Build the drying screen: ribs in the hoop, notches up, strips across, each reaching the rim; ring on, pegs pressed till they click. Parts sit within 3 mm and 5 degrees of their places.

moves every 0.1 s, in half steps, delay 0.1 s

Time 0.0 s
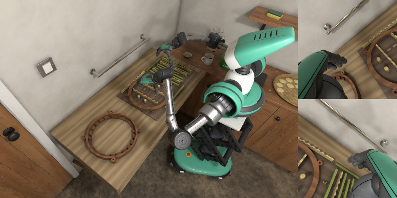C551 R536700510500600500421499561096t515488623i521606624m504606625r487607622l472604602e625679538 L509692426500600500580500440096t515512623i521394624m504394625r487393622l472396602e549701352

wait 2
Ri501500500r500489501l500498501
Ri502500500m501500500r500458494l502476507
Ri502500500m502500500r502437467l506446496
Rm502500500r503450448l507440468
Rl505462455
Rl501489465
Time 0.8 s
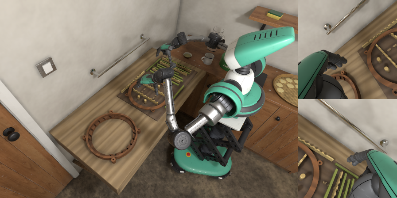C551 R536700510500600500421499561096t515488623i523605624m506606625r490540580l478541586e625679538 L509692426500600500580500440096t515512623i521394624m504394625r487393622l472396602e549701352

Rl500500486
Rr500501495l500501494
hold
R500502496497500499500
R500506491493500499500
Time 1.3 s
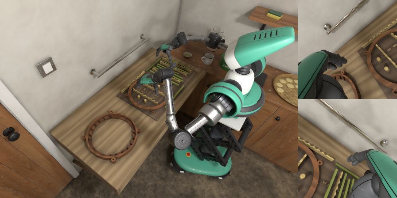C551 R536700510500600500421499561096t515488623i523606624m506606625r490540567l478538560e625679538 L509692426500600500580500440096t515512623i521394624m504394625r487393622l472396602e549701352

R500510482488500499500e500502500
R500514478482500500500e504500503
R500516469477500498500e504500503
R503520462471502497500e504502503
R503520453466502495500e504504503
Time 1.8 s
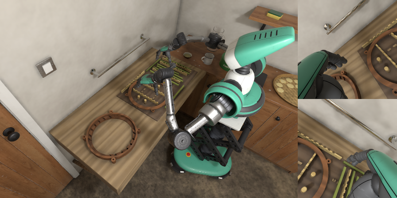C551 R536703505500599489421507561096t515488623i523606624m506606625r490540566l478539560e626679538 L509692426500600500580500440096t515512623i521394624m504394625r487393622l472396602e549701352

R503520449460504496500e504506503
R504518442454506494500e504508503
R507516436449508492500e505506504
R509510430444512488500e505506504
R510502427439514486500e505508504
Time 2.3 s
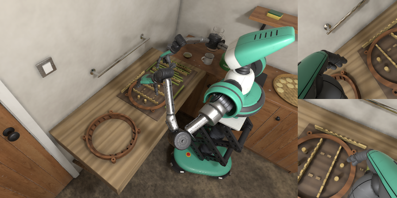C551 R537708490504589454424532557096t515488623i523606624m506606625r490540566l478539560e626681539 L509692426500600500580500440096t515512623i521394624m504394625r487393622l472396602e549701352

R509492426435518482500e504508503
R508484428430522477500e506508504
R506474429425526473500e504508503
R503464436424530469500e507510505
R497454445420534462500e507512505
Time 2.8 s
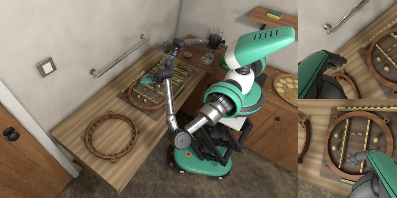C551 R539703468502542409445576534096t515488623i523606624m506606625r490540566l478539560e628683540 L509692426500600500580500440096t515512623i521394624m504394625r487393622l472396602e549701352

R489446456417536457500e507512505
R480440470415540452500e507512505
R470438486412542446500e510512506
R462438504411542440500e509512504
R453444522410542434500e509514504
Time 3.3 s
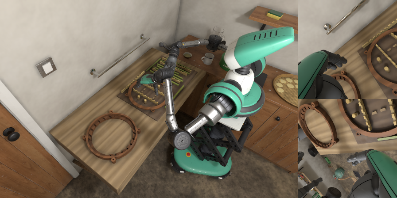C551 R535688459476482404481597487096t515488623i523606624m506606625r490540566l478539560e629685541 L509692426500600500580500440096t515512623i521394624m504394625r487393622l472396602e549701352

R444456540407544428500e509514504
R434468552405544425500e506516504
R425476552404548428500e501518497
R423484539410550434500e491522491
R429486523422550444500e483518484
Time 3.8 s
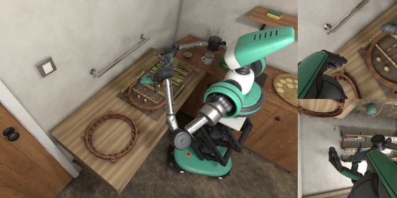C551 R515676472419454463512550414096t515488623i523606624m506606625r490540566l478539560e629689541 L509692426500600500580500440096t515512623i521394624m504394625r487393622l472396602e549701352

R436494515434550451500
R444498513443548450500
R455510517447548449500
R467518519448546446500
R480532515449546445500e473500473
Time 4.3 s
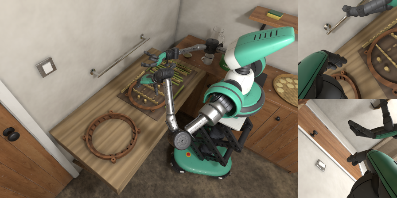C551 R500678479402491519481498402096t515488623i523606624m506606625r490540566l478539560e623689535 L509692426500600500580500440096t515512623i521394624m504394625r487393622l472396602e549701352

R496540509451544444500
R509552500455542442500
R521562498457540439500
R531580504464538431500
R534592514472530429500
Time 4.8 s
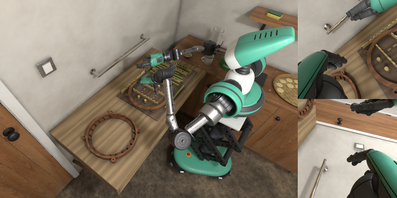C551 R501693482426550544441481422096t515488623i523606624m506606625r490540566l478539560e617689529 L509692426500600500580500440096t515512623i521394624m504394625r487393622l472396602e549701352

R531592520481516431500
R525582523483506441500
R523568524483498450500e491496491
R523556519482494455500e495494494
R522542516480492461500e495490494
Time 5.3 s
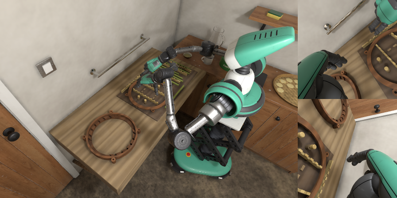C551 R510716487467587538430504429096t515488623i523606624m506606625r490540566l478539560e614688526 L509692426500600500580500440096t515512623i521394624m504394625r487393622l472396602e549701352

R521534510479492468500e495492494
R521526505479492472500e495496496
R520518503478492475500e495496496
R516512501478492480500e495496494
R512506501480492483500e497496495
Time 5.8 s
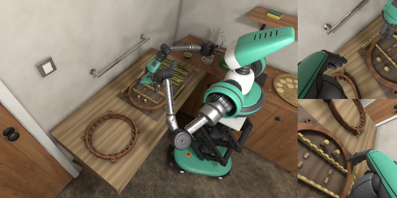C551 R516724488489598519437508423096t515488623i523606624m506606625r490540566l478539560e613686524 L509692426500600500580500440096t515512623i521394624m504394625r487393622l472396602e549701352

R511502499482494487500e497496495
R509500500484494490500e498498496
R508496498485496492500e499496498
R506500499487496493500e499500498
R504498500491498496500
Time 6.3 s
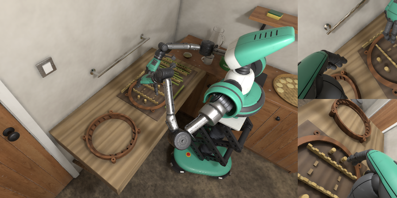C551 R519724487498600504442502419096t515488623i523606624m506606625r490540566l478539560e612685523 L509692426500600500580500440096t515512623i521394624m504394625r487393622l472396602e549701352

R503498501494498496500
hold
L502498499
hold
hold
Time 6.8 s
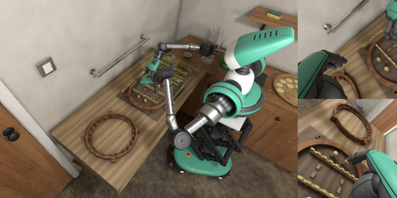C551 R519724487500600500443500418096t515488623i523606624m506606625r490540566l478539560e612686523 L509692426500600500580500440096t515512623i521394624m504394625r487393622l472396602e549701352

R500502500i500498501
R500516500t500506501i500491501m500494500
R500532500t500511501i500486501m500488500
R500546500t500512501i501488500m500488500
R499550503499500503500t500513500i501490500m500488500
R499554503t500512500i500489500m500488500e505522502
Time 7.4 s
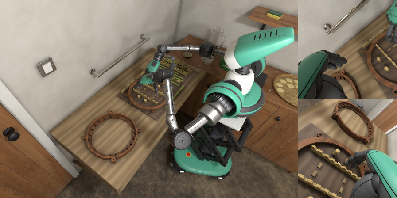C551 R519730487500600500443500418081t515498624i523592626m506596625r490540566l478539560e612689523 L509692426500600500580500440096t515512623i521394624m504394625r487393622l472396602e549701352

R501552502t500513500i500489500m500488500
R500552500t500513500i500489500m500488500
R500552500t500511500i500488500m500488500
R498548501t500510500i500487500m500488500
R498540501501502502500t500509500i500487500m500488500
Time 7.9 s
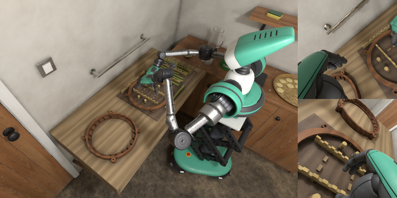C551 R519745487499600500443500418040t515519624i524572626m506575625r490540566l478539560e613696522 L509692426500600500580500440096t515512623i521394624m504394625r487393622l472396602e549701352

R500524500t500510500i500494500m500489500
Rt500509500i500496500m500495500
Rt500504500m500496500
Rt500500499i500498500m500499500
Rt500506498i499495498m500495498r500500499l500501499
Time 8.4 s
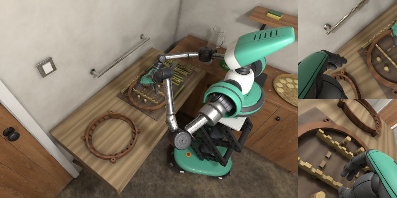C551 R519749488499600500442499419017t515530625i524562626m506563626r490540566l478539560e613698522 L510692426500600500580500440096t515512623i521394624m504394625r487393622l472396602e549701352

Rt500502500i500499500m500499500r500500499l500501500
Ri500501500r499500500
Rm500502501r500500501
hold
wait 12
R503514501
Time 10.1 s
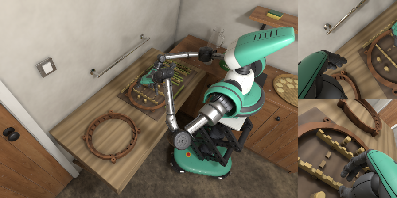C551 R519749488499600500442499419015t515532624i524562625m506562626r490540567l478540560e613698522 L509692426500600500580500440096t515512623i521394624m504394625r487393622l472396602e549701352

R504528503501500497500
R504534503
R500530500
R502520499
hold
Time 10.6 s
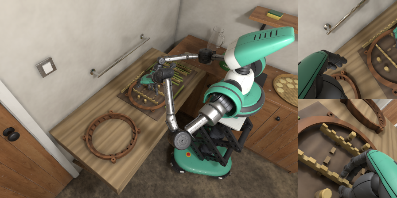C551 R520756488500600501442500418015t515532624i524562625m506562626r490540567l478540560e613701520 L509692426500600500580500440096t515512623i521394624m504394625r487393622l472396602e549701352

hold
R500498500
hold
Rt500505500i500495500m500495500
hold
Rt500505500i500495500m500494500
Rt500505500i500495500m500494500
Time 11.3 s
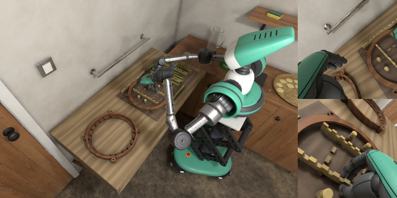C551 R520756488500600501442500419007t515536624i524558625m506558626r490540567l478540560e613701520 L509692426500600500580500440096t515512623i521394624m504394625r487393622l472396602e549701352

Rt500499500i500494500m500499500
Rt500504498i499498499m500498498r500500499
Rt501509497i499498498m500496497r500500497l501500498
Rt501514495i499496497m500495497
Rt501512496i499495498r500500497l501500497
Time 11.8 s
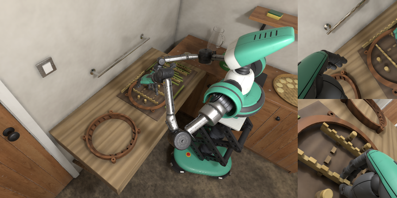C551 R519756488500600501442500419004t515537624i524556625m506556625r490540565l479540559e613701520 L509692426500600500580500440096t515512623i521394624m504394625r487393622l472396602e549701352

Rr500500497
Rm499494498r500500497l500500498
Rr500500497l500500498
hold
Rm500494497r500498499l501501498
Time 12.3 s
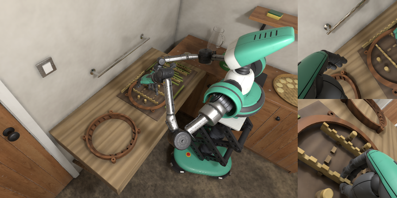C551 R520756488500600501442500418004t515537624i524556625m506556626r490540560l479540555e613701520 L509692426500600500580500440096t515512623i521394624m504394625r487393622l472396602e549701352

Rr500498499
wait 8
R500480500
R500458500
R500434500e500466513
R502424499e498460514
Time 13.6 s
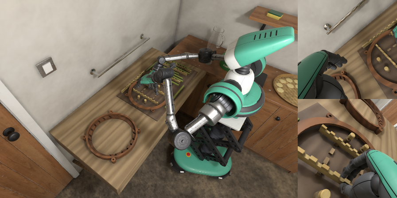C551 R519752488500600501442500419003t515537624i524556625m507556625r491538559l479541553e613699521 L509692426500600500580500440096t515512623i521394624m504394625r487393622l472396602e549701352

R501428502e499464512
R501448502e498476505
R500472500
hold
hold
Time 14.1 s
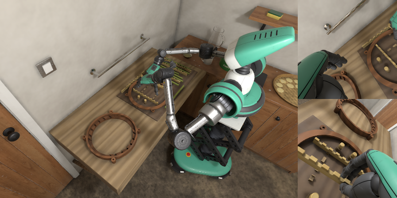C551 R519738488500600501442500419003t515537624i524556625m507556625r491538559l479541553e613692523 L509692426500600500580500440096t515512623i521394624m504394625r487393622l472396602e549701352

R500498500
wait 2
B500501501
B502506508
B504515520
B507527536
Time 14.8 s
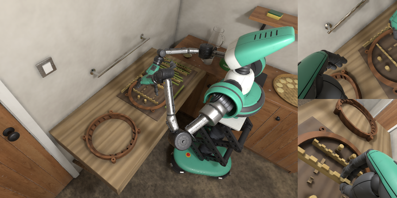C551 R517737484499600500444500417003t515537624i524556625m507556625r491538559l479541553e609692521 L509692422500600499581500442096t515512623i521394624m504394625r487393622l472396602e548701348

B509538550
B511548561
B512554570
B512559576
B512560578
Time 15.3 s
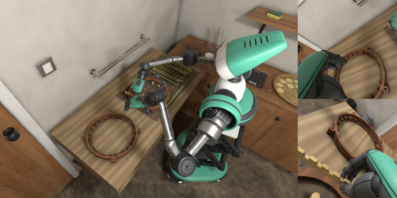C551 R489738437500600500463500407003t515537624i524556625m507556625r491538559l479541553e572692493 L495692374500600500592500461096t515512623i521394624m504394625r487393622l472396602e551701312

B512559576
B512555572
B511549564
B509540552
B507529539
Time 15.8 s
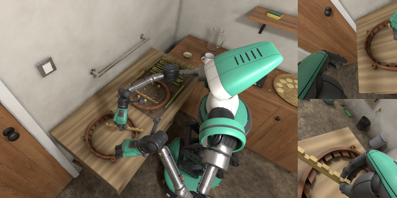C551 R473738380500600501486501401003t515537624i524556625m507556625r491538559l479541553e540692455 L493693320501600501599500483096t515512623i521394624m504394625r487393622l472396602e562701274

B505518524
hold
R502498508
hold
hold
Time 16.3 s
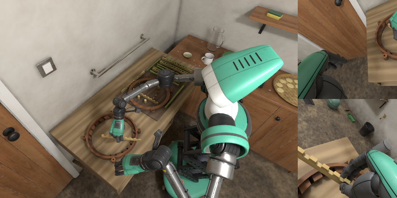C551 R472738371500600501490501400003t515537624i524556625m507556625r491538559l479541553e535692448 L494692312500600500599500488096t515512623i521394624m504394625r487393622l472396602e565701267

hold
R497502516500508500500 L494500496502508502500t500499500i500501500m500502500r500502500l500501501e508494494
R494502544498518498500 L486498497504518504500t500493501i500507501m500507500r500507500l500505503e514490491
R488504578496530498500 L478498499504532506500t500488501i500512501m500512500r500512500l500508504
R485506595494540498500 L472498497506542506500t500485501i500514501m500512500r500512500l500508504
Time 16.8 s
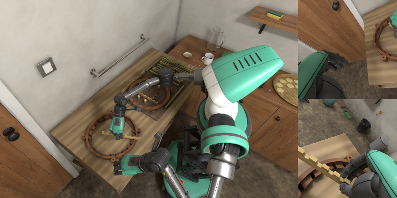C551 R471738379500600499479499402003t515537624i524556625m507556625r491538559l479541553e537693457 L492692311498600502597502476089t515505624i521402625m504401625r488401622l472400605e567700266

R483508607494546496500 L464498494508548508500t500487500i500512500m500512500r500512500l501508504
R483510607496546496500e534500588 L462498492510550510500t500488500i500511500m500512500r500512500l501508503
R485518597496542496500e533500574 L462500492510550510500t500487500i500511500m500512500r500512500l501511502
R488528578496534498500e529506555 L462498492510550510500t500487500i500511500m500512500r500512500l500512500
R494538546498520498500 L460498492508550510500t500490500i500512500m500512500r500512500
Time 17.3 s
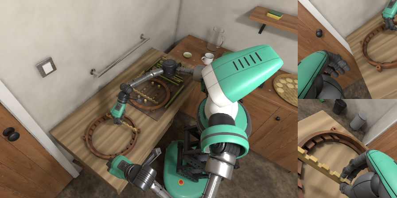C551 R467741402502600495447497415003t515537624i524556625m507556625r491538559l479541553e543694475 L483692310494599510580511441052t515486624i521420626m504418625r488418622l473415610e563703269

R497538518 L460498492508552510500t500492500i500506500m500507500r500505500l499509499
R500526502 L460500490508552510500t500498500i500505500m500505500r500505500
R500510498 L460498490508550510500t500498500m500503500r500503500l500505500
L462498492508548510500t500497499i500504499r500503500
L466498494508544508500t501487497i500508498m500504499
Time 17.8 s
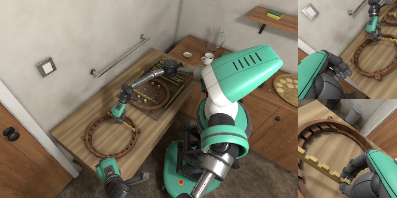C551 R467748405502600494442497418003t515537624i524556625m507556625r491538559l479541553e546697478 L473692308492598521546522414033t515478624i521430626m504429625r488429622l472427609e551702276

L474498497506536506500t500498500i500502500m500501500e461472526
L482498499504524506500t500503501i500497501e475472513
L492498498500512504500e492482504
Lm500499500e498492500
L502498500500500500500
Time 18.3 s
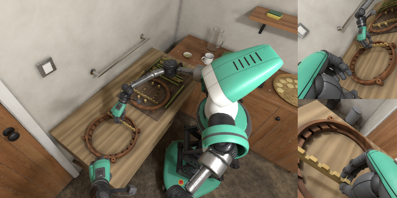C551 R467748406502600494442497418003t515537624i524556625m507556625r491538559l479541553e546696478 L468692308493596526523527406031t515476624i521430626m504431625r488429622l473428609e542696282

L500500500
hold
L500500500
hold
hold
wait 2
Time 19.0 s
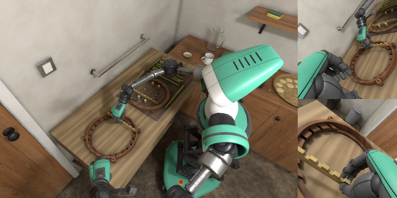C551 R467748406502600494442497418003t515537624i524556625m507556625r491538559l479541553e546696478 L468692308494596526524527407031t515476624i521430626m504430625r488429622l473428609e542696282

hold
hold
hold
L502498498
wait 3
R500506500500498502500
R500512498500496502500
R500518498
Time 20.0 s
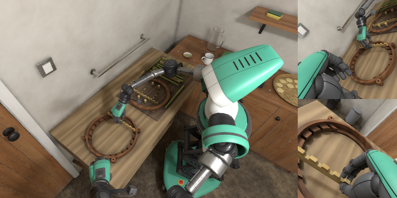C551 R467749406501600494443496418003t515537624i524556625m507556625r491538559l479541553e546697478 L468692308494596526524527407031t515476624i521430626m504430625r488429622l473428609e542696282

R500520500
R500522500
R500520500
R500514500
R502508502
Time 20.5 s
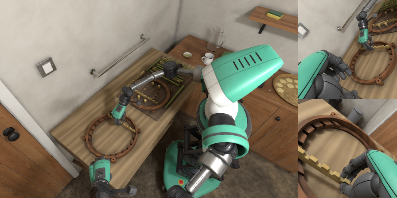C551 R466754405501600494444496417003t515537624i524556625m507556625r491538559l479541553e546699477 L468692308494596526524527407031t515476624i521430626m504430625r488429622l473428609e542696282

R504504502
R504504504
R502506500502500504500
R502506498506500508500
R502506496506500508500
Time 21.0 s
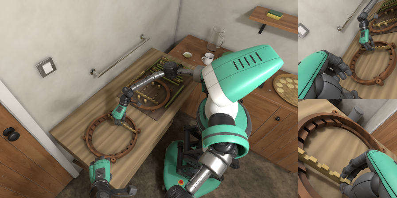C551 R467755406499600495444496417003t515537624i524556625m507556625r491538559l479541553e547700477 L468692308494596526524527407031t515476624i521430626m504430625r488429622l473428609e542696282

R500502498
R500502498
R498502498
R500504500
hold
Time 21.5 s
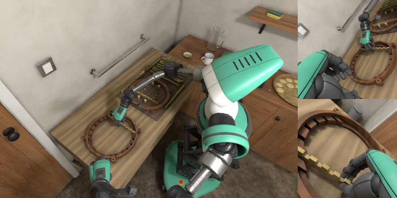C551 R467756405497600497444496417004t515537624i524556625m507556625r491538559l479541553e547700477 L468692308494596526524527407031t515476624i521430626m504430625r488429622l473428609e542696282

R502502502
hold
hold
hold
R500504500t500505498i499497499m500497499
R500508500t499500500i500499500m500499500
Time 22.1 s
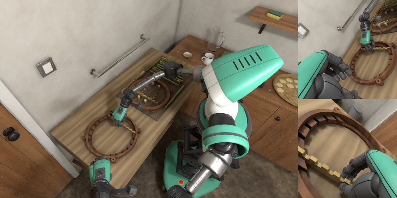C551 R467757406497600497444496417004t515537624i524556625m507556625r491538559l479541553e547700477 L468692308494596526524527407031t515476624i521430626m504430625r488429622l473428609e542696282

R502508500t500499500i500501500m500501500
Rt500499500i500502500m500502500
Rt500498500i500503500m500503500
R500500500t500497500i500503500m500503500
Ri500503500m500504500r500500501l500500501
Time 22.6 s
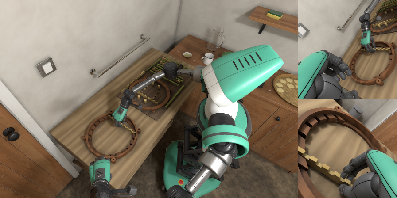C551 R467758406497600497444496417009t515534624i524559626m507559626r491538559l479541553e547701477 L468692308494596526524527407031t515476624i521430626m504430625r488429622l473428609e542696282

Rr500501503l500499503
Ri500502500r500500503l500499504
Ri500501500l500499504
Rr500500502
R500498498t500499500l500500502
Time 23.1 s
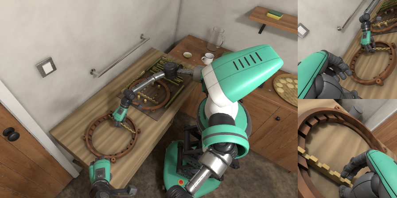C551 R467758406497600497444496417014t515533624i524562625m507562626r491538563l479539558e547701477 L468692308494596526524527407031t515476624i521430626m504430625r488429622l473428609e542696282

hold
Rr499501501l500500501
hold
Rr500501501
Rr500501501
Rr500501501 E491500
E467500
E434500
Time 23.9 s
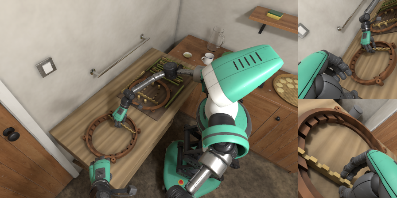C551 R467758405497600497444496417015t515532624i524562625m507562626r490540565l479539560e547701477 L468692308494596526524527407031t515476624i521430626m504430625r488429622l473428609e542696282

E403500
E388500
E393500
E420500
hold
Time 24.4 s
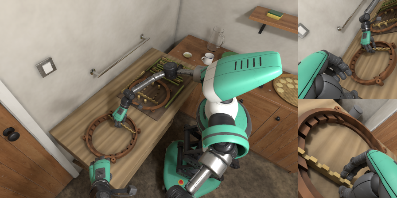C551 R467758405497600497444496417015t515532624i524562625m507562626r490540566l479539560e547701477 L468692308494596526524527407031t515476624i521430626m504430625r488429622l473428609e542696282

hold
hold
hold
hold
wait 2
R500478500
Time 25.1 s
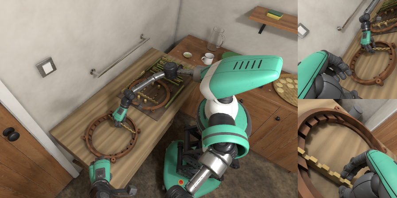C551 R467758405497600497444496417015t515532624i524562625m507562626r490540566l479539560e547701477 L468692308494596526524527407031t515476624i521430626m504430625r488429622l473428609e542696282

R501454502
R502430503e498464515
R509424511
R525432536
R544454567
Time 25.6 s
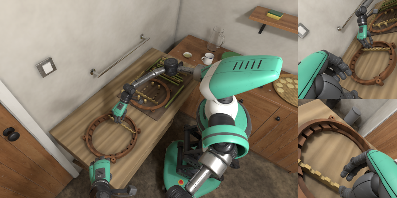C551 R469743408496600497444496417015t515532624i524562625m507562626r490540566l479539560e548694482 L468692308494596526524527407031t515476624i521430626m504430625r488429622l473428609e542696282

R557476589
R564492597 L501498502
R566500600502500499500e581492575
R566502600e584486568
R568502599501500497500e586484560
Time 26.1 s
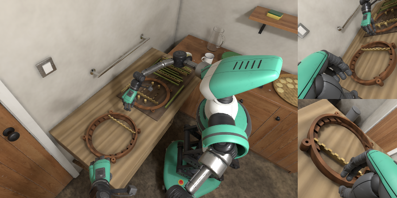C551 R484740432496600498444496418015t515532624i524562625m507562626r490540566l479539560e567692501 L468691308494596526524527407031t515476624i521430626m504430625r488429622l473428609e542696282

R568502599
R566500600501500497500
R567502602
R566502600
R566502600501500497500
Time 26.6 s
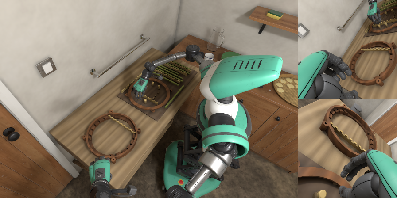C551 R499740454496600498443497418015t515532624i524562625m507562626r490540566l479539560e585689511 L468692308494596526524527407031t515476624i521430626m504430625r488429622l473428609e542696282

R566500600
R566500600
R565502601
R565502601501500497500
R566500600
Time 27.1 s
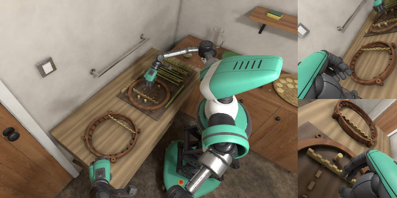C551 R516740479497600499443497418015t515532624i524562625m507562626r490540566l479539560e608682515 L468691308494596526524527407031t515476624i521430626m504430625r488429622l473428609e542696282

R566500600
R565500598502500499500e556482492
R563500599
R565500598
R566502600501500497500
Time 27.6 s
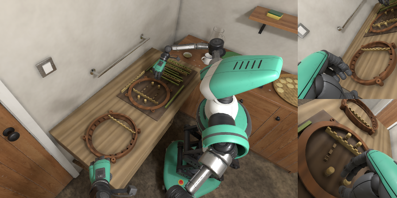C551 R535740507497600499443498418015t515532624i524562625m507562626r490540566l479539560e626675513 L468691308494596526524527407031t515476624i521430626m504430625r488429622l473428609e542696282

R565500598
R563498599
R565500598
R565500598
R565500598503502498500
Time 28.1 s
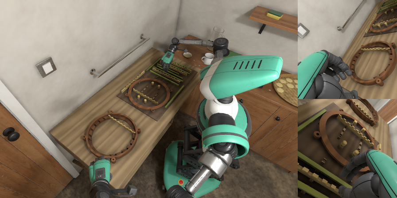C551 R551740532498600499443498418015t515532624i524562625m507562626r490540566l479539560e630674511 L468692308494596526524527407031t515476624i521430626m504430625r488429622l473428609e542696282

R564502597
R556518583
R544536567
R523546537
R509544515
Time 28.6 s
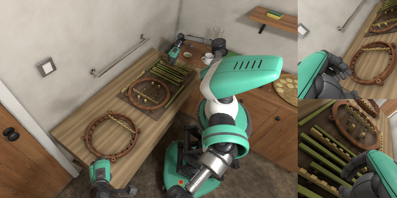C551 R564746551499600500442499418015t515532624i524562625m507562626r490540566l479539560e626676512 L468691308494596526524527407031t515476624i521430626m504430625r488429622l473428609e542696282

R500528500
hold
R499500498
hold
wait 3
R498500501
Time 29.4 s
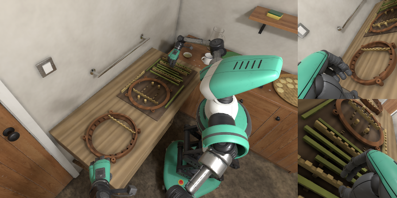C551 R564750551499600501442500418015t515532624i524562625m507562626r490540566l479539560e625676513 L468691308494596526524527407031t515476624i521430626m504430625r488429622l473428609e542696282

hold
hold
hold
R502512499
R505526497499500498500
R503532498
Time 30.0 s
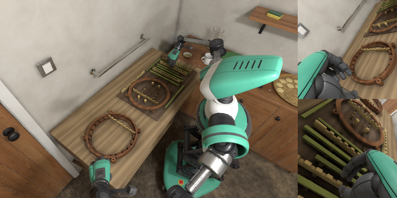C551 R564750551499600501442500418015t515532624i524562625m507562626r490540566l479539560e625676513 L468691308494596526524527407031t515476624i521430626m504430625r488429622l473428609e542696282

R502530499
R500518500
hold
hold
Rt500502500i500497500m500497500
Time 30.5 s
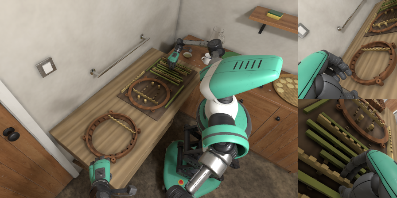C551 R564756551500600500442500418015t515532624i524562625m507562626r490540566l479539560e623678513 L468691308494596526524527407031t515476624i521430626m504430625r488429622l473428609e542696282

Rt500504500i500495500m500494500
Ri500494500
Rt500504501i500494500m500494500
Rt500504501i500494500m500494500
Rt500502499i499498499m499498499
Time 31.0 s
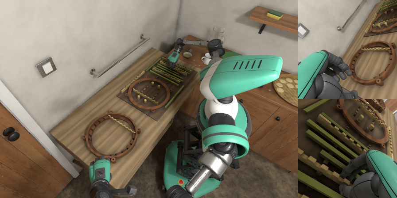C551 R564756551500600500442500418005t515535625i524555626m507555627r490540566l479539560e623678513 L468692308494596526524527407031t515476624i521430626m504430625r488429622l473428609e542696282

Rt501506497i499497498m499497497r500500499l500500499
Rt501511495i499496497m499496496r500500497l501500497
Rt502512496i499495498m500495497
Ri499494498r500500497l501500497
Rt501510497r500500497
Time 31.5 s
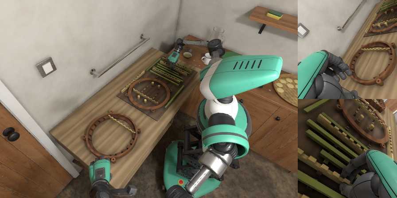C551 R564756551500600500442500418004t515537624i524555625m507555625r490540563l479539557e623678513 L468691308494596526524527407031t515476624i521430626m504430625r488429622l473428609e542696282

Rm499494498l500500498
Rr500500497l500500498
hold
Rr500498499l501500498
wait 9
R500478500
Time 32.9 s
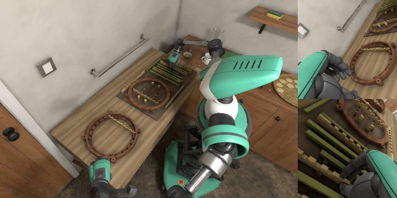C551 R564756551500600500442500418004t515536624i524555625m506555625r491538559l479539553e623678513 L468692308494596526524527407031t515476624i521430626m504430625r488429622l473428609e542696282

R500456500
R495432491
R486424478
R466440448
R447468422
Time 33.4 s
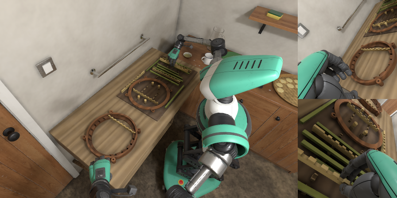C551 R563744549500600500442500418004t515536624i524555625m506555625r491538559l479539553e627675512 L468691308494596526524527407031t515476624i521430626m504430625r488429622l473428609e542696282

R436490403
R434498400497500499500e504506500
R434498400
R434498400
R435500399
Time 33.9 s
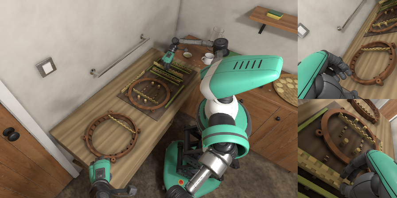C551 R546740524500600500442500418004t515536624i524555625m506555625r491538559l479539553e629674512 L468691308494596526524527407031t515476624i521430626m504430625r488429622l473428609e542696282

R433500398498500501500
R431498399
R434500400
R434500400498500501500
R434500400
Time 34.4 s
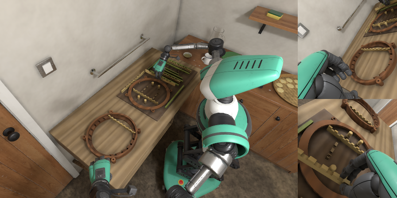C551 R529741498501600499442500418004t515536624i524555625m506555625r491538559l479539553e619677514 L468692308494596526524527407031t515476624i521430626m504430625r488429622l473428609e542696282

R434498400498500501500
R434498400498500501500
R434498400
R434498400498500501500
R434498400
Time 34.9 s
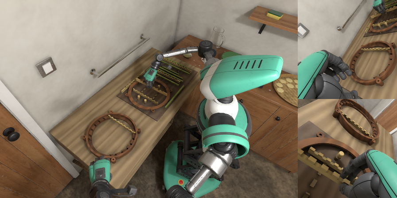C551 R512741473501600498443499418004t515536624i524555625m506555625r491538559l479539553e601684515 L468691308494596526524527407031t515476624i521430626m504430625r488429622l473428609e542696282

R434498400498500501500
R434498400498500501500e408522477
R434498400498500501500e406516469
R434500400498500501500
R434498400
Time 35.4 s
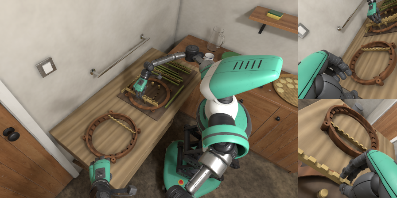C551 R496741450501600497443498418004t515536624i524555625m506555625r491538559l479539553e582689510 L468692308494596526524527407031t515476624i521430626m504430625r488429622l473428609e542696282

R435500402
R433500403
R432500401498500501500e416504432
R434500400
R432498401
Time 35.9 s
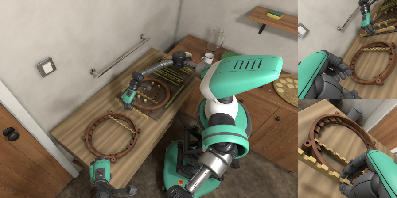C551 R479741424501600496443497418004t515536624i524555625m506555625r491538559l479539553e559693495 L468692308494596526524527407031t515476624i521430626m504430625r488429622l473428609e542696282

R435502402
R436506408
R444516420498502501500
R464530449e474508443
R486540481499500503500e493512476
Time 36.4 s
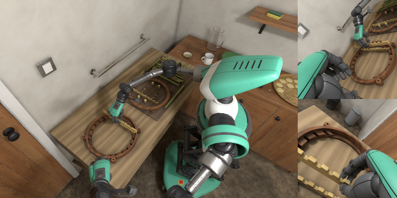C551 R462743399502600495442497418004t515536624i524555625m506555625r491538559l479539553e541695469 L468692308494596526524527407031t515476624i521430626m504430625r488429622l473428609e542696282

R497530502
hold
hold
hold
hold
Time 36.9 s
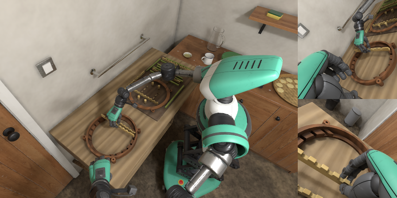C551 R461747398501600495443496418004t515536624i524555625m506555625r491538559l479539553e541696469 L468691308494596526524527407031t515476624i521430626m504430625r488429622l473428609e542696282

hold
hold
R504500502
hold
hold
hold
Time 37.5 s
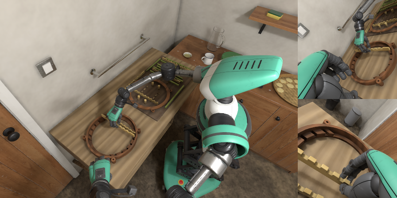C551 R461748398501600495443496418004t515536624i524555625m506555625r491538559l479539553e541696469 L468692308494596526524527407031t515476624i521430626m504430625r488429622l473428609e542696282

R499506498502502499500
R499512498
R499518498
R502522499
R502522499
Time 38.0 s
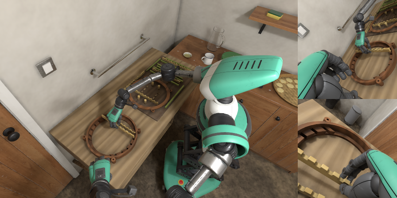C551 R461750398501600496442497419004t515536624i524555625m506555625r491538559l479539553e541697469 L468692308494596526524527407031t515476624i521430626m504430625r488429622l473428609e542696282

R500520500
R501512502
R502508503
R502504503
R502504503
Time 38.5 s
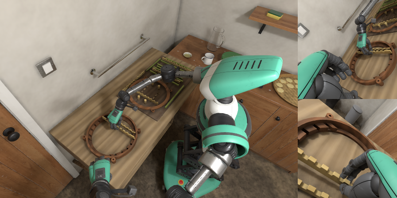C551 R461755398501600496442497419004t515536624i524555625m506555625r491538559l479539553e542699468 L468692308494596526524527407031t515476624i521430626m504430625r488429622l473428609e542696282

R504504502504500502500
R504506500506500506500
R503504498504500507500
R501504497
R501502497501500502500
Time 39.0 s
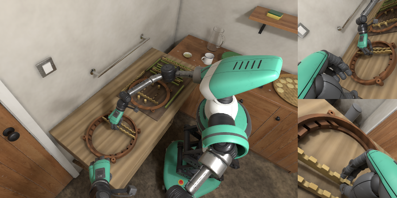C551 R462756398498600498442497419004t514536624i524554625m506555626r491538559l479539553e542699469 L468692308494596526524527407031t515476624i521430626m504430625r488429622l473428609e542696282

R501502497
R500502500
R500504500
hold
hold
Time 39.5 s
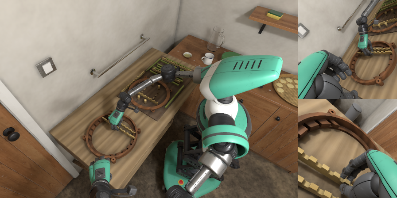C551 R462757398497600499442497419004t514536624i524554625m506555626r491538559l479539553e542700469 L468692308494596526524527407031t515476624i521430626m504430625r488429622l473428609e542696282

R500482500
R499466498500502500500
R496454498
R499458498e495476503
R499470498
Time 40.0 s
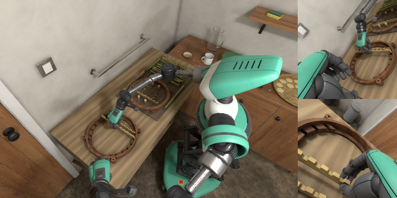C551 R461749398497600499441497419004t514536624i524554625m506555626r491538559l479539553e542696469 L468692308494596526524527407031t515476624i521430626m504430625r488429622l473428609e542696282

R500488500
hold
hold
R498504501496500498500
R499508503494500494500
R499508503
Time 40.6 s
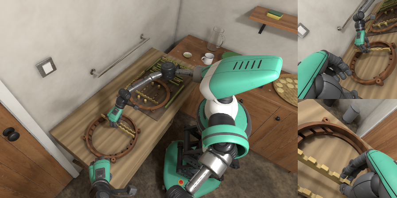C551 R461748398498600497441497419004t514536624i524554625m506555626r491538559l479539553e541696469 L468692308494596526524527407031t515476624i521430626m504430625r488429622l473428609e542696282

R500504500
R500508500
R502518499
R502522499
R500520500
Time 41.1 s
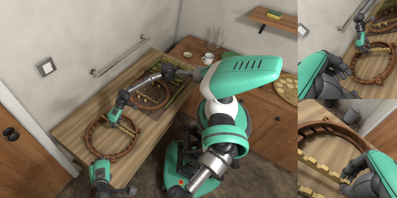C551 R461751398500600496441497419004t514536624i524554625m506555626r491538559l479539553e541697469 L468692308494596526524527407031t515476624i521430626m504430625r488429622l473428609e542696282

R501512502
R502508503
R502504503
R504504502
R502504499502500503500
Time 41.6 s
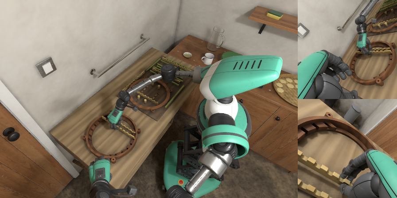C551 R461754398500600496441497419004t514536624i524554625m506555626r491538559l479539553e542699469 L468692308494596526524527407031t515476624i521430626m504430625r488429622l473428609e542696282

R502506496504500507500
R501504497
R501504497502500503500
R499502498
R501502497
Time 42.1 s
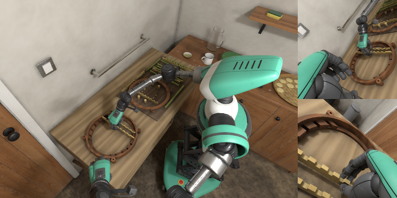C551 R461756398496600498441496419004t514536624i524555625m506555626r491538559l479539553e542699469 L468692308494596526524527407031t515476624i521430626m504430625r488429622l473428609e542696282

R500502500
R501504502
hold
hold
hold
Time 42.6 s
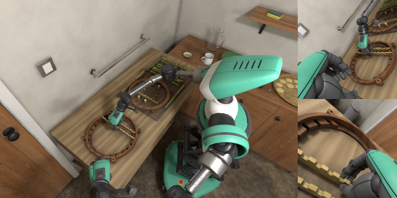C551 R461757398496600498441496419004t514536624i524554625m506555626r491538559l479539553e542700469 L468692308494596526524527407031t515476624i521430626m504430625r488429622l473428609e542696282

R500506500t501505499i499497499m500497499
R500512500t501500500i500499500m500499500
R502512499t500499500i500501500m500501500
Rt500499500i500502500m500502500
Rt500498500i500503500m500503500
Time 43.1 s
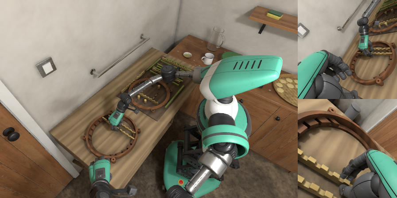C551 R461758398496600498441496419007t515534624i524556625m506556626r491538559l479539553e542700469 L468692308494596526524527407031t515476624i521430626m504430625r488429622l473428609e542696282

Rt500498500i500503500m500503500
Rt500497500i500504500m500504500
Rt500499500i500504500m500504500r500501503l500500503
Rl500499503
R501488502r500502505l500499503
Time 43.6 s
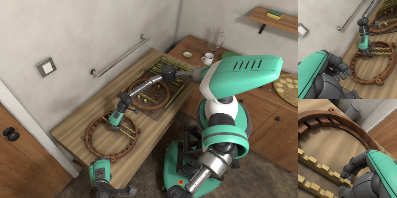C551 R461759398496600498441496419014t514531624i524561625m506561626r491538561l479539554e542700469 L468692308494596526524527407031t515476624i521430626m504430625r488429622l473428609e542696282

R501468502
R501442502r499501503l500500502e495468510
R503424505
R515426524502500499500l500500502
R534444552
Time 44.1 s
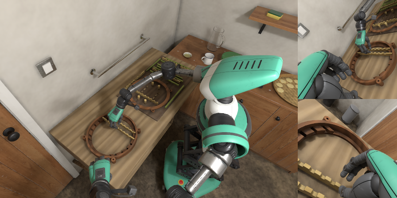C551 R462745399496600499441496419015t515532624i524562625m506562626r490540565l479538558e543694473 L468692308494596526524527407031t515476624i521430626m504430625r488429622l473428609e542696282

R551466579r500500501
R562484593l500501501
R567496597e569494589
R568502599e575492583
R568502599e578492574
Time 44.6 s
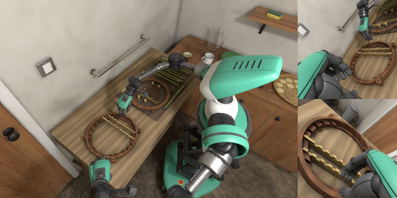C551 R477740422496600499441496419015t515532624i524562625m506562626r490540566l478539559e558691494 L468692308494596526524527407031t515476624i521430626m504430625r488429622l473428609e542696282

R566500600e583494566
R566500600e588490559
R568502599501498497500
R568502599
R566502600
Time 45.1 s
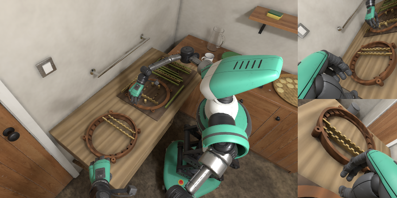C551 R494740446496600499442497419015t515532624i524562625m506562626r490540566l478539559e580689509 L468691308494596526524527407031t515476624i521430626m504430625r488429622l473428609e542696282

R566502600500500496500
R566500600
R566502600501500497500
R566502600
R566502600
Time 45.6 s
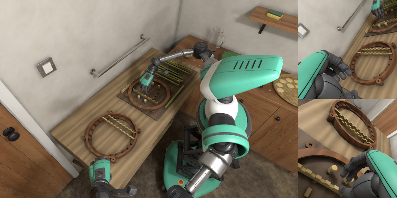C551 R511740471497600499442498419015t515532624i524562625m506562626r490540566l478539559e604683515 L468692308494596526524527407031t515476624i521430626m504430625r488429622l473428609e542696282

R566500600
R565500598
R565500598e564478493
R565500598501500497500e556488492
R565500598e548486490
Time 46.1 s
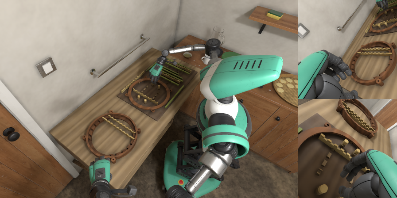C551 R528741496498600499442498419015t515532624i524562625m506562626r490540566l478539559e622677514 L468692308494596526524527407031t515476624i521430626m504430625r488429622l473428609e542696282

R565500598e539486490
R568500599501498497500e536488490
R565498598
R565500598
R565502598502500499500
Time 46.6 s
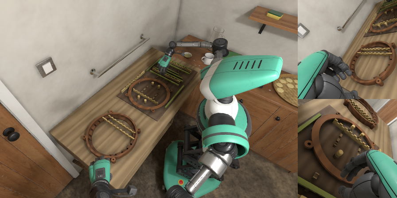C551 R545740521498600499442498418015t515532624i524562625m506562626r490540566l478539559e630674511 L468691308494596526524527407031t515476624i521430626m504430625r488429622l473428609e542696282

R565500598
R565500598
R565500598501500497500
R565500598
R565500598
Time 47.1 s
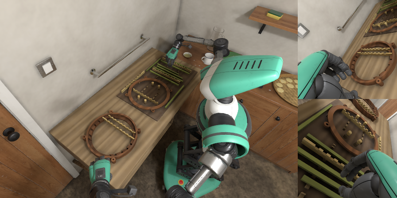C551 R560740544499600499442499418015t515532624i524562625m506562626r490540566l478539559e630674511 L468691308493596526524527407031t515476624i521430626m504430625r488429622l473428609e542696282

R560510590
R550526577
R535540553503500498500
R516548526
R504538507
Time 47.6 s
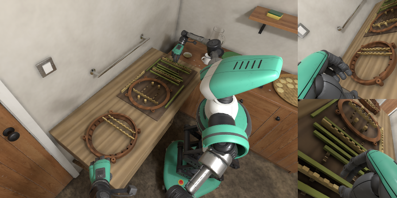C551 R573747563499600500442500418015t515532624i524562625m506562626r490540566l478539559e620679514 L468691308494596526524527407031t515476624i521430626m504430625r488429622l473428609e542696282

R500520500
hold
hold
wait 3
R499500498
R497500499
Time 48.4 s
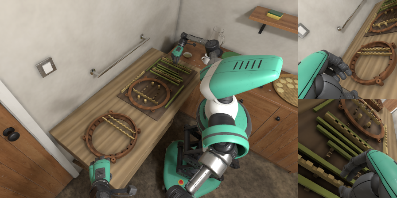C551 R573750563500600501442500418015t515532624i524562625m506562626r490540566l478539559e619680514 L468691308494596526524527407031t515476624i521430626m504430625r488429622l473428609e542696282

hold
hold
hold
R502512499
R502524496
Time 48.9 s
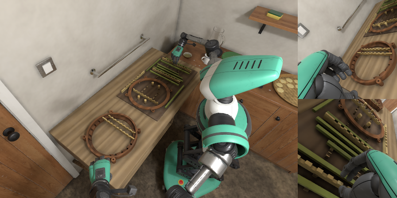C551 R572751563500600501442500418015t515532624i524562625m506562626r490540566l478539559e619680514 L468691308494596526524527407031t515476624i521430626m504430625r488429622l473428609e542696282

R501530497
R500528500
R501518502
hold
Rm500502500
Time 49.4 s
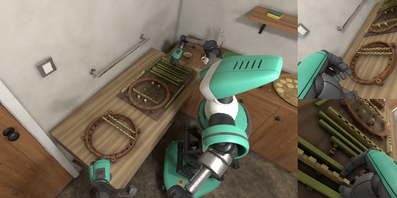C551 R573756562499600501442500418014t515532624i524561625m506560625r490540566l478539559e617681514 L468692308494596526524527407031t515476624i521430626m504430625r488429622l473428609e542696282

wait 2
Rm500502501
Rt500505500i500495500m500497501
hold
Rt500505500i499495500m500496501
Rt500505500i499495500m500495500
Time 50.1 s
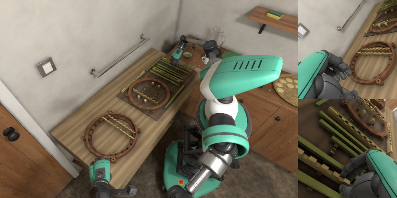C551 R573756562500600501442500418007t515536625i524557625m506558625r490540566l478539559e617681514 L468692308494596526524527407031t515476624i521430626m504430625r488429622l473428609e542696282

Rt501500500i500499500m500495500
Rt501503499i500498499m500499499
Rt501508497i499497498m500498498r500501498l501500499
Rt501513495i499495498m500496497r500500497l501500497
Rt501513496m500495497r500500497
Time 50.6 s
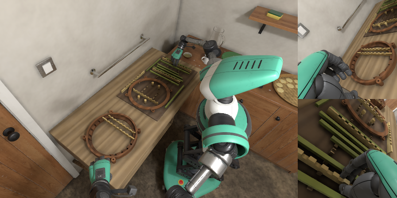C551 R573756562500600501442500418005t515536625i524556625m506556626r490540566l478539559e617681514 L468692308494596526524527407031t515476624i521430626m504430625r488429622l473428609e542696282

Rt501511496i499494498r500500497l501500497
Rr500500497
Rr500500497l500500498
Rr500500497l500500498
Rr500498499l500500498
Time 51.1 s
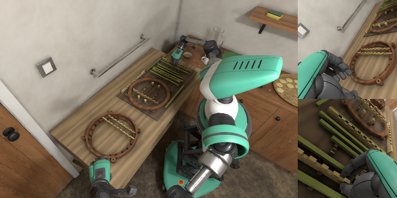C551 R573756562500600501442500418004t515538624i524556625m507556625r490540561l479539555e617681514 L468691308494596526524527407031t515476624i521430626m504430625r488429622l473428609e542696282

Rr500498499
hold
hold
Rr500500499
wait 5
R500478500
R499454498
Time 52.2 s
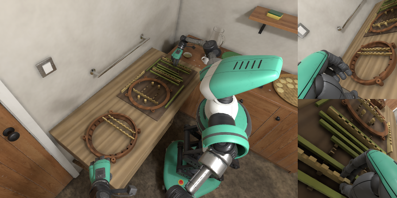C551 R573755562500600501442500418004t515538624i524556625m507556625r490538559l479539553e617681514 L468692308494596526524527407031t515476624i521430626m504430625r488429622l473428609e542696282

R495432491
R486424478
R467442450497498499500
R449468421
R436488403e539490488
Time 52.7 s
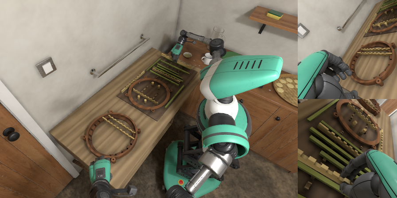C551 R566741553500600500443500418004t515537624i524556625m507556625r490538559l479539553e626675512 L468691308494596526524527407031t515476624i521430626m504430625r488429622l473428609e542696282

R434496400
R434500400
R434500400
R433500398
R433500398
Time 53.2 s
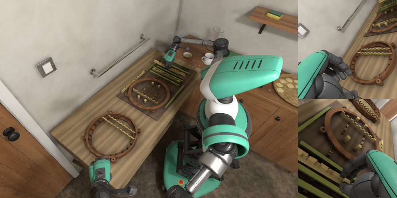C551 R549740528500600500443500418004t515538624i524556625m507556625r490538559l479539553e630674511 L468691308494596526524527407031t515476624i521430626m504430625r488429622l473428609e542696282

R432500401
R432500401496502500500
R434500400
R434500400
R434498400
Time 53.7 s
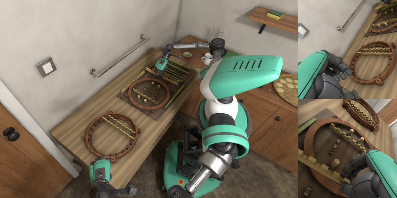C551 R532741503501600499442499418004t515538624i524556625m507556625r490538559l479539553e623676513 L468691308494596526524527407031t515476624i521430626m504430625r488429622l473428609e542696282

R434498400
R434498400
R432500401498500501500
R432498401
R434498400
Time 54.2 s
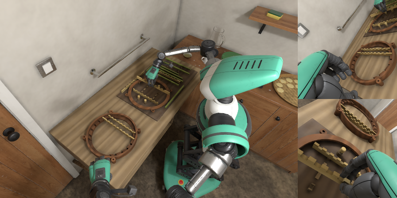C551 R515741478501600498442499418004t515538624i524556625m507556625r490538559l479539553e607682515 L468691308494596526524527407031t515476624i521430626m504430625r488429622l473428609e542696282

R434498400498500501500
R434500400e412520486
R433498403
R433498403
R435500402
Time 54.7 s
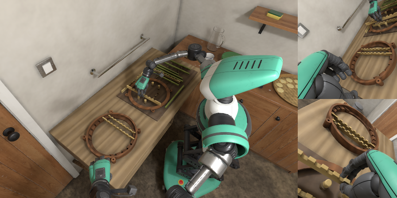C551 R498741452501600497442498418004t515538624i524556625m507556625r490538559l479539553e584688511 L468692308494596526524527407031t515476624i521430626m504430625r488429622l473428609e542696282

R434498400498500501500
R434498400
R432500401e412506444
R433500403e417502438
R433498403499500503500e419502430
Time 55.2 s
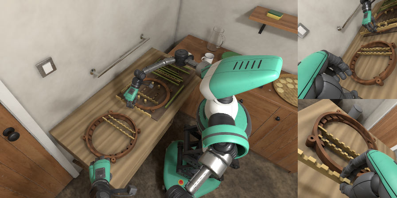C551 R481741427501600496442498418004t515538624i524556625m507556625r490538559l479539553e561691497 L468692308494596526524527407031t515476624i521430626m504430625r488429622l473428609e542696282

R433498403e423504421
R433500403e428502413
R433500403e434500404
R433502403498500501500e442502397
R436508408e451504394
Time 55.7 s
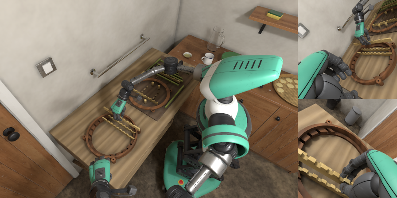C551 R464741402501600496443497418004t515538624i524556625m507556625r490538559l479539553e543692474 L468691308493596526524527407031t515476624i521430626m504430625r488429622l473428609e542696282

R444518420e463508398
R465530451e480510433
R487540482
R498530504
R499512506
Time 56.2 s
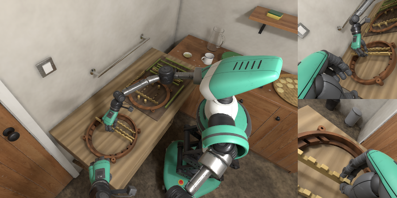C551 R456747390501600495443497418004t515538624i524556625m507556625r490538559l479539553e537694459 L468692307494596526524527407031t515476624i521430626m504430625r488429622l473428609e542696282

hold
hold
hold
hold
hold
R502498503
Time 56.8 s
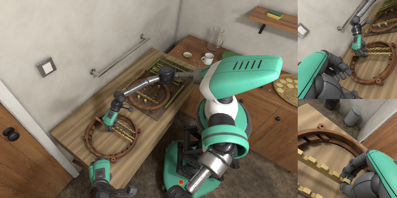C551 R456748390501600495443496418004t515538624i524556625m507556625r490538559l479539553e538695459 L468692308494596526524527407031t515476624i521430626m504430625r488429622l473428609e542696282

hold
hold
hold
R500506500497502499500
R500514500495504496500
R500520500
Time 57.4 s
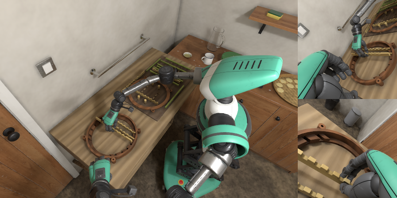C551 R456749391501600494442496419004t515538624i524556625m507556625r490538559l479539553e538696459 L468692308494596526524527407031t515476624i521430626m504430625r488429622l473428609e542696282

R502520499
R502520499
R501520502
R501514502
R501508502
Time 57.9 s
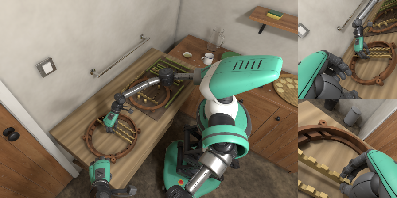C551 R456753391502600493441496419004t515538624i524556625m507556625r490538559l479539553e538698458 L468692308494596526524527407031t515476624i521430626m504430625r488429622l473428609e542696282

R501504502
R502502503
R503504501502500503500
R503506498504500507500
R502506496504500507500
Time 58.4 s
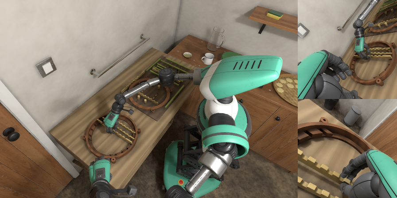C551 R456755391501600494441496419004t515537624i524556625m507556625r490538559l479539553e539699459 L468692308494596526524527407031t515476624i521430626m504430625r488429622l473428609e542696282

hold
R499502498
R499502498
R500504500
hold
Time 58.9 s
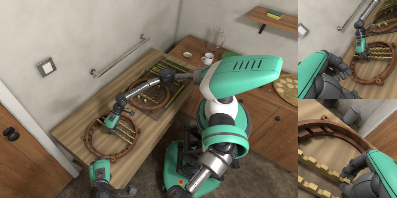C551 R456756391499600496442496419004t515537624i524556625m507556625r490538559l479539553e539699459 L468692308494596526524527407031t515476624i521430626m504430625r488429622l473428609e542696282

R501502502
hold
hold
hold
R500506500t500505498i499497499m500497499
R500510500t499500500i500499500m500499500
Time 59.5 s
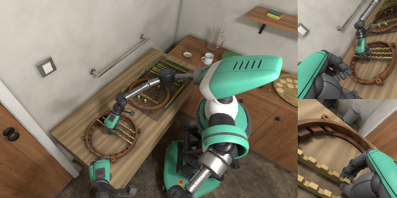C551 R456757391499600496442496419004t515537624i524556625m507556625r490538559l479539553e539700459 L468692308494596526524527407031t515476624i521430626m504430625r488429622l473428609e542696282

R502510499t500499500i500501500m500501500
Rt500499500i500502500m500502500
R501500502t500498500i500503500m500503500
Rt500498500i500503500m500503500
Rt500498500i500504500m500503500r500500501l500500501
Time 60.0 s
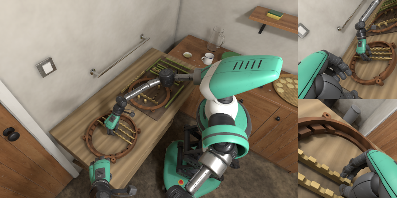C551 R456759391499600496442496419009t515534624i524558625m507559625r490538559l479539553e539700459 L468692308494596526524527407031t515476624i521430626m504430625r488429622l473428609e542696282

Rr500501503l500500503
Rt501499500r500500503
R502488499r500502505l501499503
R502470499t500499500m499501500l501499503
R501446502l500500502
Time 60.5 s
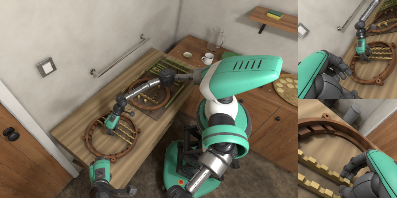C551 R456756391498600496442496419014t515533624i524562625m507561625r490539564l479538557e539699460 L468692308494596526524527407031t515476624i521430626m504430625r488429622l473428609e542696282

R501426506r500501501e494460518
R504424521500506500500r500500501l500500501
R512440547502518499500
R520466575502528499500l500500501
R525484597501534497500
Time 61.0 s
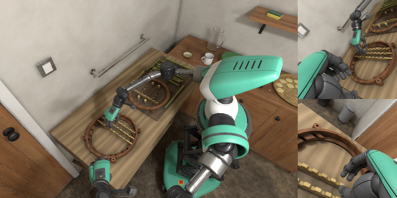C551 R458741399498600497433496426015t515532624i524562625m506562625r490540566l479539559e541691471 L468692308494596526524527407031t515476624i521430626m504430625r488429622l473428609e542696282

R526496611501538497500
R528500614501540497500e552482585
R528500614501540497500
R527500613501540497500
R527500613502540499500
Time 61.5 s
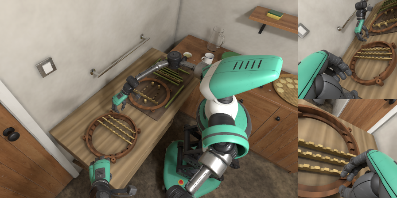C551 R465740425498600497413497450015t515532624i524562625m506562625r490540566l479539559e552688489 L468691308494596526524527407031t515476624i521430626m504430625r488429622l473428609e542696282

R529500612502540499500
R528500614501540497500e562488551
R527500613501540497500
R527498613501540497500
R529500612502540499500
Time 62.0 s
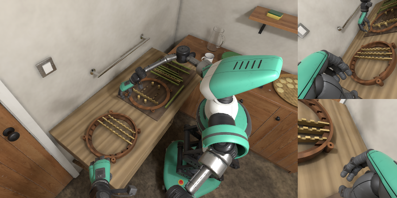C551 R472741454498600498401497483015t515532624i524562625m506562625r490540566l479539559e567686503 L468691308494596526524527407031t515476624i521430626m504430625r488429622l473428609e542696282

R528500614502540499500
R527500613502540499500
R527500613501538497500
R527500613501540497500e544488518
R527500613501540497500
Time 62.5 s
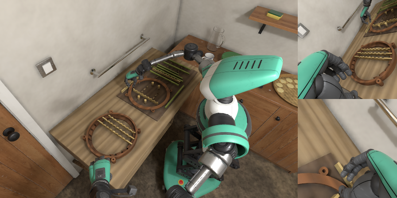C551 R479741482498600499402498518015t515532624i524562625m506562625r490540566l479539559e582685510 L468692308494596526524527407031t515476624i521430626m504430625r488429622l473428609e542696282

R527498613502540499500
R526500611502540499500
R527500608502542499500
R522514592502536499500
R516536565502522499500
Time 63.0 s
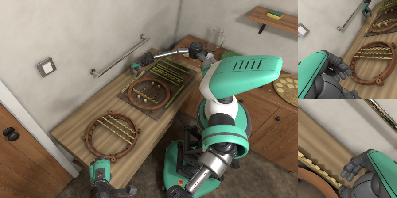C551 R486741512499600500416499554015t515532624i524562625m506562625r490540566l479539559e592684513 L468691308493596526524527407031t515476624i521430626m504430625r488429622l473428609e542696282

R509554537502510499500
R504554514
R501538502
R499518498
hold
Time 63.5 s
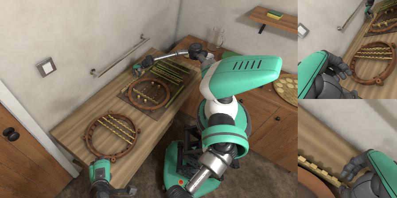C551 R487752517499600500418499558015t515532624i524562625m506562625r490540566l479539559e591686513 L468692308494596526524527407031t515476624i521430626m504430625r488429622l473428609e542696282

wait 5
R500498500
hold
hold
hold
R500510500
R500522500
R500530500
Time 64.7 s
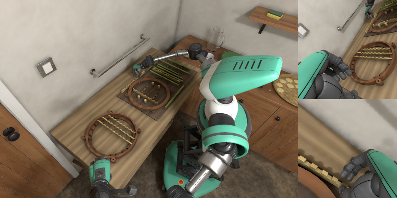C551 R487753517499600501418499558015t515532624i524562625m506562625r490540566l479539559e591687513 L468691308494596526524527407031t515476624i521430626m504430625r488429622l473428609e542696282

R500528500e492500498
R502518499
hold
hold
R500500500
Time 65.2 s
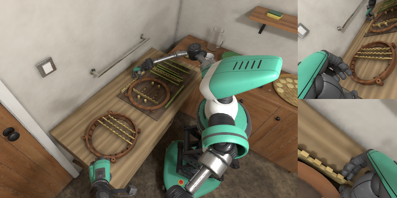C551 R487758517499600501418499558015t515532624i524562625m506562625r490540566l479539559e590687513 L468692308494596526524527407031t515476624i521430626m504430625r488429622l473428609e542696282

hold
R500500500t500504500i500495500m500495500
hold
Rt500504500i500494500m500495500
Rt500504500i500494500m500495500
Rt500499500m500495500
Rt500501499i499498499m500499499
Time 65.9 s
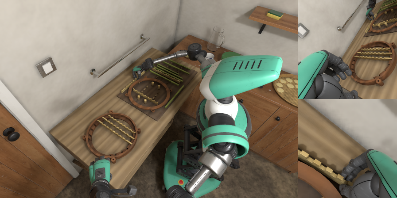C551 R487758517499600501418499558005t515535625i525556626m506556626r490540566l479539559e590687513 L468691308494596526524527407031t515476624i521430626m504430625r488429622l473428609e542696282

Rt501508497i498496498m500498498r500501499
Rt502516495i498495497m500496497r500500497l501500498
Rt502519494i498492497m500493497
Rt502517494r500500497l501501497
Ri498491497r500500497
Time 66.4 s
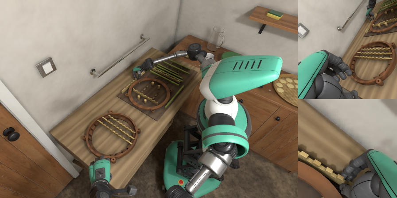C551 R487758517499600501418499558003t515537624i524555625m506555625r491540563l479539558e590687513 L468692308494596526524527407031t515476624i521430626m504430625r488429622l473428609e542696282

Rm499492496l501500498
Rr500500497l500500498
hold
Rr499500497l500500498
Rr499498499l500500498
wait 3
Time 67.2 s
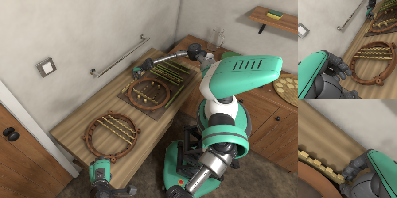C551 R487758517499600501418499558003t515537624i523555626m506555625r490538558l479540553e590687513 L468692308494596526524527407031t515476624i521430626m504430625r488429622l473428609e542696282

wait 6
R500478500
R500454500
R500428500
R500418500
R500424500
R500442500
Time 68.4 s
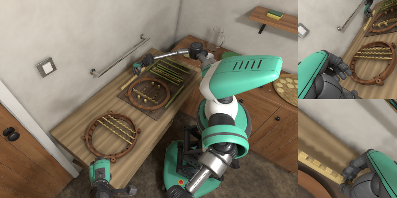C551 R487746517499600501418499558003t515537624i523555626m506555625r490538558l479540553e592684513 L468691308494596526524527407031t515476624i521430626m504430625r488429622l473428609e542696282

R500468500
hold
R500498500
hold
hold
B502504501
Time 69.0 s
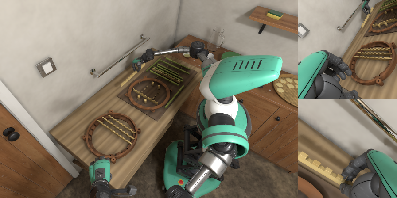C551 R487738517499600501418499558003t515537624i523555626m506555625r490538558l479540553e592683513 L468692308494596526524527407031t515476624i521430626m504430625r488429622l473428609e542696282

B507514502
B514527503
B521540504
B526549505
B527553505
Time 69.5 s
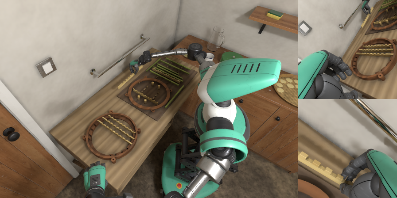C551 R481738508499600500418499557003t515537624i523555626m506555625r490538558l479540553e585683505 L463691299493596526524527407031t515476624i521430626m504430625r488429622l473428609e536696272

B526550505
B522542504
B516530503
B508516501
hold
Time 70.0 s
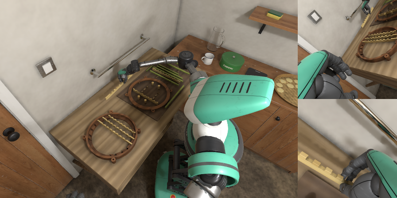C551 R462738483500600501417499556003t515537624i523555626m506555625r490538558l479540553e568683482 L448692273493596527526527407031t515476624i521430626m504430625r488429622l473428609e523696249

hold
hold
hold
hold
R494498478500490500500 L498506517500504500500
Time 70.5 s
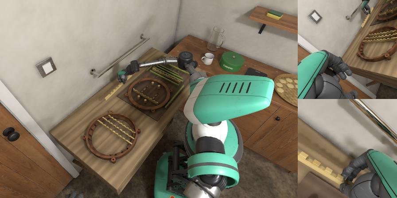C551 R463738484499600500417499556003t515537624i523555626m506555625r490538558l479540553e568683482 L449691274493596526526527407031t515476624i521430626m504430625r488429622l473428609e523696249

R492500458500480500500 L501510546500508500500
R487502429498466501500 L501520578500512500500
R481504407498454501500 L500528595503516501500
R475502390498446501500 L498534608503518501500
R475502385498446501500 L497534610503518501500
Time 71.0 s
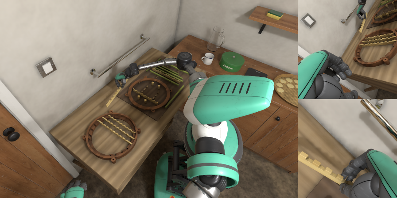C551 R460738470499600500407499536003t515537624i523555626m506555625r490538558l479540553e566684481 L449695287495596527518527406031t515476624i521430626m504430625r488429622l473428609e521700253

R476502384497446502500 L497534610503518501500
R477502386497444502500e456500484 L499530605503518501500
R476500387498444501500 L500524583502514499500
R475500385498444501500 L501516557502510499500
R474502383497444502500 L500510528
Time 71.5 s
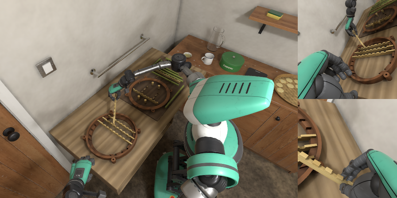C551 R453739438499600498401499484003t515537624i523555626m506555625r490538558l479540553e553685477 L448704315500596529503529404031t515476624i521430626m504430625r488429622l473428609e515707264

R475502385497446502500
R475502385498446501500
R476502384498444501500e431510450 L502498499
R475502385498444501500e429510442
R475502390497446502500e432514435
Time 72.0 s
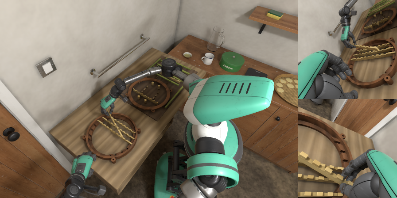C551 R446740409500600497421498439003t515537624i523555626m506555625r490538558l479540553e536688465 L448705317500596529502529404031t515476624i521430626m504430625r488429622l473428609e514707265

R480512403497454502500
R485522423498464501500 L500498500
R491536457498478501500
R497538483
R500526500
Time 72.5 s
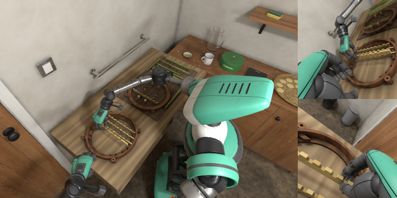C551 R442745390501600495443497418003t515537624i523555626m506555625r490538558l479540553e526693453 L448705317500596529502529404031t515476624i521430626m504430625r488429622l473428609e514707265

R501510502
hold
hold
hold
hold
hold
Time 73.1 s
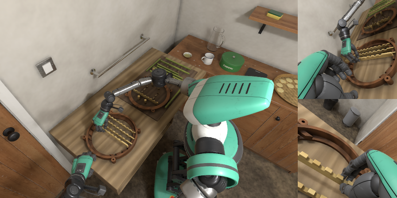C551 R442748390501600495444496417003t515537624i523555626m506555625r490538558l479540553e526695453 L448705317500596529502529404031t515476624i521430626m504430625r488429622l473428609e514707265

R502500503 L501500502
hold
hold
L500498500
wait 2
R502504499496502498500
R503508498493502495500
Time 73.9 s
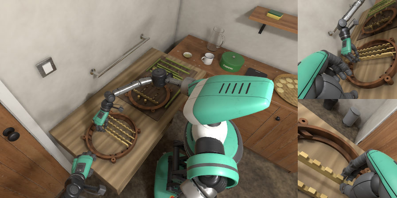C551 R442748390501600495444496417003t515537624i523555626m506555625r490538558l479540553e527695453 L448705317500596529502529404031t515476624i521430626m504430625r488429622l473428609e514707265

R503508498493502495500
R502504499496500498500
R500508500
R500516500
R500522500
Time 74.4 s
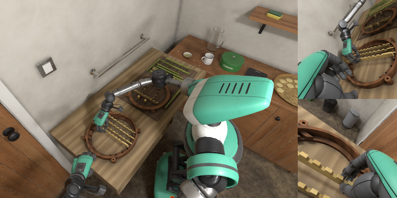C551 R442751390503600491443495418003t515537624i523555626m506555625r490538558l479540553e527697452 L448705317500596529502529404031t515476624i521430626m504430625r488429622l473428609e514707265

R500520500
R499514498
R499508498
R500504496
R501502497
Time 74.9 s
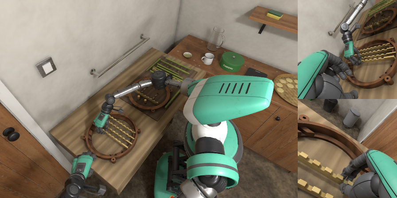C551 R442755390503600491443495418003t515537624i523555626m506555625r490538558l479540553e527699451 L448705317500596529502529404031t515476624i521430626m504430625r488429622l473428609e514707265

R501502497502500503500
R502504499504500507500
R503504501
R504502502504500502500
R504502502
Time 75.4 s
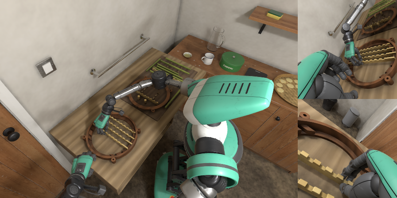C551 R442756389500600493443494418003t515537624i523555626m506555625r490538558l479540553e527699452 L448705317500596529502529404031t515476624i521430626m504430625r488429622l473428609e514707265

hold
R500502500
R499504498
Re497494499
hold
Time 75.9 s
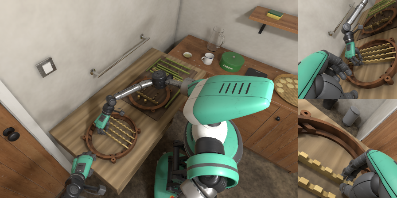C551 R442756390500600494443495418003t515537624i523555626m506555625r490538558l479540553e527699452 L448705317500596529502529404031t515476624i521430626m504430625r488429622l473428609e514707265

hold
hold
R500504500t501512496i499493498m500494498
R500508500t500504499i500498499m500498499
Rt500499500i500501500m500501500
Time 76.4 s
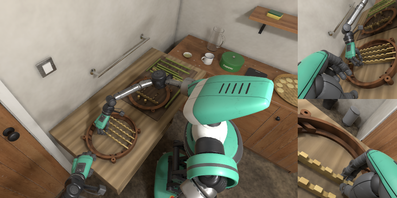C551 R442758389500600494443495418004t515537624i524555626m507556625r490538558l479540553e527699452 L448705317500596529502529404031t515476624i521430626m504430625r488429622l473428609e514707265

Rt500499500
Rt500499500i499502500m500502500
Rt500498500i500502500m500502500
Rt500497500i500504500m500504500
Ri500503500
Rt500499500i500504500r500501503l500500502
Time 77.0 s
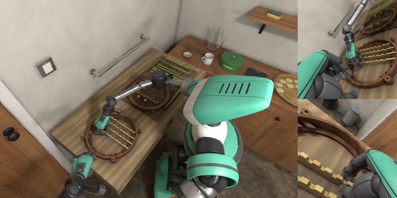C551 R442758389500600494443495418012t515533624i523560626m507560625r490538558l479540553e527699452 L448705317500596529502529404031t515476624i521430626m504430625r488429622l473428609e514707265

R501488502i500502500m500501500r500500503l500499505
R501470502r500502506
R501446502m500501500r500501504l501500503
R505428504t500499500r500501503l501500502
R518426522
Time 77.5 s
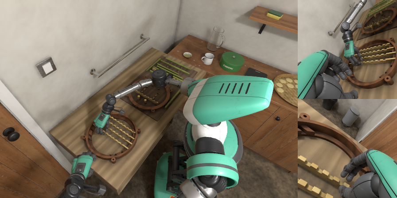C551 R442752390500600494443495418014t515532624i523562626m507561625r490539564l478539557e527697453 L448705317500596529502529404031t515476624i521430626m504430625r488429622l473428609e514707265

R538442550r500501501l500500502
R558468575r500501501e561478569
R569488590502500499500
R571496593
R573502594
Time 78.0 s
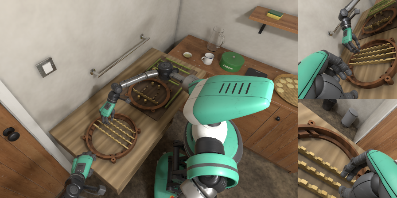C551 R454740405499600495443495418015t515532624i523562626m507562625r490540566l478539560e542690469 L448705317500596529502529404031t515476624i521430626m504430625r488429622l473428609e514707265

R573502594
R572500595502500499500
R572500595
R573502594
R573502594
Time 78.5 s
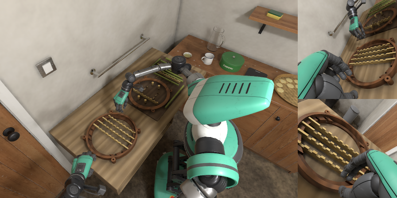C551 R471740426499600496443496418015t515532624i523562626m507562625r490540566l479539560e560689479 L448705317500596529502529404031t515476624i521430626m504430625r488429622l473428609e514707265

R571500593501500497500
R572500595
R572500595502500499500
R572502595
R571500593502500499500
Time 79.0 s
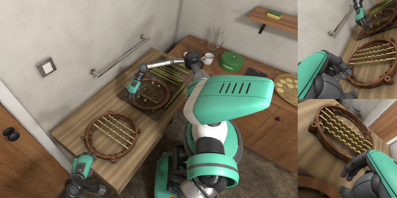C551 R491740452499600497443497418015t515532624i523562626m507562625r490540566l479539560e586681484 L448705317500596529502529404031t515476624i521430626m504430625r488429622l473428609e514707265

R571500593502500499500
R572500592e559482494
R571500593502500499500e551486491
R571500593502500499500e543488491
R571502593e541492490
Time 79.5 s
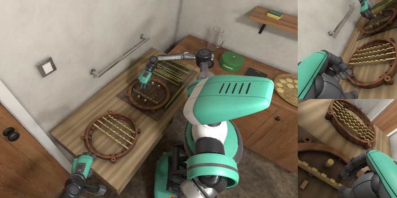C551 R509740476499600498442498418015t515532624i523562626m507562625r490540566l479539560e601676482 L448705317500596529502529404031t515476624i521430626m504430625r488429622l473428609e514707265

R571500593502500499500e530492492
R571498593e524490493
R571500593e519494493
R571498593502500499500
R571502593503500498500
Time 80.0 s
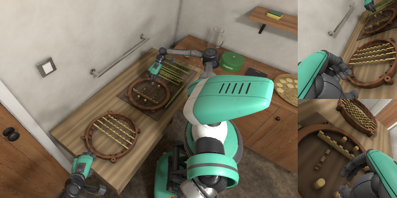C551 R527740499499600498442498418015t515532624i523562626m507562625r490540566l479539560e607674480 L448705317500596529502529404031t515476624i521430626m504430625r488429622l473428609e514707265

R571500593
R571500593
R565510585502500499500
R554526573
R536540551
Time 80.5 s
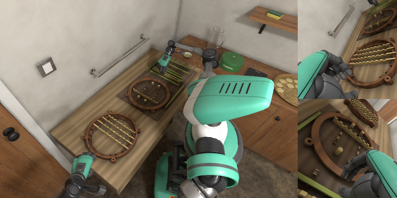C551 R545742522499600500442499418015t515532624i523562626m507562625r490540566l479539560e604676481 L448705317500596529502529404031t515476624i521430626m504430625r488429622l473428609e514707265

R517546525
R503538505
hold
hold
hold
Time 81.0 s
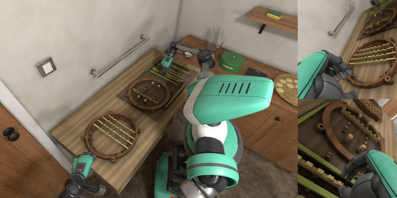C551 R548750527500600500442500418015t515531624i523562626m507562625r490540566l479539560e600678482 L448705317500596529502529404031t515476624i521430626m504430625r488429622l473428609e514707265

hold
R502514499
R502528499
R502534499
R500528500
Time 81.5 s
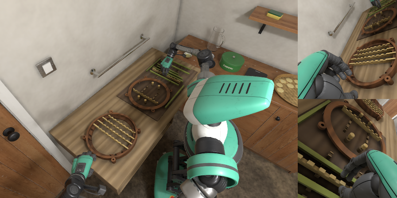C551 R548753527500600500442500418015t515531624i523562626m507562625r490540566l479539560e599679483 L448705317500596529502529404031t515476624i521430626m504430625r488429622l473428609e514707265

R500516500
hold
hold
Rt500505500i500493499m500496500
hold
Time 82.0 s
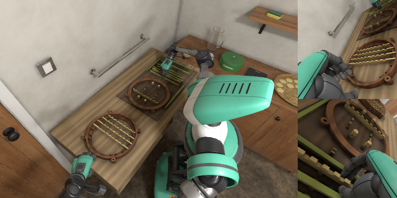C551 R548756527500600500442500418013t515532624i523561626m507561625r490540566l479539560e598679483 L448705317500596529502529404031t515476624i521430626m504430625r488429622l473428609e514707265

Rm500495500
R500500500t500504500i500499500m500495500
Rt500499500m500495500
Rt500503499i500498499m500499499
Rt501507498i499496499m499498498r500500498l500501498
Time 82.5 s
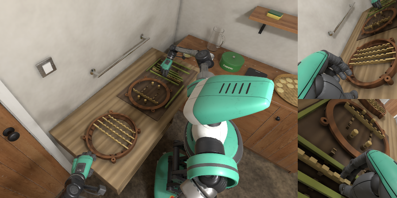C551 R548756527500600500442500418006t515535625i524557626m507556626r490540566l479539560e598679483 L448705317500596529502529404031t515476624i521430626m504430625r488429622l473428609e514707265

Rt501512496i499494498m499496497r500500497l501500497
Rr500500497l501501497
Ri499494498m500494498r500500497l501501497
Rr500500497
Rr500500497l500500498
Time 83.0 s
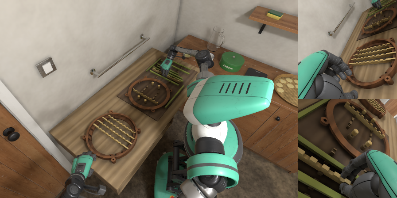C551 R548756527500600500442500418004t515537624i524556625m507556625r490540561l479540555e598679483 L448705317500596529502529404031t515476624i521430626m504430625r488429622l473428609e514707265

Rr500500497l500500498
Rm499495497r500498499
Rr500498499
Rr500498499
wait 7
R500478500
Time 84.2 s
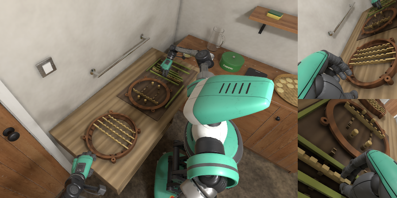C551 R548756527500600500442500418004t515537624i524556625m506556625r490538559l479540553e598679483 L448705317500596529502529404031t515476624i521430626m504430625r488429622l473428609e514707265

R499456498
R495432491
R487426478
R468442449
R448468424
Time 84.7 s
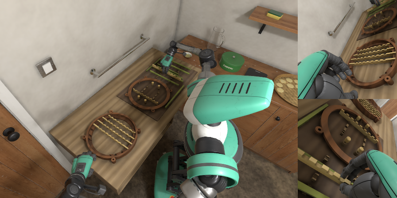C551 R546743524500600501442500418004t515537624i524556625m506556625r490538559l479540553e605675481 L448705317500596529502529404031t515476624i521430626m504430625r488429622l473428609e514707265

R436488406
R435496401497500499500
R434500399
R434500399
R434500399
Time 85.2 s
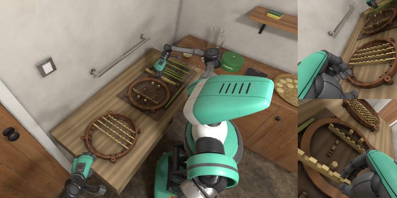C551 R532741503501600500442501418004t515537624i524556625m506556625r490538559l479540553e609673480 L448705317500596529502529404031t515476624i521430626m504430625r488429622l473428609e514707265

R434500399
R433500400498500501500
R434498402
R435498401498500501500
R435498401
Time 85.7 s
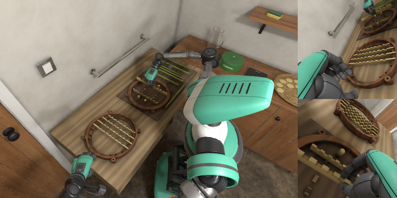C551 R515741478501600500442500418004t515537624i524556625m506556625r490538559l479540553e604674481 L448705317500596529502529404031t515476624i521430626m504430625r488429622l473428609e514707265

R435500401497500502500
R435500401
R435500401
R433498400
R434498399497500499500
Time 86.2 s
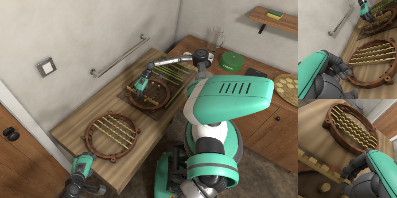C551 R497741450500600498442499418004t515537624i524556625m506556625r490538559l479540553e587681484 L448705317500596529502529404031t515476624i521430626m504430625r488429622l473428609e514707265

R434498402
R435498404e413524490
R434498402
R435498401
R437500400
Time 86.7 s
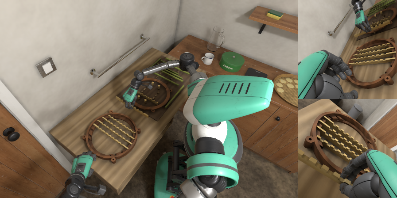C551 R479741425501600497443498418004t515537624i524556625m506556625r490538559l479540553e564688481 L448705317500596529502529404031t515476624i521430626m504430625r488429622l473428609e514708265

R435498401
R434498402498500501500
R434500402
R434500402
R435498401498502501500e421504435
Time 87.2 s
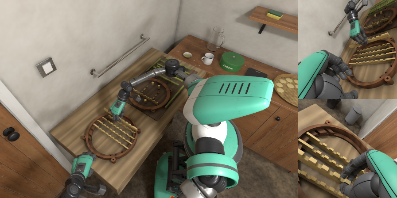C551 R464741402502600496443498418004t515537624i524556625m506556625r490538559l479540553e545692471 L448705317500596529502529404031t515476624i521430626m504430625r488429622l473428609e514707265

R435500404e423500427
R438506409e431504425
R446518420499500503500e444510428
R466532450
R487538482
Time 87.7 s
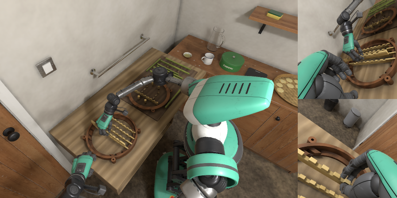C551 R448743377502600496442497418004t515537624i524556625m506556625r490538559l479540553e525694450 L448705317500596529502529404031t515476624i521430626m504430625r488429622l473428609e514707265

R498530501
R500512504
hold
hold
hold
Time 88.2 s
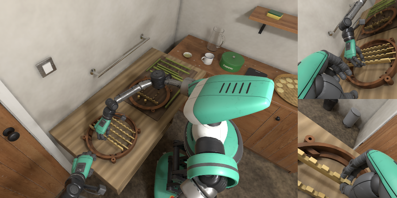C551 R447748376501600495442497419004t515537624i524556625m506556625r490538559l479540553e525696450 L448705317500596529502529404031t515476624i521430626m504430625r488429622l473428609e514707265

R501506502501500497500
R501512502499498494500
R500518500
R500520500
R500522500
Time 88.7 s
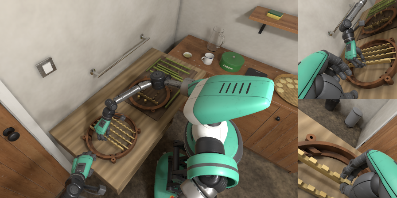C551 R447750376504600495443498418004t515537624i524556625m506556625r490538559l479540553e525698449 L448705317500596529502529404031t515476624i521430626m504430625r488429622l473428609e514707265

R500522500
R499514498
R499508498
R498504497
hold
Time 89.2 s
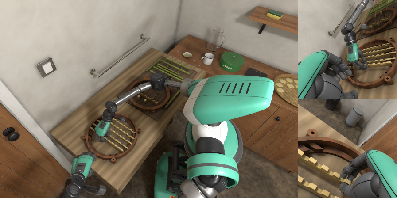C551 R447754376504600495443498418004t515537624i524556625m506556625r490538559l479540553e524699448 L448705317500596529502529404031t515476624i521430626m504430625r488429622l473428609e514707265

R501504497504500502500
R502506496506500506500
R503506498504500507500
hold
R502502503501500502500
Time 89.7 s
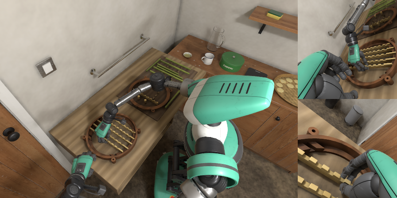C551 R447756376500600498443498418004t515537624i524556625m506556625r490538559l479540553e525699448 L448705317500596529502529404031t515476624i521430626m504430625r488429622l473428609e514707265

R501502502
R501504502
R500504500
hold
hold
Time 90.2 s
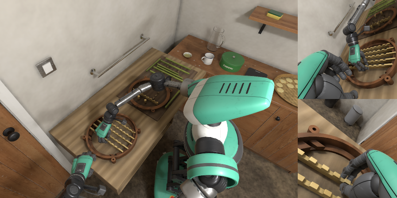C551 R447757376500600498443498418004t515537624i524556625m506556625r490538559l479540553e525699448 L448705317500596529502529404031t515476624i521430626m504430625r488429622l473428609e514707265

hold
R502506499t500505499i499497499m500497499
R502512499t500501500i500499500m500499500
Rt500499500i500501500m500501500
Rt500499500i500502500m500502500
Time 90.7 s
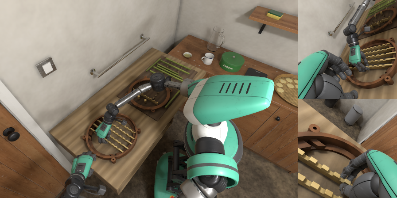C551 R447758376500600498443498418005t515536624i524556626m506556625r490538559l479540553e525700448 L448705317500596529502529404031t515476624i521430626m504430625r488429622l473428609e514707265

Rt500498500i500503500m500503500
Rt500497500i500503500m500503500
Ri500503500
Ri500503500m500502500r500500502l500499502
Rr500501505l500499504
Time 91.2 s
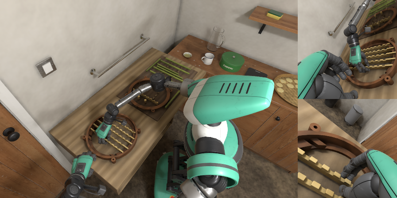C551 R447758376500600498443498418013t514533624i524560625m506560625r490538559l479540553e525700448 L448705317500596529502529404031t515476624i521430626m504430625r488429622l473428609e514707265

R500488500i500501500
R500470500m500501500l500500504
R501448502r500500502l500500502e497472511
R502430503r500501501l500500502
R512426521r500501501
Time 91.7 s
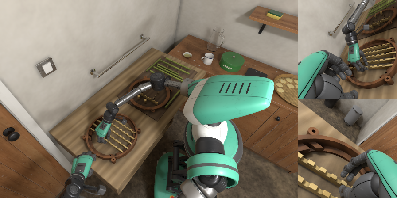C551 R447753376500600498443498418014t515533624i524562626m506562625r491539564l478539559e525698449 L448705317500596529502529404031t515476624i521430626m504430625r488429622l473428609e514707265

R529438546r500501501
R547462572
R556482588r500500501
R561496596502500499500e573490573
R563500595e577486569
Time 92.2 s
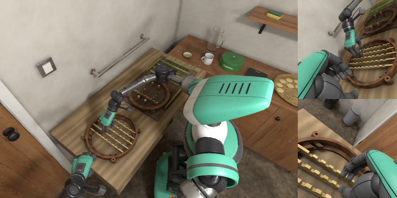C551 R455740388499600498443498418014t515532624i524562626m506562625r491540565l478539560e533693461 L448705317500596529502529404031t515476624i521430626m504430625r488429622l473428609e514707265

R563502595
R563502595
R562500598
R562500598
R562500598502500499500
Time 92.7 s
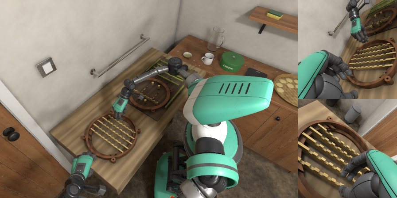C551 R470740413499600499442498418014t515532624i524562625m506562625r491540566l478539560e554690477 L448705317500596529502529404031t515476624i521430626m504430625r488429622l473428609e514708265

R564502597
R564502597 L500500500
R561500596
R561500596
R561500596502500499500
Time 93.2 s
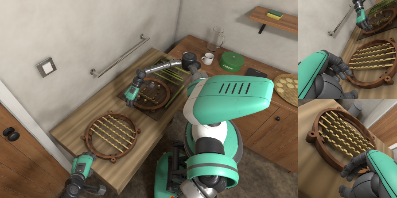C551 R488740439499600499442499418014t515532624i524562626m506562625r491540566l478539560e581683484 L448705317500596529502529404031t515476624i521430626m504430625r488429622l473428609e514708265

R562500598
R561500596
R556512588
R547530572
R531542549
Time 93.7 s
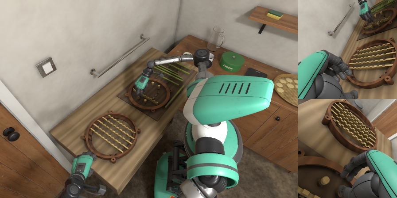C551 R503742463499600500442499418014t515532624i524562625m506562625r491540566l478539560e596677483 L448705317500596529502529404031t515476624i521430626m504430625r488429622l473428609e514708265

R513546522
R503536505502500499500
hold
hold
hold
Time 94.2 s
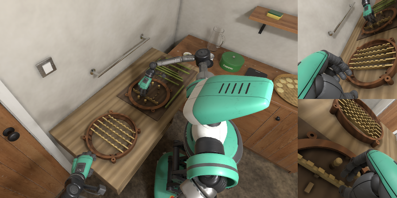C551 R506750467500600500442500418014t515532624i524562625m506562625r491540566l478539560e596677483 L448705317500596529502529404031t515476624i521430626m504430625r488429622l473428609e514708265

hold
hold
hold
R499500498
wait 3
R499512498
R499524498
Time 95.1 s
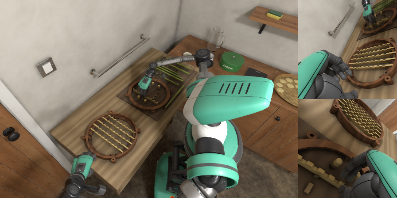C551 R505750467500600501442500418014t515532624i524562625m506562625r491540566l478539560e596677483 L448705317500596529502529404031t515476624i521430626m504430625r488429622l473428609e514707265

R502530499
R502528499
R502518499
R500506500
hold
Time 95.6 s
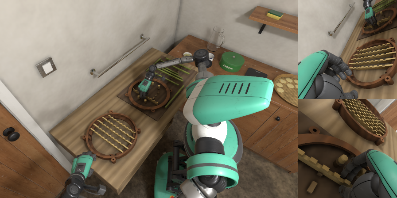C551 R505756467500600501442500418014t515532624i524562625m506562625r491540566l478539560e594678483 L448705317500596529502529404031t515476624i521430626m504430625r488429622l473428609e514708265

hold
Rt500505500i500495500m500495500
hold
Ri500494500m500495500
Rt500505500i500494500m500495500
Rt500501500i500499500m500499500
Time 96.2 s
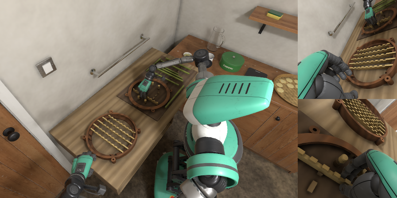C551 R505756467500600501442500418006t515536625i524557626m506557625r491540566l478539560e594678483 L448705317500596529502529404031t515476624i521430626m504430625r488429622l473428609e514707265

Rt501505498i499498499m500499499
Rt501510497i499496498m500497498r500501498l501500497
Rt502512495i499494497m500495497r500500497
Rt501511496
Rt501512497i499493498m499494498r499500497l501500498
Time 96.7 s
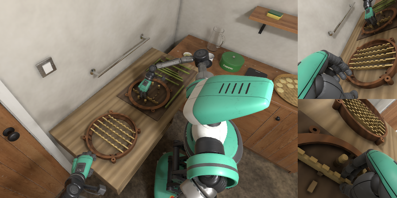C551 R505756467500600501442500418004t515538624i524556625m507556625r491540563l479539557e594678483 L448705317500596529502529404031t515476624i521430626m504430625r488429622l473428609e514708265

Rt501511497r499500497l501500498
Rr500500497l500500498
Rt501512496r500500497l500500498
Rr500498499l500500498
Rr500498499
hold
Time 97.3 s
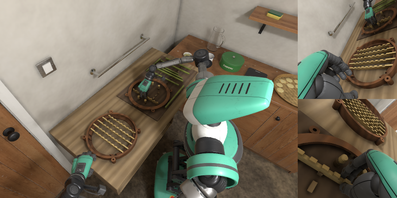C551 R505756467500600501442500418003t515537625i524556626m506556625r490538559l479539553e594678483 L448705317500596529502529404031t515476624i521430626m504430625r488429622l473428609e514707265

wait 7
R500480500
R499458498
R496434493
R490426483e509498499
R471440454e488510503
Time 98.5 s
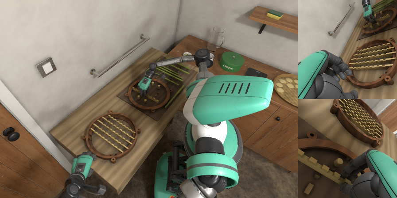C551 R505747466499600501442500418003t515537625i524555626m506556626r490538559l479539553e596677483 L448705317500596529502529404031t515476624i521430626m504430625r488429622l473428609e514707265

R452466426497500499500
R439488408
R436496403
R438498402497500499500
R438498402
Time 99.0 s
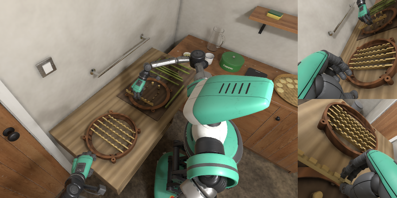C551 R493741449500600500442500418003t515537625i524555626m506556626r490538559l479539553e586681484 L448705317500596529502529404031t515476624i521430626m504430625r488429622l473428609e514707265

R436498403
R438498402498500501500e414522483
R438500402e410518476
R436498403498500501500e411516471
R438500402498500501500e413516465
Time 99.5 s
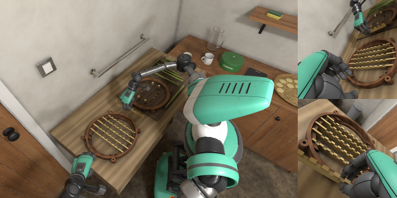C551 R477740424501600498442499418003t515537625i524555626m506556626r490538559l479539553e564688481 L448705317500596529502529404031t515476624i521430626m504430625r488429622l473428609e514707265

R439498404
R439500404498500501500
R436500403
R436500403498500501500
R436498403
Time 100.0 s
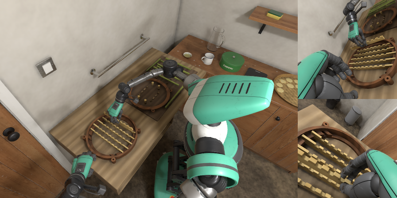C551 R460741397501600497443498418003t515537625i524555626m506556626r490538559l479539553e537692465 L448705317500596529502529404031t515476624i521430626m504430625r488429622l473428609e514707265

R439500404497502502500e425502423
R439502404
R441510411
R451520424498500501500
R469532455
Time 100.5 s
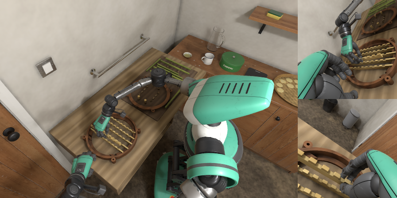C551 R446741375502600495442497419003t515537625i524555626m506556626r490538559l479539553e523693449 L448705317500596529502529404031t515476624i521430626m504430625r488429622l473428609e514707265

R488538484
R498528501
R500512504
hold
hold
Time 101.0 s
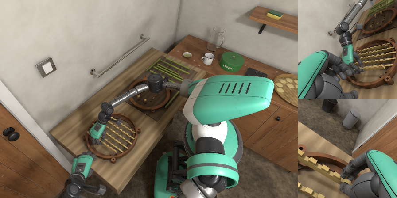C551 R442748369501600494442496419003t515537625i524555626m506556626r490538559l479539553e520697442 L448705317500596529502529404031t515476624i521430626m504430625r488429622l473428609e514707265

hold
R500506500501502502500
R501512502501506502500
R501518502
R500520500
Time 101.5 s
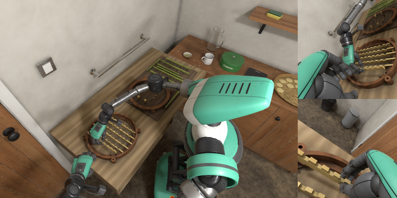C551 R442749369500600495440496420003t515537625i524555626m506556626r490538559l479539553e521697442 L448705317500596529502529404031t515476624i521430626m504430625r488429622l473428609e514707265

R500522500
R500520500e499502498
R499514498
R499506498
R500504496
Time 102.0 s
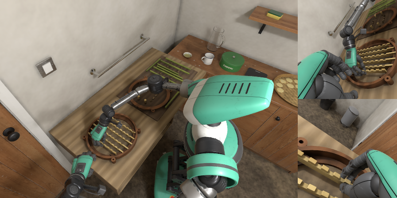C551 R441754369500600495440496420003t515537625i524556626m506556626r490538559l479539553e521698442 L448705317500596529502529404031t515476624i521430626m504430625r488429622l473428609e514707265

hold
R501504497503500505500
R502506499505500509500
R503506501505500509500
R504508502
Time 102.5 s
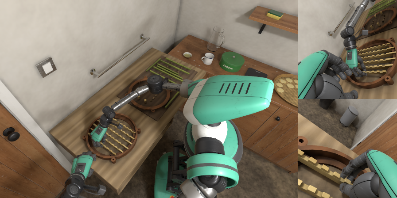C551 R441755368496600497440495420003t515537624i524555626m506556625r490538559l479539553e521698442 L448705317500596529502529404031t515476624i521430626m504430625r488429622l473428609e514707265

R504508502
R504510502
R501512502
hold
R501512502
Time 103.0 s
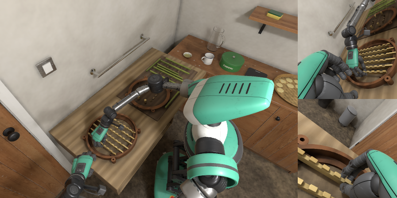C551 R441755368495600497440495420003t514538624i524555626m506556625r490538559l479539553e521698442 L448705317500596529502529404031t515476624i521430626m504430625r488429622l473428609e514707265

hold
hold
R501494502500500496500
R501476502499498494500
R501460502496498493500
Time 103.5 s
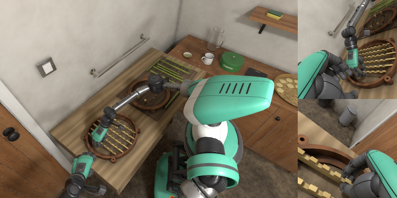C551 R441755369496600497440495420003t514538624i525556626m506556626r490538559l479539553e521698442 L448705317500596529502529404031t515476624i521430626m504430625r488429622l473428609e514707265

R501456502495498496500
R501470502
R500488500499500498500
hold
hold
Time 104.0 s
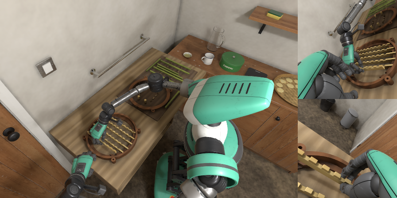C551 R441748369499600495441495420003t514538624i525555626m506556626r490538559l479539553e521696443 L448705317500596529502529404031t515476624i521430626m504430625r488429622l473428609e514707265

hold
R503506501
R503512501500502500500
R501518502
R500520500
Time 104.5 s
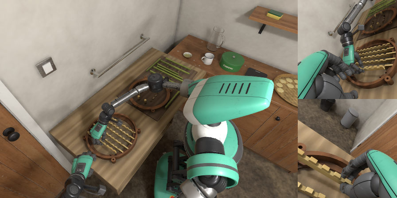C551 R442749369500600494440495420003t514538624i525555626m506556626r490538559l479539553e521697443 L448705317500596529502529404031t515476624i521430626m504430625r488429622l473428609e514707265

R500522500
R500520500
R499514498
R501508497
R500504496
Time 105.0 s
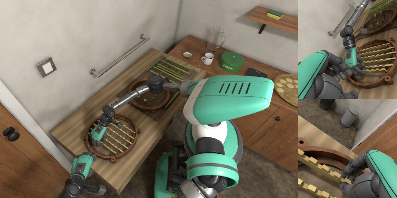C551 R441754369500600495440495420003t514538624i525556626m506556626r490538559l479539553e521699442 L448705317500596529502529404031t515476624i521430626m504430625r488429622l473428609e514707265

R499504498
R499506498503500505500
R502506499505500509500e501490506
R503504498505500509500
R503502501
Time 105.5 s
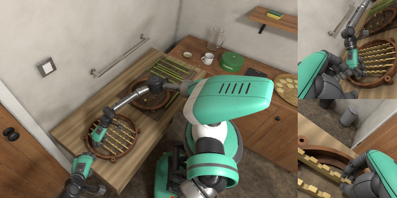C551 R441756368496600497440495420003t514538624i525556626m506556626r490538559l479539553e521698442 L448705317500596529502529404031t515476624i521430626m504430625r488429622l473428609e514707265

R503504501
hold
R501502502
R500502500
hold
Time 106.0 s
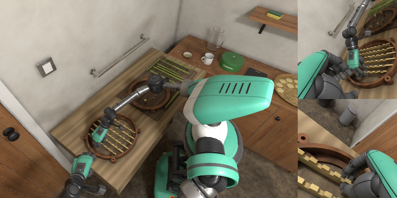C551 R441756368495600497440495420003t514538624i525556626m506556626r490538559l479539553e521698442 L448705317500596529502529404031t515476624i521430626m504430625r488429622l473428609e514707265

hold
R502500499
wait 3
R500504500t501509497i499495498m500496498
R500510500t500503499i500498499m500498499
Rt500499500i500501500m500501500
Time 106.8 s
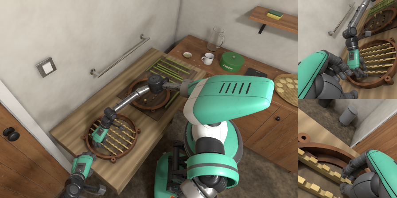C551 R441757368495600498440495420004t514537624i525556626m506556626r490538559l479539553e521699442 L448705317500596529502529404031t515476624i521430626m504430625r488429622l473428609e514707265

Rt500499500i500502500
Rt500499500i500502500m500502500
R500500500t500498500i500503500m500503500
Rt500495500i500506500m500505500r500500501l500500501
Rt501497500i499504500m500503500r500500502l500500502
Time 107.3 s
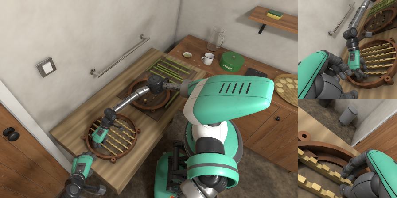C551 R441758368495600498440495420012t514534625i525560626m506560626r490538559l479539553e521699442 L448705317500596529502529404031t515476624i521430626m504430625r488429622l473428609e514707265

Rr500501505l500501504
R500488500r500501504l500500503
R500470500l500500503
R500448500r500501501
R503430501r500501501l500500502
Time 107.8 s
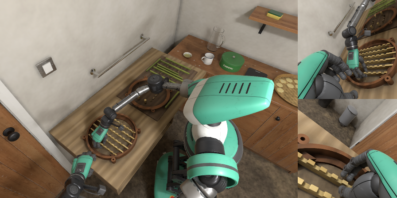C551 R441753368495600497440495420015t515532625i524562626m506562626r490539564l478539558e521697443 L448705317500596529502529404031t515476624i521430626m504430625r488429622l473428609e514707265

R501428502r500501501
R501440502r500501501
R500460500r500501501
hold
hold
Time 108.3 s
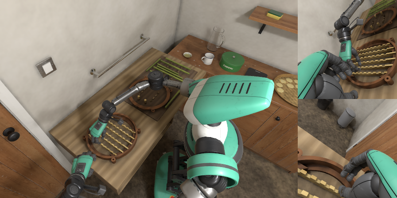C551 R442741368495600498440495420015t515532625i524562626m506562626r490540565l478539559e521693444 L448705317500596529502529404031t515476624i521430626m504430625r488429622l473428609e514707265

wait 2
Rt500495501i500506501m500497497
Rt500482502i498520502m499486485
Rt500467501i495533501m499480466
R500498500t500463498i492535497m500487458
Rt500473496i494523495m501496470
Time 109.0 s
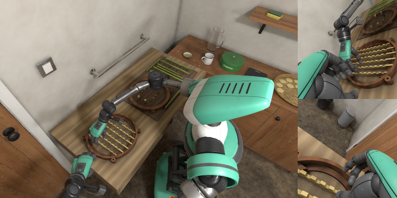C551 R442741368495600497440495420044t515507627i521590628m505543599r490540566l478539559e521693444 L448705317500596529502529404031t515476624i521430626m504430625r488429622l473428609e514707265

Ri496510497m501500486
Rm501500495
Rm500501496
R502500503t500502501i499497501
R508500518500504500500t500508501i499491501
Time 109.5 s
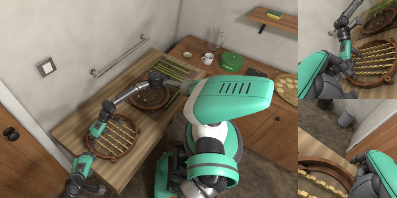C551 R441741368495600497440495420071t515488623i515605624m506543576r490540566l478539559e521692444 L448705317500596529502529404031t515476624i521430626m504430625r488429622l473428609e514707265

R517500541500510500500t500511501i500486501e520490539
R530498571500516500500t500513501i500488500
R537498592500522500500i500488500
R543500605499524498500i500487500
R545500608501526497500t500503498i500487500
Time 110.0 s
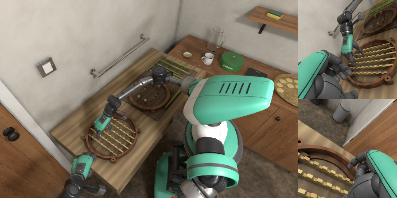C551 R448740383494600498431494428046t515503625i515586625m506544574r490540566l478539559e531691460 L448705317500596529502529404031t515476624i521430626m504430625r488429622l473428609e514707265

R546500610501526497500t500508499i500488500e577486573
R546500610501526497500t500511500i500488500e579484565
R546500610499526498500t500512500i500488500e583486558
R546500610501526497500t500511500i500495500e585488550
R546500610501526497500t500510500i500495500e585488543
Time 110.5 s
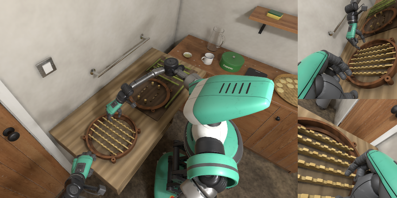C551 R458740408495600499417495444027t515514624i515568626m506543574r490540566l478539559e548688473 L448705317500596529502529404031t515476624i521430626m504430625r488429622l473428609e514707265

R546498610501524497500t500510500e586484536
R546500610499524498500t500504500i500498500
R546500610499526498500t500504499i501494498m500500499l501500500
R546500610501526497500t500502500i500499500m500501500
R543498609501526497500t500504500m500500501
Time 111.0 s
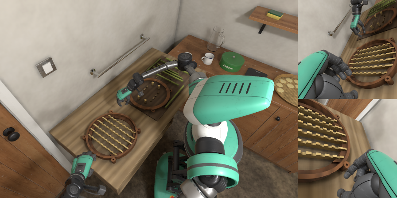C551 R471741439495600499406495466011t515526624i516561625m506543574r490540566l479539559e574684483 L448705317500596529502529404031t515476624i521430626m504430625r488429622l473428609e514707265

R543500609499526498500t500501500m500500501
R545500608499526498500t500504499i500496499m500500499
R546500610502526499500t500502500i500501500m500500499
R546500610502526499500i500501500
R546500610499526498500m500500501
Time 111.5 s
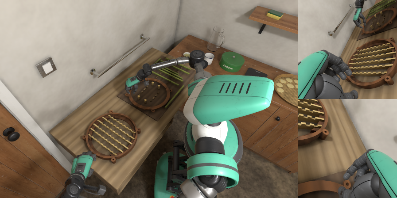C551 R481740464496600500401496486007t515530624i516561625m506544574r490540566l479539559e589680484 L448705317500596529502529404031t515476624i521430626m504430625r488429622l473428609e514707265

R543498609499526498500e548494495
R544498611501526497500
R544500611502526499500
R546500610500526500500
R545500608500524500500
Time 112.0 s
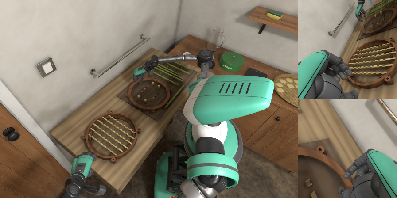C551 R494741495497600500401497511008t515530624i515563625m506544575r490540566l479539559e602677482 L448705317500596529502529404031t515476624i521430626m504430625r488429622l473428609e514707265

R545500608499526498500
R546500610501526497500
R546498610502526499500
R546498610502526499500
R546500610500526500500
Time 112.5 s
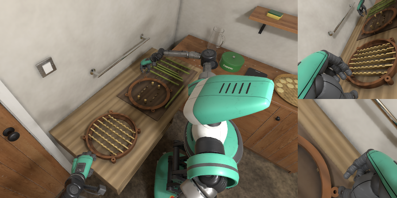C551 R504741520498600500405498531008t515530624i515563625m506544575r490540566l479539559e604676481 L448705317500596529502529404031t515476624i521430626m504430625r488429622l473428609e514707265

R544500611500526500500
R544500611502526499500
R545500608501526497500
R543502605501528497500
R539508598502528499500
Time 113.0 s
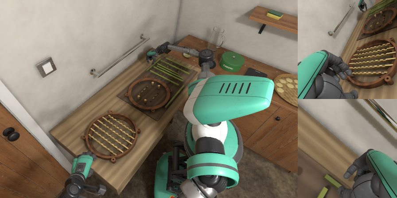C551 R517741550499600500416499554008t515530624i515563625m506544575r490540566l479539559e598678483 L448705317500596529502529404031t515476624i521430626m504430625r488429622l473428609e514707265

R529532573502518499500
R519556544
R508562521502502499500
R502552508
R500530500
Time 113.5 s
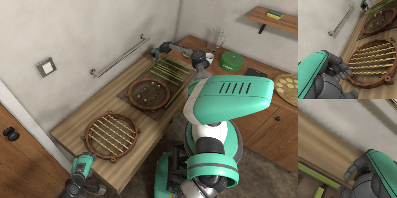C551 R523751564500600500422500563008t515530624i515563625m506544575r490540566l479539559e589682484 L448705317500596529502529404031t515476624i521430626m504430625r488429622l473428609e514707265

hold
hold
hold
hold
R498510501
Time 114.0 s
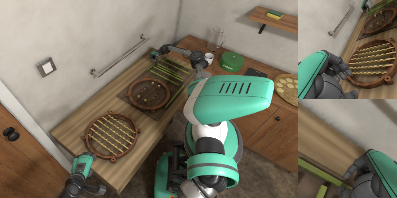C551 R523753564500600501422500563008t515530624i515563625m506544575r490540566l479539559e588682484 L448705317500596529502529404031t515476624i521430626m504430625r488429622l473428609e514707265

R497522499
R499528498
R502524499
R503514501
R500506500
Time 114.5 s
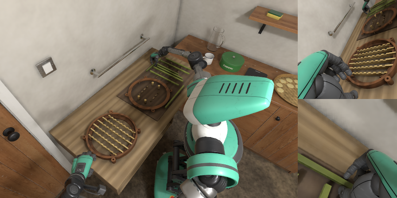C551 R523758564500600501422499563008t515530624i516563625m506544575r490540566l479539559e587684484 L448705317500596529502529404031t515476624i521430626m504430625r488429622l473428609e514707265

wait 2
Rt500502500i500498500
Rt500505500i500496500
hold
Rt500505500i501495500
Rt500504500i501494500
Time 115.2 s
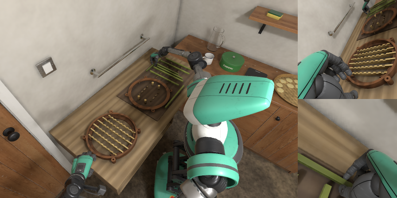C551 R522758564499600501422499563003t515534624i515561626m506544575r490540566l479539559e586684484 L448705317500596529502529404031t515476624i521430626m504430625r488429622l473428609e514707265

Rt500502500i501494500
Rt500503499i501495498m500500499
Rt500507497i501492496m500500497r500500497l500500498
hold
Rt500509498i501492498m500500497l500500497
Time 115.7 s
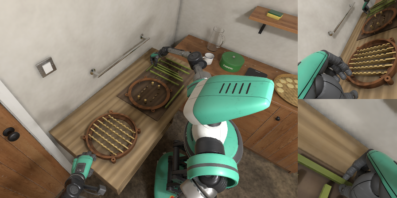C551 R522759564499600501422499563001t515535624i516558625m506544572r491540563l479539558e586684484 L448705317500596529502529404031t515476624i521430626m504430625r488429622l473428609e514707265

Rm500500497r500500497
Rm500500497l500500498
Rt501508498m500500497r499500497l500501498
hold
Rt501505499i501495499m500500498r500498499l501500498
hold
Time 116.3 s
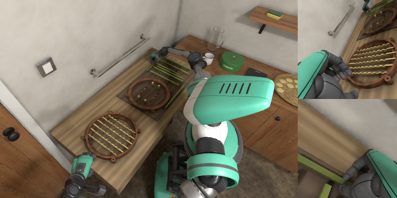C551 R523758564499600501422499563001t515535625i516558626m506544567r490539559l479540554e586684484 L448705317500596529502529404031t515476624i521430626m504430625r488429622l473428609e514707265

hold
Rt500506498r500499499
hold
Ri500497499
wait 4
R500496500
R500486500
R498476501
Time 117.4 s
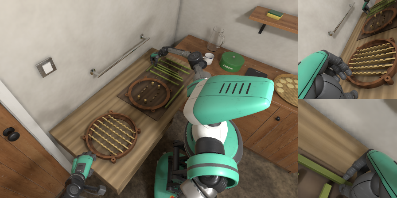C551 R523758564500600501422500563001t515536624i516559626m506544567r491538559l479540553e587683484 L448705317500596529502529404031t515476624i521430626m504430625r488429622l473428609e514707265

R499466498
R501448497
R499432494
R486432471
R471444443501498502500i500497499e551486496
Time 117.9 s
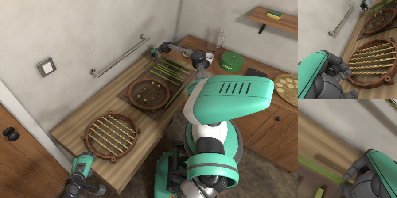C551 R521745562500600501422499563001t515536624i516559626m506544567r491538559l479540553e593680484 L448705317500596529502529404031t515476624i521430626m504430625r488429622l473428609e514707265

R456466417502498503500e552488490
R449486400503500505500e544494493
R445500393503500505500e534492492
R445500393503500505500e522492494
R446502392502500503500
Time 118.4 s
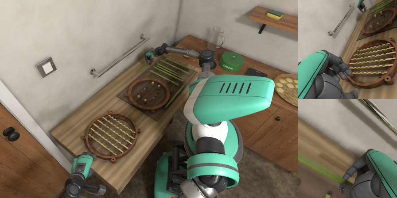C551 R509740538496600504422494562001t515536624i515560626m506544567r491538559l479540553e603677482 L448705317500596529502529404031t515476624i521430626m504430625r488429622l473428609e514707265

R445500393500500504500
R445500393501500506500
R445500393503500505500
R446500392503500505500
R446500392502498503500
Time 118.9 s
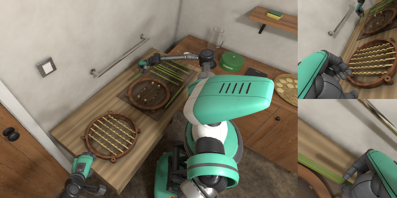C551 R496740514492599507422489562001t515536624i515560626m506544567r491538559l479540553e602677482 L448705317500596529502529404031t515476624i521430626m504430625r488429622l473428609e514707265

R445500393502498503500
R445500393503500505500
R446500395503500505500
R446500395503500505500
R445500393
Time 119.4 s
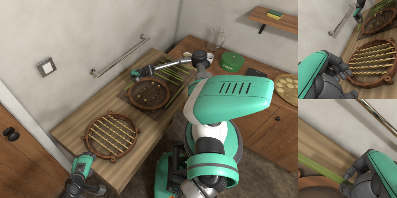C551 R482740487488599510423484561001t515536624i515560626m506544567r491538559l479540553e591680484 L448705317500596529502529404031t515476624i521430626m504430625r488429622l473428609e514707265

R446500392502500503500
R446500395503498505500
R446500395503498505500e410520485
R445500393503500505500e401518477
R445498393505500504500
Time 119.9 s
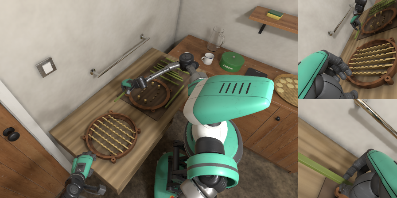C551 R466740458483598512423479561001t515536624i515560626m506544567r491538559l479540553e566687481 L448705317500596529502529404031t515476624i521430626m504430625r488429622l473428609e514707265

R446500392505500504500
R446500395503500505500
R447502394503500505500
R446500395503500505500e408516438
R446498392504500507500e410510430
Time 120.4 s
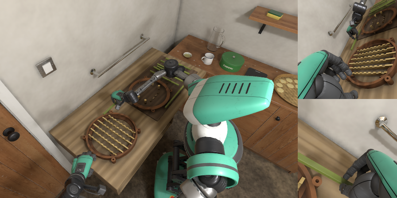C551 R452741431480597515424475560001t515536624i515560626m506544567r491538559l479540553e542693469 L448705317500596529502529404031t515476624i521430626m504430625r488429622l473428609e514707265

R445498393504498507500e418510423
R446500392503498505500e423510415
R447502397503500505500
R455516411503500505500
R465534428
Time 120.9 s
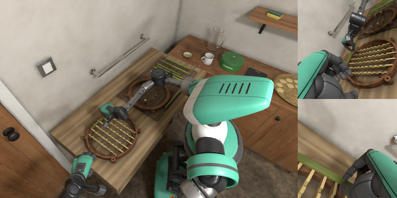C551 R438742405475595518425469559001t515536624i515560626m506544567r491538559l479540553e523695448 L448705317500596529502529404031t515476624i521430626m504430625r488429622l473428609e514707265

R480546458
R494544485501500502500
R500528500
R501510502
hold
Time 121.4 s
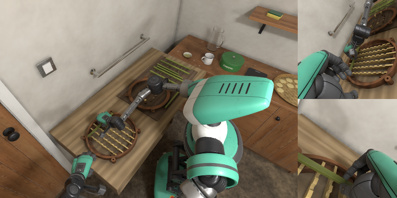C551 R435750400474595519426468559001t515536624i515560626m506544567r491538559l479540553e521700441 L448705317500596529502529404031t515476624i521430626m504430625r488429622l473428609e514707265

R501500502
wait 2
R500496500499498498500
R500494500498498497500
R500500500
R500510500
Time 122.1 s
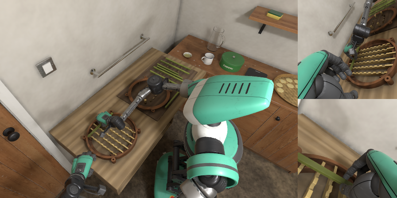C551 R435749400475595518425470558001t515536624i515560626m506544567r491538559l479540553e521700442 L448705317500596529502529404031t515476624i521430626m504430625r488429622l473428609e514707265

R500518500
R500518500
R502512499e499498498
R503504498497500499500
R500502500490500487500
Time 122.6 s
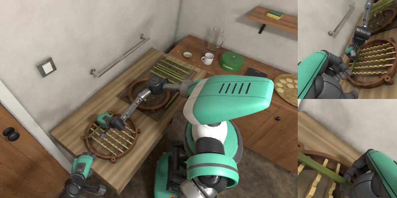C551 R435753400475595518425470558001t515536624i515560626m506544567r491538559l479540553e521700441 L448705317500596529502529404031t515476624i521430626m504430625r488429622l473428609e514707265

R497502502484500477500
R495498503487500482500
hold
R499500503499500498500
R500500500
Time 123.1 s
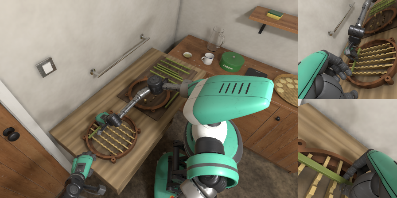C551 R435753400486599510422483560001t515536624i515560626m506544567r491538559l479540553e521700441 L448705317500596529502529404031t515476624i521430626m504430625r488429622l473428609e514707265

R500500500
hold
hold
Rt500502499i500498499
R502500499t501500500i500499500
Rt500499500i500501500
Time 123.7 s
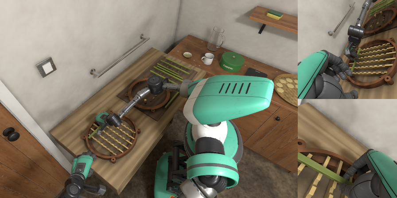C551 R435754400487599510422483560001t515536624i515560626m506544567r491538559l479540553e521700441 L448705317500596529502529404031t515476624i521430626m504430625r488429622l473428609e514707265

Rt500498500i500502500
Rt500498500i500503500
Rt500497500i499503500
Rt500498500m500500501r500500501l500500501
Rm500500502r500500502l500500502
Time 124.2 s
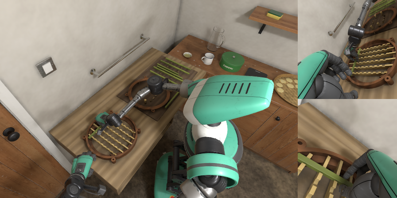C551 R435754400487599510422483560006t515533624i515563626m506544567r491538559l479540553e521700441 L448705317500596529502529404031t515476624i521430626m504430625r488429622l473428609e514707265

Ri500499499m500500502r500501503l500500503
Rm500500502r500500502l500500503
R502500499m500500502r499502504l500500503
Ri500499500m500500502l500500503
Rm500500502r500501503
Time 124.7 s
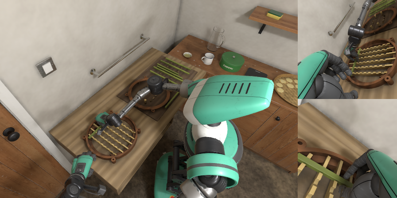C551 R435754400487599510422483560006t515532624i515563625m506544570r490538562l479540557e521700441 L448705317500596529502529404031t515476624i521430626m504430625r488429622l473428609e514707265

R501500502m500500502
Rm500500502r500501501l500499501
Rm500500502
R500496500t500499500
R500480500
R501458502
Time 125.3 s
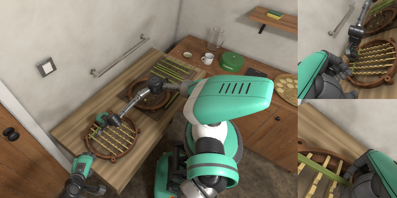C551 R436753400487599510422483560006t515532624i515562626m507544573r490540566l478539559e521700441 L448705317500596529502529404031t515476624i521430626m504430625r488429622l473428609e514707265

R510438513m500500501
R522432526500502500500e512470537
R543450549498512501500e523476551
R560478571497522499500e535490560
R571498586496526498500e548500567
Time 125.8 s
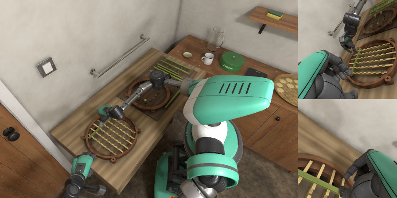C551 R441740407486599510425483564006t515532624i515562626m507544574r490540566l478539559e523694448 L448705317500596529502529404031t515476624i521430626m504430625r488429622l473428609e514707265

R573500589496526498500e555500567
R576500590497526499500e559496565
R576502590499524498500
R576502590498524497500
R576500590498524497500
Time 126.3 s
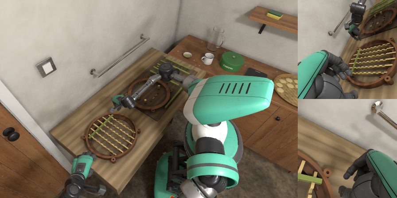C551 R462740431489599510442486580006t515532624i515562626m507544574r490540566l478539559e541694468 L448705317500596529502529404031t515476624i521430626m504430625r488429622l473428609e514707265

R576500590497524499500
R576500590497524499500
R576500590496526498500
R576500590498526497500e581470536
R576500590499524498500
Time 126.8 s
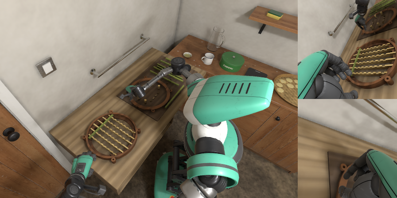C551 R481740454492599509461488591006t515532624i515562626m507544574r490540566l478539559e562690480 L448705317500596529502529404031t515476624i521430626m504430625r488429622l473428609e514707265

R573498589497524499500
R575500588497524499500
R573500589497524499500
R576500590498524497500
R575498588498524497500
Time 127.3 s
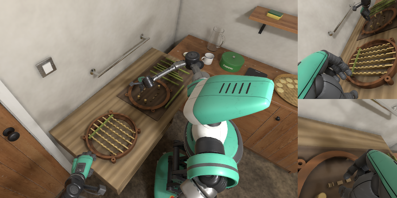C551 R500741477494599508480491598006t515532624i515562626m507544574r490540566l478539559e585682484 L448705317500596529502529404031t515476624i521430626m504430625r488429622l473428609e514707265

R575498588497524499500
R573498589498524501500
R574500591497524499500
R575500588497524499500e564478483
R575500588497524499500e559482482
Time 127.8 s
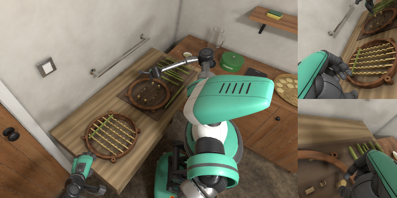C551 R517741497496600507499493600006t515532624i515562626m507544574r490540566l478539559e600675482 L448705317500596529502529404031t515476624i521430626m504430625r488429622l473428609e514707265

R575498588497524499500e552484481
R576498590499524498500e547482482
R576498590499524498500e541486483
R575500588497524499500
R573500589497524499500
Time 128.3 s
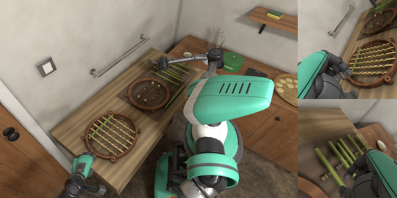C551 R537741519498600505520496598006t515532624i515562626m507544574r490540566l478539559e613671478 L448705317500596529502529404031t515476624i521430626m504430625r488429622l473428609e514707265

R573500589497524499500
R573498589499524498500
R575498588500522500500
R575498588498522501500
R576498590497524499500e497508502
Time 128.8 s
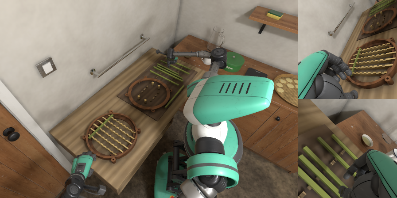C551 R558741544499600502541498591006t515532624i515562626m507544574r490540566l478539559e617669475 L448705317500596529502529404031t515476624i521430626m504430625r488429622l473428609e514707265

R573498589499524498500e488512507
R572500588499526498500e479516512
R569504583499526498500
R554526566500518500500
R535550544500508500500
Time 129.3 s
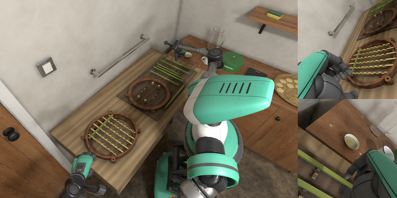C551 R574741564500600500558500581006t515532624i515562626m507544574r490540566l478539559e613672478 L448705317500596529502529404031t515476624i521430626m504430625r488429622l473428609e514707265

R517556520
R504548507502502499500
R499528498
hold
hold
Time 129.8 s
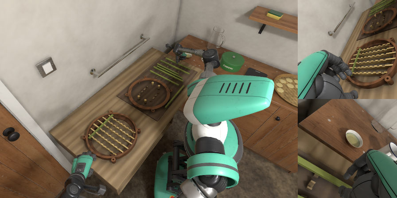C551 R577752568500600500560500580006t515532624i515562626m507544574r490540566l478539559e608675480 L448705317500596529502529404031t515476624i521430626m504430625r488429622l473428609e514707265

hold
R499510503500502500500
R499522503
R499528503500502500500
R501524502
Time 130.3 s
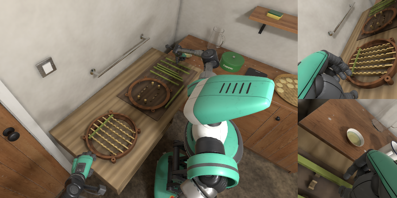C551 R577755568500600500561500579006t515532624i515562626m507544574r490540566l478539559e606676481 L448705317500596529502529404031t515476624i521430626m504430625r488429622l473428609e514707265

R500514500
hold
hold
hold
Rt500502500i500497500
Rt501505500i501494500
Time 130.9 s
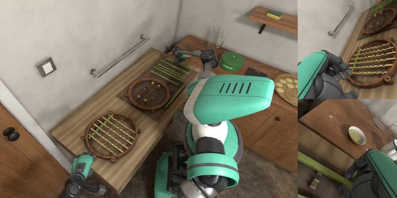C551 R577757568500600501561500579006t515532624i515562626m507544574r490540566l478539559e605676481 L448705317500596529502529404031t515476624i521430626m504430625r488429622l473428609e514707265

hold
Rt500504500i501494500
Rt500503499i500495498m500500499
Rt500507498i501492497m500500497r500500497l501501498
hold
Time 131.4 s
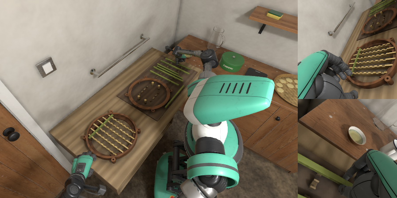C551 R577757568500600501561500579002t515534625i516557626m507544573r490540565l478539559e605676481 L448705317500596529502529404031t515476624i521430626m504430625r488429622l473428609e514707265

Rt501510497i501492497m500500497r500500497l501501497
Ri501492498m500500497r500500497
Rt501509498m500500497l500500498
Rt501508498m500500497r500500497l500500498
hold
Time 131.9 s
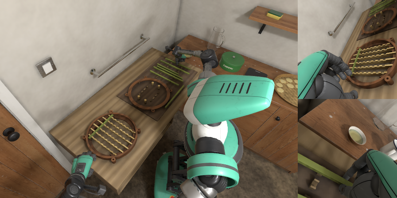C551 R577757568500600501561500579001t515535625i516557626m507544568r490540561l479540555e605676481 L448705317500596529502529404031t515476624i521430626m504430625r488429622l473428609e514707265

Ri502491497m500500498r500498499l500500498
hold
hold
Rt501507498i501493498r500499499
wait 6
R500480500
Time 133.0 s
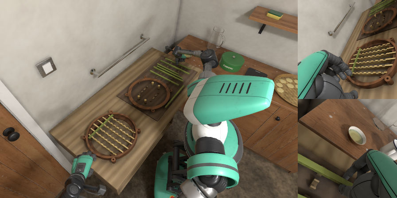C551 R577757568500600501561500579001t515535625i516557626m507544567r490538559l478540553e605676481 L448705317500596529502529404031t515476624i521430626m504430625r488429622l473428609e514707265

R500456500
R498432497
R490424487
R471438462502492499500
R451460436503482501500e541486483
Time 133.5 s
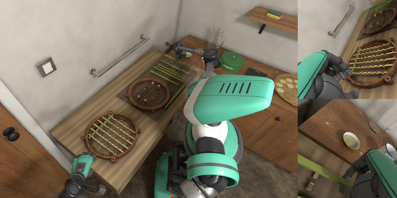C551 R576744566500600501561500579001t515535625i516558626m507544566r490538559l478540553e611673479 L448705317500596529502529404031t515476624i521430626m504430625r488429622l473428609e514707265

R436482417503476501500
R430494411503476501500
R427500406503476501500
R427500406504476502500
R427502406503474501500
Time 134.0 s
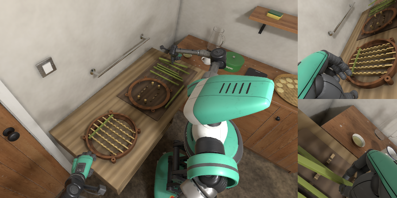C551 R559740546499600505544496590001t515535625i516558626m507544566r490538559l478540553e618669475 L448705317500596529502529404031t515476624i521430626m504430625r488429622l473428609e514707265

R428502405503476501500
R426502404503476501500e493506504
R427500406503476501500e486510508
R428502408503476501500e481510511
R428500408503476501500e476508514
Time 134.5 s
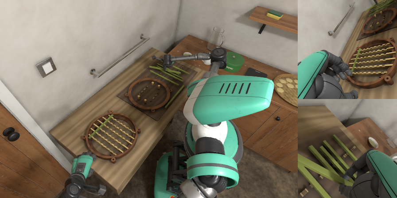C551 R540740522497600508525493597001t515535625i516558626m507544566r490538559l478540553e616670476 L448705317500596529502529404031t515476624i521430626m504430625r488429622l473428609e514707265

R429502407503476501500e468512516
R428500408503474501500
R428500408503474501500
R428500408503476501500
R428500408504476502500
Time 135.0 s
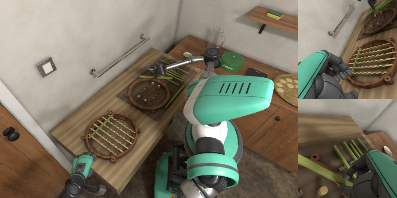C551 R524740501495599510505490599001t515535625i516558626m507544566r490538559l478540553e607673480 L448705317500596529502529404031t515476624i521430626m504430625r488429622l473428609e514707265

R428500408504476502500
R428500408503476501500
R428500408503476501500
R429500407504476500500
R428500408505476501500
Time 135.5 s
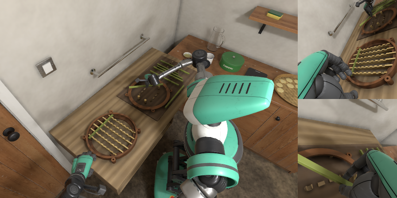C551 R503740476491599513483486597001t515535625i516558626m507544566r490538559l478540553e584682484 L448705317500596529502529404031t515476624i521430626m504430625r488429622l473428609e514707265

R428500408503476501500
R429500410503476501500e409530483
R429500410504476502500e407526476
R429498410504476502500e407524468
R429500407503474501500e412526464
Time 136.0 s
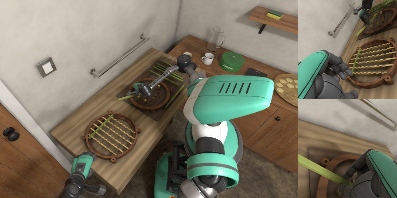C551 R485741453488598514463482591001t515535625i516558626m507544566r490538559l478540553e560691479 L448705317500596529502529404031t515476624i521430626m504430625r488429622l473428609e514707265

R429498407503474501500e415520457
R429500407505476501500
R429498410504476502500
R429500410504476502500
R429500410504474502500e432508443
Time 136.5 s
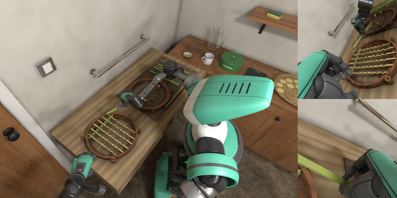C551 R468740432485598515446479582001t515535625i516558626m507544566r490538559l478540553e543695469 L448705317500596529502529404031t515476624i521430626m504430625r488429622l473428609e514707265

R429500407504474502500e434502439
R429500410504476502500e439500436
R429500410504476502500e445502430
R433502412504476502500e453502430
R443518427501480502500e463508441
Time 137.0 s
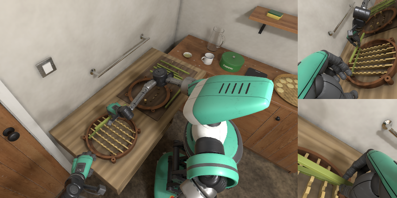C551 R448741406481597515429476566001t515535625i516558626m507544566r490538559l478540553e525696449 L448705317500596529502529404031t515476624i521430626m504430625r488429622l473428609e514707265

R460540447501486502500e477516456
R478550474501492502500e492520475
R493546492e500518488
R499528503
hold
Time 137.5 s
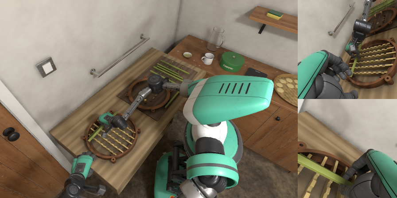C551 R440750397479597515424474559001t515535625i516558626m507544566r490538559l479540553e522700442 L448705317500596529502529404031t515476624i521430626m504430625r488429622l473428609e514707265

R500500500498500501500
hold
hold
R501496502498502501500
R503494501497504499500
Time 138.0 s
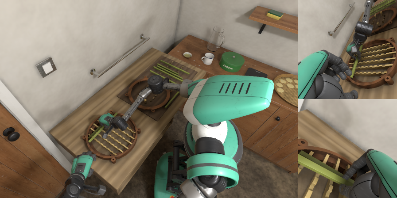C551 R440750397479597514424474560001t515535625i516558626m507544566r490538559l479540553e522700443 L448705317500596529502529404031t515476624i521430626m504430625r488429622l473428609e514707265

R502502499
R500512500500502500500
R500518500
R500516500
R503512498
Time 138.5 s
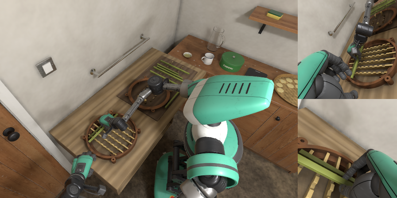C551 R440753397479597514425475561001t515535625i516558626m507544566r490538559l479540553e522701442 L448705317500596529502529404031t515476624i521430626m504430625r488429622l473428609e514707265

R503506498499500498500
R502500499494500494500
R498498501490500487500
R499500503
R499502503497500495500
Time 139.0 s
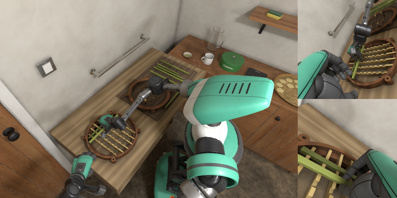C551 R441754397485598510424482562001t515535624i516558626m507544566r490538559l478540553e522701442 L448705317500596529502529404031t515476624i521430626m504430625r488429622l473428609e514707265

hold
hold
hold
Rt500503499i500496499
R502500499t499500500i500499500
Rt500499500i500501500
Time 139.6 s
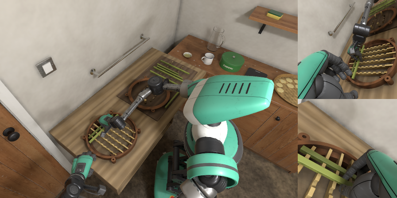C551 R441754397485598509424483562002t515534625i516558627m507544566r490538559l478540553e522702442 L448705317500596529502529404031t515476624i521430626m504430625r488429622l473428609e514707265

Rt500499500i500502500
Rt501498500i500502500
Rt501497500i500503500
hold
Rt500499500i500503500
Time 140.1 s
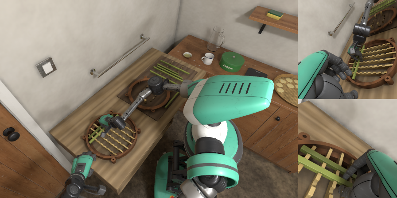C551 R441754397485598509424483562006t516532625i516561627m507544566r490538559l478540553e522702442 L448705317500596529502529404031t515476624i521430626m504430625r488429622l473428609e514707265

Rm500500501r500500501l500500501
hold
Ri499502500
R500500500
Ri499503500
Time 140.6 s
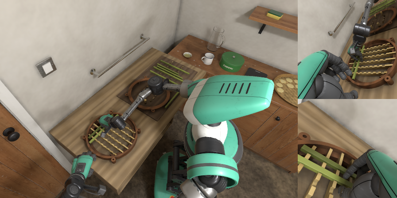C551 R441754397485598509424483562007t515531625i516562626m507544567r490538560l478540554e522702442 L448705317500596529502529404031t515476624i521430626m504430625r488429622l473428609e514707265

hold
Ri500503500
R500500500
hold
R500496500
R500480500i500503500
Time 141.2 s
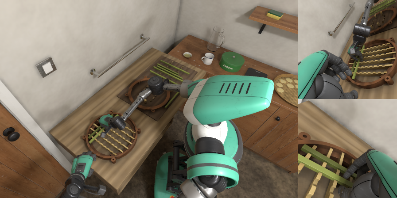C551 R441754396486599509424483562008t515531625i516564626m507544567r490538560l478540554e522702442 L448705317500596529502529404031t515476624i521430626m504430625r488429622l473428609e514707265

R501458502
R509436511i499500500m500500502r500501501l500500501e502470520
R520428523500498500500i500497500m500499503r500501503l500500502e509466536
R540448549501486497500i500497500m500499505e534472570
R556476569501470495500i500497500r500500502l500500502e564482597
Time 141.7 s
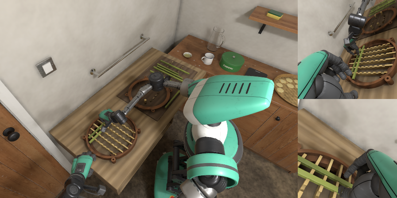C551 R444742399485598509423483561008t515531625i516564626m507543570r490539562l478540555e523697446 L448705317500596529502529404031t515476624i521430626m504430625r488429622l473428609e514707265

R566494586501464495500r500500502e591484612
R574498591500464496500m499501502l500500502e606482607
R577502592500466496500e617480598
R577498592500466496500r500502502l501499502e628476585
R574498591500466496500l501499502e634468570
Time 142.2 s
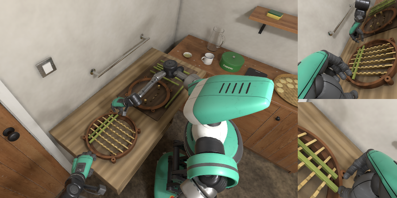C551 R463741423487599506407486533007t515531625i516562626m506544574r490539564l478540558e551691475 L448705317500596529502529404031t515476624i521430626m504430625r488429622l473428609e514707265

R575498593500466496500r500501501
R575500593500468496500r500500501
R575498593500468496500
R574500591500466496500
R574500591501466495500
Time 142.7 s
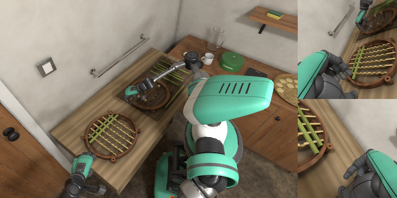C551 R482740446489599503401489504007t515531625i516562626m506544574r490540566l479539560e586682484 L448705317500596529502529404031t515476624i521430626m504430625r488429622l473428609e514707265

R574500591501466495500
R573500594500466496500
R573500594500466496500e580476479
R573500594500468496500e569488479
R573500594500466496500e552500481
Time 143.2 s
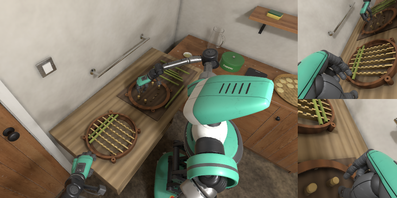C551 R499740467492600501403492478007t515531625i516562626m506544574r490540566l479539560e606675481 L448705317500596529502529404031t515476624i521430626m504430625r488429622l473428609e514707265

R573500594500466496500e538506485
R574500591500464496500e526512489
R573500589501464495500e515512494
R574500591501466495500e508514498
R574500591501466495500
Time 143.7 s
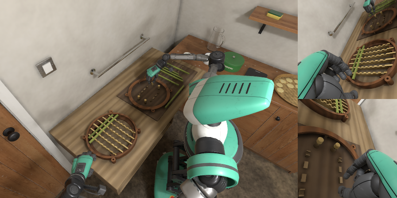C551 R520740492495600500414496448007t515531625i516562626m506544574r490540566l479539560e617677477 L448705317500596529502529404031t515476624i521430626m504430625r488429622l473428609e514707265

R574498591501466495500
R574502591500464493500
R571502590500464493500
R567506586501464495500
R553528567501474495500
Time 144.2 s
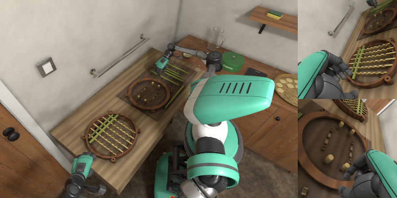C551 R539741515498600499433498425007t515531625i516562626m506544574r490540566l479539560e611679479 L448705317500596529502529404031t515476624i521430626m504430625r488429622l473428609e514707265

R534550543501484495500
R517558520
R507548508
R501528502
hold
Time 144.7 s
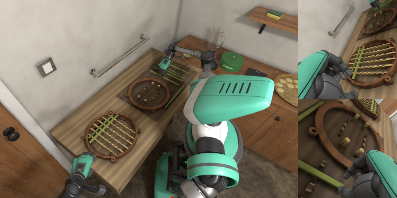C551 R544752521500600500439500421007t515531625i516562626m506544574r490540566l479539560e605680481 L448705317500596529502529404031t515476624i521430626m504430625r488429622l473428609e514707265

hold
R502500499
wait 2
R500510500
R502522499
R502528499
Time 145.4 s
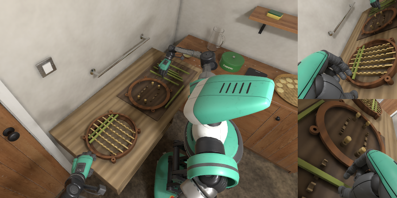C551 R544753521501600500439500421007t515531625i516562626m506544574r490540566l479539560e604680481 L448705317500596529502529404031t515476624i521430626m504430625r488429622l473428609e514707265

R500524500
R500514500
hold
hold
hold
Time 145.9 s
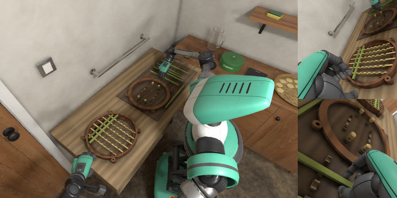C551 R544758521501600500439500421007t515531625i516562626m506544574r490540566l479539560e603681482 L448705317500596529502529404031t515476624i521430626m504430625r488429622l473428609e514707265

Rt500506500i501494500
hold
Rt500506500i501493500
Rt500503499i500496499
Rt500507497i501492497m500500498r500500498l500501498
Rt500508497i501491496m500500497r500500497l500500497
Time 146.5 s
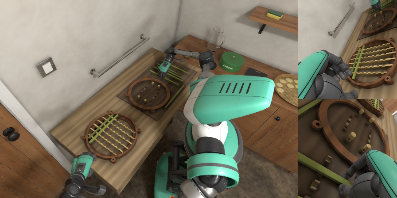C551 R544757521501600500439500421002t515534625i516558626m506544574r490540566l479539560e603681482 L448705317500596529502529404031t515476624i521430626m504430625r488429622l473428609e514707265

Rt500510497i501491497l501500497
Rm500500497r500500497l501500497
Rt501509498m500500497r500500497
Rm500500497l500500498
Rm500500497r499500497l500500498
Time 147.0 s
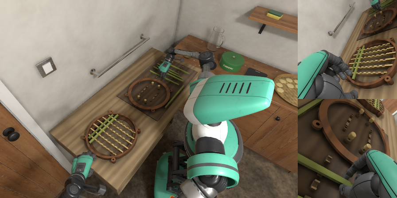C551 R544758521501600500439500421001t515535625i516557626m506544570r491540562l479539555e603681482 L448705317500596529502529404031t515476624i521430626m504430625r488429622l473428609e514707265

Rr499499499
hold
Rr500499499
Rr500499499
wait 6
R499478498
R499456498
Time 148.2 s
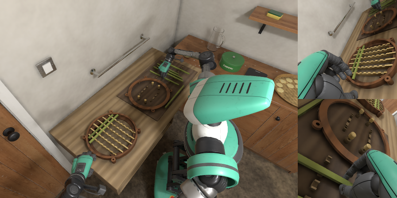C551 R544757521501600500439500421001t515535625i516557626m506544567r490538559l479539553e603681482 L448705317500596529502529404031t515476624i521430626m504430625r488429622l473428609e514707265

R497432495
R490424487500502500500
R475436466499512503500
R457458442498522504500e542498485
R442480420499530505500e544500484
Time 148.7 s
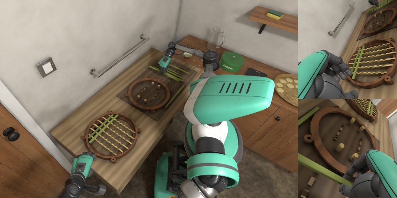C551 R540742516499600500435500424001t515535625i516557626m506544567r490538559l479539553e611678479 L448705317500596529502529404031t515476624i521430626m504430625r488429622l473428609e514707265

R433492409499532505500
R430498404498534508500
R430500404498534508500
R428500405498534508500
R428500405499532505500
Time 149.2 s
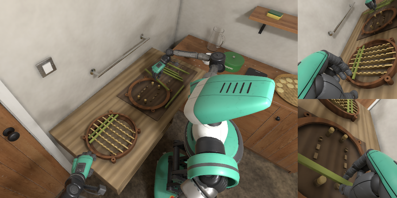C551 R525740496495600500418496443001t515535625i516557626m506544567r490538559l479539553e618677476 L448705317500596529502529404031t515476624i521430626m504430625r488429622l473428609e515707265

R429502402499532505500
R429500402500534507500
R430500404500534507500e468484512
R429500402498534508500e455494517
R430502404498532508500e443508522
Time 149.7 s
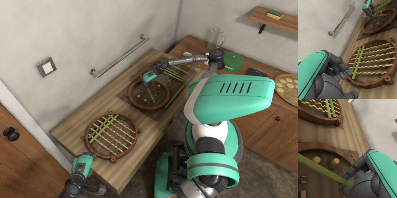C551 R507740472491600502405492469001t515535625i516557626m506544567r490538559l479539553e614672478 L448705317500596529502529404031t515476624i521430626m504430625r488429622l473428609e514707265

R430500404498532508500e431522524
R431500406500532507500
R429500407500534507500
R427500406500534507500
R426500404500534507500
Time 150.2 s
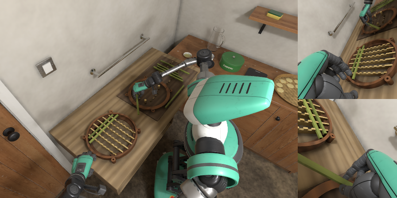C551 R489740448486599504401486496001t515535625i516557626m506544567r490538559l479539553e595678483 L448705317500596529502529404031t515476624i521430626m504430625r488429622l473428609e514707265

R427500403500534507500
R428500405500534507500
R428500405501534506500
R428500405501534506500e349540431
R427502403500534504500
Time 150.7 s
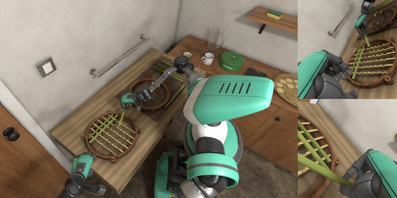C551 R468740422481598508406479528001t515535625i516557626m506544567r490538559l479539553e552693475 L448705317500596529502529404031t515476624i521430626m504430625r488429622l473428609e514707265

R427502403500534504500
R429502402501534506500
R431502406500534507500
R445518421500528504500e427518394
R459538441500520504500e452516417
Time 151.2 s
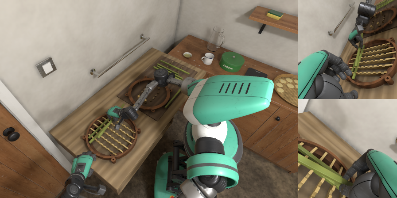C551 R452740400479597513418476552001t515535625i516557626m506544567r490538559l479539553e528699454 L448705317500596529502529404031t515476624i521430626m504430625r488429622l473428609e514707265

R477548469
R492548491500504500500
R499530503
R501514502
R502502499
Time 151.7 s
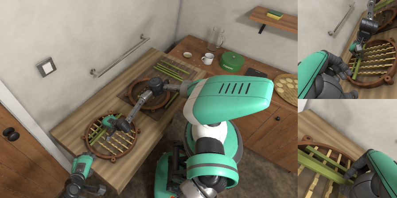C551 R446750393479597515424475559001t515535625i516557626m506544567r490538559l479539553e522704442 L448705317500596529502529404031t515476624i521430626m504430625r488429622l473428609e514707265

hold
hold
Re497488502
Re490466503
Re485446502
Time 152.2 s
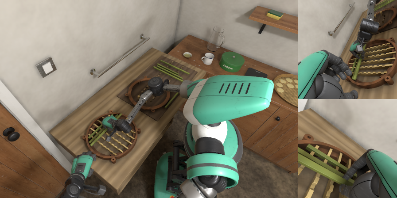C551 R446751392479597515423475559001t515535625i516557626m506544567r490538559l479539553e522701442 L448705317500596529502529404031t515476624i521430626m504430625r488429622l473428609e514707265

Re483438498
Re485438495
R500500500500500500500e486438492
R501498502e489446490
Re494470494
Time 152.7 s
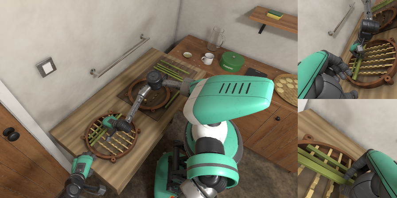C551 R446751392479597515424474559001t515535625i516557626m506544567r490538559l479539553e518686441 L448705317500596529502529404031t515476624i521430626m504430625r488429622l473428609e514707265

hold
hold
hold
R497496499496502498500
R497492499493504492500
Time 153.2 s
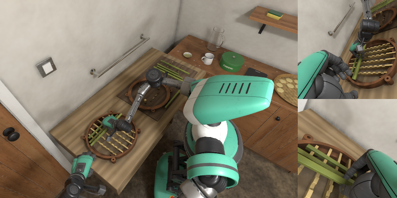C551 R446750392479597514424475560001t515535625i516557626m506544567r490538559l479539553e518685440 L448705317500596529502529404031t515476624i521430626m504430625r488429622l473428609e514707265

hold
R500498500
R500508500
R500514500
R500518500
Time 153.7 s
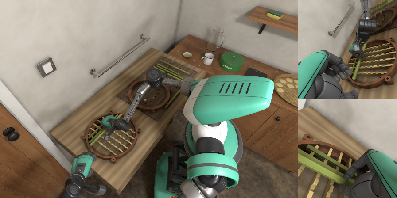C551 R446751392483598512424479561001t515535625i516557626m506544567r490538559l479539553e518685440 L448705317500596529502529404031t515476624i521430626m504430625r488429622l473428609e514707265

R500516500
R503512498
hold
R502500499496500493500
R498500501490500487500
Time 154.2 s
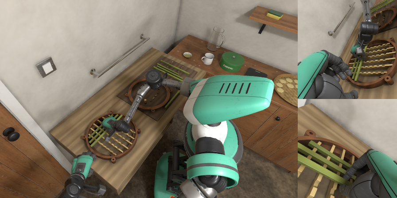C551 R446754392484598511423480561001t515535625i516557626m506544567r490538559l479539553e518687440 L448705317500596529502529404031t515476624i521430626m504430625r488429622l473428609e514707265

R498500501491500489500
R501502502
hold
R500500500
hold
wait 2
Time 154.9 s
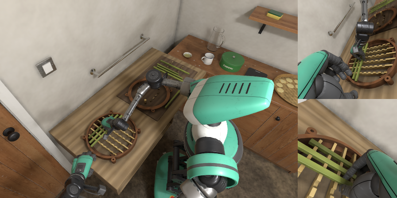C551 R446754392489599508423486562001t515535625i516557626m506544567r490538559l479539553e518687441 L448705317500596529502529404031t515476624i521430626m504430625r488429622l473428609e514707265

Rt501504499i501496499
R502500499t500501500i500499500
Rt500499500i500501500
Rt500498500i500501500
Rt500498500i500502500
Rt500497500i499503500
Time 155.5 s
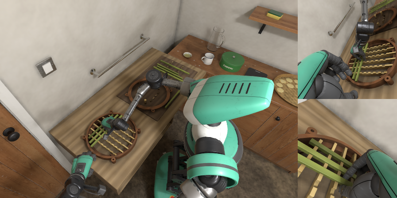C551 R446754392489599508423486562004t515533625i516559626m506544567r490538559l479539553e518687441 L448705317500596529502529404031t515476624i521430626m504430625r488429622l473428609e514707265

Ri499504499
hold
Ri500502500m500500501r500500501l500500501
hold
hold
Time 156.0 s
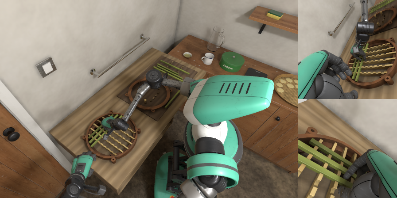C551 R446754392489599508423486562008t515531625i515562626m506544568r490538560l479539554e518687441 L448705317500596529502529404031t515476624i521430626m504430625r488429622l473428609e514707265

R500500500
Ri499501500
hold
Ri499502500
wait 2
R501480502
R502456503e502474508
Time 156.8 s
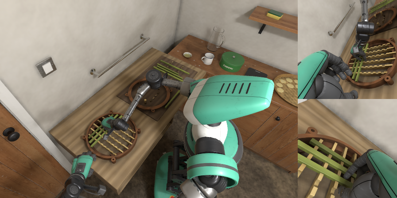C551 R446754392489599508423486562008t515531625i515563625m506544568r490538560l478539554e518687440 L448705317500596529502529404031t515476624i521430626m504430625r488429622l473428609e514707265

R509434511m500500501e508462521
R520430526500502500500i500499500m500499503r500500502l500500502e515462533
R539450551499514498500m500499504l501499502e526476549
R556474576497528499500t500501500i500498500r500501504l501499503e533488557
R567494591497534499500m500500502e542496564
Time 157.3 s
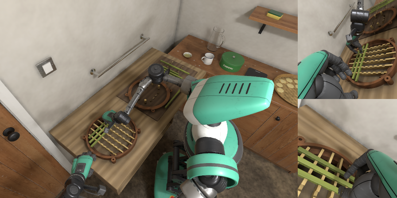C551 R451741399489599508426487566008t515531625i515563626m506543571r490538562l479539556e523679450 L448705317500596529502529404031t515476624i521430626m504430625r488429622l473428609e514707265

R570502596498532497500m500500502r500502503l500500502e551502568
R570500596498532497500m500500502r500501501e558500568
R573500597497532499500r500501501e563500565
R574502596497532499500l500501501e566502561
R573500597499530498500t500500499e570502556
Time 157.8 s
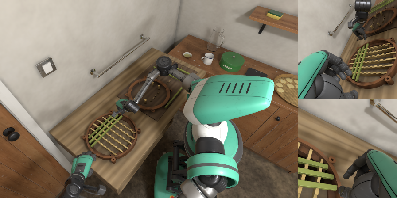C551 R469740423491599507448489585006t515531625i515562626m506543574r490540565l479538558e538680467 L448705317500596529502529404031t515476624i521430626m504430625r488429622l473428609e514707265

R573502597498530497500r500500501e574500552
R571500598498532497500
R573500597499532498500
R573500597497532499500
R573500597497530499500
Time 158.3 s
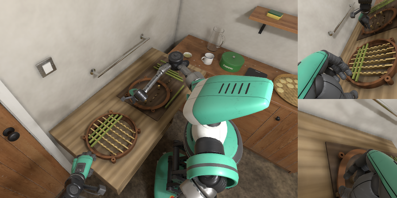C551 R486740444494600507469491595006t515532624i515562626m506543574r490540566l479539559e554680478 L448705317500596529502529404031t515476624i521430626m504430625r488429622l473428609e514708265

R571500598499530498500
R570500596499530498500
R572498595497532499500
R572498595497532499500
R572500595499530498500
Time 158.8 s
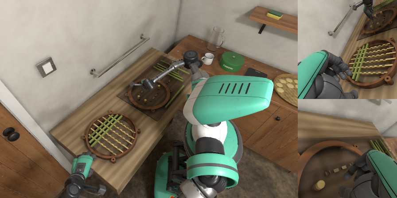C551 R506740471495600506498494600006t515532624i515562626m506543574r490540566l479539559e584682484 L448705317500596529502529404031t515476624i521430626m504430625r488429622l473428609e514708265

R572500595498530497500
R570500596497530499500
R570498596497532499500e572506488
R572500595499532498500e564508486 Le502496496
R571500593499530498500e558508485
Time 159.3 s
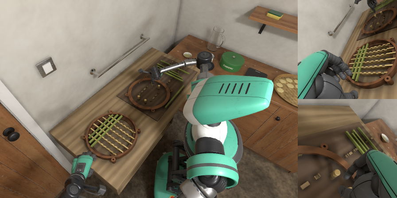C551 R522740493497600504522497597006t515531624i515562626m506543574r490540566l479539559e601682482 L448705317500596529502529404031t515476624i521430626m504430625r488429622l473428609e514708265

R570498596497530499500
R572500595497530499500
R570498596499530498500
R569498594500532500500
R566504589500532500500e513506495
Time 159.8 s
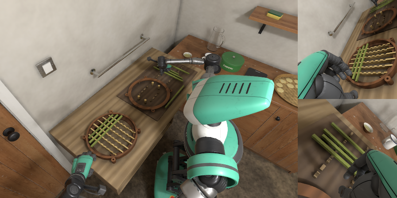C551 R542740519499600502549499587006t515531624i515562626m506543574r490540566l479539559e613683478 L448705317500596529502529404031t515476624i521430626m504430625r488429622l473428609e514707265

R552526569500524500500
R534548547500512500500
R518556522
R506548506
R500528500
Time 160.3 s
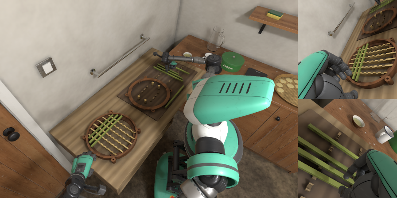C551 R552748532499600501561500579006t515531624i515562626m506543574r490540566l479539559e613683478 L448705317500596529502529404031t515476624i521430626m504430625r488429622l473428609e515707265

hold
R500500500500500500500
hold
hold
R500510500
R500520500
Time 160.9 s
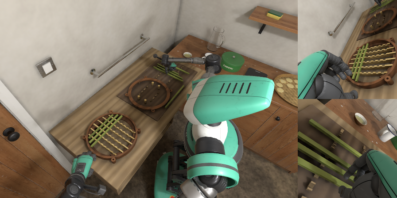C551 R552753532499600501561500579006t515531624i515562626m506543574r490540566l479539559e613683478 L448705317500596529502529404031t515476624i521430626m504430625r488429622l473428609e514707265

R500526500
R500524500
R500514500
R502506499
hold
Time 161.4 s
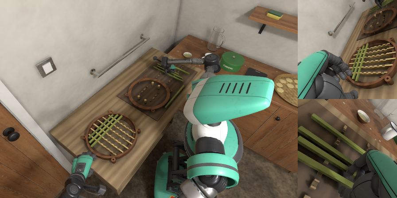C551 R552757533499600501561500579006t515531624i515562626m506543574r490540566l479539559e611683479 L448705317500596529502529404031t515476624i521430626m504430625r488429622l473428609e514707265

hold
hold
Rt500504501i501494500
hold
Rt500505500i501493500
Rt500502499i500497499
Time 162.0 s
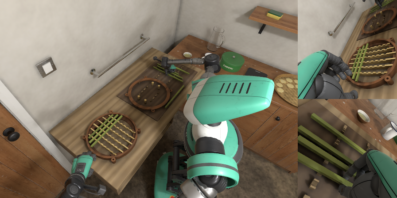C551 R552757532500600501561500579002t515534625i516558627m506543574r490540566l479539559e611683479 L448705317500596529502529404031t515476624i521430626m504430625r488429622l473428609e514707265

Rt501506498i501493498m500500499r500500499l500500499
Rt501509497i502491496m500500497r500500497l501500497
hold
Ri501492497m500500497r500500497l501500497
Rm500500497r500500497l500500498
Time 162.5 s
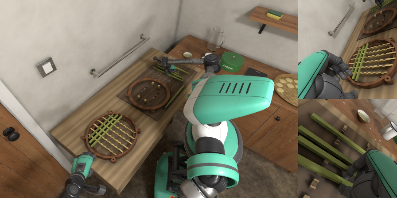C551 R552758532500600501561500579001t515535624i517557626m506543571r490540564l479539557e611683479 L448705317500596529502529404031t515476624i521430626m504430625r488429622l473428609e515707265

Rm500500497r500500497l500500498
hold
Rm500500497r499499499l500501498
hold
Rr500499499
Rr500499499
hold
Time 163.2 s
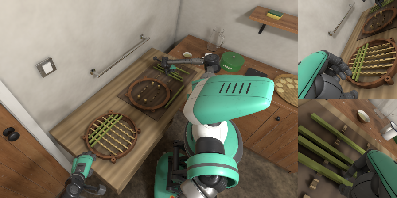C551 R552757532500600501561500579001t515535624i516557626m506544566r490539560l479540553e611683479 L448705317500596529502529404031t515476624i521430626m504430625r488429622l473428609e515707265

Rr500499499
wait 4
R500478500
R499454498
R497430495e515504494
R490422487e513506495
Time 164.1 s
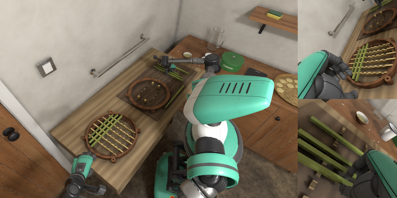C551 R552752532500600501561500579001t515535624i516557626m506544566r490538559l479540553e613683478 L448705317500596529502529404031t515476624i521430626m504430625r488429622l473428609e514707265

R472436461503490501500
R456460436504478500500
R442486413504472500500
R433494405504470500500
R431500401504468500500
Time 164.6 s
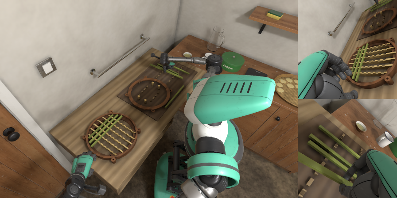C551 R544740521499600504551498586001t515535624i516557626m506544566r490538559l479540553e614683478 L448705317500596529502529404031t515476624i521430626m504430625r488429622l473428609e515706265

R433500400504468502500e469502511
R433500400504470502500e460504514
R433500400504470500500
R431500401504468500500
R433502400503468501500
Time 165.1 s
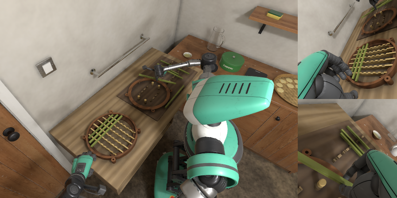C551 R526740496497600508526493596001t515535624i516557626m506544566r490538559l479540553e605683481 L448705317500596529502529404031t515476624i521430626m504430625r488429622l473428609e514707265

R433500400504470502500
R433498400504470502500
R434500402504470500500
R434500402504468500500
R434500402505468501500
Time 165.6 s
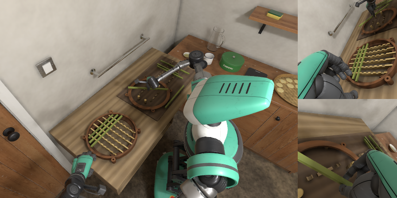C551 R509740471494599511500489599001t515535624i516557626m506544566r490538559l479540553e584682484 L448705317500596529502529404031t515476624i521430626m504430625r488429622l473428609e514707265

R433500400504468502500e400494484
R433500400504470502500e398490476
R432498403505470501500
R434498402505470501500
R434500402505468501500
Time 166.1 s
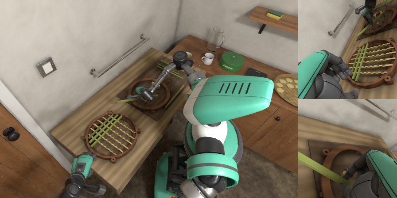C551 R491740446489598514473484595001t515535624i516557626m506544566r490538559l479540553e557681479 L448705317500596529502529404031t515476624i521430626m504430625r488429622l473428609e514707265

R434500402504468502500e413496446
R434500402504468502500
R434498402504468502500
R434498402504470500500
R434500402505470501500e437498432
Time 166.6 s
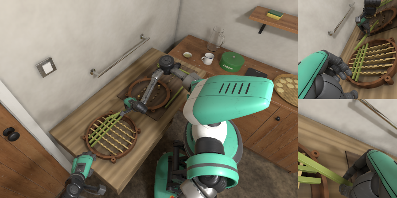C551 R472740419484598515446479582001t515535624i516557626m506544566r490538559l479540553e532681462 L448705317500596529502529404031t515476624i521430626m504430625r488429622l473428609e514707265

R433500400504468502500e444496431
R433498400504468502500e450496430
R436502406504470502500e455502431
R446518423504474502500e466510441
R462538446501482502500e477518456
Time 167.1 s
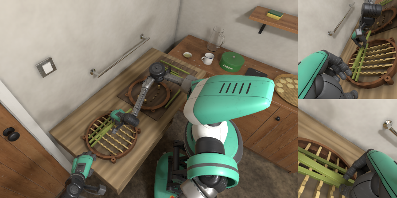C551 R455741394480597515427475564001t515535624i516557626m506544566r490538559l479540553e519681444 L448705317500596529502529404031t515476624i521430626m504430625r488429622l473428609e514707265

R479548473501490502500
R493546492
R501530502
R501512502498500501500
hold
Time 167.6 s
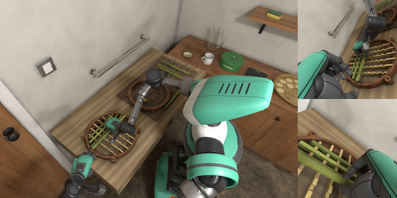C551 R451751389479597515424474559001t515535624i516557626m506544566r490538559l479540553e518686440 L448705317500596529502529404031t515476624i521430626m504430625r488429622l473428609e514707265

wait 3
R501498502
hold
R501498502
hold
hold
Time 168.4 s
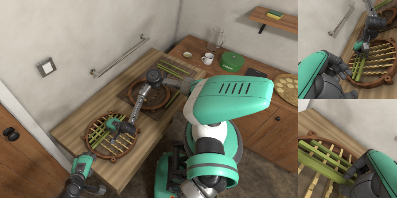C551 R451750389478597514424474559001t515535624i516557626m506544566r490538559l479540553e518686440 L448705317500596529502529404031t515476624i521430626m504430625r488429622l473428609e514707265

hold
R501496502498500497500
R503494501497500495500
R501500502
R502512499
R500520500
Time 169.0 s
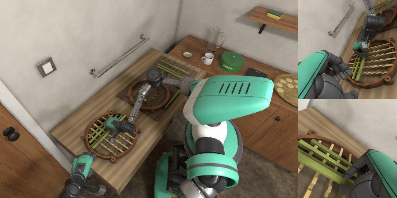C551 R451750389481597513423477559001t515535624i516557626m506544566r490538559l479540553e518685441 L448705317500596529502529404031t515476624i521430626m504430625r488429622l473428609e514707265

R502518499
R502510499
R503504498499500498500
R502502499495500491500
R500500500490500487500
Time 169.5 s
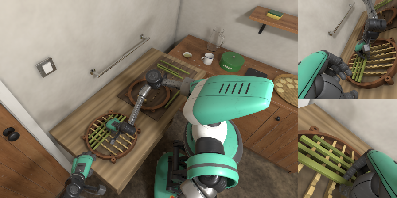C551 R452754389483598512423479560001t515535624i516557626m506544566r490538559l479540553e518687441 L448705317500596529502529404031t515476624i521430626m504430625r488429622l473428609e514707265

R498500501492500491500
R498500501
hold
R500500500
hold
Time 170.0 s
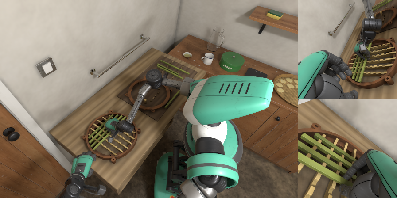C551 R452754389487599508422485560001t515535624i516557626m506544566r490538559l479540553e518687441 L448705317500596529502529404031t515476624i521430626m504430625r488429622l473428609e514707265

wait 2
Rt501504499i501496499
Rt499500500i500499500
Rt500499500i500501500
Rt500498500i500501500
Rt500498500i499502500
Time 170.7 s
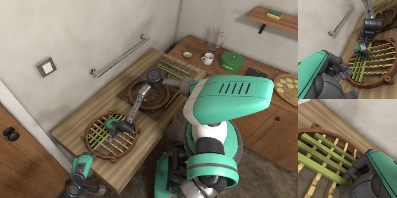C551 R452754389487599508422484560003t515533625i516559626m506544566r490538559l479540553e518687441 L448705317500596529502529404031t515476624i521430626m504430625r488429622l473428609e514707265

Rt500498500i499503500
hold
Rt501500500m500500501r500500501l500500501
Rt500501500
Rm500500501
hold
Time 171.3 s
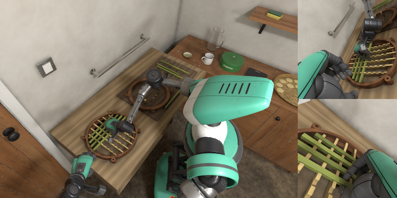C551 R452754389487599508422484560005t515532625i515561626m506544567r490538560l478540554e518687441 L448705317500596529502529404031t515476624i521430626m504430625r488429622l473428609e514707265

R500502500i500501500
hold
Ri500502500
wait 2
Ri499502500
R500496500t500499500i499503500
R501478502e499482503
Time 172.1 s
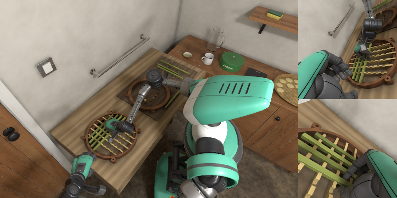C551 R452755389487599508422484560005t515532625i516561625m506544567r490538560l478540554e518688441 L448705317500596529502529404031t515476624i521430626m504430625r488429622l473428609e514707265

R502456503
R508436514i500501500m500500501r500501501l500499501
R518430531499502498500i500499500m500500502r500500502l501499503
R533448560499514498500i500498500m500501504r500502504l501498503
R546476587499526498500e537486559
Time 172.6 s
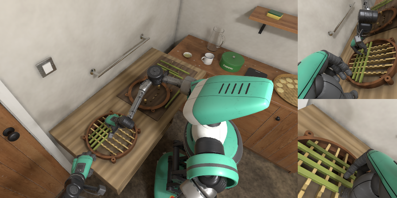C551 R454742393487599508423485561007t515531625i515564625m507544569r490538561l479539556e522681448 L448705317500596529502529404031t515476624i521430626m504430625r488429622l473428609e514707265

R553494603497530499500m500500502r500501502l500500502e549492569
R556500608497528499500m500500502r500500502e558494572
R556502608497528499500r500500502e565498571
R556502608499528498500m500500502r500501501l500500501e570500568
R556500608498528497500r500501501l500500501e573500562
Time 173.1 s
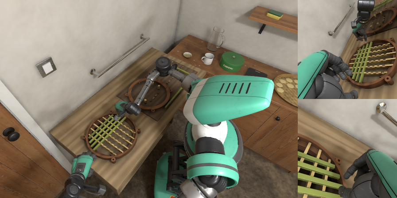C551 R468740419489599508440487579007t515531625i515562625m507544572r490539565l479539558e537680466 L448705317500596529502529404031t515476624i521430626m504430625r488429622l473428609e514707265

R558500607498528497500l500500501e577500557
R558500607497528499500m500500501e584502553
R558498607497526499500e591502549
R560500606499526498500e591502542
R560500604499528498500
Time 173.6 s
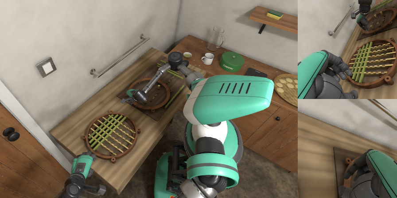C551 R483740446492599508459490591007t515531625i515562625m507544574r490540566l479539559e559680479 L448705317500596529502529404031t515476624i521430626m504430625r488429622l473428609e514707265

R560500604499528498500
R562500603497528499500
R564498602497526499500
R567498600497526499500
R567500600499528498500
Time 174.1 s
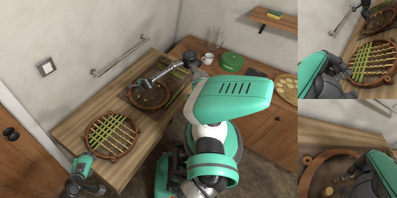C551 R499740472494600507482492598007t515531625i515562625m507544574r490540566l479539559e583681484 L448705317500596529502529404031t515476624i521430626m504430625r488429622l473428609e514707265

R569500599499528498500
R571498598499528498500
R573498597497526499500e577506490
R573498597498526501500e571510486
R574500596498528501500e564510483
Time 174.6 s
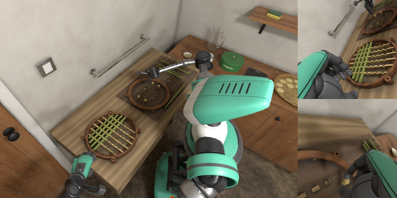C551 R515740494497600506503494600007t515531625i515562625m507544574r490540566l479539559e599682483 L448705317500596529502529404031t515476624i521430626m504430625r488429622l473428609e514707265

R578498594499528498500e557506483
R579500593499528498500
R578498591497526499500
R578500591497526499500
R580498590499526498500
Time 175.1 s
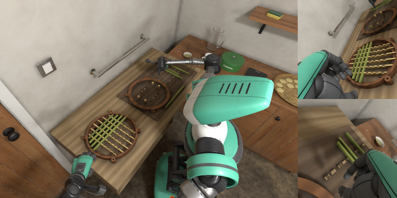C551 R537740520498600503529497596007t515531625i515562625m507544574r490540566l479539559e615683477 L448705317500596529502529404031t515476624i521430626m504430625r488429622l473428609e514707265

R580498590500528500500e522506490
R580498590498528501500e512510493
R580500590497526499500
R581502592499526498500
R575500588500526500500
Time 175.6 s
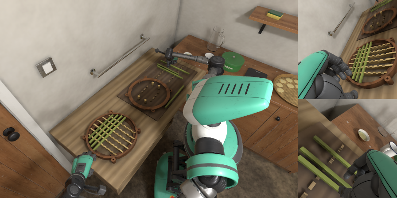C551 R557741543499600501550499586007t515531625i515562625m507544574r490540566l479539559e618684476 L448705317500596529502529404031t515476624i521430626m504430625r488429622l473428609e514708265

R561522569500522500500
R543546547500514500500
R520556523
R505550509502502499500
R497530499
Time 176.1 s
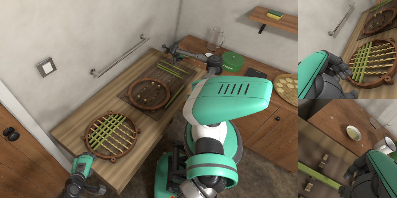C551 R569749556499600500561500579007t515531625i515562625m507544574r490540566l479539559e614684478 L448705317500596529502529404031t515476624i521430626m504430625r488429622l473428609e514708265

hold
hold
hold
hold
R500510500
R503522501
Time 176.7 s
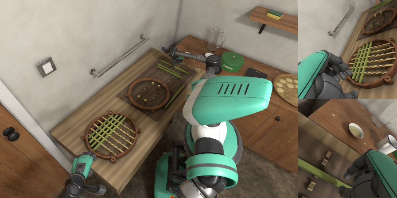C551 R569752556499600501562500579007t515531625i515562625m507544574r490540566l479539559e614684478 L448705317500596529502529404031t515476624i521430626m504430625r488429622l473428609e514708265

R503528501
R500524500
R500514500
hold
R500500500
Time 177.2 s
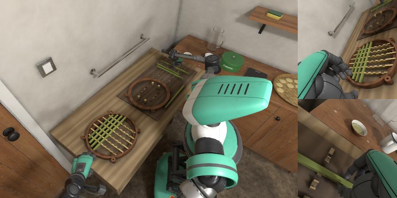C551 R569757556499600501562499579007t515531625i515562625m507544574r490540566l479539559e613684478 L448705317500596529502529404031t515476624i521430626m504430625r488429622l473428609e514708265

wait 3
Rt500503500i500497500
Rt500506500i500495500
Ri501495500
Rt500506500i501494500
Rt501504499i501496499
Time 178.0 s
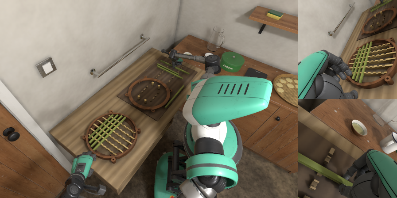C551 R569757556499600501562500579002t515535625i516559626m507544574r490540566l479539559e612684478 L448705317500596529502529404031t515476624i521430626m504430625r488429622l473428609e514708265

Rt501508497i501492497m500500497r500500497l500501498
Rl501500497
Rt501510497i502490497m500500497r500500497l501501497
Rm500500497r500500497l501501498
Rm500500497r500500497l500500498
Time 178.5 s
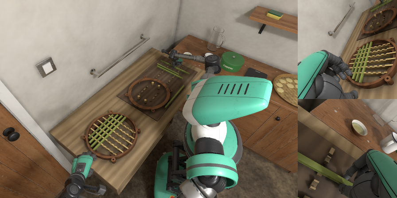C551 R569757556499600501562500579000t515536625i517558626m507544570r490540562l479540556e612684478 L448705317500596529502529404031t515476624i521430626m504430625r488429622l473428609e514708265

Ri501490497m500500497r500500497l500500498
hold
Rt501508498i501492498m500500498r499498499l500501498
hold
hold
Rr500499499
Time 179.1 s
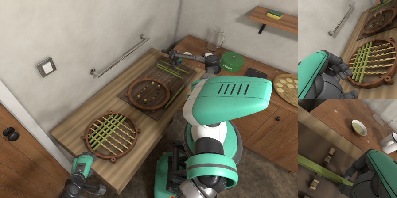C551 R569757556499600501562499579001t515536625i517558626m507544567r490538559l479541553e612684478 L448705317500596529502529404031t515476624i521430626m504430625r488429622l473428609e514708265

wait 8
R499502498
hold
hold
hold
R500480500
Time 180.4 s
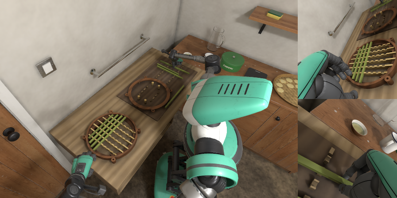C551 R569757556499600501562499579000t515536625i517558626m507544567r490537559l479541553e612684478 L448705317500596529502529404031t515476624i521430626m504430625r488429622l473428609e514708265

R500458500
R498434497
R493426488500498500500
R473436465502490499500
R450456439503482501500e522502490
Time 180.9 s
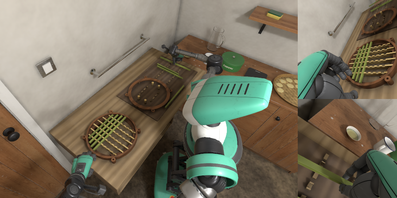C551 R567743553499600502560499580000t515536625i517558626m507544567r490537559l479541553e616683477 L448705317500596529502529404031t515476624i521430626m504430625r488429622l473428609e514708265

R433480421503478501500e517504490
R428492412503476501500e510502494 Le500502500
R426502409504474500500e502500499
R424498410504474502500e495500503
R427504411503474501500
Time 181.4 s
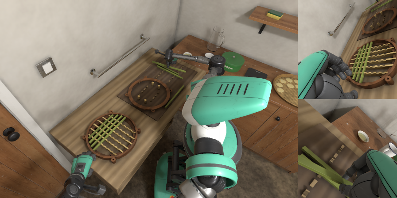C551 R549740532498600506542496591000t515536625i517558626m507544567r490537559l479541553e619683476 L448705317500596529502529404031t515476624i521430626m504430625r488429622l473428609e514708265

R424500410503474501500
R426500409503474501500
R426500409503474501500
R429500410503474501500
R429500410504474502500
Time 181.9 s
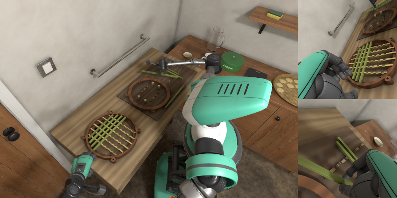C551 R530740509496600509520492598000t515536625i517558626m507544567r490537559l479541553e611682479 L448705317500596529502529404031t515476624i521430626m504430625r488429622l473428609e514708265

R431500409504476502500
R431500406503476501500
R433500405503474501500
R433500405504474500500
R436500406504474500500
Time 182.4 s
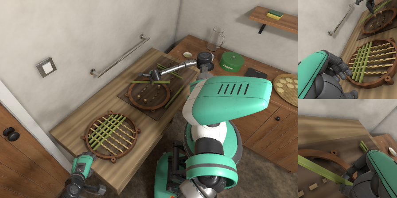C551 R514740488493599511500489599000t515536625i517558626m507544567r490537559l479541553e599682483 L448705317500596529502529404031t515476624i521430626m504430625r488429622l473428609e514708265

R436500403503474501500
R439500404504474502500
R440498401504474502500e407500496
R442500400503474501500
R442498400505476501500
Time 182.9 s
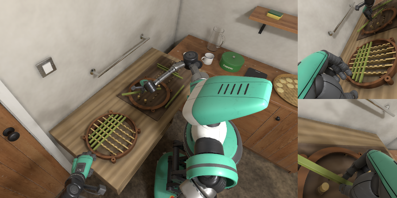C551 R498740463490599513478485596000t515536625i517558626m507544567r490537559l479541553e578683484 L448705317500596529502529404031t515476624i521430626m504430625r488429622l473428609e514708265

R446502399504476500500
R445500398503474501500
R448498398503474501500
R450498397504474502500e411500455
R450500397504474502500e415500450
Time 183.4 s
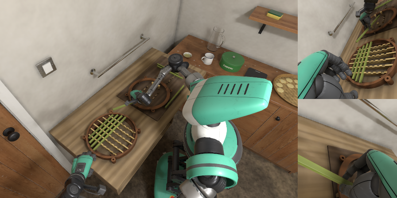C551 R482741435486598515456481588000t515536625i517558626m507544567r490537559l479541553e548684474 L448705317500596529502529404031t515476624i521430626m504430625r488429622l473428609e514708265

R450500395504474502500e419500445
R450500395503474501500e423502439
R451498396503474501500e429502435
R451500396504474502500e435502432
R451498396504474502500e440500429
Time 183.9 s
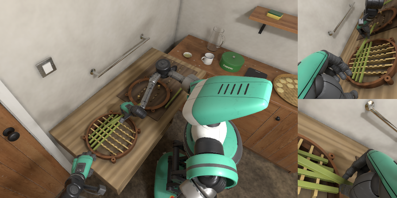C551 R469741409482597515438477575000t515536625i517558626m507544567r490537559l479541553e529684458 L448705317500596529502529404031t515476624i521430626m504430625r488429622l473428609e514708265

R451500396504474502500e445500426
R453502400503476501500e453502428
R461518416503480501500e464510435
R471538438501484502500e476516451
R485548467501490502500e488522472
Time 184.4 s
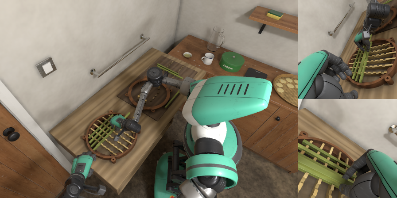C551 R458744386479597515425475561000t515536625i517558626m507544567r490537559l479541553e518686441 L448705317500596529502529404031t515476624i521430626m504430625r488429622l473428609e514708265

R497546490
R499528503
hold
hold
hold
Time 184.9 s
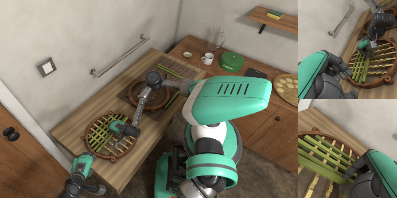C551 R457751385479597514424474560000t515536625i517558626m507544567r490537559l479541553e517689440 L448705317500596529502529404031t515476624i521430626m504430625r488429622l473428609e514708265

hold
hold
hold
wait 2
R500494500497504499500
R500490500497506499500
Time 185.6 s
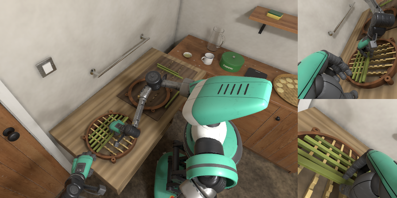C551 R457750385479597514424474560000t515536625i517558626m507544567r490537559l479541553e517689440 L448705317500596529502529404031t515476624i521430626m504430625r488429622l473428609e514708265

R500492500497506499500
hold
R503508501
R501514502
R500520500
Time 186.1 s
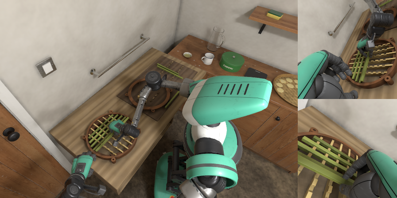C551 R457751385479597513426476563000t515536625i517558626m507544567r490537559l479541553e517690439 L448705317500596529502529404031t515476624i521430626m504430625r488429622l473428609e514708265

R500518500
R503512498
R503504498
R502500499496500493500
R498500501492500486500
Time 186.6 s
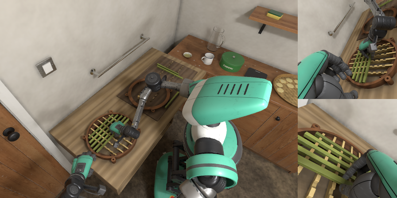C551 R458754385481597513426477563000t515536625i517558626m507544567r490537559l479541553e517691439 L448705317500596529502529404031t515476624i521430626m504430625r488429622l473428609e514708265

R498500501491500489500
hold
R501500502
hold
hold
hold
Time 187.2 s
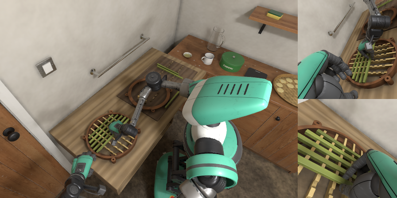C551 R458754385486599509425483564000t515536625i517558626m507544567r490537559l479541553e518692440 L448705317500596529502529404031t515476624i521430626m504430625r488429622l473428609e514708265

R500500500t500504499i500496499
Rt499500500i500499500
Rt500499500i500501500
R502500499t500498500i500501500
Rt501498500i500502500
Rt501497500i500503500
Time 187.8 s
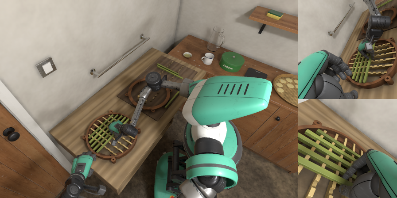C551 R457754385486599509425483564003t515534625i516560627m507544567r490537559l479541553e518692440 L448705317500596529502529404031t515476624i521430626m504430625r488429622l473428609e514708265

Ri499503499m500500502r500501503l500500502
Rm500499505
Ri499500499r500502505l501497503
Rt500500499m499500505l501498503
R500500500m499500502r500501503l501499503
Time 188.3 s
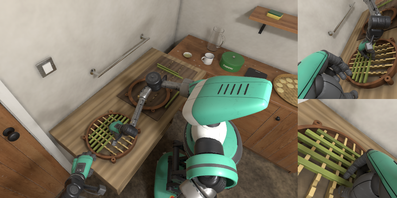C551 R458754385486599509425483564007t515531625i515563626m507543571r490539563l479539556e518692440 L448705317500596529502529404031t515476624i521430626m504430625r488429622l473428609e514708265

Rm500500502l500500502
Rr500501501l500500502
Rr500501501
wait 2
R500480500t500499500i500501500e498484501
R501458502
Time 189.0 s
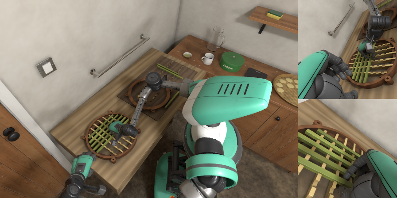C551 R458754385486599509425483564006t516531624i515562626m507543574r490540566l479539559e518692440 L448705317500596529502529404031t515476624i521430626m504430625r488429622l473428609e514708265

R507434512
R516432523502496499500
R519448537502478499500
R526476549503458498500e551472584
R535494563503446498500e574476603
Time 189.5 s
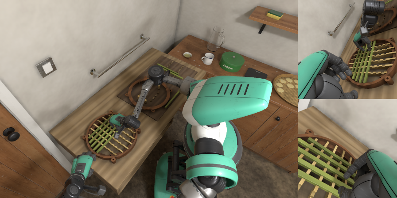C551 R461740391485599508416483552008t515530624i515563626m507543574r490540566l479539559e524684452 L448705317500596529502529404031t515476624i521430626m504430625r488429622l473428609e514708265

R542498573503444498500e596484609
R546500579504444495500e614490607
R546496579502444496500e627490595
R546500579502442496500
R546498579502442496500
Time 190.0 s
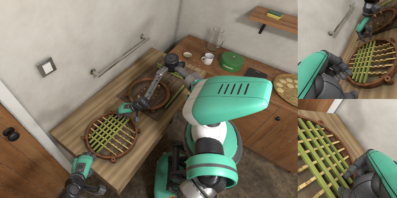C551 R471740408485599505402484510008t515530624i515563626m507543574r490540566l479539559e545681473 L448705317500596529502529404031t515476624i521430626m504430625r488429622l473428609e514708265

R546500579502444496500
R547500577503444498500
R548500574503444498500
R548500571502446496500
R551498568502446496500
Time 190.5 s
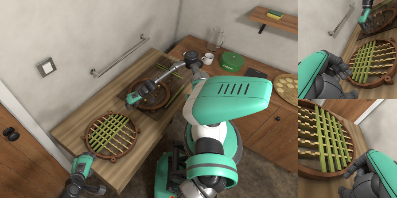C551 R485740429486599501410488457008t515530624i515563626m507543574r490540566l479539559e584682484 L448705317500596529502529404031t515476624i521430626m504430625r488429622l473428609e514708265

R553498567502444496500
R558500564502444496500
R560500560502442496500
R563500556502442496500
R565498552504442495500e524510493
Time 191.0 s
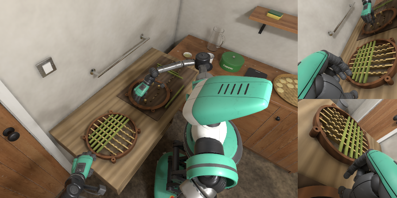C551 R500740444488599498441491420008t515530624i515563626m507543574r490540566l479539559e599684483 L448705317500596529502529404031t515476624i521430626m504430625r488429622l473428609e514708265

R570498549503442494500e518510494
R573500546503442494500e515510494
R574498543503442494500
R577500541503442494500
R580500539503440494500
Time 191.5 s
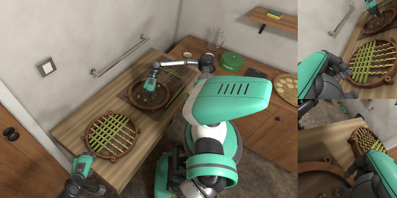C551 R516740455491600496481495402008t515530624i515563626m507543574r490540566l479539559e603686481 L448705317500596529502529404031t515476624i521430626m504430625r488429622l473428609e514708265

R582500538505440493500
R583498535505442493500
R585498531505442493500
R587498530506442494500e525504492
R586500533506442494500e526506489
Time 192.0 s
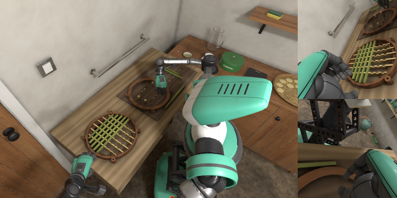C551 R539740464495600497535499406008t515530624i515563626m507543574r490540566l479539559e610686479 L448705317500596529502529404031t515476624i521430626m504430625r488429622l473428609e514708265

R586498533505442493500e528494488
R585500531505442493500e528476488
R573502527505444493500e523462491
R560508523503448494500e515460494
R544530516504466495500e509462495
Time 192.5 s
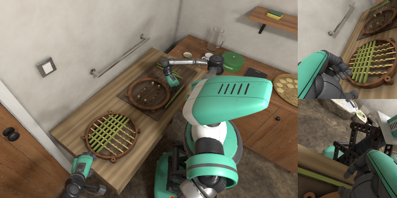C551 R558741471499600499574500433008t515530624i515563626m507543574r490540566l479539559e618681476 L448705317500596529502529404031t515476624i521430626m504430625r488429622l473428609e514708265

R532556511502486496500e503470498
R517562506
R506552503
R501530502
hold
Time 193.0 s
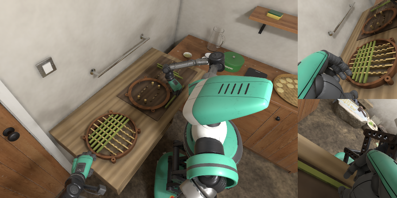C551 R563753473501600500578500438008t515530624i515563626m507543574r490540566l479539559e617677476 L448705317500596529502529404031t515476624i521430626m504430625r488429622l473428609e514708265

R500500500
hold
hold
R501510502
R501522502
R501528502
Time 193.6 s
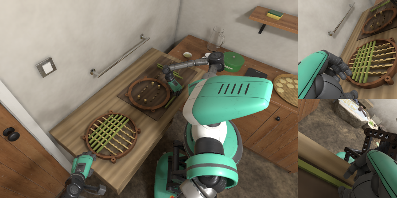C551 R563756473501600501578500438008t515530624i515563626m507543574r490540566l479539559e616677477 L448705317500596529502529404031t515476624i521430626m504430625r488429622l473428609e514708265

R500524500
R500514500
hold
hold
Rt499504500i500495500
hold
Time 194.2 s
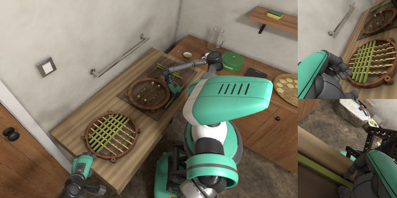C551 R563759473501600501578500438008t516531624i515563626m507543574r490540566l479539559e615677477 L448705317500596529502529404031t515476624i521430626m504430625r488429622l473428609e514708265

R502502499i500496500
Rt500504500i500499499
Rt500504500i500500499
Rt500504500
Rt500505500
Rt500506500
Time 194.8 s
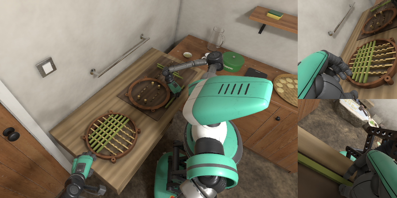C551 R563759473501600501578500438003t515535625i515561625m507543574r490540566l479539559e615677477 L448705317500596529502529404031t515476624i521430626m504430625r488429622l473428609e514708265

hold
Rt500503499i500499500
Rt501507497i501495498m500500499r500500499
Rt500509497i501493498m500500497r500500497l500500498
Rl501500497
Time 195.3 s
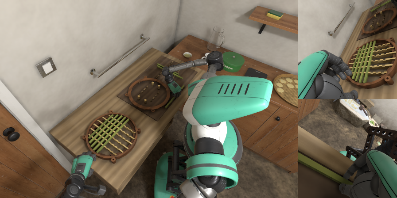C551 R563759473500600501578500438000t515537625i516560625m507543573r490540565l479539559e615677477 L448705317500596529502529404031t515476624i521430626m504430625r488429622l473428609e514708265

Rm500500497r500500497
Rt501509497m500500497r500500497l501501497
Rm500500497r500500497
Rm500500497r500500497l500500498
Rt501508498m500500497r500498499l500500498
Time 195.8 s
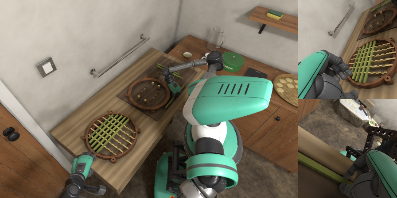C551 R563759473500600501578500438000t515537624i516560625m507544568r490540560l479540554e615677477 L448705317500596529502529404031t515476624i521430626m504430625r488429622l473428609e514708265

Rt500505499
Rr500498499
hold
hold
hold
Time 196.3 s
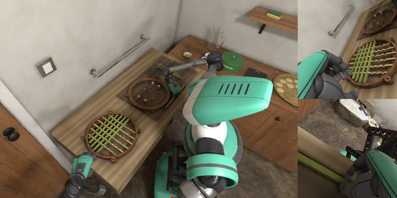C551 R563759473500600501578500438000t515537625i516560625m507544566r490538559l479539553e615677477 L448705317500596529502529404031t515476624i521430626m504430625r488429622l473428609e514708265

Rt500504499
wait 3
R500496500
R500486500t500503499
R500476500
R500468500
R500450500
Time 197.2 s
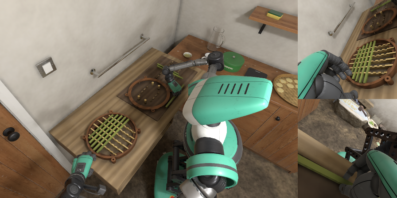C551 R563755473500600501578500438001t515536625i516559625m507544566r490538559l479539553e616677477 L448705317500596529502529404031t515476624i521430626m504430625r488429622l473428609e514708265

R497434499i501496499
R484432493500506500500e505488497
R469442486498516501500e490484503
R450464478497532502500e476486510
R437486474495546503500
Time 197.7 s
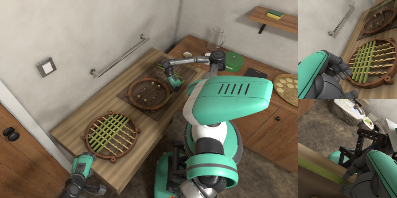C551 R557740471499600500571500430001t515536625i516559625m507544566r490538559l479539553e616674477 L448705317500596529502529404031t515476624i521430626m504430625r488429622l473428609e514708265

R427498471493554504500
R421500467494556506500
R418498467494558506500
R417498465494558506500
R417500465492558507500
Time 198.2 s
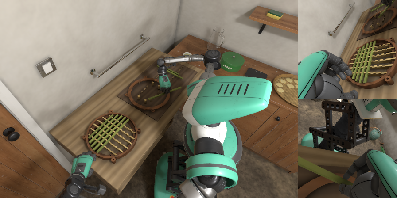C551 R537740462495600496530498405001t515536625i516559625m507544566r490538559l479539553e608676480 L448705317500596529502529404031t515476624i521430626m504430625r488429622l473428609e514708265

R416500463492556507500
R419500464494558506500
R421500460494558506500
R425500455494558506500
R427500454492556507500
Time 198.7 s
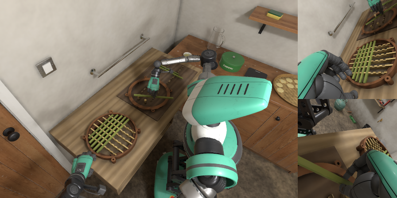C551 R517740453489599495481493402001t515536625i516559625m507544566r490538559l479539553e604677481 L448705317500596529502529404031t515476624i521430626m504430625r488429622l473428609e514708265

R431500452495556507500
R431500450495558507500
R435500443494558506500
R439500443494558506500
R443500443495554507500
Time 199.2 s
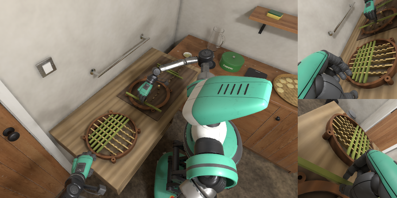C551 R500741440484599497437487423001t515536625i516559625m507544566r490538559l479539553e599678482 L448705317500596529502529404031t515476624i521430626m504430625r488429622l473428609e514708265

R450498441495552507500
R453498439494548506500
R455498438494548506500
R456500436497548506500
R454498429497552506500
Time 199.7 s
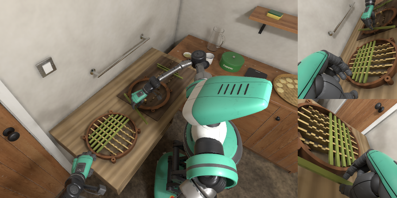C551 R488741427480598500413482453001t515536625i516559625m507544566r490538559l479539553e590681484 L448705317500596529502529404031t515476624i521430626m504430625r488429622l473428609e514708265

R454496425495556507500e390544490
R454496421495558507500
R456496417495558507500
R458498416496558505500
R459498417497558506500
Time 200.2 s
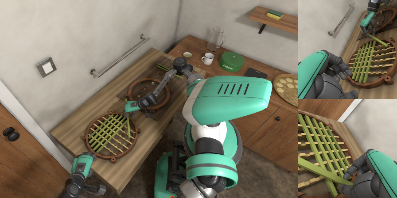C551 R476741406477597506403477504001t515536625i516559625m507544566r490538559l479539553e555696476 L448705317500596529502529404031t515476624i521430626m504430625r488429622l473428609e514708265

R458498416497558506500e363548397
R460498415497558506500e373532382
R458496416496558505500e389524373
R465506423496552505500e414526376
R472522440498540504500
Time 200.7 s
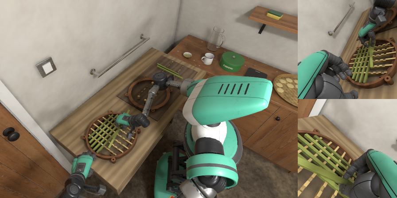C551 R466741386478597512418475551001t515536625i516559625m507544566r490538559l479539553e526705448 L448705317500596529502529404031t515476624i521430626m504430625r488429622l473428609e514708265

R482536462499526503500
R492544482
R499540494
hold
R501506502
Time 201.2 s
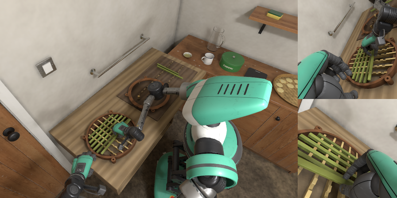C551 R463750381479597515424474560001t515536625i516559625m507544566r490538559l479539553e523710438 L448705317500596529502529404031t515476624i521430626m504430625r488429622l473428609e514708265

hold
hold
R498496501496506498500
R498492501493512495500
R497494499494510494500
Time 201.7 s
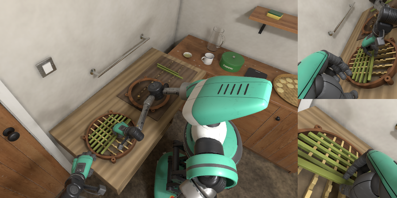C551 R463749381480597513426477563001t515536625i516559625m507544566r490538559l479539553e523711438 L448705317500596529502529404031t515476624i521430626m504430625r488429622l473428609e514708265

hold
R500506500
R503514501
R501520502
R500518500
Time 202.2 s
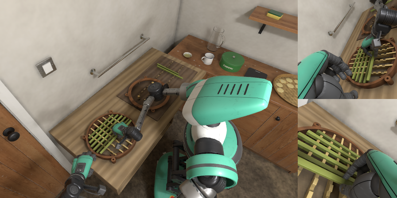C551 R463751381482598512427479565001t515536625i516559625m507544566r490538559l479539553e523711437 L448705317500596529502529404031t515476624i521430626m504430625r488429622l473428609e514708265

R502510499
R503504498497500499500
R502500499494500494500e499494503
R498500501490500487500
hold
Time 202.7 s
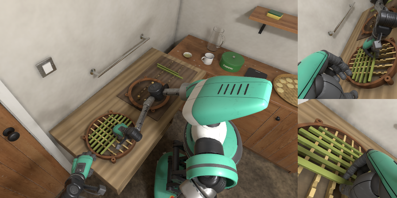C551 R463753381486599509426484565001t515536625i516559625m507544566r490538559l479539553e523712438 L448705317500596529502529404031t515476624i521430626m504430625r488429622l473428609e514708265

R498502501497500495500
hold
hold
hold
Rt500502499i500498499
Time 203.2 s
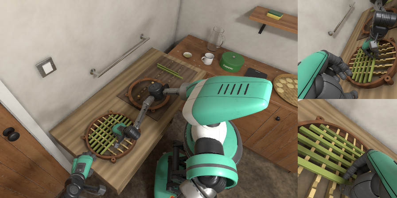C551 R463754381489599508426486566001t515536625i516559625m507544566r490538559l479539553e523712438 L448705317500596529502529404031t515476624i521430626m504430625r488429622l473428609e514708265

Rt500499500i500499500
R502500499i500501500
Rt500499500i500502500
Rt500498500i500502500
hold
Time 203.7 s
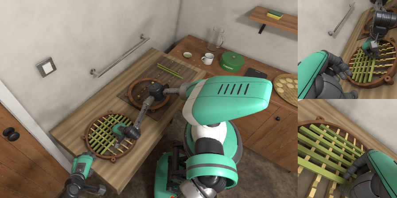C551 R463754380488599508426486566004t515534625i516561625m507544566r490538559l479539553e523712438 L448705317500596529502529404031t515476624i521430626m504430625r488429622l473428609e514708265

Ri500501500
R500500500
Rt500498500m500500502r500500502l500500502
Ri499499500r500501505l500500503
Rl500499503
Rt501500499m500500502l500499503
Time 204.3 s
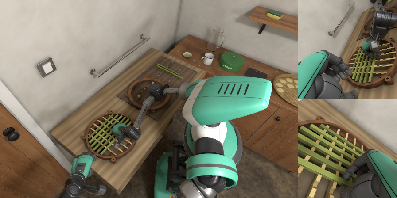C551 R463754380488599508426486566007t514531625i516562625m507544568r491538562l479539555e523712438 L448705317500596529502529404031t515476624i521430626m504430625r488429622l473428609e514708265

Rl500500502
Rm499500502r500501501l500500502
R500496500m499500502
R501480502m500500502r500501501l500500502
R502458503m500500502r500501501
R505438513i500501500m500500502
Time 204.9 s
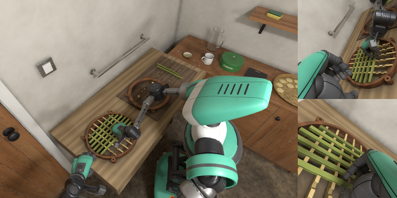C551 R463750381488599508426486566006t515532624i515562625m506543571r491540565l478539559e523711438 L448705317500596529502529404031t515476624i521430626m504430625r488429622l473428609e514708265

R513432530500504500500m500500502
R526452561499514498500m500500502r499500501e513476546
R537478587497526499500m500500502e522462566
R543496605497530499500i500499500e532452579
R545498608497530499500e542454580
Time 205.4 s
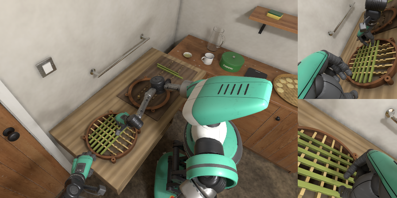C551 R469740394489599507434487574006t515532624i515563625m506543574r490540566l478539560e525705447 L448705317500596529502529404031t515476624i521430626m504430625r488429622l473428609e514708265

R545500608498528497500e552466576
R545500608498528497500e560476571
R546502610499530498500e567482567
R546502610499530498500e573484562
R546500607497528499500e577484557
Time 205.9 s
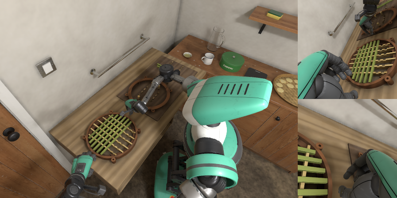C551 R480740421491599508454489588006t515532624i516562625m506543574r490540566l478539560e539697466 L448705317500596529502529404031t515476624i521430626m504430625r488429622l473428609e514708265

R548498606497528499500e581480552
R550500605499528498500
R550498605499528498500
R553500603499528498500
R553500603497528499500
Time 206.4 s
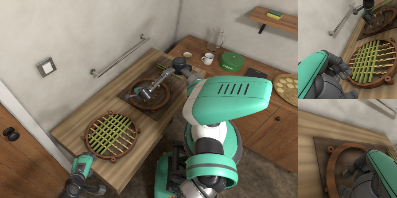C551 R494740451494600507479492598006t515532624i516562625m506543574r490540566l478539560e565691481 L448705317500596529502529404031t515476624i521430626m504430625r488429622l473428609e514708265

R557500601497528499500
R558498600497528499500
R560498599499528498500
R560498599499528498500
R562500598497528499500
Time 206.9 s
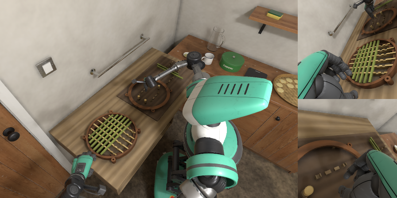C551 R508740474496600506501494600006t515532624i516562625m506543574r490540566l478539560e583684484 L448705317500596529502529404031t515476624i521430626m504430625r488429622l473428609e514708265

R564498597497528499500
R567498595497528499500e567474489
R569500594497526499500e564480486
R570500593497526499500
R570498593499528498500
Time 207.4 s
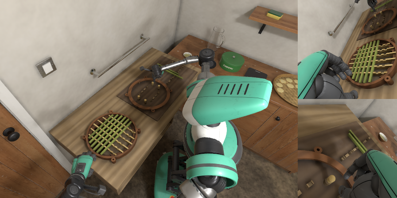C551 R525740498497600504525497597006t515532624i516562625m506543574r490540566l478539560e601676482 L448705317500596529502529404031t515476624i521430626m504430625r488429622l473428609e514708265

R572500592499528498500
R569498591499528498500
R571498590497528499500
R571498590497528499500
R572500592499528498500
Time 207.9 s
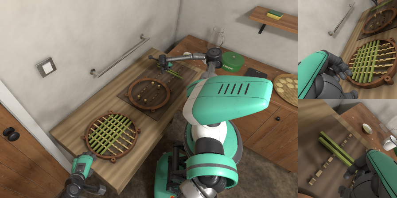C551 R545740524499600501550499587006t515532624i516562625m506543574r490540566l478539560e612671478 L448705317500596529502529404031t515476624i521430626m504430625r488429622l473428609e514708265

R567506588499528498500
R553526567500520500500
R534548543500512500500
R517556520e490514506
R504548507
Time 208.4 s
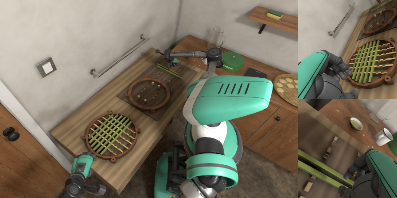C551 R556747538500600500562500578006t515532624i516562625m506543574r490540566l478539560e612671478 L448705317500596529502529404031t515476624i521430626m504430625r488429622l473428609e514708265

R499528498
R499510498
hold
hold
R500510500
R500520500
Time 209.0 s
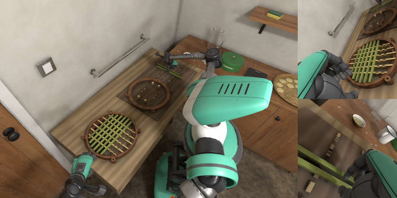C551 R556752539500600501562500578006t515532624i516562625m506543574r490540566l478539560e610673479 L448705317500596529502529404031t515476624i521430626m504430625r488429622l473428609e514708265

R500526500
R500524500
R500516500
hold
hold
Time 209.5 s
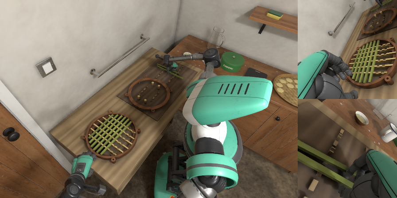C551 R556757539500600501562500578006t515532624i516562625m506543574r490540566l478539560e608674480 L448705317500596529502529404031t515476624i521430626m504430625r488429622l473428609e514708265

hold
Rt500503500i500496500
hold
Rt500503500i501496500
Rt499503500i500497500
Rt500502499i500497499
Rt501506498i501493497m500500497r500500497l501501498
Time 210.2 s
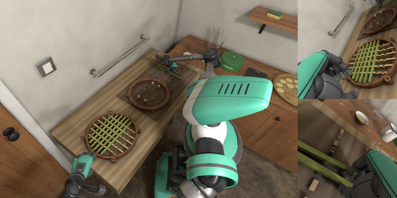C551 R556757539500600501562500578002t515534624i516558626m506543574r490540566l478539560e608674480 L448705317500596529502529404031t515476624i521430626m504430625r488429622l473428609e514708265

hold
Rt501507498i501494498m500500497r500500497l501500497
Rm500500497r500500497l501500498
Rm500500497l500500498
Rm500500497r500500497l500500498
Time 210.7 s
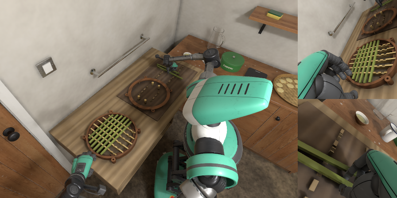C551 R556757539500600501562500578001t515535624i516558625m507543569r490540562l479540556e608674480 L448705317500596529502529404031t515476624i521430626m504430625r488429622l473428609e514708265

Rm500500497r500499499l500500498
hold
Rr500499499
Rr500499499
hold
Rr500499499
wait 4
R500478500
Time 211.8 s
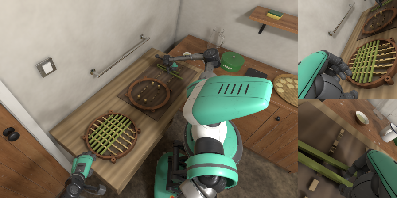C551 R556757539500600501562500578001t515535624i516558625m507544567r490538559l478539554e608674480 L448705317500596529502529404031t515476624i521430626m504430625r488429622l473428609e514708265

R500454500
R497430495
R490422487500498500500
R465436465503488501500
R441460439503478501500
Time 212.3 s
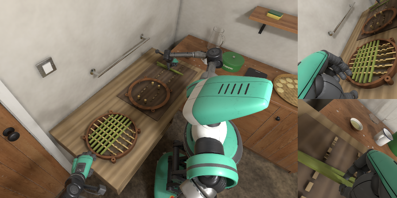C551 R553742536499600502560499580001t515535624i516558625m507544567r490538559l478539554e612671478 L448705317500596529502529404031t515476624i521430626m504430625r488429622l473428609e514708265

R424484422504472500500
R420496415505472501500e482512508
R418500411505472501500e472516512
R418500411503472501500e464516514
R417500414503472501500e456520516
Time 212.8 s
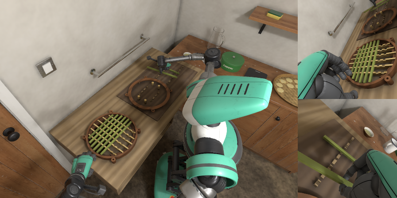C551 R535740517498600506541495591001t515535624i516558625m507544567r490538559l478539554e609672479 L448705317500596529502529404031t515476624i521430626m504430625r488429622l473428609e514708265

R419500413504472502500
R420500410505472501500
R422500409504470500500
R423500408504470500500
R427500406504472502500
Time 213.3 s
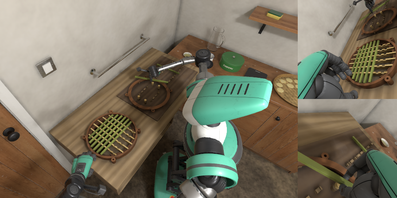C551 R513740492496599510515491599001t515535624i516558625m507544567r490538559l479539554e593679484 L448705317500596529502529404031t515476624i521430626m504430625r488429622l473428609e514708265

R430500404504472502500
R434500402505470501500
R439500399504470500500
R441502395504470500500
R445500393505470501500e418532483
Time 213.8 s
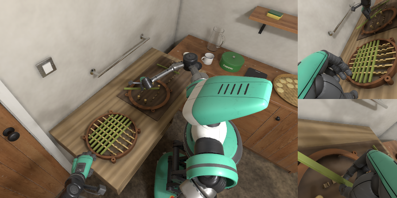C551 R496740467492599512489487599001t515535624i516558625m507544567r490538559l478539554e573688483 L448705317500596529502529404031t515476624i521430626m504430625r488429622l473428609e514708265

R449500393505470501500e418526478
R453498391504470502500e419524473
R456500389504472502500e418526467
R461500389505472501500
R464500387505470501500
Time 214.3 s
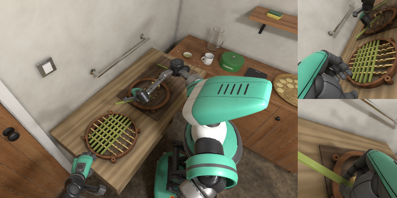C551 R484740440488598515465482592001t515535624i516558625m507544567r490538559l479539554e552695475 L448705317500596529502529404031t515476624i521430626m504430625r488429622l473428609e514708265

R470500385504470500500e424516449
R472500384503472501500e424502445
R472498384504472502500e424492440
R474500383504472502500e427494434
R474500383505472501500e434500430
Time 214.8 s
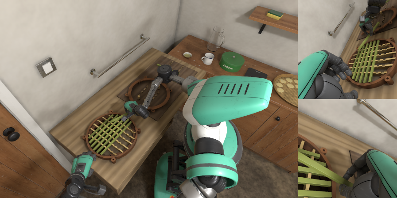C551 R476740410483597515444478580001t515535624i516558625m507544567r490538559l478539554e532696460 L448705317500596529502529404031t515476624i521430626m504430625r488429622l473428609e514708265

R474498383504470500500e441502426
R476498384504470500500e448502424
R477502389503472501500e454502425
R481520407504478502500e466508434
R486540432501482502500e481516451
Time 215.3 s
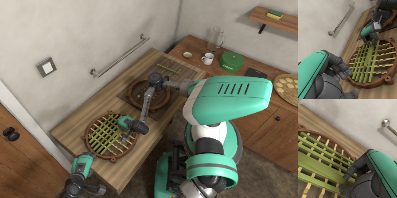C551 R469742382480597516427474563001t515535624i516558625m507544567r490538559l479539554e519697441 L448705317500596529502529404031t515476624i521430626m504430625r488429622l473428609e514708265

R491548464
R498546489
R501530502
R501512502500500500500
hold
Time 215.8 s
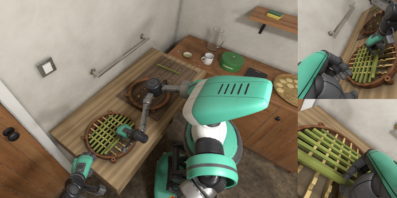C551 R468750378479597515424474560001t515535624i516558625m507544567r490538559l479539554e519701437 L448705317500596529502529404031t515476624i521430626m504430625r488429622l473428609e514708265

hold
hold
R500496500499498498500
R502496499499496498500
R502504499499496498500
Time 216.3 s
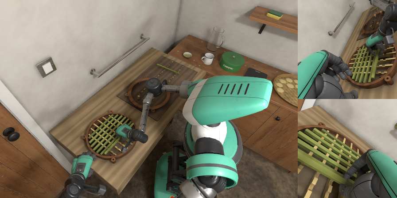C551 R468750377479597514423475559001t515535624i516558625m507544567r490538559l479539554e519701438 L448705317500596529502529404031t515476624i521430626m504430625r488429622l473428609e514708265

R502514499
R500518500
R500518500
R502512499
R503504498499500498500
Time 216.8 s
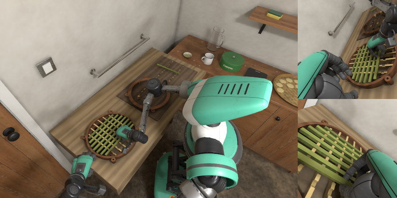C551 R468754377480597514422476558001t515535624i516558625m507544567r490538559l479539554e520703438 L448705317500596529502529404031t515476624i521430626m504430625r488429622l473428609e514708265

R502500499495500491500
R498500501490500487500
R498500501492500491500
R498500501
hold
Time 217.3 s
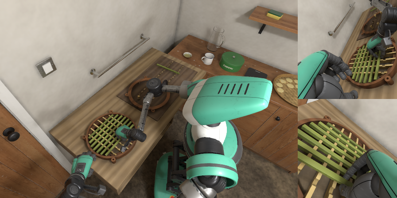C551 R468754377486599509421483559001t516535624i516558625m507544567r490538559l479539554e520703439 L448705317500596529502529404031t515476624i521430626m504430625r488429622l473428609e514708265

hold
hold
R501500502t500503499i500497499
Rt501500500i500499500
R502502499t500499500i500501500
Rt500499500i500501500
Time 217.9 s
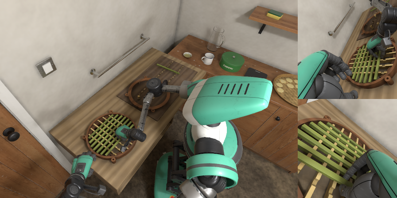C551 R468754377486599509421483559002t516534624i516558625m507544567r490538559l479539554e520703439 L448705317500596529502529404031t515476624i521430626m504430625r488429622l473428609e514708265

R502502499
hold
hold
Rt500501500
hold
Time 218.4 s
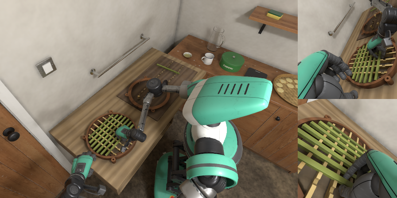C551 R468755377486599509421483559003t516533624i516560625m507544567r490538559l479539554e520703439 L448705317500596529502529404031t515476624i521430626m504430625r488429622l473428609e514708265

Rt500499500i500501499
Ri500502499
R502498499
hold
Ri500501501
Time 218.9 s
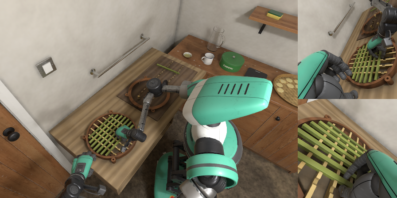C551 R469755377486599509421483559005t516533624i516562625m507543567r490538559l479539554e520703439 L448705317500596529502529404031t515476624i521430626m504430625r488429622l473428609e514708265

Rm500500501
R502500499t500499500m500500502r500500502l500500502
Rr500501503
Rm500500502r500501503
Rt499499501i499501500m500500504r500501503l500500502
Rm500500505r500501503
Rt500499500m500499503r500501503l500500502
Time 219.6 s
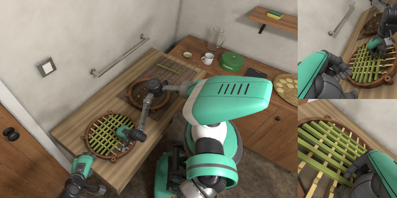C551 R469755377486599509421483559007t515531624i515563625m507543571r490539563l478539557e520703439 L448705317500596529502529404031t515476624i521430626m504430625r488429622l473428609e514708265

R500488500t500501500i500499500m499500502r500501503l501499502e496488500
R500466500m499501502r500501501l501500502
R502444508r500501501
R508428521l500500501
R517436548499508498500
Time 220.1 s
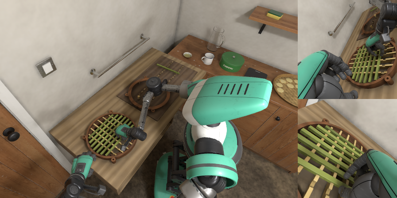C551 R469747378486599509421483559006t515532624i515563625m506544574r490540566l479539559e520699441 L448705317500596529502529404031t515476624i521430626m504430625r488429622l473428609e514708265

R526462580499520498500e524468558
R534486605497530499500e533452573
R537496615497532499500e541438578
R540500616496530498500e553450578
R540500616498528497500e565470576
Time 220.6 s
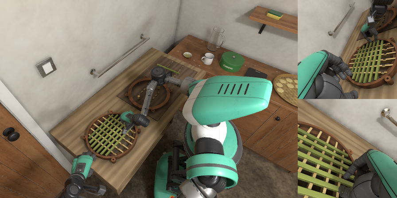C551 R476740397487599509432485572006t515532624i515562625m506544575r490540566l479539560e526690455 L448705317500596529502529404031t515476624i521430626m504430625r488429622l473428609e514708265

R540500616499528498500e575490572
R540500616499528498500e580496567
R540500616497528499500e584490560
R540500616497528499500
R541500615497528499500
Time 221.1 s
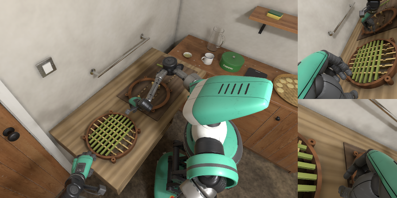C551 R487740429491599509454488588006t515532624i515562625m506544575r490540566l479539560e550685476 L448705317500596529502529404031t515476624i521430626m504430625r488429622l473428609e514708265

R545498613497528499500
R547500612499528498500
R548500611499528498500
R548500611497528499500
R550498610497528499500
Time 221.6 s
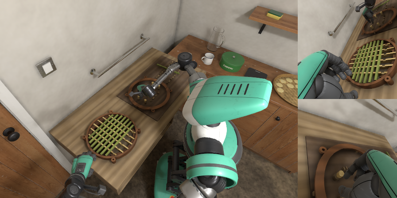C551 R499740458493599508476490597006t515532624i515562625m506544575r490540566l479539560e575684483 L448705317500596529502529404031t515476624i521430626m504430625r488429622l473428609e514708265

R552498609497528499500
R553498608497528499500
R557500606497528499500
R560500606499528498500
R561500605499528498500
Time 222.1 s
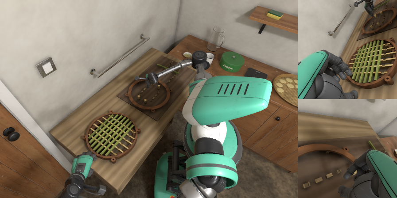C551 R511740482495600506498494600006t515532624i515562625m506544575r490540566l479539560e593682484 L448705317500596529502529404031t515476624i521430626m504430625r488429622l473428609e514708265

R561498605497528499500
R562498603497528499500e553500488
R564498602497528499500
R564498602498526501500
R567500602497528499500
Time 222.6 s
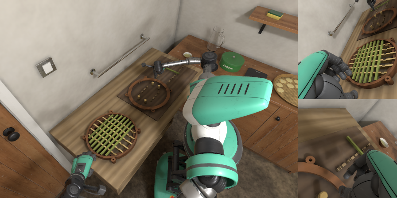C551 R527740509498600504522496597006t515532624i515562625m506544575r490540566l479539560e607680480 L448705317500596529502529404031t515476624i521430626m504430625r488429622l473428609e514707265

R567498602497528499500
R566500601499528498500
R567500602499526498500
R567498602500528500500e500508500
R559510589498524501500
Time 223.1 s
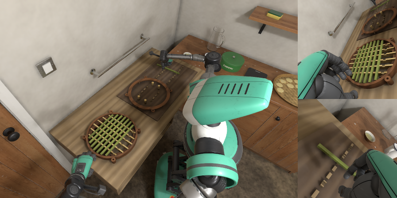C551 R546740537499600502547499589006t515532624i515562625m506544575r490540566l479539560e611680479 L448705317500596529502529404031t515476624i521430626m504430625r488429622l473428609e514708265

R543536565500518500500
R525554539499510498500
R510554517502504499500
R502540503
hold
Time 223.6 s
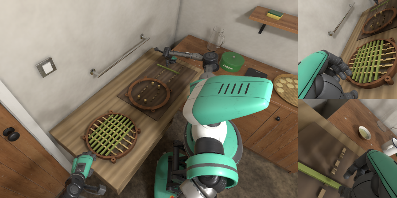C551 R554750550499600501556500583006t515532624i515562625m506544575r490540566l479539560e608681480 L448705317500596529502529404031t515476624i521430626m504430625r488429622l473428609e514708265

R501504497
hold
hold
R500512500
R500524500
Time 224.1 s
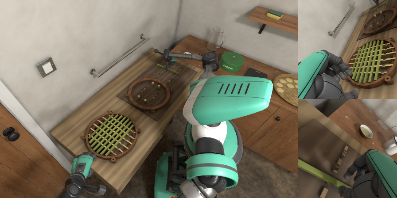C551 R554752549499600501556499583006t515532624i515562625m506544575r490540566l479539560e608681480 L448705317500596529502529404031t515476624i521430626m504430625r488429622l473428609e514708265

R499528498
R499524498
R500514500
hold
R500500500
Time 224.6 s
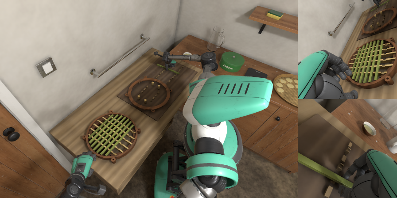C551 R554757549499600501556499583006t515532624i515562625m506544575r490540566l479539560e606681481 L448705317500596529502529404031t515476624i521430626m504430625r488429622l473428609e514708265

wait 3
Rt500503500i500497500
Rt500505500i500495500
Rt500505500i500495500
Rt500505500i501494500
Rt501504498i501496498m500500499r500500499
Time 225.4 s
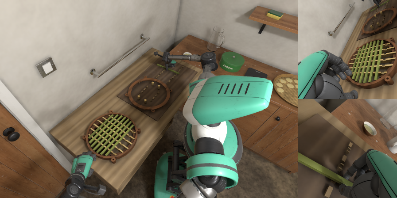C551 R554757549499600501556499583002t515535625i516559626m506544575r490540566l479539560e606681481 L448705317500596529502529404031t515476624i521430626m504430625r488429622l473428609e514708265

Rt501507497i502492497m500500497r500500497l501500497
Ri501493497
Rt501509498i501492498m500500497r500500497
Rm500500497r500500497l500500497
Rm500500497r500500497
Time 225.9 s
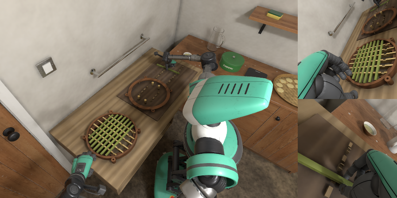C551 R554757549499600501556499583001t515536624i516558626m506544571r490540563l479539557e606681481 L448705317500596529502529404031t515476624i521430626m504430625r488429622l473428609e514708265

hold
Rm500500497r500500497l500501498
Rr499498499
hold
Rr500498499
hold
Rl501500500
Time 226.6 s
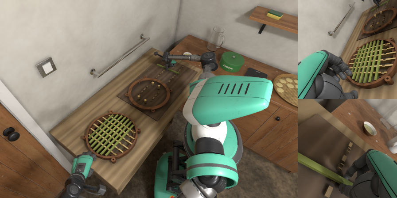C551 R554757549499600501556499583001t515536625i516558626m506544567r490538559l479540553e606681481 L448705317500596529502529404031t515476624i521430626m504430625r488429622l473428609e514708265

hold
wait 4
R500478500
R499456498
R497432495
R492424486500498500500
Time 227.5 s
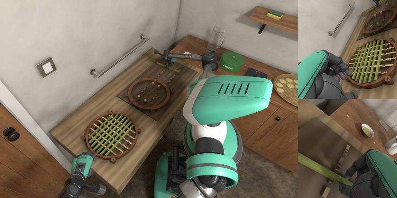C551 R553750549499600501556499583001t515536625i516558626m506544567r490538559l479540553e608680480 L448705317500596529502529404031t515476624i521430626m504430625r488429622l473428609e514708265

R471436462500490500500
R449458437503480501500e511502496
R434480418504476500500e503504498
R429494410504474500500e498504501
R427500406503474501500e489504504
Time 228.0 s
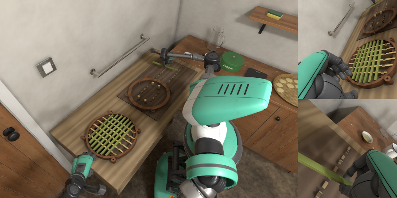C551 R543740536499600504545497589000t515536625i516558626m506544567r490538559l479540553e611680479 L448705317500596529502529404031t515476624i521430626m504430625r488429622l473428609e514708265

R425500407504474502500
R427504406503476501500
R425500407503476501500
R427500406503474501500
R430500407504474502500
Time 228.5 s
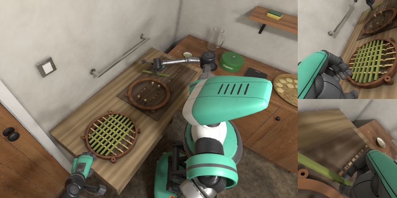C551 R524740512497600507524494597000t515536625i516558626m506544567r490538559l479540553e605681481 L448705317500596529502529404031t515476624i521430626m504430625r488429622l473428609e514708265

R433500405505474501500
R434500402505474501500
R437500400503474501500
R439500399503474501500
R444500396503474501500
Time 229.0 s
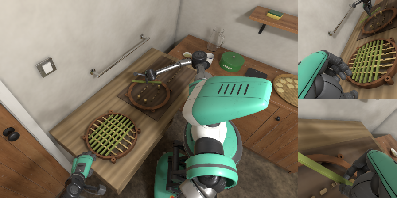C551 R505740485494599511499489599000t515536625i516558626m506544567r490538559l479540553e588682484 L448705317500596529502529404031t515476624i521430626m504430625r488429622l473428609e514708265

R447500394505474501500
R450500395505474501500e424506496
R454500393504474502500
R455498392504474502500
R461500389504474500500
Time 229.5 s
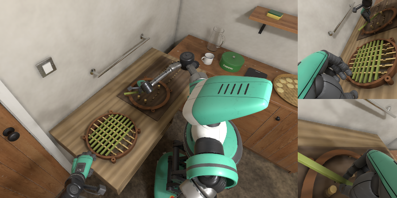C551 R492740458490599513477485596000t515536625i516558626m506544567r490538559l479540553e567685482 L448705317500596529502529404031t515476624i521430626m504430625r488429622l473428609e514708265

R464500387504474500500
R469500386503474501500
R471500387504474502500e416508459
R474498388504474502500e416504452
R477498386505474501500e417506444
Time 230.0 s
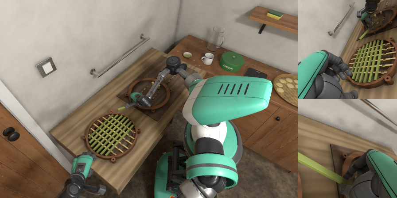C551 R484740430486598515456480588000t515536625i516558626m506544567r490538559l479540553e545688472 L448705317500596529502529404031t515476624i521430626m504430625r488429622l473428609e514708265

R481500384504474500500e420510438
R480500382503474501500e423498431
R481500384503474501500e423472424
R481498384504474502500e427448418
R484500385505474501500e432440408
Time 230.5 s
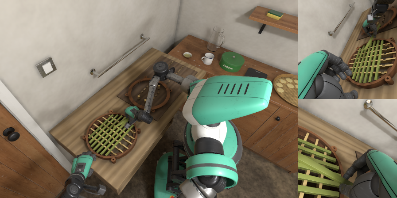C551 R478741400482597515438477575000t515536625i516558626m506544567r490538559l479540553e525684454 L448705317500596529502529404031t515476624i521430626m504430625r488429622l473428609e514708265

R481498384503474501500e443436399
R484502389503476501500e455450399
R486520409503480501500e467484415
R491540433503484501500e477514437
R493550465
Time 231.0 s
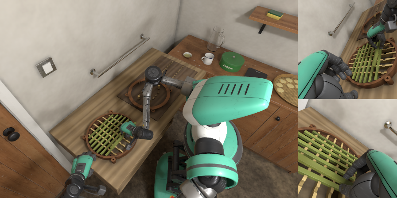C551 R474743376478596515426474562000t515536625i516558626m506544567r490538559l479540553e515674434 L448705317500596529502529404031t515476624i521430626m504430625r488429622l473428609e514708265

R497544488
R502528499
R501510502
hold
hold
hold
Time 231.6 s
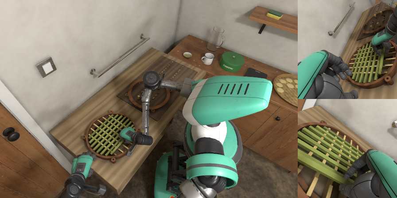C551 R474751373478596515425473560000t515536625i516558626m506544567r490538559l479540553e513680429 L448705317500596529502529404031t515476624i521430626m504430625r488429622l473428609e514708265

R502496499
R502494499500498500500
R501502497
R500512500
R500518500
R500518500
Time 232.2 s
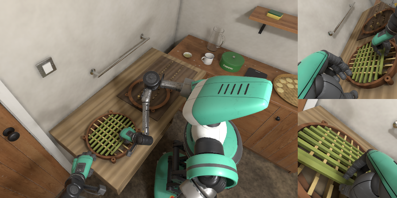C551 R474751373478596515424473559000t515536625i516558626m506544567r490538559l479540553e513680429 L448705317500596529502529404031t515476624i521430626m504430625r488429622l473428609e514708265

R503512498
R505504497499500498500
R502500499493500492500
R498500501490500487500
R499500503491500489500
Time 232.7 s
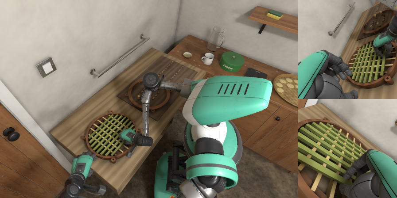C551 R474754373481597512423478560000t515536625i516559626m506544567r490538559l479540553e514682430 L448705317500596529502529404031t515476624i521430626m504430625r488429622l473428609e514708265

R499500503
hold
R500500500
hold
hold
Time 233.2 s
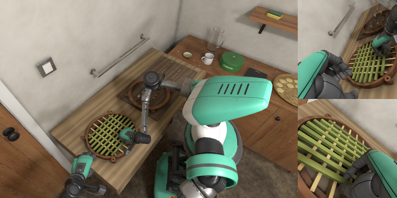C551 R474754373484598509423482561000t515536625i516559626m506544567r490538559l479540553e514682432 L448705317500596529502529404031t515476624i521430626m504430625r488429622l473428609e514708265

R502500499t500504499i500496499e499494494
Rt499500500i500499500
R503500498t500499500i500501500
R503502498t500498500i500501500
Rt500497500i500502500
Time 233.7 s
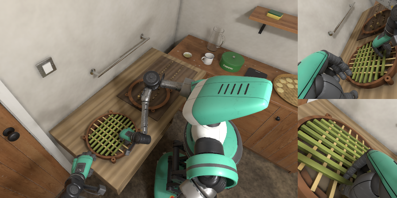C551 R474755373484598509423482561002t515535625i516561627m506544567r490538559l479540553e514681431 L448705317500596529502529404031t515476624i521430626m504430625r488429622l473428609e514708265

Rt500497500i500502499
Rt500496500i499503499m500500502r500501503l500500502
Rm500498504r500500503l500498503
Ri499501500m500499504r500502505l500499505
Rm500499504
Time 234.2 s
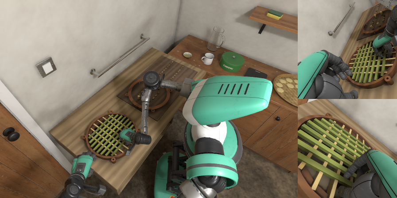C551 R474755373484598509423482561008t515531625i515564626m506543570r490538561l479539555e514681431 L448705317500596529502529404031t515476624i521430626m504430625r488429622l473428609e514708265

Ri500499500r500501503l500501503
Rm500500502 Lt500501500i500498500m500501500
Rm500501502r500501501l500500501 Lt500508502i499490502m500508496r500505498l500501500
Rr500501501 Lt500521502i497477502m501522478r501522485l503514496
Lt500530499i495471498m502522463r502528467l506531480
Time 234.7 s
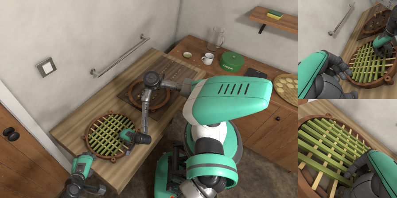C551 R474755373484598509423482561008t515530625i515564626m506543573r491539565l479539559e514681431 L448705317500596529502529404034t515478625i521427626m504433624r488431621l473428609e514708265

Lt500527497i495477496m501515459r502523454l506531462
Li498488496m501505473r501508462l501516461
Li499493498m500501489r501501483l501502473
Lm500500496l500499489
Lr500500497l501500496
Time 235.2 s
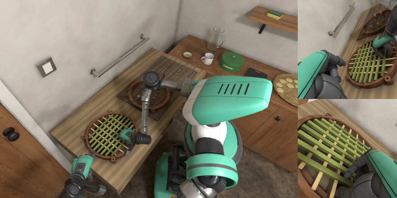C551 R474755373484598509423482561008t515530625i515564626m506543574r491540566l479539559e514681431 L448705317500596529502529404070t515512623i516397625m506456576r490460569l478461564e514708265

Lt500498501i499500500l501500498
R500486500t500495500i500505500 L507502512499500503500t500489501i500506501
R500468500t500494500i500506500 L515506530t500484501i500511501
R501444506 L529514555496500505500t500488501i500512501
R501428513t500497500 L541520578494500506500t500493500i500512500
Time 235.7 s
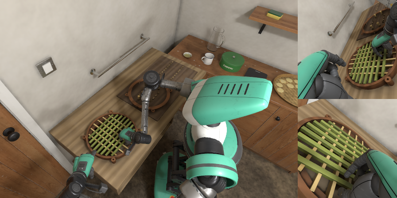C551 R474751373484598509423482561015t515526625i515568626m506544574r491540566l479539559e514679432 L450706321499596529502529404056t515501624i515404625m506456575r490460566l479461560e515710265

R498434536503490501500e519456544 L548526595495500507500i500513500
R497456562507476500500e534456575 L552526602495500507500t500498498i500512500
R496482588509464499500e554464601 L554528605495500507500t500493499i500512500
R497492606509458499500e575474613 L554526605493500508500t500488500i500512500
R498498615509456499500 L554528605493500508500t500488500i500505500
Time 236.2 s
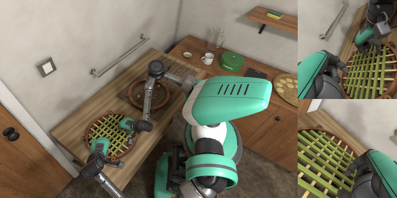C551 R473739387482598511413479545018t515524625i515569626m506544574r491540566l479539559e525669452 L461713345492597523500523403037t515492624i515423625m506456575r490460566l479461560e517718270

R498498615511456498500 L553526603496500509500t500489500i500505500
R499502614511458498500 L553528603496500509500t500491500
R498500612510458501500 L552526602495500507500t501492499i501513498m500500498r500499499l500500499
R502500615510456501500e644536580 L553526603493500508500t500501500i500501500m500500499r500499500l500500501
R505498615509456499500e651552565 L553528603493500508500t500499500i500502500l500500501
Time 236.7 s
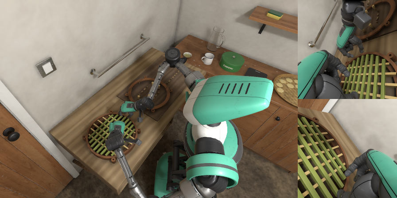C551 R473739413479597512403478511018t515524625i515569626m506544574r491540566l479539559e549671474 L473719368486597518499518402018t515477624i516432625m506456574r490460566l479461559e515721278

R510498617509456499500 L553528603494500510500i499495501m500500501
R515498616510456501500 L551526604496500509500
R521498611510456501500 L551526600496500509500l500500499
R525500603510458501500 L550526594495500507500
R528498599510458501500 L545524589495500507500
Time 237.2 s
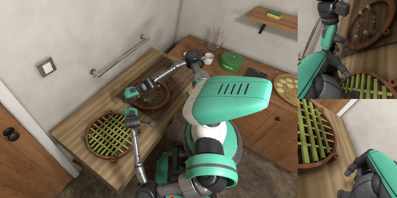C551 R477739444475596512407480469018t515524625i515569626m506544574r491540566l479539559e588684484 L487727397478597512497512401018t515476624i515431626m506456574r490459566l479461560e512723299

R531500597512460500500 L545524589495500507500
R535500595511460498500 L545524589495500507500
R544500595511458498500 L549526596495500507500e500480576
R550498598509454499500 L551528600495500507500e489454573
R557498599509454499500 L555530602494500510500e484434576
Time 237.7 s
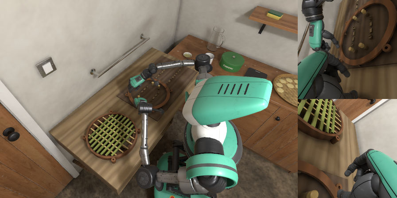C551 R485739467471595511422484440018t515524625i515569626m506544574r491540566l479539559e599687482 L497733418473596507497507400018t515476624i515430626m506456574r490459566l478461559e512721314

R561498596509454499500 L550534598494500510500e489428576
R564500594511454498500 L539548575497500506500e496442560
R564500594511454498500 L523562547499500503500e500464535
R566500593512456497500 L509564520500500500500e503492512
R565500592512456497500 L500552504e503510501
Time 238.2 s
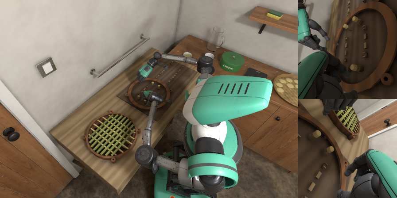C551 R500739491467594507451489414018t515524625i515569626m506544574r491540566l479539559e602689481 L508743439466594503497502400018t515476624i515430626m506456574r490459566l478461559e510707331

R563500588512454497500 L499530498
R557506582512456497500 L499512498
R543528563510468497500
R528552539505484497500
R513558518502494496500
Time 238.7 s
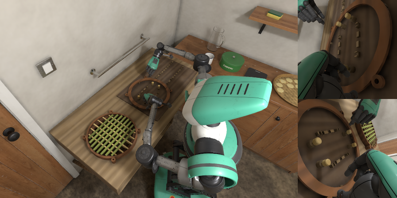C551 R516743513465594503485498401018t515524625i515569626m506544574r491540566l479539559e593686483 L508751440467594503497502400018t515476624i515430626m506456574r490459566l478461559e511708331

R504548507
R500528500
hold
R502500499
hold
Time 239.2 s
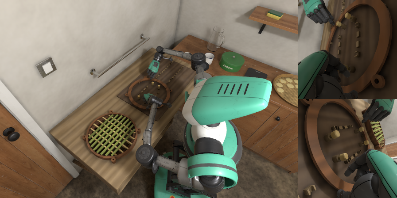C551 R516751514466594503486498401018t515524625i515569626m506544574r491540566l479539559e591685484 L508751440467594503497502400018t515476624i515430626m506456574r490459566l478461559e511708331

hold
hold
R499512498 L501512497
R501522497 L502526496
R501528497 L501534497
R502524499 L502528499
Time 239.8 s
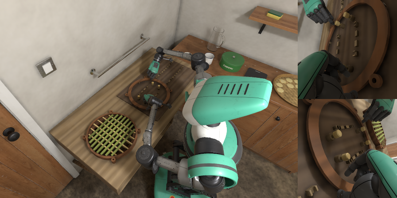C551 R517754514466594503486499401018t515524625i515569626m506544574r491540566l479539559e590685484 L508754439467594503497502400018t515476624i515430626m506456574r490459566l478461559e511710330

R500516500 L500518500
hold
hold
R502498499
hold
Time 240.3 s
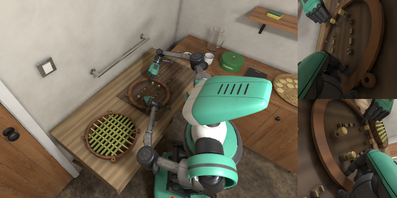C551 R517757514466594503486499401018t515524625i515569626m506544574r491540566l479539559e589685484 L508757439467594503497502400018t515476624i515430626m506456574r490459566l478461559e512711330

Rt500507500i500494500 Lt500496500i500505500
hold
Rt500506500i500494500 Li500506500
Rt500501500i500493500 Lt500497501i500506500
Ri500495500 Lt499501500i500506500
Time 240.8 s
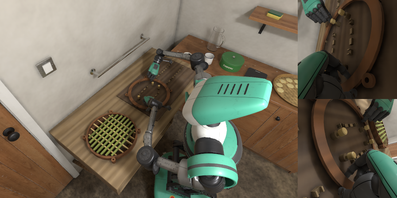C551 R517757514466594504486499401010t515529625i515564626m506544574r491540566l479539559e589685484 L508757439467594503497502400012t515473624i515436626m506456574r490459566l478461559e512711330

Rt501506498i501495498m500500499 Lt500502500i501506500
Rt501512497i501492497m500500497r499500498l500500498 Lt500496499i501505499
Rt501513496i501490496r500500497l501500497 Lt500491498i501508497m500500497r500500497l501500498
Rt501511497i502489496m500500497r500500497 Lt500493499i500506498
Rm500500497r500500497l501501497 Lt500492499i501507498m500500497r500500497l501500497
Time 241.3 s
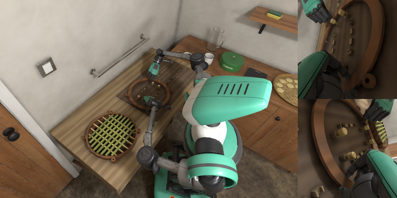C551 R517757514466594503486499401008t515531624i515563626m506544572r490540564l479539558e589685484 L508757439467594503497502400010t515473624i516440626m506456574r490459566l479461559e512711330

Ri502489497m500500497r500500497 Lm500500497r500500497
Rm500500497r500500497l500500498 Lm500500497r500500497l500500498
Rm500500497r500500497l500500498 Lm500500497r500500497l500499498
R500496500 L500496500t501492498i501508497m500500497l500499498
R500480500m500500497r500501498l500501498 L500480500m500500497r500499498l500499498
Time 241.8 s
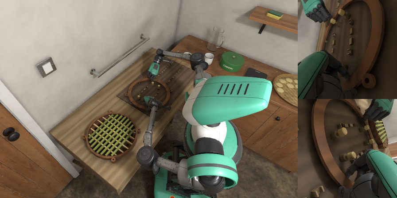C551 R517757514466594504486499401008t515531624i516563626m506544568r490540559l479540554e589685484 L508757439467594503497502400009t515472625i516439626m506456569r490460561l479460555e512711330

R500460500 L500460500m500500497r500499498
R499444498m500500497r499501498l500501498 L501444497i501509498l500499499
R498436492 L498438492t500492498r500499498l500499499e482456497
R484440472 L484442472t501491498i502510497m500500499e471446478
R469452451m500501499r500502499l500501500 L467452452t501490497i502511496m500499498l500500499e471468454
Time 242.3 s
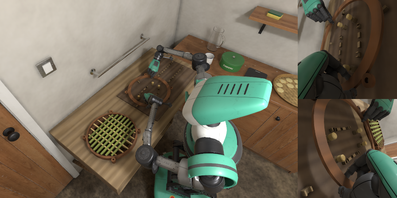C551 R516745513466594504486499401008t515531624i516563626m507544563r490541557l478541551e594685483 L508746438467594503497502400009t515472625i515439626m506456565r490458558l478459552e508703329

R454474429 L454474429t501489497i502512496r499499499l500500499e474498432
R447488417 L447490417i501511496
R444496412 L444498412498500501500r500499499
R444498412 L442500413
R444500412498498501500 L445500414
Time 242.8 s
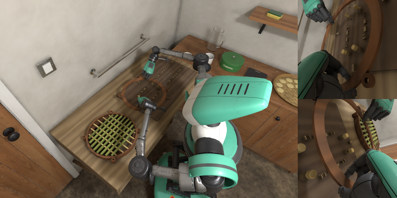C551 R505741497467594504486499401008t515531624i516563626m507545563r490543556l478542551e594686483 L497741422466594503497502400009t515471624i515440625m506455563r490457557l478459551e503703313

R444500412 L445500414
R444500412 L442498413
R443500410 L442498413
R443500410 L445500414e509490421
R446498411 L445500414e513488423
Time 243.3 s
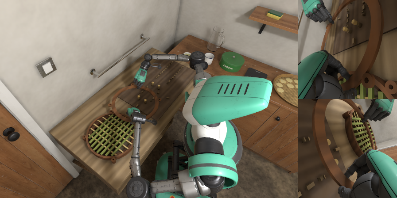C551 R489741473467594503487499401008t515530624i516562626m507545563r490543556l478542551e585682484 L482741397466594503497502400009t515472624i516440625m506455563r490457556l478459551e503703287

R446498411 L443498415500498500500e516488428
R446500411 L443498415e518490432
R444500412 L443500415e521490437
R444500412 L443500415
R444496412 L443498415
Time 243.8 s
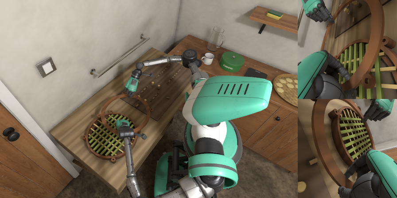C551 R477741453467594503486499401008t515530624i516562626m507545563r490543556l478542551e574679483 L469741378466594503497502400010t515472624i516440625m506455563r490457556l478459551e507701273

R446498411 L443500415
R444498412e425480474 L443498415
R446504416 L445504418
R456518428500500500500 L454518432
R470538448 L468538449
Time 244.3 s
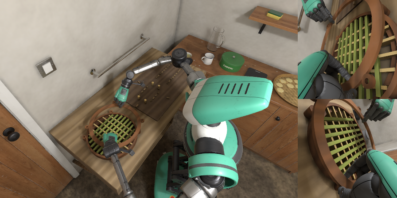C551 R462741431466594503487499401009t515530624i516562625m507545562r490543556l478542551e555675478 L455741356466594503498502400010t515472624i516440625m506455563r490457556l478459551e513699261

R482544473 L483546475
R493542492 L494542494t500487497i501509497
R500526500 L500526504
R503510501 L502508503
hold
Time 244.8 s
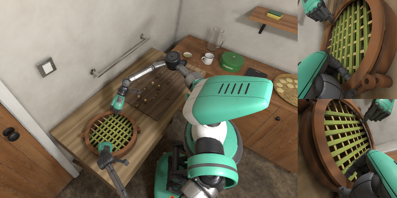C551 R458750424467594503487499401009t515529624i516561625m507545562r490543556l478542551e548678474 L450750349466594502498502400010t515472624i516440625m506455563r490457556l478459551e516702259

L503500501
hold
R502502499500498500500 L505504501
R502510496501496502500 L509512499503498501500
R502512496 L511514498
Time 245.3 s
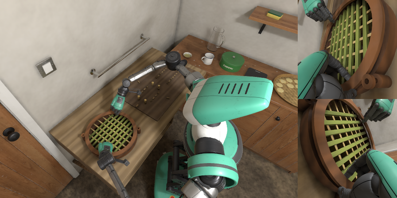C551 R458751424467594503487499401009t515530624i516561625m507545562r490543556l478542551e548678474 L450751349466594502498502400010t515472624i516440625m506455563r490457556l478459551e516702259

hold
L504502502
hold
hold
L501498502500500500500
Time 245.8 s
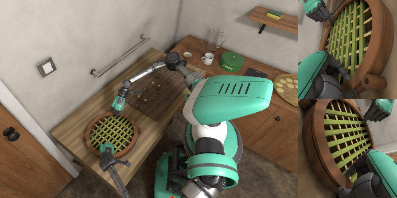C551 R458752424466594503488499401009t515529624i516561625m507545562r490543556l478542551e548679474 L452753348465594503499503400010t514472624i516440625m506455563r490457556l478459551e517703258

hold
Rt500509498i501493498 L501500502t501490498i501507499
Rt500503499i500498499 Lt500497499i500502499
R500502500t500499500i500501500 L501502502t500501500i500499500
Rt500499500i500501500 Lt500501500
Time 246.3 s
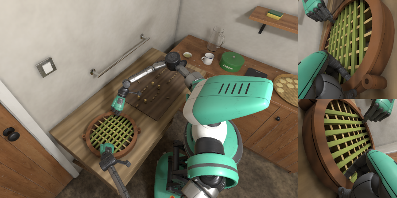C551 R458752424466594503488499401010t515528625i516562625m507545562r490543556l478542551e548679474 L452753348465594503499503400012t514474625i516440625m506455563r490457556l478459551e517703258

R500498500t500499500i500502500 L500498500t500501500i500498500
R500484500t500498500i500503500e500486500 L500484500t500502500i500497500
R500466500t500496499i500508500m500500502r500499501l500499501 L500464500t500505500i499492500m500500502r500501501l500501501
R500440500t500497500i500506500r500497503l500500503 L502436499t500503500m500499504r500500503l500501504e493472492
R501422502t500499500m500498507r500498506l500499504 L502418499t501500500m500501506r500502505l500501503
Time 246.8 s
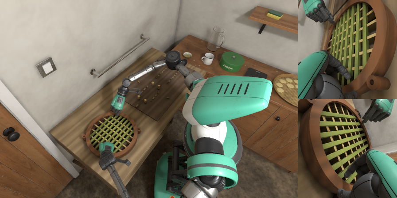C551 R458748424466594503488499401017t515524624i516567625m507545564r490542557l478542552e548677474 L452749349466594503499503400018t514477625i515434625m506455564r490457557l478459552e517702258

R500426500m500498508r500499504l501498506 L502422499i500498500m500501503r500501503l501501506
R500444500i499500500m500499507r500500503 L500440500m500502505r500503504l501501504
R500470500m500501505r500500502l500500502 L500468500t500499500m500501505r500502504l501501504
Rm500500502r500500502l500500502 Lm500500505
Rm500500502r500500502 Lm500500502r500500502
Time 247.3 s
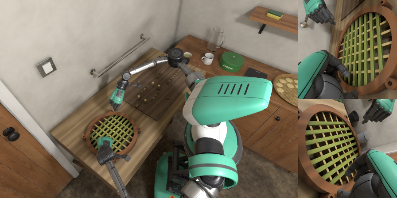C551 R458734424466594503488499401017t515524624i515570625m507543573r490540563l478540558e551673475 L452734348466594503499503400018t515476625i515430625m506457573r490461564l479461559e515696257

Rr500500502 Lm500500502
Rr500500502l501499501 Lm500500501r500499501
Rt500499500i500502501 Lr500499501
Rt500492501i501511502m499501511
Rt499479502i503522502m498513534
Rt500470500i506529499m498539547
Rt500473497i505522497m499558536
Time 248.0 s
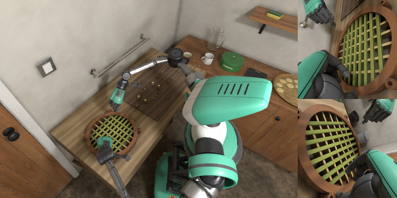C551 R458734424466594503488499401033t515515626i516582628m506544589r490540566l479539560e551673475 L452734348466594503499503400018t515476625i515430625m507457574r490460566l479461559e515696257

Ri506513497m502544515
Rt500493498m502527502
hold
hold
hold
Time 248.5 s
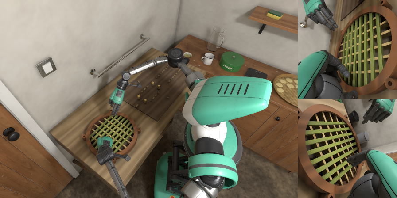C551 R458734424466594503488499401096t515488623i524605625m506605626r490540566l479539560e551673475 L452734348466594503499503400018t515476625i515430625m507457574r490460566l479461559e515696257

R511498515499500498500t500505501i500494501m500494500e513498506 L491486492501502495500
R526498533500500496500t500511501i500489501m500489500e526498513 L479468480503506489500
R544498555499500494500t500513501i500487500m500489500e544502520 L465446467506510483500
R557498571499498491500t500513500i500489500m500489500 L458432460507516477500
R564498583498498489500t500512500i500489500m500488500 L449420453510518473500
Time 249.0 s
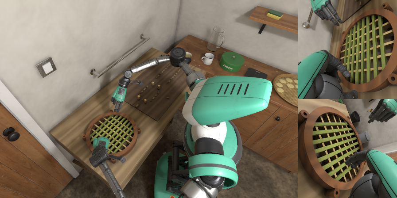C551 R464734431469595503488499401078t515500624i524592625m506595626r490540566l479539560e559673479 L447727344474596507494506400018t515476625i515430625m507457574r490460566l479461559e513693260

R568502588499498487500t500512500i500488500m500488500 L448420451511518471500
R568500588499500487500t500513500i500489500m500488500 L447420452512518472500
R568500590501500486500t500511500i500488500m500488500 L451426457510518473500
R570498589499500487500t500510500i500489500m500488500 L463442464507514480500
R570498589499500487500t500508500i500494500m500494500 L477460476504508486500
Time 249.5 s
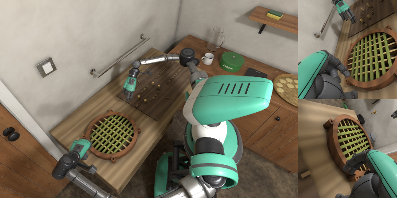C551 R482734453478598502489499401041t515519624i524574626m506575626r490540566l479539560e575678483 L436708333500598520481520404018t515476625i515430625m507457574r490460566l479461559e503684277

R570500589499498487500t500502500i500496500m500495500 L488480488
R568498590501498486500t500503500 L495492496
R568498590501498486500t500502499i500497499m500497499l500500499 L499500498497500499500
R568500590501500486500t500501500i500499500m500499500
R568500590499500487500t500501500
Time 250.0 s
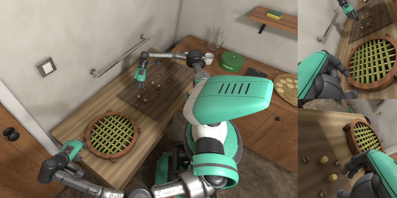C551 R498734473488599501490499401028t515525624i524568625m506568625r490540566l479539560e584681484 L434704330504598521480522404018t515476625i515430625m507457574r490460566l479461559e501680281

R570500589499500487500i500501500e521512500
R567502588501498486500e512510500
R563508584501498486500
R545530562
R530554536
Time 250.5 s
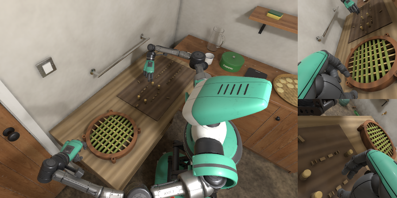C551 R516735495498600500490499400028t515525624i524568625m506568626r490540566l479539559e588683484 L434704330504598521480521404018t515476625i515430625m507457574r490460566l479461559e501681281

R514560515
R503548505
R500528500502500499500
R500508500
hold
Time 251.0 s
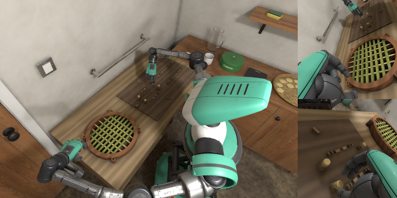C551 R520747500500600500491500400028t515525624i524568625m506568626r490540566l479539559e587683484 L434704330505598520480521404018t515476625i515430625m507457574r490460566l479461559e501681281

hold
hold
R500512500
R500524500
R502530499
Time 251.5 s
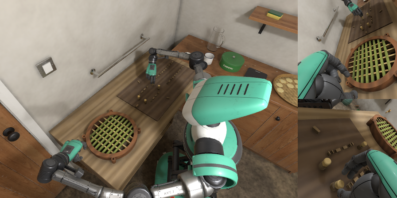C551 R520749500500600500491500400028t515525624i524568625m506568626r490540566l479539559e587683484 L434704330505598521480521404018t515476625i515430625m507457574r490460566l479461559e501681281

R502526499
R503516501
hold
hold
hold
Rt500505500i500496500m500494500
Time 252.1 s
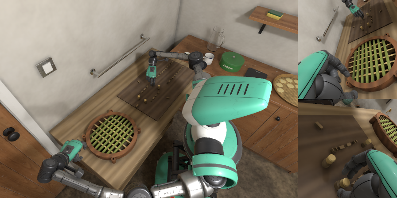C551 R520752500500600500491500400028t515525624i524568625m506568626r490540566l479539559e586684484 L434704330505598521480521404018t515476625i515430625m507457574r490460566l479461559e501681281

hold
Rt500505500i500496500m500494499
Rt500504500i500496500m500494499
Rt500504500i500496500m500495500
Rt500502500i500496500m500498500
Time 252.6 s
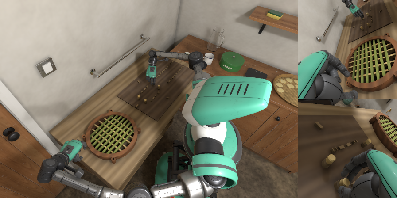C551 R520752500500600500491500400014t515531625i524562625m506560625r490540566l479539559e586684484 L434704330505598521480521404018t515476625i515430625m507457574r490460566l479461559e501681281

Rt500499500i500496500m500501500
R500500500i500496500
Ri500495500
Ri500495500
Rt500502500i500499500m500499500
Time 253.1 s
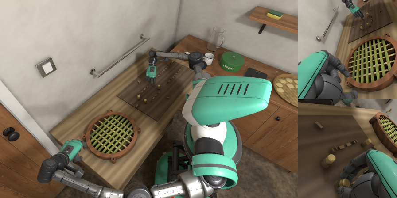C551 R520752500500600500491500400014t515530625i524556626m506561626r490540566l479539559e586684484 L434704330505598521480521404018t515476625i515430625m507457574r490460566l479461559e501681281

Rt500507498i499499499m500497499
Rt501509498i499498499m500496499r500500497l501500498
Ri499497499
Rt501508498i499496498m500496498r500500497l501500497
Rt501509498i499494498m500495498r500500497
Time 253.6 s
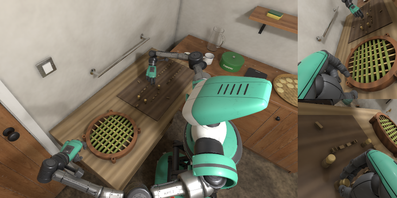C551 R520752500500600500491500400011t515532624i524556625m506560626r490540563l479539557e586684484 L434704330505598521480521404018t515476625i515430625m507457574r490460566l479461559e501681281

Ri499495498l501500497
Rr500500497
Rl500500498
R500496500r500501497l500500498
R500478500
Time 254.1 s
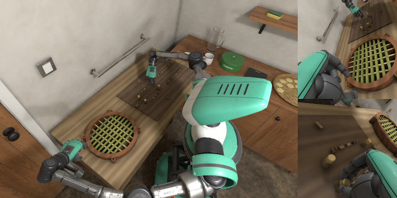C551 R520752500500600500491500400010t515532624i524556625m506559625r491540559l479539553e586684484 L434704330505598521480521404018t515476625i515430625m507457574r490460566l479461559e501681281

R499454498
R500430496t500509497r499501499l500501499
R498420485
R490432455
R484454421t501511497i499495498m499494497r500501499l500501499
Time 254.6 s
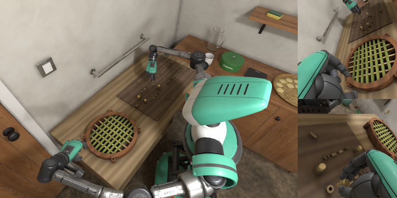C551 R519738498500600500490500400010t515532624i524556625m507559625r490541557l479540552e589683484 L434704330505598521480521404018t515476625i515430625m507457574r490460566l479461559e501681281

R478476395t501513496i499494498
R476490384m500493497r500501499l500501499
R476500380t501513496r500502499l500501500
R476500380l500501500
R476500380
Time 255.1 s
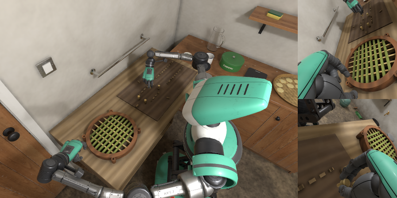C551 R513734468500600501491501400009t515533624i524555625m507559625r490543556l478542551e593683484 L434704330505598520480521404018t515476625i515430625m507457574r490460566l479461559e501681281

R474500381500500500500
R473502379
R475502378
R475500378
R476500380
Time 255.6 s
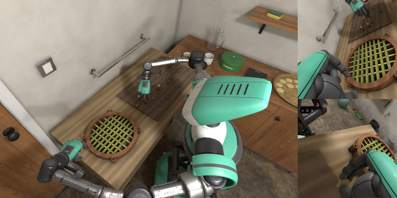C551 R506734438501600502491502400009t515533624i524555625m507559625r490543556l478542551e584682484 L434704330505598520480521404018t515476625i515430625m507457574r490460566l479461559e501681281

R474500381e433484497
R473500379e424478493
R473500379499500503500e418476486
R476504380e411482478
R476510387e412484472
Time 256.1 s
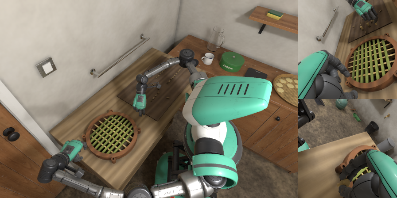C551 R500734408500600502491502400009t515533624i524555625m507559625r490543556l478542551e564677481 L434704330505598520480521404018t515476625i515430625m507457574r490460566l479461559e501681281

R480522403
R487536438
R495540475
R499530498
Rt501511497i499496498m499494497
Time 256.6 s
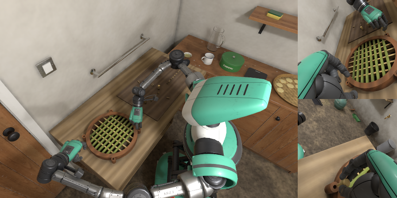C551 R497741394500600502491502400009t515533624i524555625m507559625r490544556l478542551e553677477 L434704330505598521480521404018t515476625i515430625m507457574r490460566l479461559e501681281

R500502500t501508498i499497499m499495498
hold
hold
R500500500
R500502500
R500508500501500502500
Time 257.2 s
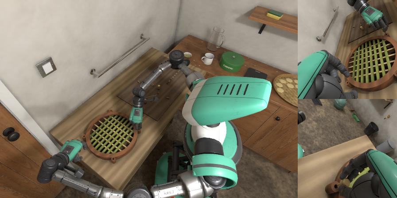C551 R497742394500600501491501400010t516533624i524556625m506559625r490544556l478542551e553678477 L434704330505598521480521404018t515476625i515430625m507457574r490460566l479461559e501681281

R500514500500500504500
R500520500
R501522502
R501522502
R500518500
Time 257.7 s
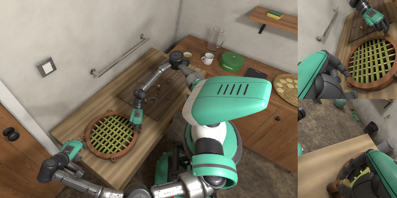C551 R497746394498600502491501400010t516533624i524556625m506559625r490544556l478542551e553679477 L434704330505598521480521404018t515476625i515430625m507457574r490460566l479461559e501681281

R500514500
Rt500511497i499495498m500494497
Rt500512496i499494498
Rt500513496m500493497
hold
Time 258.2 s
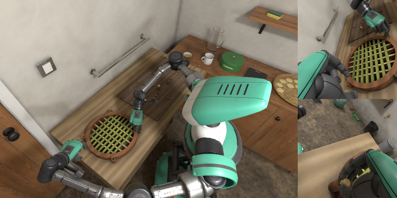C551 R497748394498600501491501400009t516533624i524555625m506559625r490544556l478542551e552680477 L434704330505598521480521404018t515476625i515430625m507457574r490460566l479461559e501681281

Rt500506499i499497499m500497499
R502500499t500499500i500501500m500499500
R502498499t500499500m500501500
Rt500499500i500502500m500502500
R500488500t500499500i500502500m500503500
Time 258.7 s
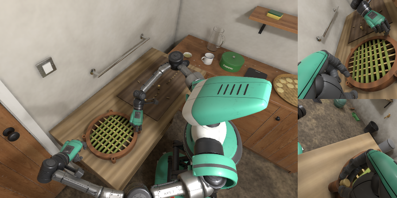C551 R497748394498600501491501400012t515531624i524556625m506560625r490544556l478542551e552680477 L434704330505598521480521404018t515476625i515430625m507457574r490460566l479461559e501681281

R500470500t500498500i500503500m500503500
R498466489499500498500t500495500i500508500m500504500r500498504l501498502e496484498
R496482473498500497500t500497500m500504500r500499503l500499503e476486486
R494502469498500497500r500498507l501498506
R496516481i499502500r500499504l500500504
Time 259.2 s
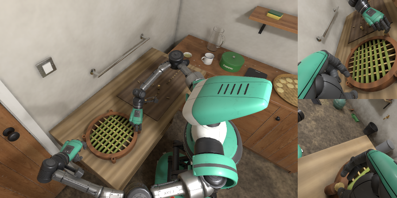C551 R496743392499600501491501400022t515527624i524564625m506565625r490542558l478540553e551677476 L434704330504598521480521404018t515476625i515430625m507457574r490460566l479461559e501681281

R497518495499500498500r500500504l500500502
R501522502r500500502l500500502
R501526502t498501500i500501500r500500502
R500530500r500500502
R500524500t498501500r500499502l501500501
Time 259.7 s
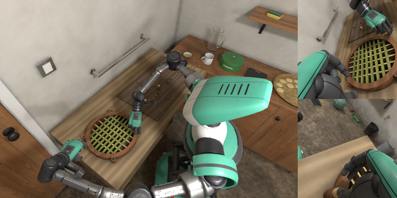C551 R496746389500600501491501400024t516527624i523566625m506566625r490541564l478540558e548678474 L434704330504598521480521404018t515476625i515430625m507457574r490460566l479461559e501681281

hold
Rt497502500
Rl500499501
hold
R501516502t497502500
R500502504
R501490509
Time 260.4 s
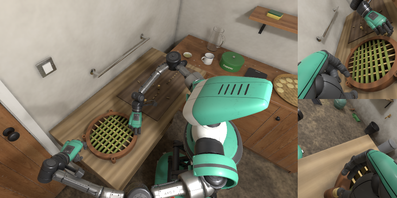C551 R496747389500600501491501400025t516527624i523567625m506566625r490540566l479539560e548678474 L434704330504598521480521404018t515476625i515430625m507457574r490460566l479461559e501681281

R500492521
R504504530t501499500
R503520526
R503528512
R501522502
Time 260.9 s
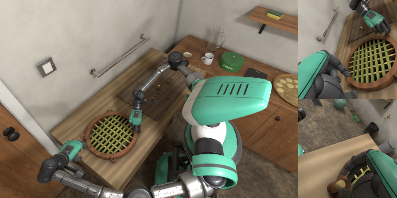C551 R496748395500600500491500400024t514528624i523567625m506566625r490540566l479539560e552680476 L434704330504598521480521404018t515476625i515430625m507457574r490460566l479461559e501681281

Rt501500500
hold
hold
Rt500502500i500498500m500498500
Rt500504500i500496500m500496500
Rt500504500m500495500
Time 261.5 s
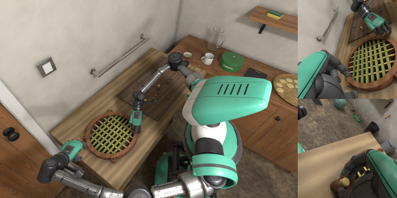C551 R496750395500600500491500400023t515528624i524566625m506566625r490540566l479539560e552681476 L434704330505598521480521404018t515476625i515430625m507457574r490460566l479461559e501681281

Rt500504500i500496500m500495500
Rt500503500i500496500m500495500
Rt500504500i500496500m500495500
R500500500t500499500i500496500m500501500
Ri500495500m500501499
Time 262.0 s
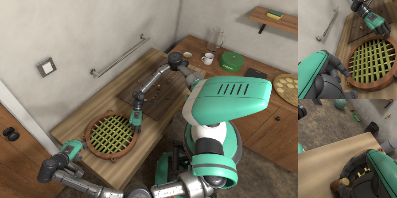C551 R496750394500600500491500400012t515532625i524560625m506560626r490540566l479539560e552681476 L434704330505598521480521404018t515476625i515430625m507457574r490460566l479461559e501681281

Rt500505499i500499500m500497499
Rt501512497i499496498m500493498r500500497l500501498
Rt501511497l501500497
Rt501511497i499495498m500494498r500500497l501501497
Rt501512496m500493497r500500497l501501497
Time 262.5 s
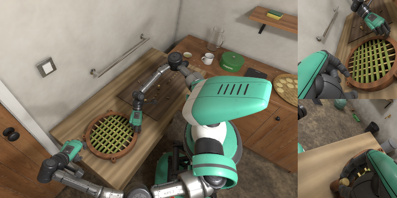C551 R496750395500600500491500400011t515533624i524558625m506559625r490540564l479539557e552681476 L434704330505598521480521404018t515476625i515430625m507457574r490460566l479461559e501681281

Rr500500497
Rr500500497l500500498
Rr500500497l500500498
R500496500
R500492500r500501497l500501498
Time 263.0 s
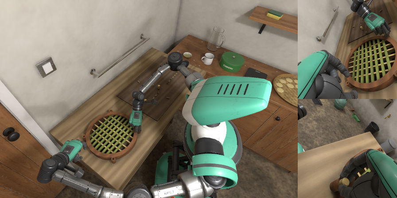C551 R496750395500600500491500400010t516533624i524558625m507559625r491540559l479540553e552681476 L434704330505598521480521404018t515476625i515430625m507457574r490460566l479461559e501681281

R500490500e500490500
Rt500513496m499492497l500501498
Rt501515495i499494497m499492496r499501499
Rt501517495i498493498m499491496l500501499
Rr499502499
Rt501512496i499495498m500493497
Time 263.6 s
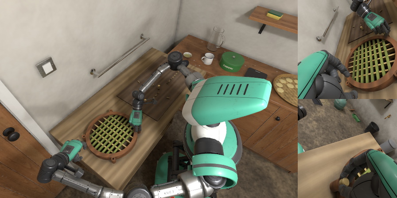C551 R496749395500600500491500400010t515534624i523558625m506559626r490542556l478542551e552680476 L434704330505598521480521404018t515476625i515430625m507457574r490460566l479461559e501681281

R500500500t500504499i500498499m500497499r501500500
R500504500t500499500i501500500m500501500r500499500l500499500
R502504499t500499500i500501500
Rt500498500i500502500m500502500
Ri500503500m500503500
Rt500495500i500506500m500507500r500499502l501500501
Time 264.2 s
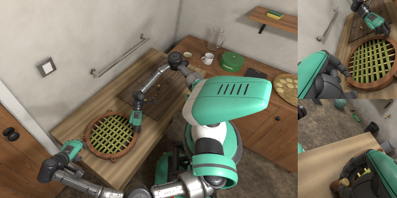C551 R496750394500600500491500400015t515531625i524560625m506561626r490542556l478541551e551680476 L434704330505598521480521404018t515476625i515430625m507457574r490460566l479461559e501681281

R500500500t500495500i500506500m500507500r500499504l501500503
Ri500505500m500505500r500501505l500499503
Rm500503500r500500506l500498505
R500494500l500500503
R500474500i500501500r500498503l500500503
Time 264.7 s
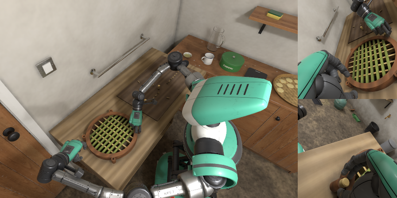C551 R496750394500600500491500400027t515526625i524567625m506568625r490541563l478539556e551680476 L434704330505598521480521404018t515476625i515430625m507457574r490460566l479461559e501681281

R501452502m500499500r500500502l501500502
R506430510m500499500r500500502
R512426528l501500501
R522444561l500500501
R532472590
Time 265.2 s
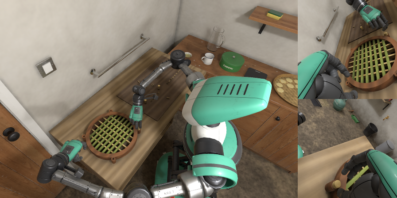C551 R498736398500600500491500400027t515526625i524568625m506568625r490540566l479540558e559677480 L434704330505598521480521404018t515476625i515430625m507457574r490460566l479461559e501681281

R538490610
R543498614
R543500614502500499500
R540502613
R540502613
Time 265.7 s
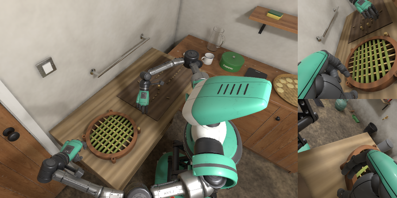C551 R508734425499600500490500400027t515526625i524568625m506568625r490540566l478540559e584682484 L434704330505598521480521404018t515476625i515430625m507457574r490460566l479461559e501681281

R541500615
R541500615e563518493 Le500498500
R541502615
R541502615
R542502616
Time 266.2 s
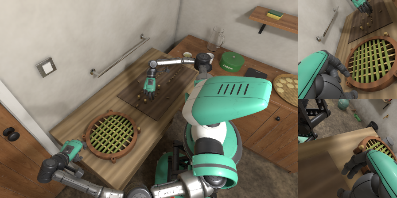C551 R517734451499600500490500400027t515526625i524568625m506568625r490540566l478540559e598685483 L434704330505598521480521404018t515476625i515430625m507457574r490460566l479461559e501681281

R540500616
R540500616
R541502615e507504496
R538512605e503504498
R527536579e496504500
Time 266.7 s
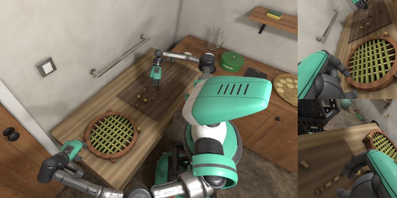C551 R528734480500600500490500400027t515526625i524568625m506568625r490540566l478540559e605686481 L434704330505598521480521404018t515476625i515430625m507457574r490460566l479461559e501681281

R518556550
R509560523
R502548508
R500526500
hold
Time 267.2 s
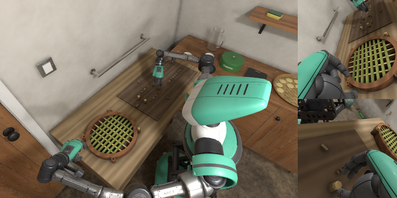C551 R532746491501600500491500400027t515526625i524568625m506568625r490540566l478540559e603687481 L434704330505598521480521404018t515476625i515430625m507457574r490460566l479461559e501681281

R500500500
hold
hold
R500508500
R502520499
R502528499
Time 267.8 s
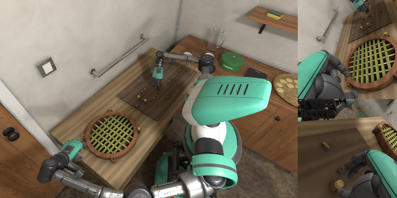C551 R532748491501600500491500400027t515526625i524568625m506568625r490540566l478540559e603686481 L434704330505598521480521404018t515476625i515430625m507457574r490460566l479461559e501681281

R500528500
R500520500
hold
hold
hold
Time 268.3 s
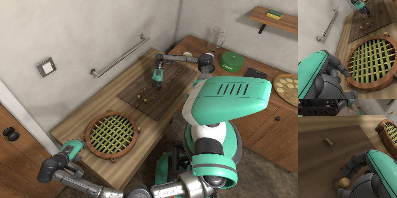C551 R532753491501600500491500400027t515526625i524568625m506568625r490540566l478540559e602686482 L434704330505598521480521404018t515476625i515430625m507457574r490460566l479461559e501681281

Rt500505500i500497500m500496500
Rt500506500i500496500m500495500
Rt500506500i500496500m500494500
Rt500505500i500496500m500494500
Rt500505500i500496500m500494500
Rt500505499i500496500m500494499
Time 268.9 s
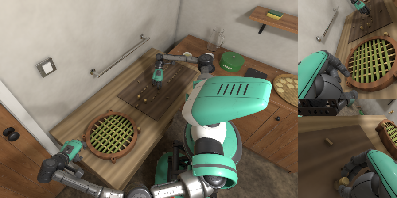C551 R532753491500600500491500400013t516533625i524562625m506560626r490540566l478540559e602686482 L434704330505598521480521404018t515476625i515430625m507457574r490460566l479461559e501681281

Rt499500499i500495500m500499499
Rt500503499i499500500m500498499
Rt500510497i499498499m500496498r500500499
Rt501514497i499497499m500494498r500500497l501500497
Rt501512497
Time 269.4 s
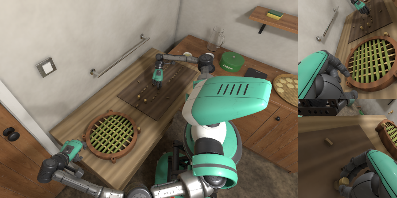C551 R532753491500600500491500400011t515534624i524561625m506559626r490540565l479540558e602686482 L434704330505598521480521404018t515476625i515430625m507457574r490460566l479461559e501681281

Ri499495498r500500497
Rm499493497r500500497l501500498
Rl500500498
Rr500500497l500500498
hold
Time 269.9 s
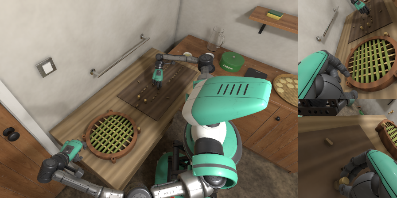C551 R532753491500600500491500400010t515535625i524561625m506559626r490540561l479540555e602686482 L434704330505598521480521404018t515476625i515430625m507457574r490460566l479461559e501681281

R500484500r500501497l500501498
R500464500
R499438498
R497422495r500501498l500501498
R476426482500504500500
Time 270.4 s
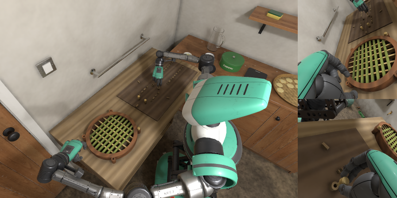C551 R532744491500600501491501400010t516535625i524561625m506559626r490541558l478541552e603686481 L434704330505598521480521404018t515476625i515430625m507457574r490460566l479461559e501681281

R447444461499510498500t500512496i499494498
R423468443499514498500r499502499
R410488432500516500500t500510497i499495499
R405498428501518502500t500511496
R404500426501518502500t500513496i499494498m500493497
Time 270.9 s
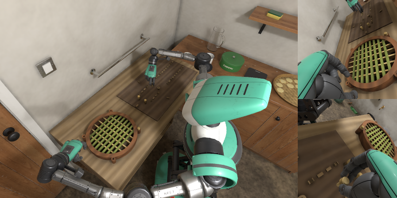C551 R513734477501600501479501402010t515535624i524561625m506559626r490543556l478542551e594684483 L434704330505598520480521404018t515476625i515430625m507457574r490460566l479461559e501681281

R405500428500518500500t501514496i499493498m500492497
R405502428498518501500
R403502429499518503500t501514495
R403500429501518502500e426482497
R403500429501518502500e420478489
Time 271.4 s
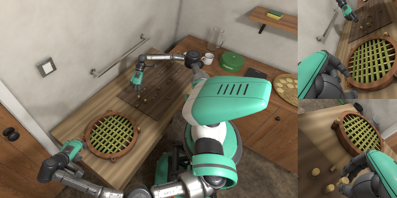C551 R489734459502600501464501407009t515535624i524560625m506558626r490543556l478542551e576681484 L434704330504598520480521404018t515476625i515430625m507457574r490460566l479461559e501681281

R403498429502518503500e419478485
R405502428499518503500
R405502428499518503500
R403502429501518502500
R403502429501518502500
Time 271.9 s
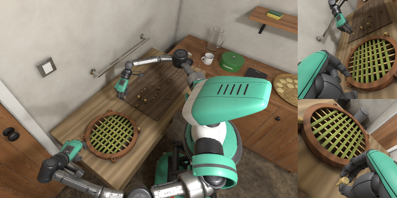C551 R467734443501600501452501412009t515535624i524560625m506558626r490543556l478542551e559677479 L434704330504598520480521404018t515476625i515430625m507457574r490460566l479461559e501681281

R408506433502516503500e417488453
R415518438502516503500
R443530457
R475544480499506503500
R493534500499502503500
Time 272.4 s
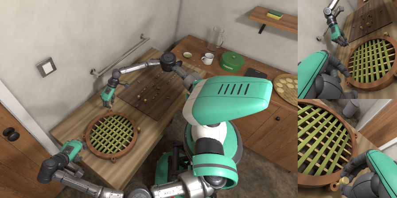C551 R447739429501600501442501419009t516535624i524560625m506558626r490543556l478542551e539677468 L434704330505598521480521404018t515476625i515430625m507457574r490460566l479461559e501681281

R500516504t500513496m500493497
R501502502t500509497i499495498m500494497
hold
Rt500510497
Rm500495498
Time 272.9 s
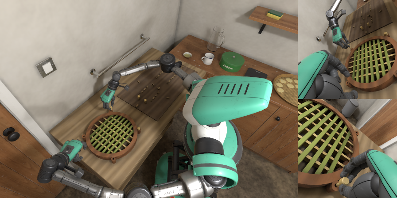C551 R447741429500600501442501419010t515534624i524560625m506558625r490543556l478542551e539678468 L434704330505598521480521404018t515476625i515430625m507457574r490460566l479461559e501681281

R499502503496500500500
R498506504494500501500
R498508504491500501500
R499510503491500501500
R501516502
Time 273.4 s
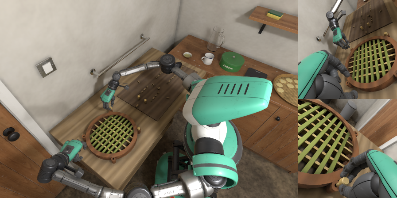C551 R447743430500600496442496419010t515534624i524560625m506558626r490543556l478542551e539680468 L434704330505598521480521404018t515476625i515430625m507457574r490460566l479461559e501681281

R500520500
R500522500
R500518500
R502514499
Rt500513496i499495498
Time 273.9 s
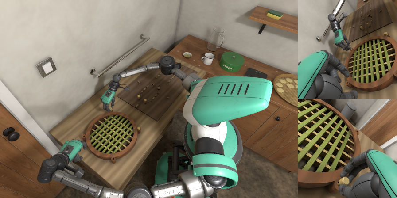C551 R447747430499600495442495419010t515534624i524560625m506558625r490543556l478542551e538682468 L434704330504598521480521404018t515476625i515430625m507457574r490460566l479461559e501681281

Rt500514496i499494498m500494497
Rt501515495m500493497
Rt501513496m500494497
Rt500506498i499497499m500497499
R500498500t500499500i499500500m499500500
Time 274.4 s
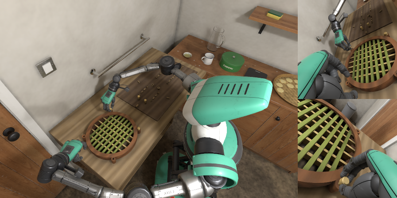C551 R447747430499600495442495419010t515534624i524560625m506559625r490543556l478542551e538682468 L434704330505598521480521404018t515476625i515430625m507457574r490460566l479461559e501681281

Rt500499500i500501500m500501500
Rt500499500i500502500m500502500
R500488500t500498500i500503500m500503500
R502472499t500496500i500504500m500504500
R494466490504500500500t500495500i500505500m500506500r500498504l500499504e495476496
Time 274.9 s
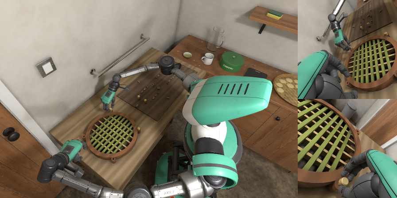C551 R447746430499600495442496419016t515531625i524563625m506561626r490543556l478542551e538682468 L434704330505598520480521404018t515476625i515430625m507457574r490460566l479461559e501681281

R485474474508500498500i500502500r500499504l500499503
R483492471508500498500r500498507l501498505
R488510479506500499500r500499504l500500503
R495520491r500500503l500501503
R499520498r500500502l500500502
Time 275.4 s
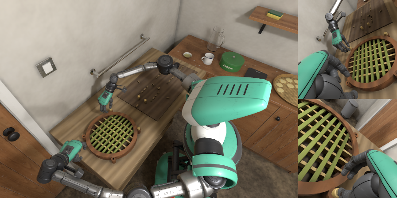C551 R444744425500600500442501419024t515527624i524566625m506567626r490541563l478540556e535679465 L434704330505598521480521404018t515476625i515430625m507457574r490460566l479461559e501681281

R501520502r500499503
R501524502r500500502
R501528502t499500500r500500502l501500501
R501532502l501500501
R499526503
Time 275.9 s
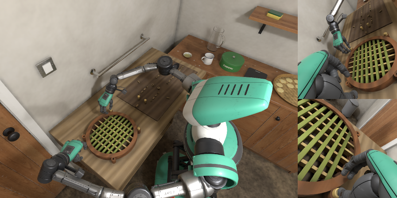C551 R444746425500600501442501419024t515527624i524566625m506567626r490541566l479540559e534680464 L434704330504598521480521404018t515476625i515430625m507457574r490460566l479461559e501681281

Rl500499501
hold
hold
R504502502
R507490508
R514492520
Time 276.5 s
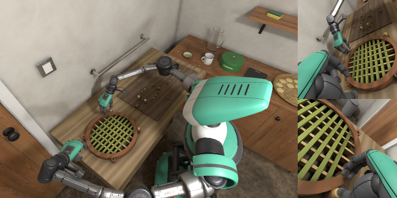C551 R444746425501600501442501419023t514528624i524566625m506567626r490540566l478539560e535680465 L434704330505598521480521404018t515476625i515430625m507457574r490460566l479461559e501681281

R518502527e522496517
R517520520t501500500
R507526508
R501522502
hold
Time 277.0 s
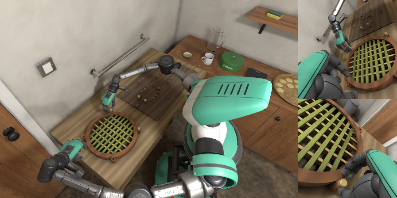C551 R447749429500600500442500419024t515527624i524566625m506567626r490540566l478539560e537681467 L434704330504598521480521404018t515476625i515430625m507457574r490460566l479461559e501681281

R500502500
hold
hold
hold
Rt500503500i500499501m500497500
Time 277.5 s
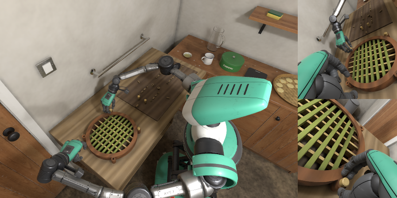C551 R447750429500600500442500419024t515527624i524566625m506567626r490540566l478539560e537681467 L434704330505598521480521404018t515476625i515430625m507457574r490460566l479461559e501681281

Rt500505500i500497501m500495500
Ri500496500m500495500
Rt500504500i500494500m500494500
Rt500504500i500494500m500494500
Rt500499500i500494500m500494500
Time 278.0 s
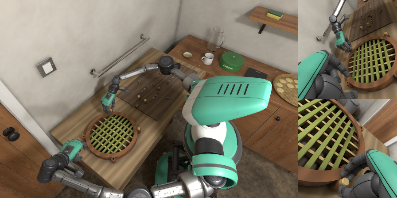C551 R447750429500600500442500419014t515532625i524561626m506560626r490540566l478539560e537681467 L434704330505598521480521404018t515476625i515430625m507457574r490460566l479461559e501681281

Ri500493499m500499499
Rt500505499i499497499m500497498
Rt501513496i499496498m500495497r500500498l501501498
Rt502519494i498494497m500492496r500500497
Rt502516495m500492497l501501497
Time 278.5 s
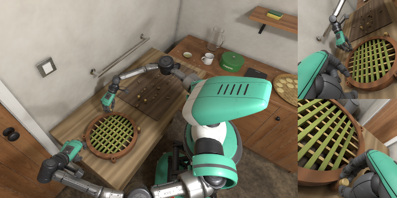C551 R447750429500600500442500419010t515533624i524558626m506559626r490540565l479539558e537681467 L434704330505598521480521404018t515476625i515430625m507457574r490460566l479461559e501681281

Rt501512496i498494498m500493497r500500497
Rr500500497l500500498
Rr500500497l500500498
Rr500500497l500500498
hold
R500496500r500501497l500501498
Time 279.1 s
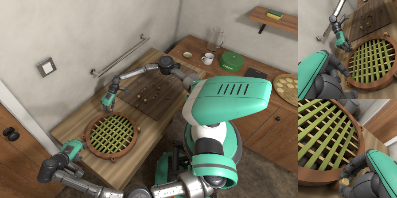C551 R447750429500600500442500419010t515533624i524558625m506558625r490540560l479540554e537681467 L434704330505598521480521404018t515476625i515430625m507457574r490460566l479461559e501681281

R500492500
R500490500
Rt501514496i499493498r500501498l500501498
Rt501516495i499492497m499492496
Rt502517495i498491497m499491496
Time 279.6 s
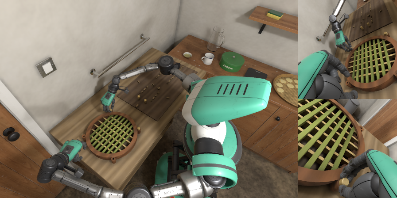C551 R447749429501600500442501419010t515533624i524558626m507559626r490542557l478542552e537681467 L434704330505598521480521404018t515476625i515430625m507457574r490460566l479461559e501681281

Rr500501499
Rt501513496i498494498m500493497
R500500500t500504499i500497499m500498499
R500504500t500499500i501500500m500501500r500499500
Rt500498500i500501500m500501500
Rt500498500i500502500m500502500
Rt500498500i500502500m500502500
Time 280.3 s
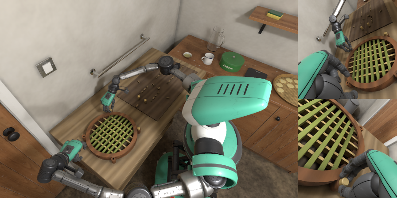C551 R446750429500600500442500419014t515531625i525560626m506561626r490542556l478542551e537682467 L434704330504598521480521404018t515476625i515430625m507457574r490460566l479461559e501681281

Rt500495499i500507499m500507499r500500502l500499501
Rt500495500i499508500m500507500r500500504
R502500499m500505500r499501505l501498505
Rr500499506l501499503
Ri500501500r500500504l501499506
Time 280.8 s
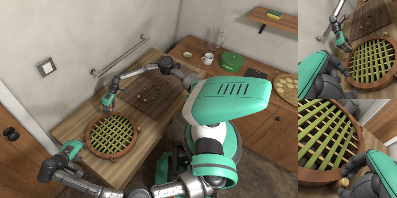C551 R447750429500600500442500419027t515526624i524568626m506568626r490542562l478540555e537682467 L434704330505598521480521404018t515476625i515430625m507457574r490460566l479461559e501681281

R501496502
R500482500r500500502l500499504
R502462499
R505440501
R513428511r500499501e521464513
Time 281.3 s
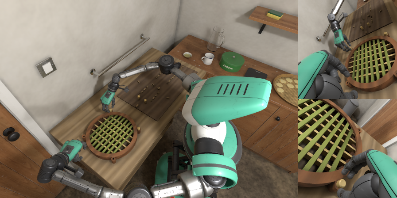C551 R447743429500600500442500419027t515526625i524568626m506568626r490541565l478539560e538679468 L434704330505598521480521404018t515476625i515430625m507457574r490460566l479461559e501681281

R537438527e542472529
R562458547e564482542
R582484561
R587490565
R591500565
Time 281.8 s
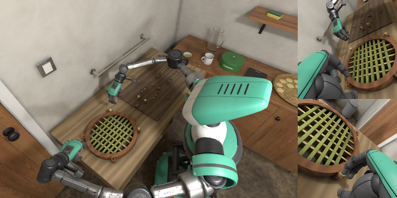C551 R462734441500600500442500419027t515526625i524568626m506568626r490540566l478539560e555676478 L434704330505598521480521404018t515476625i515430625m507457574r490460566l479461559e501681281

R589500566
R589500566
R589500566
R589502566
R585510562
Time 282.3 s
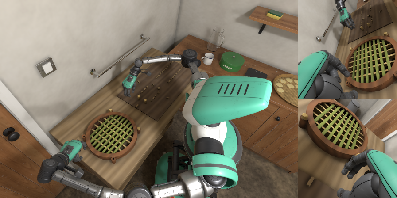C551 R482734455500600500442500419027t515526625i524568626m506568626r490540566l478539560e574679483 L434704330505598521480521404018t515476625i515430625m507457574r490460566l479461559e501681281

R563534544
R536554525
R513558511
R505548504
R500526500
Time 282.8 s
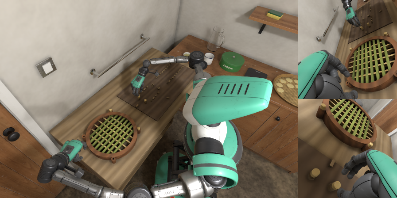C551 R493744463500600500442500419027t515526625i524568626m506568626r490540566l478539560e587683484 L434704330505598521480521404018t515476625i515430625m507457574r490460566l479461559e501681281

hold
hold
hold
R500500500
R500506500
R502518499
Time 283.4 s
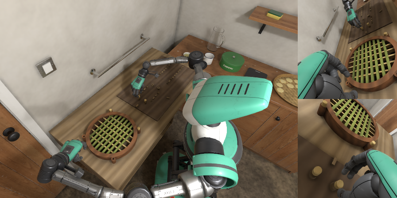C551 R494746463500600500442500419027t515526625i524568626m506568626r490540566l478539560e586683484 L434704330505598521480521404018t515476625i515430625m507457574r490460566l479461559e501681281

R502526499
R502530499
R500522500
hold
hold
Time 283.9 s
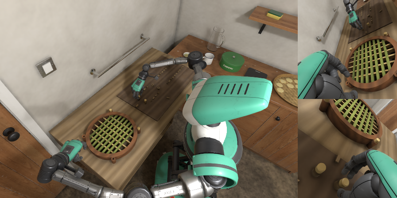C551 R494752463501600500442501419027t515526625i524568626m506568626r490540566l478539560e585683484 L434704330505598521480521404018t515476625i515430625m507457574r490460566l479461559e501681281

hold
hold
R500500500t500503500i500496500m500497500
Rt500506500i500494500m500494500
Ri500493500
Rt500505500i500493500m500494500
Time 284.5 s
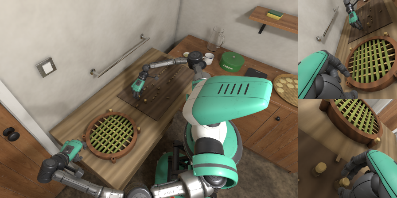C551 R494752463501600500442500419019t515530625i524564626m506564626r490540566l478539560e585683484 L434704330505598521480521404018t515476625i515430625m507457574r490460566l479461559e501681281

Rt500505500i500493500m500494500
Rt500505500i500493500m500494500
Rt500502499i499497499m500498499
Rt500508497i499496498m500497498r500500499l501501499
Rt501514495i498495497m500495497r500500497l501500497
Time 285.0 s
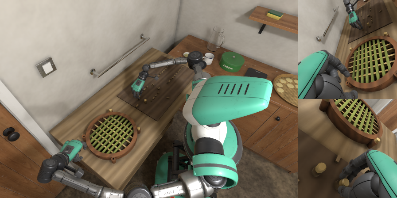C551 R494752463501600500442500419012t515531625i524557626m506559626r490540566l478539560e585683484 L434704330505598521480521404018t515476625i515430625m507457574r490460566l479461559e501681281

Rl501500497
Rt501510497i499495498r500500497l501500497
Rr500500497l501500497
Rr500500497
Rr500500497l500500498
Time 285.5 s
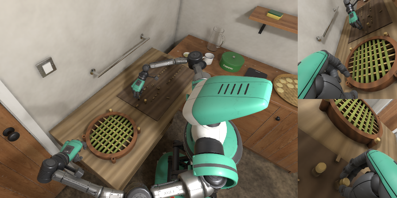C551 R494752463501600500442501419010t515533624i524558625m506559626r490540561l480539555e585683484 L434704330505598521480521404018t515476625i515430625m507457574r490460566l479461559e501681281

hold
Rr500501497l500501498
R500488500
R500470500
R499446498t502510497r499501499l500501499
R501428497
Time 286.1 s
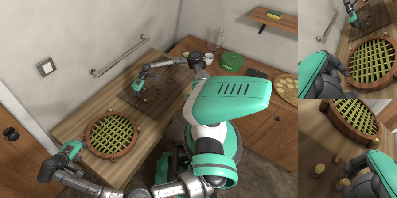C551 R494750463500600500442500419010t515533624i524558625m506559626r491541557l479540552e586683484 L434704330505598520480521404018t515476625i515430625m507457574r490460566l479461559e501681281

R495426480
R489438449r500501499l500501499
R479460420t501510497
R474480400r500502499
R472496392
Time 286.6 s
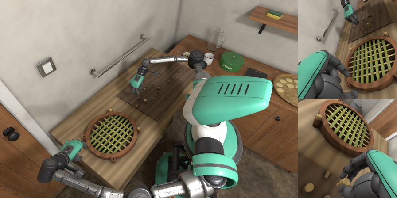C551 R491735454500600500442500419010t516533624i524558625m506559626r490542556l478542551e585682484 L434704330505598520480521404018t515476625i515430625m507457574r490460566l479461559e501681281

R471500387500500500500e443486498
R471500387500500500500t501511497m500494497e437478495
R472498389t501513496i499494498m500493497
R473500391t501514496i498493498
R472498389500500500500m499493497
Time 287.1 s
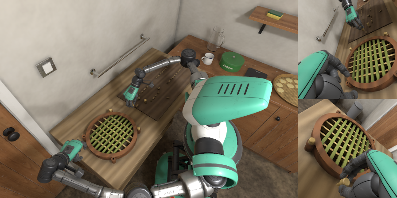C551 R484734426501600501442501419010t515533624i524557625m507559625r490543556l478542551e570678483 L434704330505598520480521404018t515476625i515430625m507457574r490460566l479461559e501681281

R472500389
R472500389e416474463
R472498389
R471498390501500502500
R472500389
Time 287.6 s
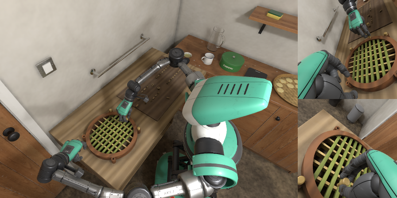C551 R476734395502600501442502419010t515534624i523558626m506559625r490543556l478542551e545671471 L434704330504598520480521404018t515476625i515430625m507457574r490460566l479461559e501681281

R470500388e419480432
R470500388e423478424
R471500390
R471498390
R471500390
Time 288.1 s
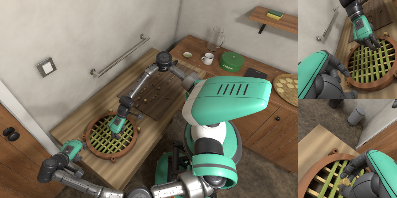C551 R468734367502600502442503418010t515534624i523558626m506559625r490543556l478542551e525668452 L434704330504598520480521404018t515476625i515430625m507457574r490460566l479461559e501681281

R472504396e449500412
R475518406e457504414
R481530432501502502500
R491540468
R497534495
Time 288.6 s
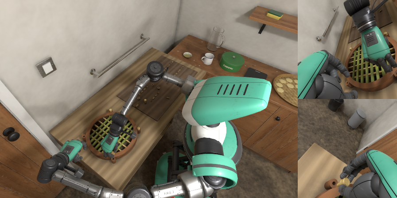C551 R462738344502600503442503419010t515534624i523558626m506559625r490543556l478542551e516669434 L434704330505598521480521404018t515476625i515430625m507457574r490460566l479461559e501681281

R499518503498500501500t501511497i499494498m500494497
Rt500509497i499495498m500495497
hold
Rm500495498
R500500500
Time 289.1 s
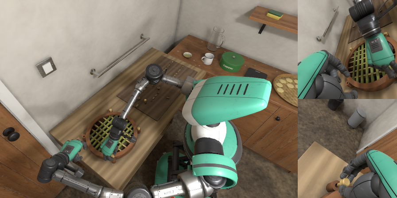C551 R462742344501600502442502419010t515533624i524558625m506559625r490543556l478542551e516671434 L434704330505598521480521404018t515476625i515430625m507457574r490460566l479461559e501681281

R499506503498500501500
R498512504497500502500
R498518501
R500520500
R500522500
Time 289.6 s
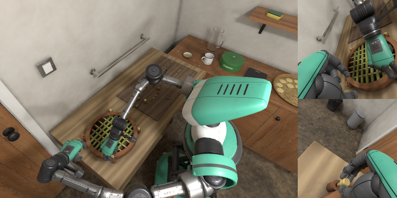C551 R462745345500600501442501419010t515533624i524558625m506559625r490543556l478542551e515673434 L434704330505598521480521404018t515476625i515430625m507457574r490460566l479461559e501681281

R500518500
R502514499
Rt502512496i499495498m500494497
Rt502513496i499494498m500493497
R501502502t502514496
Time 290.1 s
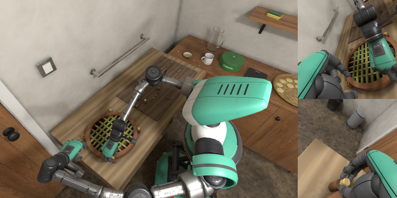C551 R462748345500600501442501419010t515533624i523557625m506559625r490543556l478542551e515674434 L434704330504598521480521404018t515476625i515430625m507457574r490460566l479461559e501681281

Ri499493498
Rt500507498i499497499m500496499
R500498500t500499500i499500500m500499500
Rt500499500i500501500m500501500
Rt500499500i500502500m500502500
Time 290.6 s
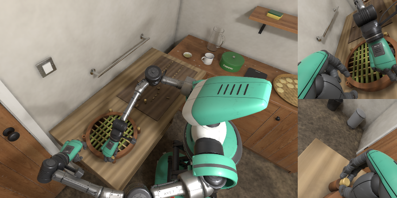C551 R462747345500600501442501419012t515532624i523558626m506559625r490543556l478542551e515674434 L434704330505598521480521404018t515476625i515430625m507457574r490460566l479461559e501681281

R500490500t500499500i500502500m500503500
R500474500t500498500i500503500m500503500
R496466493t500495500i500506500m500504500r500498504l500499503e502480496
R486472480498500501500t500496500m500504500r500499503
R483488475t500498500r500498507l501498506
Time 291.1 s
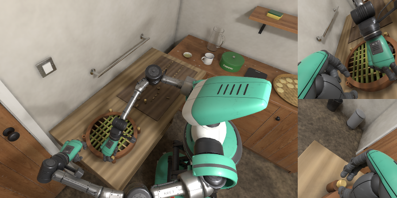C551 R461743344500600501442501419021t515528624i524564626m506564625r490542558l478541552e515672433 L434704330505598521480521404018t515476625i515430625m507457574r490460566l479461559e501680281

R489510481r500500504l500499504
R494518490r500500504l500500503
R496520498r500500502l500500502
R500518500r500500502
R501522502
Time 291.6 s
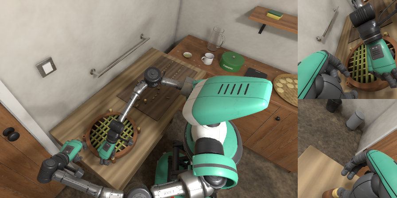C551 R459744340500600500442500419024t516527624i524566626m506566625r490541564l478540558e514674430 L434704330504598520480521404018t515476625i515430625m507457574r490460566l479461559e501681281

R499526503r500499501l501500501
R499530503r500499501
R498526501t499500501
R500520500r500500501l500499501
hold
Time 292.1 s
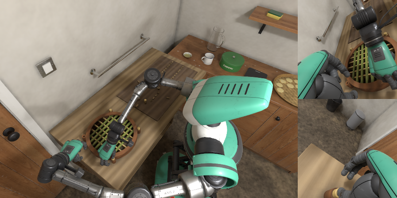C551 R459746340500600500442500419024t516527624i524566626m506566625r490540565l479540559e514675430 L434704330504598520480521404018t515476625i515430625m507457574r490460566l479461559e501681281

hold
R499520503t499500500
R499518503
R501504506
R505490509
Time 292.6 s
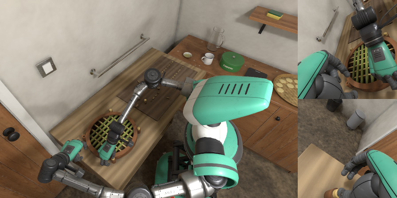C551 R459746340500600500442500419024t515527624i524566626m506566625r490540566l479539560e514675430 L434704330504598520480521404018t515476625i515430625m507457574r490460566l479461559e501681281

R511492519
R518502527t500499500e510488529
R516520523t501500500e506496518
R508528509t501500500
R502522499
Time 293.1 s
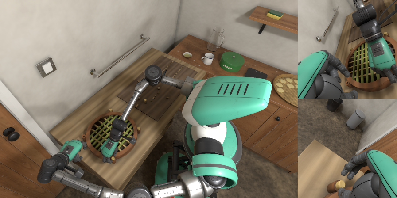C551 R462748345500600500442500419024t515527624i524566626m506566625r490541566l479539560e515674434 L434704331504598520480521404018t515476625i515430625m507457574r490460566l479461559e501681281

hold
R500500500
hold
hold
Rt500505500i500494500m500495500
hold
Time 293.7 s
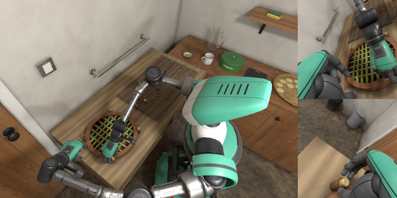C551 R462750345500600500442500419024t515527624i524566626m506566625r490541566l479539560e515675434 L434704330505598521480521404018t515476625i515430625m507457574r490460566l479461559e501681281

Rt500505500i500494500m500495500
Rt500505500i500494500m500495500
Rt500505500i500494500m500495500
Rt500501499i500498499m500499499
Rt501508497i499496498m500497498r500500499l500501499
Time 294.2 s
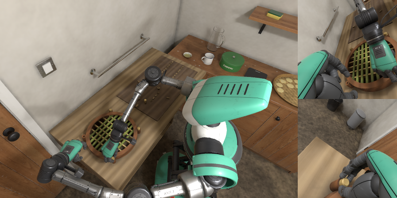C551 R462750345500600500442500419012t515532625i524558626m506560626r490541566l479539560e515675434 L434704330505598521480521404018t515476625i515430625m507457574r490460566l479461559e501681281

Rt501514495i498493497m500494497r500500497l501500497
Rt502518494i498491497m500492497l501500497
Rr500500497l501500497
Rr500500497l501500497
Rr500500497
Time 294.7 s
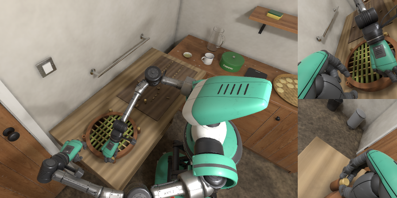C551 R462750345500600500442500419010t515533624i524557626m506559625r490540562l479539556e515675434 L434704330505598521480521404018t515476625i515430625m507457574r490460566l479461559e501681281

Rr500500497l500500498
hold
Rr500501497l500501498
hold
R500494500
R500490500r499501498l500501499
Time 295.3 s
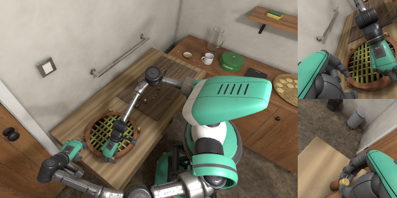C551 R462750345500600500442500419010t515534624i524557626m506559625r490541558l479540552e515675434 L434704330505598521480521404018t515476625i515430625m507457574r490460566l479461559e501681281

R500490500
hold
R502494499m499492496r500502499l500501499
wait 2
R502500499t501509498i499496499m500496499r500499500
R502504499t501500500i500501500m501500500
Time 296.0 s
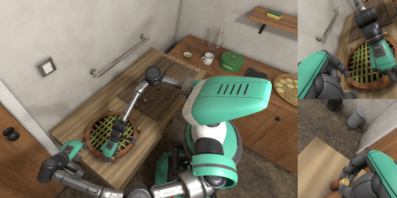C551 R461749345500600500442500419009t515534624i524557626m506559625r490543556l478542551e515674434 L434704330505598521480521404018t515476625i515430625m507457574r490460566l479461559e501681281

Rt500499500m501501500
Rt500499500i500502500m500502500
Rt500498500i500502500m500502500
Rt500498500i500503500m500503500
Rt500493500i500509500m500507500r500498502l501498502
Rt500495500r500498506l501497503
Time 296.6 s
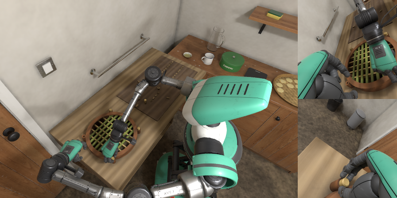C551 R462750345500600500442500419016t515530625i524561626m506562626r490542556l478542551e515675434 L434704330505598521480521404018t515476625i515430625m507457574r490460566l479461559e501681281

Rl500499504
Rl500499503
R500494500i499500500r500500502l500500502
R500476500r500500502l500500502
R501452502r500500502
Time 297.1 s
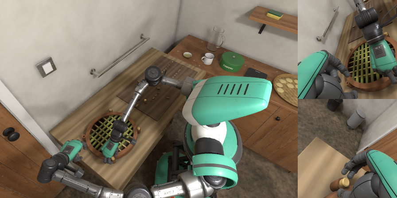C551 R462750345500600500442500419028t515525625i524569626m506568626r490540562l478539555e515675434 L434704330505598521480521404018t515476625i515430625m507457574r490460566l479461559e501681281

R502432508r500500502l500500502
R510430524r500500502e516464528
R522446557r500500502l501500502e530466556
R533468585e544476579
R541488601
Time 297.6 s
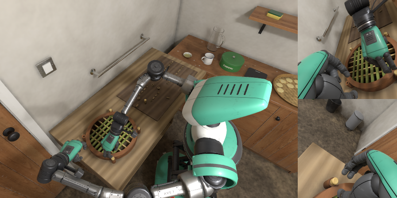C551 R464735352499600500442500419028t515525625i523568626m506568626r490540566l479539558e521667445 L434704330505598521480521404018t515476625i515430625m507457574r490460566l479461559e501681281

R544498607l500500501
R544500607
R544500607e575506581
R544500607
R544500607502500499500
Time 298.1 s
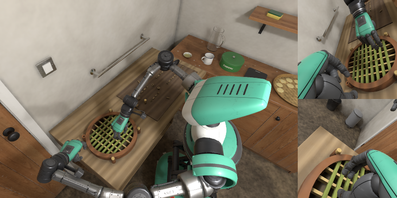C551 R474734376499600500442499419028t515525625i523568626m506568626r490540566l479539560e535668463 L434704330505598521480521404018t515476625i515430625m507457574r490460566l479461559e501681281

R544502607
R542502608
R542502608
R544502607
R544502607
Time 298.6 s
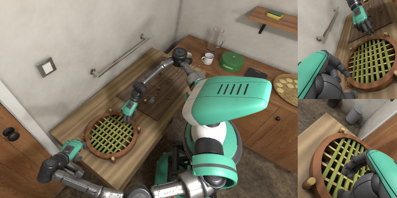C551 R485734403499600500441499419028t515525625i523568626m506568626r490540566l479539560e559674479 L434704330505598521480521404018t515476625i515430625m507457574r490460566l479461559e501681281

R542500608
R542500608
R542502608
R542502608
R542502608
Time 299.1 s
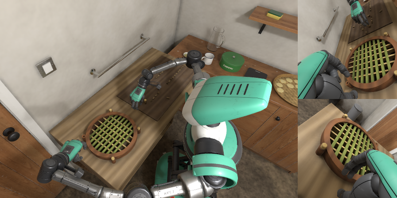C551 R497734432499600500441499419028t515525625i523568626m506568626r490540566l479539560e588683484 L434704330505598521480521404018t515476625i515430625m507457574r490460566l479461559e501681281

R542502608e566526490
R538516596e550524490
R526542568e533518493
R515558538
R506558515
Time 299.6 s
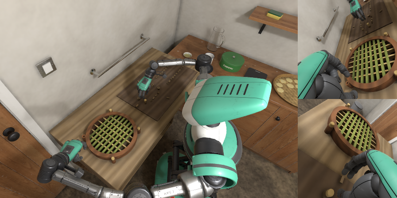C551 R505737453499600500442499419028t515525625i523568626m506568626r490540566l479539560e599687482 L434704330504598521480521404018t515476625i515430625m507457574r490460566l479461559e501681281

R502542503
R500522500
hold
hold
R500498500
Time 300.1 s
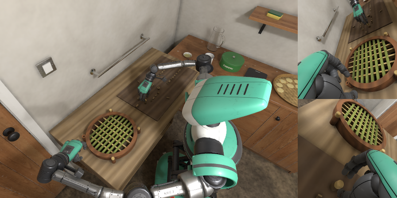C551 R506747455500600500442500419028t515525625i523568626m506568626r490540566l479539560e599687482 L434704330505598521480521404018t515476625i515430625m507457574r490460566l479461559e501681281

hold
R500508500
R500520500
R502528499
R500528500
R500518500
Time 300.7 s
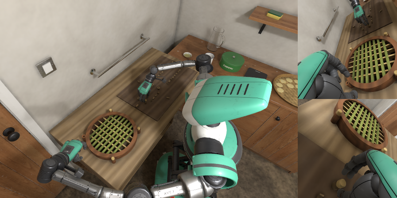C551 R506751454500600500442500419028t515525625i523568626m506568626r490540566l479539560e598687482 L434704330505598521480521404018t515476625i515430625m507457574r490460566l479461559e501681281

R500508500
hold
hold
hold
Rt500505500i500494500m500494500
Rt500506500
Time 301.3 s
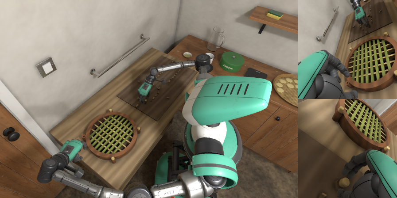C551 R506752455500600500442500419028t515525625i523568626m506568626r490540566l479539560e598687483 L434704330505598521480521404018t515476625i515430625m507457574r490460566l479461559e501681281

Ri500493500m500494500
Rt500505500i500493500m500494500
Rt500505500i500493500m500494500
Rt500505500i500493499m500494499
Rt500505498i500497498m500497498
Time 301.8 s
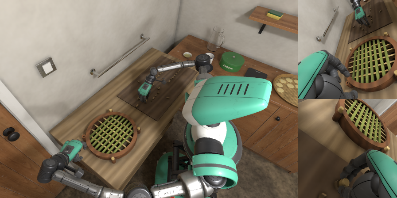C551 R506752454500600500442500419012t515531625i524557626m506559626r490540566l479539560e598687482 L434704330505598521480521404018t515476625i515430625m507457574r490460566l479461559e501681281

Rt501511496i499496497m500496497r500501498l500500498
Rt502517494i499494497m499494496r500500497l501500497
Rr500500497
Rt502514496i498493498r500500497l501501497
Ri498493498m500493497r500500497
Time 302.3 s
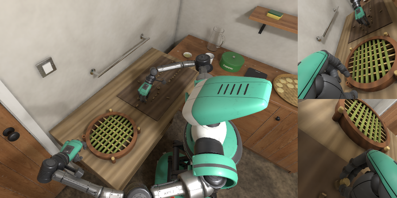C551 R506752455500600500442500419009t515534624i524557625m506559625r490540563l479539557e598687482 L434704330505598521480521404018t515476625i515430625m507457574r490460566l479461559e501681281

Rt501513496r500500497l500500498
Rr500500497l500500498
hold
R500498500r500501497l500501498
R500482500
R500460500
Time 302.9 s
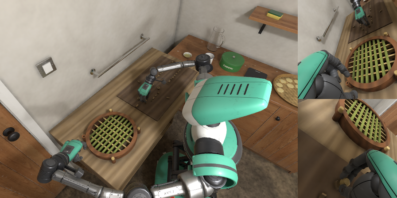C551 R506752455500600500442500419009t515534624i524557625m506559625r490541558l479541553e598687482 L434704330505598521480521404018t515476625i515430625m507457574r490460566l479461559e501681281

R498434497r499501499l500501499
R494420494
R473428477500506500500
R443448454500514500500r500501499l500500499
R420472433501520497500
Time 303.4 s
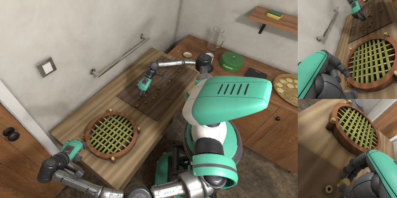C551 R502736452499600500439500421009t515534624i524557625m506559625r490542557l478542551e595685483 L434704330504598521480521404018t515476625i515430625m507457574r490460566l479461559e501681281

R408490426502524499500
R405500424500524500500
R406502423499524503500e396466493
R406500423499524503500
R406498423501526502500
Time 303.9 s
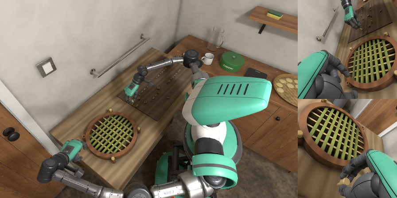C551 R479734433501600500425501434009t515534624i524557625m506559625r490542556l478542551e569677482 L434704330504598520480521404018t515476625i515430625m507457574r490460566l479461559e501681281

R406502423500526500500
R404502422501524502500e394468453
R405502424501524502500
R405498424501524502500
R405500424501526502500
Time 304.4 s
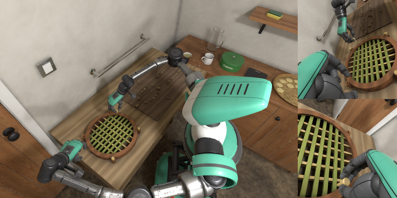C551 R455734414502600501413502451009t515534624i524557625m506559625r490542556l478542551e542670469 L434704330505598520480521404018t515476625i515430625m507457574r490460566l479461559e501681281

R405500424501526502500
R405502424502524503500e416494408
R405502424502524503500e422498397
R405500424501524502500e427506387
R405500424501524502500e435516376
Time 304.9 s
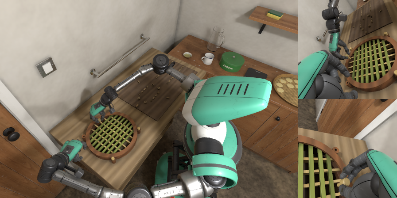C551 R433734396502600501405502469009t515534624i524557625m506559625r490542556l478542551e524669451 L434704330504598520480521404018t515476625i515430625m507457574r490460566l479461559e501681281

R409508428502524503500e446530372
R419518436502522503500e457542367
R445532458499514503500e476542403
R476542482
R494536501
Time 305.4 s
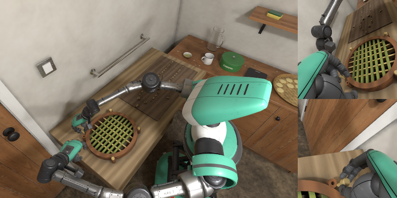C551 R413737379502600500401502486009t515534624i524557625m506559625r490542556l478542551e512677420 L434704330504598521480521404018t515476625i515430625m507457574r490460566l479461559e501681281

hold
hold
hold
hold
R500506500501500502500
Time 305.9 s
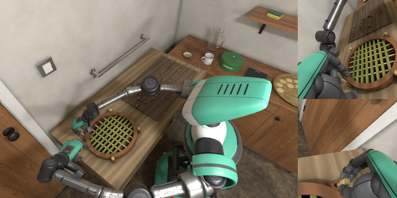C551 R412741379501600500401501487009t515534624i524557625m506559625r490542556l478542551e511679419 L434704330505598521480521404018t515476625i515430625m507457574r490460566l479461559e501681281

R500514500499500503500
R500520500499500503500
R500520500
R502520499
R502518499
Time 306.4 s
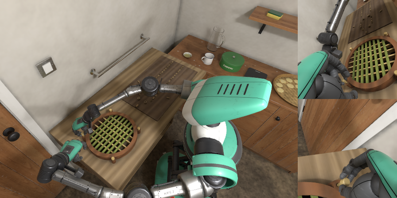C551 R412745379500600500401500487009t515534624i524557625m506559625r490542556l478542551e511681419 L434704330505598521480521404018t515476625i515430625m507457574r490460566l479461559e501681281

R500514500
hold
hold
hold
hold
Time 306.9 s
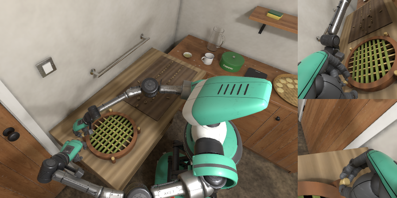C551 R412747379500600500401500487009t515534624i524557625m506559625r490542556l478542551e511682418 L434704330505598521480521404018t515476625i515430625m507457574r490460566l479461559e501681281

R501500502t500507498i499496499m500496499
R501498502t499500500i500499500m500499500
Rt500499500i500501500m500501500
R500496500t500499500i500502500m500502500
R500484500t500498500i500503500m500502500
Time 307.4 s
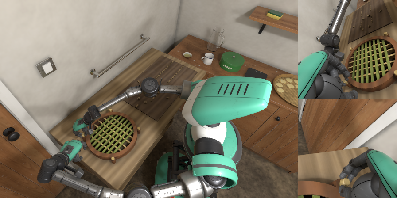C551 R412747379500600500401500487012t515532624i524558626m506560626r490542556l478542551e511682419 L434704330505598521480521404018t515476625i515430625m507457574r490460566l479461559e501681281

R497470499t500498500i500503500m500503500
R485468497t500495500i500507500m500505500r500500503l500499503
R472478496t500497500r500499504
R472498496r500498507l501498506
R482514497l501500504
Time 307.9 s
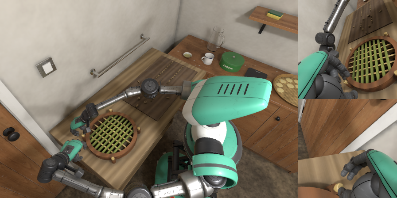C551 R408742379500600500401500487023t515528624i524566626m506566626r490542559l478541553e511684411 L434704330504598520480521404018t515476625i515430625m507457574r490460566l479461559e501681281

R493520500r500500504l500500503
R498518501r500500502l500500502
R501520502r500500502
R500524500
R498528501r500500501l501500501
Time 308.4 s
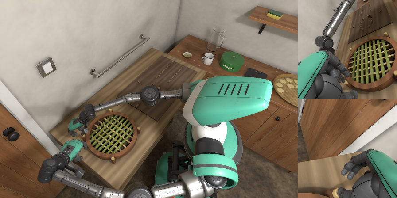C551 R407744378500600500401500487023t516528624i524566626m506566626r490540565l478540558e511687406 L434704330504598521480521404018t515476625i515430625m507457574r490460566l479461559e501681281

R498532501r500500501 L496502500
Rt499498501
R498518501l500499501
hold
hold
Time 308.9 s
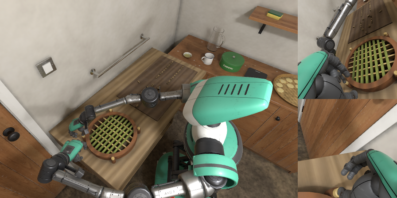C551 R407746378500600500401500487023t515529624i524566626m506566626r490540566l479539560e511688405 L434704330504598521480521404018t515476625i515430625m507457574r490460566l479461559e501681281

R501502502t499497501e498502529
R505488501e498494548
R516490504e500490572
R531500505t500499500
R528518504t501501500
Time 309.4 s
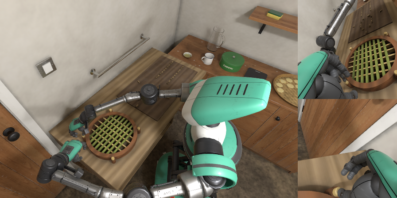C551 R409745379500600501401500487025t514526625i524566626m506566626r490540566l479539560e511686417 L433704330505598521480521404018t515476625i515430625m507457574r490460566l479461559e501681281

R514528501
R502524499
hold
R500500500
Rt500500499
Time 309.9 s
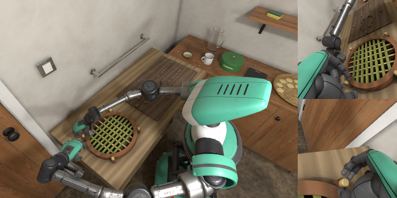C551 R412750379500600500401500487025t515527625i524566626m506566626r490540566l479539560e512688419 L434704330505598521480521404018t515476625i515430625m507457574r490460566l479461559e501681281

hold
Rt500506500i499494500m500494500
Rt500505500
Rt500505500i500493499m500494499
Rt500501500i500493500m500494500
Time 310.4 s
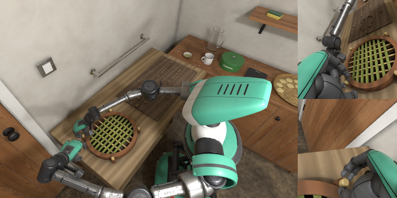C551 R412750379500600500401500487015t515531625i523561626m506561626r490540566l479539560e512688419 L434704330505598521480521404018t515476625i515430625m507457574r490460566l479461559e501681281

Rm500494500
Rt500502499i500499499m500499499
Rt501509497i499498498m500498497r500500499l500500499
Rt501516495i499495497m500495496r500500497l501500497
Rt502518494i498492497m500493496
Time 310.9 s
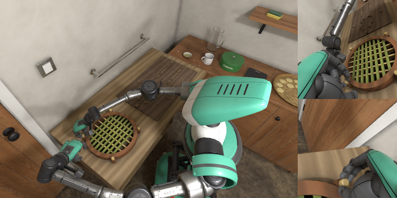C551 R412750379500600500401500487011t515532624i524558625m506559625r490540566l479539559e512688419 L434704330505598521480521404018t515476625i515430625m507457574r490460566l479461559e501681281

Rr500500497l501501497
Rr500500497l501500497
Rl501500498
Rr500500497l500500498
hold
Rr500501497l500500498
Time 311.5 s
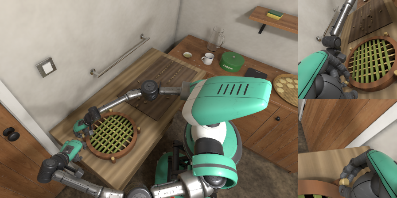C551 R412750379500600500401500487010t515533624i523558625m506559625r490540560l479539554e512688419 L434704330505598521480521404018t515476625i515430625m507457574r490460566l479461559e501681281

hold
R500492500r500501498l500501498
R500488500
hold
Rr499501499l500501499
hold
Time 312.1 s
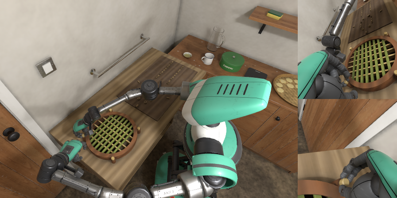C551 R412749379500600500401500487010t515533624i523558625m506559625r490541557l478541551e512688419 L434704330505598521480521404018t515476625i515430625m507457574r490460566l479461559e501681281

hold
hold
R500500500t501508498i499496499m500496499
R500504500t500501500i500500501m500499500
Rt500499500i500501500m500501500
Rt500499499i500501499m500502499
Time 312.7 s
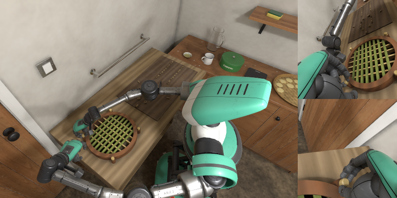C551 R411749379500600500401500487013t515532624i524559626m506560625r490542556l478541551e512688419 L434704330505598521480521404018t515476625i515430625m507457574r490460566l479461559e501681281

Rt500498499i500502499m500502499
Rt500498500i500503500m500503500
Rt500494500i500508500m500506500r500500503l500500502
Rt500496501m500506501r500499504l500499503
Rr501497505l501498506
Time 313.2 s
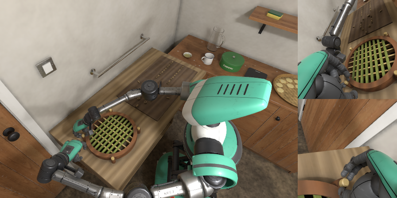C551 R412749379500600500401500487025t515527624i524566625m506566625r490542559l478541553e512688419 L434704330505598521480521404018t515476625i515430625m507457574r490460566l479461559e501681281

Rr500499505l500499504
R502496499t500498500i500502500m500503500r500500504l500500503
R502480499t500492500i500508501m500508500r500501503l500500502
R501456502t500489500i500511501m500511500r500500502l501499502
R502432503t500491500i500509500r500500502l501500501
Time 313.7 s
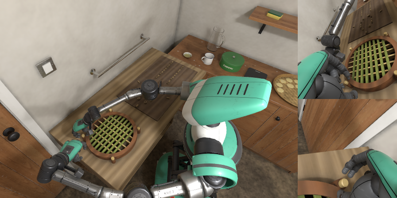C551 R412747379500600500401500487036t515521625i524573626m506573625r490540564l478539558e512687419 L434704330505598521480521404018t515476625i515430625m507457574r490460566l479461559e501681281

R508420507l501500501
R530422520l500500501e510452557
R552434537e524448588
R570450552e535454604
R580460558
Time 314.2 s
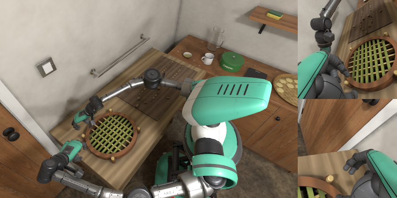C551 R421728385499600500401499487050t515515624i524580625m506579625r490540566l478539560e516675436 L434704330505598521480521404018t515476625i515430625m507457574r490460566l479461559e501681281

R584464560
R584466560
R584466560
R584466560e565482576
R583466558e572482572
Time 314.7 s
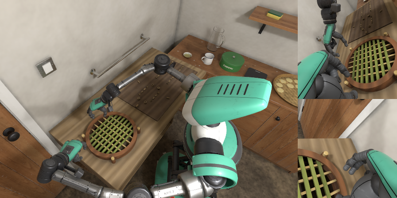C551 R441720400498600500401499487050t515515624i524580625m506579625r490540566l478539560e531670460 L434704330505598521480521404018t515476625i515430625m507457574r490460566l479461559e501681281

R579468556
R564474546
R545482534
R523490516
R508496507
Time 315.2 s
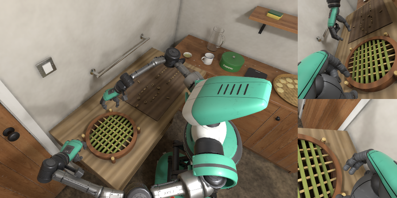C551 R455714410499600500401499487050t515515624i524580625m506579625r490540566l478539560e543669470 L434704330505598521480521404018t515476625i515430625m507457574r490460566l479461559e501681281

hold
hold
hold
hold
hold
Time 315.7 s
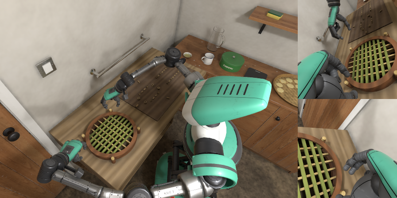C551 R456714411500600500401500487050t515515624i524580625m506579625r490540566l478539560e544669471 L434704330505598521480521404018t515476625i515430625m507457574r490460566l479461559e501681281

hold
hold
hold
hold
hold
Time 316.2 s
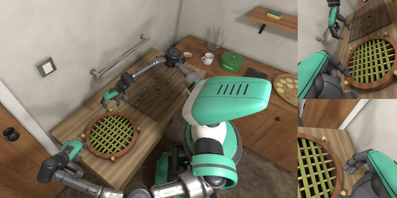C551 R456714411500600500401500487050t515515624i524580625m506579625r490540566l478539560e544669471 L434704330505598521480521404018t515476625i515430625m507457574r490460566l479461559e501681281

done
